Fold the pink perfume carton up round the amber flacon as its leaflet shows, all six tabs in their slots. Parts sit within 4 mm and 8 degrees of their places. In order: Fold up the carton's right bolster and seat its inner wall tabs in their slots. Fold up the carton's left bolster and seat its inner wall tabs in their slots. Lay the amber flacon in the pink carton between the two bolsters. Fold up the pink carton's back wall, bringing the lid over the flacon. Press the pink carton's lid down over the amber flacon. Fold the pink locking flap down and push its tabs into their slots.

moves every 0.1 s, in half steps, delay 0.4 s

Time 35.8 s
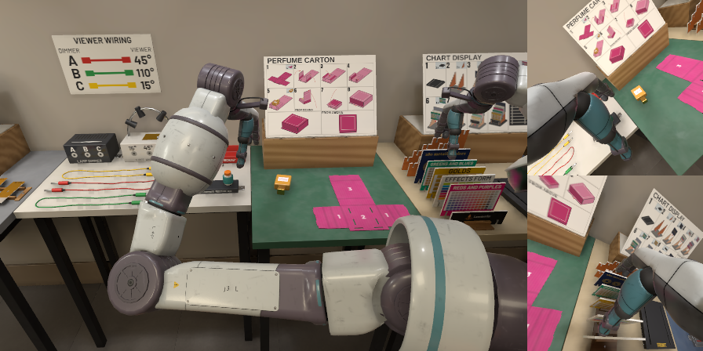C532 R635609472500600500523500597119t521486652i530630654m506630655e735581405 L486609460500600500478500403119t521514652i530370654m506370654e441630361

hold
B498502502
B491506507
B482513514
B473520520
B465526526
B458530532
B453533536
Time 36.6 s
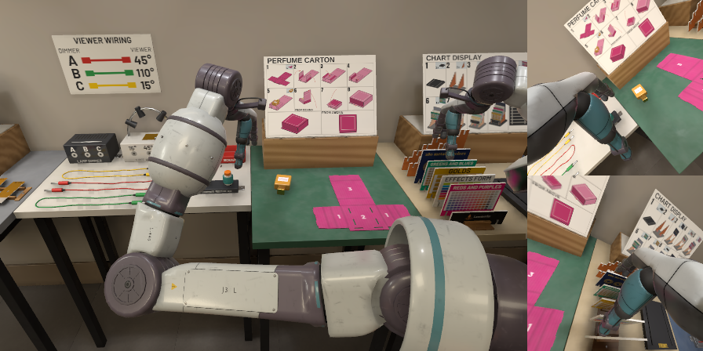C532 R633610472499600500522501598119t521486652i530630654m506630655e734581405 L484609458500600499479499402119t521514652i530370654m506370654e439630359

B450535538
B449536538
B450536538
B452534536
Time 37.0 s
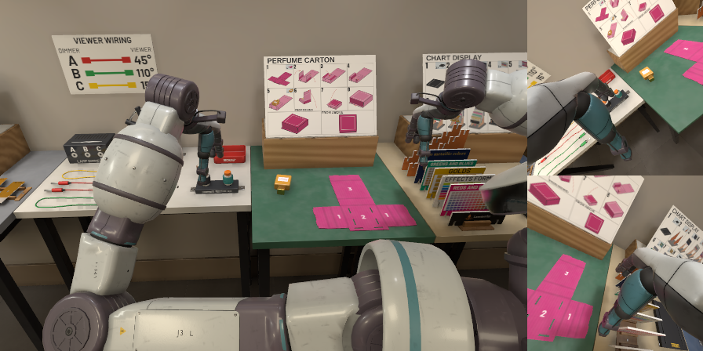C532 R605609461499600500514500599119t521486652i530630654m506630655e715581403 L458609436500600499486499401119t521514652i530370654m506370654e424630337

B457530532
B464526528
B472521522
B480515516
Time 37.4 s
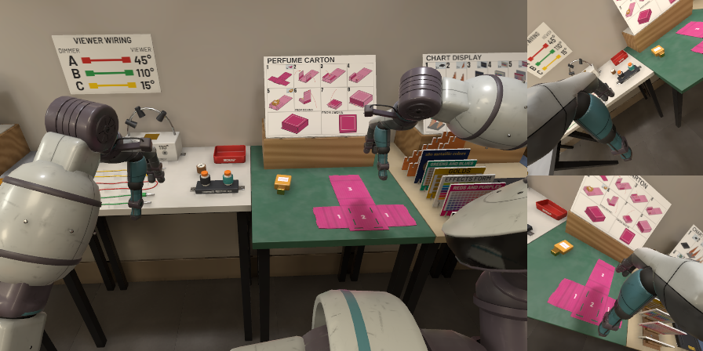C532 R570609443500600500503500600119t521486652i530630654m506630655e685581398 L426609403500600500497500400119t521514652i530370654m506370654e403630302

B489508508
hold
hold
hold
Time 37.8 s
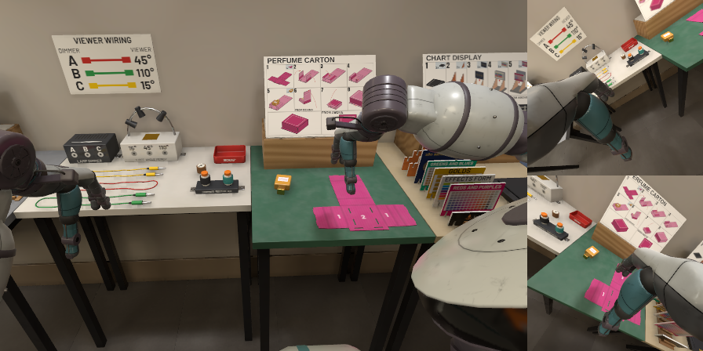C532 R547609429500600500496500600119t521486652i530630654m506630655e663581392 L407609378501600500504500400119t521514652i530370654m506370654e390630273

hold
hold
hold
hold
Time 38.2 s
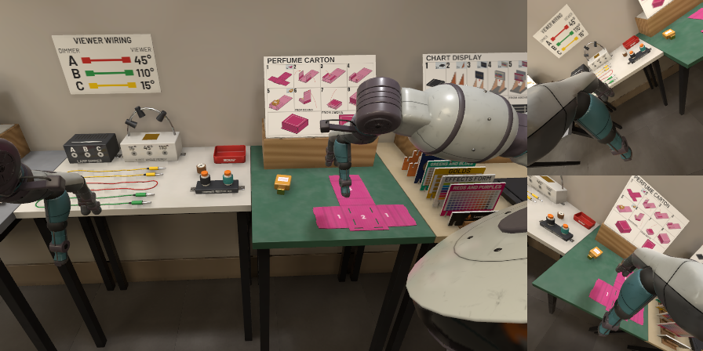C532 R545609428500600500495500600119t521486652i530630654m506630655e659581390 L405609375500600500505500400119t521514652i530370654m506370654e388630268

hold
R500498500 L500498500
R499488499e493520510 L499490499e500498506
R500472497e484534515 L500474497e501490510
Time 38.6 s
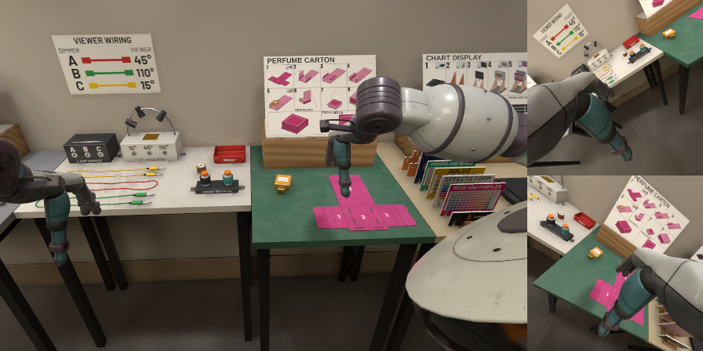C532 R545609427500600500495500600119t521486652i530630654m506630655e659581390 L405609375500600500505500400119t521514652i530370654m506370654e388630268

R500460500e478530515 L501458499e501476513
R500446500e476516512 L500446500e501462513
R500440500501500499500e471508510 L499438499e498454513
R499444499e476498506 L499444499e500454508
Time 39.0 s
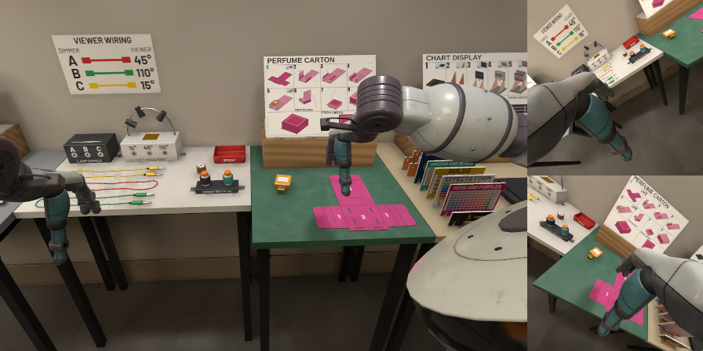C532 R545607427499600500495500600119t521486652i530630654m506630655e659582391 L405608375500600500505500400119t521514652i530370654m506370654e388630268

R500452500e481492504 L500450500e500458506
R500456500e483488502 L501454501e501460504
R499452501e480488502 L501450501e501458504
R499450501e477490502 L500450500e501456504
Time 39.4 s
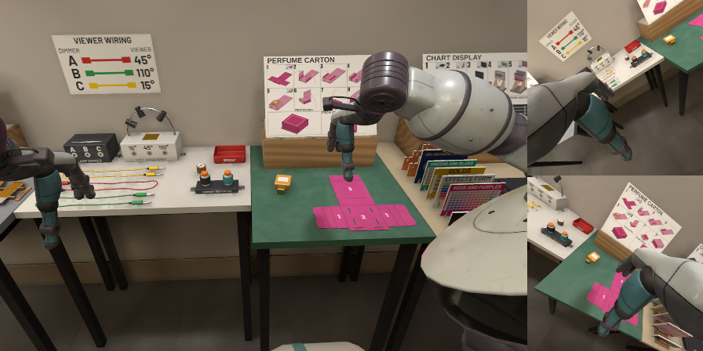C532 R545596427499600500495499600119t521486652i530630654m506630655e654586393 L405596375500600500505500400119t521514652i530370654m506370654e388623271

R500454500e474496502 L499452499e501460504
R500464500e476502501 L499462501e503466506
R500478503e479510501 L500478503e504482504
R499494501e487512501 Le503496506
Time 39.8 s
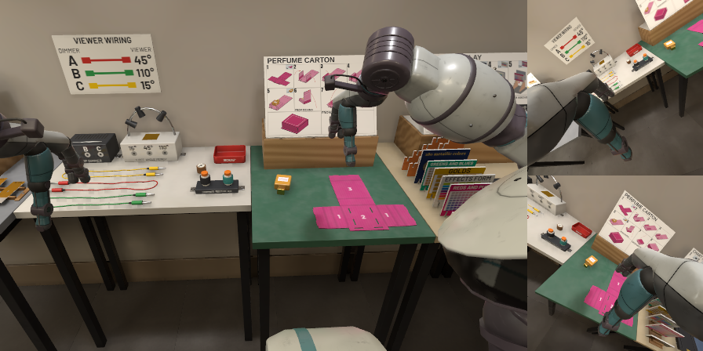C532 R545586427499600500495500600119t521486652i530630654m506630655e650584394 L405587375500600500505500400119t521514652i530370654m506370654e388614272

R500504503499500499500
hold
R500494500
hold
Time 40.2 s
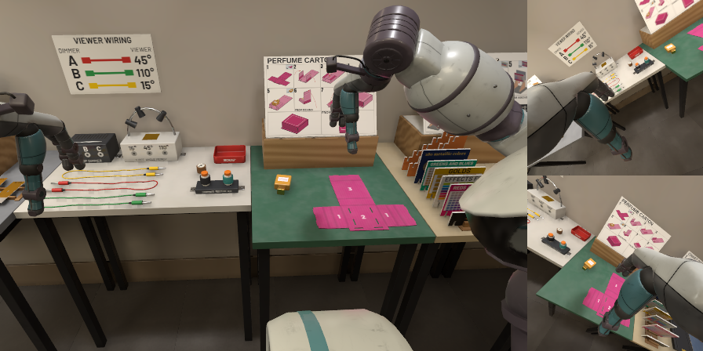C532 R545580427499600501495499600119t521486652i530630654m506630655e646584394 L405580375500600500505500400119t521514652i530370654m506370654e388607274

hold
Ri499500500m500497500
Ri497500500m500476497
Ri494500500m501442479
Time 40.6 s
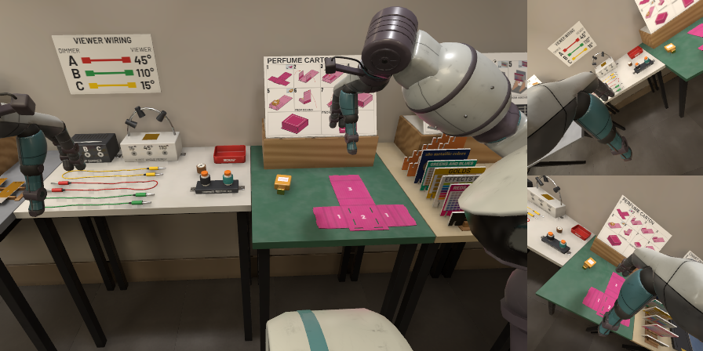C532 R545580428500600500495500600119t521486652i530630654m506630655e645585394 L405580375500600500505499400119t521514652i530370654m506370654e389607274

Ri493500499m502432450
Rm502452445
Rm502481461
hold
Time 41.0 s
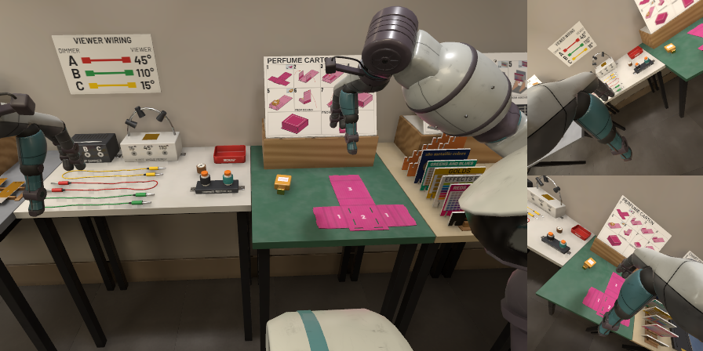C532 R545580428500600500495500600116t521486652i528629654m506615653e645585394 L405580375500600500505500400119t521514652i530370654m506370654e389607274

Rm500499495
Rm500500498
Lt511494502i501495498m500498500
Lt549464500i502486494m500486498
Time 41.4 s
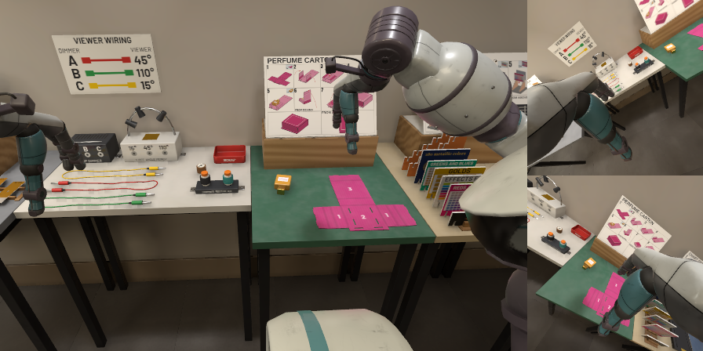C532 R545580428500600500495500600084t521486652i522626654m508555596e645585394 L405580375500600500505500400119t521514652i530370654m506370654e389607274

Lt573427482i505467481m500467491
Lt561398457i506457469m500456482
Lt510393442i505468475m501462479
Lt481426456i503485486m501474481
Lt480467480i501495495m500486488
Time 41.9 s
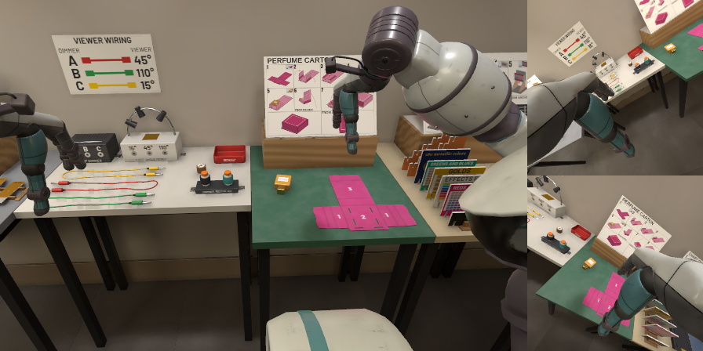C532 R545580428500600500495500600084t521486652i522625654m508555593e645585394 L405580375500600500505500400118t537505654i531367652m506366654e389607274

Lt488492497i498506506m500497498
Lt494510509i491535526m499530520
Lt487527515i489576534m499596521
Lt475544513i492598523m502624476
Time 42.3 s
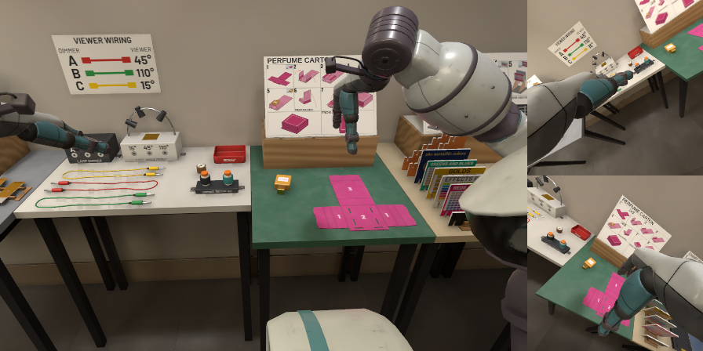C532 R545580428500600500495500600084t521486652i522625654m508555593e645585394 L405580375500600500505500400042t590385598i537326625m506318633e389607274

Lt461554499i497578505m503594446
Lt465544492m503540450
Lt478527491
Lt490508495m500502492
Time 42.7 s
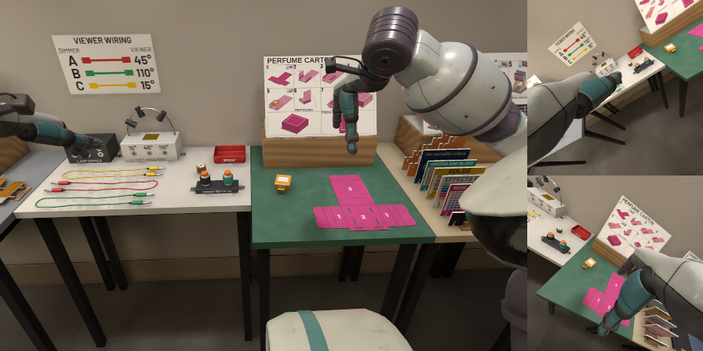C532 R545580428500600500495500600084t521486652i522625654m508555593e645585394 L405580375500600500505500400011t574387604i528361649m505350651e389607274

Rt500501500i499499500 Lt496501497m500501494
R519500509501492501500t500504501i499495500e536490489 Lt498501498i500502499
R546502520503482503500t500507501i500493500e583476472
R577504530501472504500t500509501i500493499e625468452 Li500501500
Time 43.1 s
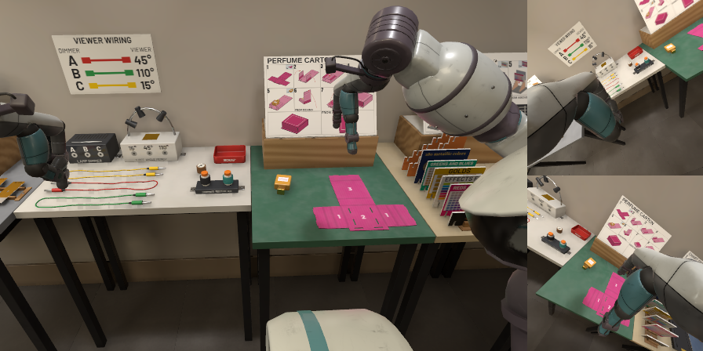C532 R545580428500600500495500600084t521486652i522625654m508555593e645585394 L405580375500600500505500400000t535444605i525436655m508445599e389607274

R591510533503466506500t500510501i500494499e622498446 Lt499500499i500501500
R595512535503462506500t500511500i500493499e614528443
R589522534503460506500t500511500i500492500e598548444
R582522536503460506500t500511500i500490496e585550445
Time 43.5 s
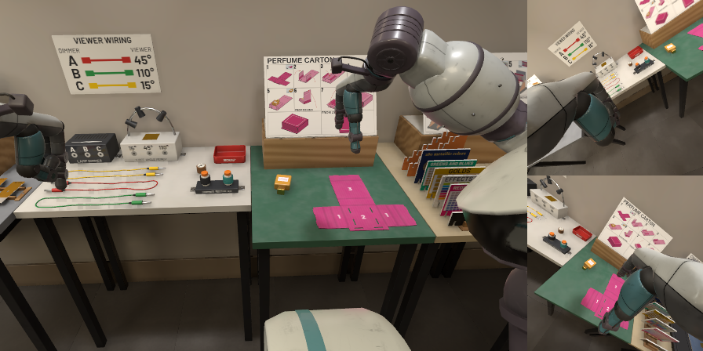C532 R548580430500600501490499599076t522490653i521618656m508555593e652583392 L404581375501600500505500400000t531445600i526439654m508446593e389607274

R579526533504460507500t500509499i501489491e571560447
R577532530505460506500t500510493i501492490e558558451
R574536530504460504500t501511486i501496492
R567540528504460504500t502509486i501497494
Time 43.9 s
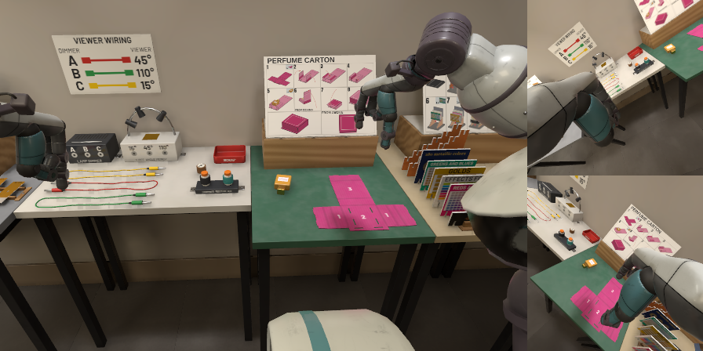C532 R566583436497600502465497594058t522504653i522609655m508555593e674586381 L405580375500600500505500400000t530445600i526439654m508446593e389607274

R561542528503462506500t501508500i501492496m500500498
R556546525503462506500t499498502i500499498m500499500
R553548522503462506500t500499498i500501499
R549552520504460504500t500499493i500503499m500500501
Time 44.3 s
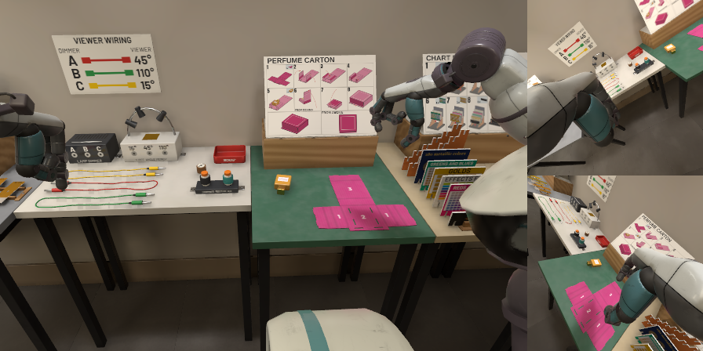C532 R581589443492600504441492580038t522517647i523597644m508555593e686596372 L405580375500600500505500400000t530445600i526439654m508446593e389607274

R545554519503460503500
R538556517503460503500i500500499
R533560515503462503500
R528562512504462504500
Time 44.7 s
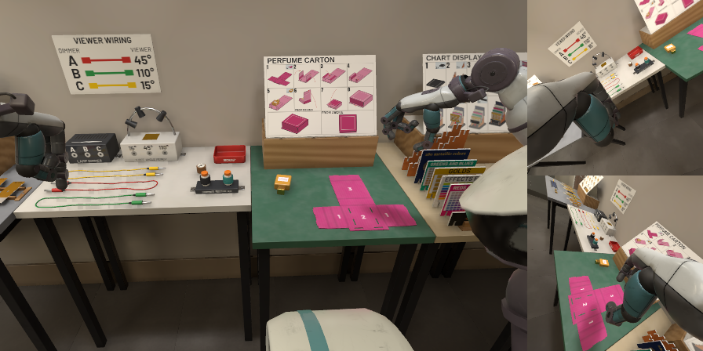C532 R592597448487599504422488561033t523521643i523594641m508554593e693604365 L405580375500600500505500400000t530445600i526439654m508446593e389607274

R524562511504462504500
R519566509503460503500e483528505
R515568508503460503500e480522511
R510574505503464503500
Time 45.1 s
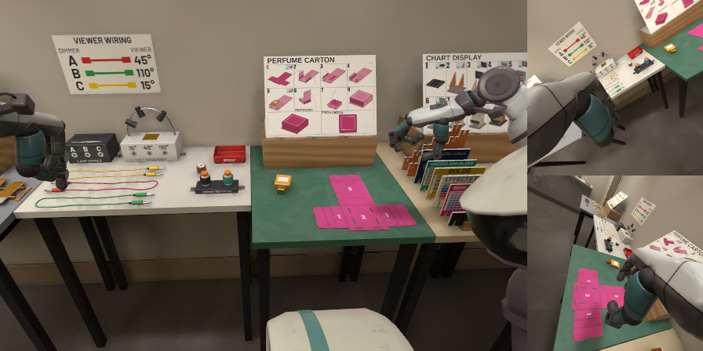C532 R600609451484599503409484537033t523522638i524595639m508554593e693611362 L405580375500600500505500400000t530445600i526439654m508446593e389607274

R504582502501470501500
R503580500500480500500
R501568501
R500544500
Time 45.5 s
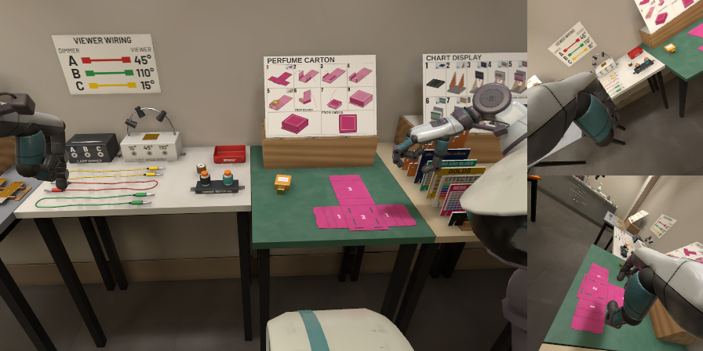C532 R604621453480598501403480511033t523522638i524595639m508554593e690617363 L405580375500600500505500400000t530445600i526439654m508446593e389607274

R500520500
hold
hold
hold
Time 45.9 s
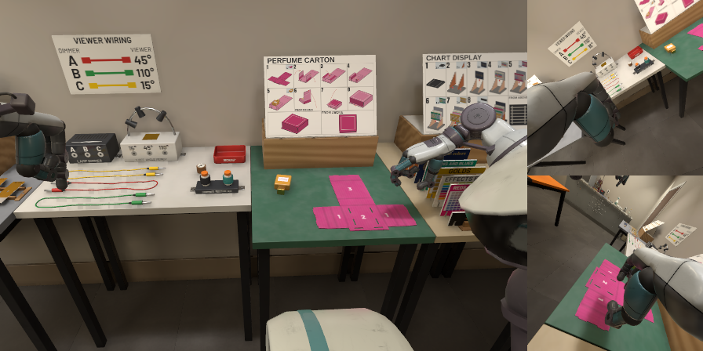C532 R605637453479598499402479496033t523522638i524595639m508554593e687623363 L405580375500600500505500400000t530445600i526439654m508446593e389607274

hold
L500502503
L501506504500498500500
L503512509
L505518514499496499500e503514509
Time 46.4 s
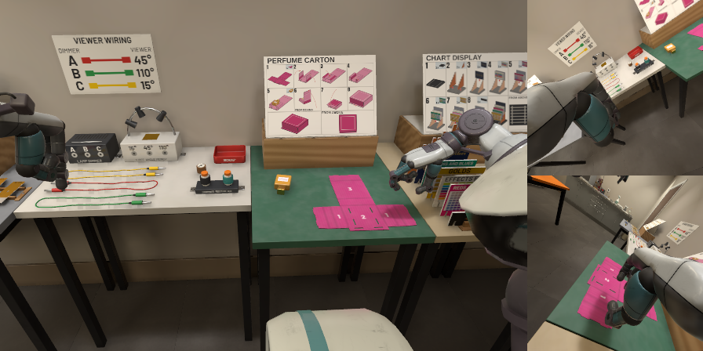C532 R605639453479598499402479496033t523522638i524595639m508554593e687624362 L405580375500600500505500400000t530445600i526439654m508446593e389607274

L506526521500496497500e505520514
L509530527500494497500e505524514
L512536530500494497500e505524514
L517540533500494497500e506526519
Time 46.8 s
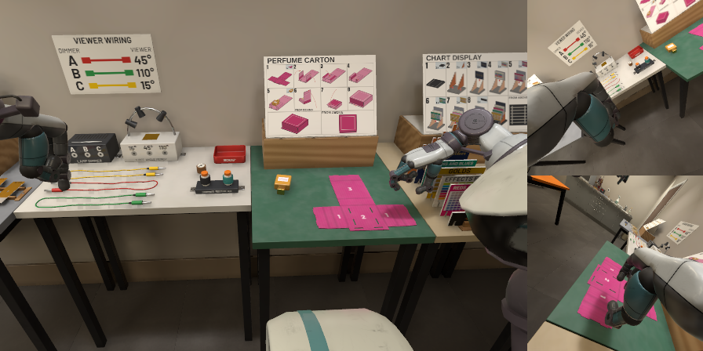C532 R605639453479598499402479496033t523522638i524595639m508554593e687624362 L405582377500600500506500400000t530445600i526439654m508446593e389607274

L523544539502494496500e509530522
L527548546503492497500e510532526
L534552551503492497500e512534530
L540554555503494497500e514536536
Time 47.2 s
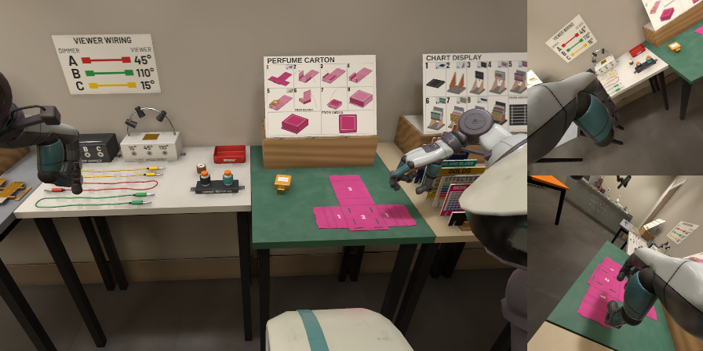C532 R605639453479598499402479496033t523522638i524595639m508554593e687624362 L407588382503600499510499401000t530445600i526439654m508446593e390611277

L549554558503496497500e516536540
L557554562504496499500e517538542
L566554565506496497500e520538547
L574550568507496499500e522536553
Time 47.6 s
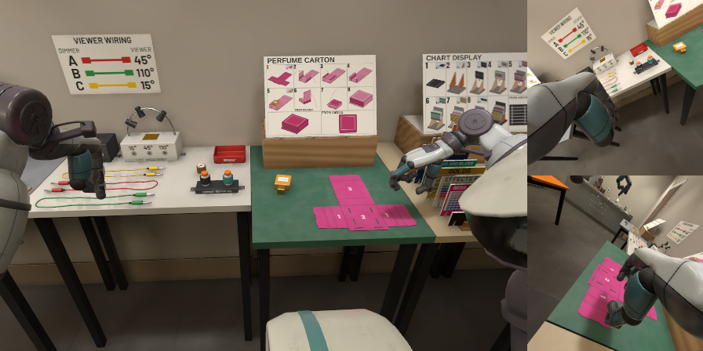C532 R605639453479598499402479496033t523522638i524595639m508554593e687624362 L413598391505600500515499401000t530445600i526439654m508446593e391617282

L582550568507498499500e523536557
L594544568510500499500e526532560
L604540567510502499500e527530562
L611534566513504499500e529524563
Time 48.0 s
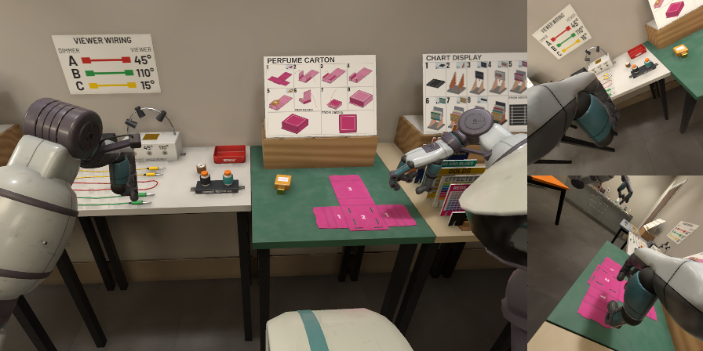C532 R605639453479598499402479496033t523522638i524595639m508554593e687624362 L425608404506600502518501402000t530445600i526439654m508446593e394623290

L617532564513504499500e529518566
L622526558514506501500e530514568
L628520553514508501500e531508569
L631516547514510501500e531504569
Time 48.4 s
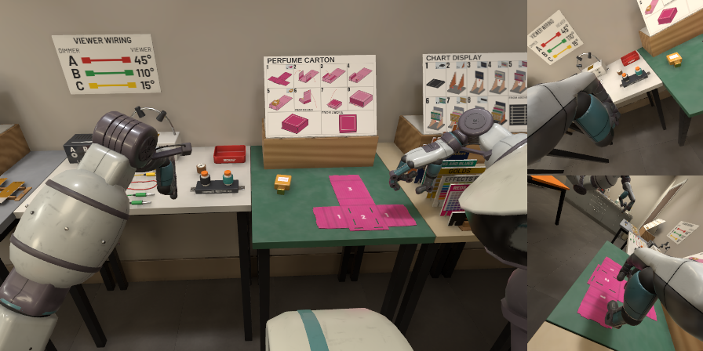C532 R605639453479598499402479496033t523522638i524595639m508554593e687624362 L444617418506600508518506402000t530445600i526439654m508446593e399629303

L634512542515510502500e531498569
L633508535517512501500e532494566
L632504527517512501500e532490563
L630502519517514501500e532488561
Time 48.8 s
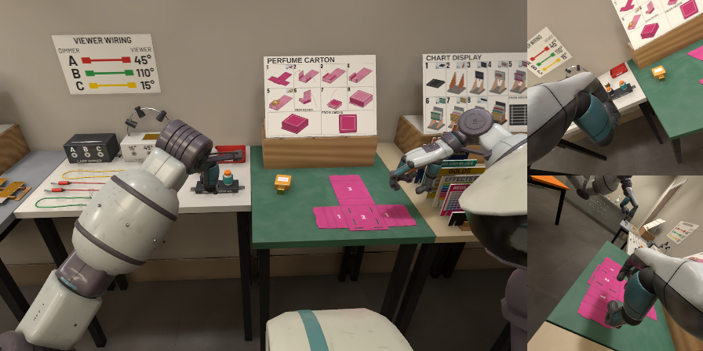C532 R605639453479598499402479496033t523522638i524595639m508554593e687624362 L469622430506599515513515402000t530445600i526439654m508446593e405631317

L627500513517514501500e530484559
L619502507515514502500e529480555
L613500501515514502500e529478552
L606498497514514501500e527476549
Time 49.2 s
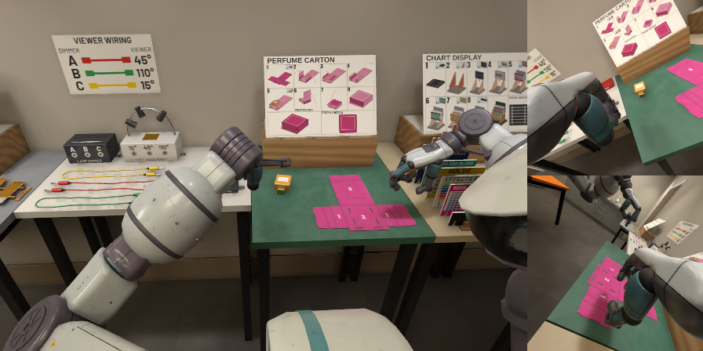C532 R605639453479598499402479496033t523522638i524595639m508554593e687624363 L495623437506597525506525403000t530445600i526439654m508446593e412630331

L598502494513514502500e525476545
L588502492511514500500e523476539
L578500490511514500500e520476533
L567502487510512502500e517480530
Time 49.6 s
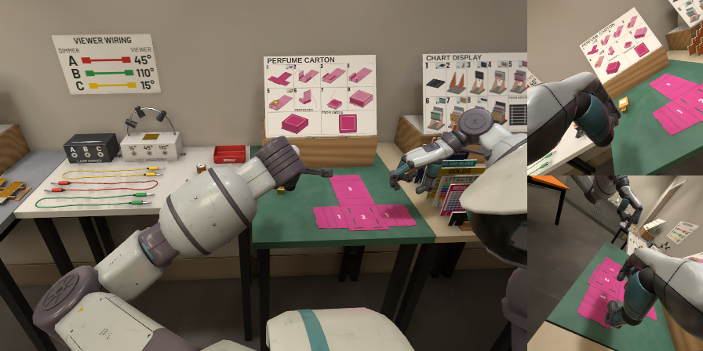C532 R605639453479598499402479496033t523522638i524595639m508554593e687624362 L519623438506594535496535406000t530445600i526439654m508446593e418626343

L559502487508510500500e517480528
L549502488506508500500e515482522
L539502491506508500500e509482516
L530502491504506502500e509488513
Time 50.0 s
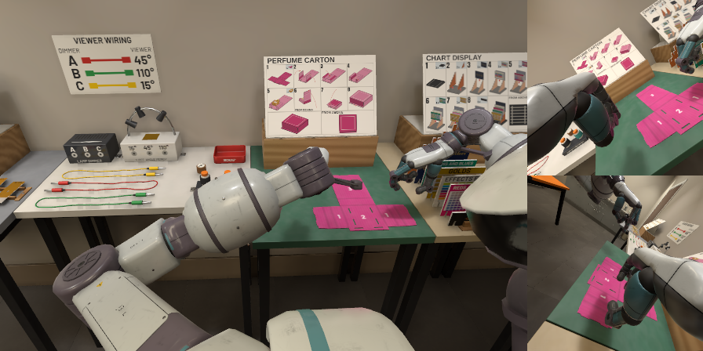C532 R605639453479598499402479496033t523522638i524595639m508554593e687624362 L536623437508591541487542410000t530445600i526439654m508446593e423621352

L521504494503504500500e507492510
L513500496
hold
L500498500
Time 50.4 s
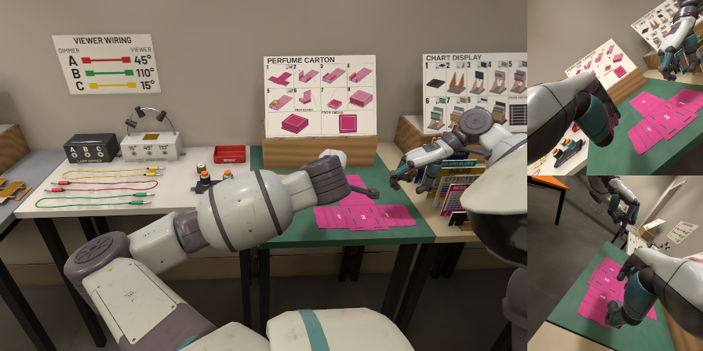C532 R605639453479598499402479496033t523522638i524595639m508554593e687624362 L545623435510589545482546413000t530445600i526439654m508446593e426617357

hold
hold
hold
L522508509
L547518519
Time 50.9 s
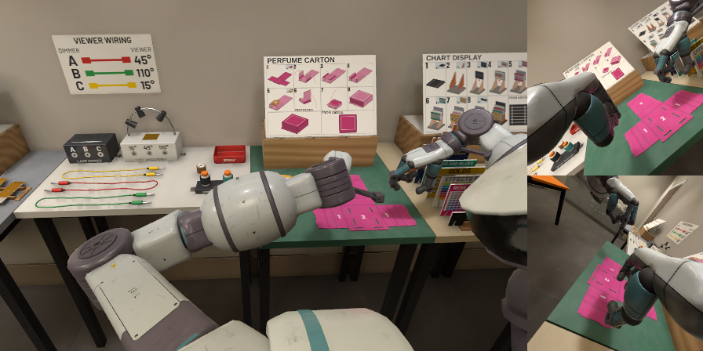C532 R605639453479598499402479496033t523522638i524595639m508554593e687624362 L548623434510588546481547414000t530445600i526439654m508446593e427617358

L571532527e562524543
L577542530e566526542
L573554528501500501500
L563566524
L545578516e538544506
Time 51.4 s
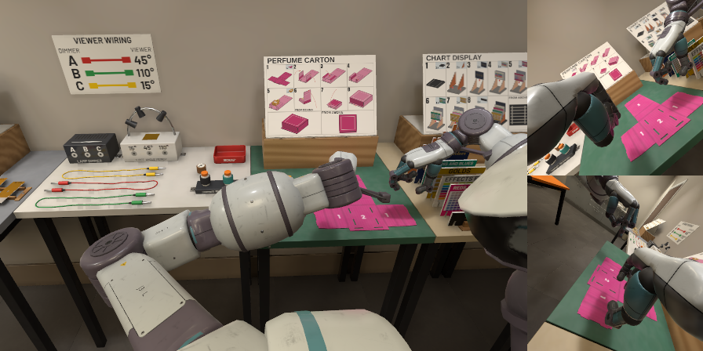C532 R605639453479598499402479496033t523522638i524595639m508554593e687624362 L553625436511588546481547414000t530445600i526439654m508446593e431618361

L528586510e520544492
L511576503
L503558500
L500530500500502500500
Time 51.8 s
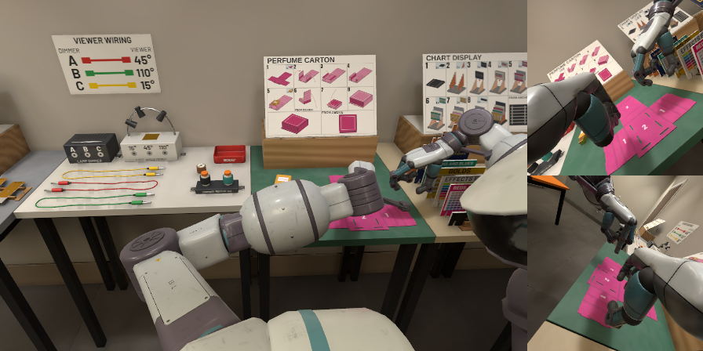C532 R605639453479598499402479496033t523522638i524595639m508554593e687624362 L567637442510589545481546414000t530445600i526439654m508446593e444625368

hold
hold
hold
Re510486499
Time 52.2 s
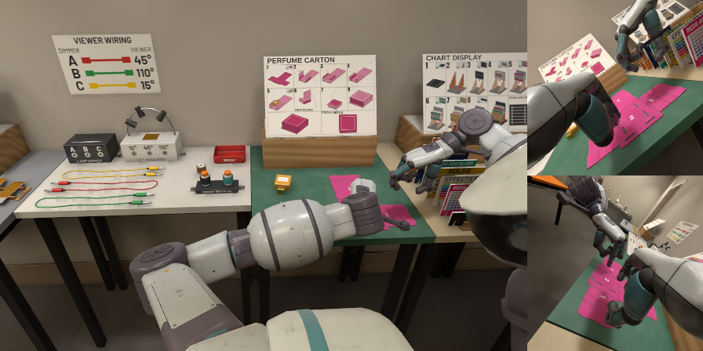C532 R605639453479598499402479496033t523522638i524595639m508554593e687624362 L570650442510588546481547414000t530445600i526439654m508446593e447632366

Re521464497
R500498500e528450495
R499498499501500501500e527444500
Re527446497
Re523446498
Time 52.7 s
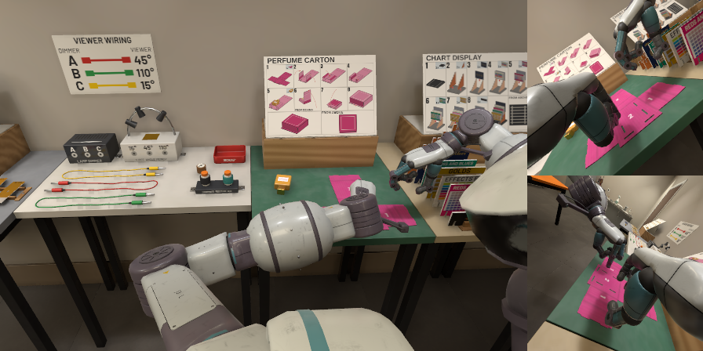C532 R605639453479598499402479496033t523522638i524595639m508554593e687623362 L570651443510588546480547414000t530445600i526439654m508446593e447633366

Re520446498 L500500500
Re517444501
Re516448499
Re511450500
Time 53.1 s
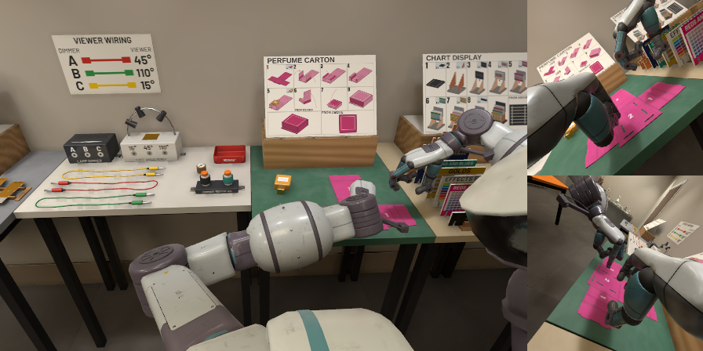C532 R605639453479598499402479496033t523522638i524595639m508554593e693613362 L570651442510588546480547414000t530445600i526439654m508446593e447633365

R503500500e510452499
Re507448502
Re506448503
Re504456502
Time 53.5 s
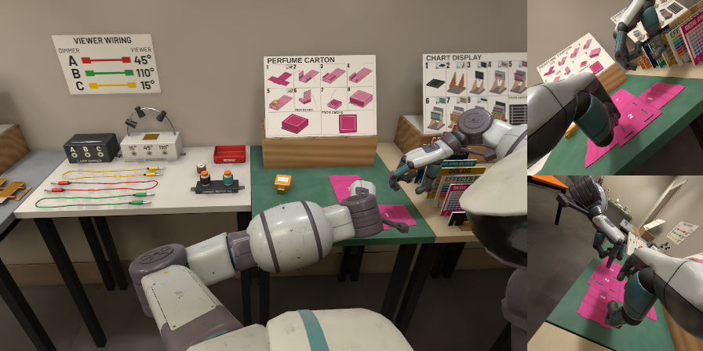C532 R605639453479598499402479496033t523522638i524595639m508554593e696602362 L570651442510588546480547414000t530445600i526439654m508446593e447633366

hold
hold
hold
hold
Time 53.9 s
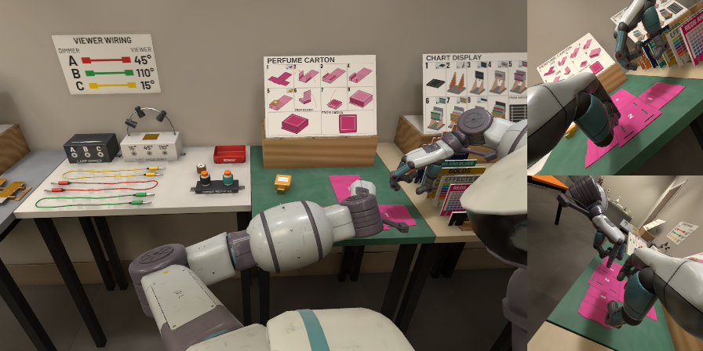C532 R605639453479598499402479496033t523522638i524595639m508554593e698592362 L570651442510588546480547414000t530445600i526439654m508446593e447633365

hold
L504520499500502500500
L507540499e500516492
L506550497500502500500e500518489
L501540501
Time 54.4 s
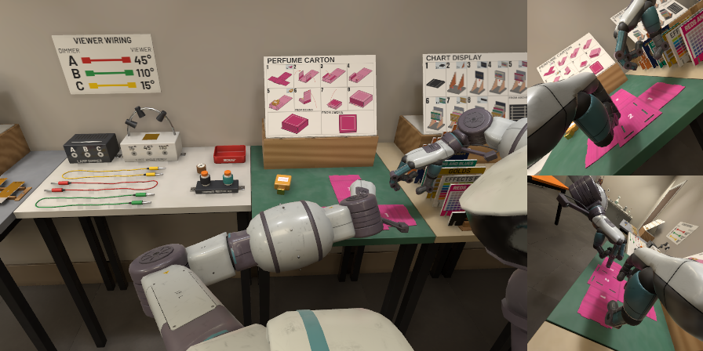C532 R605639453479598500402479496033t523522638i524595639m508554593e698589362 L570651442510588546480547414000t530445600i526439654m508446593e447633366

L500532500
L500526500
L500518497
L500518500
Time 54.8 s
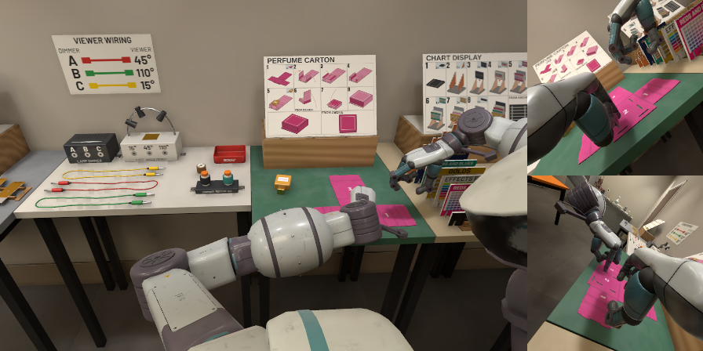C532 R605639453479598500402479496033t523522638i524595639m508554593e698589362 L571657442511588545479547414000t530445600i526439654m508446593e447635364

Li501504499
hold
Li501505498
R494502500 L496516501i501506498
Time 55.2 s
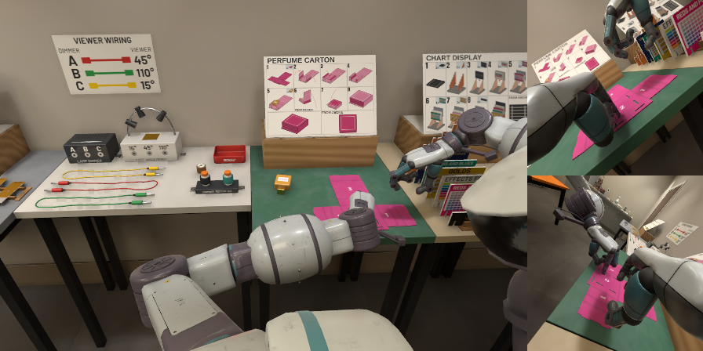C532 R605639453479598500402479496033t523522638i524595639m508554593e698589362 L571660442511588546479548415000t530445600i525437655m508446593e447638363

R483502497 L486514499
R472504493 L472514496i501507498
R462504492 L461512496i501506498e465490483
R457506489e491498508 L458512493i501508497e461488482
R457510489e490496512 L456512491i501508497
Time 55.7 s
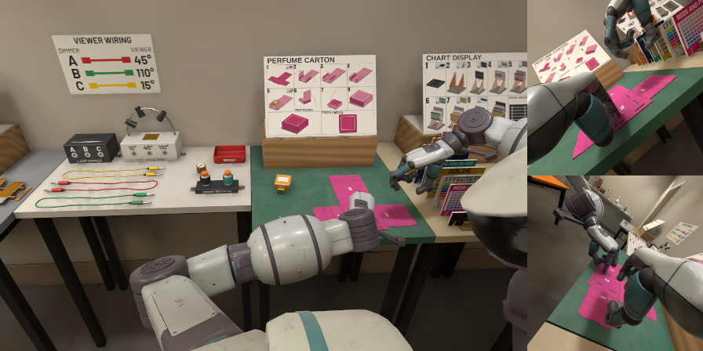C532 R605639453479598500402479496033t523522638i524595639m508554593e698589362 L571660442512588547479548415000t530445600i525437655m508446593e447638362

R459514489 L456512491i501506498
R459516491 L456512491
R461518493 L458512493
R462520494 L458514493
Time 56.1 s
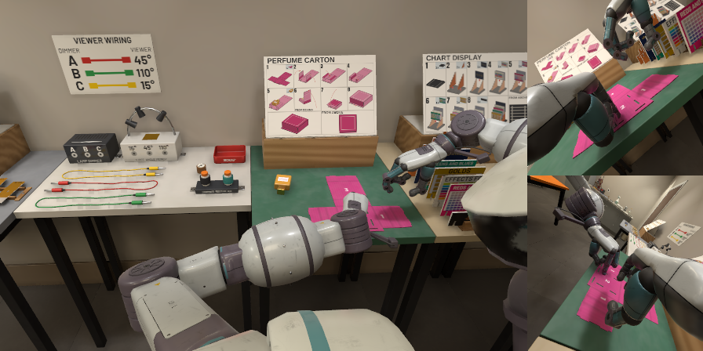C532 R598640451479598500402479496033t523522638i524595639m508554593e697589363 L565660441512588546479548415000t530445600i526439654m508446593e442636360

R463526493 L458514493i500505498e464488473
R466528496 L455514493e464486473
R470534500 L459512494e467488476
R476540501 L468512495e475494479
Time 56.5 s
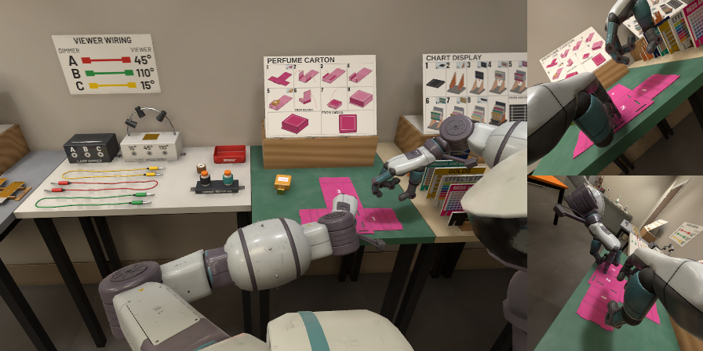C532 R590643448479598500402479496033t523522638i524595639m508554593e695590365 L558660439512588546479548415000t529446600i526440654m508446593e435635355

R483536502 L477512496e484496485
R487528501 Li500504499
R493520501
Li501505498
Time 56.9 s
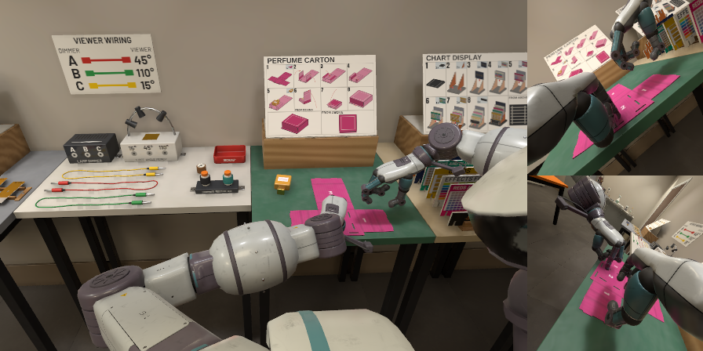C532 R583648447479598500402479496033t523522638i524595639m508554593e692592367 L550660437512588546479548415000t529446600i526440654m508446593e428633350

hold
hold
R500502503499500499500 Li501507497
hold
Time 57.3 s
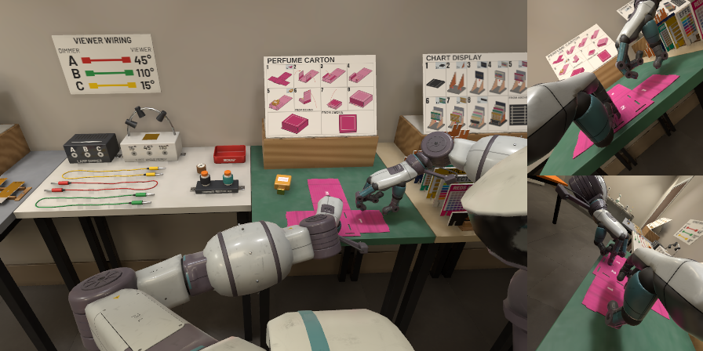C532 R580654447479598499402479496033t523522638i524595639m508554593e690595369 L548660436512588546479548415000t529446600i526440654m508446593e426632349

R499500501
R503502500 Li501509497
R521516499500502500500 L496514501
R537530499500504500500e521506481 Li501508497
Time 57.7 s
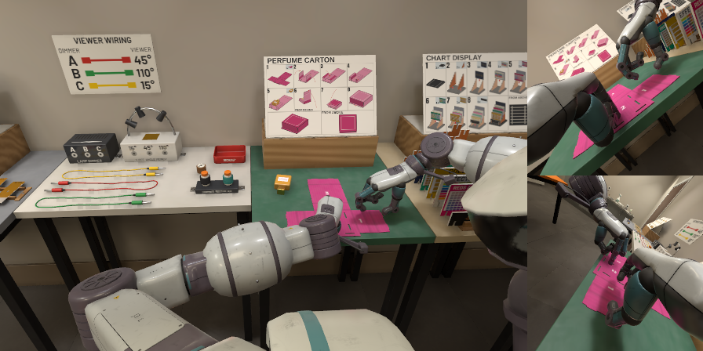C532 R581654447479598499402479496033t523522638i524595639m508554593e690595369 L548660436512588546479548415000t530445600i526439654m508446593e426632349

R531538498e516506485
R513532499
R500528500 Li501505498
R499522501
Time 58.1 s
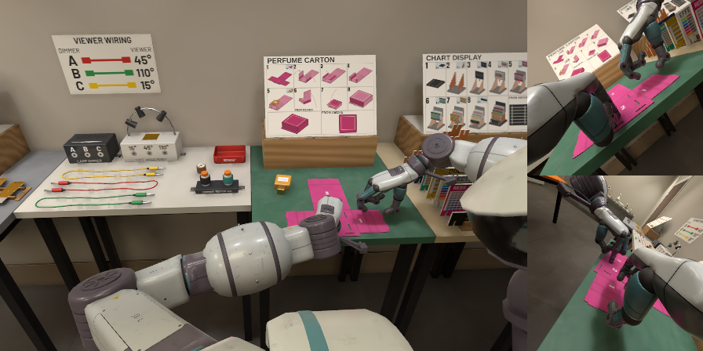C532 R583656447480598499402480497033t523522638i524595639m508554593e691595368 L548660436512588546479548415000t530445600i526440654m508446593e426632348

R499516501 Li500504499
R499514501
R499512501499500501500t501498502
Li501506498
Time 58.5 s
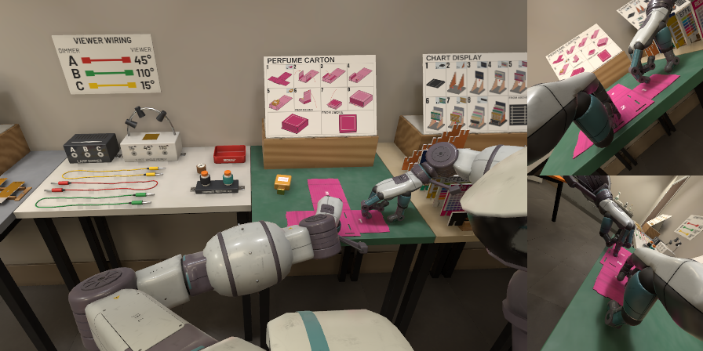C532 R586661447479598500402479498032t523522637i524595639m508554593e693597366 L548660437511588546479548415000t529446600i526441653m508446593e426632349

Rt501497502
R496510501
R496504501 L497514503
R493502501
R487504501 L497516503
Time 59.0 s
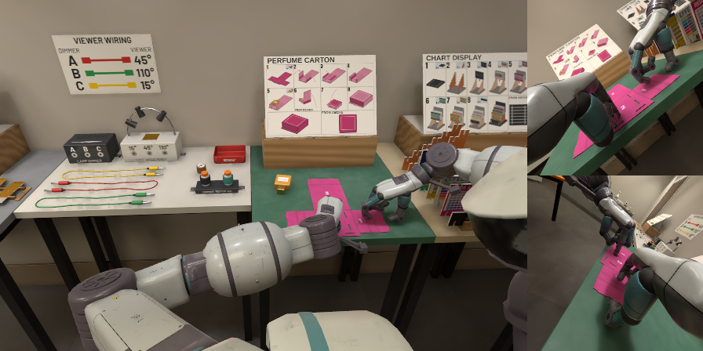C532 R586662447480598500402480498032t523523636i524595639m508554593e693597366 L548660436511588546479548415000t529445600i526440654m508446593e426632349

R484504501 Li501507498
R482506501
R483504502
R484500501 L497516503
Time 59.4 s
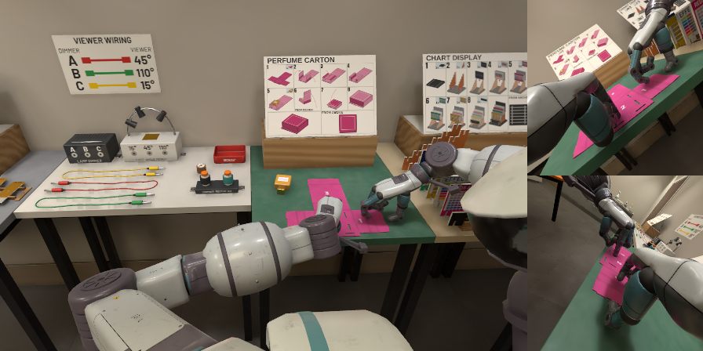C532 R586661447480598499402480498034t524521638i524595639m508554593e693597366 L548660436511588546479548415000t529445600i526440654m508446593e426632349

R489494502 Li501508497
R491488503t500501500 L497516503
R493486501 Li501508497
Rt499503499
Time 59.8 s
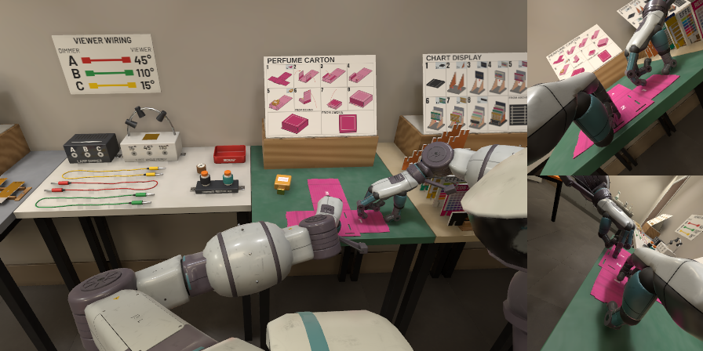C532 R582661447480598499402480498034t524520638i524595639m508554593e691598367 L548660436512588546479548415000t530445600i526440654m508446593e426632348

Rt499504499
Rt500504498
Rt500504498
hold
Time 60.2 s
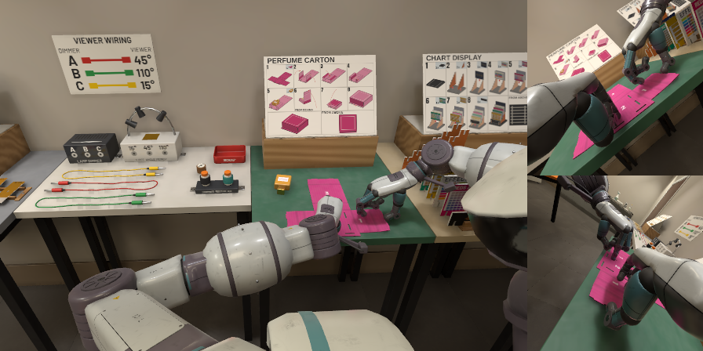C532 R582659447479598499402479498036t524518639i524595639m508554593e691597368 L548660437512588546479548415000t530445600i526441654m508446593e426632348

Rt500504498 Li501506498
R493500501
R489494502
R484488504e494490505
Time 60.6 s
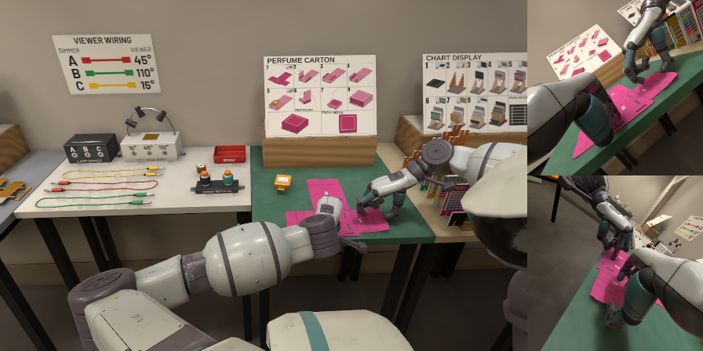C532 R582659447479598499402479498034t523520638i524595639m508554593e691597368 L547660437511588547479548415000t530445600i526441653m508446593e426632348

R480482502t501504498e491484511
R479482501
R477486499
R476490501 Li501505498
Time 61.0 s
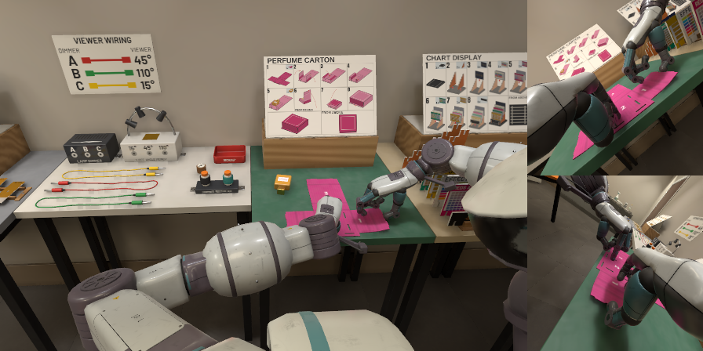C532 R582658447479598499402479498034t523521638i524595639m508554593e691597368 L547660437511588546479548415000t529446600i526441653m508446593e426632348

R476496501
R476500501
R479502501 Li500504499
R479504501t501501501
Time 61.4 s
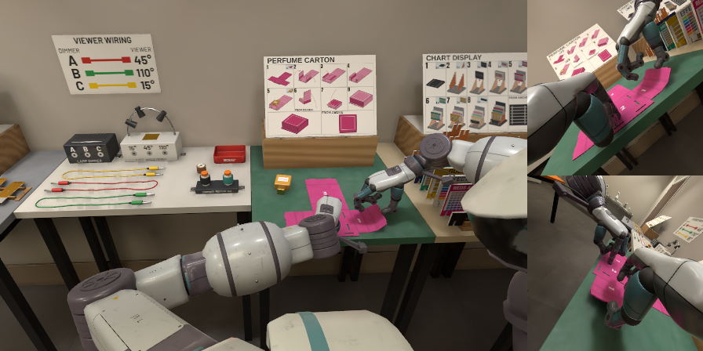C532 R579654447480598499402480498033t523522637i524595639m508554593e690594369 L547660437511588546479548415000t529446600i526441653m508446593e426632348

R479506501t500500501
R476508501t500500501
R476510501t500500501
R477514502
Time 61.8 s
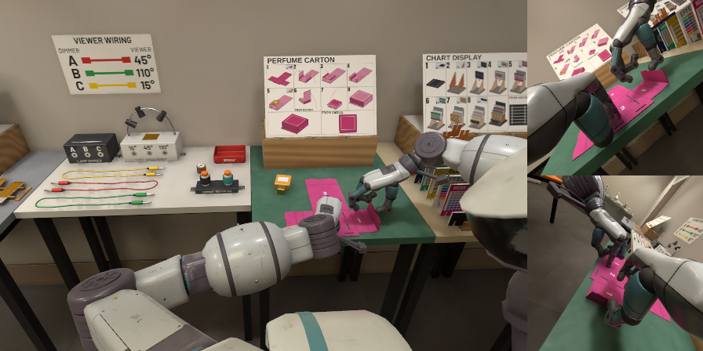C532 R575653447480598499402480498031t524524636i524595639m508554593e688594370 L547660437511588546479548415000t529446600i526441653m508446593e426632348

R480518502
R483520502500500500500e488502508
R486522502500500494500e485494511
R491520503500500492500e487486512
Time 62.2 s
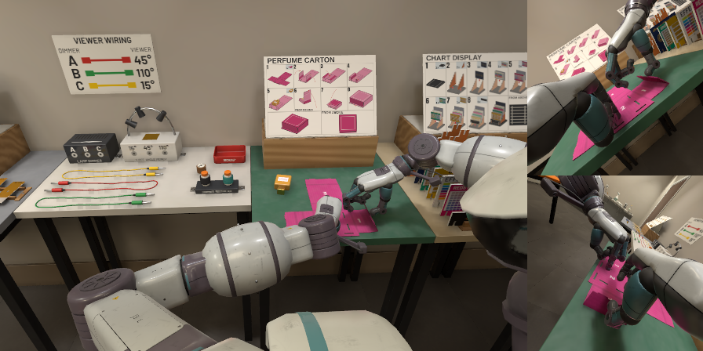C532 R570654446479598499402479498032t523522637i524595639m508554593e686595372 L547660437511588546479548415000t529445600i526441653m508446593e426632348

R497518503t500501500e493496507
R500514503500500500500t501500500
Rt500499500
R506502503500500503500
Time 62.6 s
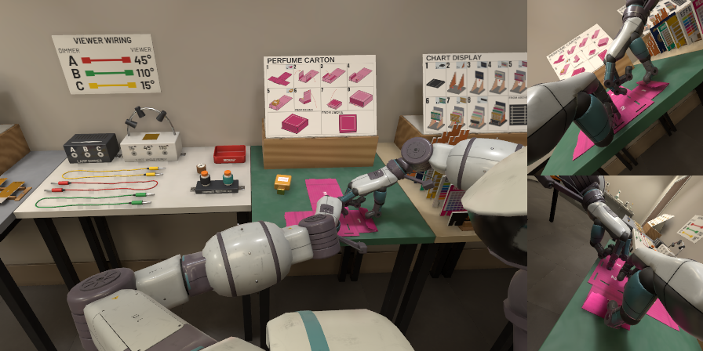C532 R567658446482598499402482498033t524522637i524595639m508554593e684595374 L547660437511588546479548415000t530445600i526441653m508446593e426632348

R521486502500500511500
R540476501499504517500
R552484498501516513500
R548498493500524503500
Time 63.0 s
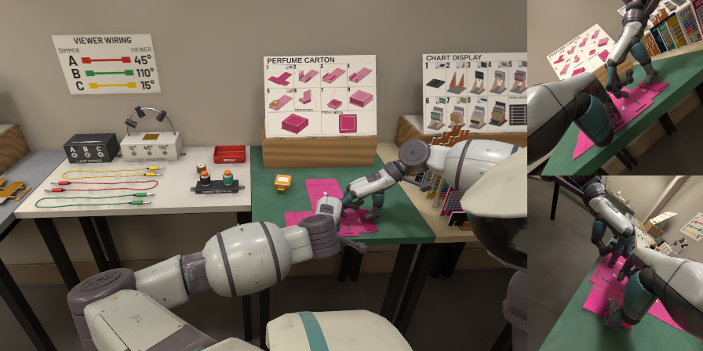C532 R567660447483598499402483498032t524522637i524595639m508554593e683595375 L547660437511588546479548415000t530445600i526441653m508446593e426632348

R528504495499518499500
R510502499
hold
R500502503500500500500
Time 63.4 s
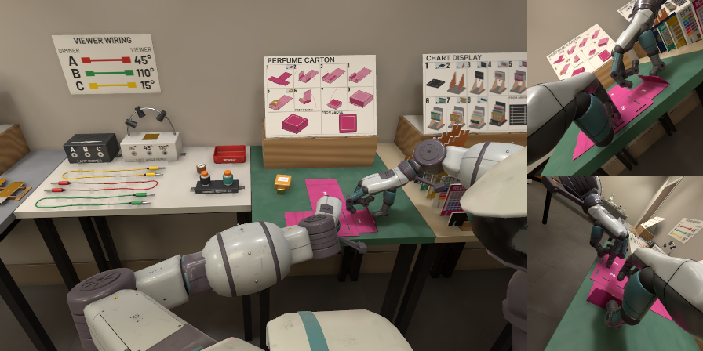C532 R574656446475597501403475504033t524522637i524595639m508554593e689597369 L547660437511588546479548415000t530445600i526441653m508446593e426632348

hold
hold
R504514499500512500500e513492488
R507524496500524500500e522488480
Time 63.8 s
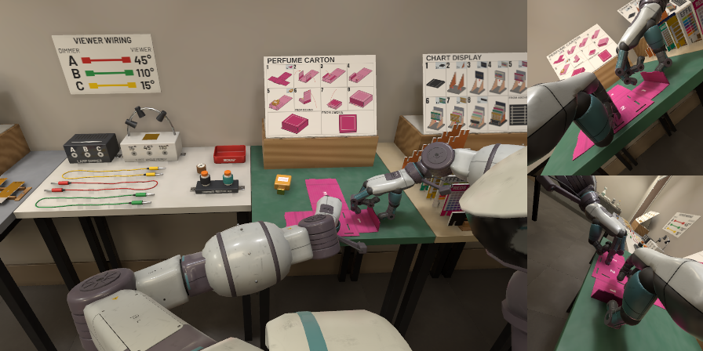C532 R577656446476597502403476510033t524522637i524595639m508554593e693596366 L547660437511588546479548415000t530445600i526441653m508446593e426632348

R507528499500530500500e522486480
R501524504500528500500e513482491
R494514508500518500500
R488506505
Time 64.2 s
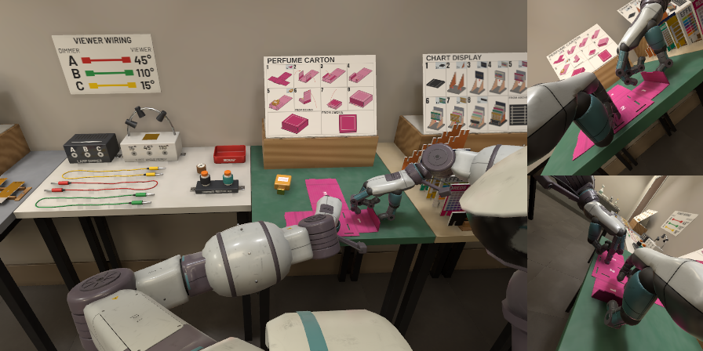C532 R577658445476597503404476515033t524522637i524595639m508554593e694595365 L547660437511588546479548415000t530445600i526441653m508446593e426632348

R486504502
R487504501
R490500501
R491494503
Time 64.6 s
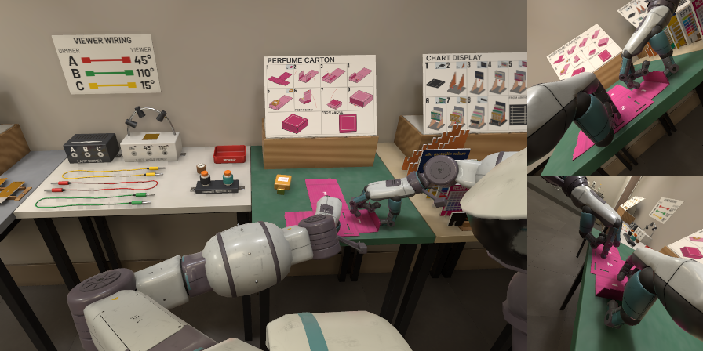C532 R577661446477597507407476530033t524522637i524595639m508554593e697592363 L547660436511588546479548415000t530445600i526440654m508446593e426632348

R491490503
R490486501
R487486501
R482486501 Li501504498
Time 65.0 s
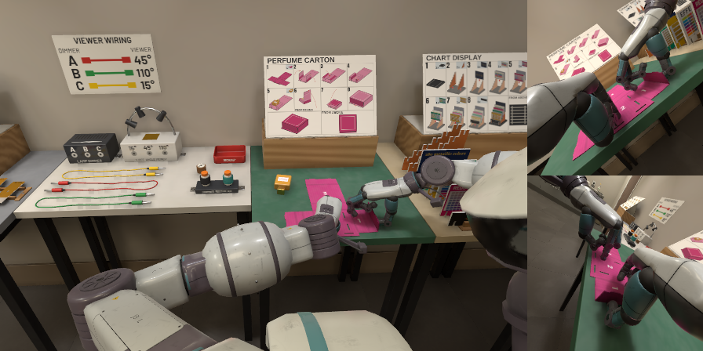C532 R575661446477597507407476530033t523521637i524595639m508554593e696592364 L547660437511588546479548415000t530445600i526441653m508446593e426632348

R473490500
R466494502t501503499 Li501506497
R460500501e481492518 Li501505498
R460504501t503505498e481490518 Li501507498
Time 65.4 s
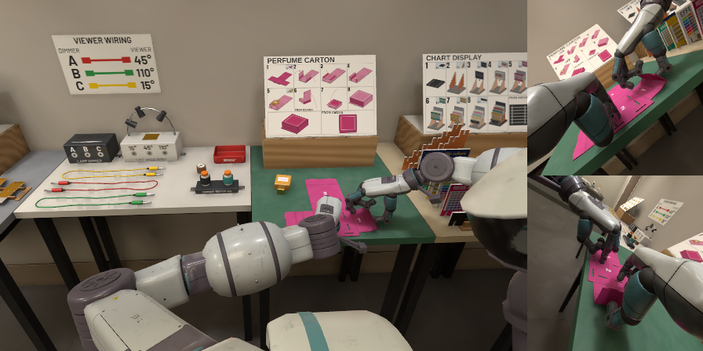C532 R574658446477597507407476529035t523520638i524595639m508554593e695591365 L547660437511588547479548415000t530445600i526441653m508446593e426632348

R462506500500502503500t504506498 Li501507498
R467508500t505506498 Li501509497
R475508499t505506498 Li501507497
R487504501t505505497
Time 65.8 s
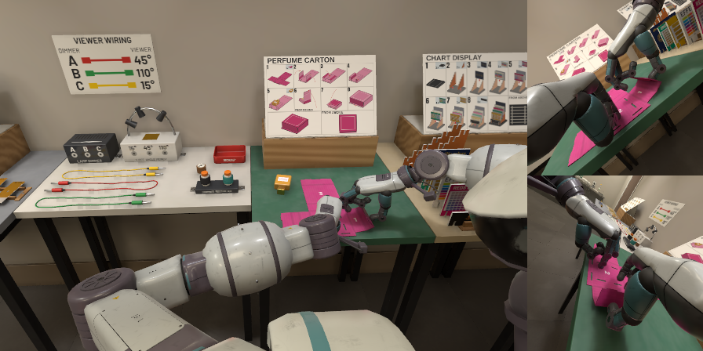C532 R570656446478597507407477529036t521518639i524595639m508554593e693589367 L547660437511588547479548415000t530445600i526441653m508446593e426632348

R507498502500500506500t505506497 Li501506497
R525490501503500509500 Li501507497
R540488501502500511500t504503499 Li502508496
R548488505502498511500t501501500 Li502509496
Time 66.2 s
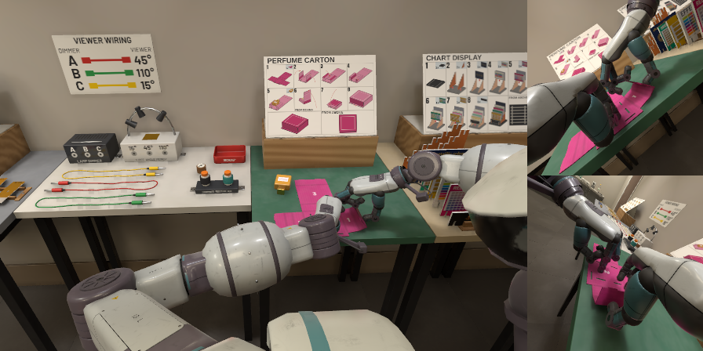C532 R565656445477597507407476529034t522520638i524595639m508554593e690588369 L547660437511588547479548415000t529446600i526443653m508446593e426632348

R546504509501496510500t498497502e527526470 Li502510496
R541518514501496507500t497496502 Li501509496
R525528518 Li501511495
R512536516
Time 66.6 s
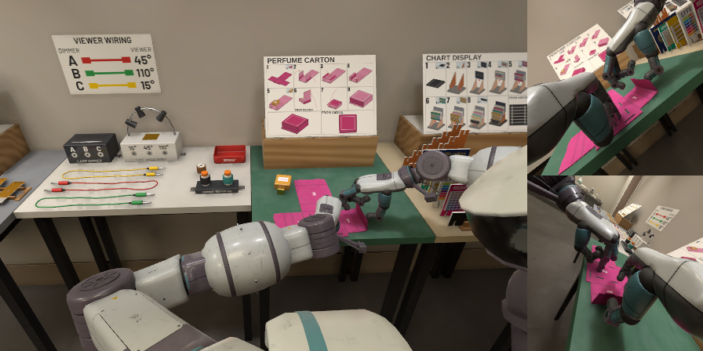C532 R569654445472596509409471528029t527525636i524595639m508554593e694591366 L547660437511588547479548415000t530445600i527443653m508446593e426632348

R502524514
Li502511495
hold
hold
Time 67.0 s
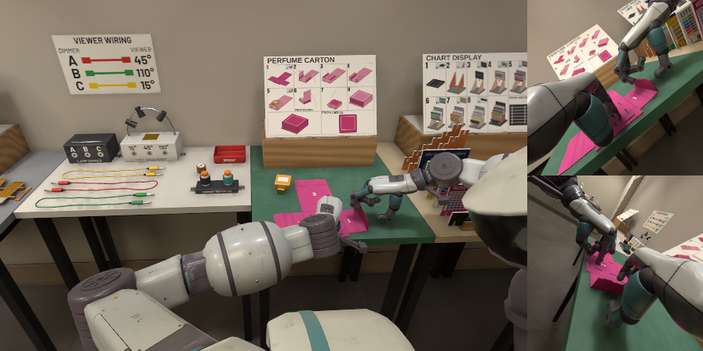C532 R576657448468594509409467526033t524522638i524595639m508554593e698596361 L547660437511588547479548415000t530445600i526444652m508446593e426632348

Li502511495
hold
hold
R500504503
hold
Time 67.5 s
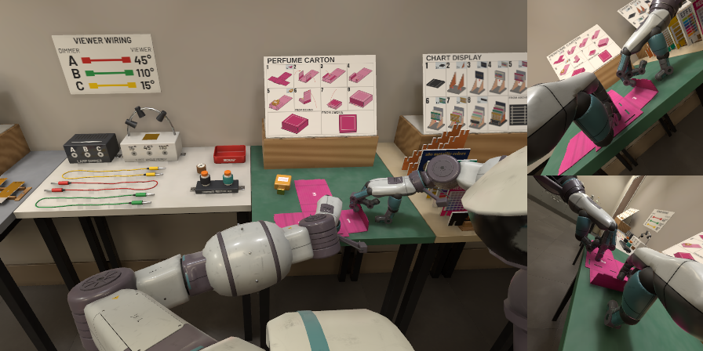C532 R577659449468594509409467526033t524522638i524595639m508554593e697598362 L547660437512588547479548415000t530445600i527445652m508446593e426632348

R500504503
R500502503
hold
hold
R473504495499498493500
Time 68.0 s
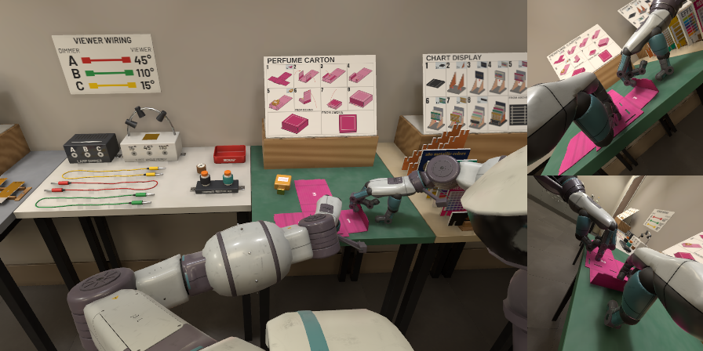C532 R576660449468594509409467526033t524522638i524595639m508554593e697598362 L547660437511588547479548415000t530445600i527444652m508446593e426632348

R451508488498496489500e470470536
R452510484496498487500e473466533
R478514488496502490500
R492510491497502494500t499500500
R490508495
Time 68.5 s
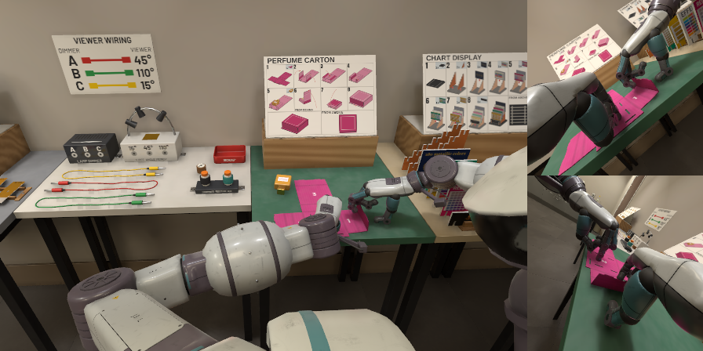C532 R574660448471595508408469525033t524522638i524595639m508554593e696598363 L547660437511588547479548415000t530445600i527445652m508446593e426632348

R486508499t500499501
R484506501t502499501
R489502502 Li501510495
R492498500
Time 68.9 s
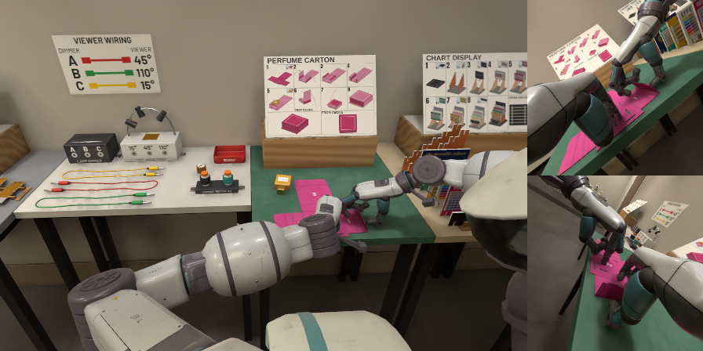C532 R569661446477597506407476526032t522522637i524595639m508555593e692593367 L547660437511588547479548415000t530445600i527445652m508446593e426632349

R493494501t502500500 Li502511495
R490488501t502500500
R484486501500502500500
R479486498
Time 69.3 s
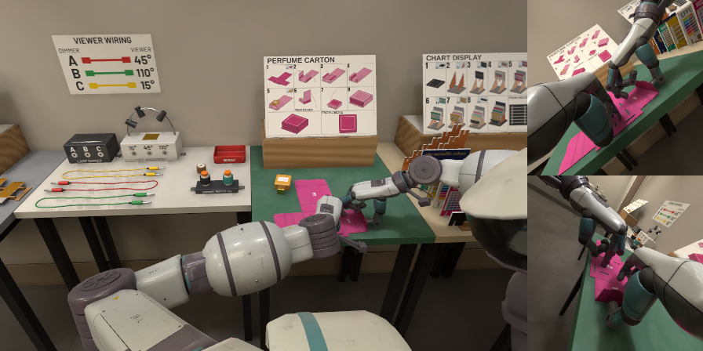C532 R567661446477597506407476526033t523521638i524595639m508555593e691592369 L547660437511588547479548415000t530445600i527445652m508446593e426632349

R473490498t502502499 Li502510495
R466494499e484486515
R460500499t503504499
R459504497t503504499
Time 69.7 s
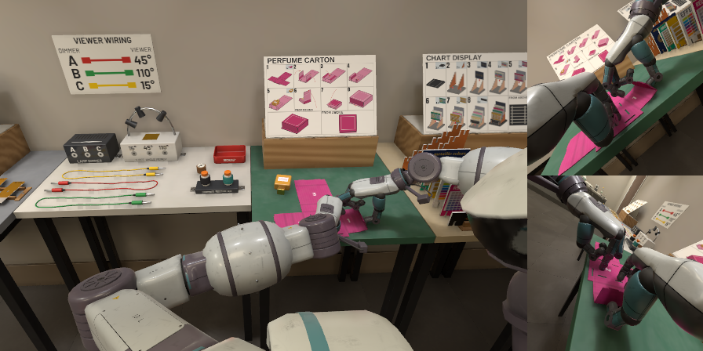C532 R565658446477597507407476527035t523519638i524595639m508555593e690591369 L547660437511588547479548415000t529446600i527445652m508446593e426632349

R465510497t503503499
R473508500
Rt502502499
R492504500 Li501509496m500499501
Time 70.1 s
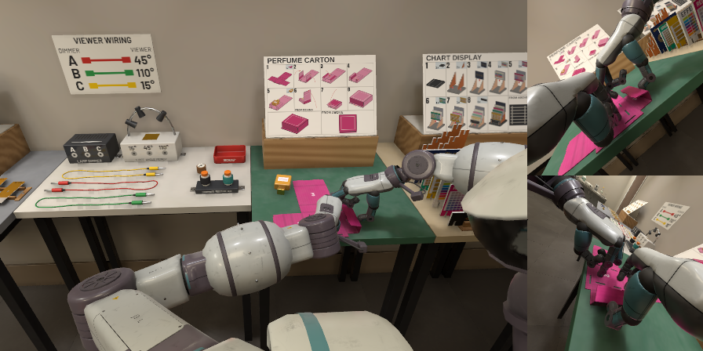C532 R560656445477597506407476527034t523521638i524595639m508555593e688588372 L547659437511588547479548415000t529446600i527446651m508446593e426632349

R511496500501500504500t500501500i500502500
R528490501503498509500 Li502510495
R544486503504496510500i500502500 Li502510495
R548490505503496509500t500500501e535520467
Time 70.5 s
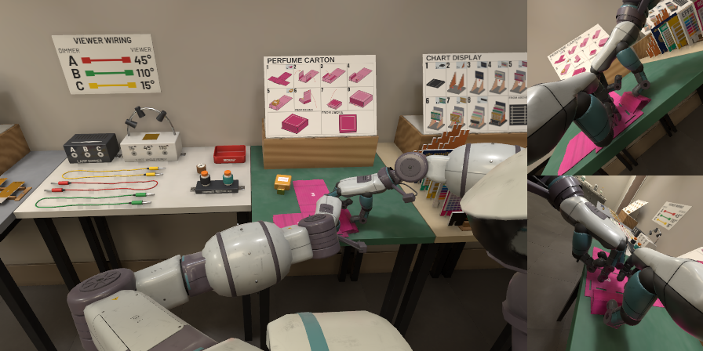C532 R556657445477597506407476527032t525522637i524594639m508555593e685588374 L547659437512588547480548415000t529445600i527446651m508446592e426632348

R545502510503496509500t499499501i500499500e526524473 Li502509496
R538516517501496507500i500499500
R525532518t499499500
R512534519t499499500 Li500509496
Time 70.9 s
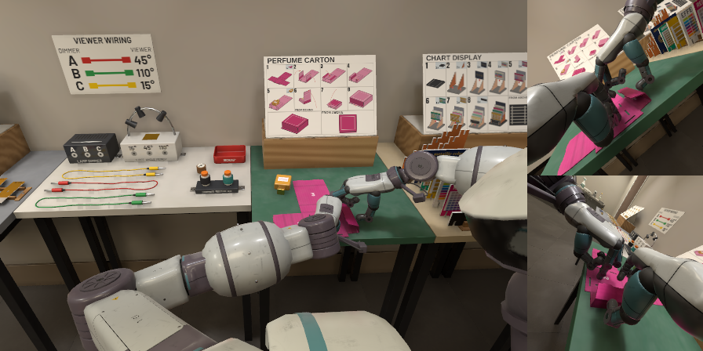C532 R561655445472596508408471525032t525523637i524596639m508555593e689592370 L547659437512588547480548415000t529446600i527446651m508445593e426632348

R504526513 Li499506496
Li499507496
Li500506497
Li501508497
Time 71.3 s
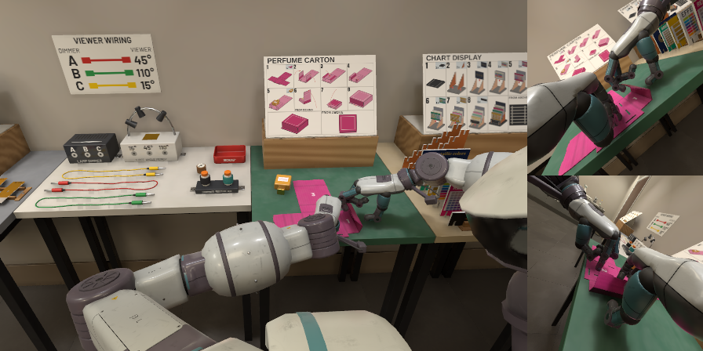C532 R568658447468594508408467523032t524522637i524595639m508555593e693597366 L547659437511588547479548415000t529446600i529446652m508445593e426632348

hold
R493504501499498499500 Li501508496
R480508502499498496500 Li500506497
R469510502497498494500 Li500505497
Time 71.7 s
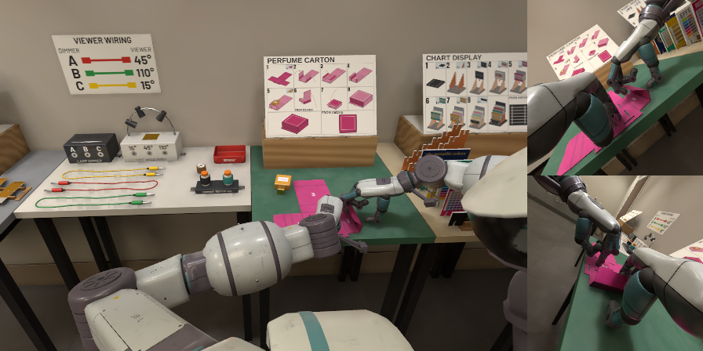C532 R568660448468594508408467523033t523522638i524595639m508555593e692599366 L548659437512588546479548415000t529445600i527446651m508445593e426632349

R467510500499498493500e476480525 Li499504498
R475510499499498493500e479484519
R480510499e485490514
R484508501
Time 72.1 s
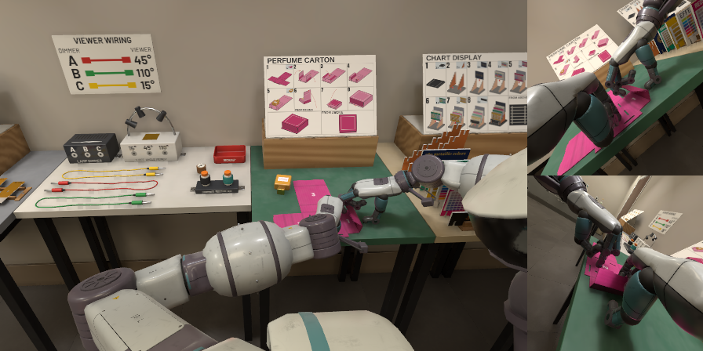C532 R566660448470595507408469522033t523522637i524595639m508555593e691599367 L548659436512588546479548415000t529446600i527446651m508445593e426632348

R487508501
R487502501t501499501 Li500505497
R489492502
R487484501499500499500
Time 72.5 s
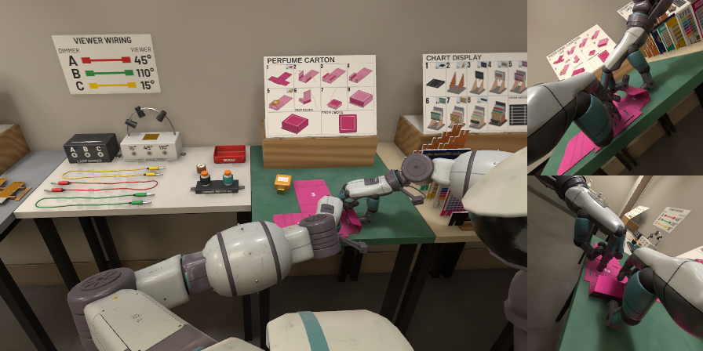C532 R561661448473596506406473522033t523522637i524595639m508555593e687596371 L548659436512588546479548415000t529446600i527446651m508445593e426632348

R483478502499500496500t502500500
R476478501498500489500
R469482499495500483500t502502499 Li500505498
R463486499495502480500t502503499e458444534 Li500506497
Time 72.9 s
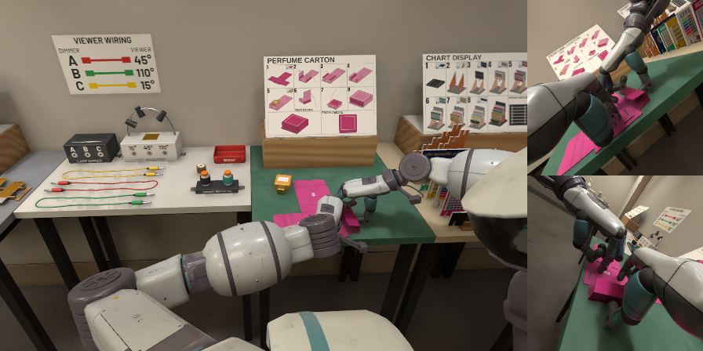C532 R560660448473596506406473522034t523520638i524595639m508555593e686595372 L548659437512588546479548415000t530445600i527446651m508445593e426632349

R462494500494502481500t502504498e456448532 Li501507497
R467498500496500484500 Li501508496
R473504500498500489500
R487500501500496497500t501501500 Li502509496
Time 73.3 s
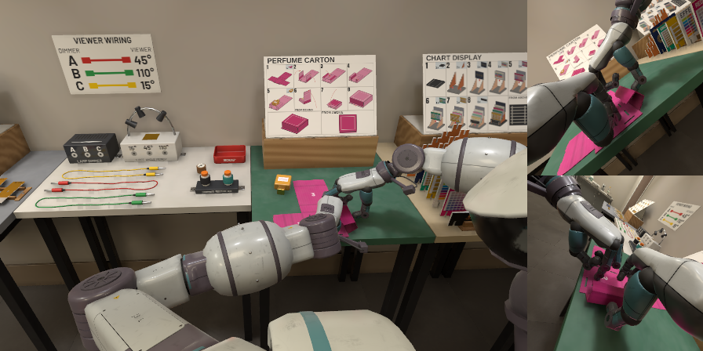C532 R556655447482598504404481522035t523519638i524595639m508555593e682589376 L548659437511588546479548415000t530445600i527446651m508445593e426632349

R510490502501486510500 Li502509496
R530486505503478521500 Li502510496
R543492514502476528500 Li500511494
R543504520500476530500 Li500512494
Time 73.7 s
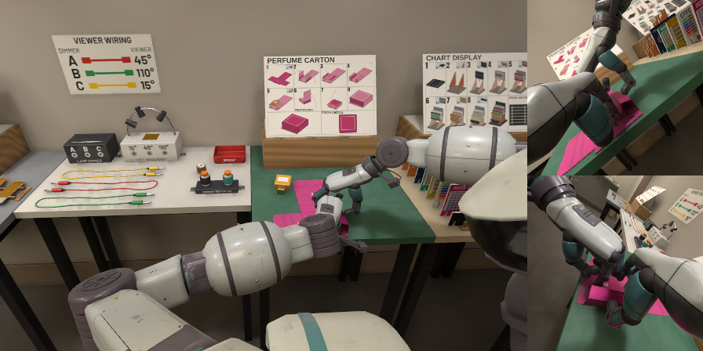C532 R551655447492600502403492522032t524522637i524595639m508555593e674581381 L547659437512588546479548415000t530445600i527447651m508445593e426632349

R535516522500476530500t499499501e511576482 Li502508496
R516524518501476521500e492562494
R505528512500480511500t499499500e481542504
R497524506498486504500
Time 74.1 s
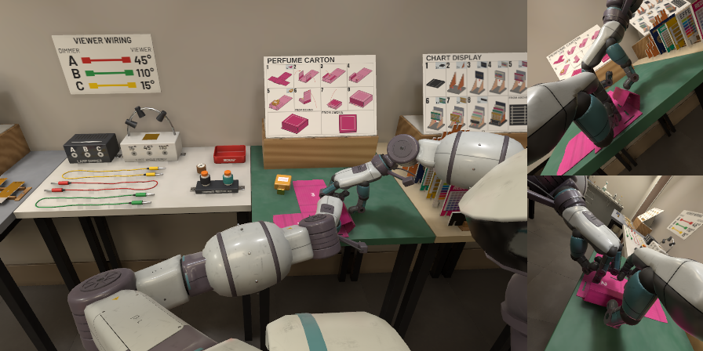C532 R556652448478597502403478508032t525522637i524595639m508555593e679590378 L548659436512588547479548415000t529446600i527448651m508445593e426632349

Li501510495
Li499507496
R501502501
Li501506497
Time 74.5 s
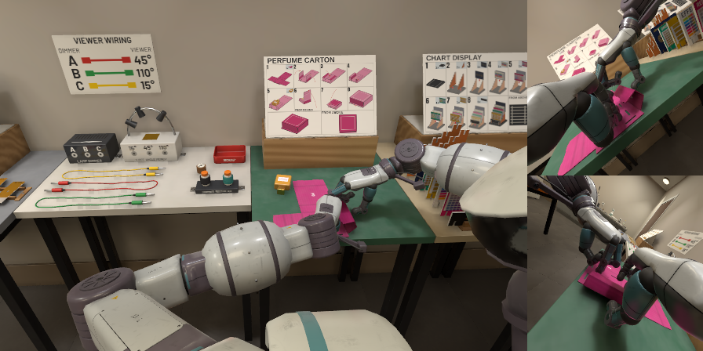C532 R558656450466594498406466494033t524521638i524595639m508555593e679603376 L547659437512588546479548415000t529446600i529448651m508445593e426632348

hold
hold
R492502500
R483502499
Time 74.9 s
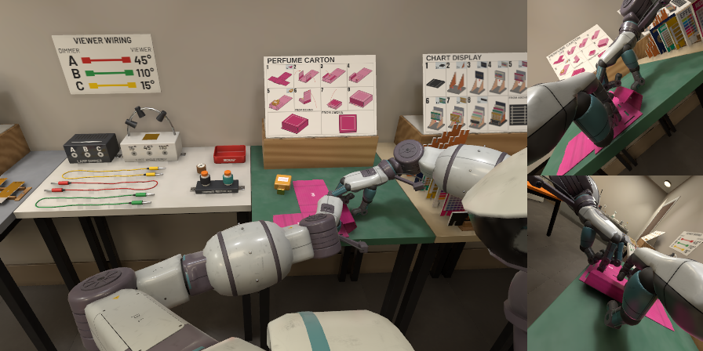C532 R559657450465594497407465492033t524521637i524595639m508555593e677604377 L548659437512588546479548415000t529446600i527448650m508445593e426632349

R477498499500498500500
R479496501t500501498i500499498 Li501506497
R479496501500500494500t500503499i500498499m500500499
R479502501502500490500t500506499i500495499m500500497
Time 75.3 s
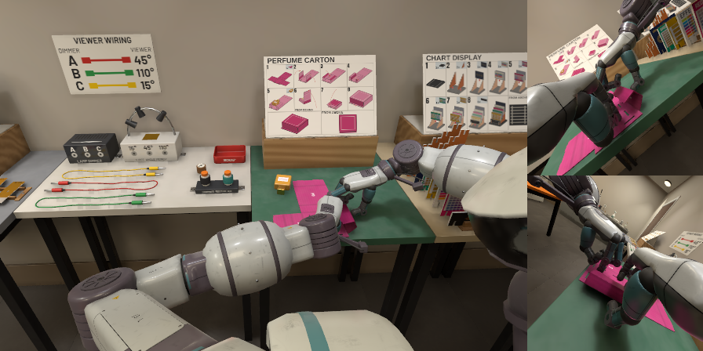C532 R558657450465594497407465492033t524521637i524595639m508555593e677604377 L548659436512588546479548415000t529446600i527448650m508445593e426632349

R480508502502500485500t501510499i501491499m500499496
R484514501502500479500t501511498i502490498m500500496e478462520
R490514501501500475500t501514497i502487496m500500496e477452522
R493512501501500475500t501512497m500500496
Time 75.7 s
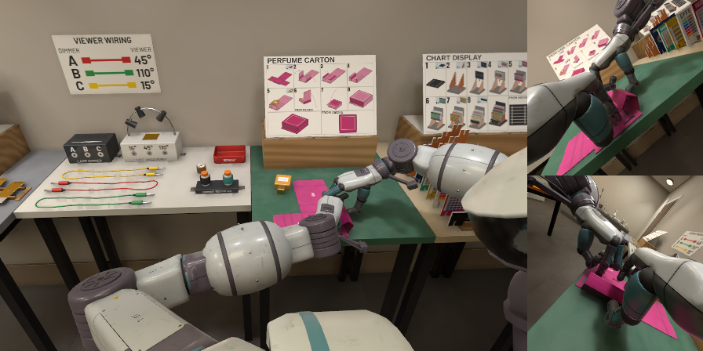C532 R554656450468595497406467492031t524522636i524593638m508555593e675603379 L548659437512588546479548415000t529446600i527448650m508445593e426632349

R497510503501500475500t501509496i501493495m500500496 Lm501500499
R499510501504500475500t500499498i499505500m500500506
R501510501502500473500t500498498i499507501
R501510501502500476500i499508503
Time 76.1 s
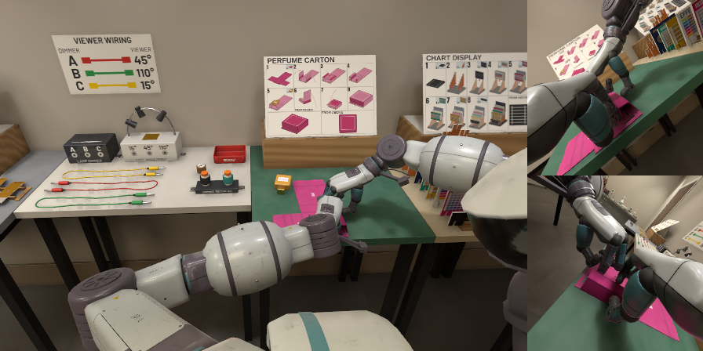C532 R552658450481598498402481492015t524532635i526581635m508554587e671597382 L548659436512588546479548415000t529446600i527448650m508445593e426632349

R500508503501500483500i499505501 Lm499500501
Rm500500501
Ri500501500m500500501
R500502503i500499500
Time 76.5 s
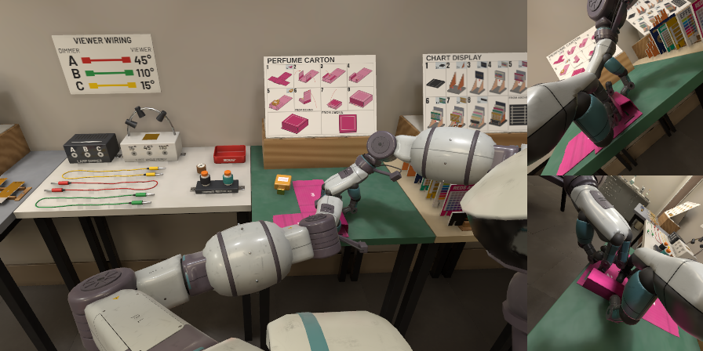C532 R553659450498600500400498492018t524531633i525585635m508554592e666589386 L548659436512588546479548415000t529446600i527448650m509446592e426632349

Ri500498500
Ri500498500
Ri500498500
R500506503500498497500t500501501i500498500
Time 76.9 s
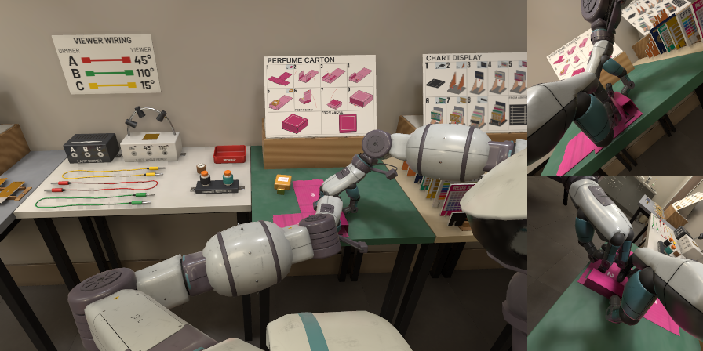C532 R553660450503600500400503492020t524531633i525588635m508554593e664586387 L548659436512588546479548415000t529446600i527448650m508446593e426632349

R501512501500498494500e488488505
R500514503500498494500t500502501i500498500e490488504
R500516503t501500500e494496503
R503516503500500497500t500500499e500506500 Li501507497
R504516502t500503499i500497499m500501500e500506500
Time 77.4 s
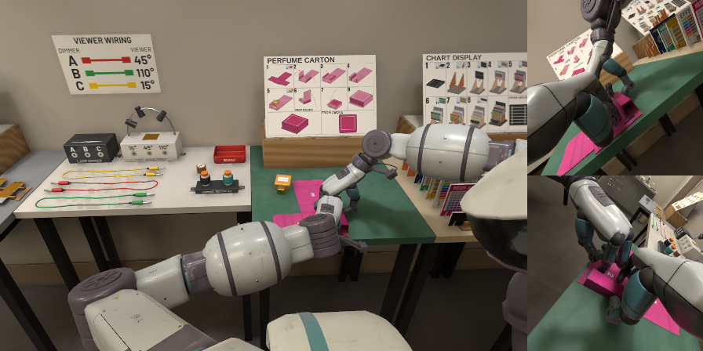C532 R553660450504600500400504491019t524530633i525586635m508554593e663586387 L548659436512588546479548415000t529446600i527448650m508446593e426632349

R504516502t500507498i501494498m500500497e501504499
R506516503t501512496i502489495m500500496 Lm501499501
R507516502t501514495i502489495m500500496 Li501506497
Rt502516495i502489495m500500496
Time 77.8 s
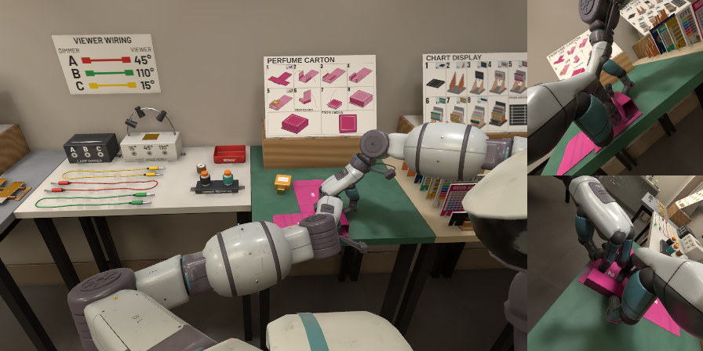C532 R553660450506600501401506491019t524530633i525585635m509554591e662585388 L548659436512588546479548415000t529446600i527447651m508446593e426632349

R507516502t501513496i502490496m500500496 Li500506497
Rt501514496i501490497m500500497
R504516502t501511497i501491498m500500496
R504518502t501510497i501492498m500500496
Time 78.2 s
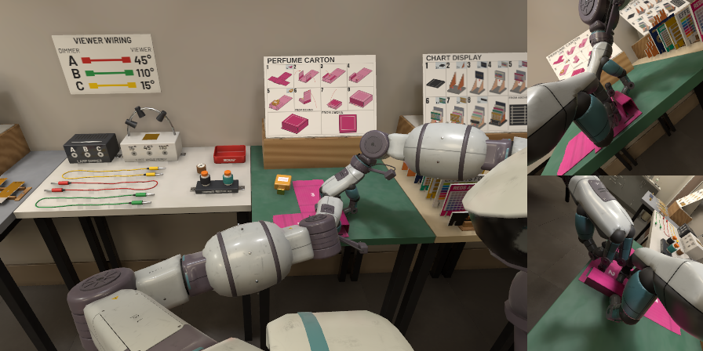C532 R554661450507600500401507491014t524533632i526580633m509555586e662585388 L548659436511588546479548415000t529446600i527447651m509446593e426632348

Rt501507498i501493499
Rt501505498i501495499m500501498
Rt500503500i500497500m500501500 Lm500499502
Rt500501500i500499500m500500502 Li500506497
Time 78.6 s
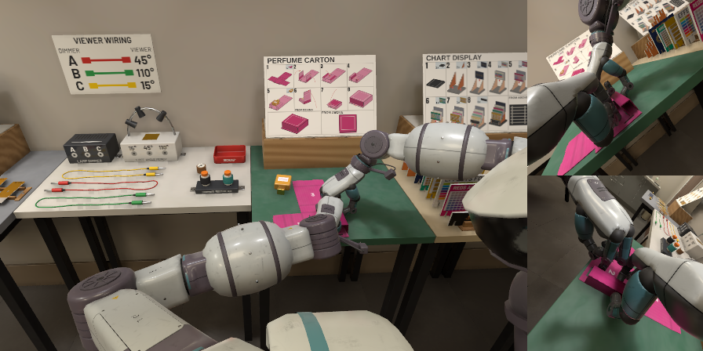C532 R554661450507600500401507492010t524537632i526578633m509555582e662585388 L548659436511588547478548415000t529446600i527446651m509446593e426632349

R504512502501498501500t500499500i500501500m500499502 Lm500498502
R503504500501498504500t500501500i500499500
R503498500501498507500t500499500i500499499
R503492500500498508500i500499499
R503482500501498510500t500495502i500503500 Lm500499501
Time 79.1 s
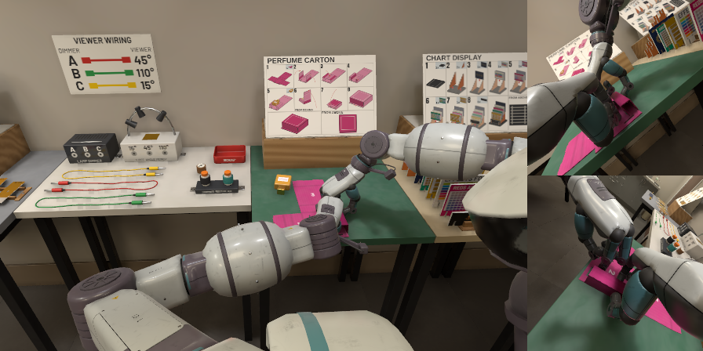C532 R554661450507600500401507492010t524537632i526579633m509556579e662585388 L548659436511588547478548415000t529446600i527446651m509446593e426632349

R503472500t500492501i499507500m500500504
R503464500501498507500t500494501i499508501m500500507e512488495
R504460502i499507502m500499509e510480496 Li500505497m500500499
R504468504i500503502m500500507 Lm500501499
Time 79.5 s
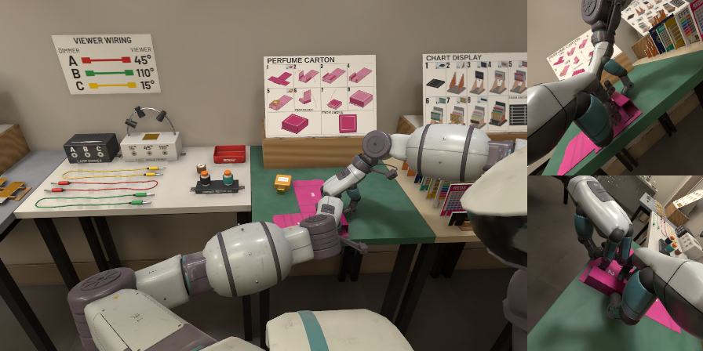C532 R554660450504600499400504492012t524536632i526580633m509555581e664586387 L548659436511588547478548415000t529446600i527447651m509445594e426632348

R503484503500498500500i500501501m500500505 Lm500501499
Ri500499500 Li501506497m500501499
Li501507497
R499504501m500500501
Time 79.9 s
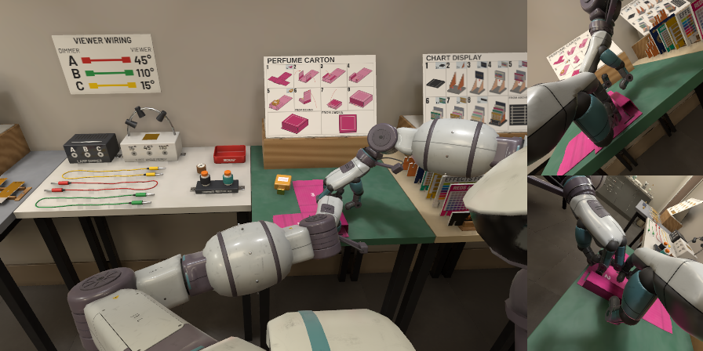C532 R555653450500600500400500492022t524529633i525589634m509554587e666584386 L548659436512588547479548415000t529446600i527447651m509444594e426632348

Ri500499500 Li501507497
Rt500499500 Li501507496
R501500501501506501500t500495500i500503500 L487504498499498501500
R504494499503516503500t498492506i499507505 L472480493499494501500i502508496
R509488495507526504500t497490511i497509509 L455454493497498503500e465460486
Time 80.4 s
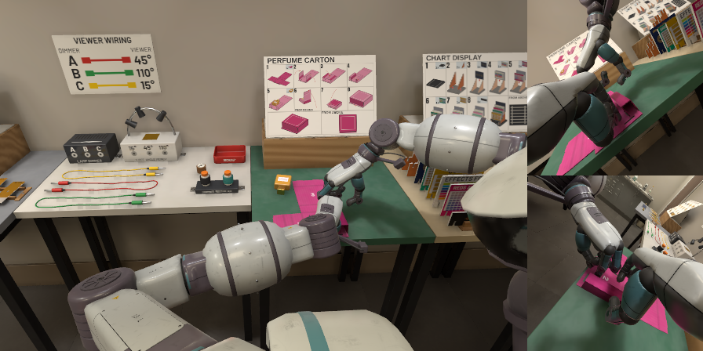C532 R555651450500600500400500491023t524529633i525589635m509554593e667583386 L548659436512588546479548415000t530445600i527448650m509446593e426632349

R512480489510532505500t496490515i497511515 L447434492497506503500i498497502e450438478
R512478486513536505500t499492513i498506513 L442438496496518504500i498490505e437424468
R512478486513536505500t502490509i499509509 L443450501494528503500i498490505e434420458
R510480488512536508500t502490505i500508504 L446460507491534503500
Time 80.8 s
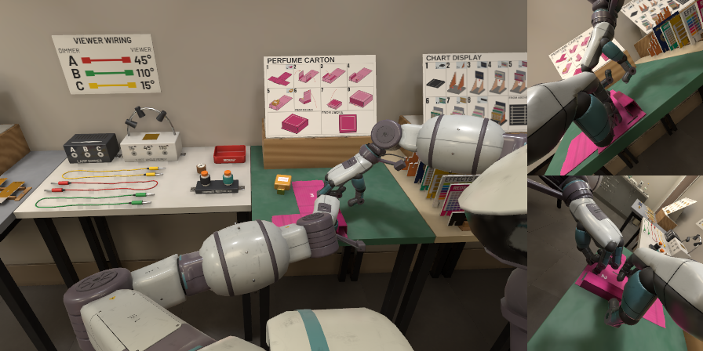C532 R555650450499600501400499498030t523523636i524593638m509554593e669582385 L544657436511588546481547414000t529446600i528452648m509446593e425631347

R509480489512536508500t503487502i500513502e532450473 L449464509491536503500i500499500
R512482489511536506500t502487500i500512500e526448475 L453470508491538503500
R510480488511536506500t501487500i500509501 L454476510493538501500
R510482488511536506500t497488499i500511499 L461484509492534500500i500499500
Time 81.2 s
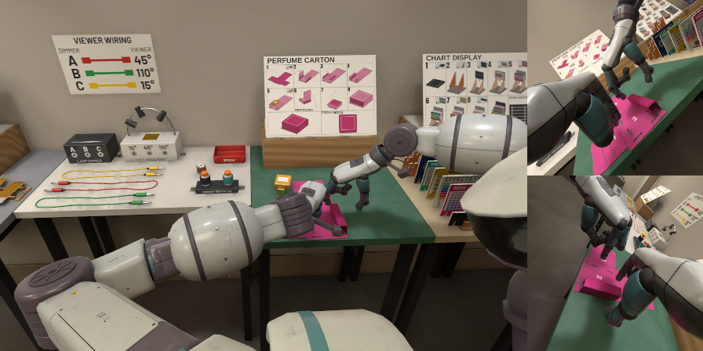C532 R558646448497600510403495522049t522510652i521606654m509554593e677575379 L533646435514590542468544416000t529446600i526441654m509446593e413618342

R509484486511534506500t497491499i500508498 L471492507494526500500
R509484492510530505500e517502486 L484494507497516500500
R507486493508526503500e512506492 L493500504
R503490497506516503500 L499500501
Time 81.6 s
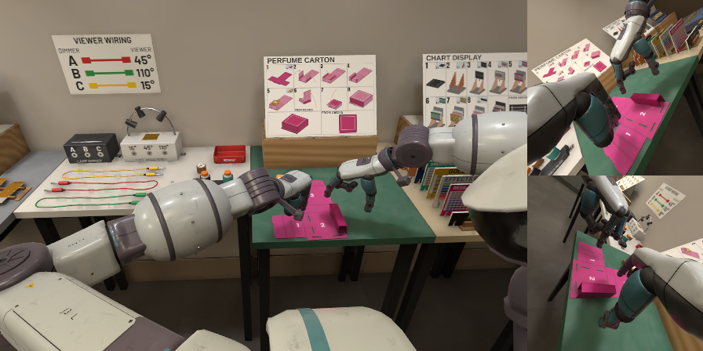C532 R560642446496598518411488545073t524494653i521621655m509554593e683566374 L525641436521592533447539425000t529446600i526441653m509446593e404603334

hold
hold
hold
hold
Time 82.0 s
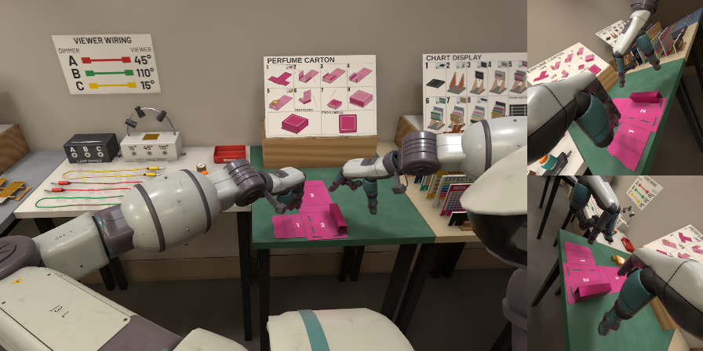C532 R561639445498597525422483561081t521488652i521622655m509554593e687566371 L522640437524593529440537430000t529446600i526441653m509446593e402597332

hold
R500500497
hold
hold
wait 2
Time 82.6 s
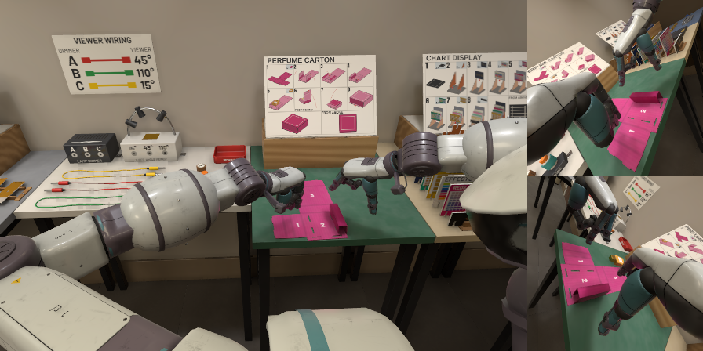C532 R561639445497597525423482561081t521488652i521622655m509554593e687566371 L522640437524593529440537430000t529446600i526441653m509446593e402597332

Lt500499501i499497501
Lt500499514i498483504
Lt497516541i496462505
Lt492548552i496449502
Lt493563537i497450498
Li499467496
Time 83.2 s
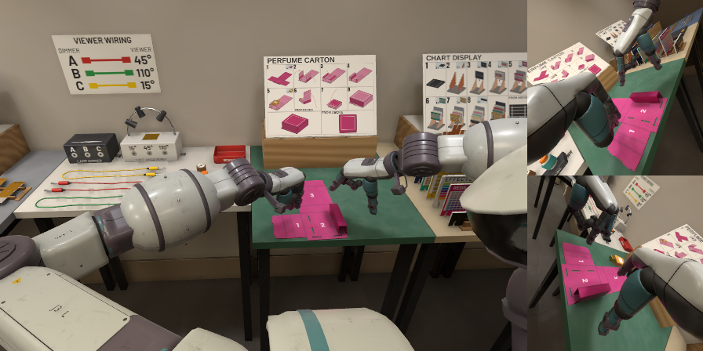C532 R561639444497597525423482561081t521488652i521622655m509554593e687566371 L522640437524593529440537430000t529446600i526440654m509446593e402597332

Lt499527499i500478495
Lt500511498i500488497
hold
hold
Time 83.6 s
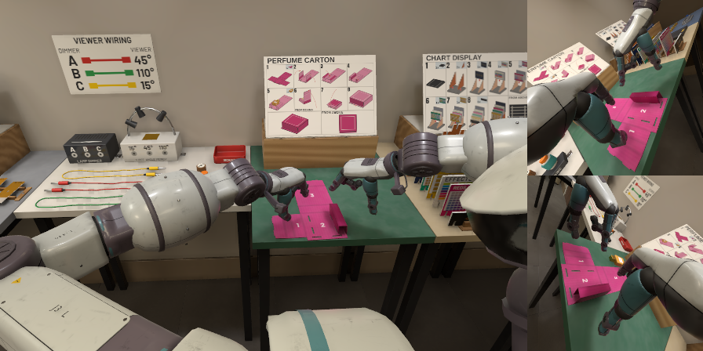C532 R561639444497597525423482561081t521488652i521622655m509554593e687566371 L522640437524593529440537430059t522496655i521387657m509446593e402597332

Rt504503501i501508498m500500501
Rt535522503i503521492m499502518
Rt567559490i508535484m497531552
Rt569593465i511545471m497593555
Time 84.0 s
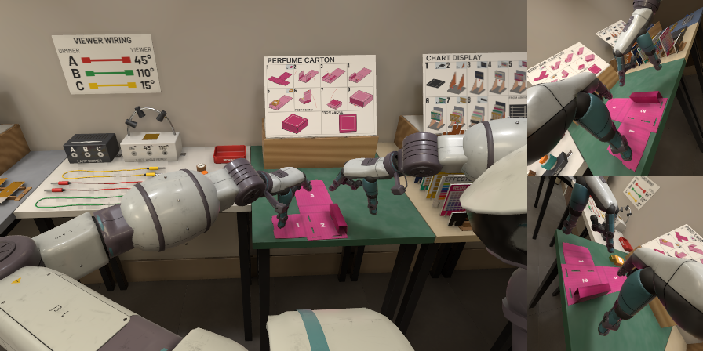C532 R561639444497597525423482561081t521488652i521622655m509554593e687566371 L522640437524593529440537430083t522513652i522373654m509446593e402597332

R500498500t531608444i512539469m499630514
Rt490586449i509522480m501604481
Rt475549470i505509490
Rt485516491i501501499m500506494
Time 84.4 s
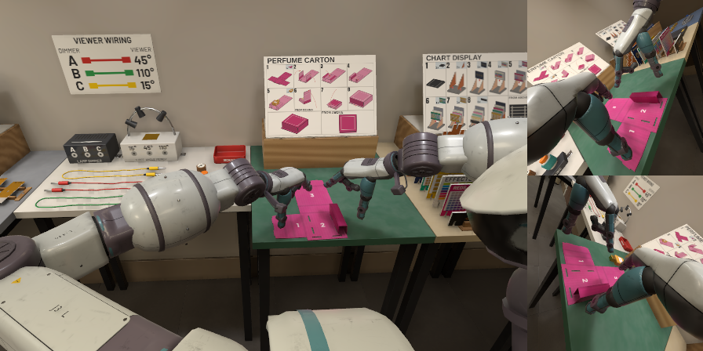C532 R561639444497597525423482561064t573522651i526647645m507566631e687566371 L522640437524593529440537430083t522513652i522373654m509446593e402597332

Rt493498504i493477519m499474518
Rt491479513i489436534m499416524
Rt480462514i490404528m501380484
Rt466448504i495417511m503400448
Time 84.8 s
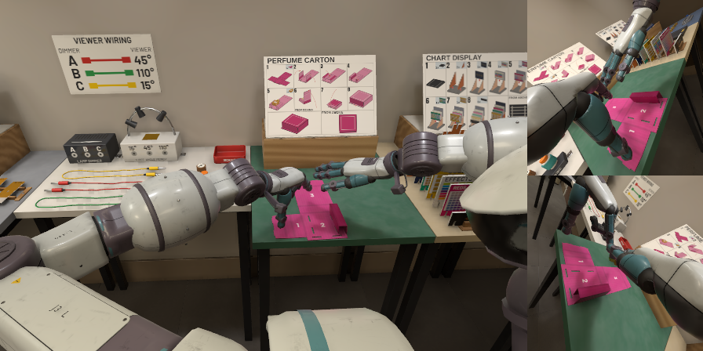C532 R561638444497597525423482561038t581622595i537674624m506687629e687566371 L522640437524593529440537430084t522514652i522373654m509446593e402597332

Rt463451493
Rt473466491i501481497m501489473
Rt487485497i500496499m501497491
Rt494497496m500500494
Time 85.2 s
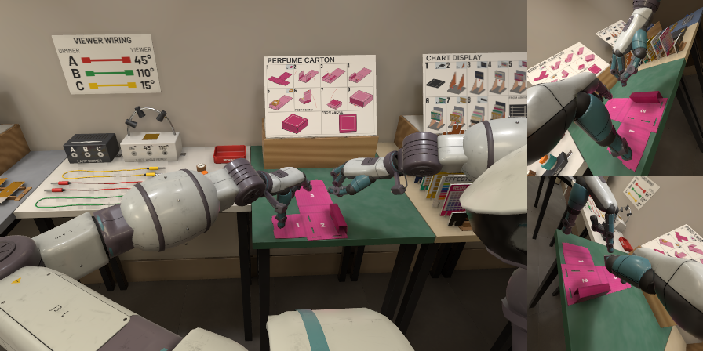C532 R561638444497597525423482561000t568605608i526615657m506603652e687566371 L522640437524593529440537430084t522514652i522373654m509446593e402597332

Rt497499498i501495499
R497502497501504501500t498499498 L499502501499504501500t500492502i500503501
R492502491503508503500i501496499 L494502505499510501500t500488502i500507501
R485502487504512507500i500497499 L491500511497518503500t500486501i500510501
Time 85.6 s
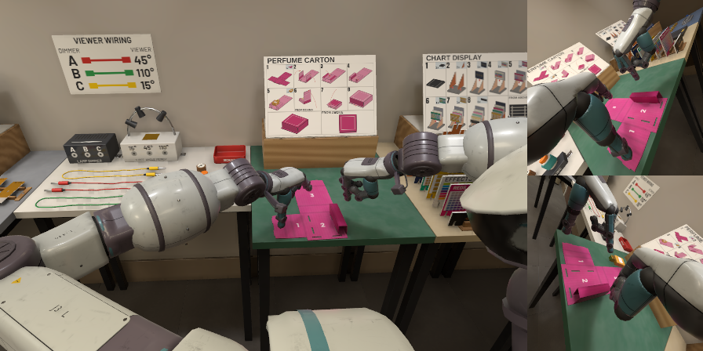C532 R561638444497597525423482561000t533556602i525566655m508554596e687566371 L522640437524593529440537430084t522514652i522373654m509446593e402597332

R479500484504514510500 L488498514497522503500t500488500i500510500
R479502484505516512500 L490500515497524506500t500490500i500510500
R479502484505516512500 L488502514497526506500t500491500i500510500
R482504484505516512500 L490504512497526506500t500491498i500511497
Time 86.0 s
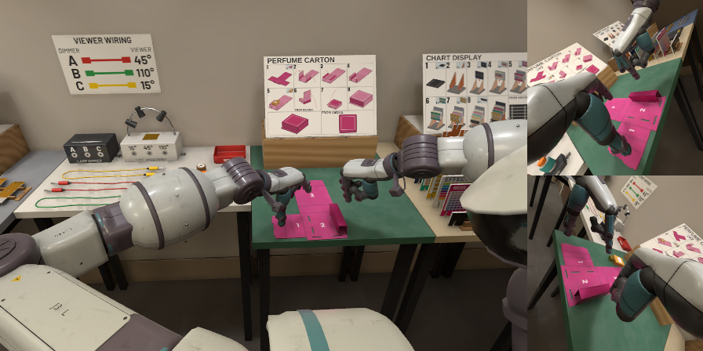C532 R560639443497596526425480564000t530555600i526562654m508555593e687567371 L521640438524593527436536432072t522505654i522379655m509446593e402596333

R484504485505516512500i500499500 L490506512497526506500t500490492i500510492e511504517
R485506487507516510500 L492506512497526506500t501490486i501510487e513508520
R485504487507516510500 L492506512497526506500t501495492i501504492e516510523
R486508488507516510500i500499500 L493510510496526504500t500499496i501503492e518514525
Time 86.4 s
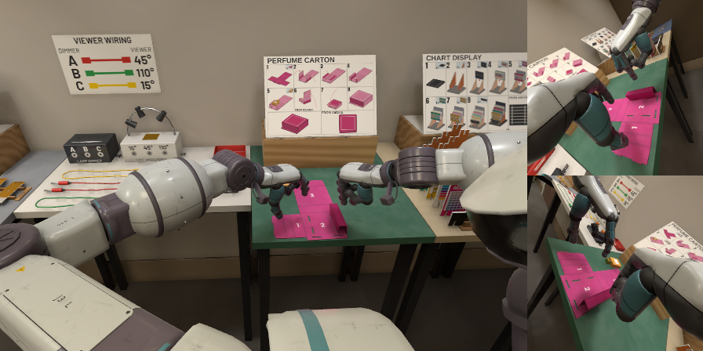C532 R556639440492595530435473571000t530555600i526560654m508555593e687574372 L519641440525595521424533444052t522492654i522392655m509446593e403594335

R488510490505516512500e491532508 L494512508496526504500t501498495e520512528
R489510491505518512500e488534508 L496512507497528506500t501497493i501502495
R492510491505518512500e490532507 L496512507497526506500t500498496i500500499
R493512493505516512500 L497516506497526506500
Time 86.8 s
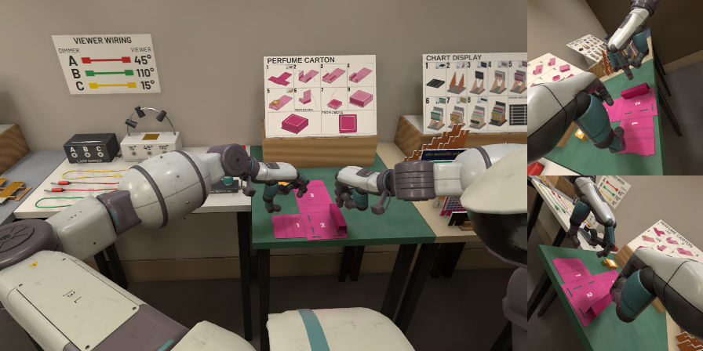C532 R553640438489593534445465576000t530554600i526560654m508555593e687581373 L517642442525596515414529458036t523481642i523403643m509446593e406595339

R496512496507516510500 L497518506496526507500
R497518497507516510500 L500520506496526507500
R500528497505512509500i500499500 L501524504497524506500
R500536497503508506500 L500530503497518506500
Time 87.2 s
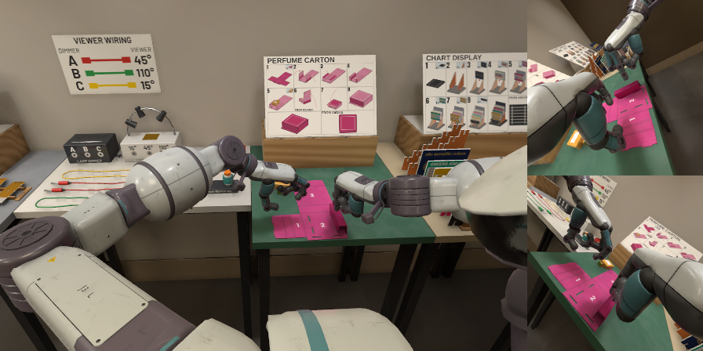C532 R551642436485591539458459581000t530555600i526560654m508555593e685587374 L516645443524597509407526474032t524478637i524405639m509446593e410597344

R499534499i500499500e493522501 L499536501498510504500
R499526499 L500532500
R500514500
hold
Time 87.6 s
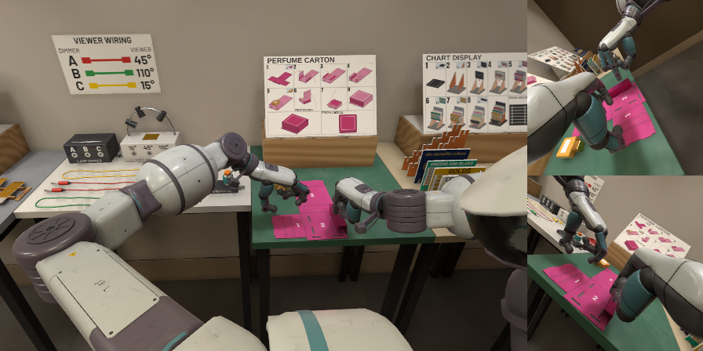C532 R550646436483589543468454583000t530555600i526560654m508555593e683595374 L516649444522598503403522490033t523479638i523405639m509446593e415600350

hold
R500500500 L500500500
R499502499 L497504500
R495516494 L483516491500502500500
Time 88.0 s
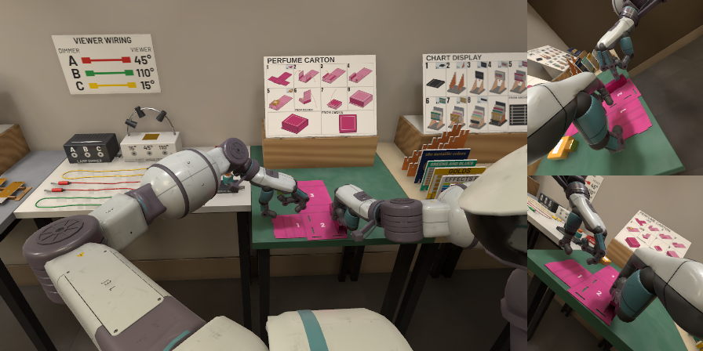C532 R550650436483588544470453583000t530555600i526559653m508555593e683599374 L516654444520598501402520493033t523479638i523405639m509446593e417603352

R490534490500502500500 L471530481
R492542491e487526504 L475538482e487510480
R496540496e493520501 L488534492e495508491
R500532500 L499528499e501510499
R503530500 L501526501e503510500
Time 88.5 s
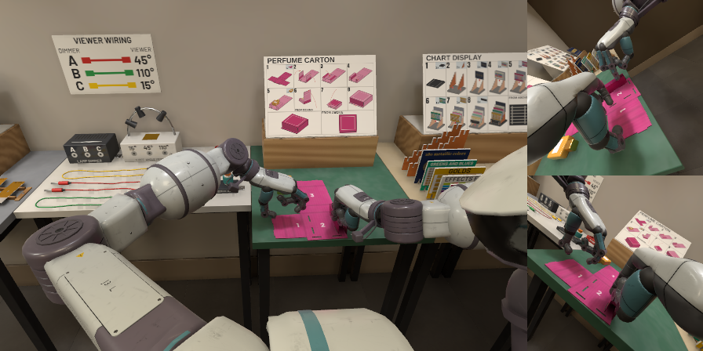C532 R550651435483588544470453583000t530555600i526559653m508555593e682599374 L515655443520598502402520493033t523479638i523405639m509446593e416603351

R501516499 L501516501
L500512500
hold
R500508503 Lt501502501
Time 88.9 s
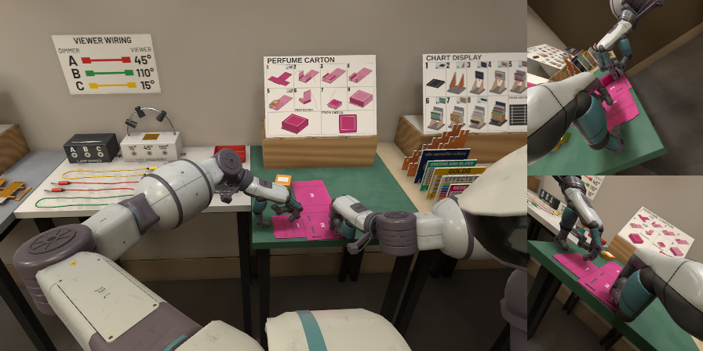C532 R549659434484588544470453583000t530555600i526559653m508555593e681604375 L511662441520598501402520494033t523479638i523405639m509446593e414605348

Rt499500500
R500510503i500498499 L501508501
R500512503i500497499 L504502502t501502502
L508500500
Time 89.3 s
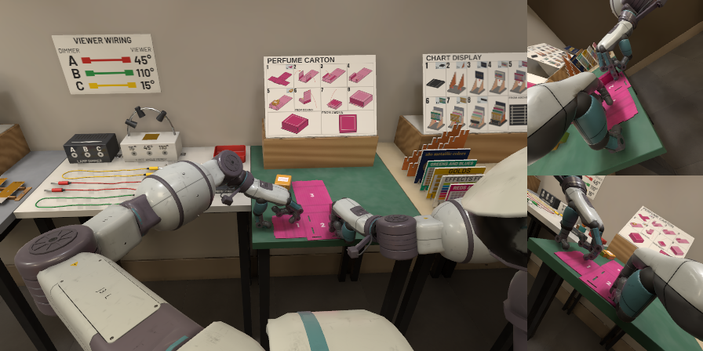C532 R549660434483588544470453583000t530555600i526561654m508555593e681605374 L511662441520598502402520494032t523478637i523405639m509446593e415605348

R500514503499500499500i501496499 L513502502
Ri500497499 L515504502
Rm501499501 L517504503
L517504503
L514500503
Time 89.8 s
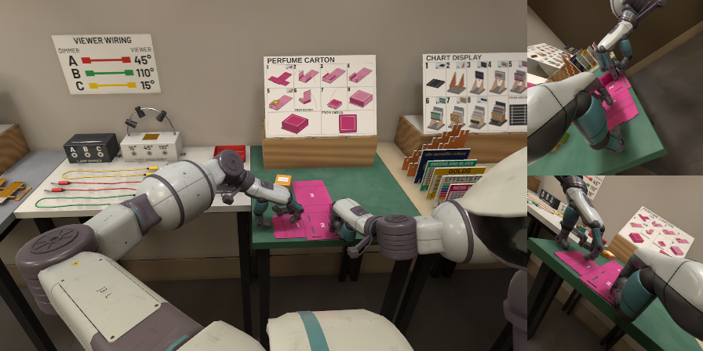C532 R549660434483588544470453583000t529555600i526560654m508555593e681605374 L512662441520598502402520494034t523479638i523405639m509446593e415605349

L513494502t500498500
L511488500
Rm499500501 L510486502t500496498
L508492500t501495498
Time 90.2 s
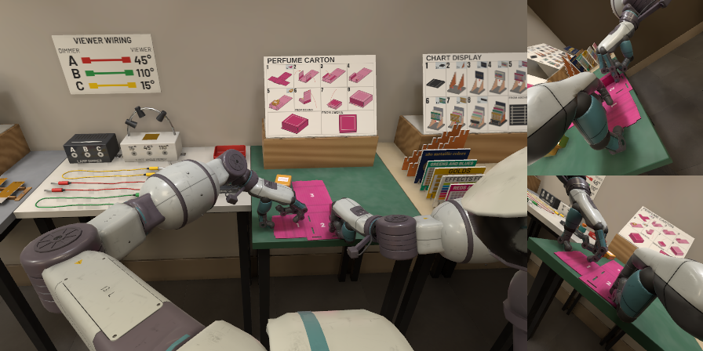C532 R549660434484588544470453583000t529554600i526560654m509554593e680605374 L515662441520598502402520493035t524481638i523405639m509446593e416606350

Lt501494497
hold
Lt500495497
Lt500495497
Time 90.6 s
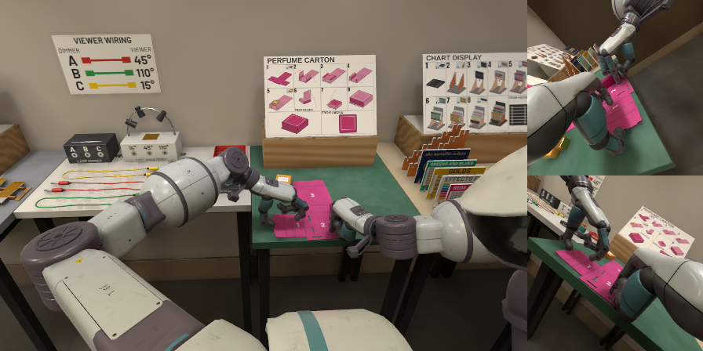C532 R549660434484588544470453583000t529554600i526560654m509554592e681605374 L515660441520598502402520493037t523482639i523405639m509446593e416605350

L508500500499502499500
L511494503
L515488505t501495498
Rm500501502 L518484505e505490509
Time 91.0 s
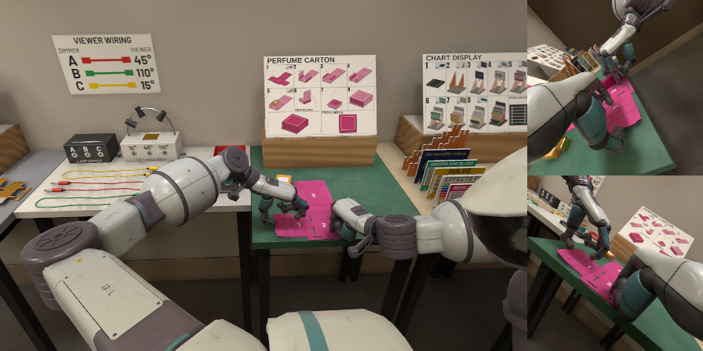C532 R549660434484588544470453583000t529554600i526560654m508554593e681605374 L516659441520598502402520494034t524480638i523405639m509446593e416605350

L520484504t501495498e505490509
L521484502e505492509
L523488501e507496510
Ri501497499 L525496501e508496512
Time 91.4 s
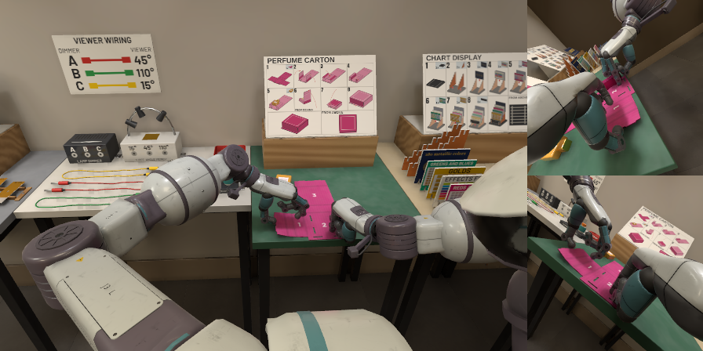C532 R549660434484588544470453583000t529554600i526560654m508554592e681605374 L516658441520598501402520494033t523479637i523405639m509446593e417605351

L524500502t500499500
L517498503t500503501
L515500502501502499500t500504502
Ri500497499 L518502502
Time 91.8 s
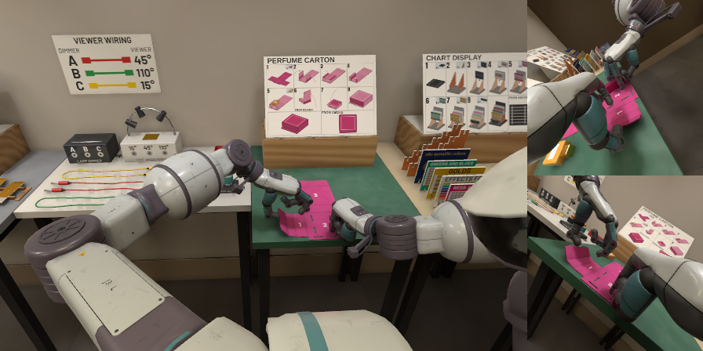C532 R549660434484588544470453583000t529554600i526560654m508555593e681605374 L519654442520598501402520494031t524477636i523405639m509446593e417603353

Rm501500501 L523506504
Rm501499501 L521510505
L520514504
Rm500499501 L518518502
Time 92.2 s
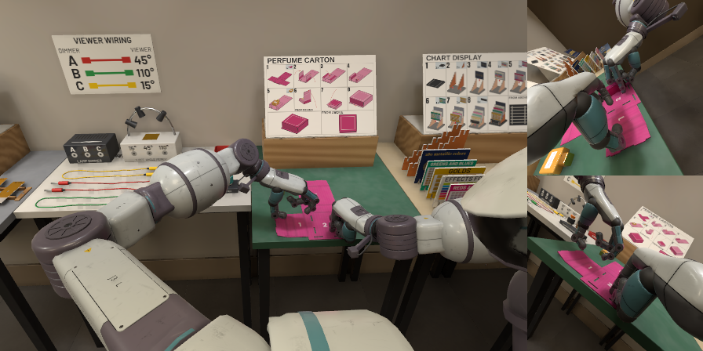C532 R549660434484588545470453583000t529554600i526560654m508555593e681605374 L523654442520598501402520495031t524477637i523405639m509446593e419603354

L517518503499500501500
L511522503498500507500
L506520503498500510500
Rm499500500 L503516500500500506500
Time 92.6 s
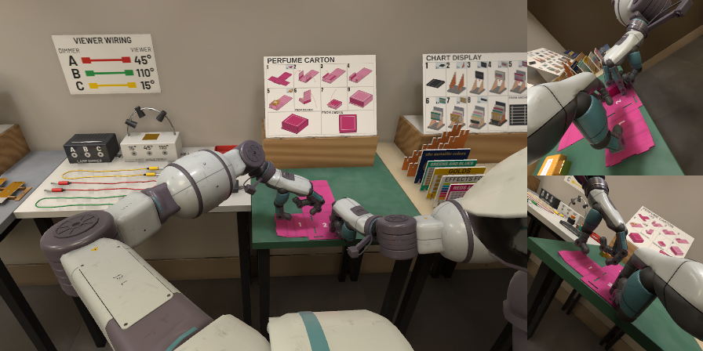C532 R549660434484588544470453583000t529554600i526560654m509554593e681605374 L527656442520598501402521495033t524478637i523405639m509446593e421604356

L501510501
hold
L494500503502500496500
L479486501502500487500e481502479
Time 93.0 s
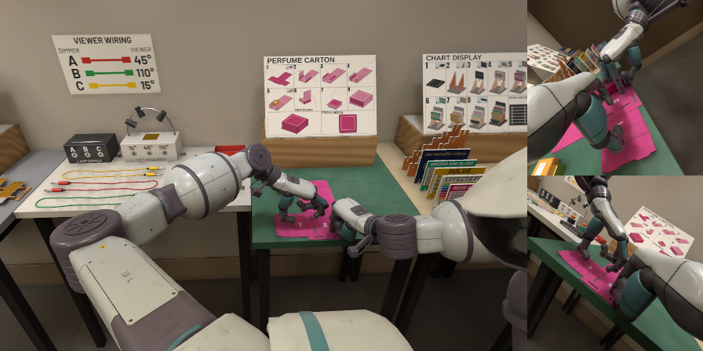C532 R549660434484588544470453583000t529554600i526559654m509554593e681605375 L530659442517599501402517495033t524478637i523405639m509446593e423604358

L462476497501496483500
L449480493500484489500
Rm500499501 L452498490499476496500
L469504493500482500500
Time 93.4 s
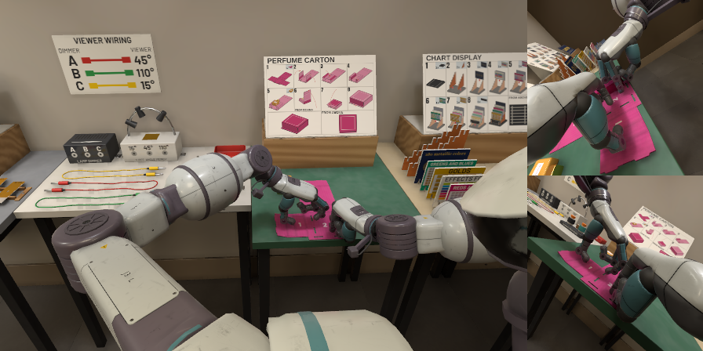C532 R549660434484588544470453583000t529554600i526559654m508554593e681605375 L530660442517599501402517495033t524478637i523405639m509446593e423605358

L489504500500492500500
hold
Rm501499500
hold
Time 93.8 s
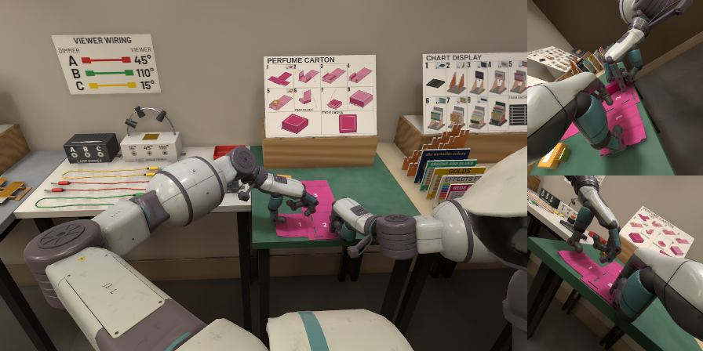C532 R549660434484588544470453583000t529554600i526559654m508554593e681605374 L522657441524597504404524487033t524478637i523405639m509446593e416605350

hold
L499502501
L497504503
Ri500498499
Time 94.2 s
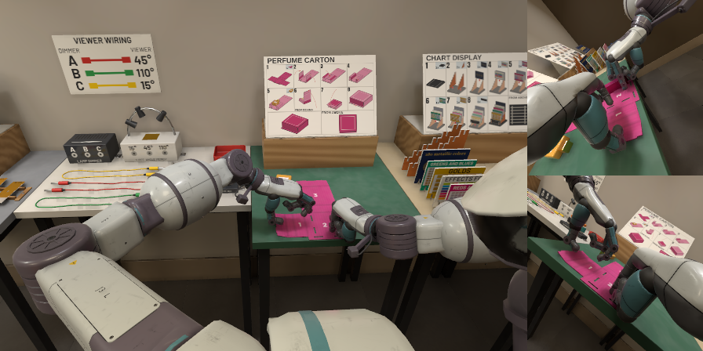C532 R549660434484588544470453583000t529554600i526559654m509554593e680605375 L520657441524597504404524483033t524478637i523405639m509446593e414604348

hold
Rm499500500
Ri500499500
Ri500501500
Ri500499500 L494502505499506501500
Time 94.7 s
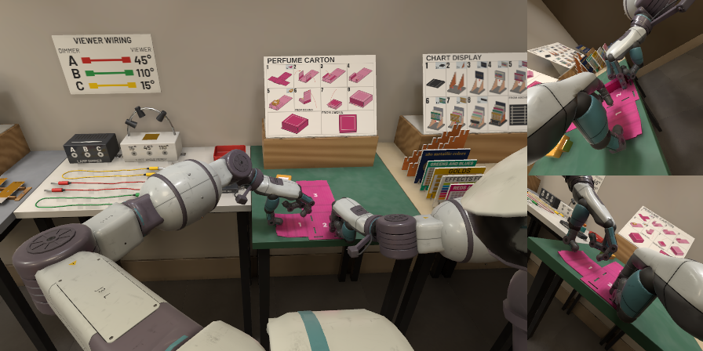C532 R549660434484588544470453583000t529554600i526559653m509554593e681605374 L520657441524597504404524483033t524478637i523405639m509446593e414605348

Ri500499500 L484502509499514501500
R499514501i500497499 L478500512500520500500
Ri500498499 L474500513500520500500
L477506510500516500500e510502510
Rm501500501 L480516505e504500504
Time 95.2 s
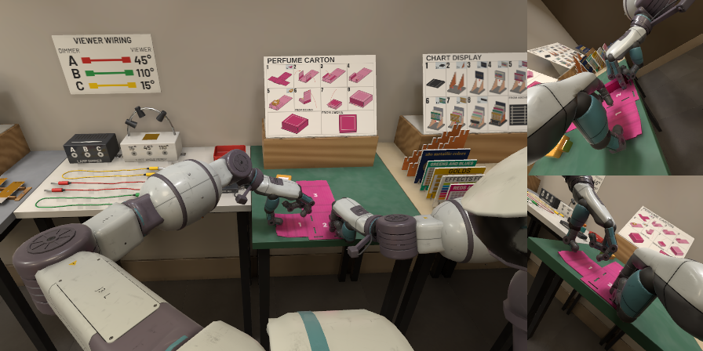C532 R549660434484588544470453583000t529554600i526560654m508554593e681605374 L520657441524597504404524484033t524478637i523405639m509446593e414605349

Ri499500500 L486524502e500502500
Ri500501500 L493528501
Ri499500500m500500502 L503522503
Ri500499500 L510510502
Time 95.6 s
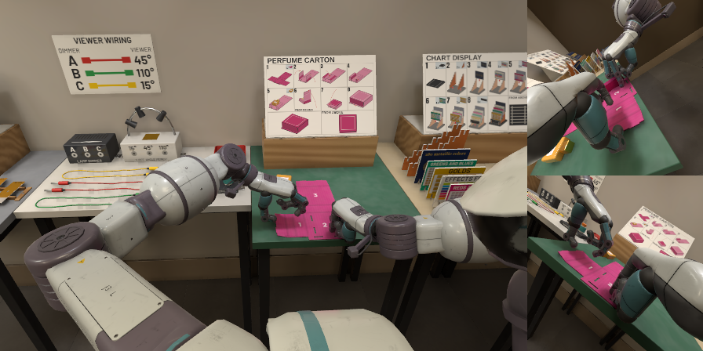C532 R549660434484588544470453583000t529554600i526559653m508554592e681605374 L515657443524597501403524497033t524478637i523405639m509446593e417606351

L513504502t499500500
L513504502t498500500
L510498502t499500500
L508488503
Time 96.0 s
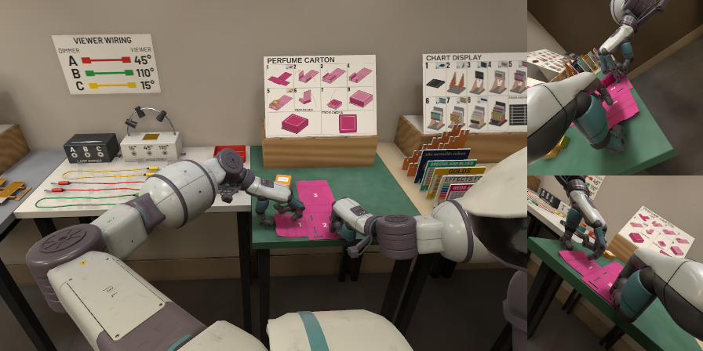C532 R549660434484588544470453583000t529554600i526560654m509554592e681605374 L514662443524597501403524498033t524478637i523405639m509446593e417607351

L511480503499500501500
Ri500498499m499500501 L514476503500500506500
L518480502500500511500
Ri501496499 L524482502498500515500t500499500
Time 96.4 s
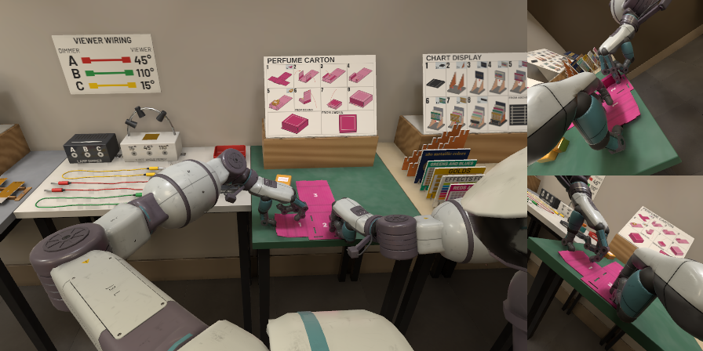C532 R549660434484588544470453583000t529554600i526560654m509554593e681605374 L516661443524597501403524498033t523479637i523405639m509446593e418607352

L528486504499500520500
L532490503499500523500e523460533
Ri500497499 L534496501499500525500
L534500501499500528500
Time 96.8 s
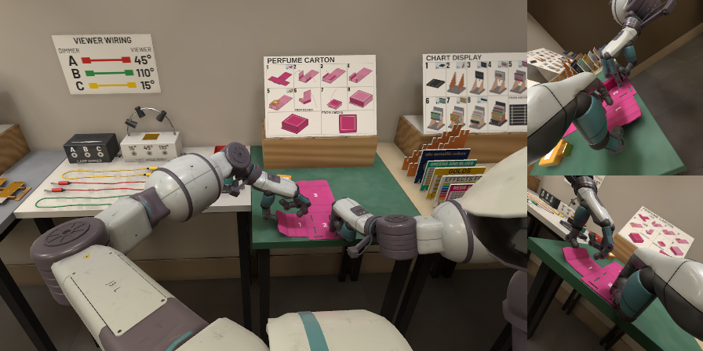C532 R549660434484588545470453583000t529555600i526561654m508554593e681605374 L517657443520598501402520497034t523479638i523405639m509446593e418604353

Rm501500501 L532506503499500525500t501498499
L532508503
L527512502
L521516502
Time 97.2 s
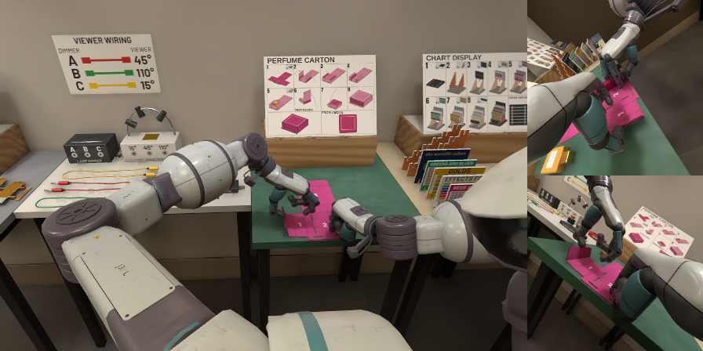C532 R549660434484588545470453583000t529555600i526560654m508554593e681605374 L522655443505600500400505497034t523479638i523405639m509446593e423597359

L515518502500500492500
L510518502501502483500
L501518501501500475500e482536478
L499514501501500469500e478542471
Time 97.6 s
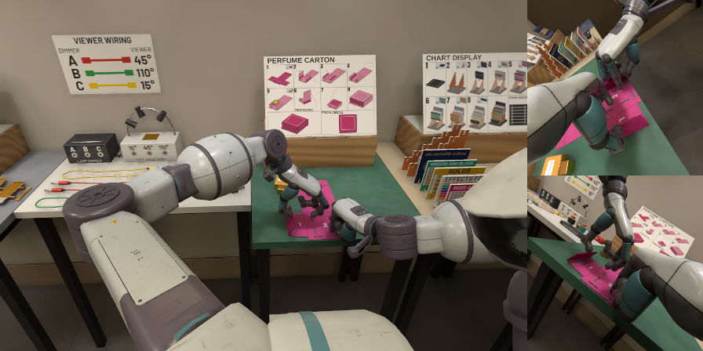C532 R549660434484588544470453583000t529554600i526560654m509554593e681605375 L528656443494600500400494497032t523478637i523405639m509446593e428594365

L497514503501500472500e481538474
L497512503501500480500t500501501
Ri501497499m499499501 L498510504
Lt500502501
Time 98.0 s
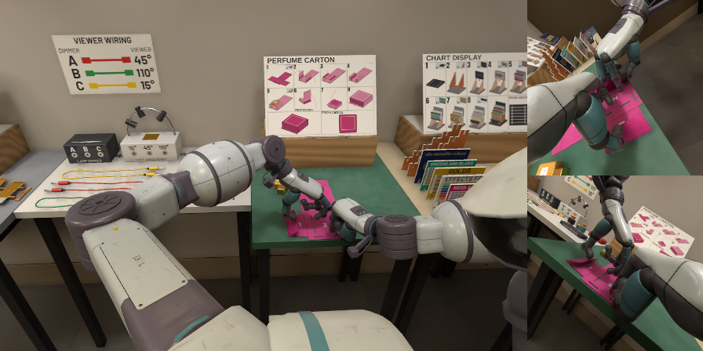C532 R549660434484588544470453583000t529554600i526560654m509554593e681605374 L531659443503600500400503498032t524478637i523405639m509446593e427599363

L489494502499500493500
Ri500496499m500500501 L470478500499500484500
L453478497501492483500
L447492492502478493500t500501500
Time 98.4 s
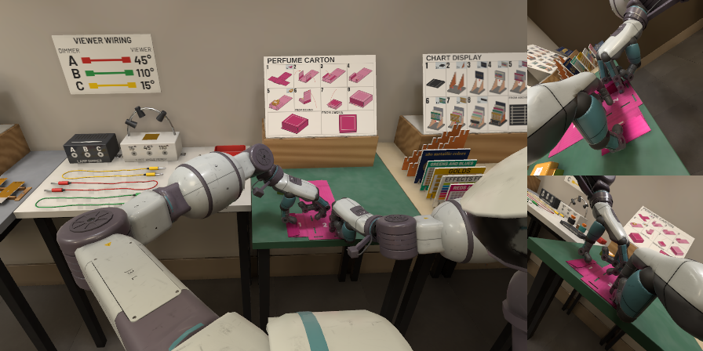C532 R549660434484588544470453583000t529554600i526560654m509554593e681605374 L531660443517599501401517498032t524477637i523405639m509446593e425605360

L459502491500476500500
L479502495
hold
hold
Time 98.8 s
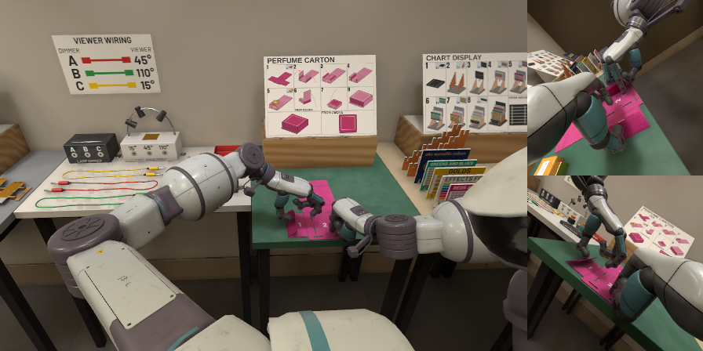C532 R549660434484588544470453583000t529554600i526559654m508554593e680605375 L526657443524597501403524496033t524479638i523405639m509446593e421606356

hold
hold
hold
L494514497500486500500e485490484
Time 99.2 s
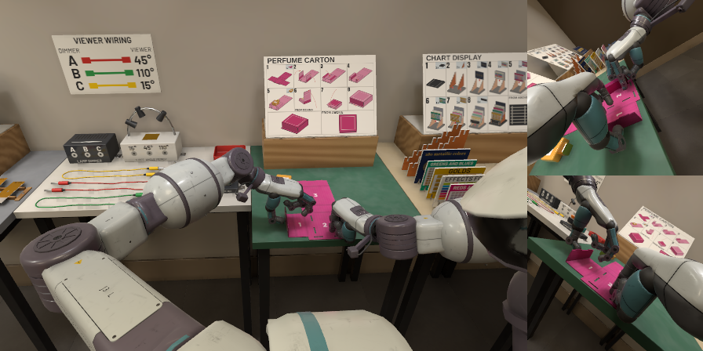C532 R549660434484588544470453583000t529554600i526559653m508554593e681605374 L521657442524597504404524486033t524479637i523405639m509446593e416606350

Ri500498499m501500501 L490524493500474500500
L489526494500468500500
L496522501500470500500
Ri500499500 L505514506500480500500
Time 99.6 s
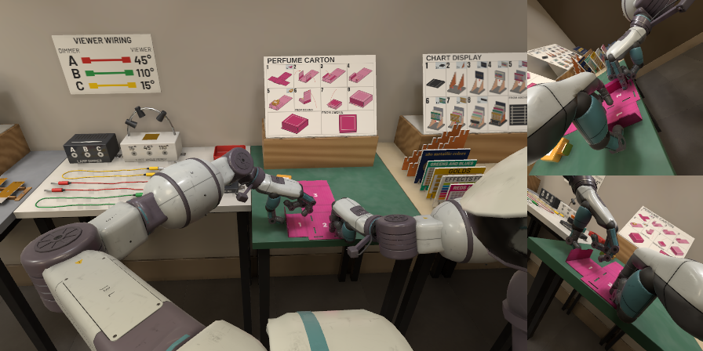C532 R549660434484588544470453583000t529554600i526559653m508554593e680605375 L521657442524597504404524486033t524479637i523405639m509446593e416606350

L511508506
L514506503
Rm499500501 L513504502
L510500502
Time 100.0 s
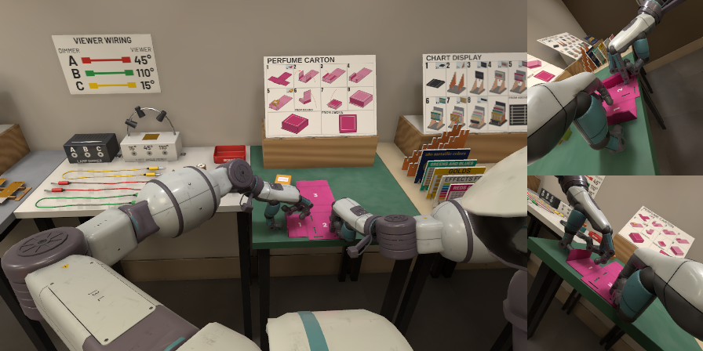C532 R549660434484588544470453583000t529554600i526559653m509554593e681605374 L520661441522597508408524468033t524479637i523405639m509446593e412604345

L507496502t500500501
L507490502
L510486502t500499500
L515484502
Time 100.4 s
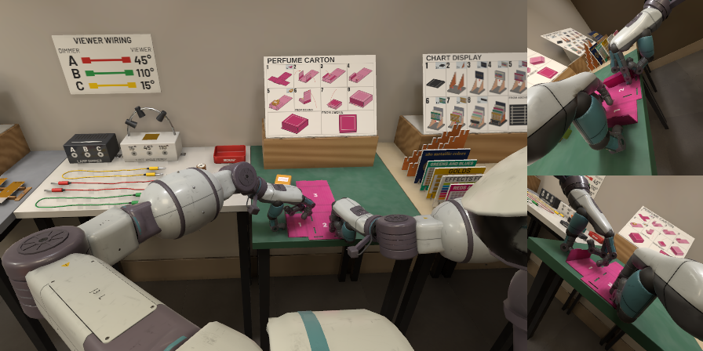C532 R549660434484588544470453583000t529554600i526560654m509554593e680605374 L522662442522597508409523465033t524479637i523405639m509446593e412603346

L518486502
L527490502t501497499e509488516
L534496501
L540500501t503496498
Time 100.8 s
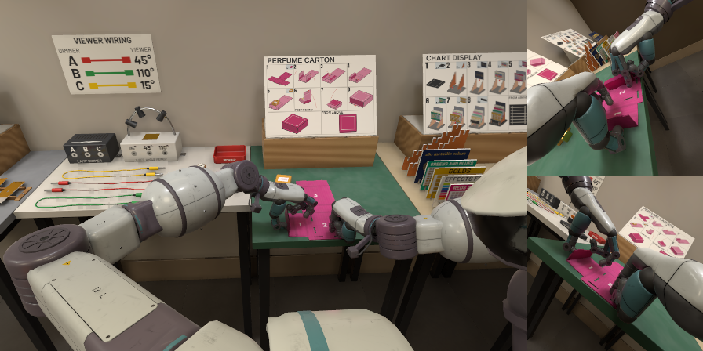C532 R549660434484588544470453583000t529554600i526560654m508554593e680605374 L523660442522597509409524465034t523480638i523405639m509446593e412603346

L541502500t504495498
L537506501t504495497
Rm500500499 L531508501t504495497
L523508501t504495497
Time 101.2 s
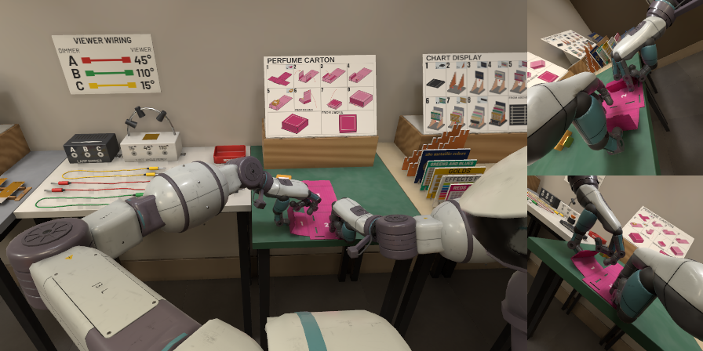C532 R549660434484588544470453583000t529554600i526560654m508554593e681605374 L526657442522597509409523465035t521481639i523405639m509446593e413601349

L511506500t504496498
L493498498502498496500
L473490498503500492500t504497499
L458488498503500489500
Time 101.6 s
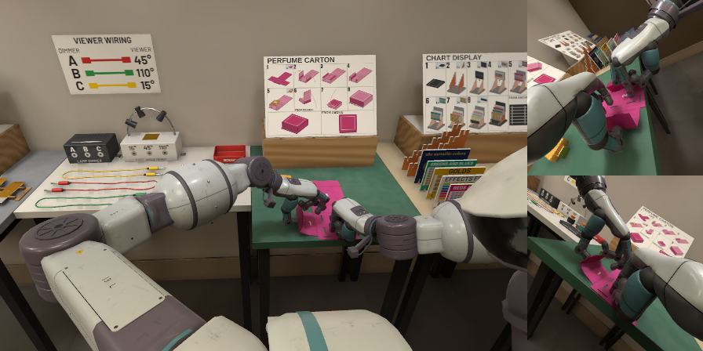C532 R549660434484588544470453583000t529554600i526560654m508554594e681605374 L532657442521597509409523465034t522479638i523405639m509446593e416601352

L450488500503502489500t501500500e474510464
Ri500498499 L453504505503504492500t498502501e483512472
L460516513502506493500t497503501e491518481
L474532516t498502501
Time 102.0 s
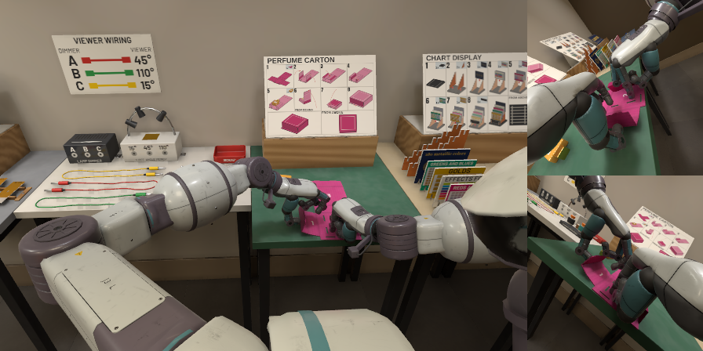C532 R549660434484588544470453583000t529554600i526560654m508554593e681605374 L531656442524597509410525466031t525476636i523405639m509446593e415602350

Ri500500499 L487534518
L497524511
L498510507
Ri500501500
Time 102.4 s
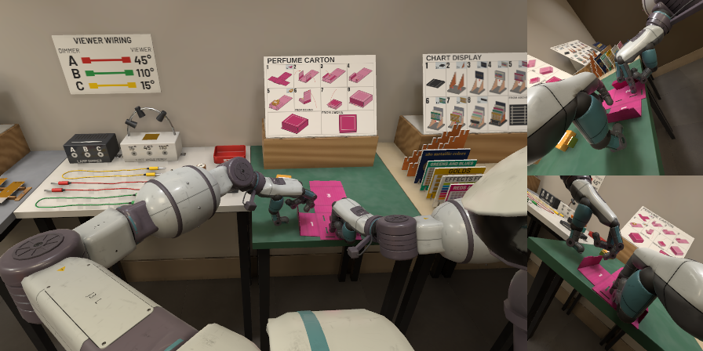C532 R549660434484588544470453583000t529554600i526559653m508554593e681605374 L523656442530595511411532469031t525477637i523405639m509446593e411605344

hold
Ri500502500
L515504505500506503500
Ri499503500 L543508511500518503500
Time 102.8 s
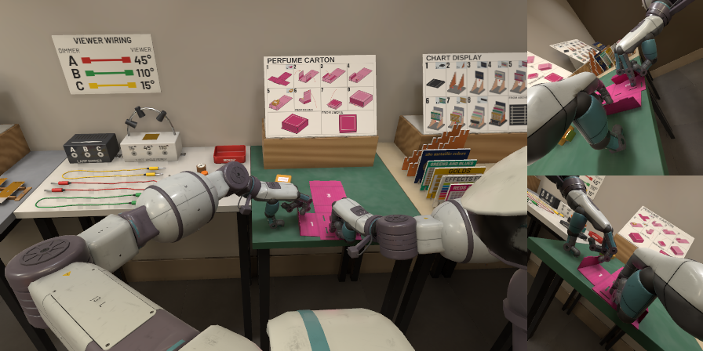C532 R549660434484588544470453583000t529554600i526559653m508554593e681605374 L521660444531595510411533469032t524478637i523405639m509446593e412608344

L560510512498522504500e546506555
Ri499503500 L549510509497512508500e537494545
Ri499504501 L530508502e519488526
L518506499498500504500t499501501m500500501
L513506499
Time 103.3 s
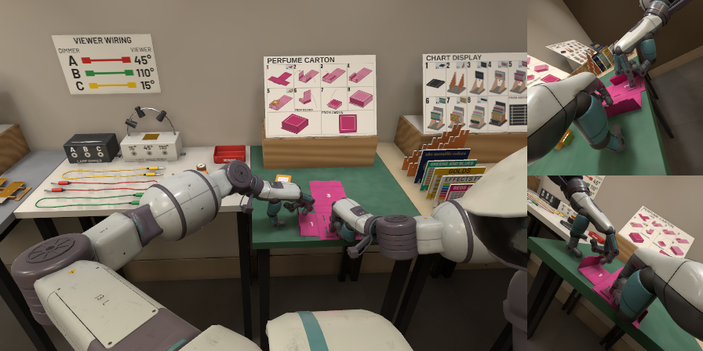C532 R549660434484588544470453583000t529554600i526560654m508554593e681605374 L524660445530595509409532474032t524478637i523405639m509446593e415609348

Ri499504501 L513504502t500501501
L513500502
L511492500
L513484499500500500500t501499500
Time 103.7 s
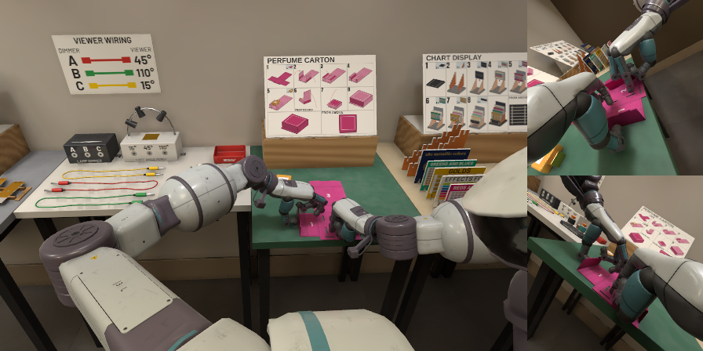C532 R549660434484588544470453583000t529554600i526561654m508554593e681605374 L532661445527596506406527478032t523478637i523405639m509446593e420607354

Ri499505501 L518478499498500504500t502498499
L527478500497500511500t502497499
L535482500495500518500t503496498
Ri499506501 L540488499494500520500t504495498
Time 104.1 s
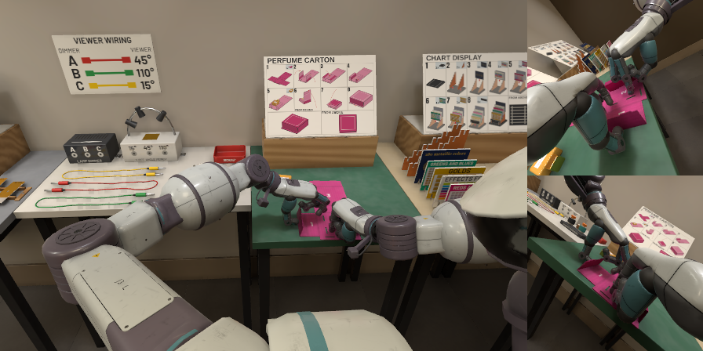C532 R549660434484588544470453583000t529554600i526561654m508554593e681605374 L533661445526596506406527479035t522481638i523405639m509446593e421607355

L541492497494500517500t505495497
Ri499506501 L537498496495498513500t506495497e527470529
Ri499507501 L534504496497498511500
L514500498500502503500t505497499
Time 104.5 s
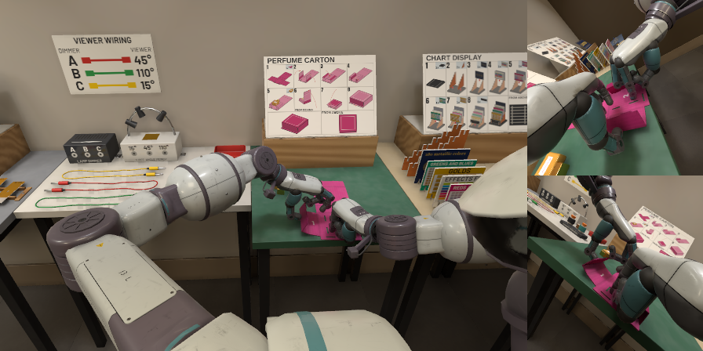C532 R549660434484588544470453583000t529554600i526560654m508554593e681605374 L536656446519598505404519479036t520482639i523405639m509446593e423602359

L490490498503512489500t501500500
L466488504504520477500t500501501
Ri499506501 L456494514502526473500t498502501
Ri499506501 L457504521501526472500t498502501
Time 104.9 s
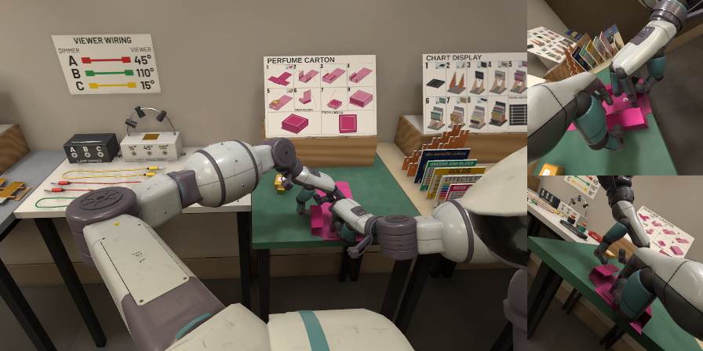C532 R549660434484588544470453583000t529554600i526561654m508554593e681605374 L542655445508600502403508479031t525477636i523405639m509446593e429596365

Ri499506501 L467514523501526472500
L481524518499522479500
L494528511499520487500e524528514
L501522507499514496500
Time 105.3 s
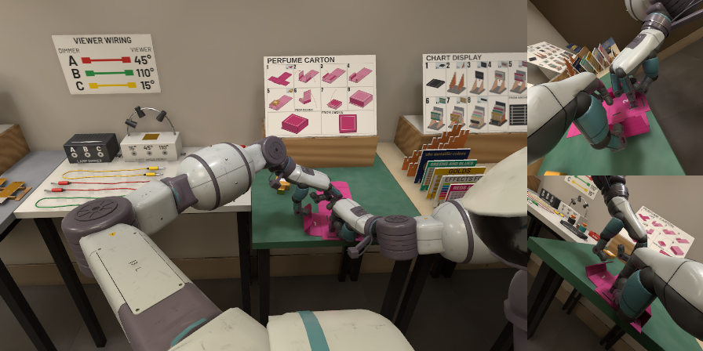C532 R549660434484588544470453583000t529554600i525562654m508554593e681605374 L538653445519598502402519491031t526477636i523405639m509446593e427602362

hold
L500504503
hold
hold
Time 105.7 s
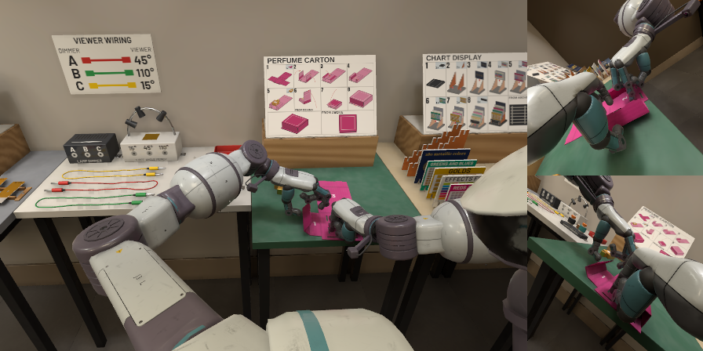C532 R549660434484588544470453583000t529554600i525562654m508554593e681605374 L535656448534594498406534506032t524478637i523405639m509446593e430611362

L508502503
Ri499505501 L515502505500498500500
L520498504
L518494502t500499498i501502498
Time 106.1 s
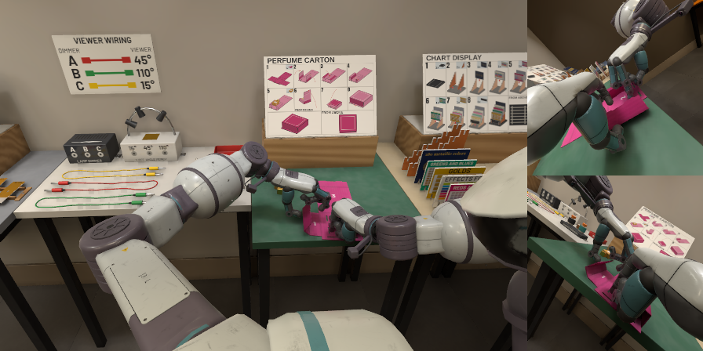C532 R549660434484588544470453583000t529554600i525562654m508554593e681605374 L535657448534594497406534509032t524478637i523405639m509446593e431612363

L520496501501500504500t500497499i501503500m500500499
L523502501500500508500t500495499i501504500m500500497
L521508499501500516500i500503500m500500496
L518514499501500521500m500500496
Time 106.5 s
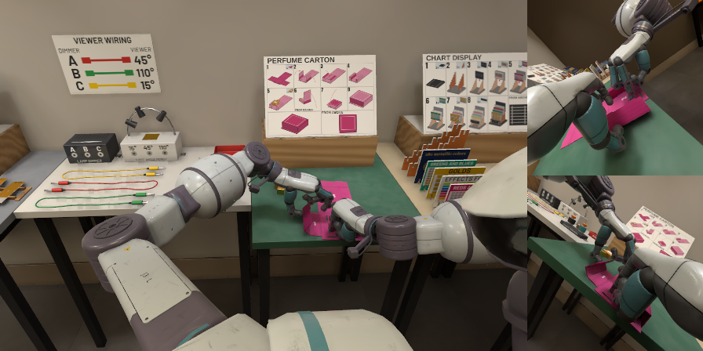C532 R549660434484588544470453583000t529554600i525562654m508554593e681605374 L537657449534594497406534508033t524479637i523405639m509446593e432612364

L511514500502500526500e513462520
L507512502502500526500t500496499i500502499m500500498
L501510501502500526500m500500498
L500510500502500526500t500495499i500503499m500500498
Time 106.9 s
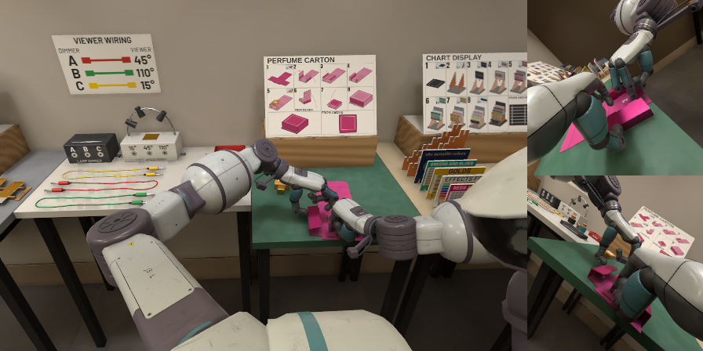C532 R549660434484588544470453583000t529554600i525562654m508554593e681605374 L540656448530595497405530508030t524477636i524408639m509446591e434609366

L499508501502500526500t501495499
L499508501502500523500i501503499m500500499
L499506501501500516500t501492497i501506496
L500504503t501490497i502508496m500500499
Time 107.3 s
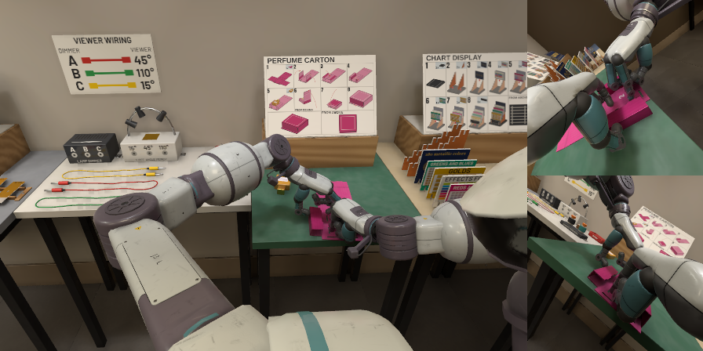C532 R549660434484588544470453583000t529554600i525562654m508554593e681605374 L541659448512599499401512508026t524475635i524410637m509446587e437603370

Lt501490497i501507497m500500499
Lm500500497
Ri499505501 Lm500500496
Lt501493498
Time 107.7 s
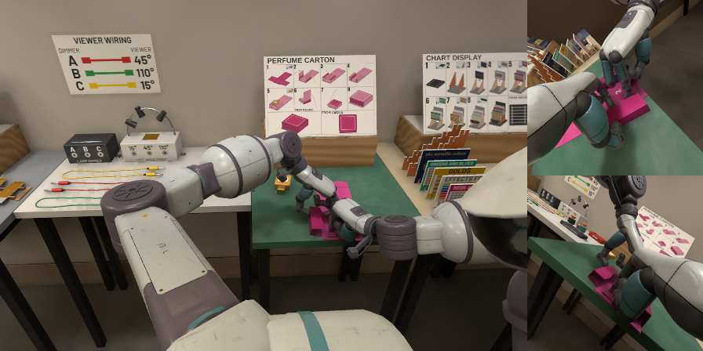C532 R549660434484588544470453583000t529554600i525562654m508554593e681605374 L540660448498600500400498508022t524472634i525413636m509446586e439598373

Lt500495498i500502499m500499497
L503506500500500503500t501497499i500501500m500499497
L503512500500500506500t501498499i500499500m500499499
L503514500500502506500t501499499m500500502
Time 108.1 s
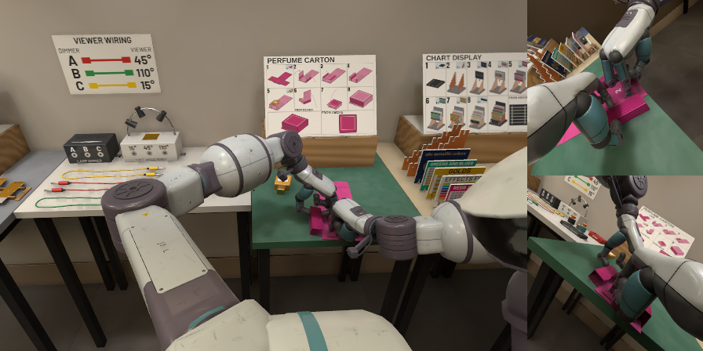C532 R549660434484588544470453583000t529554600i525562654m508554593e681605374 L540660449496600500400496508017t524469634i526417634m509446583e440597373

L501514501i500499500m500501504e504496502
Ri499504501 L500510500t500498499i500501500
Lm500500502
L497508500m500500502
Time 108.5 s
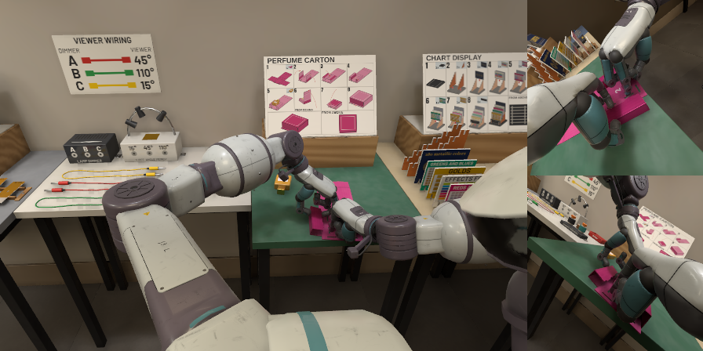C532 R549660434484588544470453583000t529554600i525562654m508554593e681605374 L540661449494600500400494508017t524468633i526417634m509445580e440597374

Ri499503500 Lm500500503
L496508501500500500500m500500503
Lm500500503
Ri499504501 L496508501
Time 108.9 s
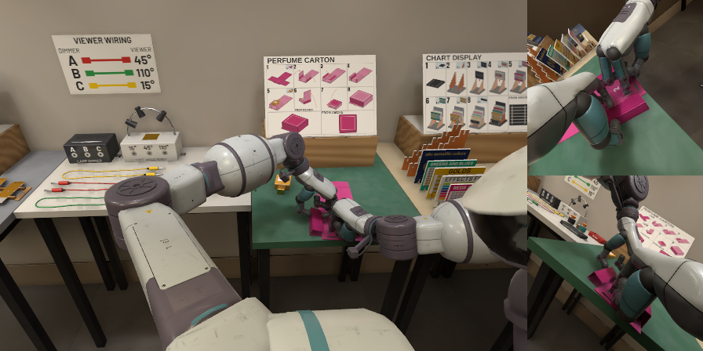C532 R549660434484588544470453583000t529554600i525562654m508554593e680605374 L539662448493600500401493508017t524468633i525416635m509445583e441596374

Lt500497500i500503499
L499506501
Ri499503500 Lt501496500i501504499
Li501504499m500500499
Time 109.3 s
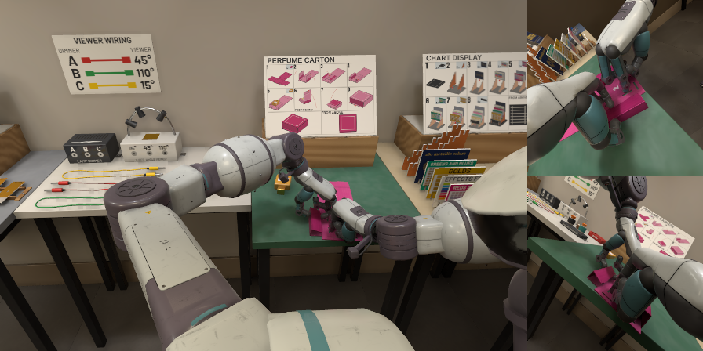C532 R549660434484588544470453583000t529554600i525562654m508554593e681605374 L539662449493600500401493508016t524467632i526416634m509445587e440597374

Lt501495499i501505498
Lt501494499i501506498m500500498
Lm500500498
L503498500t500497499i500503499m500500499
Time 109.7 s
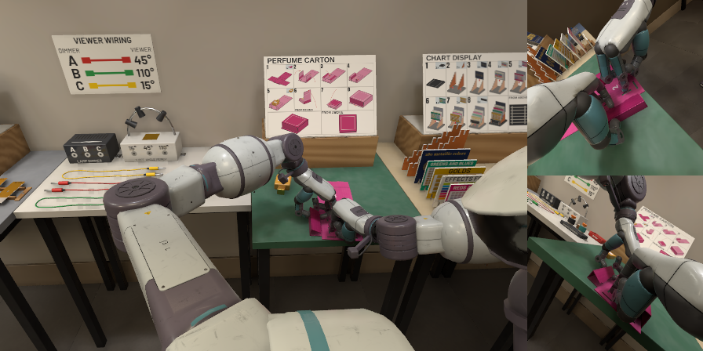C532 R549660434484588544470453583000t529554600i525562654m508554593e681605374 L538663448493600500401493508015t524467632i526417634m509445588e440597373

L503492500500500497500t500499500i500500499m500500501
L501486501500500494500t500501500i500499500
Ri499504501 L501484501500500492500t500499500i500501500
L500480503500500492500t500500499i500501500
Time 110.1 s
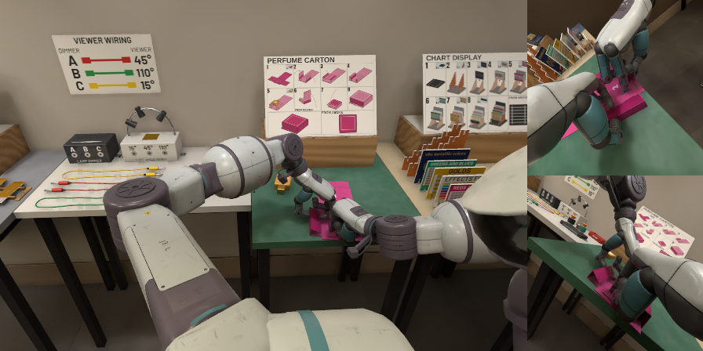C532 R549660434484588544470453583000t529554600i525562654m508554593e680605374 L538663449493600500401493508014t524466633i526418635m509445586e440597373

L499474501499500493500t500501500i500499500
L499464501t500504499i500496499
Ri500503500 L497456503t500504500e494478500
L497466503m500500501e496476501
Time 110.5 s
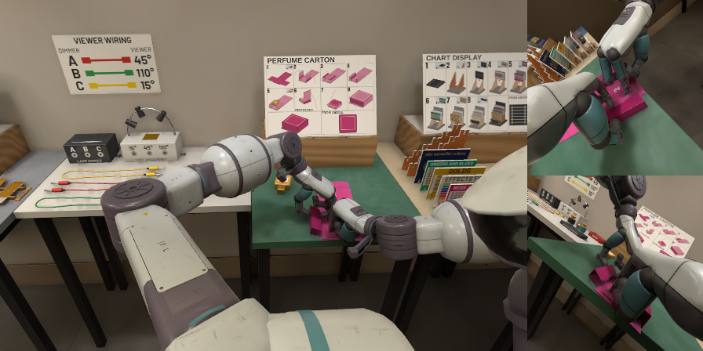C532 R549660434484588544470453583000t529554600i525562654m508554593e681605374 L539660448496600501400496509016t524467633i526417635m509445587e439597373

L497484503i500499501m500500503
L499498501499500499500m500500504
Ri499503500 Lm500500504
Lm500500503
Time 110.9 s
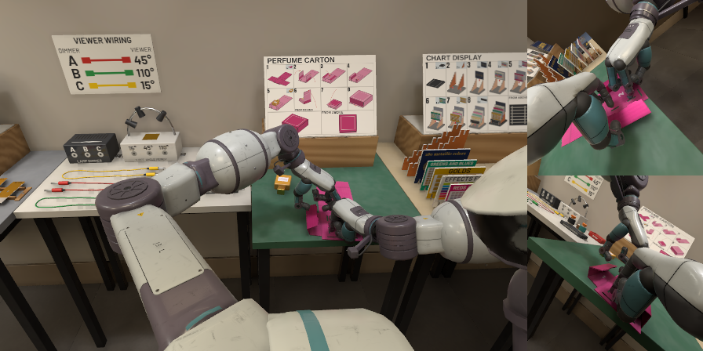C532 R549660434484588544470453583000t529554600i525562654m508554593e681605374 L539654448499600500400499509020t524470632i526414634m509445587e438595372

L497500503500500497500t500502500i499498500
Ri499504501 L487496504498500483500t500506502i499494501m500500501
L474498505497500470500t499507505i498493504
L466510504496500463500
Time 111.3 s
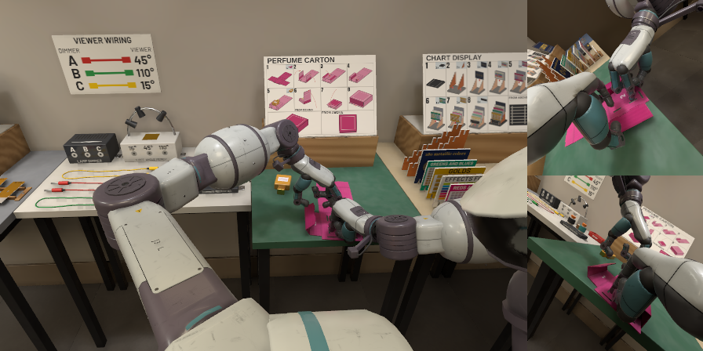C532 R549660434484588544470453583000t529554600i526562654m508554593e681605374 L538651448500600500400500509022t524471633i526412635m509446591e437594372

Ri499503500 L472522502497500465500
L483528502497498467500
L496528504498498474500e492544480
L503526503499500484500e499528490
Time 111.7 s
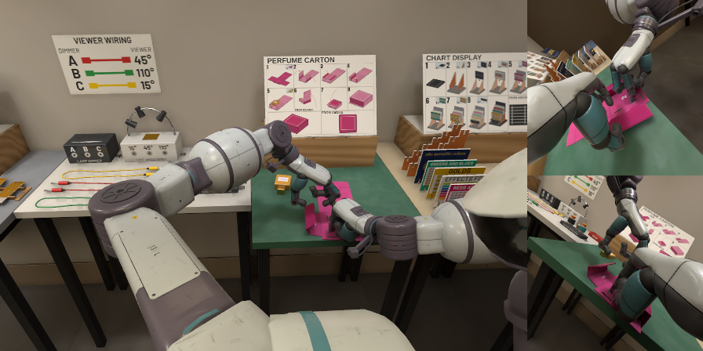C532 R549660434483588544470453583000t529554600i525562654m508554593e681605375 L537650449510600499401510508029t524476635i524407637m509446593e434598369

L507522502e504514499
L513516499
L517504501
L520498501
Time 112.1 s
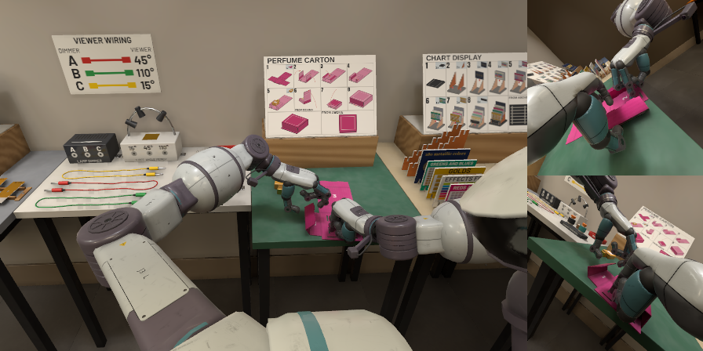C532 R549660434484588544470453583000t529554600i525562654m508554593e681605374 L534654449529596497405530508033t523479638i524405639m509446593e431609364

L520496501t501499498i500500499
L521496499500500503500t500497499i500503500m500500499
L521500499500500508500t501495499i501504499m500500497
L518508499502500517500m500500496
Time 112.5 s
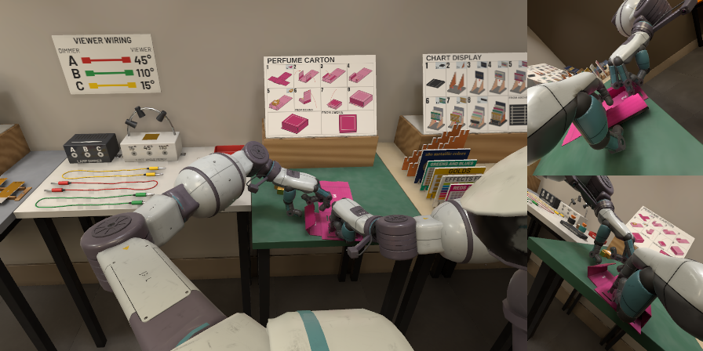C532 R549660434484588544470453583000t529554600i525562654m508554593e681605374 L536657449534594497406534508033t523479638i524405639m509446593e432611364

Ri499504501 L514512501502500523500
L508514500502500526500e512462519
L506510500501500524500t500497499i500501499m500500499e513460520
Ri499503500 L501510501502500526500i500502499m500500498
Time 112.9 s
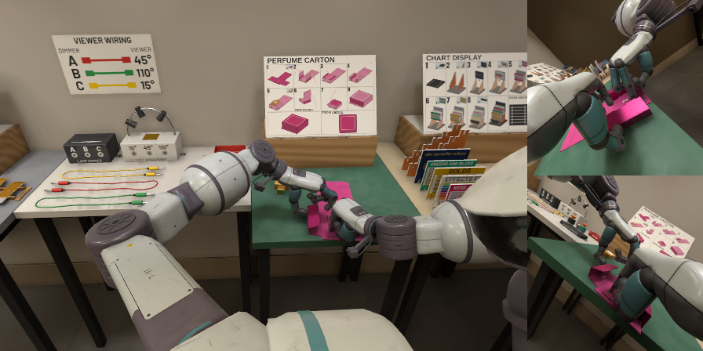C532 R549660434484588544470453583000t529554600i525562654m508554593e681605374 L540656448531595497405531508030t523477637i524407639m509446591e433610366

L499510501502500526500t500496499i500502499m500500498
L497508503502500526500t501496498i500503499m500500498
L497506503502500523500t501496499
L499504501t501493496i501506496
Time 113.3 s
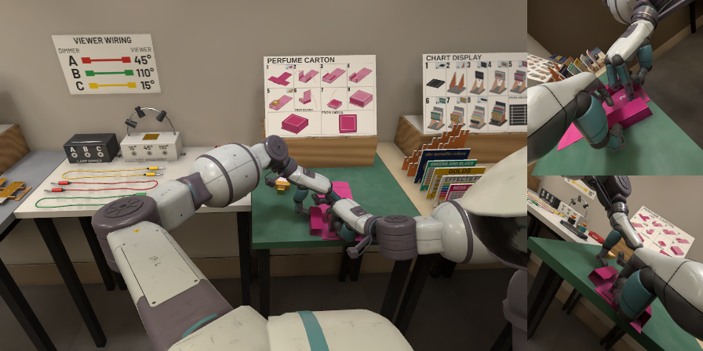C532 R549660434484588544470453583000t529554600i525562654m508554593e681605374 L541658448518598499402518508028t524476637i524409638m509446589e436603369

L500502500500500506500t501491496i502508496
Lt500491497i501507497m500500499
L501502501t501492498m500500498
Lt501491497i501506498m500500496
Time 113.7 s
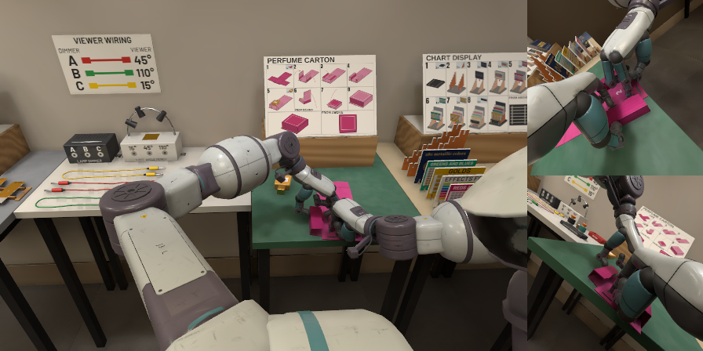C532 R549660434484588544470453583000t529554600i525562654m508554593e681605374 L540660448499600500400499508023t524472635i525412637m509445586e439597373

Ri499504501 Lt501491497
Lt501493498i501504499m500500496
Lt501495499i500502500m500499497
Ri499503500 L503502500500500500500t501497499i500501500
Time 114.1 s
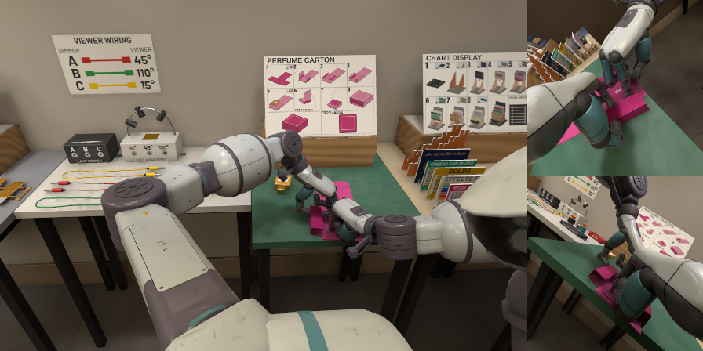C532 R549660434484588544470453583000t529554600i525562654m508554593e681605374 L540660448496600500400496508018t524469633i526416634m509445585e440596373

L503508500501500504500t501498499i499500500
L501512501501500507500t501499499m500500502
L501512501i500499500m500501504
L501510501i500501500m500501505
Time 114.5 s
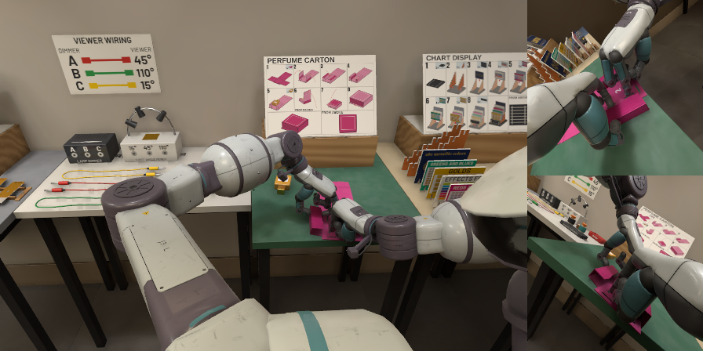C532 R549660434484588544470453583000t529554600i525562654m508554593e681605374 L540660448496600500400496508018t524469633i526416634m509445580e440597373

Ri499504501 L500508500t501496499i501504499
L499506501t501492498i501508497m500500501
L497506500t501487496i502513495m500500498
Ri500503500 L497508500t502485495i502513495m500500497
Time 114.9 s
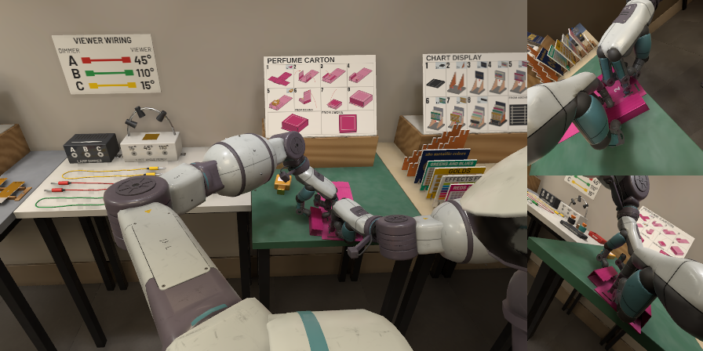C532 R549660434484588544470453583000t529554600i525562654m508554593e681605374 L540661449493600501401493508018t524469633i525415635m509445582e440596374

L499508501t502483495i502513495m500500497
L499506501i502514495m500499497
L500506500i503514494
L501508501t502484495i503515493
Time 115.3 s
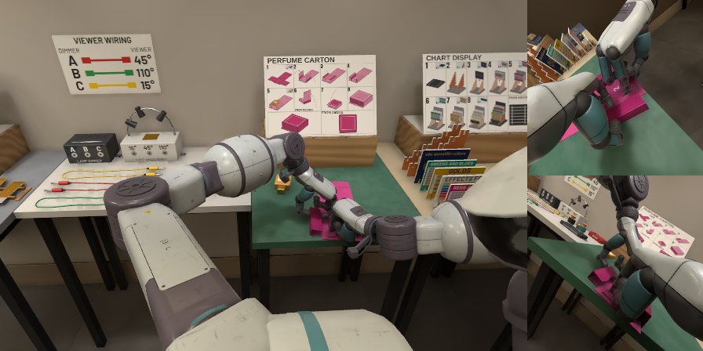C532 R549660434484588544470453583000t529554600i525562654m508554593e681605374 L539662449493600501401492508016t524468633i526418634m509445584e440596374

Lt502486496i502514493m500500499
Lt502488497i502513494
Ri499504501 Lt502490498i502511494m500500499
Lt502493499i502508496
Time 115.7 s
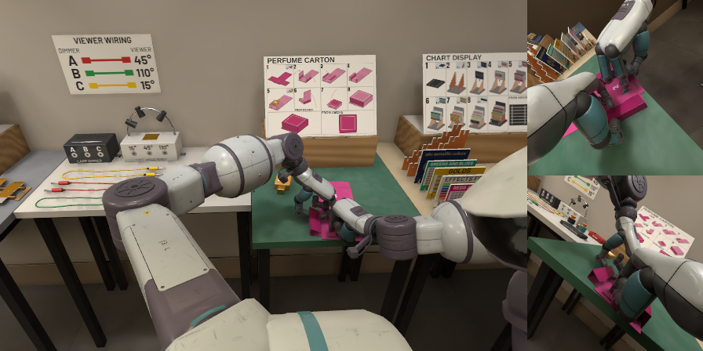C532 R549660434484588544470453583000t529554600i526562654m508554593e681605374 L538662449493600501401492508014t524465632i526418635m509445580e440597373

Lt500498500i500502499
L504504499t500501500i499500500m500500501
Ri499503500 L503498500500502497500i499499500e497492500
L503490500499502496500i500501500e496492498
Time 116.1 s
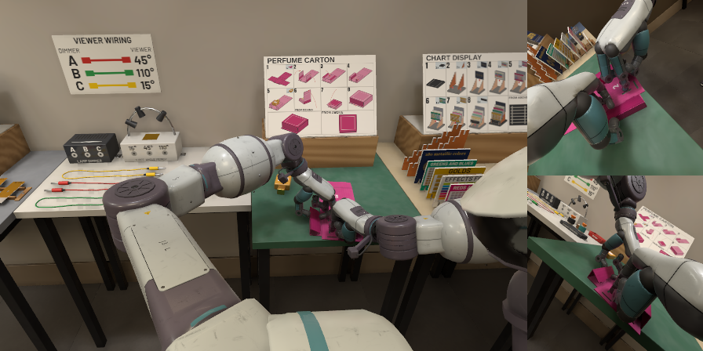C532 R549660434484588544470453583000t529554600i526562654m508554593e681605374 L538663449493600501401492508012t524464631i526418635m509445579e440597373

L500484500499500493500i500500499
Ri499504501 L499482501499500490500t500502500i500499499
L499478501500500492500t500505502i500496499
L499470501500500494500t500506501
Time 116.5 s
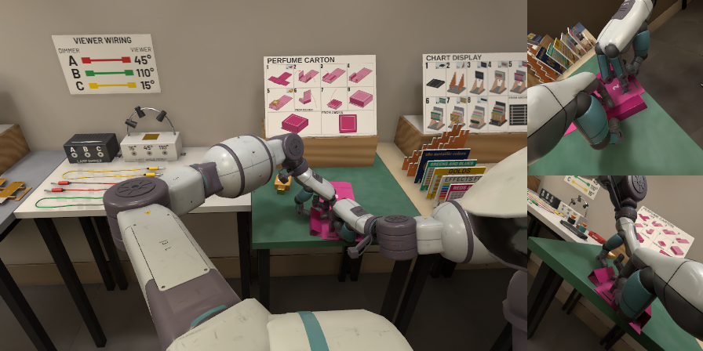C532 R549660434484588544470453583000t529554600i525562654m508554593e681605374 L539662449493600501401493508014t523465631i525417636m509445580e440596374

L500460503
Ri499503500 L497462503t500501499m500501502
L497476503t501499500m500501507
Lm500501509
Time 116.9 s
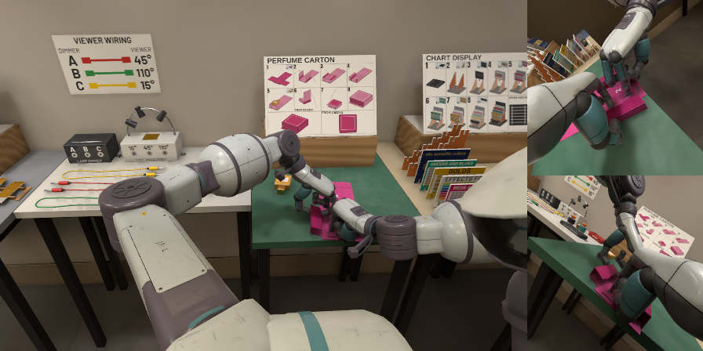C532 R549660434484588544470453583000t529554600i525562654m508554593e681605374 L539659448498600500400498509017t523467632i525415635m509445580e438596372

Ri499504501 L499502501t501500501m500500509
Lm500500506
hold
Ri499503500 L491498503499500490500t500504500i499496500m500500502
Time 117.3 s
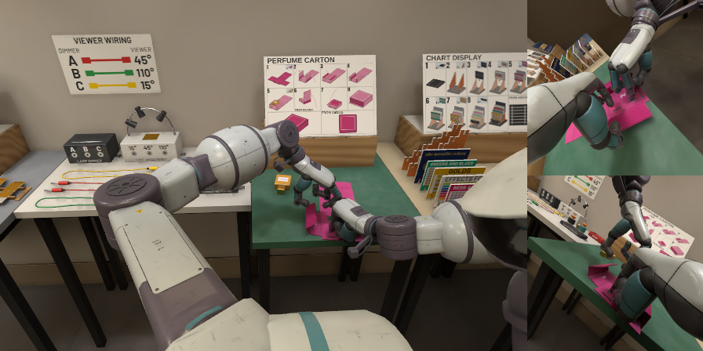C532 R549660434484588544470453583000t529554600i525562654m508554593e681605374 L539651448499600501400499509021t523471632i525413635m509446582e437594372

L479496503498500474500t499508504i498493504e473526476
L467504506497500465500i498493504
Ri499504500 L467516506496500463500
L479526503496500466500
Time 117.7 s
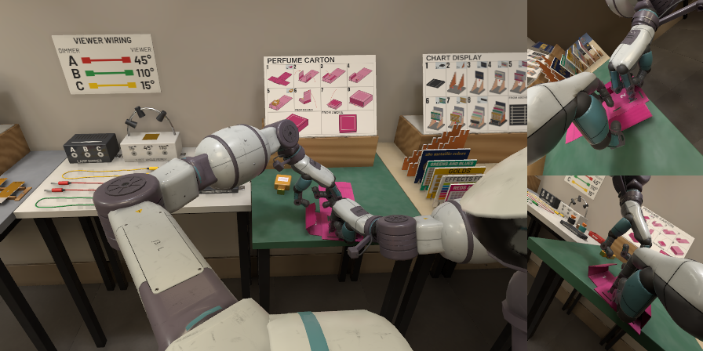C532 R549660434484588544470453583000t529554600i525562654m508554593e681605374 L538651448499600500400499509021t524471633i525413635m509446592e437594372

L491528503497498470500t500500501
L500526503499500479500
L504526502
L510518502500500497500
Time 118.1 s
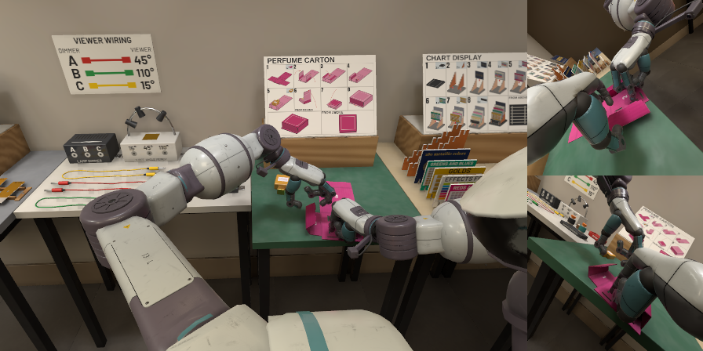C532 R549660434484588544470453583000t529554600i525562654m508554593e681605374 L535651449519598498402519509032t523478637i524405639m509446593e432601367

L516512499e504496504
L518500499e505494506
Ri499505501 L518494499t500500499e505494506
L518496499500500503500t500498499i500502500
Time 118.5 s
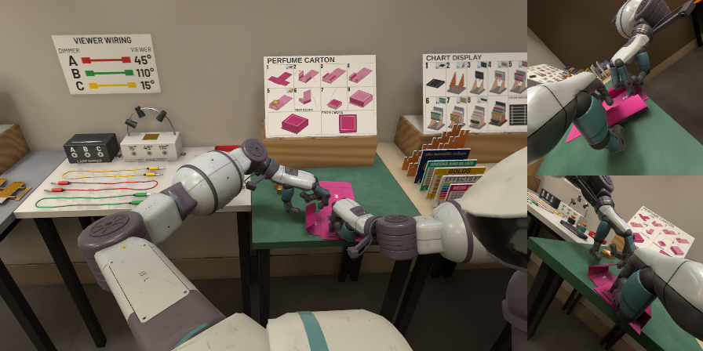C532 R549660434484588544470453583000t529554600i525562654m508554593e681605374 L534656449534594497406534508033t523479638i524405639m509446593e431610364

L520500501500500506500t500496499i500504499m500500498
L520506501500500511500t500499498i501503496m500500501
L517512501501500518500t500497500i500502500m500500499
L513512502502500523500i500501501m500500498
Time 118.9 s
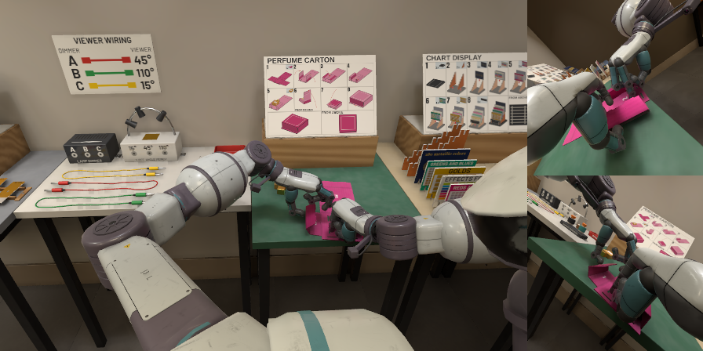C532 R549660434484588544470453583000t529554600i525562654m508554593e681605374 L538657448534594497406534508033t523479637i524405639m509446593e432610364

L507512502502500526500t500497499i500501500m500500497
L503510500502500526500m500500497e513458520
L500510500502500526500
L497508503502500526500t501498499i500501499
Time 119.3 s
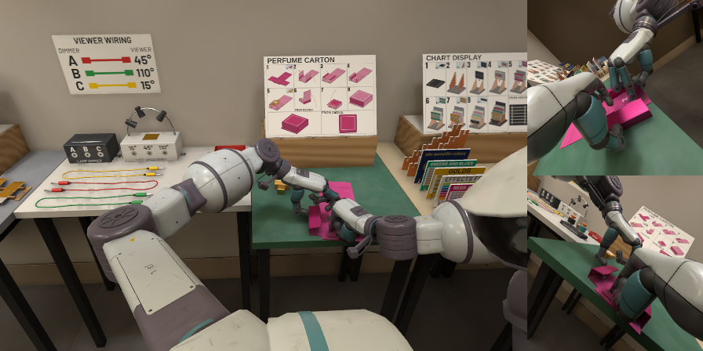C532 R549660434484588544470453583000t529554600i525562654m508554593e681605374 L541657448528596497404528508029t524477636i524409637m509446592e434607367

L497508503502500526500m500500499
L497506503502500520500
Lt501495498i501504498
hold
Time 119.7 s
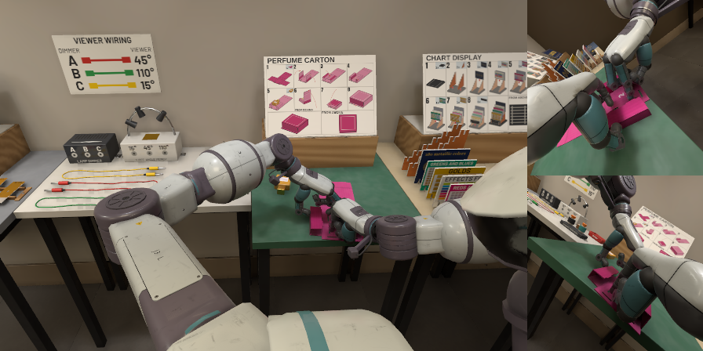C532 R549660434484588544470453583000t529554600i525562654m508554593e681605374 L541659448509600499401509508026t523475635i524410637m509446589e437600371

hold
Lt500496499i500502499
L501502501i500502500
Lt500496500i500503500m500500499
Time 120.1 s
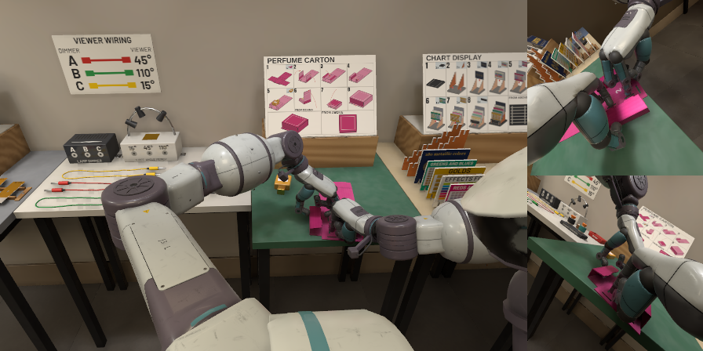C532 R549660434484588544470453583000t529554600i525562654m508554593e681605374 L540660448496600500400496508024t524473634i525411636m509446588e440595373

Lt500496500i500504500m500500498
Ri499505501 Lt501494499i501505499m500500497
Lt501493498i501505498m500500497
L501506501500500503500t501492498i501505498m500500496
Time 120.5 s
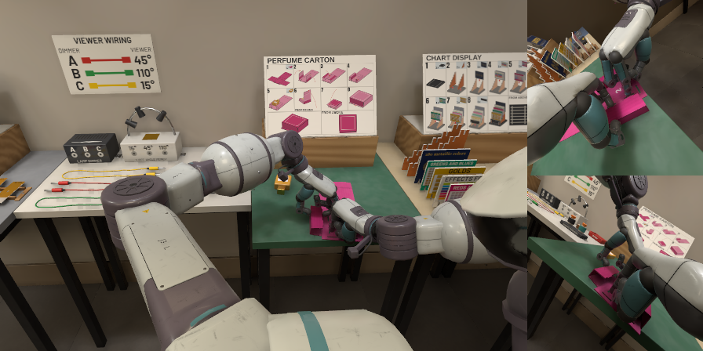C532 R549660434484588544470453583000t529554600i525562654m508554593e681605374 L540660448496600500400496508018t524469632i525415634m509446588e440595373

L501510501500500506500t500494498i500503499m500500496
L501514501500500506500t500496499i500502500m500500496
L501512501t500497499i500501500m500499498
L499512501t501495499i501504499
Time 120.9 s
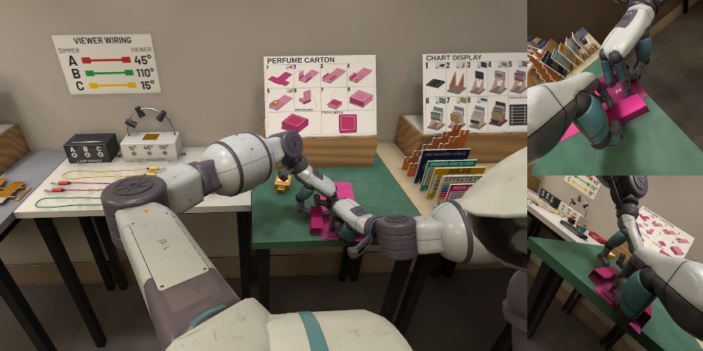C532 R549660434484588544470453583000t529554600i525562654m508554593e681605374 L540660448496600500400496508017t524469633i526417634m509446585e440595373

Lt501494498i501506498m500499499
L497512503t501490497i501510497
L497512503t501489497i501511496
L496512501i502511496m500500501
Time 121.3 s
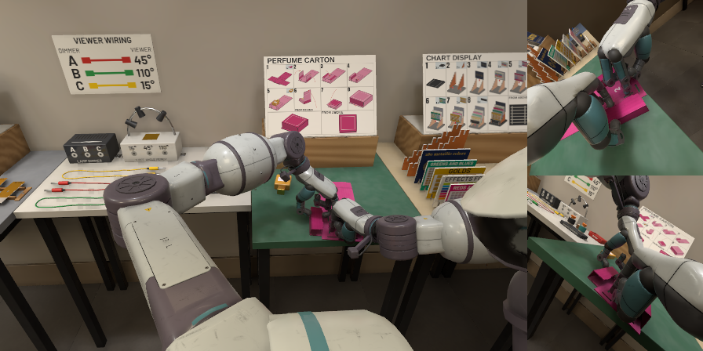C532 R549660434484588544470453583000t529554600i525562654m508554593e681605374 L540661448493600501401493508017t524468633i525416635m509445581e440595374

L496512501t501488497
Li502511496m500501502
L499512501t502488497i502512495
hold
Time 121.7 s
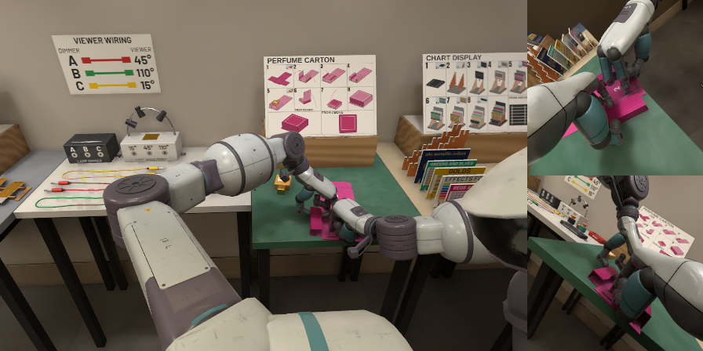C532 R549660434484588544470453583000t529554600i525562654m508554593e681605374 L539661448493600501401493508017t524467632i526416635m509444580e440595374

L500514503
Lt502487497i502514495m500499499
hold
Lt502486497
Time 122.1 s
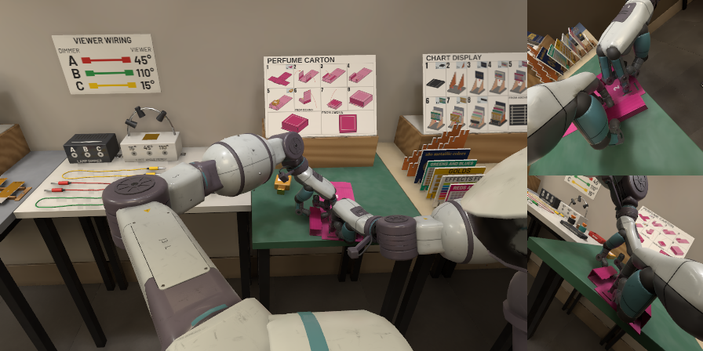C532 R549660434484588544470453583000t529554600i525562654m508554593e681605374 L539662448493600501401493508015t524467632i526416635m509445582e440595374

L501512501t502488498i502512496m500500498
L501508501t501491499i501509497
L501500501500502497500t501494500i501507498
L501494501499502493500t501497500i501504499
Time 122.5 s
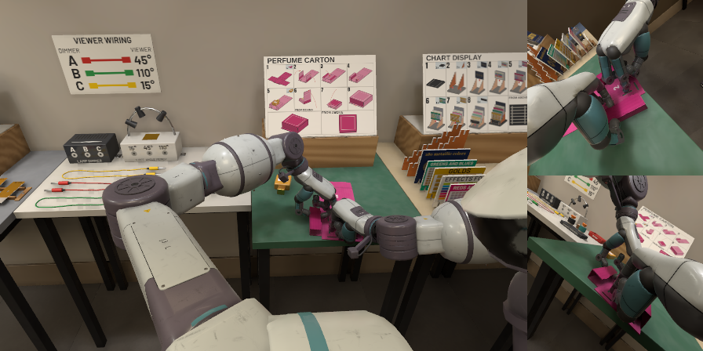C532 R549660434484588544470453583000t529554600i525562654m508554593e681605374 L539662449493600501401493508016t524467631i526416634m509444581e440595374

L499490501499500490500t500499499i500501500m500500501
L499484501499498490500t500500499i500499500e490500493
L499476501499500493500e492492494
L500466503t500501499i500500499e494486497
L499460501500500497500t500502500i500499500e493482498
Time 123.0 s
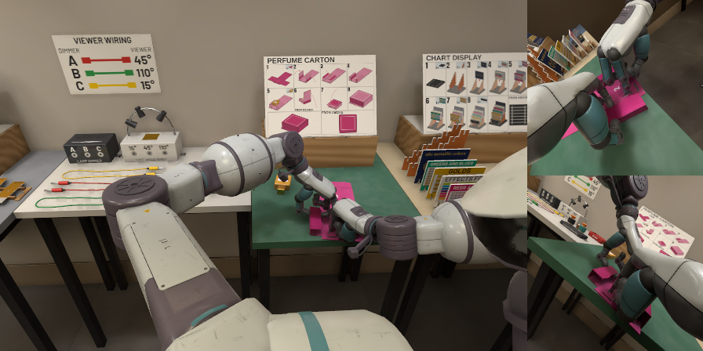C532 R549660434484588544470453583000t529554600i525562654m508554593e681605374 L539661448494600501401494509016t524467633i526416635m509445579e440596373

L497464503i500498500m500501504
L496482501500500500500t500502501m500500507
Lm500501509
Lt500502500m500500507
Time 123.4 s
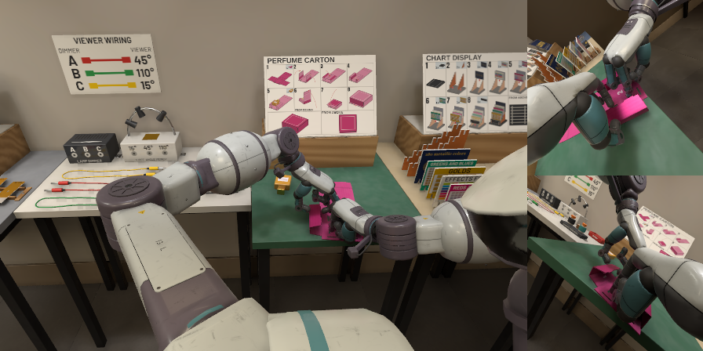C532 R549660434484588544470453583000t529554600i525562654m508554593e681605374 L539656448499600500400499508017t524468632i525415635m509445580e438595372

Lt500501500m500500505
R499508501 L500502503m500500503
R499494501 Lm500500502
R504484502499502499500
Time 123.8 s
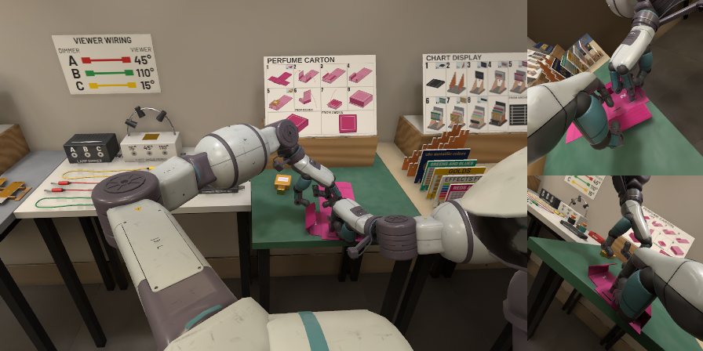C532 R549660434484588544470453583000t529554600i525562654m508554593e681605374 L538651448500600500400500508020t524470633i525413635m509445585e437593372

R521484497500512500500 Lm500500501
R540490490500522500500i500501500e510500493
R549496485500528500500i500499500e510504493
R546498488500526500500i500499500e506506495
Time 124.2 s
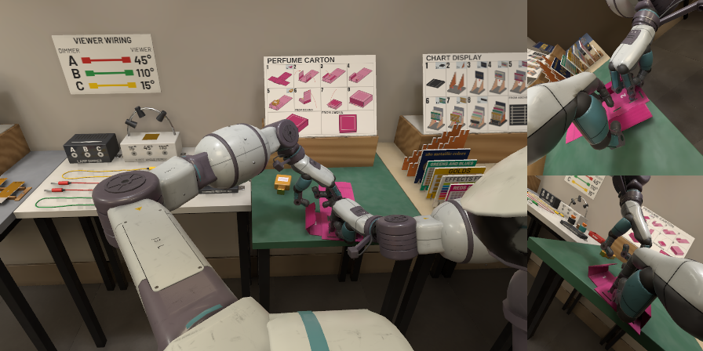C532 R549660434484588544470453583000t529554600i525562654m508554593e681605374 L538651448500600500400500508021t524471633i525413635m509446592e437593372

R529510493i500499500e502510496
R511520498500508497500
R501522499
R499520501
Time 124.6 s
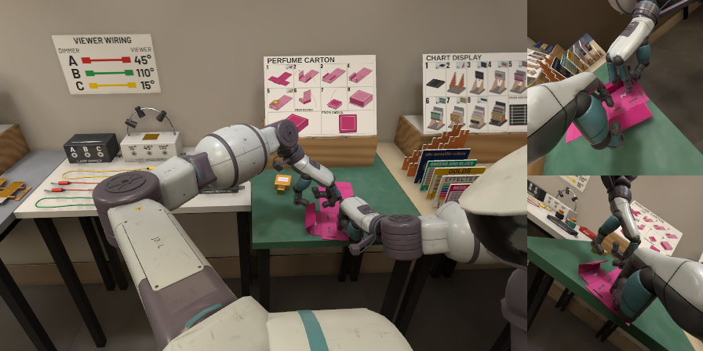C532 R556657432489588545480453586000t529554600i526561654m508554593e682605373 L538651449500600500400500508021t524471633i525413635m509446593e437593372

R500516508i500499500
R502516517
R503516527
R505516531e501494501
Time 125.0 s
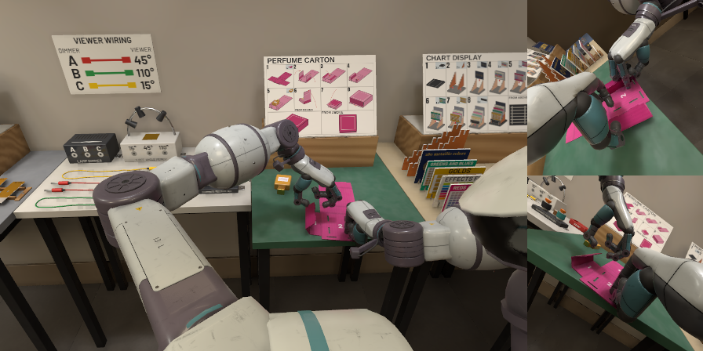C532 R560660431493588546487453587000t529554600i526560654m508554593e682607373 L538651449500600500400500508021t524471633i525413635m509446593e437593372

R505516528m500500501
R505516523
hold
Ri500502501m501500501
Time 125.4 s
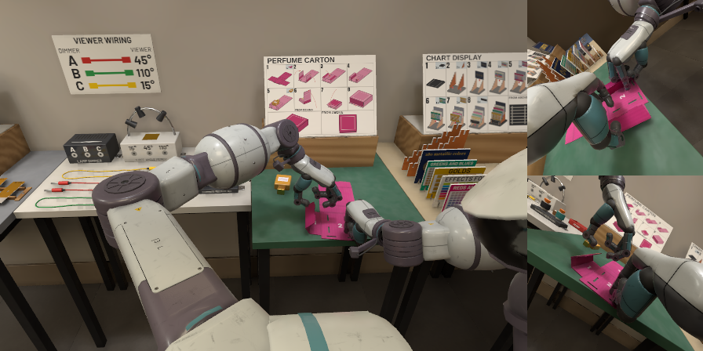C532 R560660432493588547487453587000t529554600i526559653m508554592e682607373 L538651448500600500400500508021t524471633i525413635m509446593e437593372

hold
hold
R501518507i499502501m500501500 L490508504499494487500t500502500i499497500
L480512505498488474500i499498500
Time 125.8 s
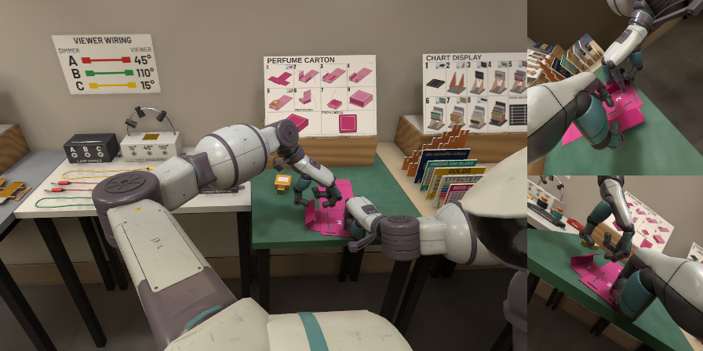C532 R560660437493588547487453587000t529554600i526558653m508554593e682606373 L538651448500600500400500508021t524471633i525413635m509446593e437593372

Ri499503501 L473518506498484472500t500505501i499495501
L481516506501484477500t500506505i499494504
Rm499499501 L488518505501484483500
R503516506 L490522504499484484500
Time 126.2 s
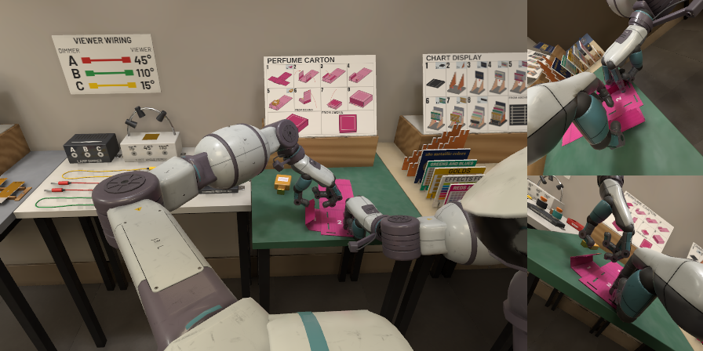C532 R560660437492588547487453587000t529554600i526558653m509554593e682606373 L539651448502600500400502507022t524471633i525412635m509446593e437594372

L490532504501480480500
L491540505502478479500e470538462
L500538503502484485500e480528472
L511522503502490493500
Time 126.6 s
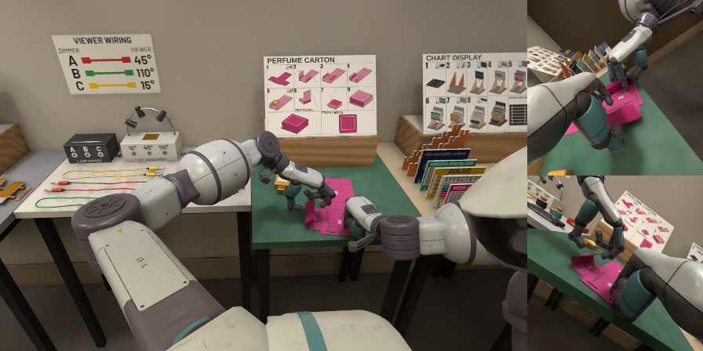C532 R560660437493588547487453587000t529554600i526560654m509555593e682606373 L535654449518598501402518497031t524478637i524406638m509446593e429601365

L521514502501496501500
Rm501500500 L524510499498498507500
L521508499
L517508501500500503500t500501500
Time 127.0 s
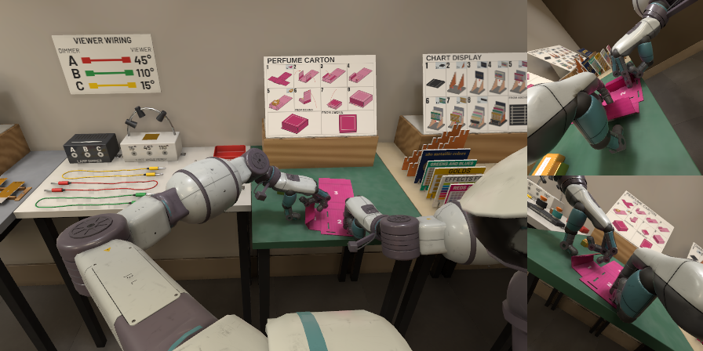C532 R560660437493588547487453587000t529554600i526560654m508554593e682606373 L534660449530595505406530484033t524479638i524405639m509446593e424608359

L514506501
L514504501
Rm499499500 L513496502
L510486502
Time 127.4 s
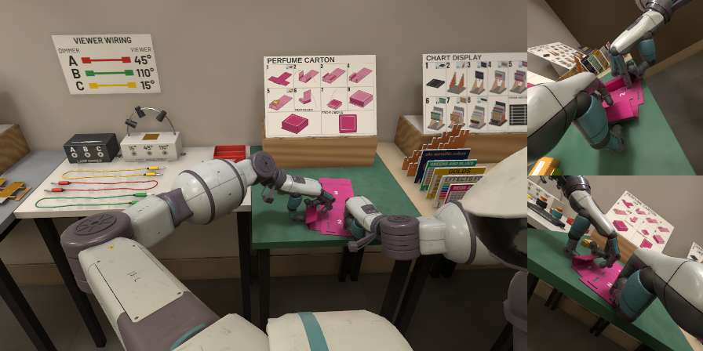C532 R560660437493588547487453587000t529554600i526560654m509555593e682606373 L538661449527596505406527482032t523478637i524405639m509446593e426607360

L513478502498500504500
L518478499497500508500t500499500
L527480500497500514500e520458528
L530484500496500520500e526448533
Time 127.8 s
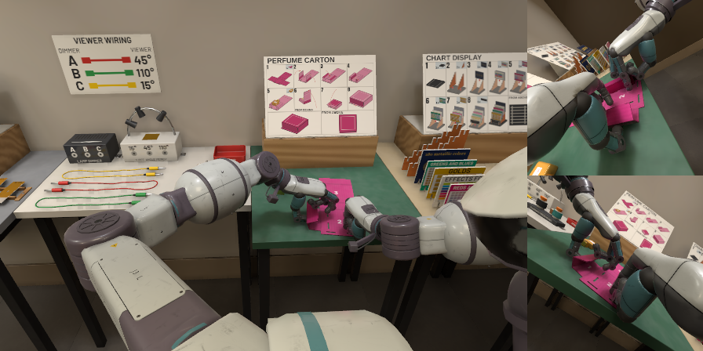C532 R560660437493588547487453587000t529554600i526560654m509555593e682606373 L541661449527596505405527482033t523479637i524405639m509446593e427607361

L535488500496500520500t501498499
L535496500495500518500
L531502498497500514500t502498499
Rm501500499 L521506499498502510500
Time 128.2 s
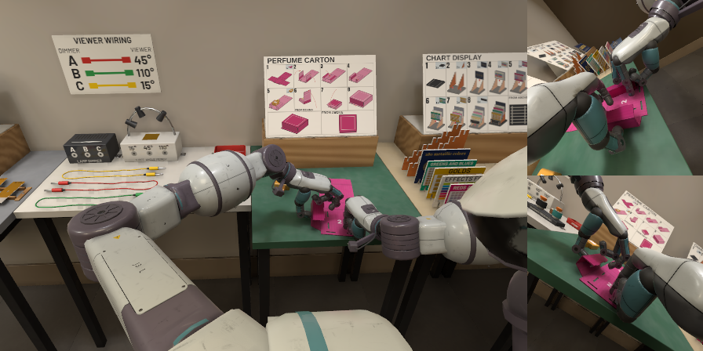C532 R560660437493588547487453587000t529554600i526560654m508554593e682606373 L543657448522598504404522482034t522480638i524405639m509446593e429602364

L501500501502510496500
L479492503502518485500
Ri500501500 L460492513501524475500t501500501
L457496521501524472500e492554483
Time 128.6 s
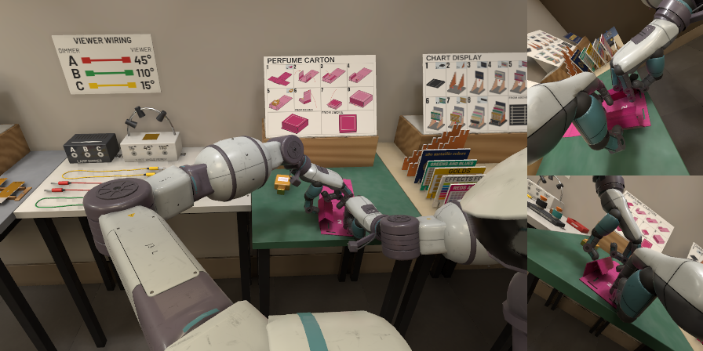C532 R560660437493588547487453587000t529554600i526560654m508554593e682606373 L548654448510599502402510482033t523479637i524405639m509446593e435594370

Rm500500501 L464512523500524470500t500500501e505558490
L475520523500524473500t499500500e517550501
Ri500499500 L490528515498522483500e526540511
L498526510499518493500
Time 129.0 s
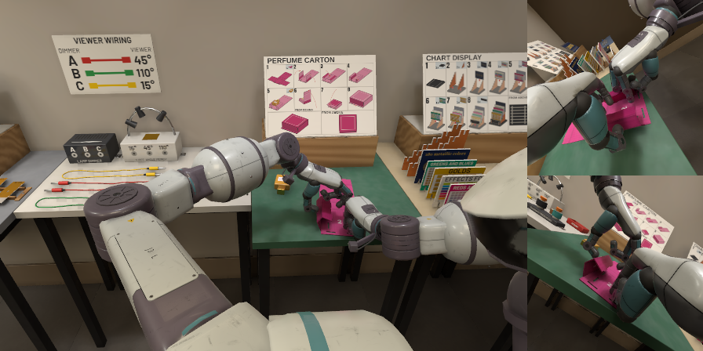C532 R560660437493588547487453587000t529554600i526560654m509554592e682606373 L547653448514599502402514490032t524478637i524405639m509446593e433599369

Rm499500500 L504518504
hold
hold
hold
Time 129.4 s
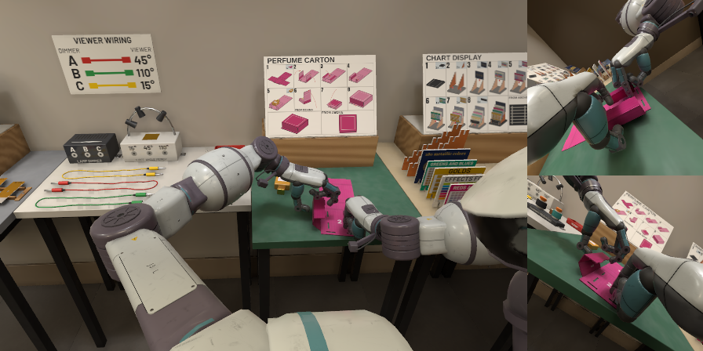C532 R560660437493588547487452587000t529555600i526561654m509554593e682606373 L542654451533594498406533507032t524478638i524405639m509446593e436609368

L510504502499502501500
L518504502
L524500502
Rm501500501 L518496502t500500499i500501498
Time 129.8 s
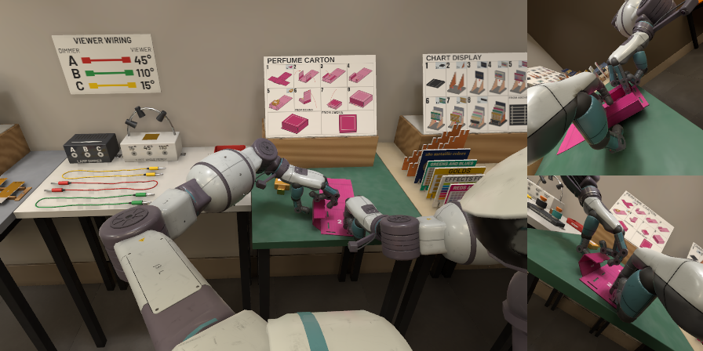C532 R560660437493588547487453587000t529554600i526560654m508554593e682606373 L542657452534594496407535512032t524478638i524405639m509446593e438610369

L520496501501500504500t500498499i500503499m500500499
L521502499503500509500t500494499i500505499m500500497
L520508501502500514500t501490498i501509499m500501496
L514514501502500520500t501488498i501510498m500500496
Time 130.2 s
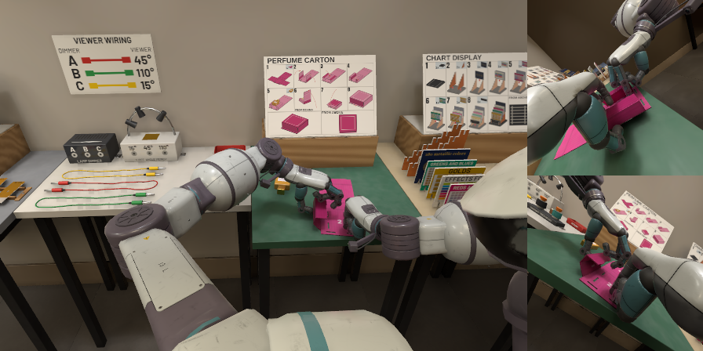C532 R560660437493588547487453587000t529554600i526560654m508554593e682606373 L545657452534594495407534513033t524479637i524405639m509446593e440610370

L510514502503500524500t501485497i502513496m500500496e515460519
L507512502503500527500m500500496
L501508501503500527500t501492496i502507495m500500496
Rm499500501 L500510500502500526500t501492496i501504498m500500496
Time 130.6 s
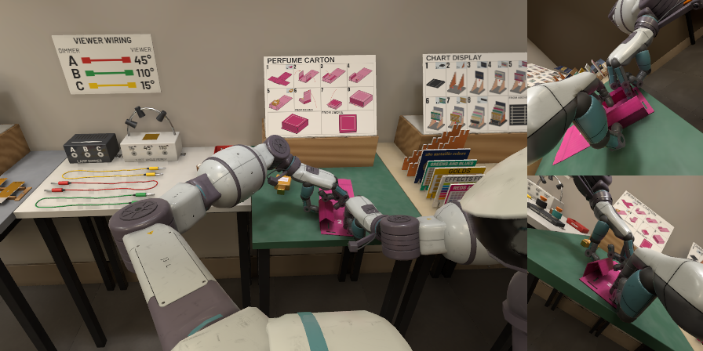C532 R560660437493588547487453587000t529554600i526560654m509554593e682606373 L548657451529596496405529513026t524474636i524410637m509446590e441608372

L499508501503500524500t501498497i500498500m500500496
L499508501502500523500t501501499i499495502m500500496
L499506501501500516500m500499498
L500504503501500507500t500499500i500500501m500499501
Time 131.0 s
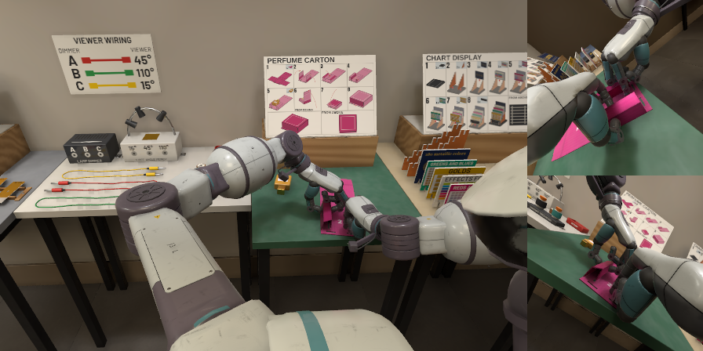C532 R560660437493588547487453587000t529554600i526560654m509554593e682606373 L548659451509600499401509513011t524465634i527422633m509446585e444601375

Lm500500504
Lt500499500m500501506
Li500501500m500501506
Lm500500505
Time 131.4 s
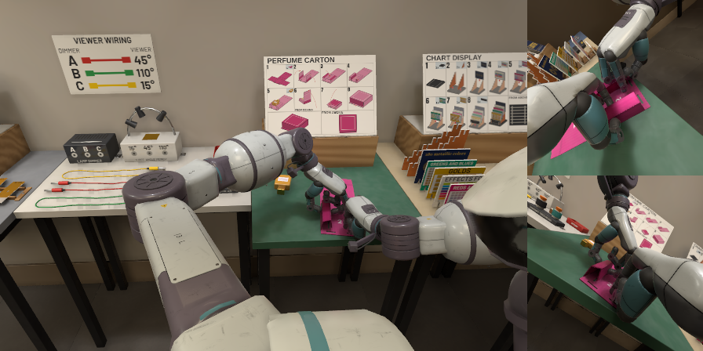C532 R560660437493588547487453587000t529554600i526560654m508554593e682606373 L547660451497600500401497513013t524465632i526418634m509445580e447596378

hold
Rm501500501 L503504503m500500503
hold
hold
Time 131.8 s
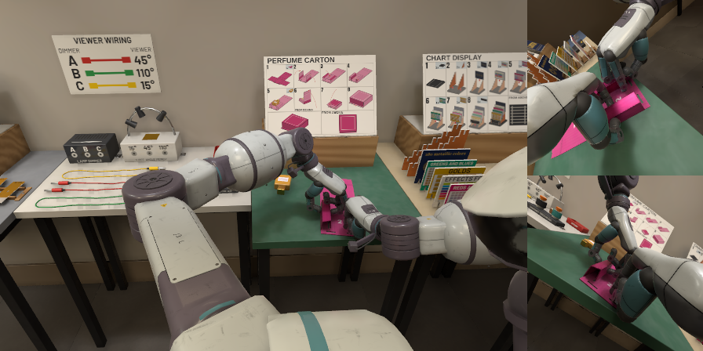C532 R560660437493588547487453587000t529554600i526560654m508554593e682606373 L547660451496600501401496513012t524465633i526419635m509446587e447595378

hold
L497508503498500504500
L497514503500500508500m500499501
Rm499500500 L497514503
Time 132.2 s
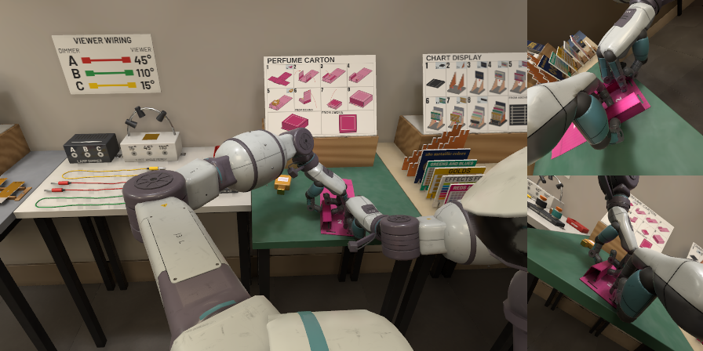C532 R560660437493588547487453587000t529554600i526560654m509554593e682606373 L548660451496600501401496513012t524465633i526419635m509446590e447596378

L499514501i500499500
L497514503t500500501m500500502
L496514504m500500503
L494516503
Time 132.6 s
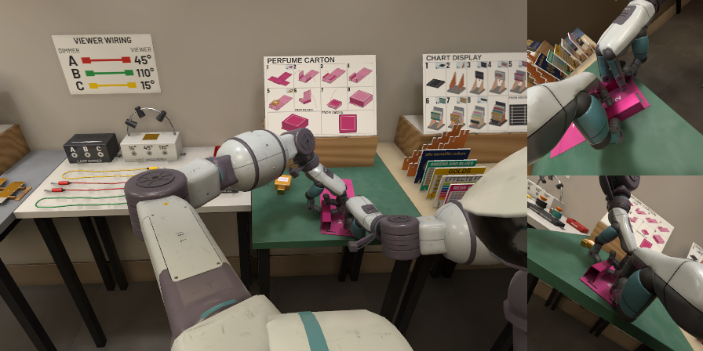C532 R560660437493588547487453587000t529554600i526560654m509554593e682606373 L547661451493600501401493513012t524465633i526419635m509446589e448595379

L494516503i500501500m500500504
L494516503t500498499m500500503
L496518504t500495498i500504499m500499500
Rm501500500 L497518503t501492497i501507497m500500497e501498501
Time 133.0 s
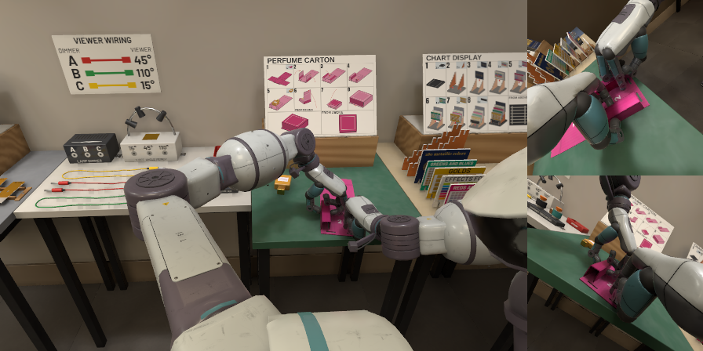C532 R560660437493588547487453587000t529554600i526560654m508555593e682606373 L547661452493600502401493513013t524465633i526418635m509446589e448595379

Ri500499499 Lm500500496
L497518503i501506498m500500496
Ri500498499 Lm500500496
Ri500502501 Lm500500496
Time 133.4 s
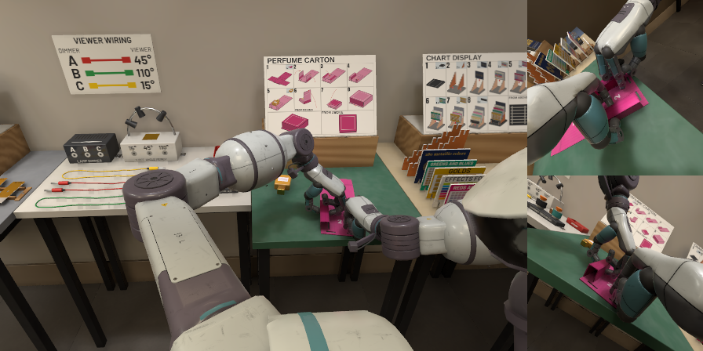C532 R560660437493588547487453587000t529554600i526560654m508555593e682606373 L546661452494600502401493513011t524464633i526419635m509446588e447595378

Ri499503501 Lt500496499i500504499m500500498
Ri500499500 Lt500499500i500502500m500500501
Ri501496499m499500500 L500512503t500501500i500501500m500500503
Ri500498499 L500506503499500499500i500499500
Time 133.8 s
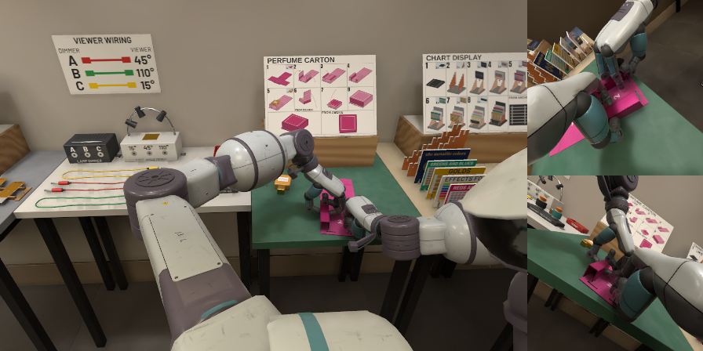C532 R560660437493588547487452587000t529555600i526561654m509555593e682606373 L546662452493600501401493513009t525463632i526420634m509446583e448595378

Ri501497499 L499498501499500496500i500501500m500500502
Ri500497499m500499500 L499492501499500493500i500500499
Ri500498499 L500486503499500493500t500501500i500499500
Ri501496498 L500476503499500493500t500505502i499495500
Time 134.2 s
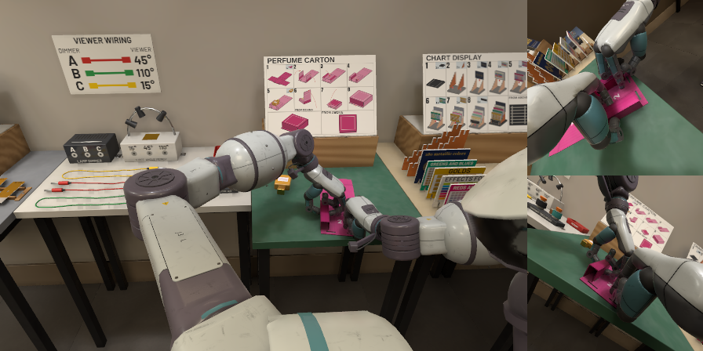C532 R560660437493588547487453587000t529555600i526560654m509555593e682606373 L546662452493600501401493513010t524464632i526420634m509446582e448595379

Ri500497499 L500468503t500508502i499493500m500500504
L497464503499500496500t500508501i499495501m500500506
Rm500501500 L494462503t500503500m500500507e494478500
Ri501497498 L494474503e497484500
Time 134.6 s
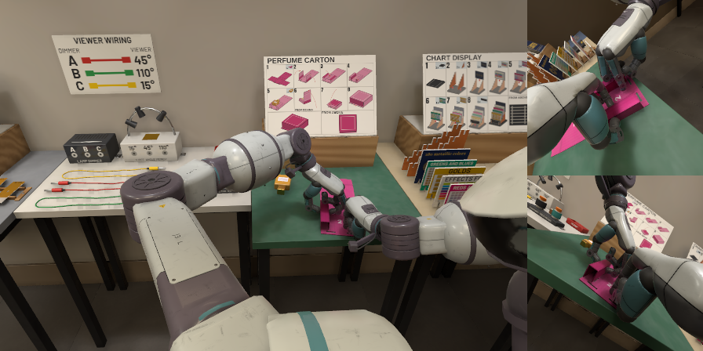C532 R560660437493588547487452587000t529555600i526560654m508554593e682606373 L546660452498600501401498514012t524465632i526419634m509446584e446596378

Lm500500503e501492501
hold
Ri500501500
hold
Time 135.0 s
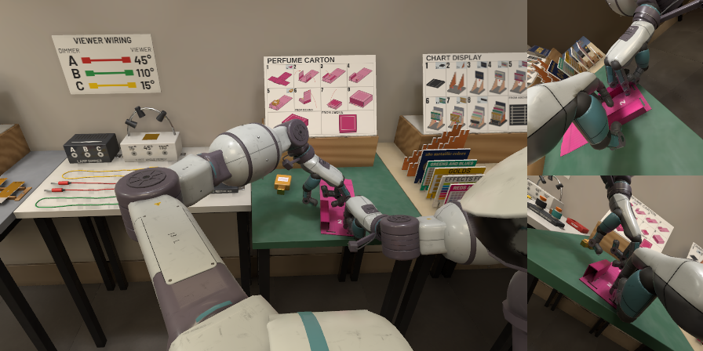C532 R560660437493588547487453587000t529554600i526559654m508554592e682606373 L546653452500600500401500514023t524473634i525413635m509446590e445593377

Ri501492497
Ri501490497
Ri502489496
Ri501492497 L500500503
Ri502489495
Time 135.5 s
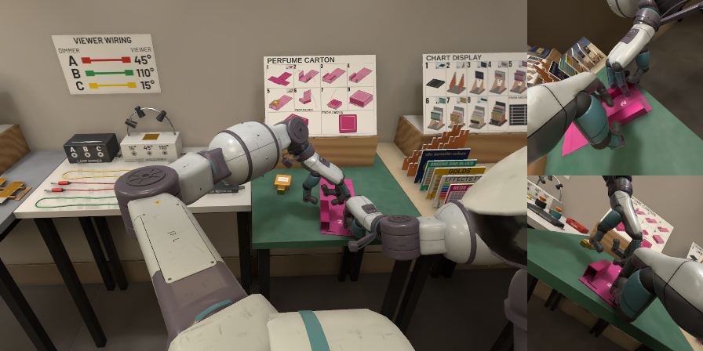C532 R560660437493588547487452587000t529555600i526561653m508555593e682606373 L546651452500600500401500514022t524472633i525413635m509446592e445592377

hold
hold
Ri502489495
Ri502488495 L490506501
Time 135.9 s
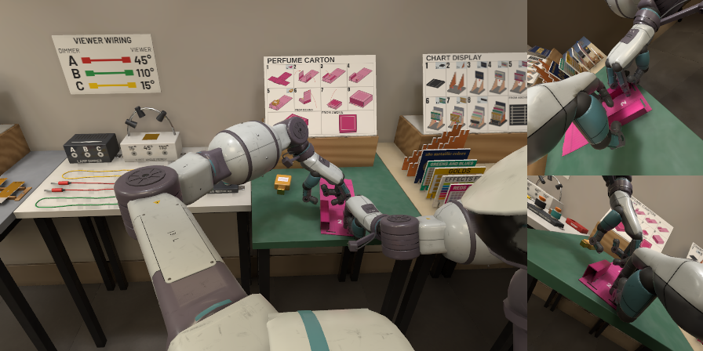C532 R560660438493588547487452587000t529555600i526558653m508555593e682606373 L546651452500600500401500514022t524472633i525413635m509446592e445592377

L475510499
Ri503487494 L466516499
Ri503486493 L473518500
L486522502
L494520503
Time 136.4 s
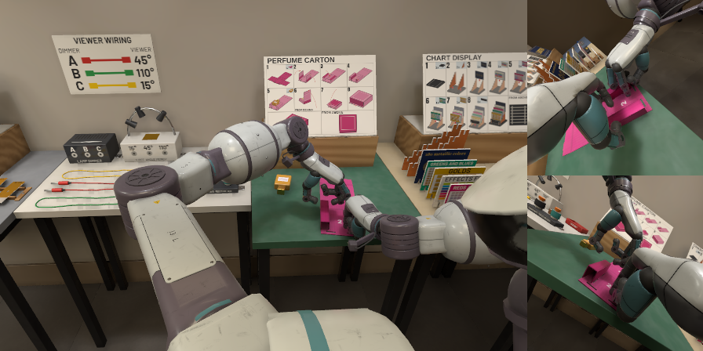C532 R560660438493588547487452587000t529555600i526558653m508555593e682606373 L545651452500600500401500514022t524471633i525413635m509446592e445592377

L500518503
Ri502487494 L499514501e500494503
L499514501i500499501e500494503
Ri502487494 Le501502501
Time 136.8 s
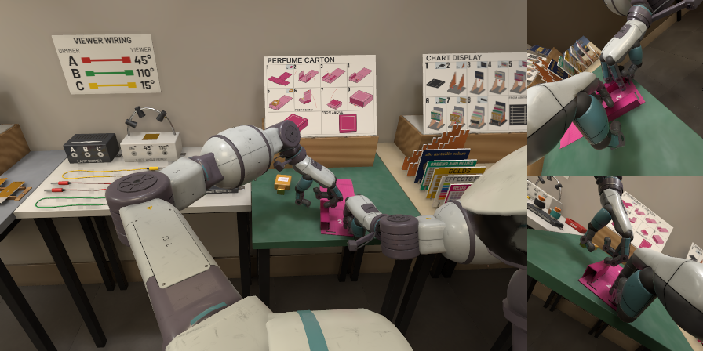C532 R560660438493588547487452587000t529555600i526557652m508555593e682606373 L540654452500600500401500514022t524472633i525413635m509446592e442595375

Ri499485493 L499506501
Ri499487494 L500494500i499498503
Ri503486493 L503482500
Ri502489495 L510472502i500499502
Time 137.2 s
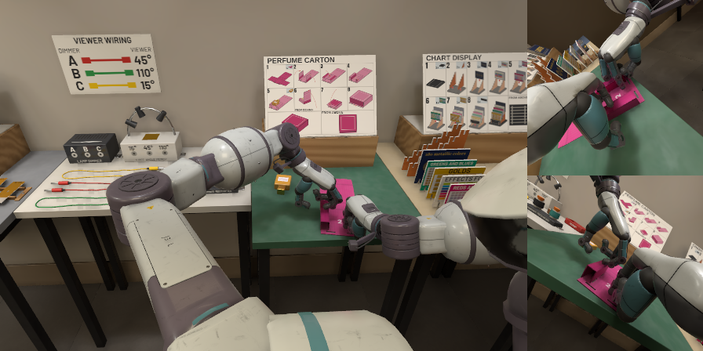C532 R561659438493588548488452587000t529555600i531556652m508555593e682606373 L540656452501600500401501514021t524471633i525414633m509446592e442594375

Ri502490495 L510474502i500500499
Ri502492496 Li500501499
Ri502489494 L500498503
R504518504499500499500t501502499i501493496
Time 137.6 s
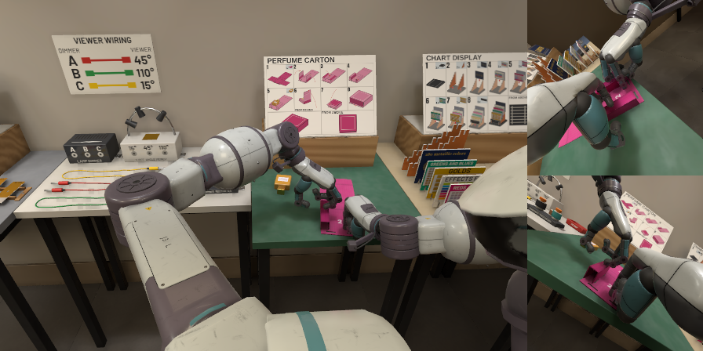C532 R560659437492588547487452587000t529554600i527554651m508555593e682606373 L540654451500600500401501513022t524471633i525412636m509446592e441594375

Ri501494497
hold
R504520502t500502499i501492496
hold
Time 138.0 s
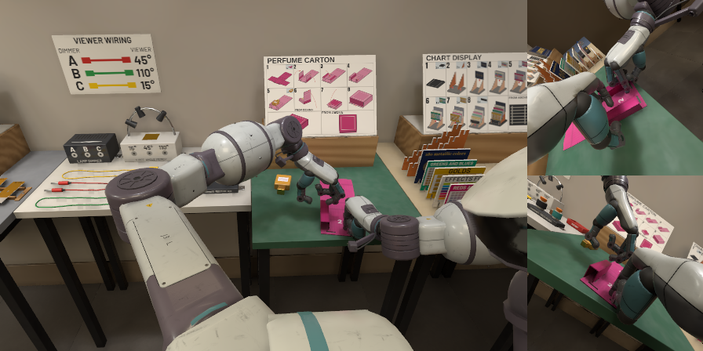C532 R560660437492588547487453587000t529551601i527554652m508555593e682606373 L541651451500600500401500514022t524472633i525412636m509446592e442593375

R504504502 L498500507500496500500t500503500i500497500
R504478502494502500500 L492494515500486500500t500507503i499493503e492486497
R504452499493506507500e506472503 L485488525500476500500t498509508i498490508
R506432495488514514500i499501501e508466503 L479482530500468500500t496510514i497490513
R512440492487516521500i499506503 L476482530500466500500t498509515i498493515
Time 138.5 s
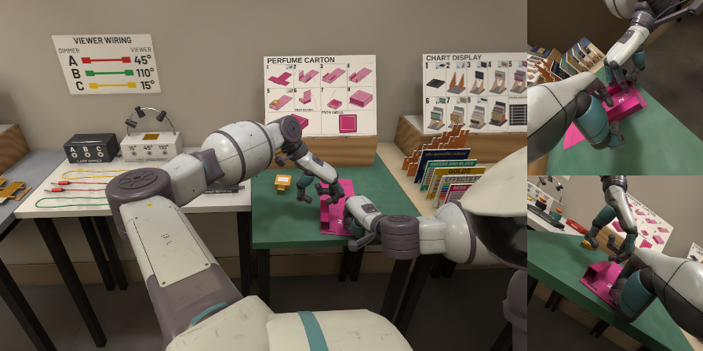C532 R560659438492588547487452587000t529554600i527554651m508555593e682606373 L541650451500600500401500514022t524472633i525412636m509446592e442593375

R517462492488514525500i499506503 L476484530500464500500t500510512i499490511
R526484495495510530500i499504501 L478488535500464500500t502510506i500493505
R530494497500504533500 L480490535501464499500t502510502i500489501
R537500499503502535500e559520440 L479492533503466500500t502512500i500489500
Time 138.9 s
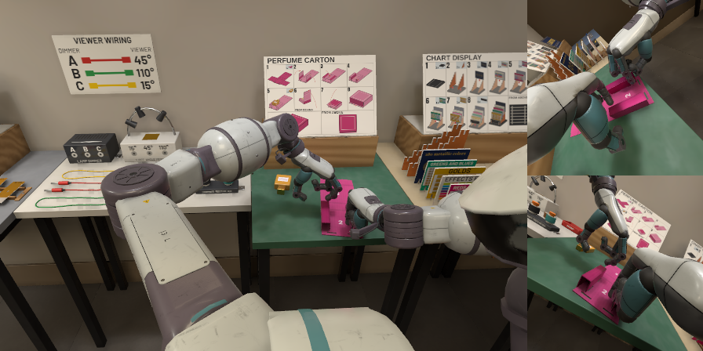C532 R561652437490590543493456589000t529554600i527551650m508555593e683602373 L539649456500600500400500499036t522481642i523402644m509446592e440590374

R541502500504500537500i500500501e565516432 L478496532503466500500t502513500i500487500
R545502499504500537500i500499500 L478498532501464501500t498513500i500489500
R550504500504500537500i500500501 L478502532500464500500t497511499i500491499e492480494
R554504502504500537500 L479500533501464499500e493478496
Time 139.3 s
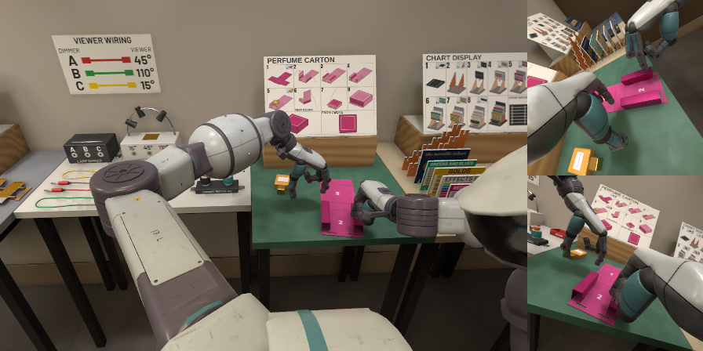C532 R564646436476588540508461592000t529555600i526558653m508555593e690604367 L534646462500600499403500475054t523493653i522391655m509446592e437587372

R559504505506500536500i500501500 L476502533501464499500
R556506505506498533500i500501501 L478500532501466501500
R547504503503498527500i500499500 L478502532501466501500
R530504502502500517500i500499500 L479502533501464501500
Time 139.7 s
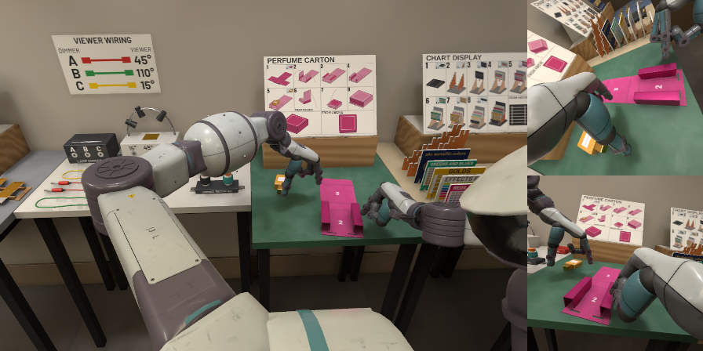C532 R572646436455579542518462591000t529554600i526559653m508555593e702607353 L530645469500600499412499452078t522509653i521375654m509446592e435584371

R514502503i500499500 L478504535500464500500e503478500
L478504535500464500500
L478506535503466500500
L476506533501466501500
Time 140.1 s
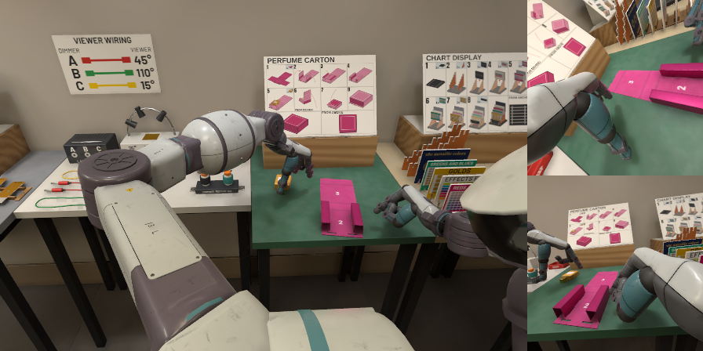C532 R582646437439566544525464590000t529555600i526560654m508555593e712609339 L525645476500600500427500432082t521512652i521373654m509446592e435580371

L476508533501464501500
Ri500499500 L478510532501464501500
L479512533501464501500e517486509
Ri500499500 L481510529501468501500
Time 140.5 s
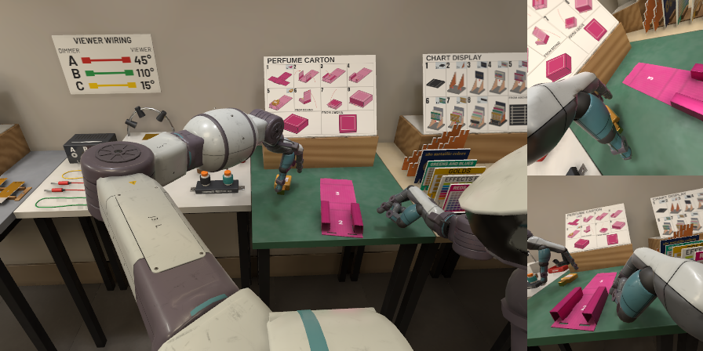C532 R584646437437564544527464589000t529555600i526560654m508555593e713609337 L521646483500600499446500416082t521512652i521373654m509446592e436577372

Ri500499500 L485508525501474501500
L490506515501484501500
hold
hold
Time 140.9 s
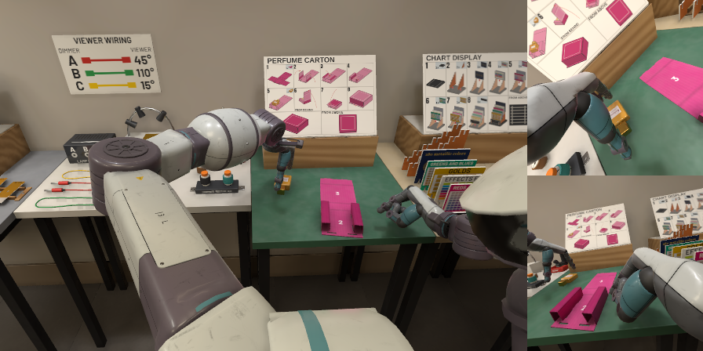C532 R584646437437564545527464589000t529554600i526560654m508555593e713610337 L516648489500600500468500405082t521512652i521373654m509446592e439575374

L500500500500500500500
hold
hold
hold
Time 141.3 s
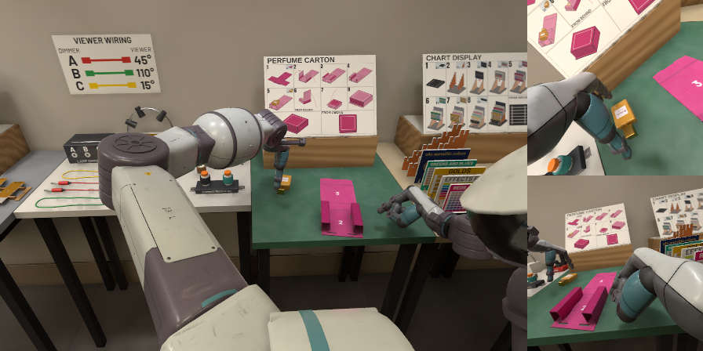C532 R584646437437564545527464589000t529554600i526560654m508555593e713610337 L514649493500600500481500402082t521512652i521373654m509446592e441574375

hold
L500500497
L502500496
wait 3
L507512504
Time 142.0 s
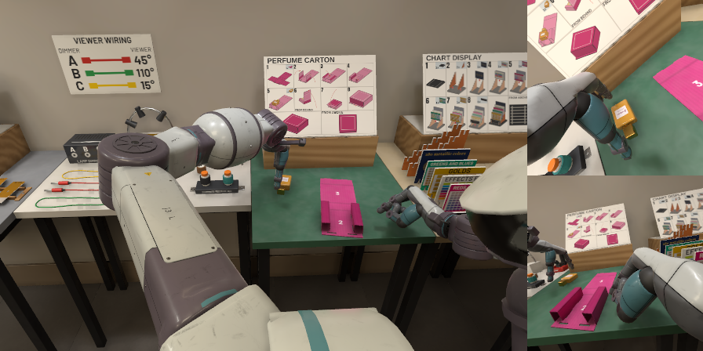C532 R584646437437564545527464589000t529554600i526559654m508555593e713609337 L514649493500600500481500402082t521512652i521373654m509446592e441574375

L514524506
L513534505
L504536502
L499536499
L499530499e503512503
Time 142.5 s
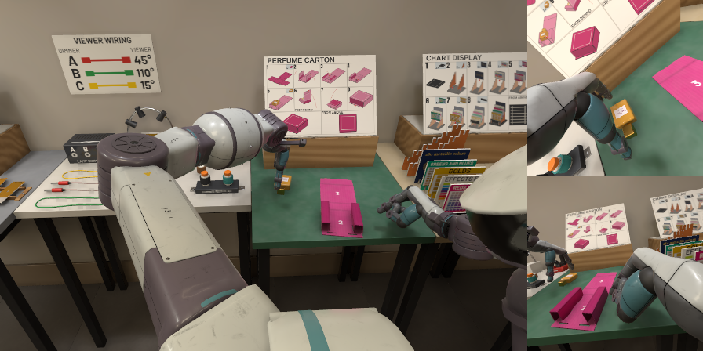C532 R584646437437564545527464589000t529554600i526559654m508555593e713609337 L514650493500600500481500402082t521512652i521373654m509446592e441575375

L499516501e504504504
R501500499 Le503500503
hold
Lt500496501i500502501
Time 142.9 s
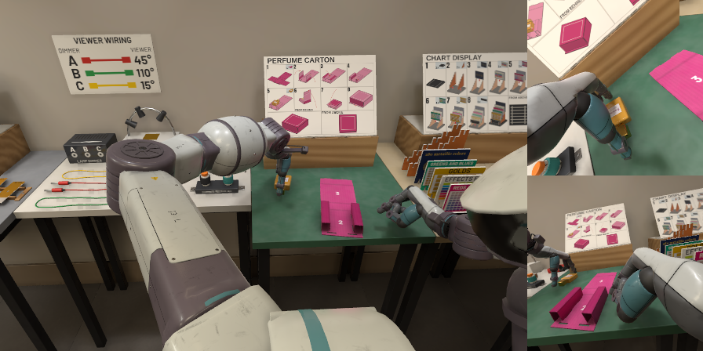C532 R584646437437564545527464589000t529554600i526559654m508555593e713610337 L516656493500600500481500402082t521512652i521373654m509446592e443579376

Lt500493501i500505501
L500502500t500490501i500508501
Lt500489500i500509500
Lt500497500i500505500
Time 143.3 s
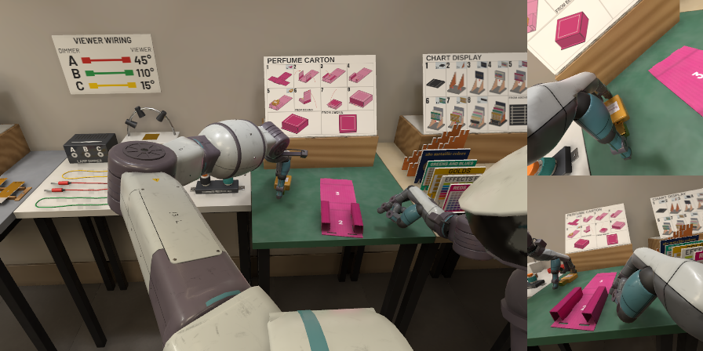C532 R584646437437564545527464589000t529554600i526559654m508555593e713610337 L516659493500600500481500402082t521512652i521373654m509446592e443579377

Lt500497500i500498500
Lt500497501i500504501
Lt500486501i500516501m500500497
Lt501476500i502527501m500501496
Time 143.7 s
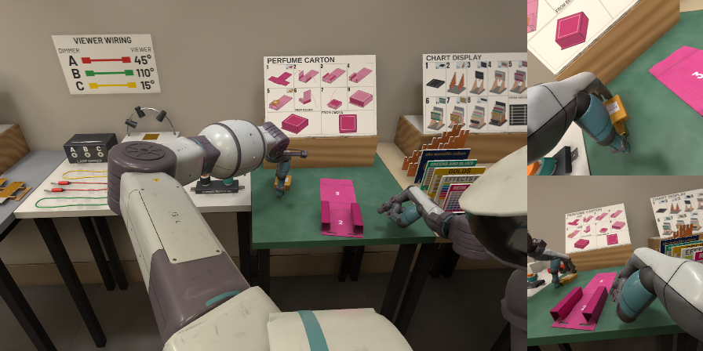C532 R584646437437564545527464589000t529554600i526559654m508555593e713610337 L516659493500600500481500402067t522501654i522381655m509446592e443579377

Lt501473499i502527500
Lm500500496
Lm500500496
Lt500476500i501524500m500500496
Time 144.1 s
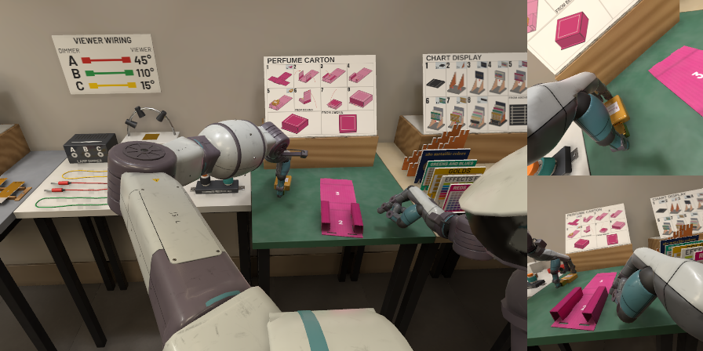C532 R584646437437564545527464589000t529554600i526559654m508555593e713610337 L516659493500600500481500402063t522499654i521385655m509446592e443579377

Lt500478500i501522500m500500496
Lt500479501i501521501m500500496
Lt501480501i502520501m500500496
Lt501482501i502518501m500499497
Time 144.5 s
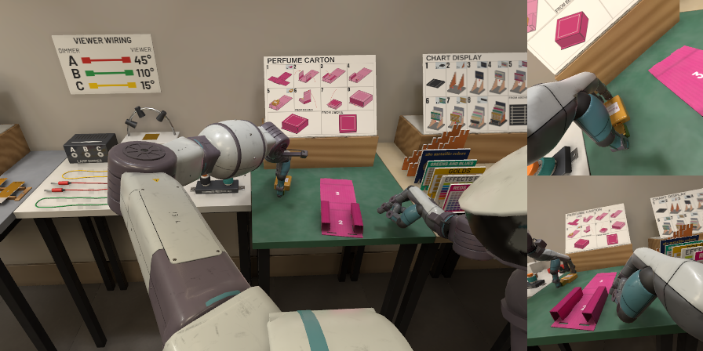C532 R584646437437564545527464589000t529554600i526559654m508555593e713610337 L516659493500600500481500402061t522498654i522386655m509446586e443579377

L500498500t501480500i501519501m500499498
Lt501478500i501521501m500498498
L500496500t501477500i501522501
Lt501478500
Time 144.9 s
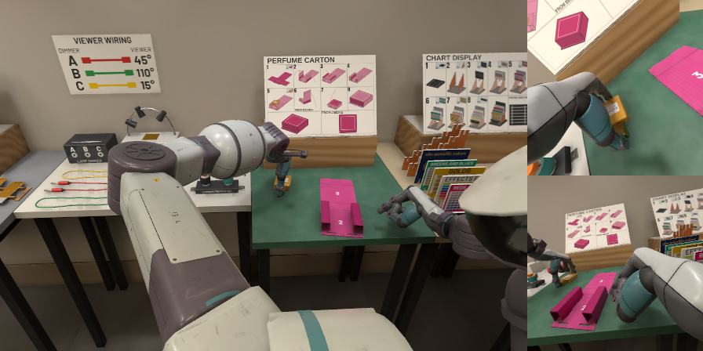C532 R584646437437564545527464589000t529554600i526559654m508555593e713610337 L516659493500600500481500402061t521498654i521386655m509446581e443579377

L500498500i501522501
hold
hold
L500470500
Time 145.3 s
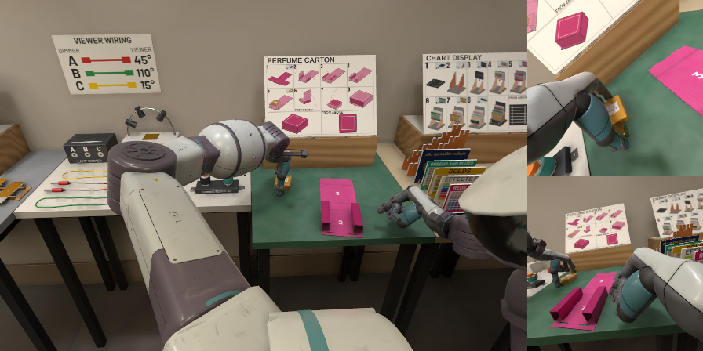C532 R584646437437564545527464589000t529554600i526559654m508555593e713610337 L516659493500600500481500402062t521498654i522385655m509444579e443579377

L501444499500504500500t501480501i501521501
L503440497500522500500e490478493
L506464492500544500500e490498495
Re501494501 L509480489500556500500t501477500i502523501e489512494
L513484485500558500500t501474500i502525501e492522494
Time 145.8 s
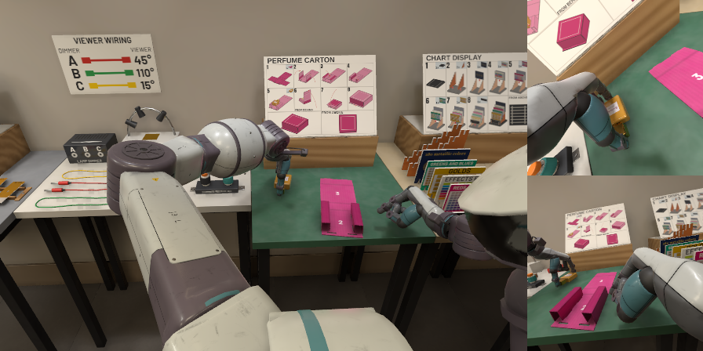C532 R584646437437564544527464589000t529554600i526559654m508555593e713610337 L516658493500600500481500402062t521497654i521385655m509444579e443579376

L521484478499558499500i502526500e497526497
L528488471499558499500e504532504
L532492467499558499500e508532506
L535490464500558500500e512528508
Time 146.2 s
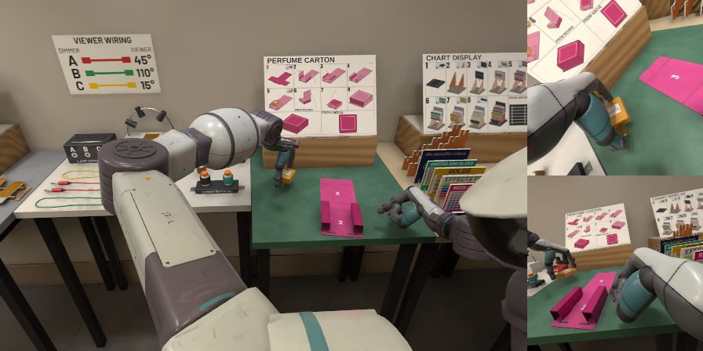C532 R584646437437564545527464589000t529554600i526559654m508555593e713610337 L517648491499600500453500412062t521498654i521386655m509444579e441577375

L535490464499558499500e519524512
L537494460497558500500e525524515
L538498459497558500500e529522517
L538496459499558501500e533516518
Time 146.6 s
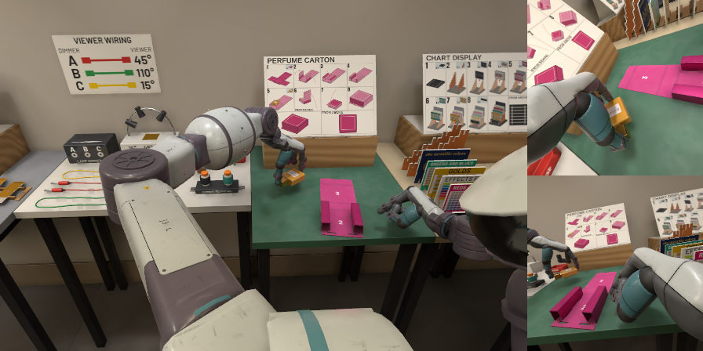C532 R584646437437564545527464589000t529554600i526559654m508555593e713609337 L523646486500600501422500437062t521498654i521386655m509444579e441582375

R500500500 L540496460497558500500e539514518
L537500460497558500500e544512524
L535500464497558500500e550512524
L532502467499558501500e552510523
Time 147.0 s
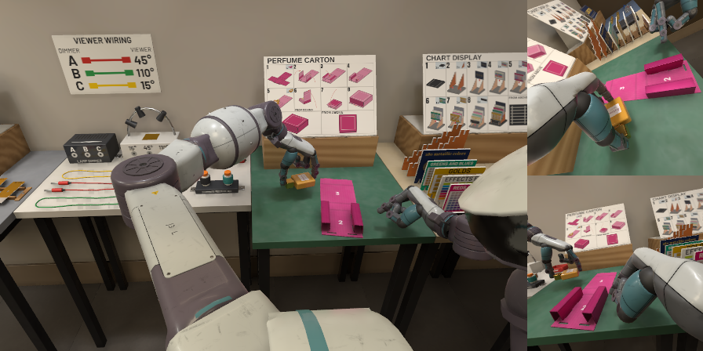C532 R584646437437564545527464589000t529554600i526559654m508555593e713609337 L530644478500600501404500472062t521498654i521386655m509444579e445587377

L532500467499558501500e556506525
L529502467499560501500e558498528
L529502470499560501500
L531502469499558501500
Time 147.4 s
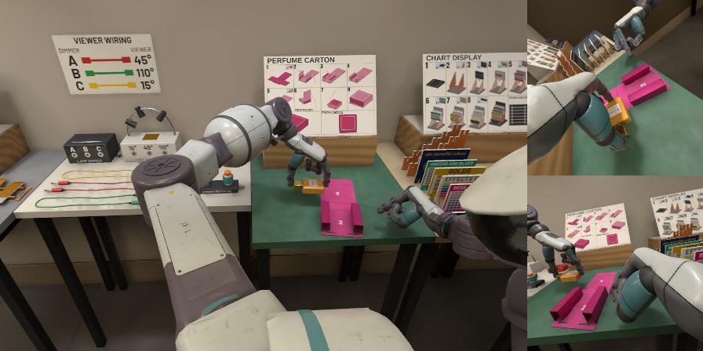C532 R584646437437564545527464589000t529554600i526559654m508555593e713609337 L537644471500600501401500511062t521498654i521386655m509444579e452589381

L531502469497558503500
L529502470497558503500e564492519
L531504469499558501500
L531504469499558501500
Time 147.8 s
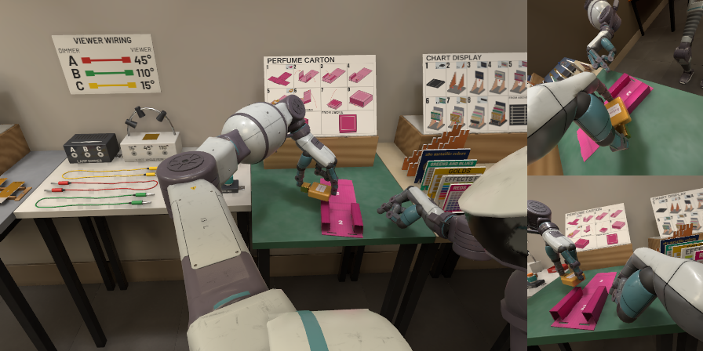C532 R584646437437564545527464589000t529554600i526559654m508555593e713609337 L542644464501600501413500550062t521498654i521386655m509444579e462590386

L529506467500558503500
L529506470500558503500e556492513
L529506470500558503500e551490510
L531506469497558503500e552480509
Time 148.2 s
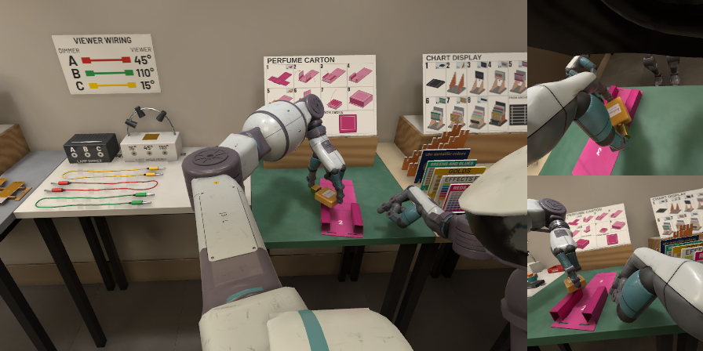C532 R584646437437564545527464589000t529554600i526559654m508555593e713609337 L548644458501600501439500579062t521498654i521386655m509444579e474589390

L529510467497558503500e545466507
L529508470500556503500e541454506
L524508475501548501500e531466504
L518504481499534501500e527482502
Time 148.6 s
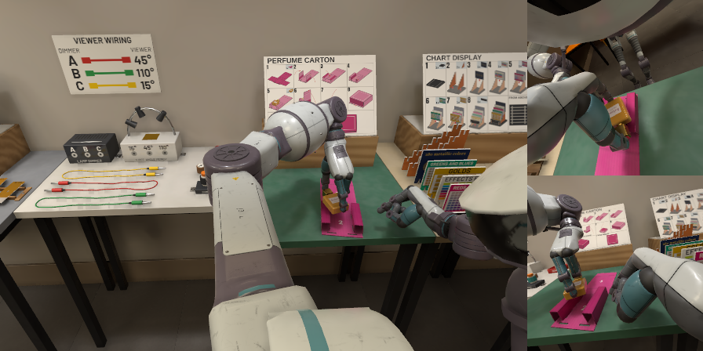C532 R584646437437564545527464589000t529554600i526559654m508555593e713609337 L553645452501600501475500597062t521498654i521386655m509444579e483588392

L506504489499518501500
hold
L500500500
hold
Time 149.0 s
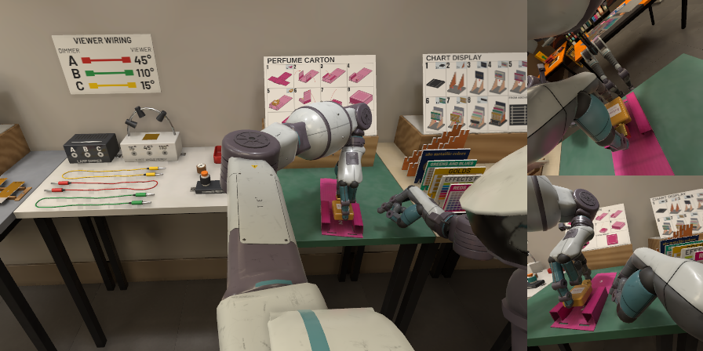C532 R584646437437564545527464589000t529554600i526559654m508555593e713609337 L559647447500600501510499599062t521498654i521386655m509444579e491582393

hold
hold
L496502498
L494504497500498500500
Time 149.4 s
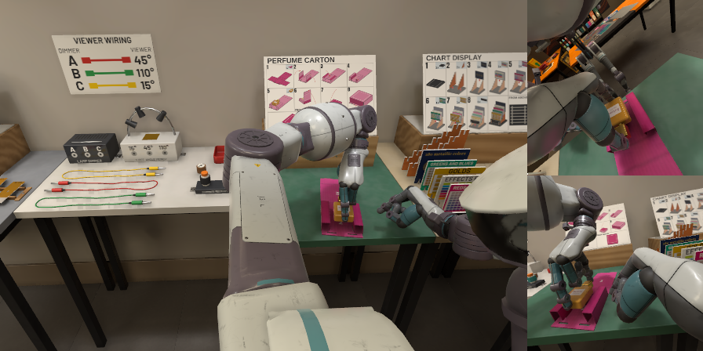C532 R584646437437564544527464589000t529554600i526559654m508555593e713609337 L559648446500600500515500599062t521498654i521386655m509444579e493581393

L494508497
L499512499
L500520500
L500526500
L500528500
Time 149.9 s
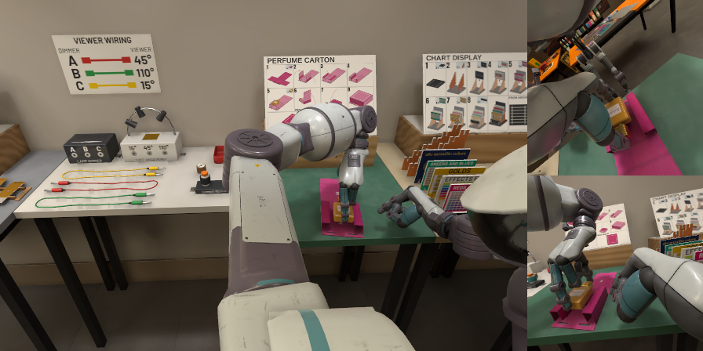C532 R584646437437564545527464589000t529554600i526559654m508555593e713609337 L559648446500600500515500599062t521498654i521386655m509444579e492581393

L499524501
hold
L499504499
hold
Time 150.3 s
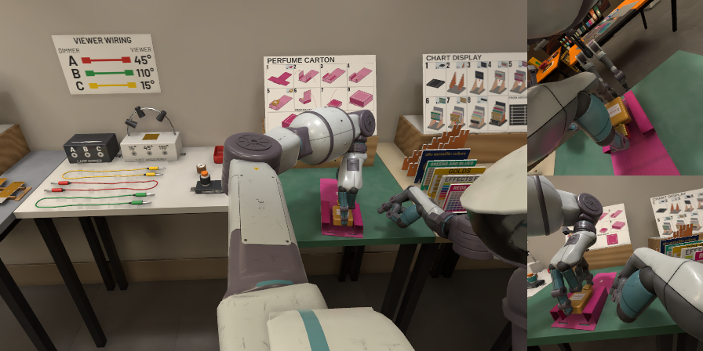C532 R584646437437564545527464589000t529554600i526559654m508555593e713609337 L559652445500600500514500599062t521498654i521386655m509444579e492584393

hold
Lt500475500i502524501
L501500499
L502502496
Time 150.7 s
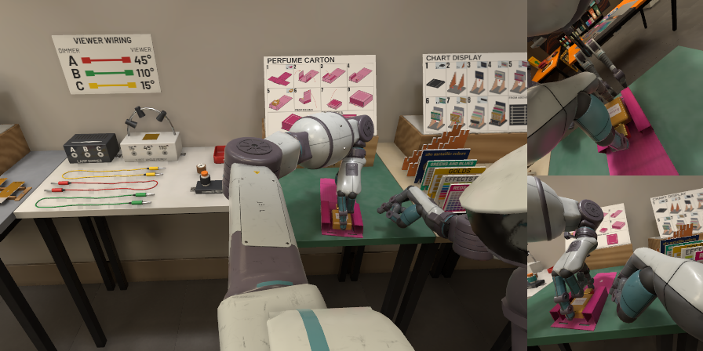C532 R584646437437564545527464589000t529554600i526559654m508555593e713609337 L558655446500600500514500599062t521498654i521386655m509444579e492586393

L500506494t500474499i502526500
L499508496
L500508500
hold
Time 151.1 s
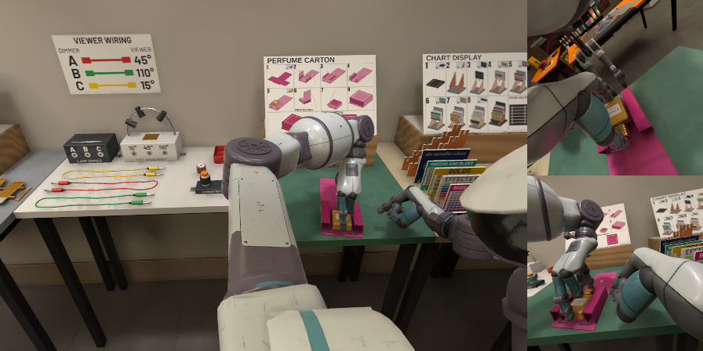C532 R584646437437564545527464589000t529554600i526559654m508555593e713609337 L558655445500600500514500599062t521498654i521386655m509444579e492586393

Lt501487501i501513501
Lt500501500i500501500
Li500499500
hold
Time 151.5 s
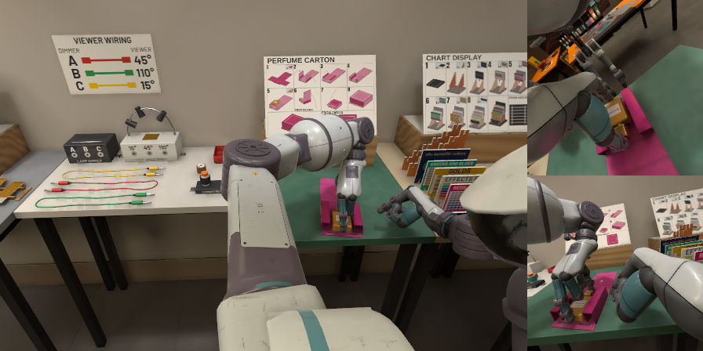C532 R584646437437564545527464589000t529554600i526559654m508555593e713609337 L558656445500600500514500599062t521498654i522386655m509444579e491586393

L500502500t500501500
Li500500501
Lt500505500i500496500m500500501
Lt500506500i500494500m500501506
Lm500502509
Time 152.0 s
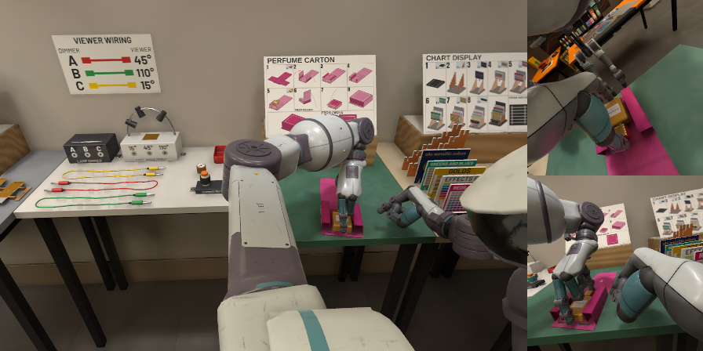C532 R584646437437564545527464589000t529554600i526559654m508555593e713609337 L559657445500600500514500599066t521500653i522383655m509444579e492587393

Lt501502500m500502509
Lm500500507
Lm500499505
Lm499499504
hold
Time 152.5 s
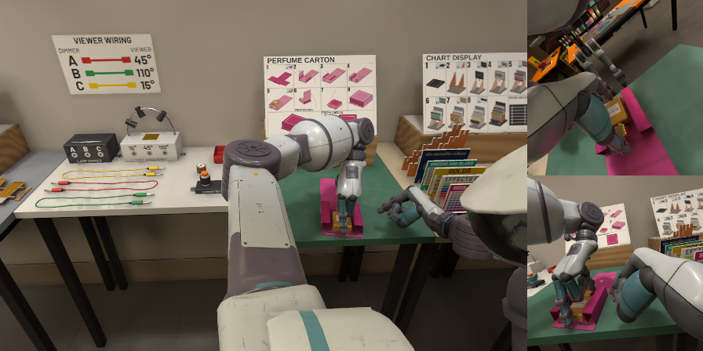C532 R584646437437564545527464589000t529554600i526559654m508555593e713609337 L559657445500600500514500599074t521506653i521377655m509446584e492587393

Lm500500501
L500498500
L500486500e497488500
L500470500e499478501
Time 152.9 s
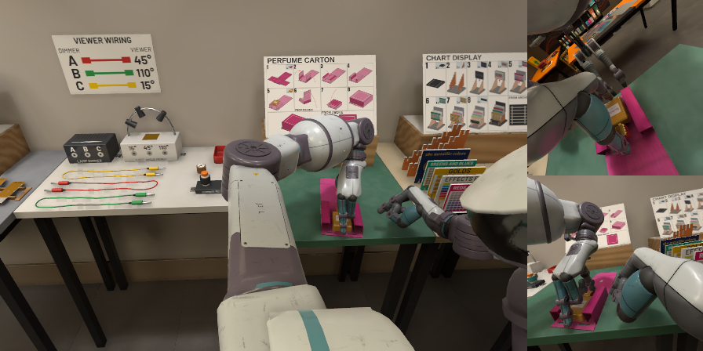C532 R584646437437564545527464589000t529554600i526559654m508555593e713609337 L559657445500600500514500599074t521506653i521377655m508446592e492587393

L500456500e499472501
L500452500e497474500
L500468500
L501488504500498500500t500499500
L500500533500486500500t500495500i500504500
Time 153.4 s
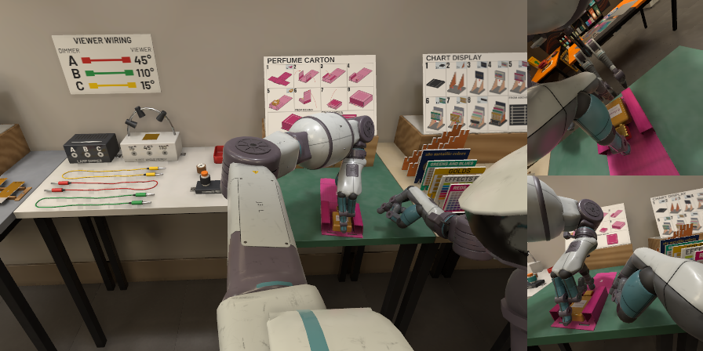C532 R584647437437564544527464589000t529554600i526559654m508555593e713609337 L558654445500600500514500599074t521506653i521377655m509445593e491585393

L498502565500472500500t500492500i500507500
L494502585500450500500t500490500i500510500e556514505
L493502583500432500500t500490499i500509499e549512503
L487498572501420501500t500490499i500510499e516510499
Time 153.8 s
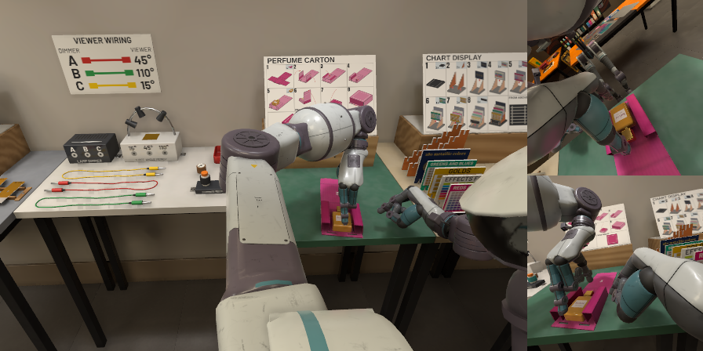C532 R584646437437564545527464589000t529554600i526559654m508555593e713609337 L558647445500600500514500599074t521506653i521377655m509445593e491581393

L485496560503416500500t500491496i500510496e483508499
L485496552503414500500t501490490i501510491e452506498
L488494549503414497500t502490485e431502496
L493498545503416497500t502493487i501504492e418502494
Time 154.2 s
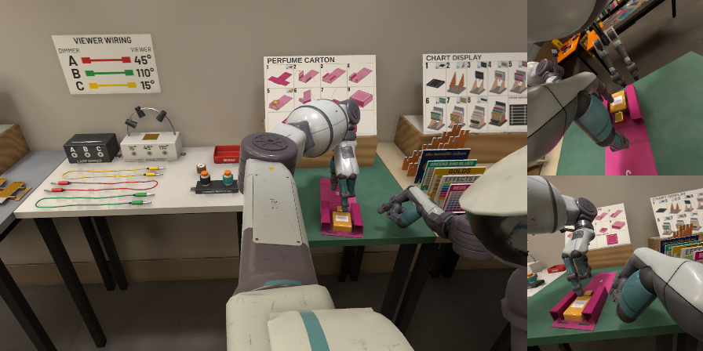C532 R584646437437564545527464589000t529554600i526559654m508555593e713609337 L558648459500600499483501599058t522495653i522388655m509445593e501584394

L500496544503416497500i501504492e414498490
L506500541501414499500t498499497i501503493e414498487
L511500541503414497500t500500499e417494484
L513504540503414497500e421490483
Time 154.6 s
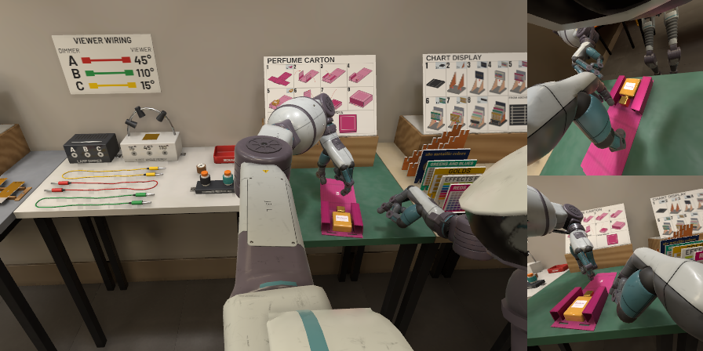C532 R584646437437564544527464589000t529554600i526559654m508555593e713609337 L556647470499600499432500573037t523481644i523402647m509445593e496585394

L514500539504416496500t501500500e428480482
L514504536503416497500e440472482
R499500501 L514504536504416496500e455456487
R490502501 L514508530503420497500
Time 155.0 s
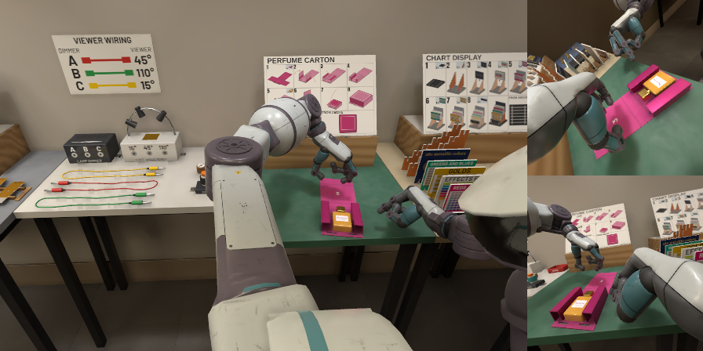C532 R584647437437564544527464589000t529554600i526559654m508555593e713609337 L556647478498600499403498524032t523478636i524405638m509445593e482584392

R480500502 L514506530503424497500
R470504503 L517508528499424501500
R464506506500502500500 L516510529493424504500e556422508
R460506507 L519512529487424509500e580444513
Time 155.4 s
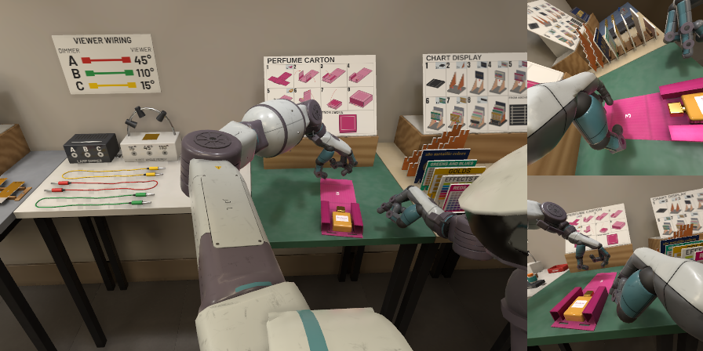C532 R584646437437564545527464589000t529554600i526559654m508555593e713609337 L559648485498600499404498473032t524478636i524405638m509445593e472579389

R459506506500504500500 L517518530481422512500
R463504504e481516523 L516518529481428512500e587514517
R470504503e476510525 L510516523485444511500e575520513
R481502504e485506516 L505512512491464508500
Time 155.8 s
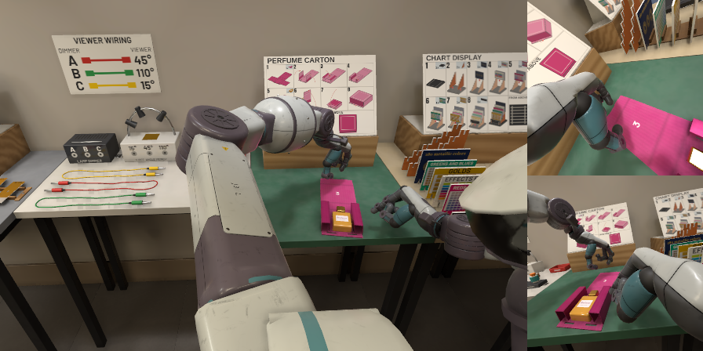C532 R579647438437564545527464589000t529554600i526559654m508555593e710611341 L562650492498600495436495424032t524478636i524405638m509445593e476566389

Re493506510
hold
hold
L500502500
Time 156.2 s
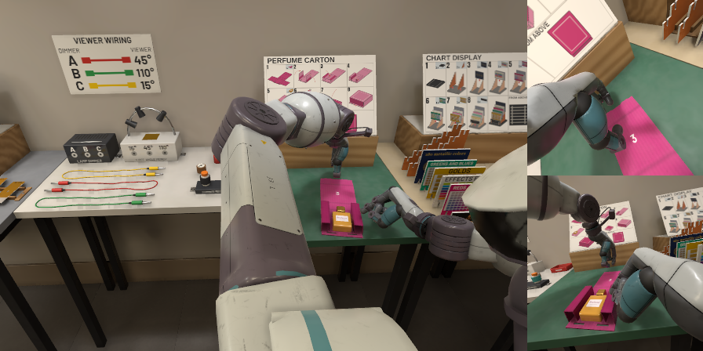C532 R572648439438563546529464589000t529554600i526559654m508555593e704615347 L565653497497598481478481404032t524478636i524405638m509445593e493566392

R499504501 L501506504
R497510503 L501518516500498500500
R494516503 L502530523500496500500
R494520503 L502536520
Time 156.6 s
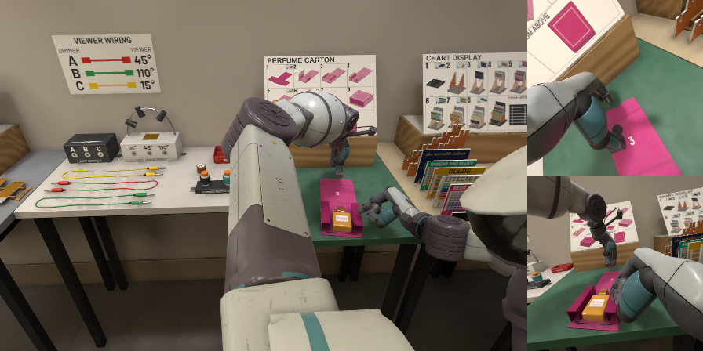C532 R570648439438564546529464589000t529554600i526559654m508555593e704616348 L565653497497598479485479403032t524478636i524405638m509445593e496566393

R497520503 L501532510
R500518500 L499528501
R500516497e499504499 L499522499
R499516499499500501500i500501500e500502500 L500516500
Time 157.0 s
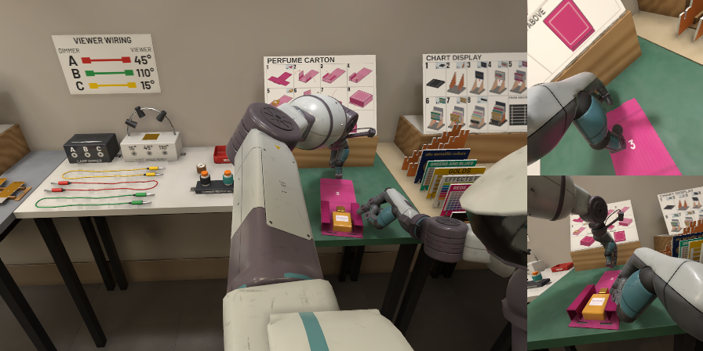C532 R570649439438564546529464589000t529554600i526559654m508555593e703617348 L566656499497598479487479403032t524478636i524405638m509445593e499570393

Ri500499500
Ri500499500
hold
Ri500498499
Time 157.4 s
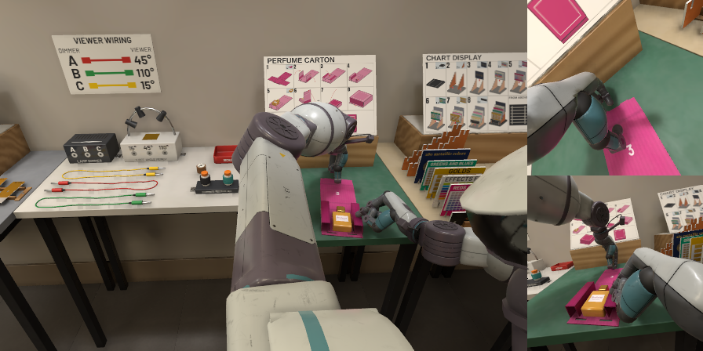C532 R569652439438563546529464589000t529554600i526560654m508555593e702618348 L565662500497598479487479403032t524478636i524405638m509445593e501574394

L501506501
Ri500498499 L501510501
Ri499499500 L500512500i500499501
L500512500
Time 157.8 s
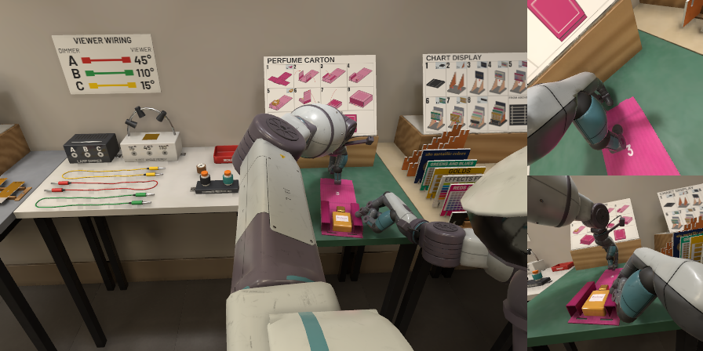C532 R569652439437563546529464589000t529554600i526561654m508555593e702618348 L566662500497598480487479403032t524478636i524406638m509445593e501574394

hold
R501514501i500497499
hold
Li500498502
Ri500496499 L500504497i499497502
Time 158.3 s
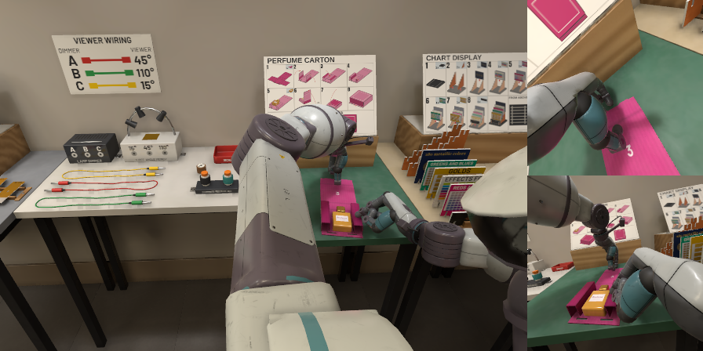C532 R569652439437562546529464589000t529554600i526561654m508555593e702618348 L566663501497598480487480403031t524478636i524407637m509445593e500575394

L500500494i499497503
R501514501 L500502492
Ri500495498 L498506489
L498508486
L496508484
Ri501494498 L498504489i500501500e485500498
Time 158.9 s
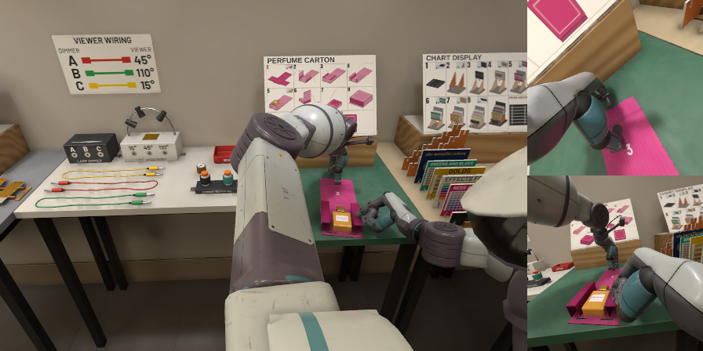C532 R569652439437562546529464589000t529555600i526561654m508555593e702618348 L566662500497598480487480403033t524478636i523404639m509445593e500574394

L499498493e489504500
L499492496494500500500i501503499
L499486499494500500500i501505498
Ri500495498 L499488499i501507498
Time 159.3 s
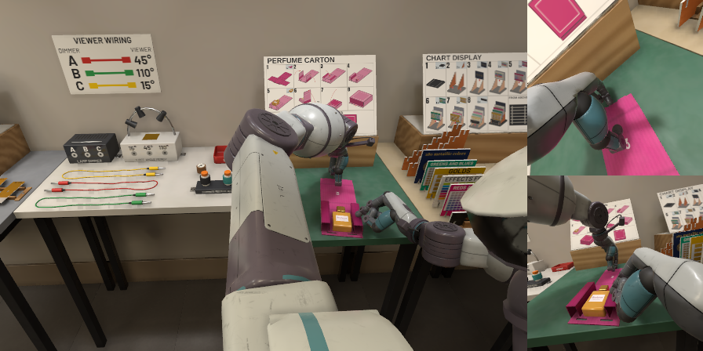C532 R569652439437562546529464589000t529555600i526561654m508555593e702618348 L565662497497598481487480403033t524478636i523403640m509445593e497572394

Ri500495498 Li501507498
Li501507498
Li501506498
Li501507498
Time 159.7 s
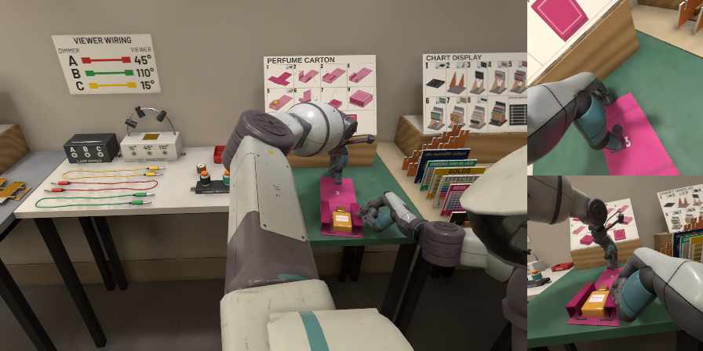C532 R569652440437562546529464589000t529555600i526560654m508555593e703618348 L565660497497598479487478403034t524478636i523401639m509445593e495572393

L500496500493500501500
L500486500486500502500
R500514500499500499500 L501480499479498503500i501507499
Ri500498499 L501478499476498503500
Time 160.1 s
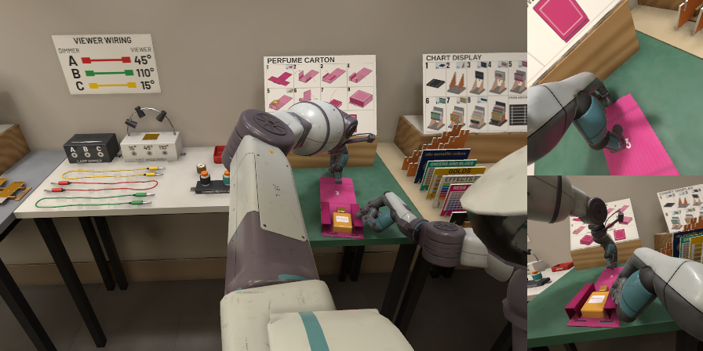C532 R569652439437562546529464589000t529555600i526558653m508555593e703618348 L565659497497598478487478403033t524478636i524404638m509445593e495572393

L503474494480500502500
L500464494i500498501
L499458490i499495501
Ri500499500 L496456487
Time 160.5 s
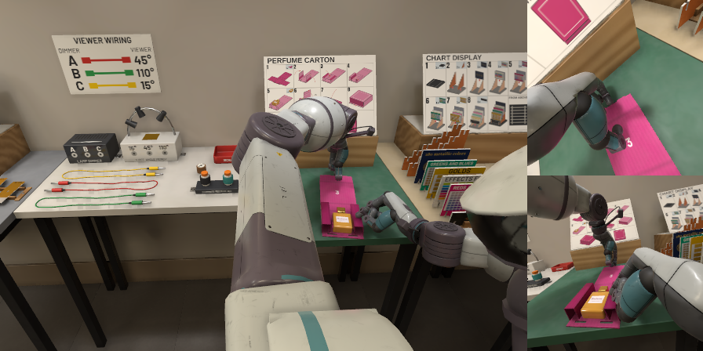C532 R569652439437562546529464588000t529555600i526557653m508555593e703618348 L565656496496595469488468406031t524478636i524408637m509445593e500574394

L498458483e473462495
L496460481e475460496
L498470483
L499482490
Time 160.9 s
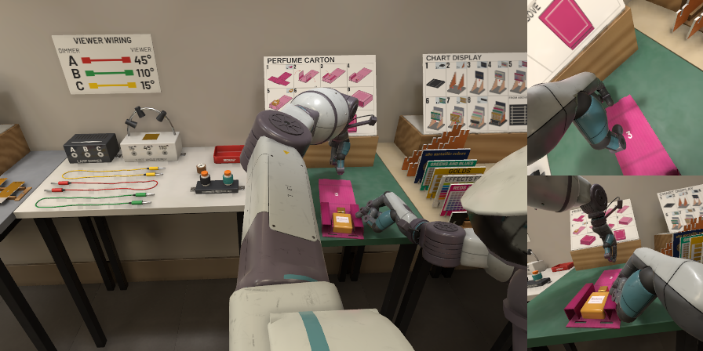C532 R569652439437562546529464588000t529555600i526558653m508555593e703618348 L565649494495593463488463408031t524478636i524407638m509445593e504573394

Ri500499499 L499492496
hold
Ri499500500
hold
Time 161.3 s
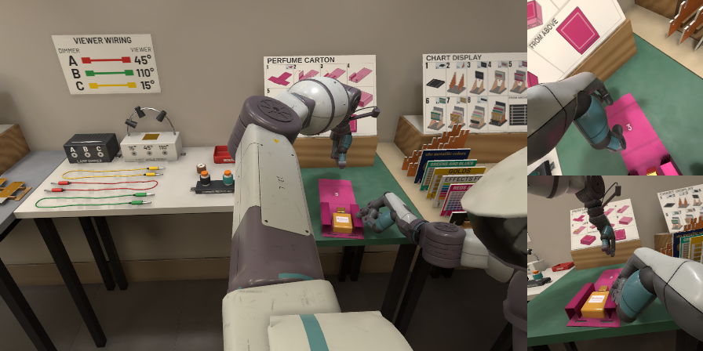C532 R569652439437562546529464589000t529554600i526558653m508555593e703618348 L564641490495593463488463408032t524478636i524406638m509445593e498565393

Ri499501500
Ri499501500
hold
Ri499502501 L501506504
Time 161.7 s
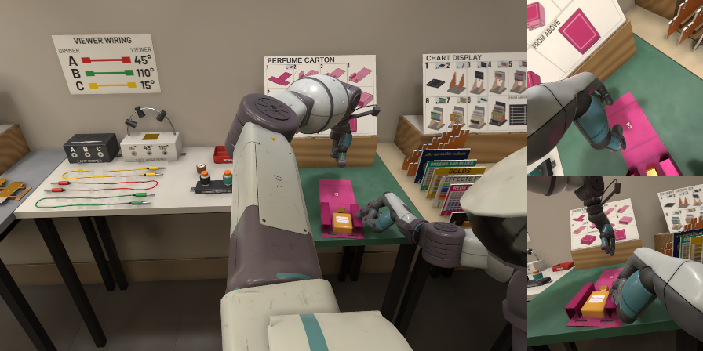C532 R569652439437562546529464589000t529553600i526558653m508555593e703618348 L564640490495593463488463408032t524478636i524406638m509445593e497564393

hold
L501506504
Ri499502501
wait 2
R501516504i499503501 L496530520503500500500
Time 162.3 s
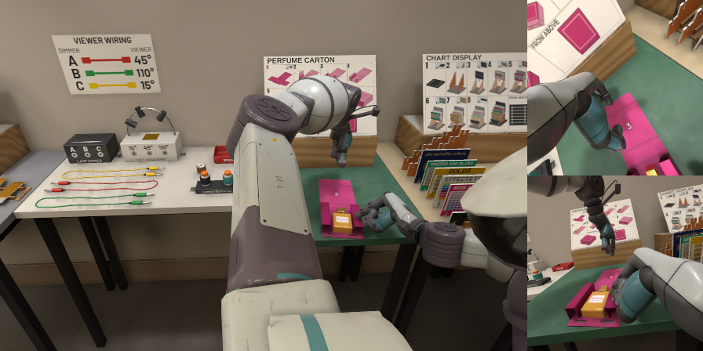C532 R569652439437562546529464589000t529554600i526558653m508555593e703618348 L564641490495593463488462408032t524478636i524406638m509445593e498565393

L492558535507498499500
L496580542511498498500
R501518507 L498578542516500499500e513538505
Ri499503501 L503572527516500499500
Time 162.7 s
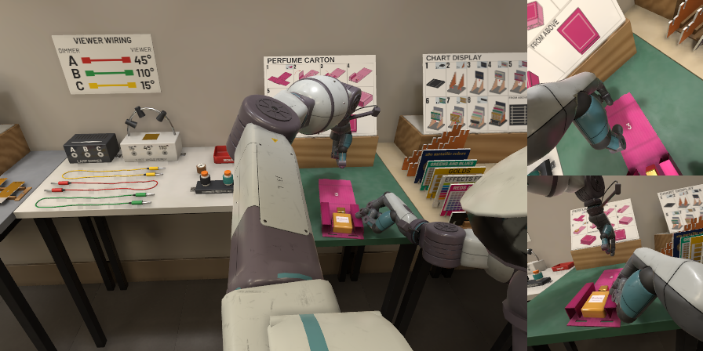C532 R569652439437562546529464589000t529554600i526558653m508555593e703618348 L564641490495593463488463408032t524478636i524406638m509445593e498565393

R501518504 L504560513516500499500
Ri498504501 L501546501511500498500
L499530499509500497500
Ri498504501 L497516494
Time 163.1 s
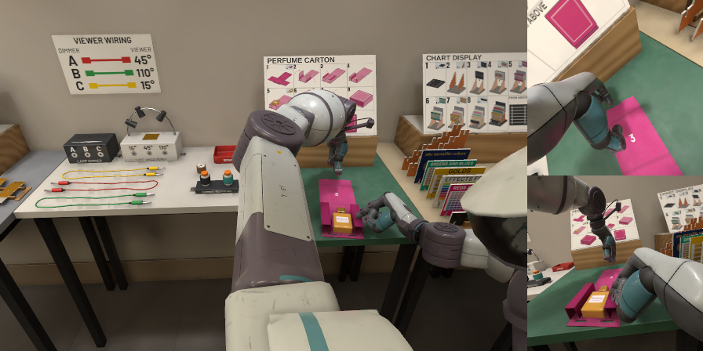C532 R569652439437562546529464589000t529554600i526558653m508555593e703619348 L564653497496595469489469406032t524478636i524406638m509445593e501573394

L497510491
Ri498505501 L499508490
L500506492
L500502494496500501500i500500501
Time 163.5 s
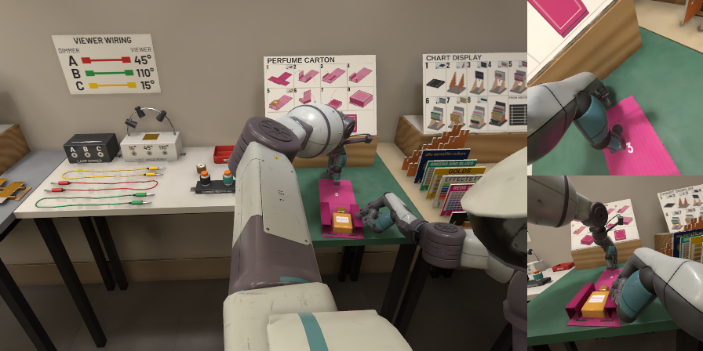C532 R569652439437562546529464589000t529554600i526559653m508555593e703619348 L564662498497597477488477403032t524478636i524406638m509445593e498576394

Ri498506502 L500496497491500503500i500502501
L500488503484500504500
L500482503480500502500i501505500
L501474501477500502500
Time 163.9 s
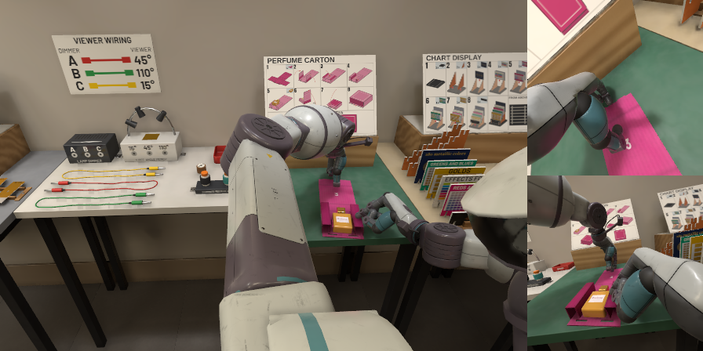C532 R569652439437562546529464589000t529554600i526559653m508555593e703619348 L564662496498598478488478403033t524478636i524404638m509445593e494574393

L501466499477500502500i501507499
L502458493480500502500e547492500
Ri498506502 L502458487483502502500i501509498
L502472487489502502500
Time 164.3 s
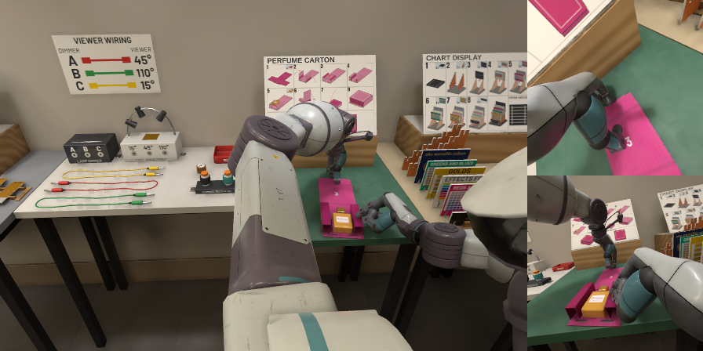C532 R569652439437562546529464589000t529554600i526559653m508555593e703619348 L563659496496595470489470405034t524478636i523402639m509445593e499575394

Ri498507502 Li502511497
Ri498505502 Li502512497
Li502513497
Ri498506502 Li502513498
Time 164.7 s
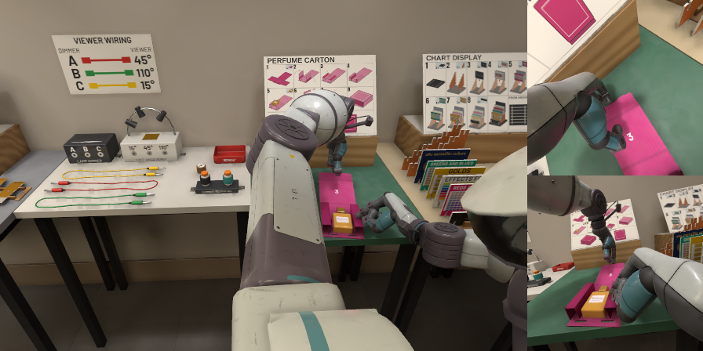C532 R569652439437562546529464589000t529554600i526559653m508555593e703618348 L563651495495591459489459409035t524478636i523400639m509445593e507575394

Ri498507502
Li502513499
hold
Li502513499
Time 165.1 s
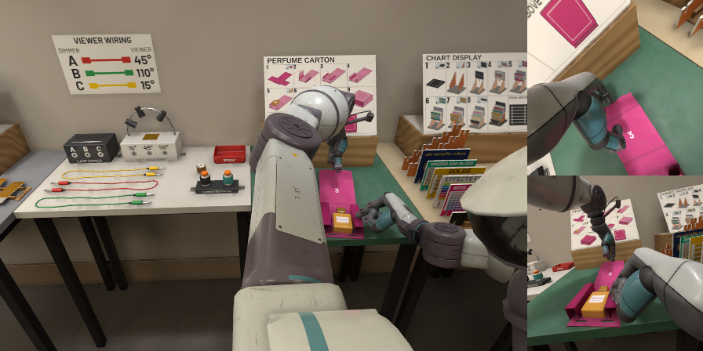C532 R569652439437562546529464589000t529554600i526559653m508555593e703619348 L563649495495591458489458410034t524478636i523402637m509445593e508574394

hold
hold
Ri498507502
hold
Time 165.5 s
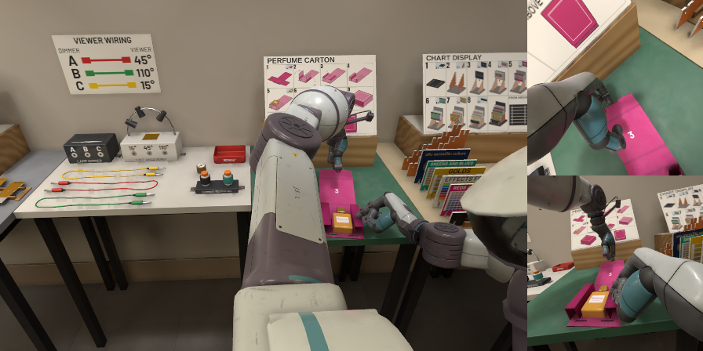C532 R569652439437562546529464589000t529555600i526559653m508555593e703618348 L563648495495591458489458410033t524478636i524404637m509445593e509574394

Li501511499
Ri498507502 Li499495501
Li499490501
L501502504i499490501
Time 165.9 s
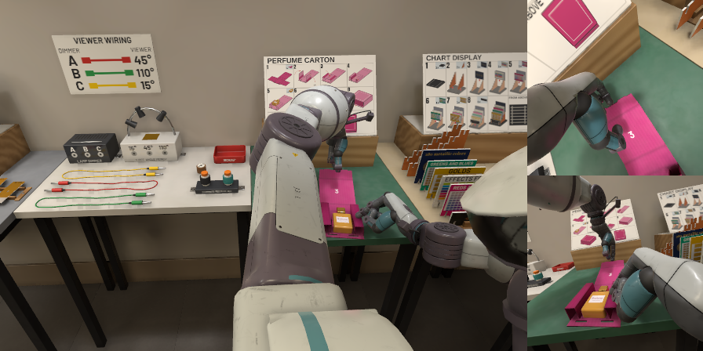C532 R569652439437562546529464589000t529555600i526559653m508555593e703618348 L563648495495591458490458410032t524478636i524406638m509445593e508574394

L497492500500498500500
L495478494503498500500
L493468487504498499500
L495466483504500499500
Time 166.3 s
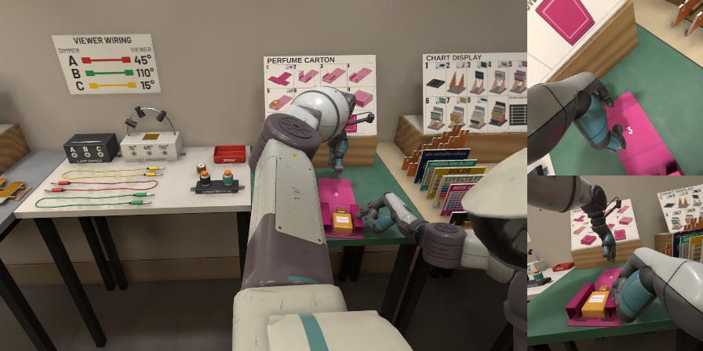C532 R569652439437562546529464589000t529555600i526560654m508555593e703619348 L563649493494590457489457411028t524478636i525413637m509445593e508574394

L497466479504500499500
Re497504503 L498470477504500499500e456456491
L498476480504500499500
L498484483
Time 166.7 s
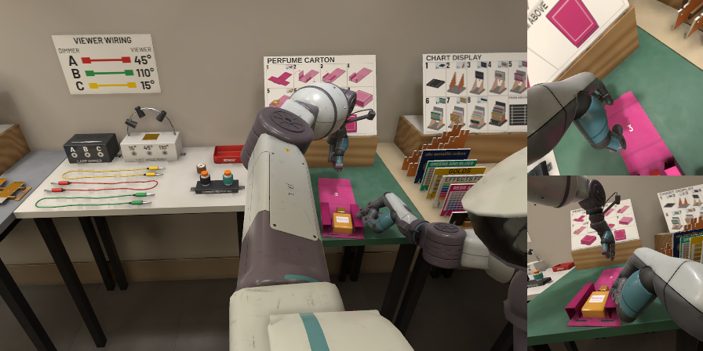C532 R569652439437562546529464589000t529555600i526560654m508555593e703619348 L563645492495591459490458410032t524478636i524406638m509445593e503570394

L499492493501500499500
Ri498507501 L500500500
hold
hold
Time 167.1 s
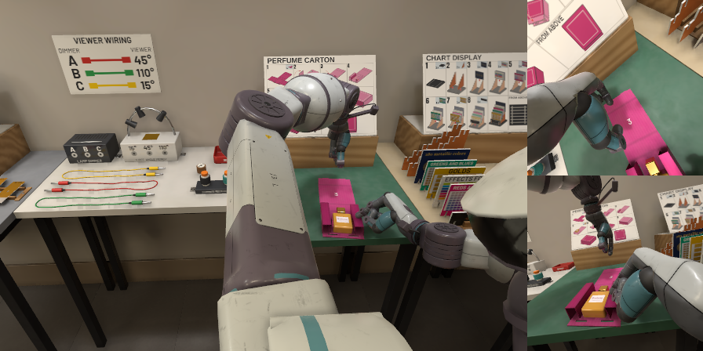C532 R569652439437562546529464589000t529555600i526560654m508555593e703619348 L562638487495592462490462408032t524478636i524406638m509445593e494561392

Ri498506501
L502516514500500500500
L504544540506500500500
L508574558508500500500
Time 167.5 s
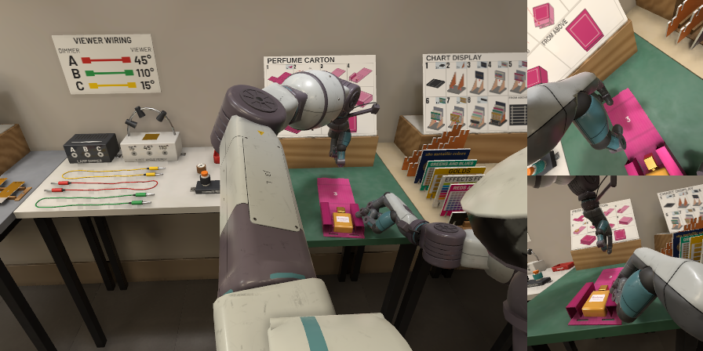C532 R569652439437562546529464589000t529554600i526561654m508555593e703619348 L562637486496593463489463408032t524478636i524406638m509445593e491560391

Ri498505501 L509586563513500499500e548558513
L507582554516498499500
L504572537517500498500
Ri498505501 L501562518516500499500
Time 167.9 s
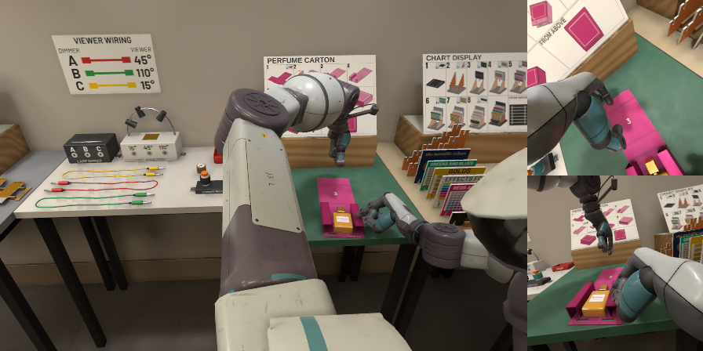C532 R569652439437562546529463588000t529554600i525562654m508555593e703619348 L562640489496593464490464407032t524478636i524406638m509445593e494563392

L498546504513500499500
L499530496
L499516490
L499506490
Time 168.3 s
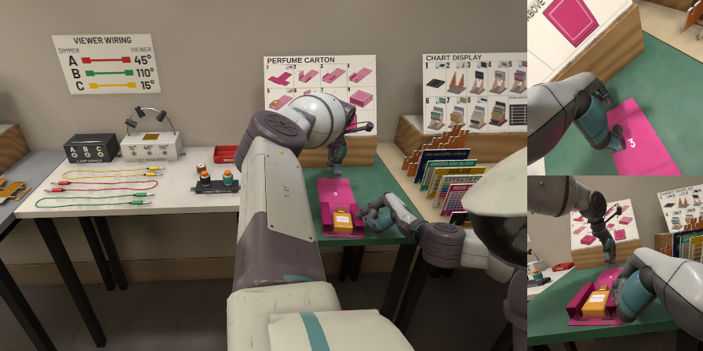C532 R569652439437562546529463588000t529554600i526561654m508555593e703619348 L564655499497596472490472405032t524478636i524406638m509445593e501574394

L499500490
L500496492
L500490492
L499484493501500499500i500503500e486474497
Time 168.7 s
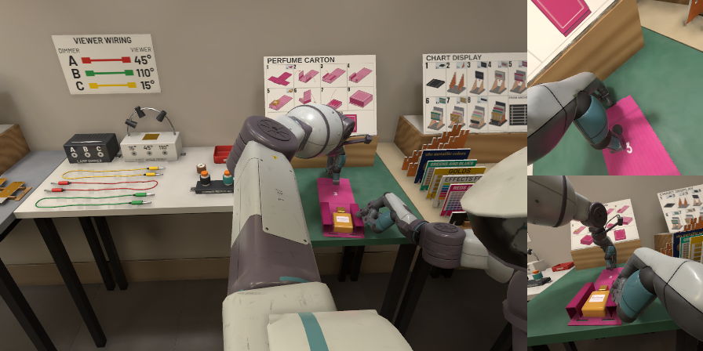C532 R569652439437562546529463588000t529554600i526561654m508555593e703619348 L563662498497597478490477403032t524478636i524406638m509445593e497575394

L499482490507500499500
L498486486513500499500i500505499
L498492483516500499500i500506499e458470490
Ri499504501 L496496481517500498500i501508499e452480490
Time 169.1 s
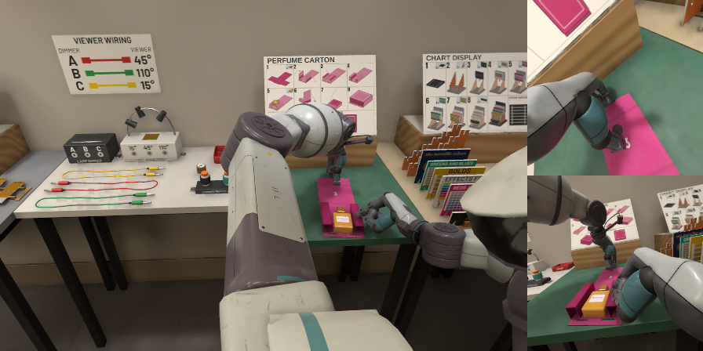C532 R569652439437562546529463588000t529554600i526561654m508555593e703619348 L563660496497598478490478403033t524478636i524402638m509445593e494573393

L498500477518500499500i501510499e451486488
L499500479516500499500i501512498
Li502513498
L503506494501502499500i501511498
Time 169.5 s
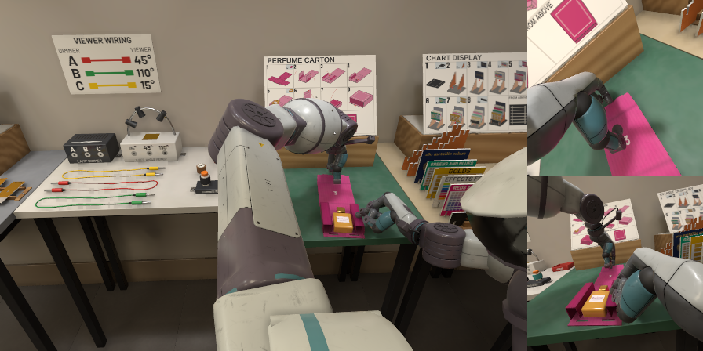C532 R569652439437562546529463588000t529554600i526561654m508555593e703619348 L563657495498599485490484402035t524478636i523400639m509445593e489566392

hold
hold
Li500503499
hold
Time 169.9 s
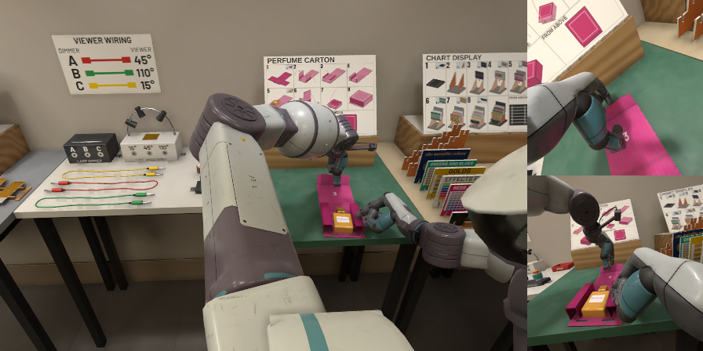C532 R569652439437562546529463588000t529554600i526561654m508555593e703618348 L562656492499600497490497401032t524478636i524406638m509445593e481563390

Ri499503501 Li500501499
L500508503497498500500
L494508514493496501500i499500500
Ri499502500 L491510525486494502500
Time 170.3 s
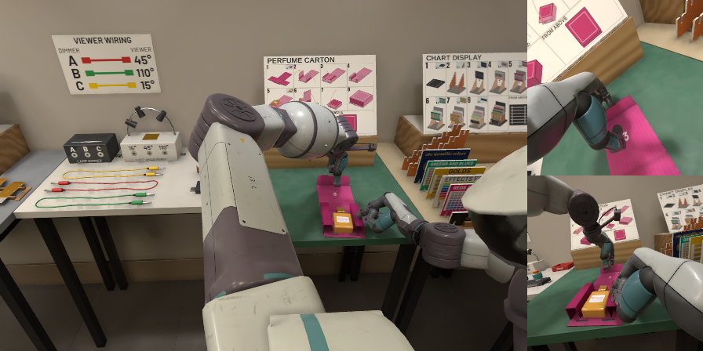C532 R569652439437562546529463588000t529554600i526561654m508555593e703618348 L562656492499600497489497401030t524478636i524410638m509445593e481563390

Ri499501500 L493512534481494504500i500499500
L500516533480498502500i500499500
Ri499500500 L502520528482500501500
Ri499499500 L501522521486500499500i500498501
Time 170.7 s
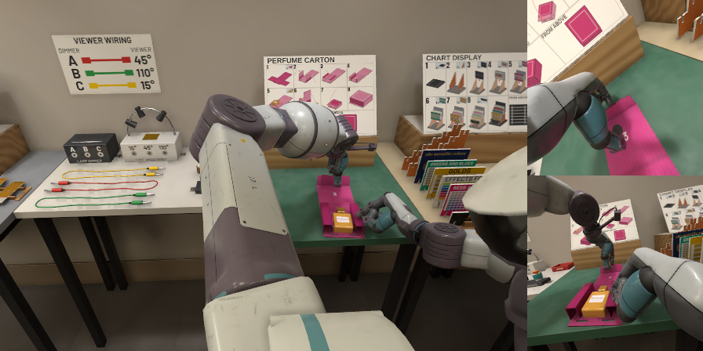C532 R569652439437562546529463588000t529554600i526561654m508555593e703618348 L562656492500600496490496401030t524478636i524409637m509445593e482564390

L501524510490500501500
Ri499501500 L500524503
Ri500499500 L501516501
L499508501500500500500e501496501
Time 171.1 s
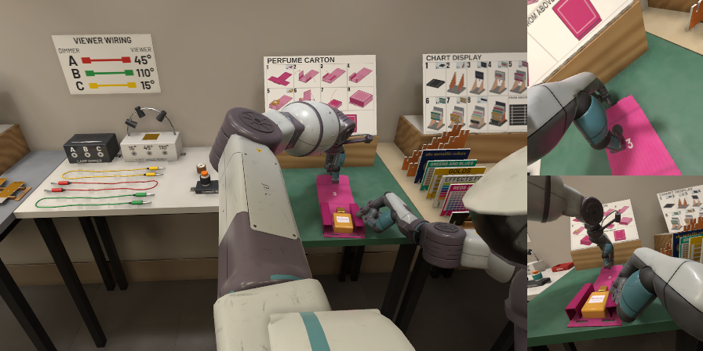C532 R570652439437562547529463588000t529555600i525562654m508555593e703618348 L561658497498598482493482402031t524478636i524408638m509445593e491572393

Ri499501500
Ri500498499
hold
Ri499501500 L499504499
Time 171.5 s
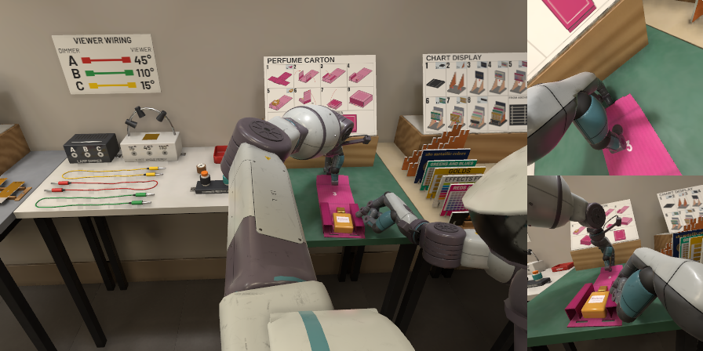C532 R570652439437562547529463588000t529555600i526561654m508555593e703618348 L562662498498597478493478403032t524478636i524406638m509445593e494576393

L499506490
L499506487506500500500
Ri499502501 L499508490513500499500
Ri500496499 L499510493520500498500
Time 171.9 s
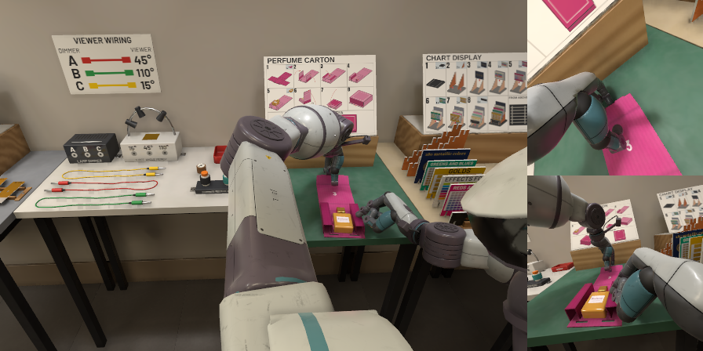C532 R570652439437562547529463588000t529555600i526561654m508555593e703619348 L562662498498597478493478403032t524478636i524406638m509445593e494575394

Ri500495498 L497512494523500498500i499499500
L500512494526500498500e456494491
Ri501495498 L500514494533500497500e455500493
Ri500499499 L499510493535500497500e459492491
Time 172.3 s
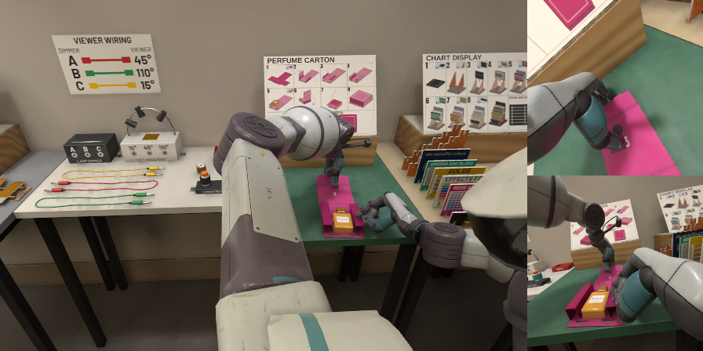C532 R570652439437562547529463588000t529555600i525562654m508555593e703619348 L561662496498598482493482402032t524478636i524406638m509445593e490573393

L497506491534500498500e464492490
Ri500498499 L499506490531500498500t500502502e464502490
Ri501491497 L499506487527500497500e465510492
Ri500496499 L499506484523500498500t500504502i500501499e468512492
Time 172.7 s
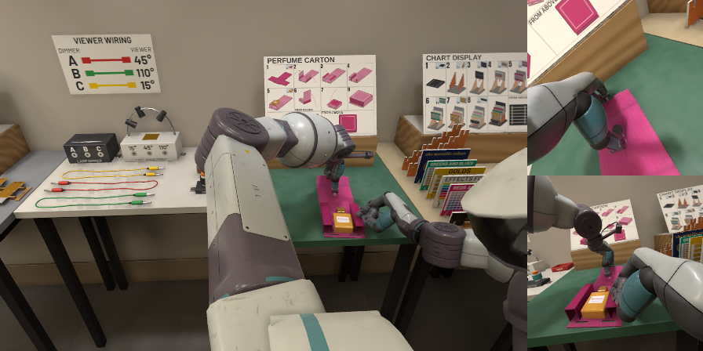C532 R570652439437562547529463588000t529555600i526561654m508555593e703619348 L561664495499600498493498400032t524478636i524405638m509445593e482570391

Ri502488496 L498504483518500499500t500507503e476512495
Ri501491497 L499502482508500500500t500508503i500502499
Ri502489495 L498500480496500501500t500509503
Ri502490495 L498500480484500501500t499508502i500503499
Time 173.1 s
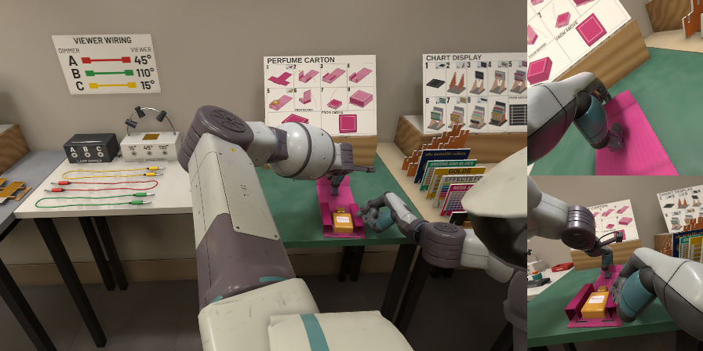C532 R570652439437562547529463588000t529555600i526561654m508555593e703619348 L561662494501597522493522403028t524474635i523404639m509445593e475569389

L498498480479500501500t499508501
Ri502488495 L498498480476500501500i500504499
Ri502488495 L499498482474500502500t500498499e511474500
Ri502487494 L499502484477500502500t501495499i500504500e514480503
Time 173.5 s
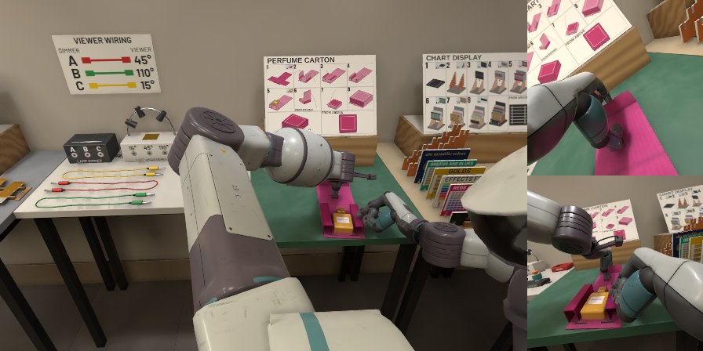C532 R570652439437562547529463588000t529554600i526557653m508555593e703618348 L561661490502596528493528404031t524476637i523404638m509445593e471568388

Ri502489494 L499506487480500502500e513486502
Ri500490495 L500508492
Ri500492496 L500506497493500501500i500504500
L501502510493500501500
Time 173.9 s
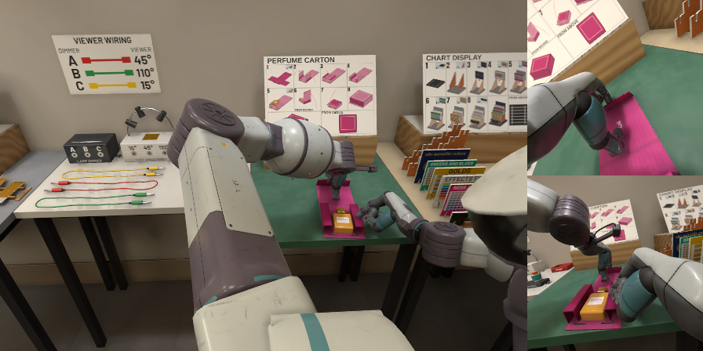C532 R570652440437562547529463588000t529555600i527554652m508555593e703618348 L560661485501599513493513401038t523483638i524405638m509445593e472564388

Ri501493497 L502494528486500502500
Ri502492496 L494490546482506501500
L485486557482514501500
Ri501493497 L480488546489512500500
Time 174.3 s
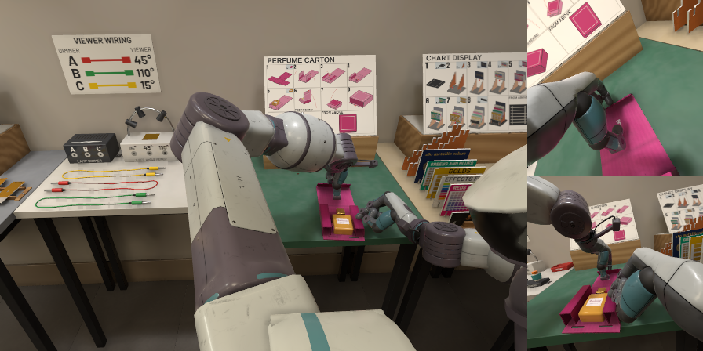C532 R570652439437562546529464588000t529554600i528551650m508555593e703618348 L560661483500600504493504400032t524478637i524406638m509445593e474562388

Ri501495497 L489494524i500498500
Ri501496498 L498500504500502500500
Li500497500
Ri500496498
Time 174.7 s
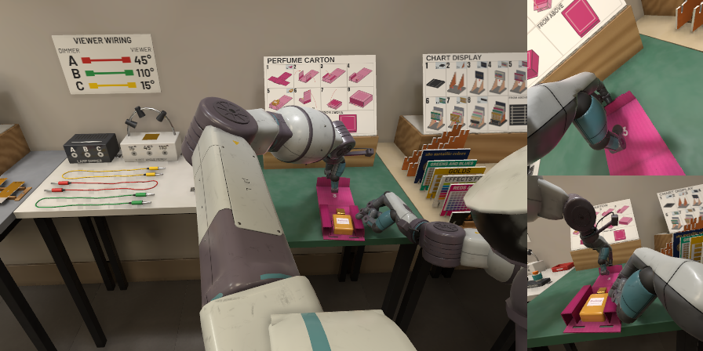C532 R569652439437562546529464588000t529554600i527551650m508555593e702618348 L559659490499600493488493401031t524478637i524408638m509445593e478566390

L494504505499504501500
L477506505489514502500
L463508504480524505500
Ri500497498 L456510505477532505500e500534506
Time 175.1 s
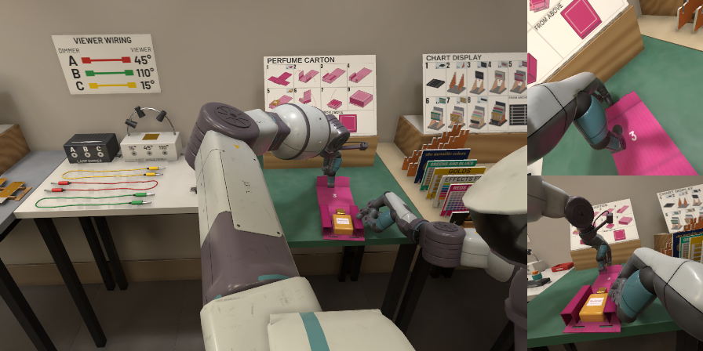C532 R570652439437562546529464588000t529554600i528551650m508555593e702618348 L558658492499600491485491401032t524478637i524406638m509445593e479567390

L459514506477534508500e510536505
Ri500497499 L463514504477534508500e522534506
L470512500480534508500
L477512496483532508500
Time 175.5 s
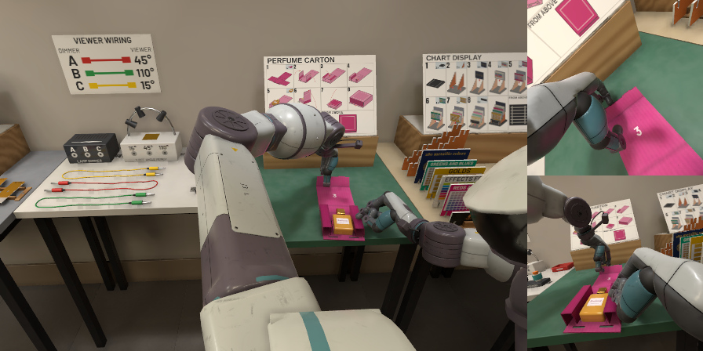C532 R569652439437562546529464588000t529554600i527552650m508555593e702618348 L554658492496599485477484404032t524478637i524405638m509445593e478570390

L483516491487528509500
L493510487
Ri500497499 L496504484497506503500
Ri500498499 L498496486
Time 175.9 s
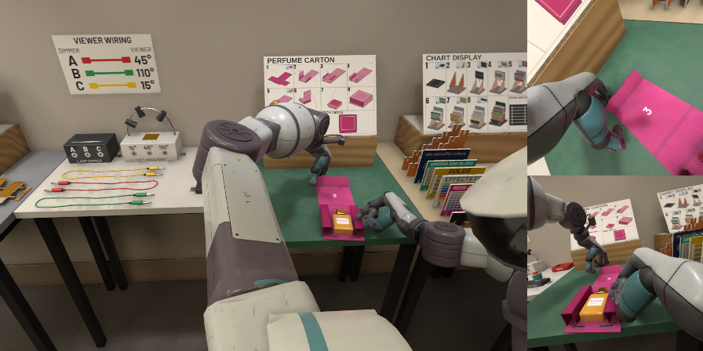C532 R569652439437562546529464589000t529554600i527551650m508555593e703618348 L546660492486595473457469415032t524478637i524405638m509445593e481577392

Ri499499499 L500486489i500502501
Ri499500499 L500478489i500504501
Ri499500500 L499472482i501505500
L497468470499504501500i501507499e471466492
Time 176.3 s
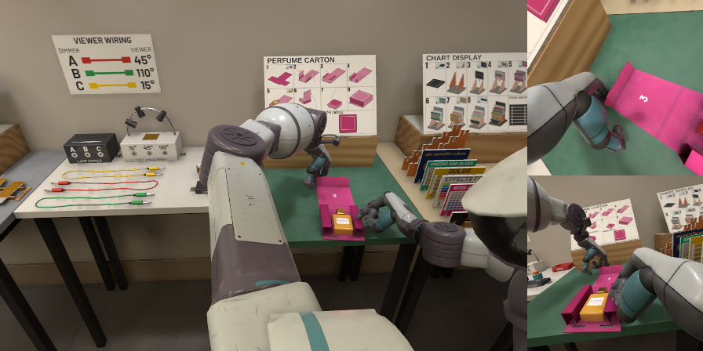C532 R569652439437562546529464589000t529554600i527552651m508555593e703618348 L544661489479593470448463423033t524478637i524404638m509445593e482579392

L497464465497510500500i501508499e465462486
L496462457497514500500i502509498
Ri498503501 L496466452499516499500i501509498
Ri498504502 L498470445499516499500
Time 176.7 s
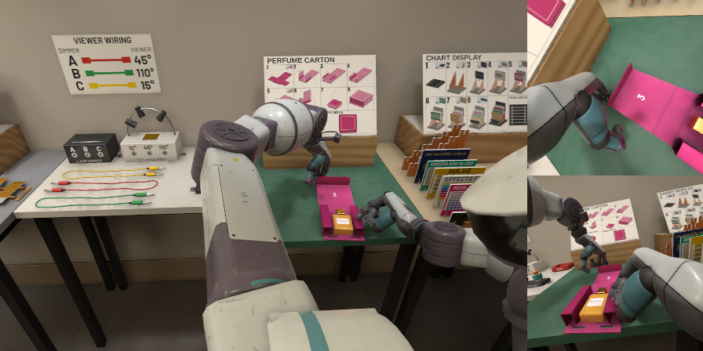C532 R569652439437562546529464589000t529554600i527552650m508555593e703618348 L543657487479593470448463423035t524478637i523401639m509445593e478575391

Ri498505502 L497474440500516497500i501508499
Ri497507503 L498480436500516497500
Ri498504501 L498488442497514497500e450482478
Ri498501500 L503498462496508498500i500501501
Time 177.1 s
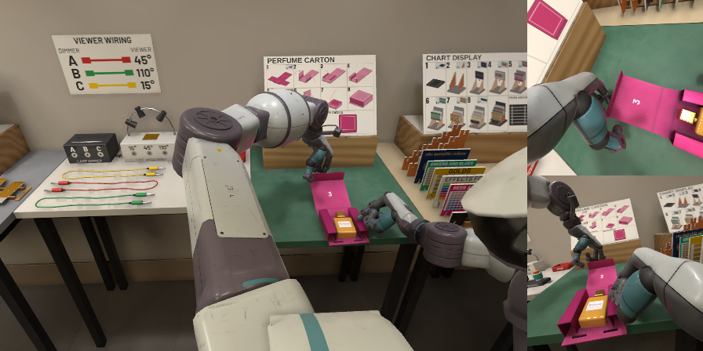C532 R570652439437562546529464589000t529554600i528549649m508555593e703618348 L542648480477593472443464427033t524478637i523404638m509445593e470568388

Ri498502500 Li500499502
Li499497503
Ri498502500 L502520496i499495504
Ri498503500 Li499493504
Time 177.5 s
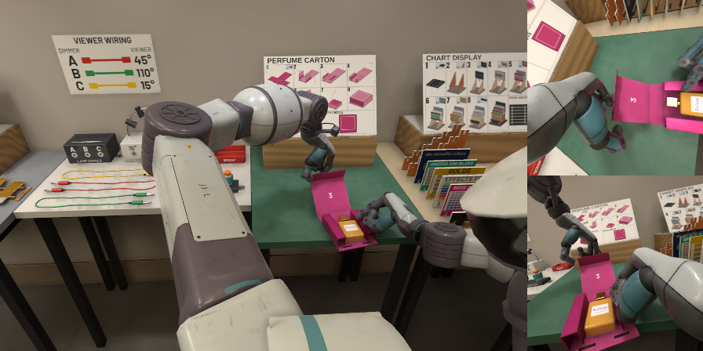C532 R569652439437563546529464589000t529553600i526556652m508555593e703618348 L540641469476594477436467431029t524478637i525411636m509445593e459563383

Li499493504
Ri498503501 Li499492504
Ri498504501 Li499492504
Ri497504501
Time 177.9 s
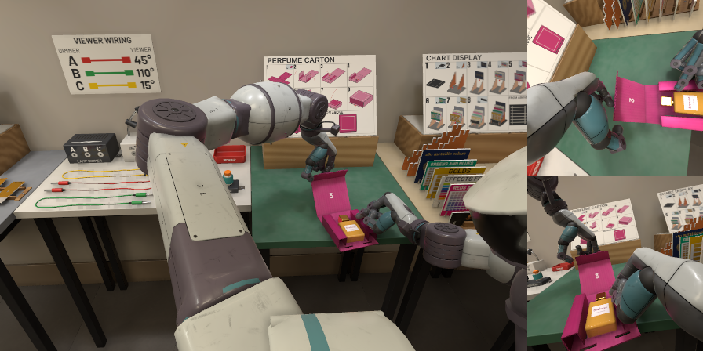C532 R570652439437562546529464589000t529553600i526557652m508555593e703618348 L540640468477594476435467432029t524478637i525412636m509445593e458562382

Ri497505501 Li499492504
hold
Ri497505501 Li499493503
Ri497506501 Li499493503
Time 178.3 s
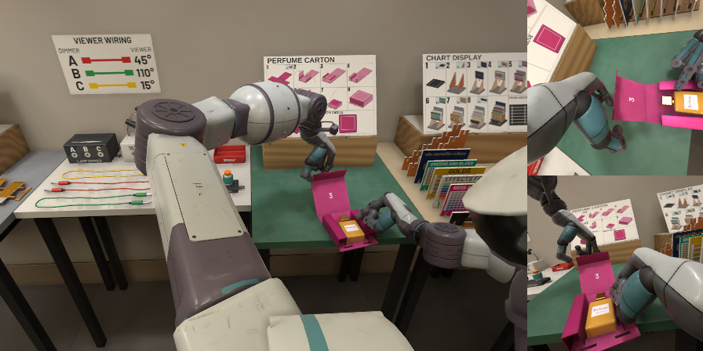C532 R570652439437562546529464589000t529553600i526557653m508555593e703618348 L540640468477594476435467431031t524478637i524408637m509445593e457562382

L507516493
Ri497506502 L501504499497502503500
Ri497507502 L493496507497498503500i499494502
L481502521497492503500
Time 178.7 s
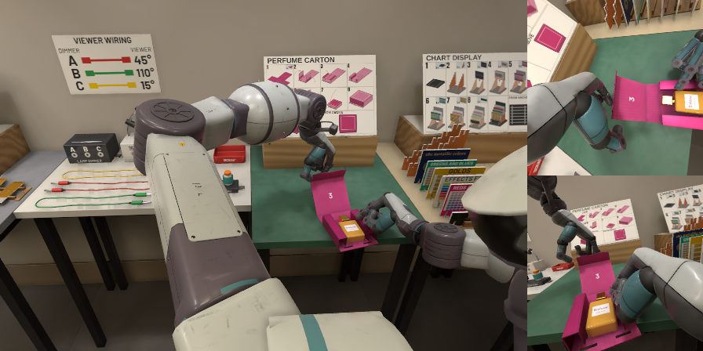C532 R569652439437562546529464589000t529553600i526558653m508555593e703618348 L539640468477595476435467431032t524478637i524406638m509445593e457562382

L471512533497488500500i500499499
L466532537497482500500i501502499
L469544534500478500500i501505498e505512506
L478554526501476501500i501505498
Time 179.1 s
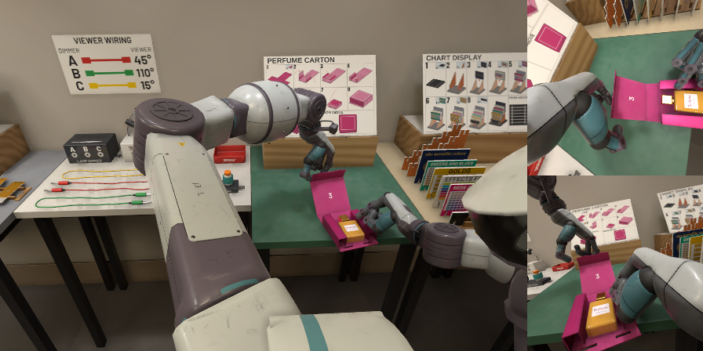C532 R569652439437562546529464589000t529554600i526559653m508555593e703618348 L539639468477594476436467431035t524478637i523401641m509445593e457562382

L484552518501476501500
Ri497507502 L493536510
Li500501500
hold
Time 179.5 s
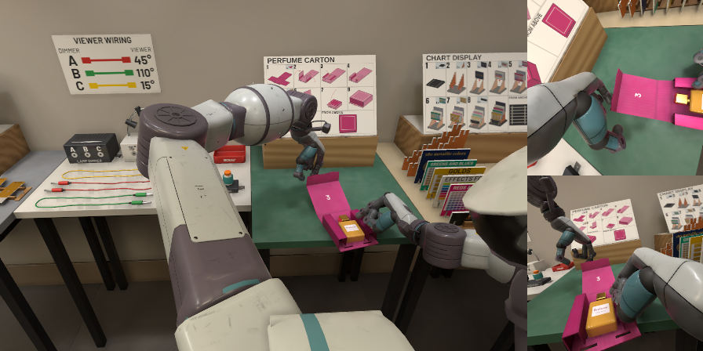C532 R569652439437562546529464589000t529554600i526559653m508555593e703618348 L533643474480594472444465424034t524478637i523402640m509445593e458565383

L500504503500500500500
hold
hold
hold
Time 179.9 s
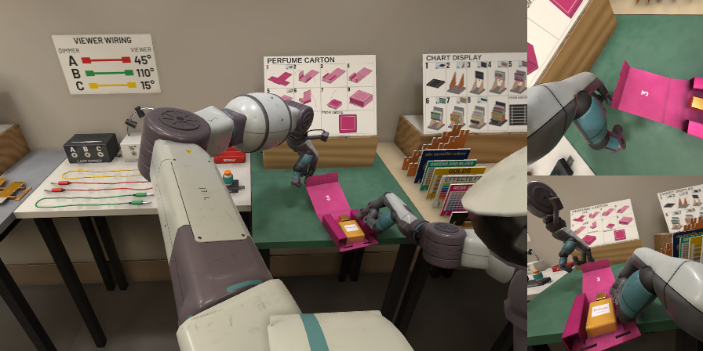C532 R569652439437562546529464589000t529554600i526559653m508555593e703618348 L531650476483594470453466419033t524478637i524405638m509445593e458567383

Ri496508502 L498506504
hold
hold
hold
R501506507
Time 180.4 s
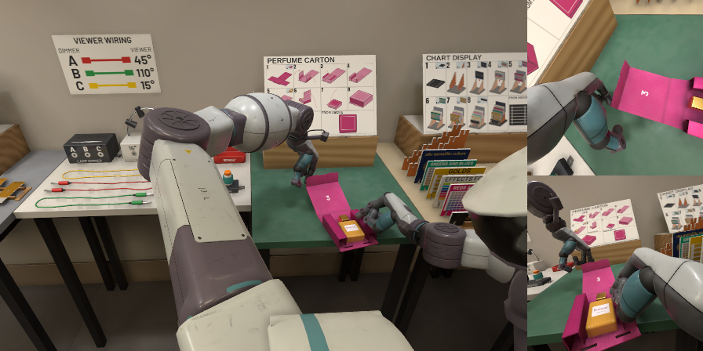C532 R569652439437562546529464589000t529554600i526559653m508555593e703618348 L531650476483594470453466419032t524478637i524406638m509445593e458567383

R500494508
R497480508495498494500i497505501
R496468507492494488500i499497499
R491468511487488480500i501494498
R487478521482484475500i501495499e489428543
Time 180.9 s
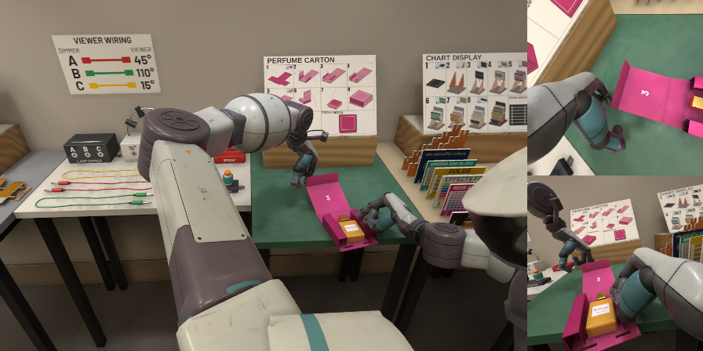C532 R569652439437563546529464589000t529555600i525562654m508555593e703618348 L531650476483594470453466419032t524478637i524406638m509445593e458567383

R479484530480482472500
R478490535480482472500
R476494533480482472500i500499500
R478498532480482472500
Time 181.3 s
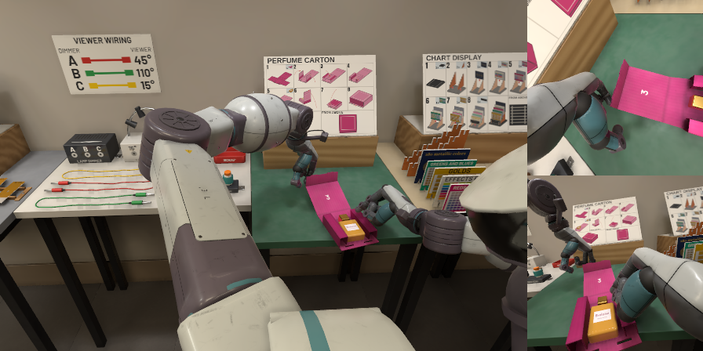C532 R569648440440569540523467591000t529555600i525562654m508555593e702612351 L531650476483594470453466419032t524478637i524406638m509445593e458567383

R478504532481482471500
R478512532481482471500e449442553
R479522528480482470500e443444553
R484528523481484474500 L500502503
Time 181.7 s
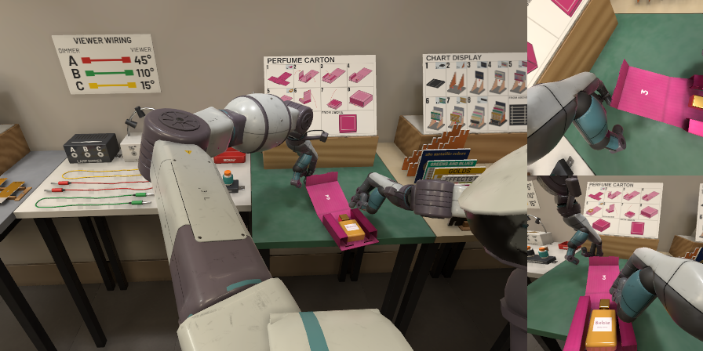C532 R565646446450584524506476597000t529555600i526560654m508555593e697599362 L530650476483594470453465419032t524478637i524406638m509445593e458567383

R490538512486490483500 L498504507
R497546506495494491500 L497506517500498500500
R503544500 L495510524
R501536499500500500500e494516503 L493512528500496500500
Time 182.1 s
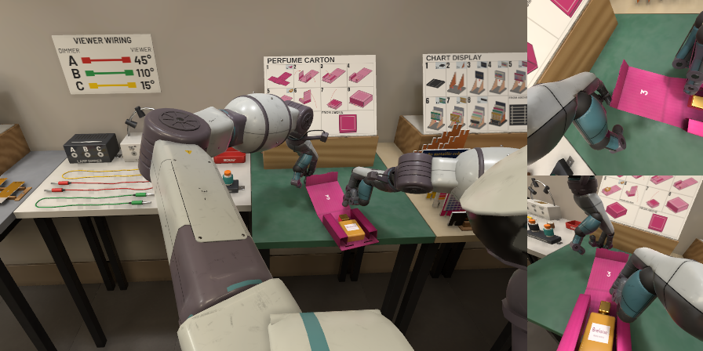C532 R561649451466594507490489599000t529554600i526560654m508555593e687588372 L531650476483594470453466419032t524478637i524406638m509445593e458567383

R500524500e500506500 L490512531
R499520501 L490510531
R495520510i500501500 L490512531500498500500
R494520520 L492514532500496500500e525508509
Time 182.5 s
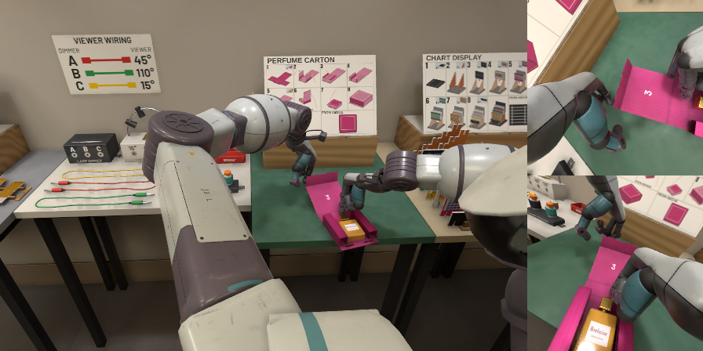C532 R560658453474597499484496599000t529554600i526560654m508555593e682588376 L530651479483594470454465418032t524478637i524406638m509445593e460569384

R489520532 L492516535
R489518541i499503501 L492516535501498501500
R489518543 L492514529
R489518543i499505502 L495510521500498500500
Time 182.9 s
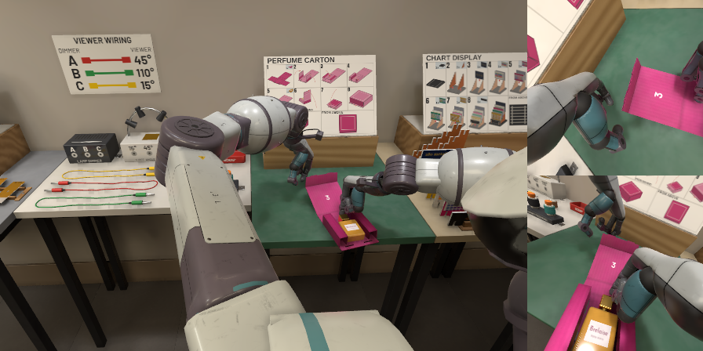C532 R560659453474596500485496599000t529554600i526557653m508555593e682589376 L528653485483594470455465418032t524478637i524406638m509445593e464572386

R489518543e472502517 L497506511
R490518542i498509503
R492516535i498510504
R493516528i498512504
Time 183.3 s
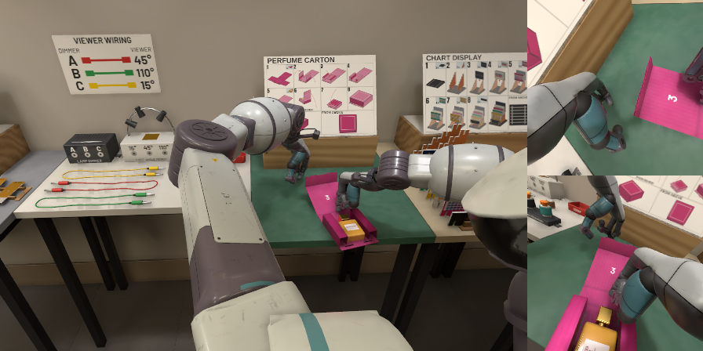C532 R558659460474596499484496599000t529552601i527553651m508555593e678589379 L527656491484594469457465417032t524478637i524406638m509445593e470575388

R497516517i497515505
Ri497515506
Ri497517506
Ri497518507 L500502503
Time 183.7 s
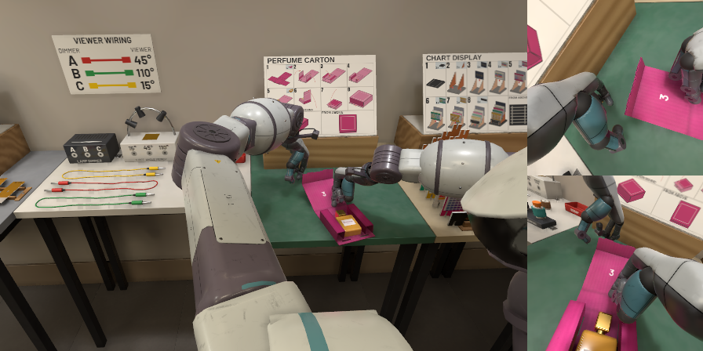C532 R556660467474596499484497599000t529553600i528550650m508555593e673589382 L526656492484594469457465417032t524478637i524406638m509445593e471575389

Ri497518507
Ri497518507
Ri497518506 L500504503500500500500
R501518504i497518505
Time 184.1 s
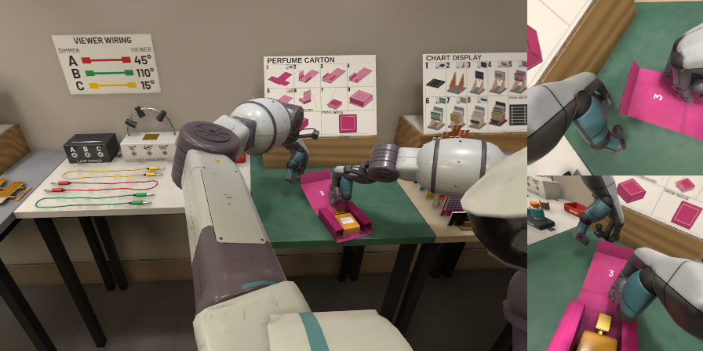C532 R555660469473596499484497599000t529555600i528551649m508555593e672589383 L526656492484594469457465416032t524478637i524406638m509445593e470575389

R503518506 L498504504
R504520513i497519505 L498504507
R506520521i497518504 L500506508500498500500
R507520529 L501506510
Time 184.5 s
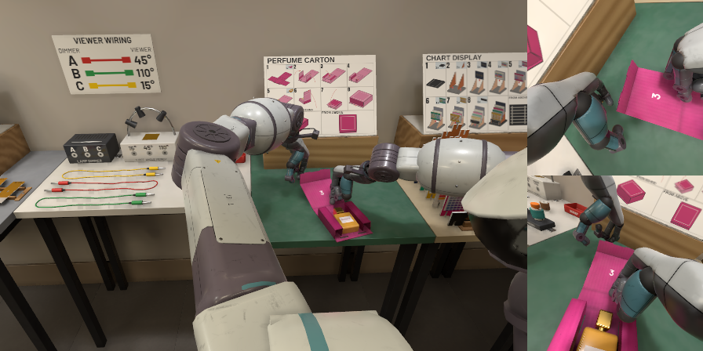C532 R555659469473596499484496599000t529555600i527554651m508555593e672589383 L526656492484594469457465416032t524478637i524406638m509445593e470575389

R510522532 L502506511500496500500
R512522533 L502506511
R512522533e486502508 L501506510500496500500
R510522529 L501506510
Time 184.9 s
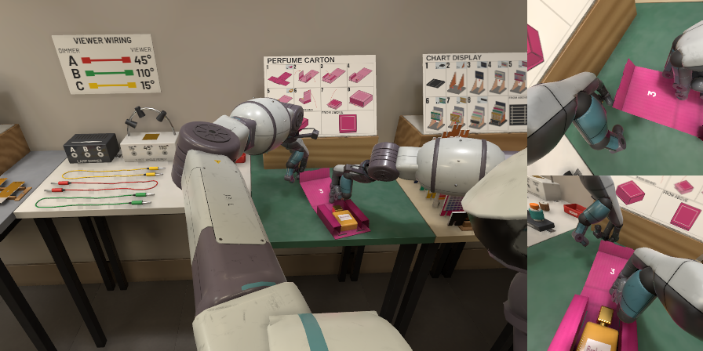C532 R555659470473596500484496599000t529554600i526559653m508555593e671589383 L526656492484594470458466416032t524478637i524406638m509445593e471575389

R508520523
R505510514
R505496509i497516503
R509474497
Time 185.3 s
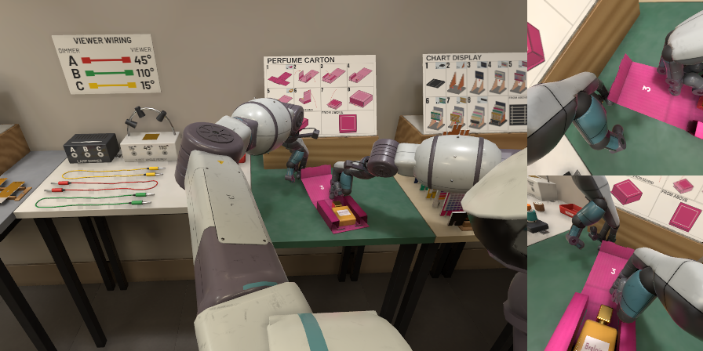C532 R556659475473596500484496599000t529554600i526560654m508555593e670589384 L527656493485594469460466415032t524478637i524406638m509445593e472576389

R510454485503500503500e526476487
R515442469507498513500i501496499
R521448455509496524500i501491498
R530460453510496532500i501491498
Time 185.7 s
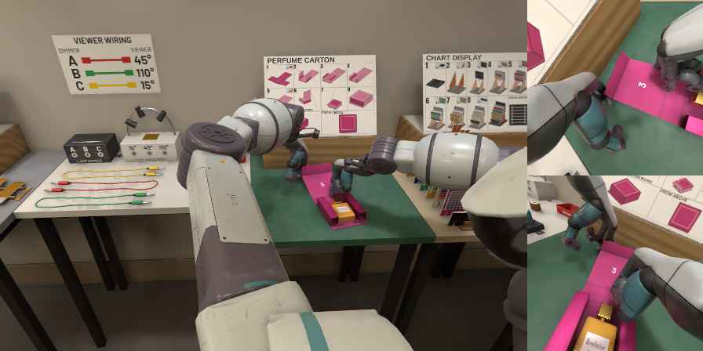C532 R557659478473596499484496599000t529555600i525566656m508555593e669588384 L527657494485594469460466415032t524478637i524406638m509445593e473576389

R534474452512496533500
R533486453512496533500i500497499
R530494450510494532500i500499500e570538435
R529502452510494532500e560544436
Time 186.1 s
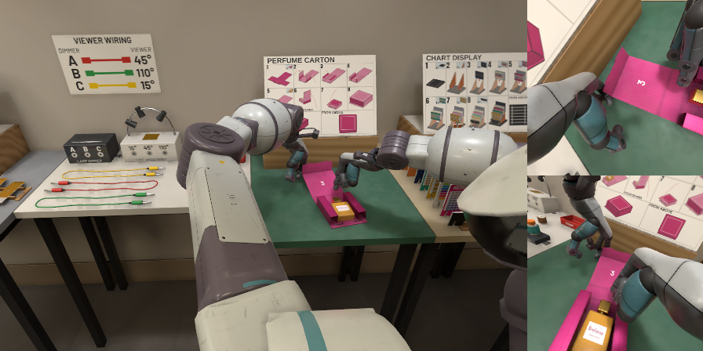C532 R560649473466594503484491598000t529555600i525564655m508555593e677586379 L527657494485594469460466415032t524478637i524406638m509445593e473576389

R529506452512494533500e558552433
R529514452512496533500e552564430
R527520453512496533500i500499500e545568431
R523520463509496527500e533564439
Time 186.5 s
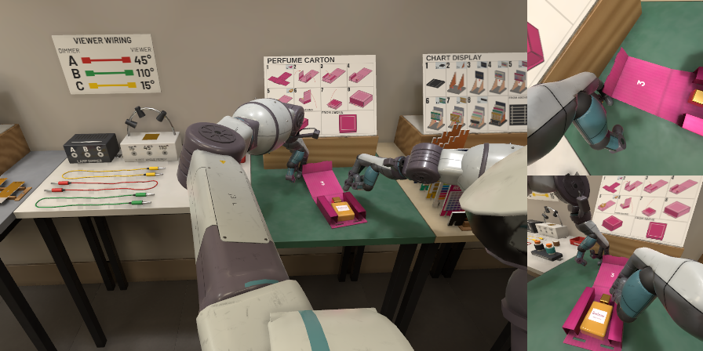C532 R565644464447584509484480597000t529555600i526560654m508555593e693593367 L527657494485594469460466415032t524478637i524406638m509445593e473576389

R517520471508496520500e522554453
R509510483e510536472
R503506494503498506500e503516489
R500502500
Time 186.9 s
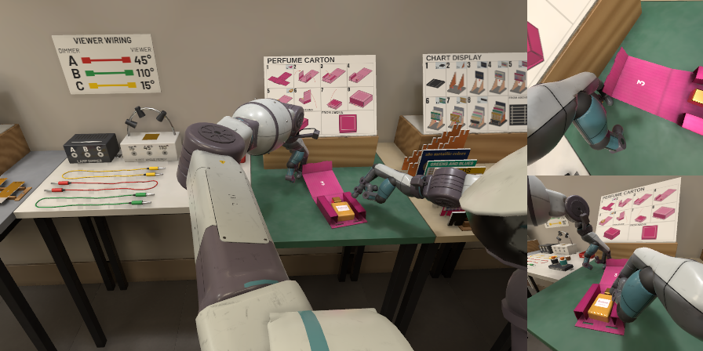C532 R570645455430571514487469594000t529555600i526560654m508555593e703604353 L527657494485594469460466415032t524478637i524406638m509445593e473576389

hold
hold
hold
hold
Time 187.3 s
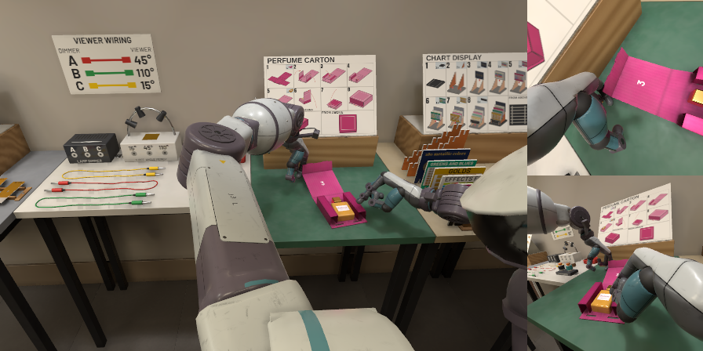C532 R572647451424563515488464593000t529554600i526560654m508555593e706611347 L527657494485594469460466415032t524478637i524406638m509445593e473576389

L500498497
L500496497
L500496497
hold
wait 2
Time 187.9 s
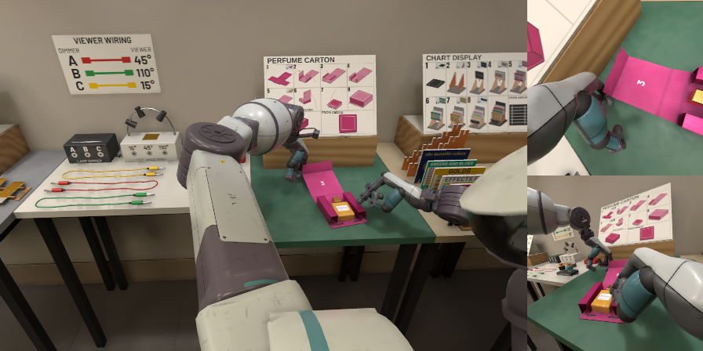C532 R572647451424563515488464593000t529554600i526560654m508555593e706611347 L527657494485594469460466415032t524478637i524406638m509445593e473576389

R502504511500504500500 L498508507500502500500
R503508521500508500500 L498516513499504501500
R505512528500508500500 L507522510496500501500
R503512527500508500500 L517520506494494503500
R504516519 L524512499494490503500
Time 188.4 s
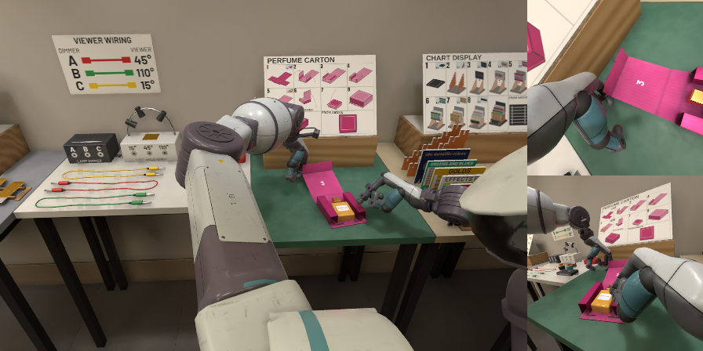C532 R572647451424563515488464593000t529554600i526560654m508555593e706611347 L527656494485594469460466415032t524478637i524406638m509445593e472576389

R503522506 L526506495499490501500
R501522499 L523502492501492501500
R499520499 L517500492
R503516500 L509498495500498500500
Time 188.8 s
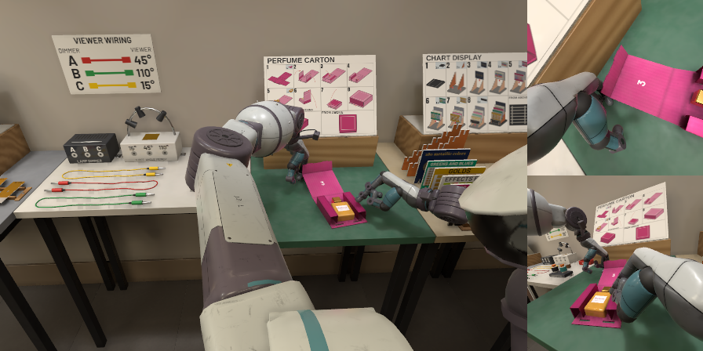C532 R573649456425563518492464593000t529554600i526560654m508555593e704615348 L528660495485593467461464416032t524478637i524406638m509445593e477579391

R506516503i500499500
R510516505
R513516505
L506494497e499486499
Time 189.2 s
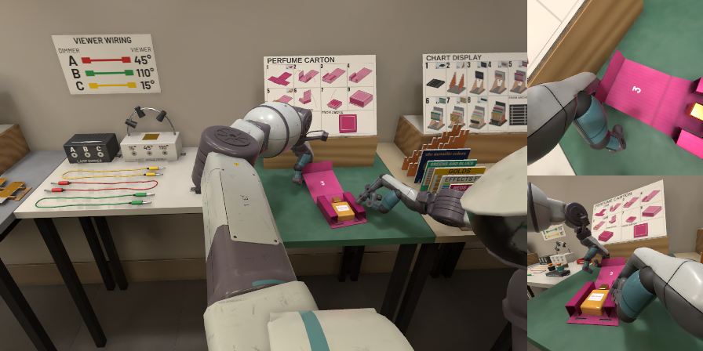C532 R574652456424563519494464593000t529554600i526560654m508555593e703618347 L532660494486593466466463414032t524478637i524406638m509445593e479579391

L506486492m499500501
Ri500498499 L506474486
L506472480
Ri500497499 L508464476
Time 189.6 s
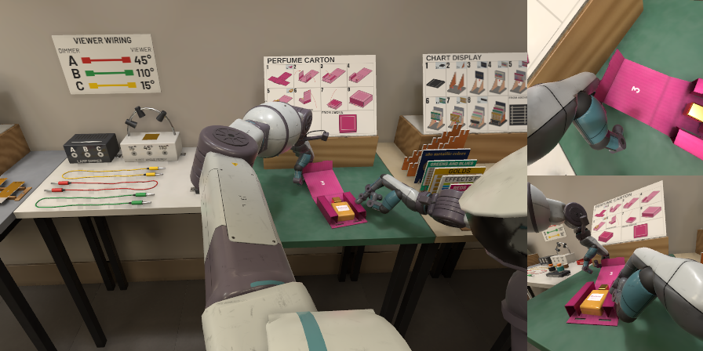C532 R574652457424562519493463593000t529555600i526561654m508555593e704618347 L532660494486593465466463414032t524478637i524406638m509445593e479579391

L508464473m500501500
Ri500496499 L506476480
Ri500497499 Lm500501499
hold
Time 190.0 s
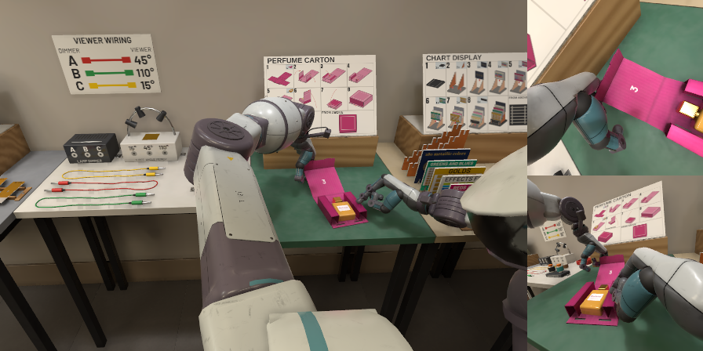C532 R575652457424562519493463593000t529555600i526561654m508555593e704618347 L533655491486593466466463414032t524478637i524406638m508445594e476574390

L501504501
hold
Ri499497499 L505492490500502500500m501500500
L510474472501508499500e472470488
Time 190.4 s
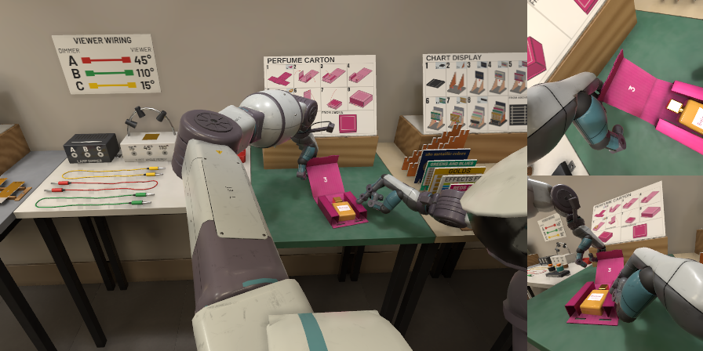C532 R575652457424562519493463593000t529555600i526561654m508555593e704618347 L534650487486593466466463413032t524478637i524406638m508446594e472570389

Ri500496499 L514458454504512499500e458454482
L515458443504512499500m500499500
R506518503 L513466450506516497500t499503504i499497505
L506484465509526495500i499497506
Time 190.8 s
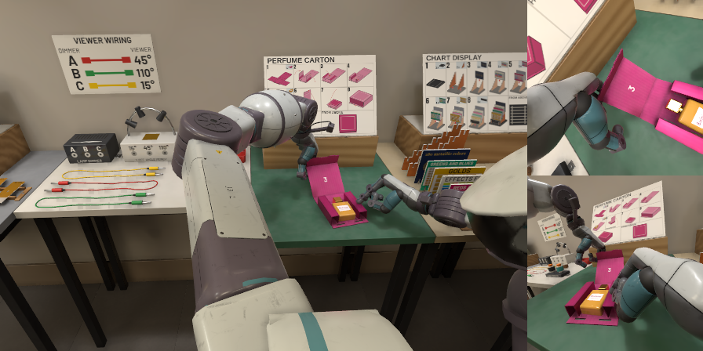C532 R575652457424562519493463593000t529555600i526560654m508555593e704618347 L534650486486593465466463414032t524478637i524406638m508446593e471569388

L499496479512534492500t499503505i499497506
Ri500495498 L496508487513538488500t498502506i498497507
L493516490513538488500t499502504i499498505e455526484
Ri500495498 L490522495510538488500t499504508i499495509
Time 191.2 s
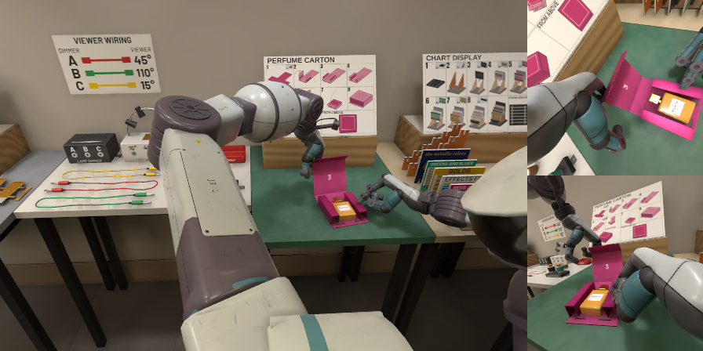C532 R575652457424562519494463593000t529555600i526560654m508555593e704618347 L537642476484594471458467416034t524479638i523404640m509446593e462561384

L490528501510538488500t500502503i500499504
L488540508508538488500t500503506i500497506
L488546514506538489500
L491548517505536490500t500502504i501499503
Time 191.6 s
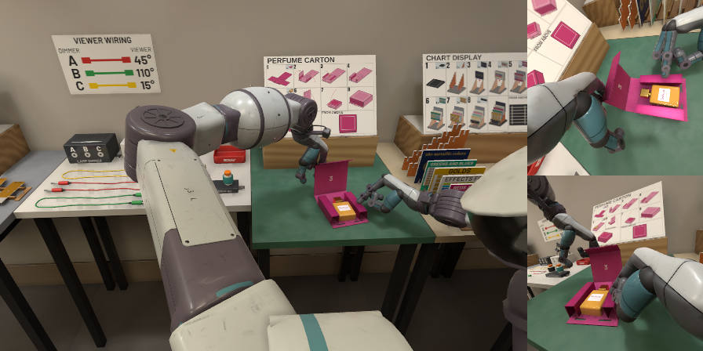C532 R575652457424562519494463593000t529555600i526560654m508555593e704618347 L536642473485598484436478426041t522483645i521398649m509445593e452565380

L501546516503532494500t502503502i501500501
L514538515501526499500t500504501i501499500e526532514
L528528518500522500500t499501500i500492499
L533520521500520500500t499492500i500500499m500500497
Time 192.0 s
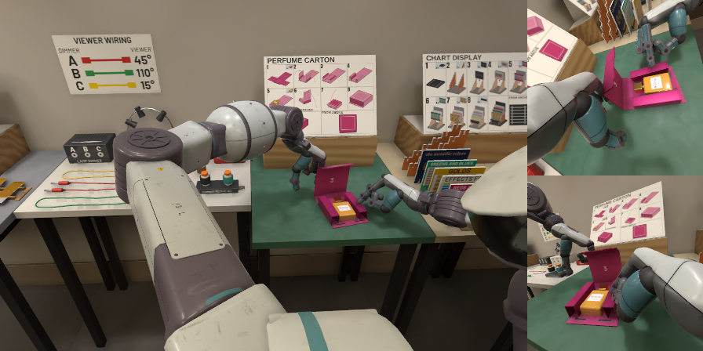C532 R575652457424562519494463593000t529555600i526560654m508555593e704618347 L534648474490599493418488445047t522487652i521393656m509445593e447575379

L542516521500514500500t500482499i501511500m500501496
Ri500495498 L545516519t501475498i502523500
Ri500495498 L539514513501502501500t501485498i501515499m500500496
L522512506t499519500i499490498m500500504
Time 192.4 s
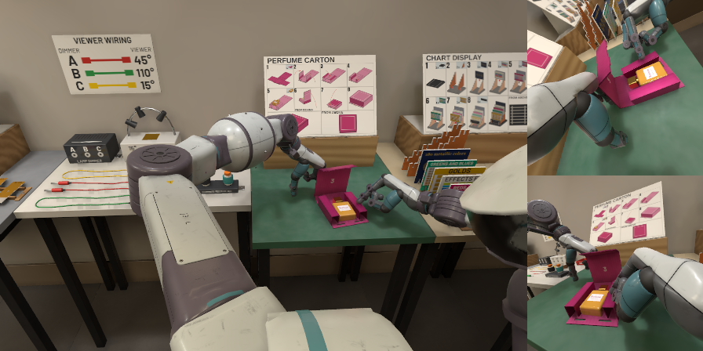C532 R575652457424562519494463593000t529555600i526560654m508555593e704618347 L536655477492600497408491462051t522490653i522391657m509445593e452583381

L507508502t499526501
Lt499528501
Ri501494497 Lt500517499i500494499
Lt500505500i500496500
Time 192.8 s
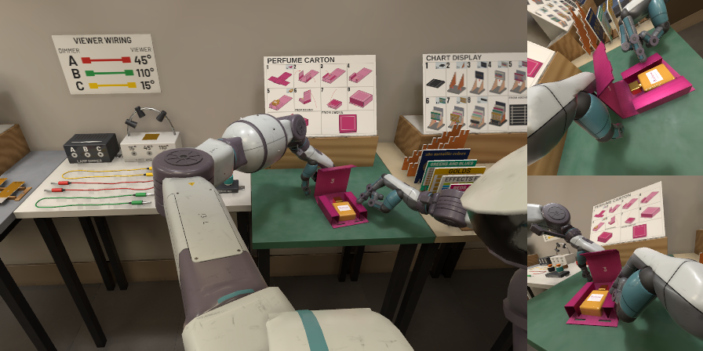C532 R575652457424562519494463593000t529555600i526560654m508555593e704618347 L544658480492600497406491468020t522468652i523408656m509446589e460587385

L501504501t500497500
Ri500496498 Lt500494501
Ri500495498 L506504497499502501500t500495500
Ri502488495 L509504495499504501500
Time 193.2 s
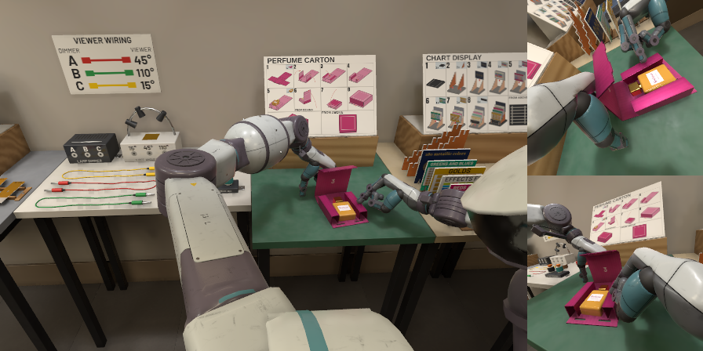C532 R575652457424562520494463593000t529555600i526560654m508555593e704618347 L545659480492600497406492468058t521497653i522392655m509446593e461587385

Ri501493497 L510504493
Ri503485494 L507504493i500500499e496490498
Ri501491496 L504500493
Ri501490496 L503496494
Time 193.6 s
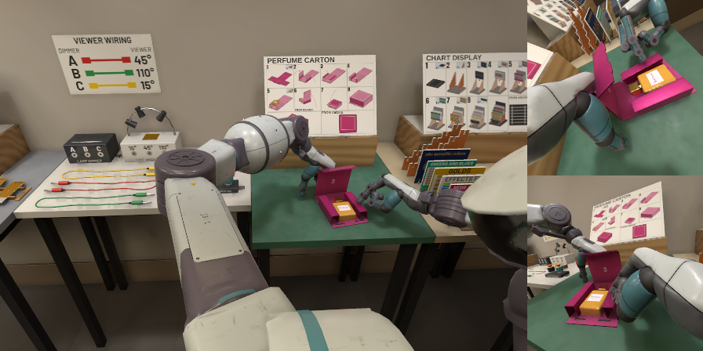C532 R575652457424562520494463593000t529555600i526561653m508555593e704618347 L545658480492600497406491468056t521494653i521390655m509446593e461587385

Ri501488494 L502492496i500501500
Ri502489495 L502490496
L503490494i500501501
L502490493
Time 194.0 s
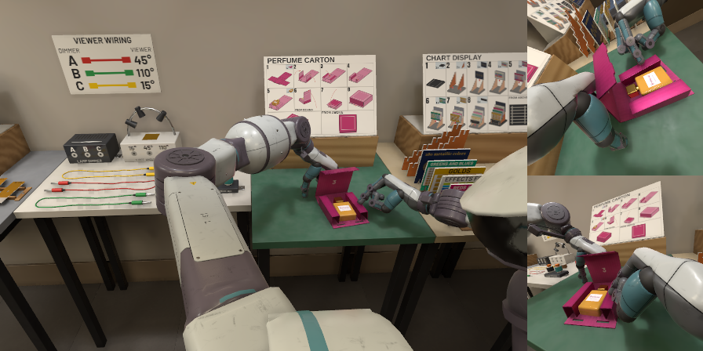C532 R576652457424562520494463593000t529555600i528556652m508555593e704618346 L547659478492600497405492469055t521493653i521390654m509446593e460587385

L502492490i501501501
L502492490
hold
hold
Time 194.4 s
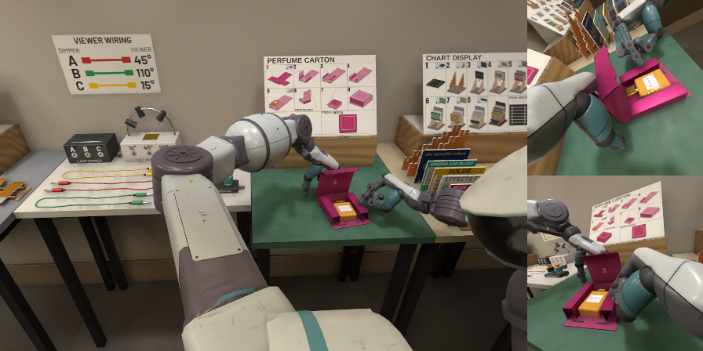C532 R576652458424562520494463593000t529555600i528553651m508555593e704618347 L547657477491600497405491469054t521493653i521390654m509446593e459585385

Ri500493496
hold
Ri500494497
Ri499493497 Li501500499
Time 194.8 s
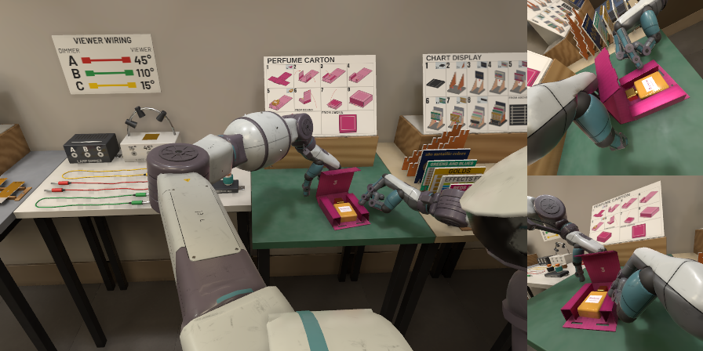C532 R576652457424562519494464593000t529554600i528551650m508555593e704618347 L547655475491600497405491469054t521493653i520391655m509446593e458584384

Ri498496498 L503504497
Ri501493496 L504508496500500500500
Ri502492496 L506508495
Ri501494497 L506504492
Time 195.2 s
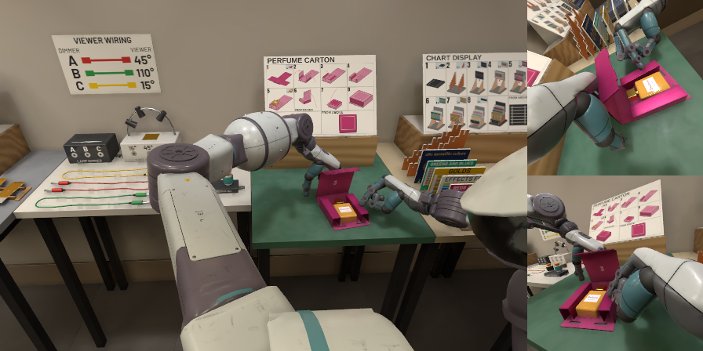C532 R576653457424562519494464593000t529554600i530549649m508555593e704618346 L547655475491600497405491469054t521493653i521391655m509446593e458584384

L506500492i502500501
Ri501496498 L505500490
Ri499499499 L506500489
Ri498500500 L506500486
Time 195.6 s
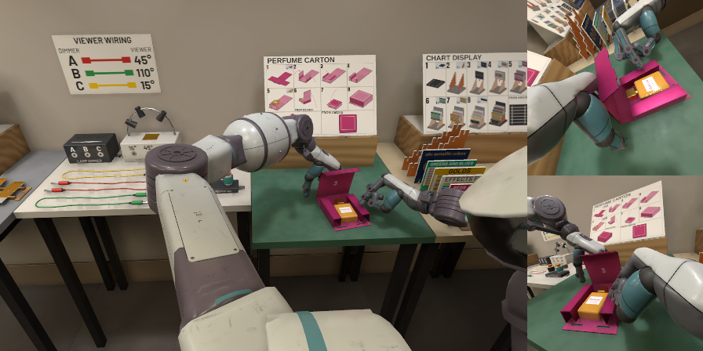C532 R575652457424562519494464593000t529554600i528548649m508555593e704618347 L547655474492600497405491469054t521493653i521391654m509446593e457584384

Ri499500500 L505500490i503498500
Ri499500501
Ri499501501
hold
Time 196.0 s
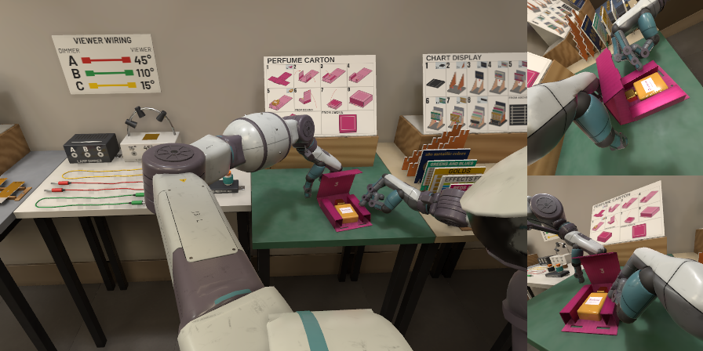C532 R575652457424562519494464593000t529553600i528547648m508555593e704617347 L548655473492600498406491468053t521493653i520392655m509446593e456584383

Ri500498499
Rt501502499i499497498 Li504498501
Ri499498498
Rt500502500i498499499
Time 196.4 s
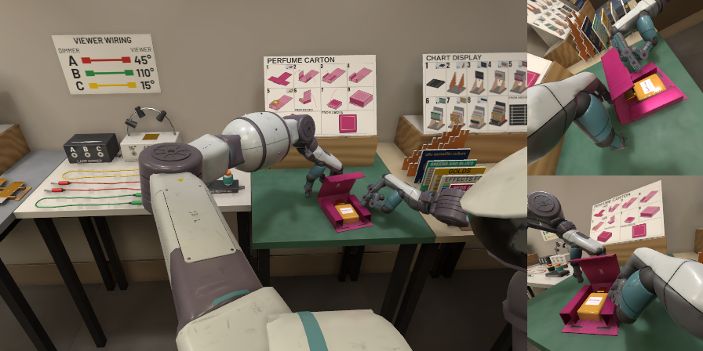C532 R575652456424562519494464593000t529552601i528549649m508555593e704617347 L548654472492600498406491468054t521493653i521392654m509446593e455583383

Ri498500499 L506508503499500501500
Ri498501500 L507508513499498501500
Ri497501500 L505514520499498501500e518500508
Rt500501500i497502500 L501520521i502497500
Ri497502500 L499524517
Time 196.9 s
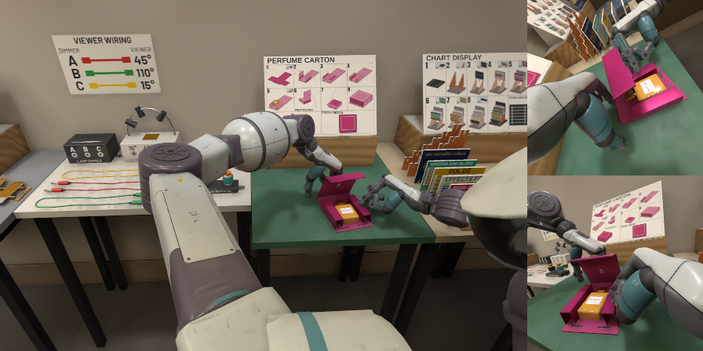C532 R575652456424562519493464593000t529551601i527553651m508555593e704617346 L548654472492600498406492468054t521493653i521391655m509446593e455583383

Ri496503500 L501524510i498499499
Ri496504501 L503518503500500500500i497501499
Ri496505501 L503512494
Ri495506501 L502506490
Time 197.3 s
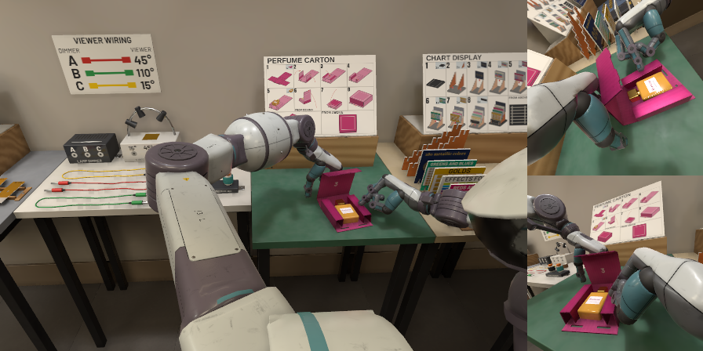C532 R575652456424562519493464593000t529551601i527554651m508555593e704617346 L548656475492600497406491466055t521493653i524390655m509446593e457583384

L503504489
Ri495507502 L503502492
Ri494508502 L504502493t500500501
Ri494508502 L503502494i502501501
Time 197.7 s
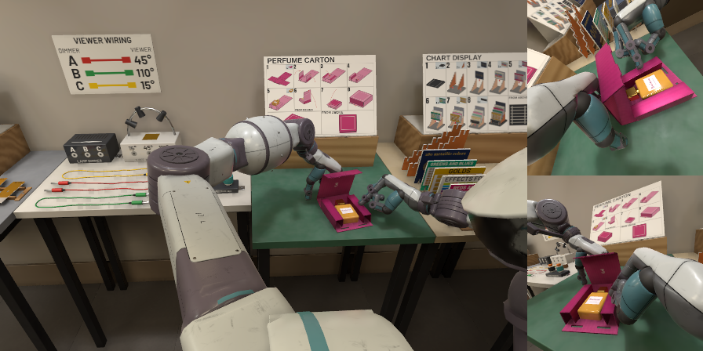C532 R575652456424562519493464593000t529551601i527554652m508555593e704618346 L549658475492600497406491466054t521493653i522390654m509446593e458585384

Ri493510502 L503500494
L503498494i503502501
Ri493510502 L504498493t501501500i503503501
R500518506i493510502 L505498490t501495500i503508501m500500498
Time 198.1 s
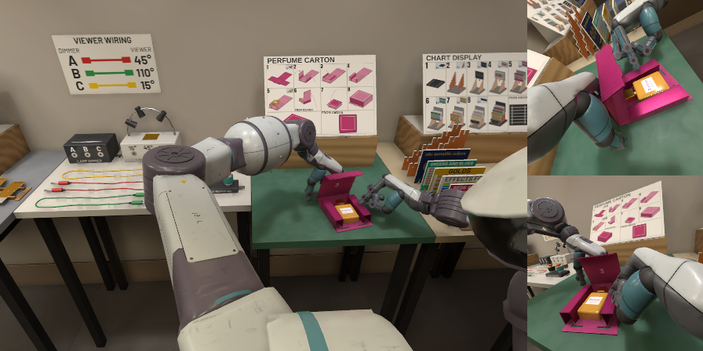C532 R575652456424562519493464593000t529552601i527555652m508555593e704617346 L549657473492600498407492465055t521493653i520390654m509446593e456584383

L505498490t501488500i503515501m500501496
Ri492511502 Lt500483499i503520500
Rt500501500i492511502 Lt500486499i503513500m500500496
Rt501502500i492511502 L503506497t499510499i500486499m500499503
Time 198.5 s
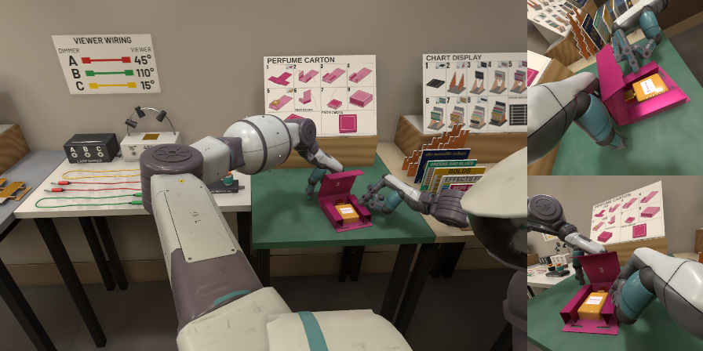C532 R575652456424562519493464593000t529552601i526556652m508555593e704618346 L549656472492600498407492465055t521493654i519390654m509446593e455584383

Li500481499
Rt501502499 Li501479499
Ri492508501 Li502485499
Lt500502500
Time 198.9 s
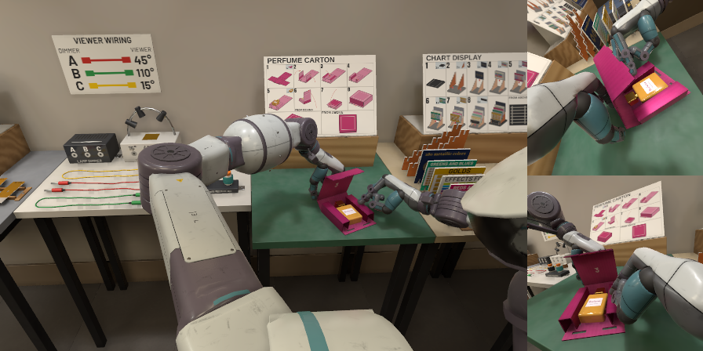C532 R576652456424562519494464593000t529552601i526559653m508555593e704618346 L550655471492600498407492465031t522477653i521405655m509446589e454583383

Ri493507501
Ri493506501
Li502496499
Ri494505500 Li503497499
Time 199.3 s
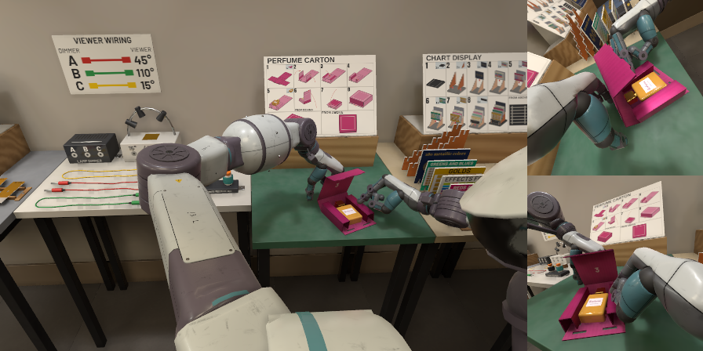C532 R575652456424562519494463593000t530554600i525562654m508555593e704618346 L549655470492600498407492465056t521493653i520388654m509446593e454583382

Ri494504500 Li503498499
Ri494503500 Li502498500
Li502499500
Li502499501
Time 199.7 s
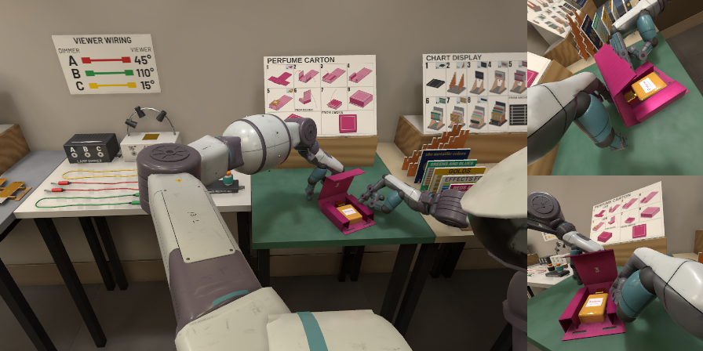C532 R575652456424562519494463593000t530554600i525563655m508555593e704618346 L549655470492600498407492465057t521494653i521387654m509446593e454583382

Ri494503500 L501504504497502500500t500497500i501504501
L485500516492498497500t500498500i500504501e508502503
Ri495502500 L466496528488494492500t501490501i501513501m500500498e503508500
L441488528488488487500t501480499i502523499m500501496e479512489
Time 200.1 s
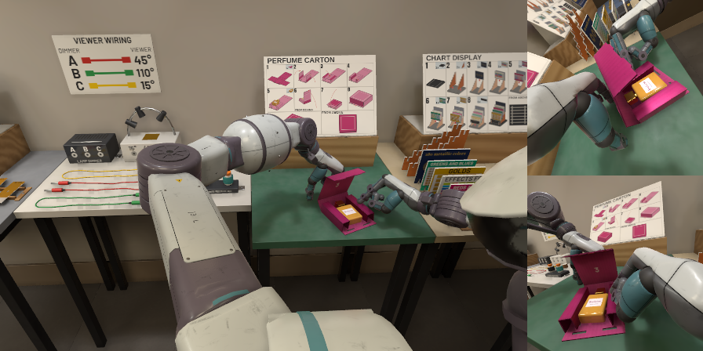C532 R575652457424562519494463593000t530554600i525562654m508555593e704618346 L549655470492600498407492465056t521494653i522388654m509446593e454583383

Ri495502500 L425488513491486484500t502469496i503531496e453516478
Ri495501500 L418482489498486486500t500504500i499495500m500500502e420504455
L423486465505488487500i498484501e402498441
Ri496500500 L434484444513488493500t499519502
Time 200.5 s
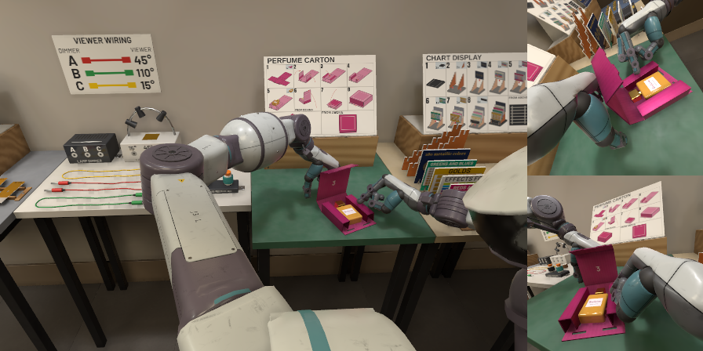C532 R575652457424562519494463593000t530554600i525561654m508555593e704618346 L546654473496600492407493463046t522488653i522397655m509446592e455584383

L443486433519490496500
L457484425521494499500
Ri496499499 L473486421524496502500e415474421
L500494418527498508500e440462438
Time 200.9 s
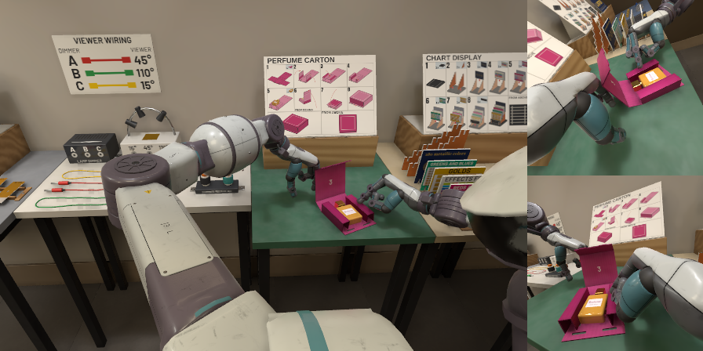C532 R575652457424562519494463593000t530554600i525562654m508555593e704618346 L531650470506600492411502454041t522484653i522399655m509446592e441585375

L525494425526500511500
L538502438521500511500
L534502460515500508500
L519504482
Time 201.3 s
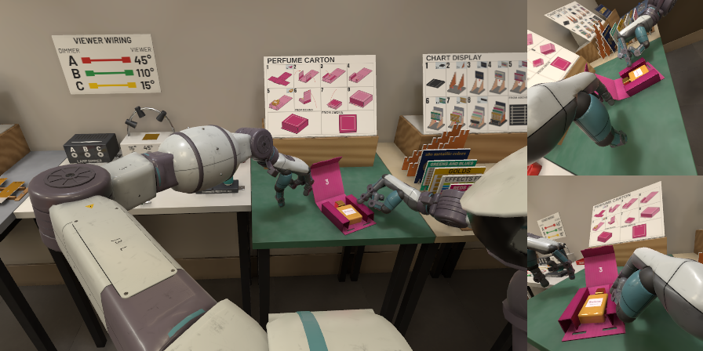C532 R575652457424562519494463593000t530554600i526561654m508555593e704618346 L523648455505599509413509451047t522488654i522396655m509446593e421581359

hold
hold
hold
hold
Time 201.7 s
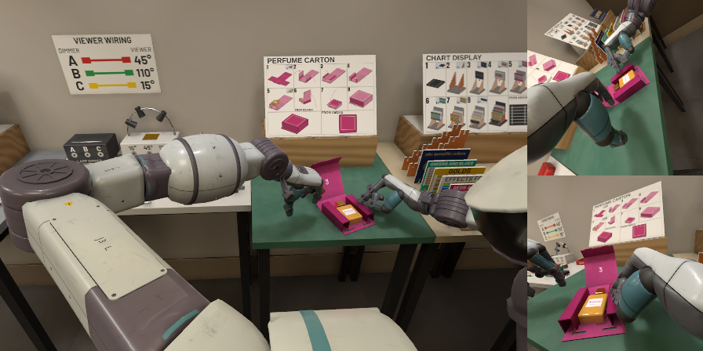C532 R575652457424562519494463593000t530554600i526561654m508555593e704618346 L529647444498597523413510452047t522488654i522396655m509446593e416575354

hold
L500504506
hold
Ri496500499
hold
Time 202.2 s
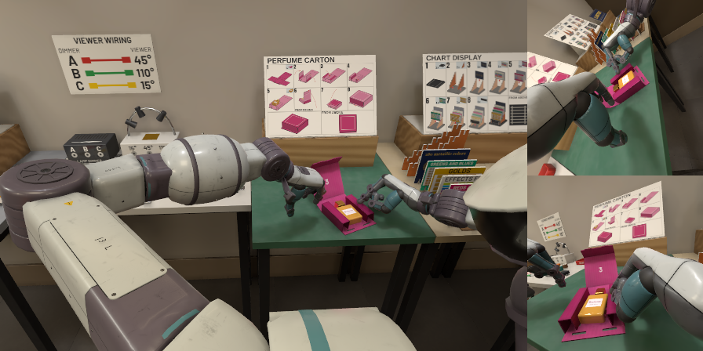C532 R575652457424562519494463593000t530554600i526560654m508555593e704618346 L529647444499597523413510452047t522488654i522396655m509446593e416575354

hold
Ri496501500 L512502508499500501500
L525502515496500501500
Ri496500499 L539504521493500504500
Ri497498499 L544506524493500504500
L549506526493500504500
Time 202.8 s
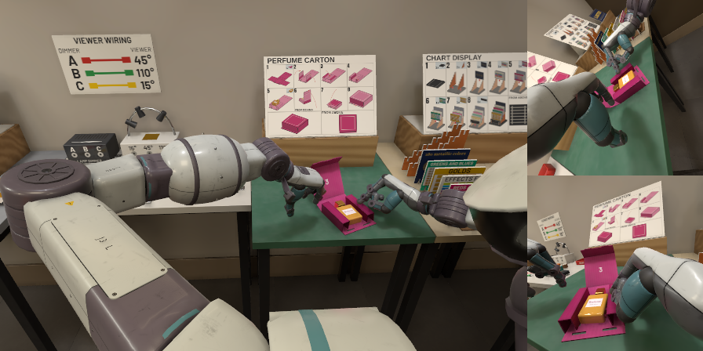C532 R575652457424562519494463593000t530554600i526560654m508555593e704618346 L529647444499597523413510452047t522488654i522396655m509446593e416576354

Ri497499499 L546508526493500504500e548490543
L544510524491498503500
L543514523491498503500
Ri497500499 L529520517
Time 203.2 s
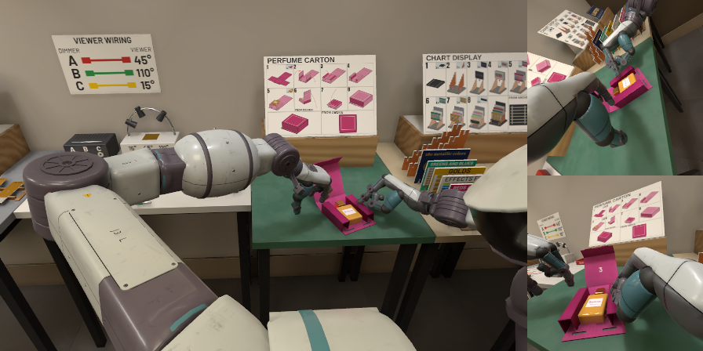C532 R575652457424562519494463593000t530554600i526560654m508555593e704618346 L535647447497598519413507452047t522488654i522396655m509446593e422575360

L514522509
L501516504500500500500
hold
Ri496501499
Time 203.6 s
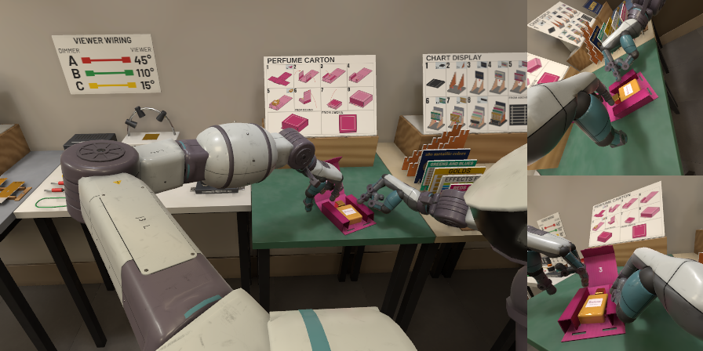C532 R575652457424562519494463593000t530554600i526560654m508555593e704618346 L543649451495599514413503451047t522488654i522396655m509446593e432574368

hold
Ri496502500
L500506503
Ri496503500 L503512503
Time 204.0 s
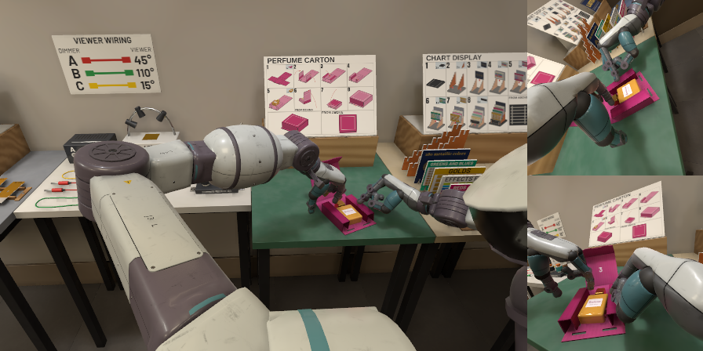C532 R575652457424562519494463593000t530554600i526560654m508555593e704618346 L546652452494599513413501451047t522488654i522396655m509446593e434576370

L506516503
Ri496503500 L504516502
L504510499
Ri495504500 L504506496
L504502493
Ri495504500 L504502493
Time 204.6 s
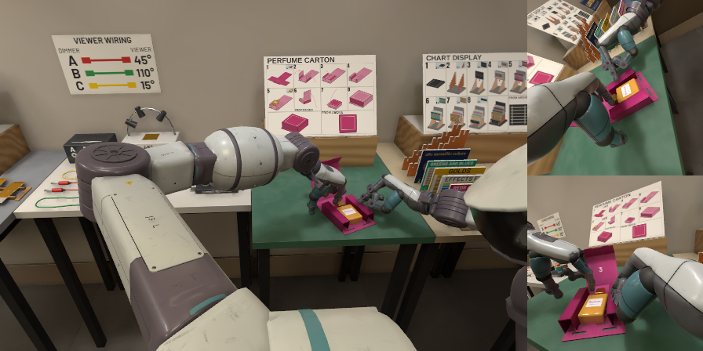C532 R575652457424562519494463593000t530554600i526561654m508555593e704618346 L546653452494599513413501451047t522488654i522396655m509446593e434577370

Ri495505500 L503502494
L504502496
hold
Ri495505500
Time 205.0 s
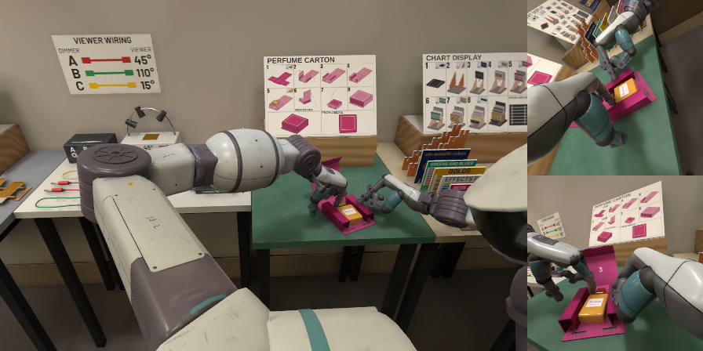C532 R575652457424562519494463593000t530554600i526561654m508555593e704618346 L547654451494599513413501451047t522488654i521396655m509446593e434577370

Ri495506501
hold
hold
L500504500
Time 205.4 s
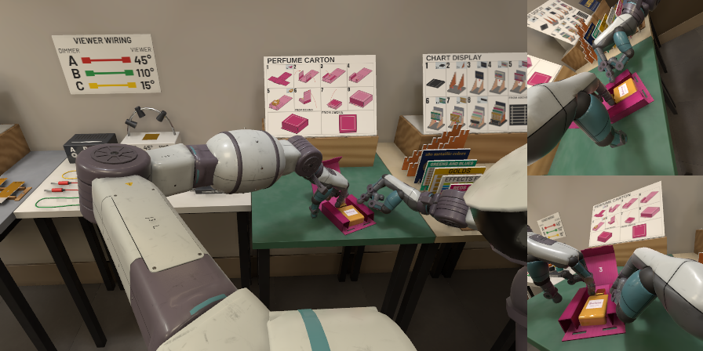C532 R575652457424562519494463593000t530554600i526561654m508555593e704618346 L548654450494599513413501451047t522488654i521396655m509446593e434577370

L500502500e500492500
L498496504i500499500
L493486510499500499500t500502500i500498500
L476474509493500496500t500505500i500495500
L454468507488500490500t500509500i500492500
L427476497482498484500t500511500i500490500
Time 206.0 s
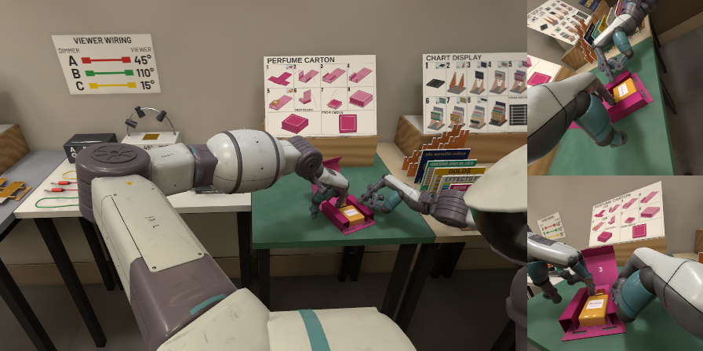C532 R575652457424562519494463593000t530554600i525562654m508555593e704618346 L548654450494599513413501451047t522488654i521396655m509446593e434577370

L407492491477498481500t500510500i500491500e440526450
L400502495472498479500e447532451
L409504505470498479500
Ri495505500 L427512527465498480500
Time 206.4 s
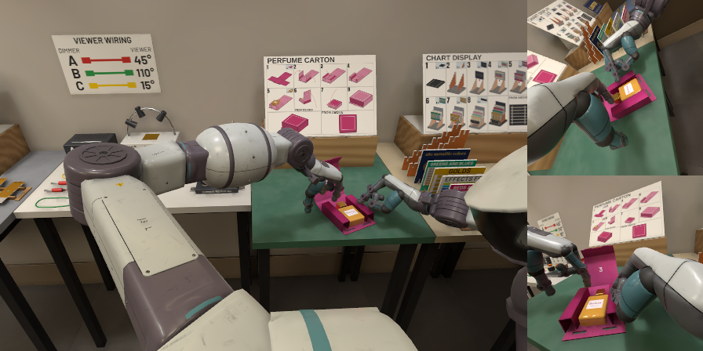C532 R575652457424562519494463593000t530554600i525562654m508555593e704618346 L542648450498600508413503451056t522494654i521389655m509446593e431576368

L445526543462500483500
L467530558461500484500
L478532564459500486500
L490534569459502486500e595536573
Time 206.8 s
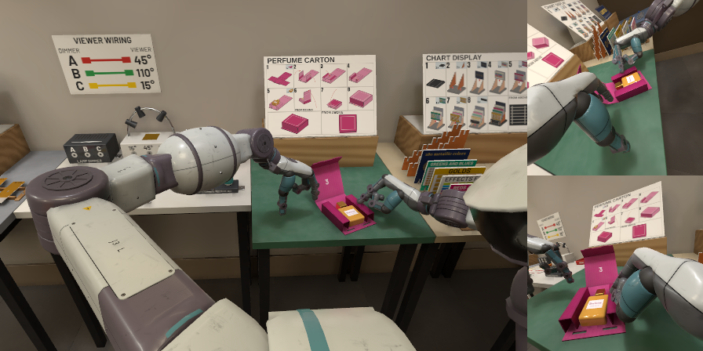C532 R575652457424562519494463593000t530554600i525562654m508555593e704618346 L524648449512599490414506449068t522503654i521382655m509446593e421582359

L500534571462502489500
L526528569468504495500
Ri495506501 L553518563476506501500
L583512551486506505500
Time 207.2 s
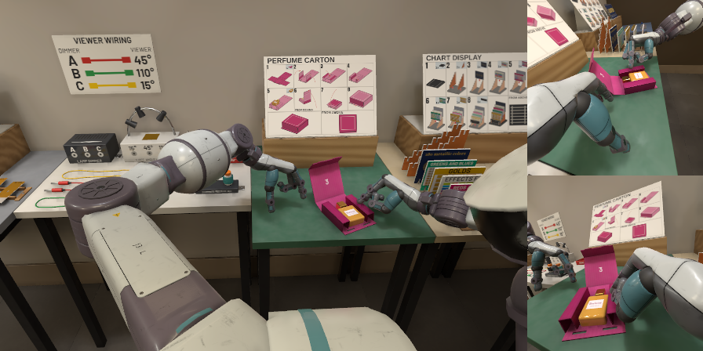C532 R575652457424562519494463593000t530554600i525562654m508555593e704618346 L518652458523591464415501448068t522503654i521382655m509446593e429591366

L598510540493506507500e630496551
L604508532497506508500
L599506528497504508500
L586508519497504508500
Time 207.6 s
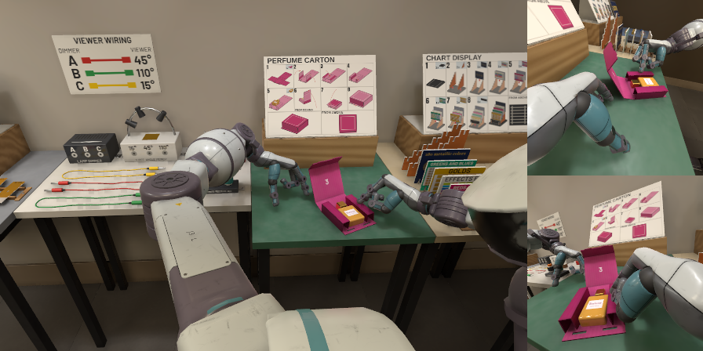C532 R575652457424562519494463593000t530554600i525562654m508555593e704618346 L524656470526580446413495451068t522503654i521382655m509446593e454597381

Ri495505500 L563508509
L535506500
L516506493
Ri495506501 L506506492
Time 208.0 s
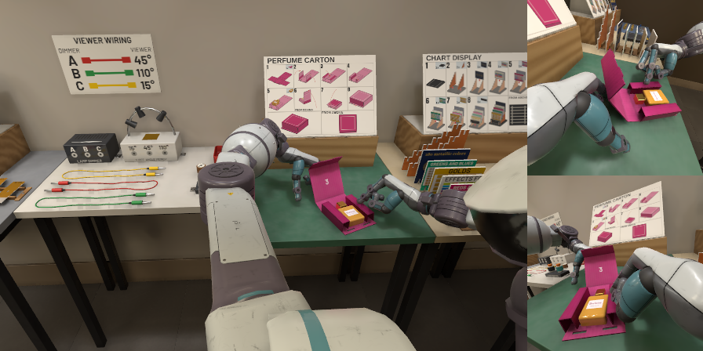C532 R575652457424562519494463593000t530554600i525562654m508555593e704618346 L543657476521579442412490454068t522503654i521382655m509446593e479598390

L506504492
L504502493
L503502494
Ri496505500
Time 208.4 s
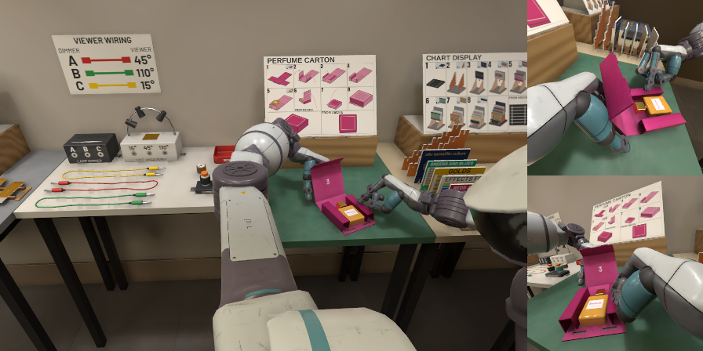C532 R575652457424562519494463593000t530554600i525562654m508555593e704618346 L550658475519579442412488455068t522503654i521382655m509446593e486598391

L501504499
hold
Ri495506501
hold
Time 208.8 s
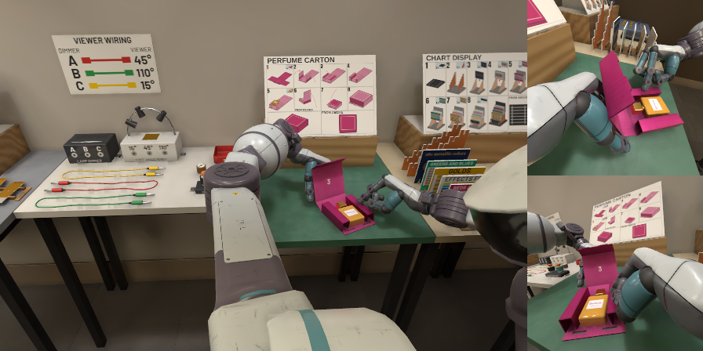C532 R575652457424562519494463593000t530554600i525562654m508555593e704618346 L551658473519579442412488455068t522503654i521382654m509446593e482598391

Li502501500
L501502499
Ri496505500 L503500497
L504498496e496490501
L503496494
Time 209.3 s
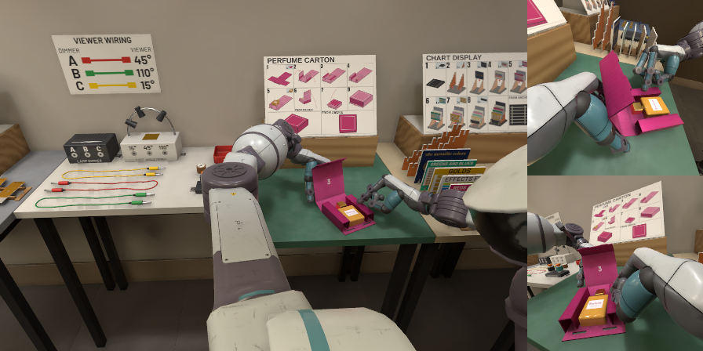C532 R575652457424562519494463593000t530554600i525562654m508555593e704618346 L551658473519579442412488454068t522503654i521382654m509446593e481598390

Ri495506501 L503494494
L504492493i502501501
L506492495
L504494493
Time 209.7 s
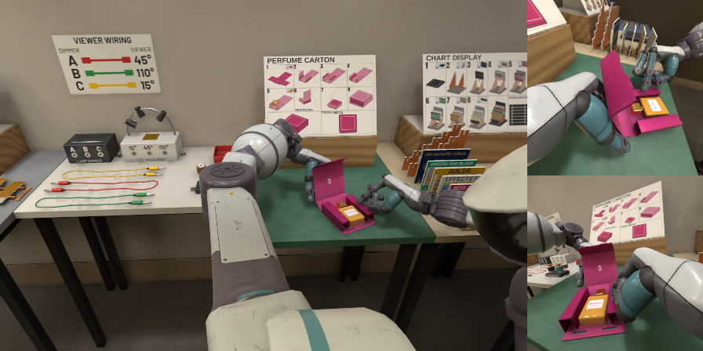C532 R575652457424562519494463593000t530554600i525562654m508555593e704618346 L551657473519579442412488454068t522503654i521382654m509446593e480597390

Ri496506500 L506496492
L504496493
hold
hold
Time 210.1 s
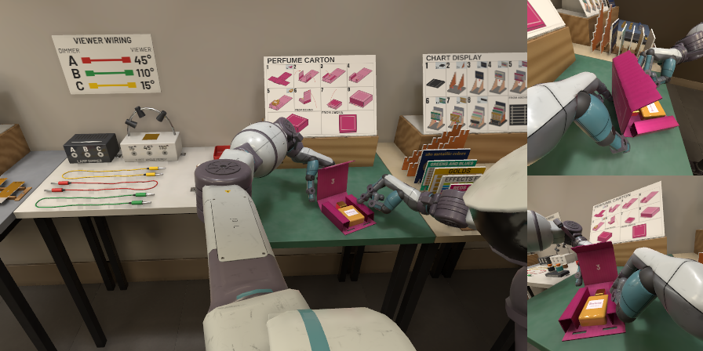C532 R575652457424562519494463593000t530554600i525562654m508555593e704618346 L551655471519580443412488454068t522503654i521382655m509446593e477596390

hold
hold
L504502493501502501500
Ri495507501 L506498489i501501501
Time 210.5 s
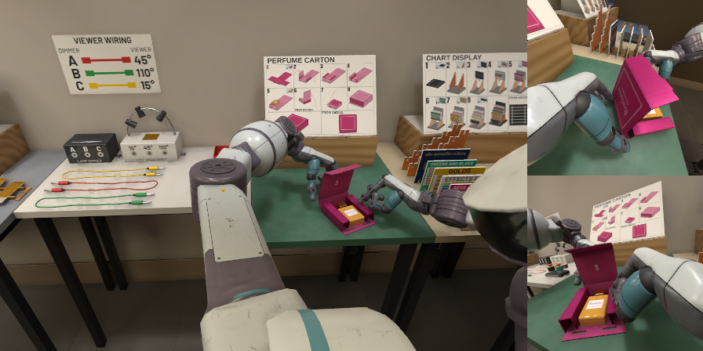C532 R575652457424562519494463593000t530554600i525562654m508555593e704618346 L552654470519580443412488454068t522503654i522382655m509446593e475595389

L508496485504502502500
L508498488504502502500
L508500488506502503500
L508500488507502504500i501502500
L508500488508502503500
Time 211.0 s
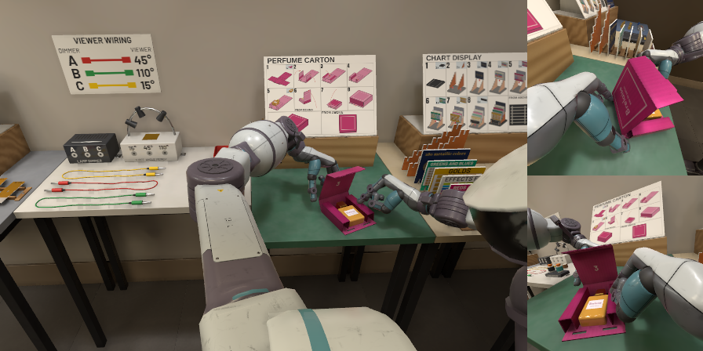C532 R575652457424562519494463593000t530554600i525562654m508555593e704618346 L552654469519580443412488454068t522503654i522382655m509446593e474594389

L506500489508502503500
L504500493507502504500i501501500
L503500494
L503502497501502501500
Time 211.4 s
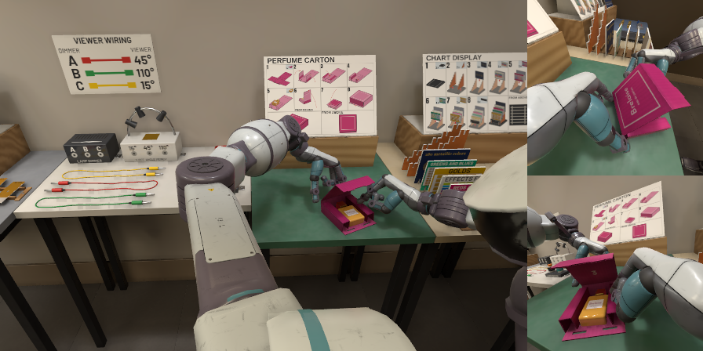C532 R575652457424562519494463593000t530554600i525562654m508555593e704618346 L554653467517582446412488454068t522503654i521382655m509446593e469593388

hold
Li501502500
L501504501500500500500
hold
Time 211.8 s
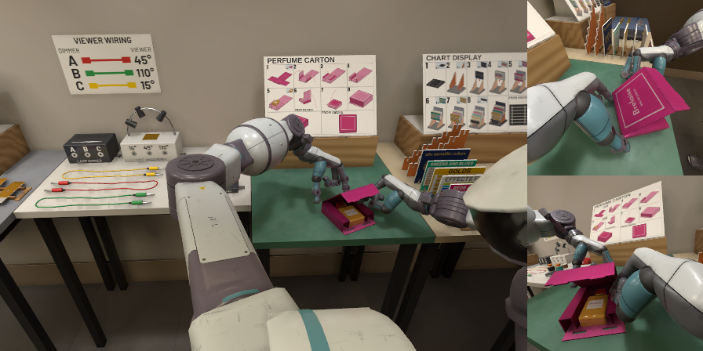C532 R575652457424562519494463593000t530554600i525562654m508555593e704618346 L554652465515586451412488454068t522503654i521382655m509446593e465591386

hold
Ri496507501
L497494503503500503500e494484500
L491482505511496509500e478464494
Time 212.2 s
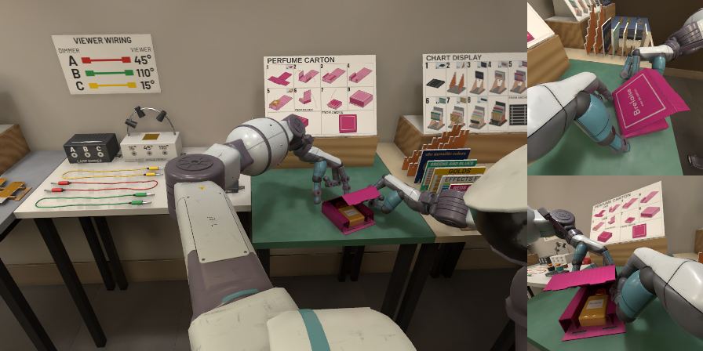C532 R575652457424562519494463593000t530554600i525562654m508555593e704618346 L555652465515586451412488453068t522503654i521382654m509446593e465591386

L487466501519490515500e455444484
L485456490522484518500i501501501e440426474
Ri495508501 L487456474523478519500e433418469
L490462463523476519500e433418464
L493476454521474516500e445416464
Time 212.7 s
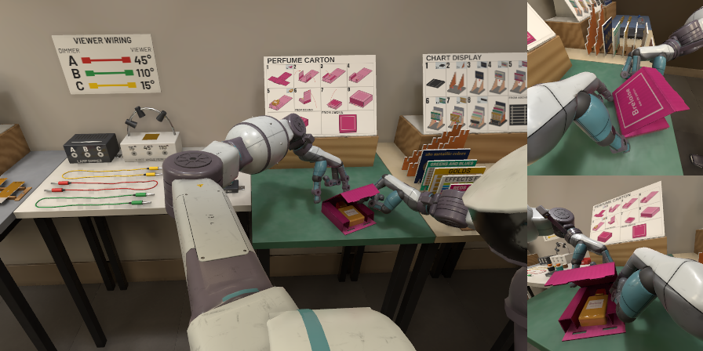C532 R575652457424562519494463593000t530554600i525562654m508555593e704618346 L554652465514587453413488453068t522503654i521382654m509446593e463588386

Re497498503 L499478452521472513500e455414463
Ri496507501 L502486452519470512500i499500500e469414466
L502498449518470511500
L503498453518468508500
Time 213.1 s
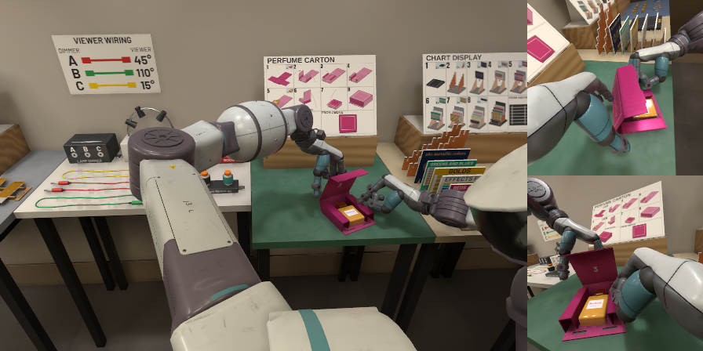C532 R575652457424562519494463593000t530554600i525562654m508555593e704618346 L551643461506595470423485438068t522503654i522382655m509446593e451573380

L503500456518466508500
L506508459514466506500
L507508463511466506500e510466496
L510510469510464505500i501501500e518478505
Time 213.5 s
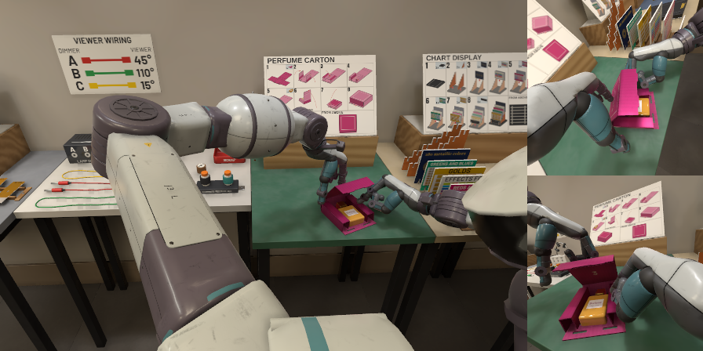C532 R575652456424562519494463593000t530554600i525563655m508555593e704618346 L550640452502599485438489422068t522503654i521382655m509446593e443556373

Ri496506501 L512508475506462503500e522484509
L515508478503460500500e528496515
L517504486501460501500e533494518
Ri496505500 L517504492501462501500i500501500e542492521
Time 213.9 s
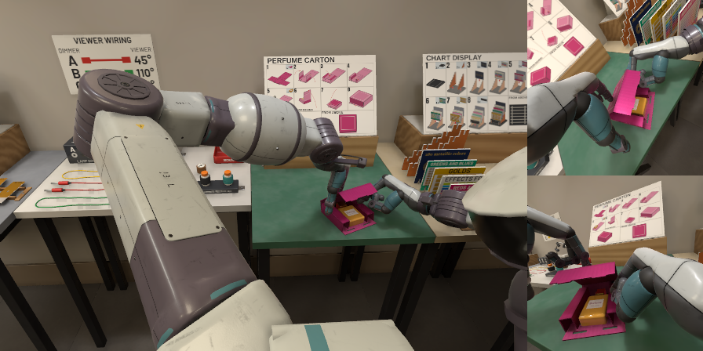C532 R575652456424562519494463593000t530554600i525563655m508555593e704617346 L551640444500600495456496410068t522503654i521382655m509446593e443546370

L520506495499462501500e550492524
L520504498499460501500
L523506501499460501500
L521506502499466501500
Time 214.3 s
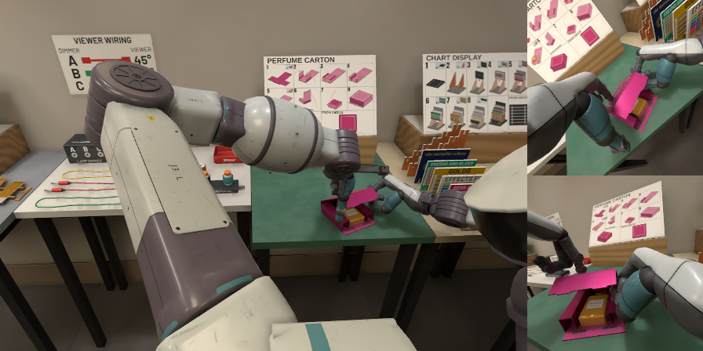C532 R575652457424562519494463593000t530554600i525563655m508555593e704617346 L553641439500600500481500402068t522503654i522382655m509446593e448544372

L518504505499472501500
L511502506499482501500
Ri496505501
hold
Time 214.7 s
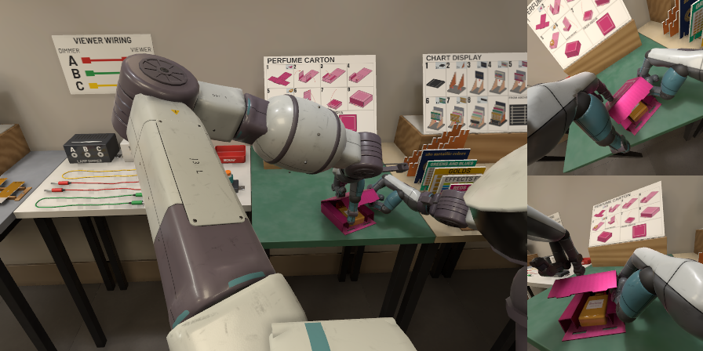C532 R575652457424562519494463593000t530554600i525563654m508555593e704617346 L557641438500600500511500401068t522503654i522382655m509446593e457543377

hold
R498512504493498496500i497503500
R500508506489494494500e501450524 L500502503500500500500
R498504507487490495500 Li499500500
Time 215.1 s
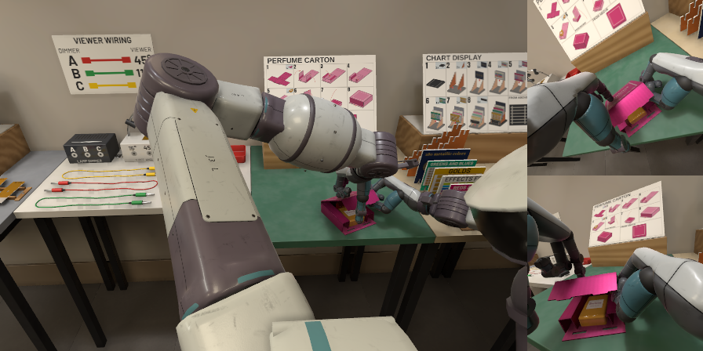C532 R575652457424562519494463593000t530554600i525563654m508555593e704617346 L560641438500600500525500403068t522503654i522382655m509446593e463544380

R500500506487490495500 L500502503
R498498504487490495500 Le506494500
R508488509492492491500 L501502501500498500500
R524476514503492486500 L501504501500496500500
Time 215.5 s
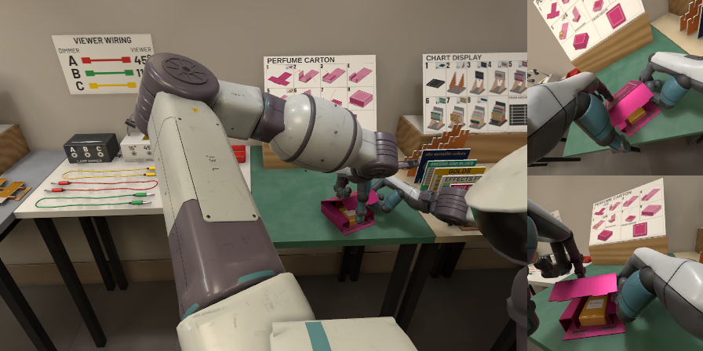C532 R575652457425564516491466594000t530554600i525562654m508555593e704613348 L560641438500600500525500403068t522503654i522382655m509446593e463544380

R536468521515490481500i499501500 L503506500500496500500i501501500
R534470525521484478500i500499500 L503506500500496500500
R522476529523480478500 L504506502500494500500
R509482530523476478500i500499500 L504508502
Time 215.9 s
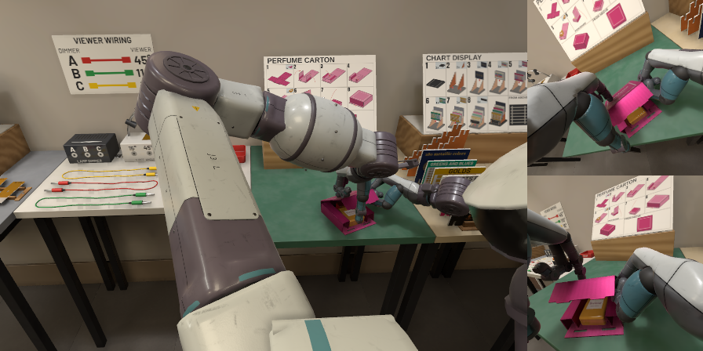C532 R575652457426566507485473595000t530554600i525562654m508555593e703596355 L560641438500600500525500403068t522503654i520382654m509446593e464543380

R500488530523474481500 L504512502500494500500t500499499
R493488528523472481500 L504512502501492501500t500498500i501505501m500500499
R491494525522472482500 L507514502504490502500t500494501i501508501m500500497
R488494525519470482500e441450539 L508514503506490503500t500498500i500501500m499500500
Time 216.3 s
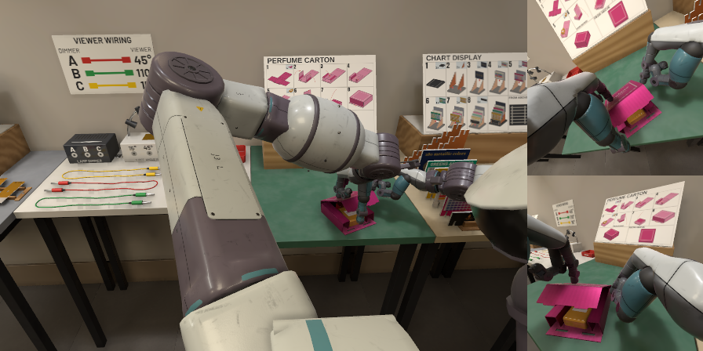C532 R582646462435575510472464589000t530554600i526561654m508555593e701575359 L560642438500600500529500404068t522503654i521382654m509446593e465544381

R489496526516468482500e442464538 L507516502507492502500t500501500
R486496529516468482500e443474536 L504514502508492503500t500498500i500502500m500500501
R486498529515468484500e443482536 L504514502508492503500t500491501i500509501m500500497
R485498528513466482500e441488539 L506512503510492505500t500483501i501517501m501500496
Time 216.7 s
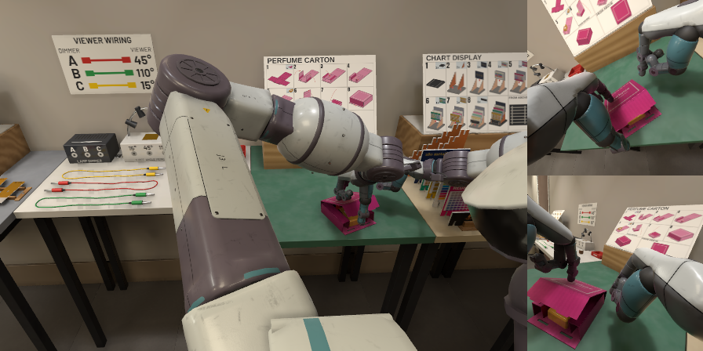C532 R582643468443581512451455574000t530554600i526560654m508555593e690558367 L561644439499600502534502406064t522500654i522386655m509446592e468545382

R483498526513466482500e446496533 L506512503510492505500t500479500i501521500m500500496
R479498525513466482500e451508532 L503510503510494505500t501480499i502520499m500500496
R478500520513468485500e452512531 L501512501510496505500t499509499i499490499m500500504e525500507
R474496519513466485500e452510528 L501508504511496506500t499515499i498481499
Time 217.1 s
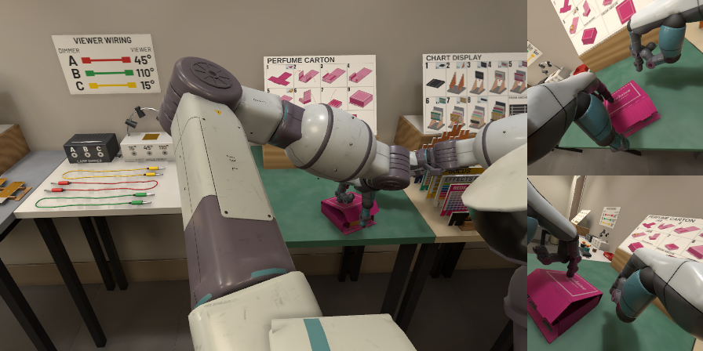C532 R580643473450586510431454556000t530554600i526560654m508555593e679553374 L562647439497600507539508408059t522497654i522389655m508446592e472546384

R473498515512466486500e455520528 L503510503511496506500t499515499i498480499
R467504512507464490500e452540534 L501512501511498506500t500505499i499490498
R463510507503462497500e448552535 L497512503511498506500t500498500i500498500
R455510504500460500500e438558539 L497510506510500507500t501492500i501508501m500500499e510516507
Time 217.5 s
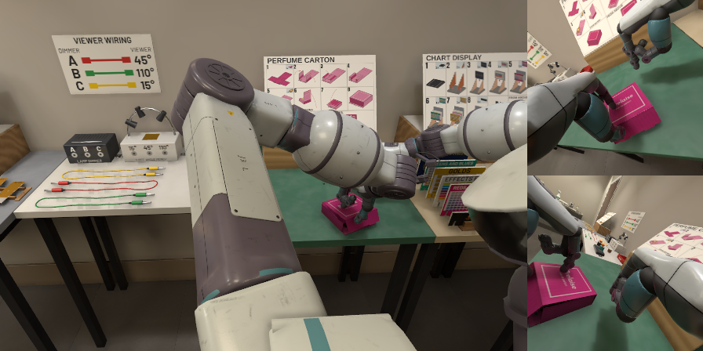C532 R576643478458591507415458533000t530554600i526560654m508555593e669554381 L563649440494599514543515411030t522477654i523407655m509446588e477547385

R449516498500460500500e434568534 L497512503507500504500t500488500i501513501m500500496e504526507
R444520495500460500500e427574536 Lt500492500i501510501
R441530487497464500500 Lt500494500m500500496
R436538478497470500500
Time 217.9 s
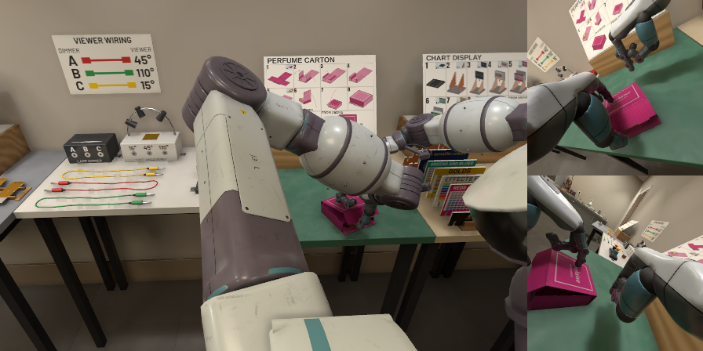C532 R570643480463593504408463508000t530554600i526560654m508555593e659560387 L563650441490597522543524413055t521492653i521386654m509446593e482547387

R437540471500480500500 Lt500496500
R447542467500490500500
R467530473 Lm500500499
R484516485
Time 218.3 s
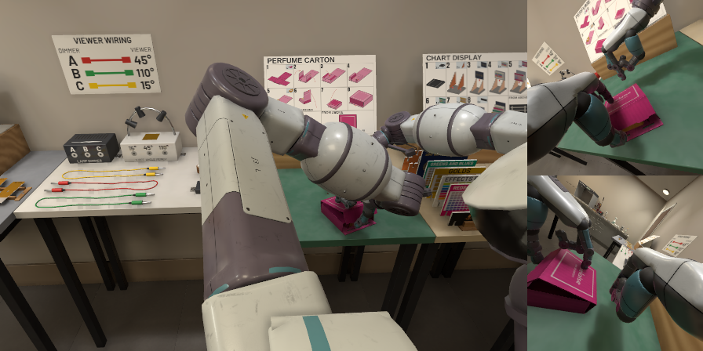C532 R560647478463593493409463483000t530554600i526560654m508555593e645573394 L562651442487596526543529414049t522487653i521389654m509446588e482550388

hold
hold
R500500489 L493510498500504500500
R501500477 L489514497501506501500
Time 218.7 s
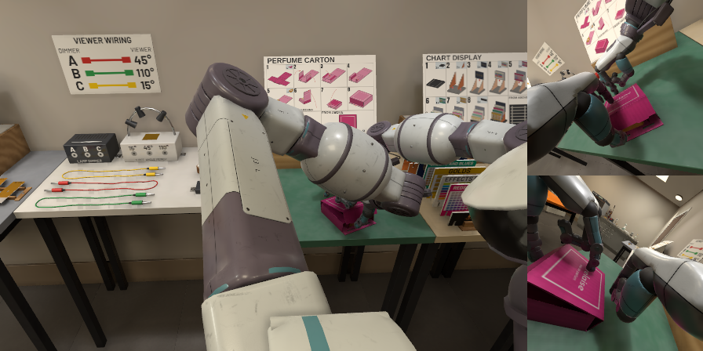C532 R549655472464593489411463475000t530554600i526560654m508555593e639578396 L562651442487596526543529414049t522487653i521390655m509446587e482550388

R504500475 L492516497501506501500m500500501
R505498482 L496512498
R508498488 L497510500497500500500
R506500489 L497510503497498500500
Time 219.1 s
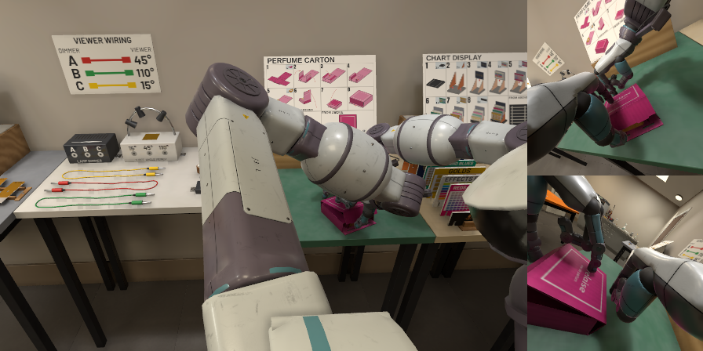C532 R549655471464593489411462475000t530554600i526560654m508555593e640577395 L562651442487595527542530414049t522487653i521390655m509446587e482550388

R505502490 L496512504497498500500t500493499i500506500
R504502493i500499500 L497508506500500500500t500494498i500504500m500500501
R503502492 L496510507t500494496
R503502492 L494510508
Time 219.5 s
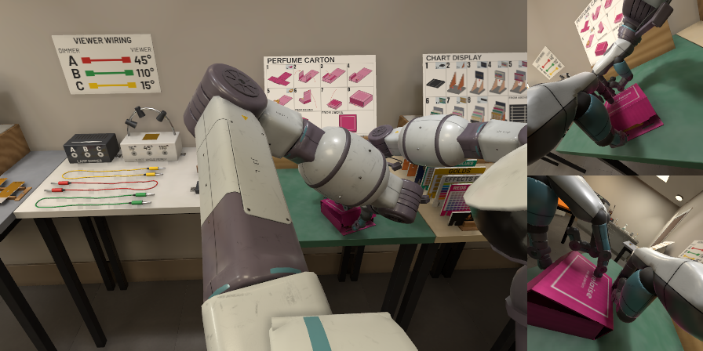C532 R549655467464593490411463475000t530554600i526560654m508555593e644575394 L561652441486594530539533414049t521488654i522391655m509446587e482550388

R502502493 L494506511500500500500i500501500m500500499
R502502493i500498499 L494506511m500500498
R502502493500498500500
Ri501496499 Lm500500498
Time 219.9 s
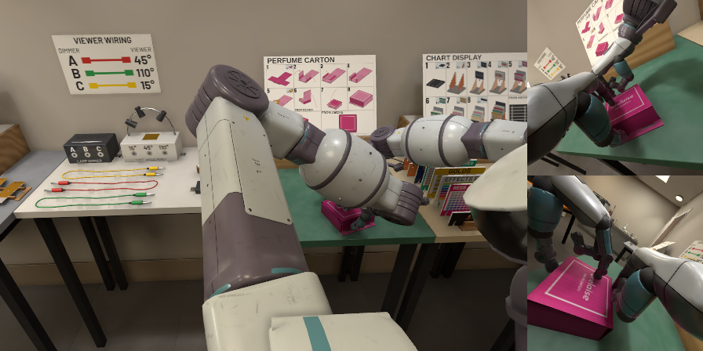C532 R550655465464593490411462475000t530554600i526560654m508555593e646575394 L561653442486594531539534414041t521484652i522399655m509446588e482551388

Ri501496499 Lm500500498
Lm500500497
Ri501495498
Ri501494498 L494506508m500499497
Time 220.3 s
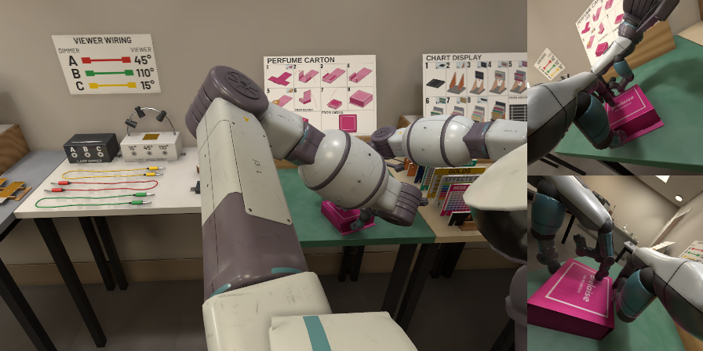C532 R551654465464593490411462475000t530554600i525562654m508555593e647574393 L561653442486594531539535414042t521485651i521400655m509446587e482551388

R500504494i501494498 L496510507497498500500
Ri501494498 L496514507
L496518507
R502504496i501494498 L494522508496500498500t501496499i501500500
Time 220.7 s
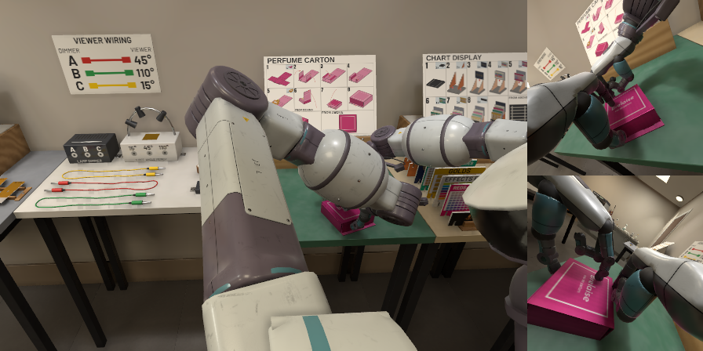C532 R551654465464593490411463475000t530554600i525562654m508555593e647574393 L561653442486594531539534414042t521485651i521400655m509446584e482551388

Ri501494498 L494522508m500500501
L493522510
Ri501493498 Li501500501
R503504497 L494518508t501498500m500501501
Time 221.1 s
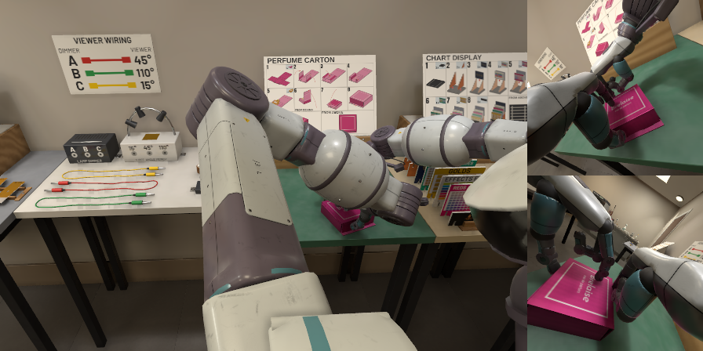C532 R550654465464593490411463475000t530554600i526561654m508555593e647574393 L561654442486594532539535415042t521485651i521399654m509445582e483551388

R500504500 L496512504497500500500t499500501i500499500m500501505e493512501
R498504504i501493498 L499504501499500501500t500504502i500497500m500500507e493510501
R495504510i501493497 L500494497501498501500t501504503m500499508
R497502511i501494498 L502486496t501503502i500497500m500500506
Ri500498499 L503488494500500500500
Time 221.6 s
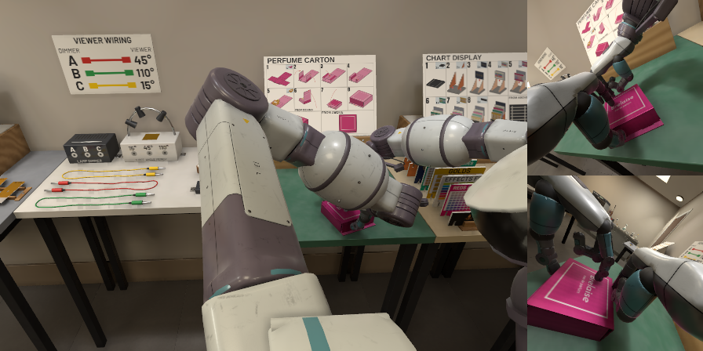C532 R550654465464593490411463475000t530554600i526561654m508555593e647574393 L561654442486594532539535415042t521484650i521399654m509445583e482552388

Ri500501500
Ri500502501
Ri500502501
hold
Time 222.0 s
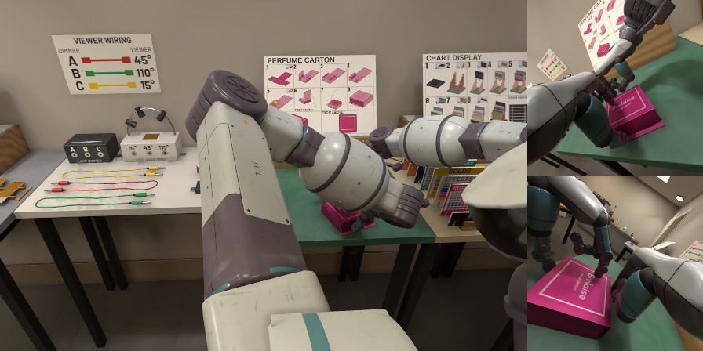C532 R550655467464593489411462475000t530553600i526557653m508555593e645575394 L561653442485593533539536416048t522489653i521396654m509445591e482552388

hold
hold
L500498497
hold
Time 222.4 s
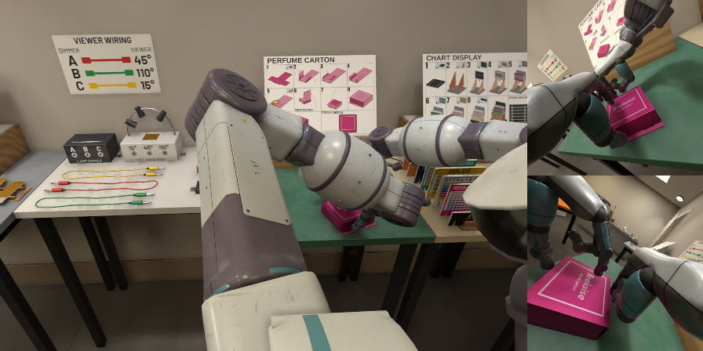C532 R550655467464593489411462475000t530553600i526559653m508555593e645575394 L561652441485593533539536415048t522489653i521395654m509446593e482552388

hold
hold
R501484513 L500484497496500498500t500499500i500501500
R505466526 L499466493492500497500
R513450534e477480505 L495448486489502494500e467466482
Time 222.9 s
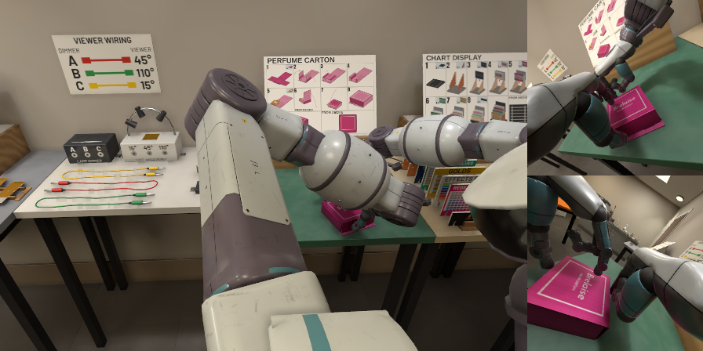C532 R550655467464593489411462475000t530554600i526560654m508555593e645575394 L561652441485593533539536415048t522489653i521395654m509446593e482552388

R521448535 L491446478489506494500e460460477
R534448537 L487444474490508495500e457458474
R544450533500502500500 L483448472492510497500
R548450529500506500500 L479452468493510498500
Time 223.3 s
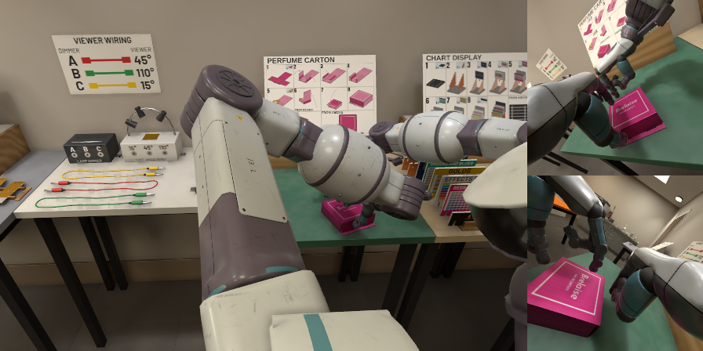C532 R550650470464593490411462475000t530554600i526560654m508555593e643575394 L561648440486595529539533414047t522489653i521395654m509446593e480550387

R550450524500512500500 L472456466493510498500
R549448520500514500500 L469460463493510498500e443468465
R549450515500516500500 L467464465494508497500
R541458511500514500500 L471474469496506498500
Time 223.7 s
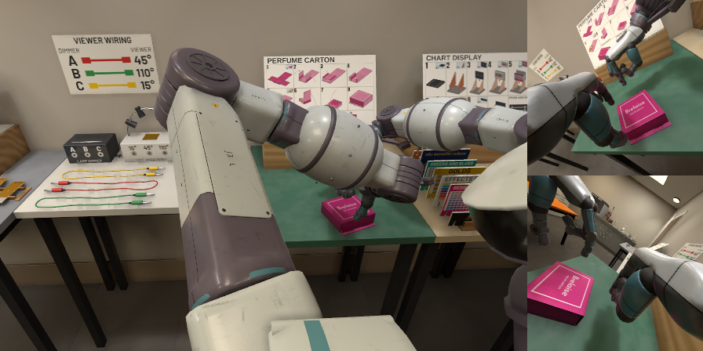C532 R557640477464593490411462475000t530554600i526560654m508555593e641571395 L558637435490597524535526410047t522488653i521396654m509446593e471542382

R532470505500510500500 L477484478496504498500
R517484503 L488494490
R507496502499502499500 L494498497
hold
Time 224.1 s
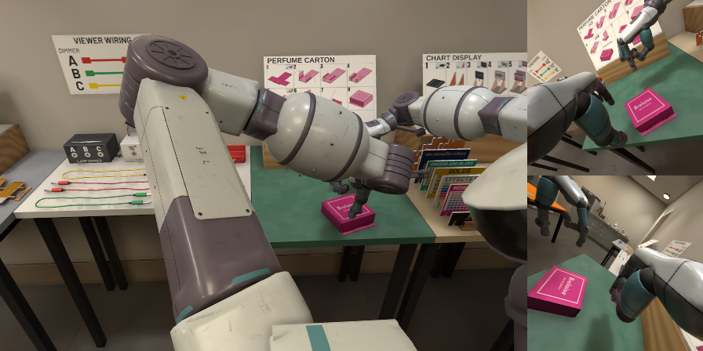C532 R567630481463593493409462485000t530554600i526560654m508555593e647566392 L552629428493597521530523407047t522488653i521396654m509446593e460537376

R499500501500500500500
hold
hold
hold
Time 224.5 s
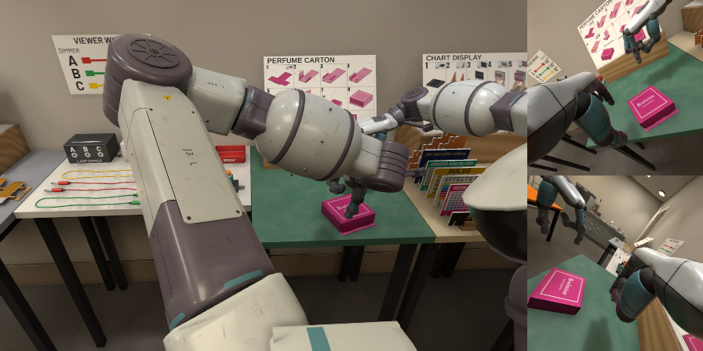C532 R570627481463593494408463488000t530554600i526560654m508555593e652563391 L550628425494598520529521406047t522488653i521396654m509446593e455536373

hold
hold
hold
hold
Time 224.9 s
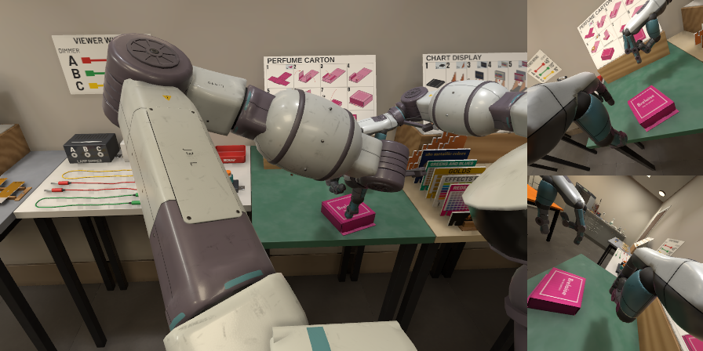C532 R570627481463593495408462487000t530554600i526560654m508555593e651563391 L550628425494598520529521406047t522488653i521396654m509446593e455536373

hold
hold
hold
hold
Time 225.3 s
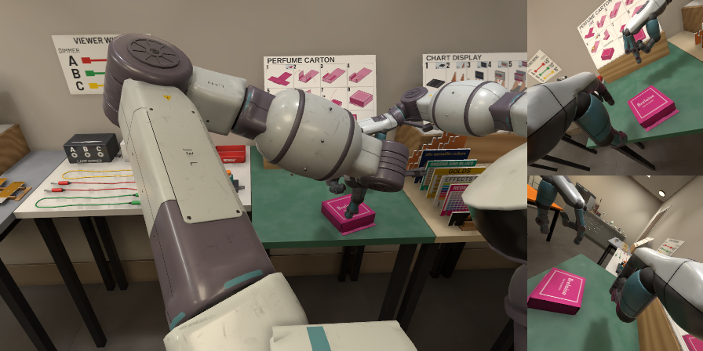C532 R570627482463593494408462487000t530554600i526560654m508555593e651563391 L550628425494598520529521406047t522488653i521396654m509446593e455536373

hold
hold
hold
hold
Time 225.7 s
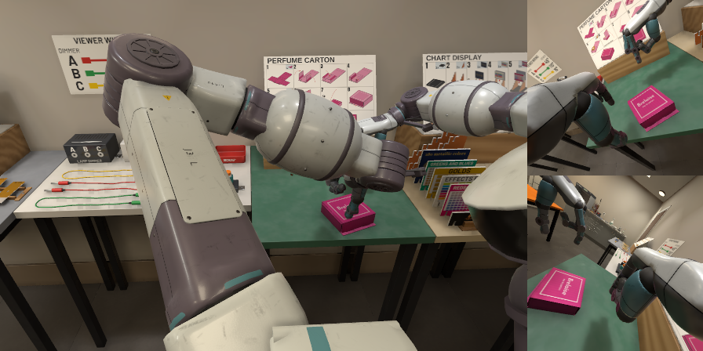C532 R570627482463593494408462487000t530554600i526560654m508555593e651563391 L550628425494598520529521406047t522488653i521396654m509446593e455536373

done
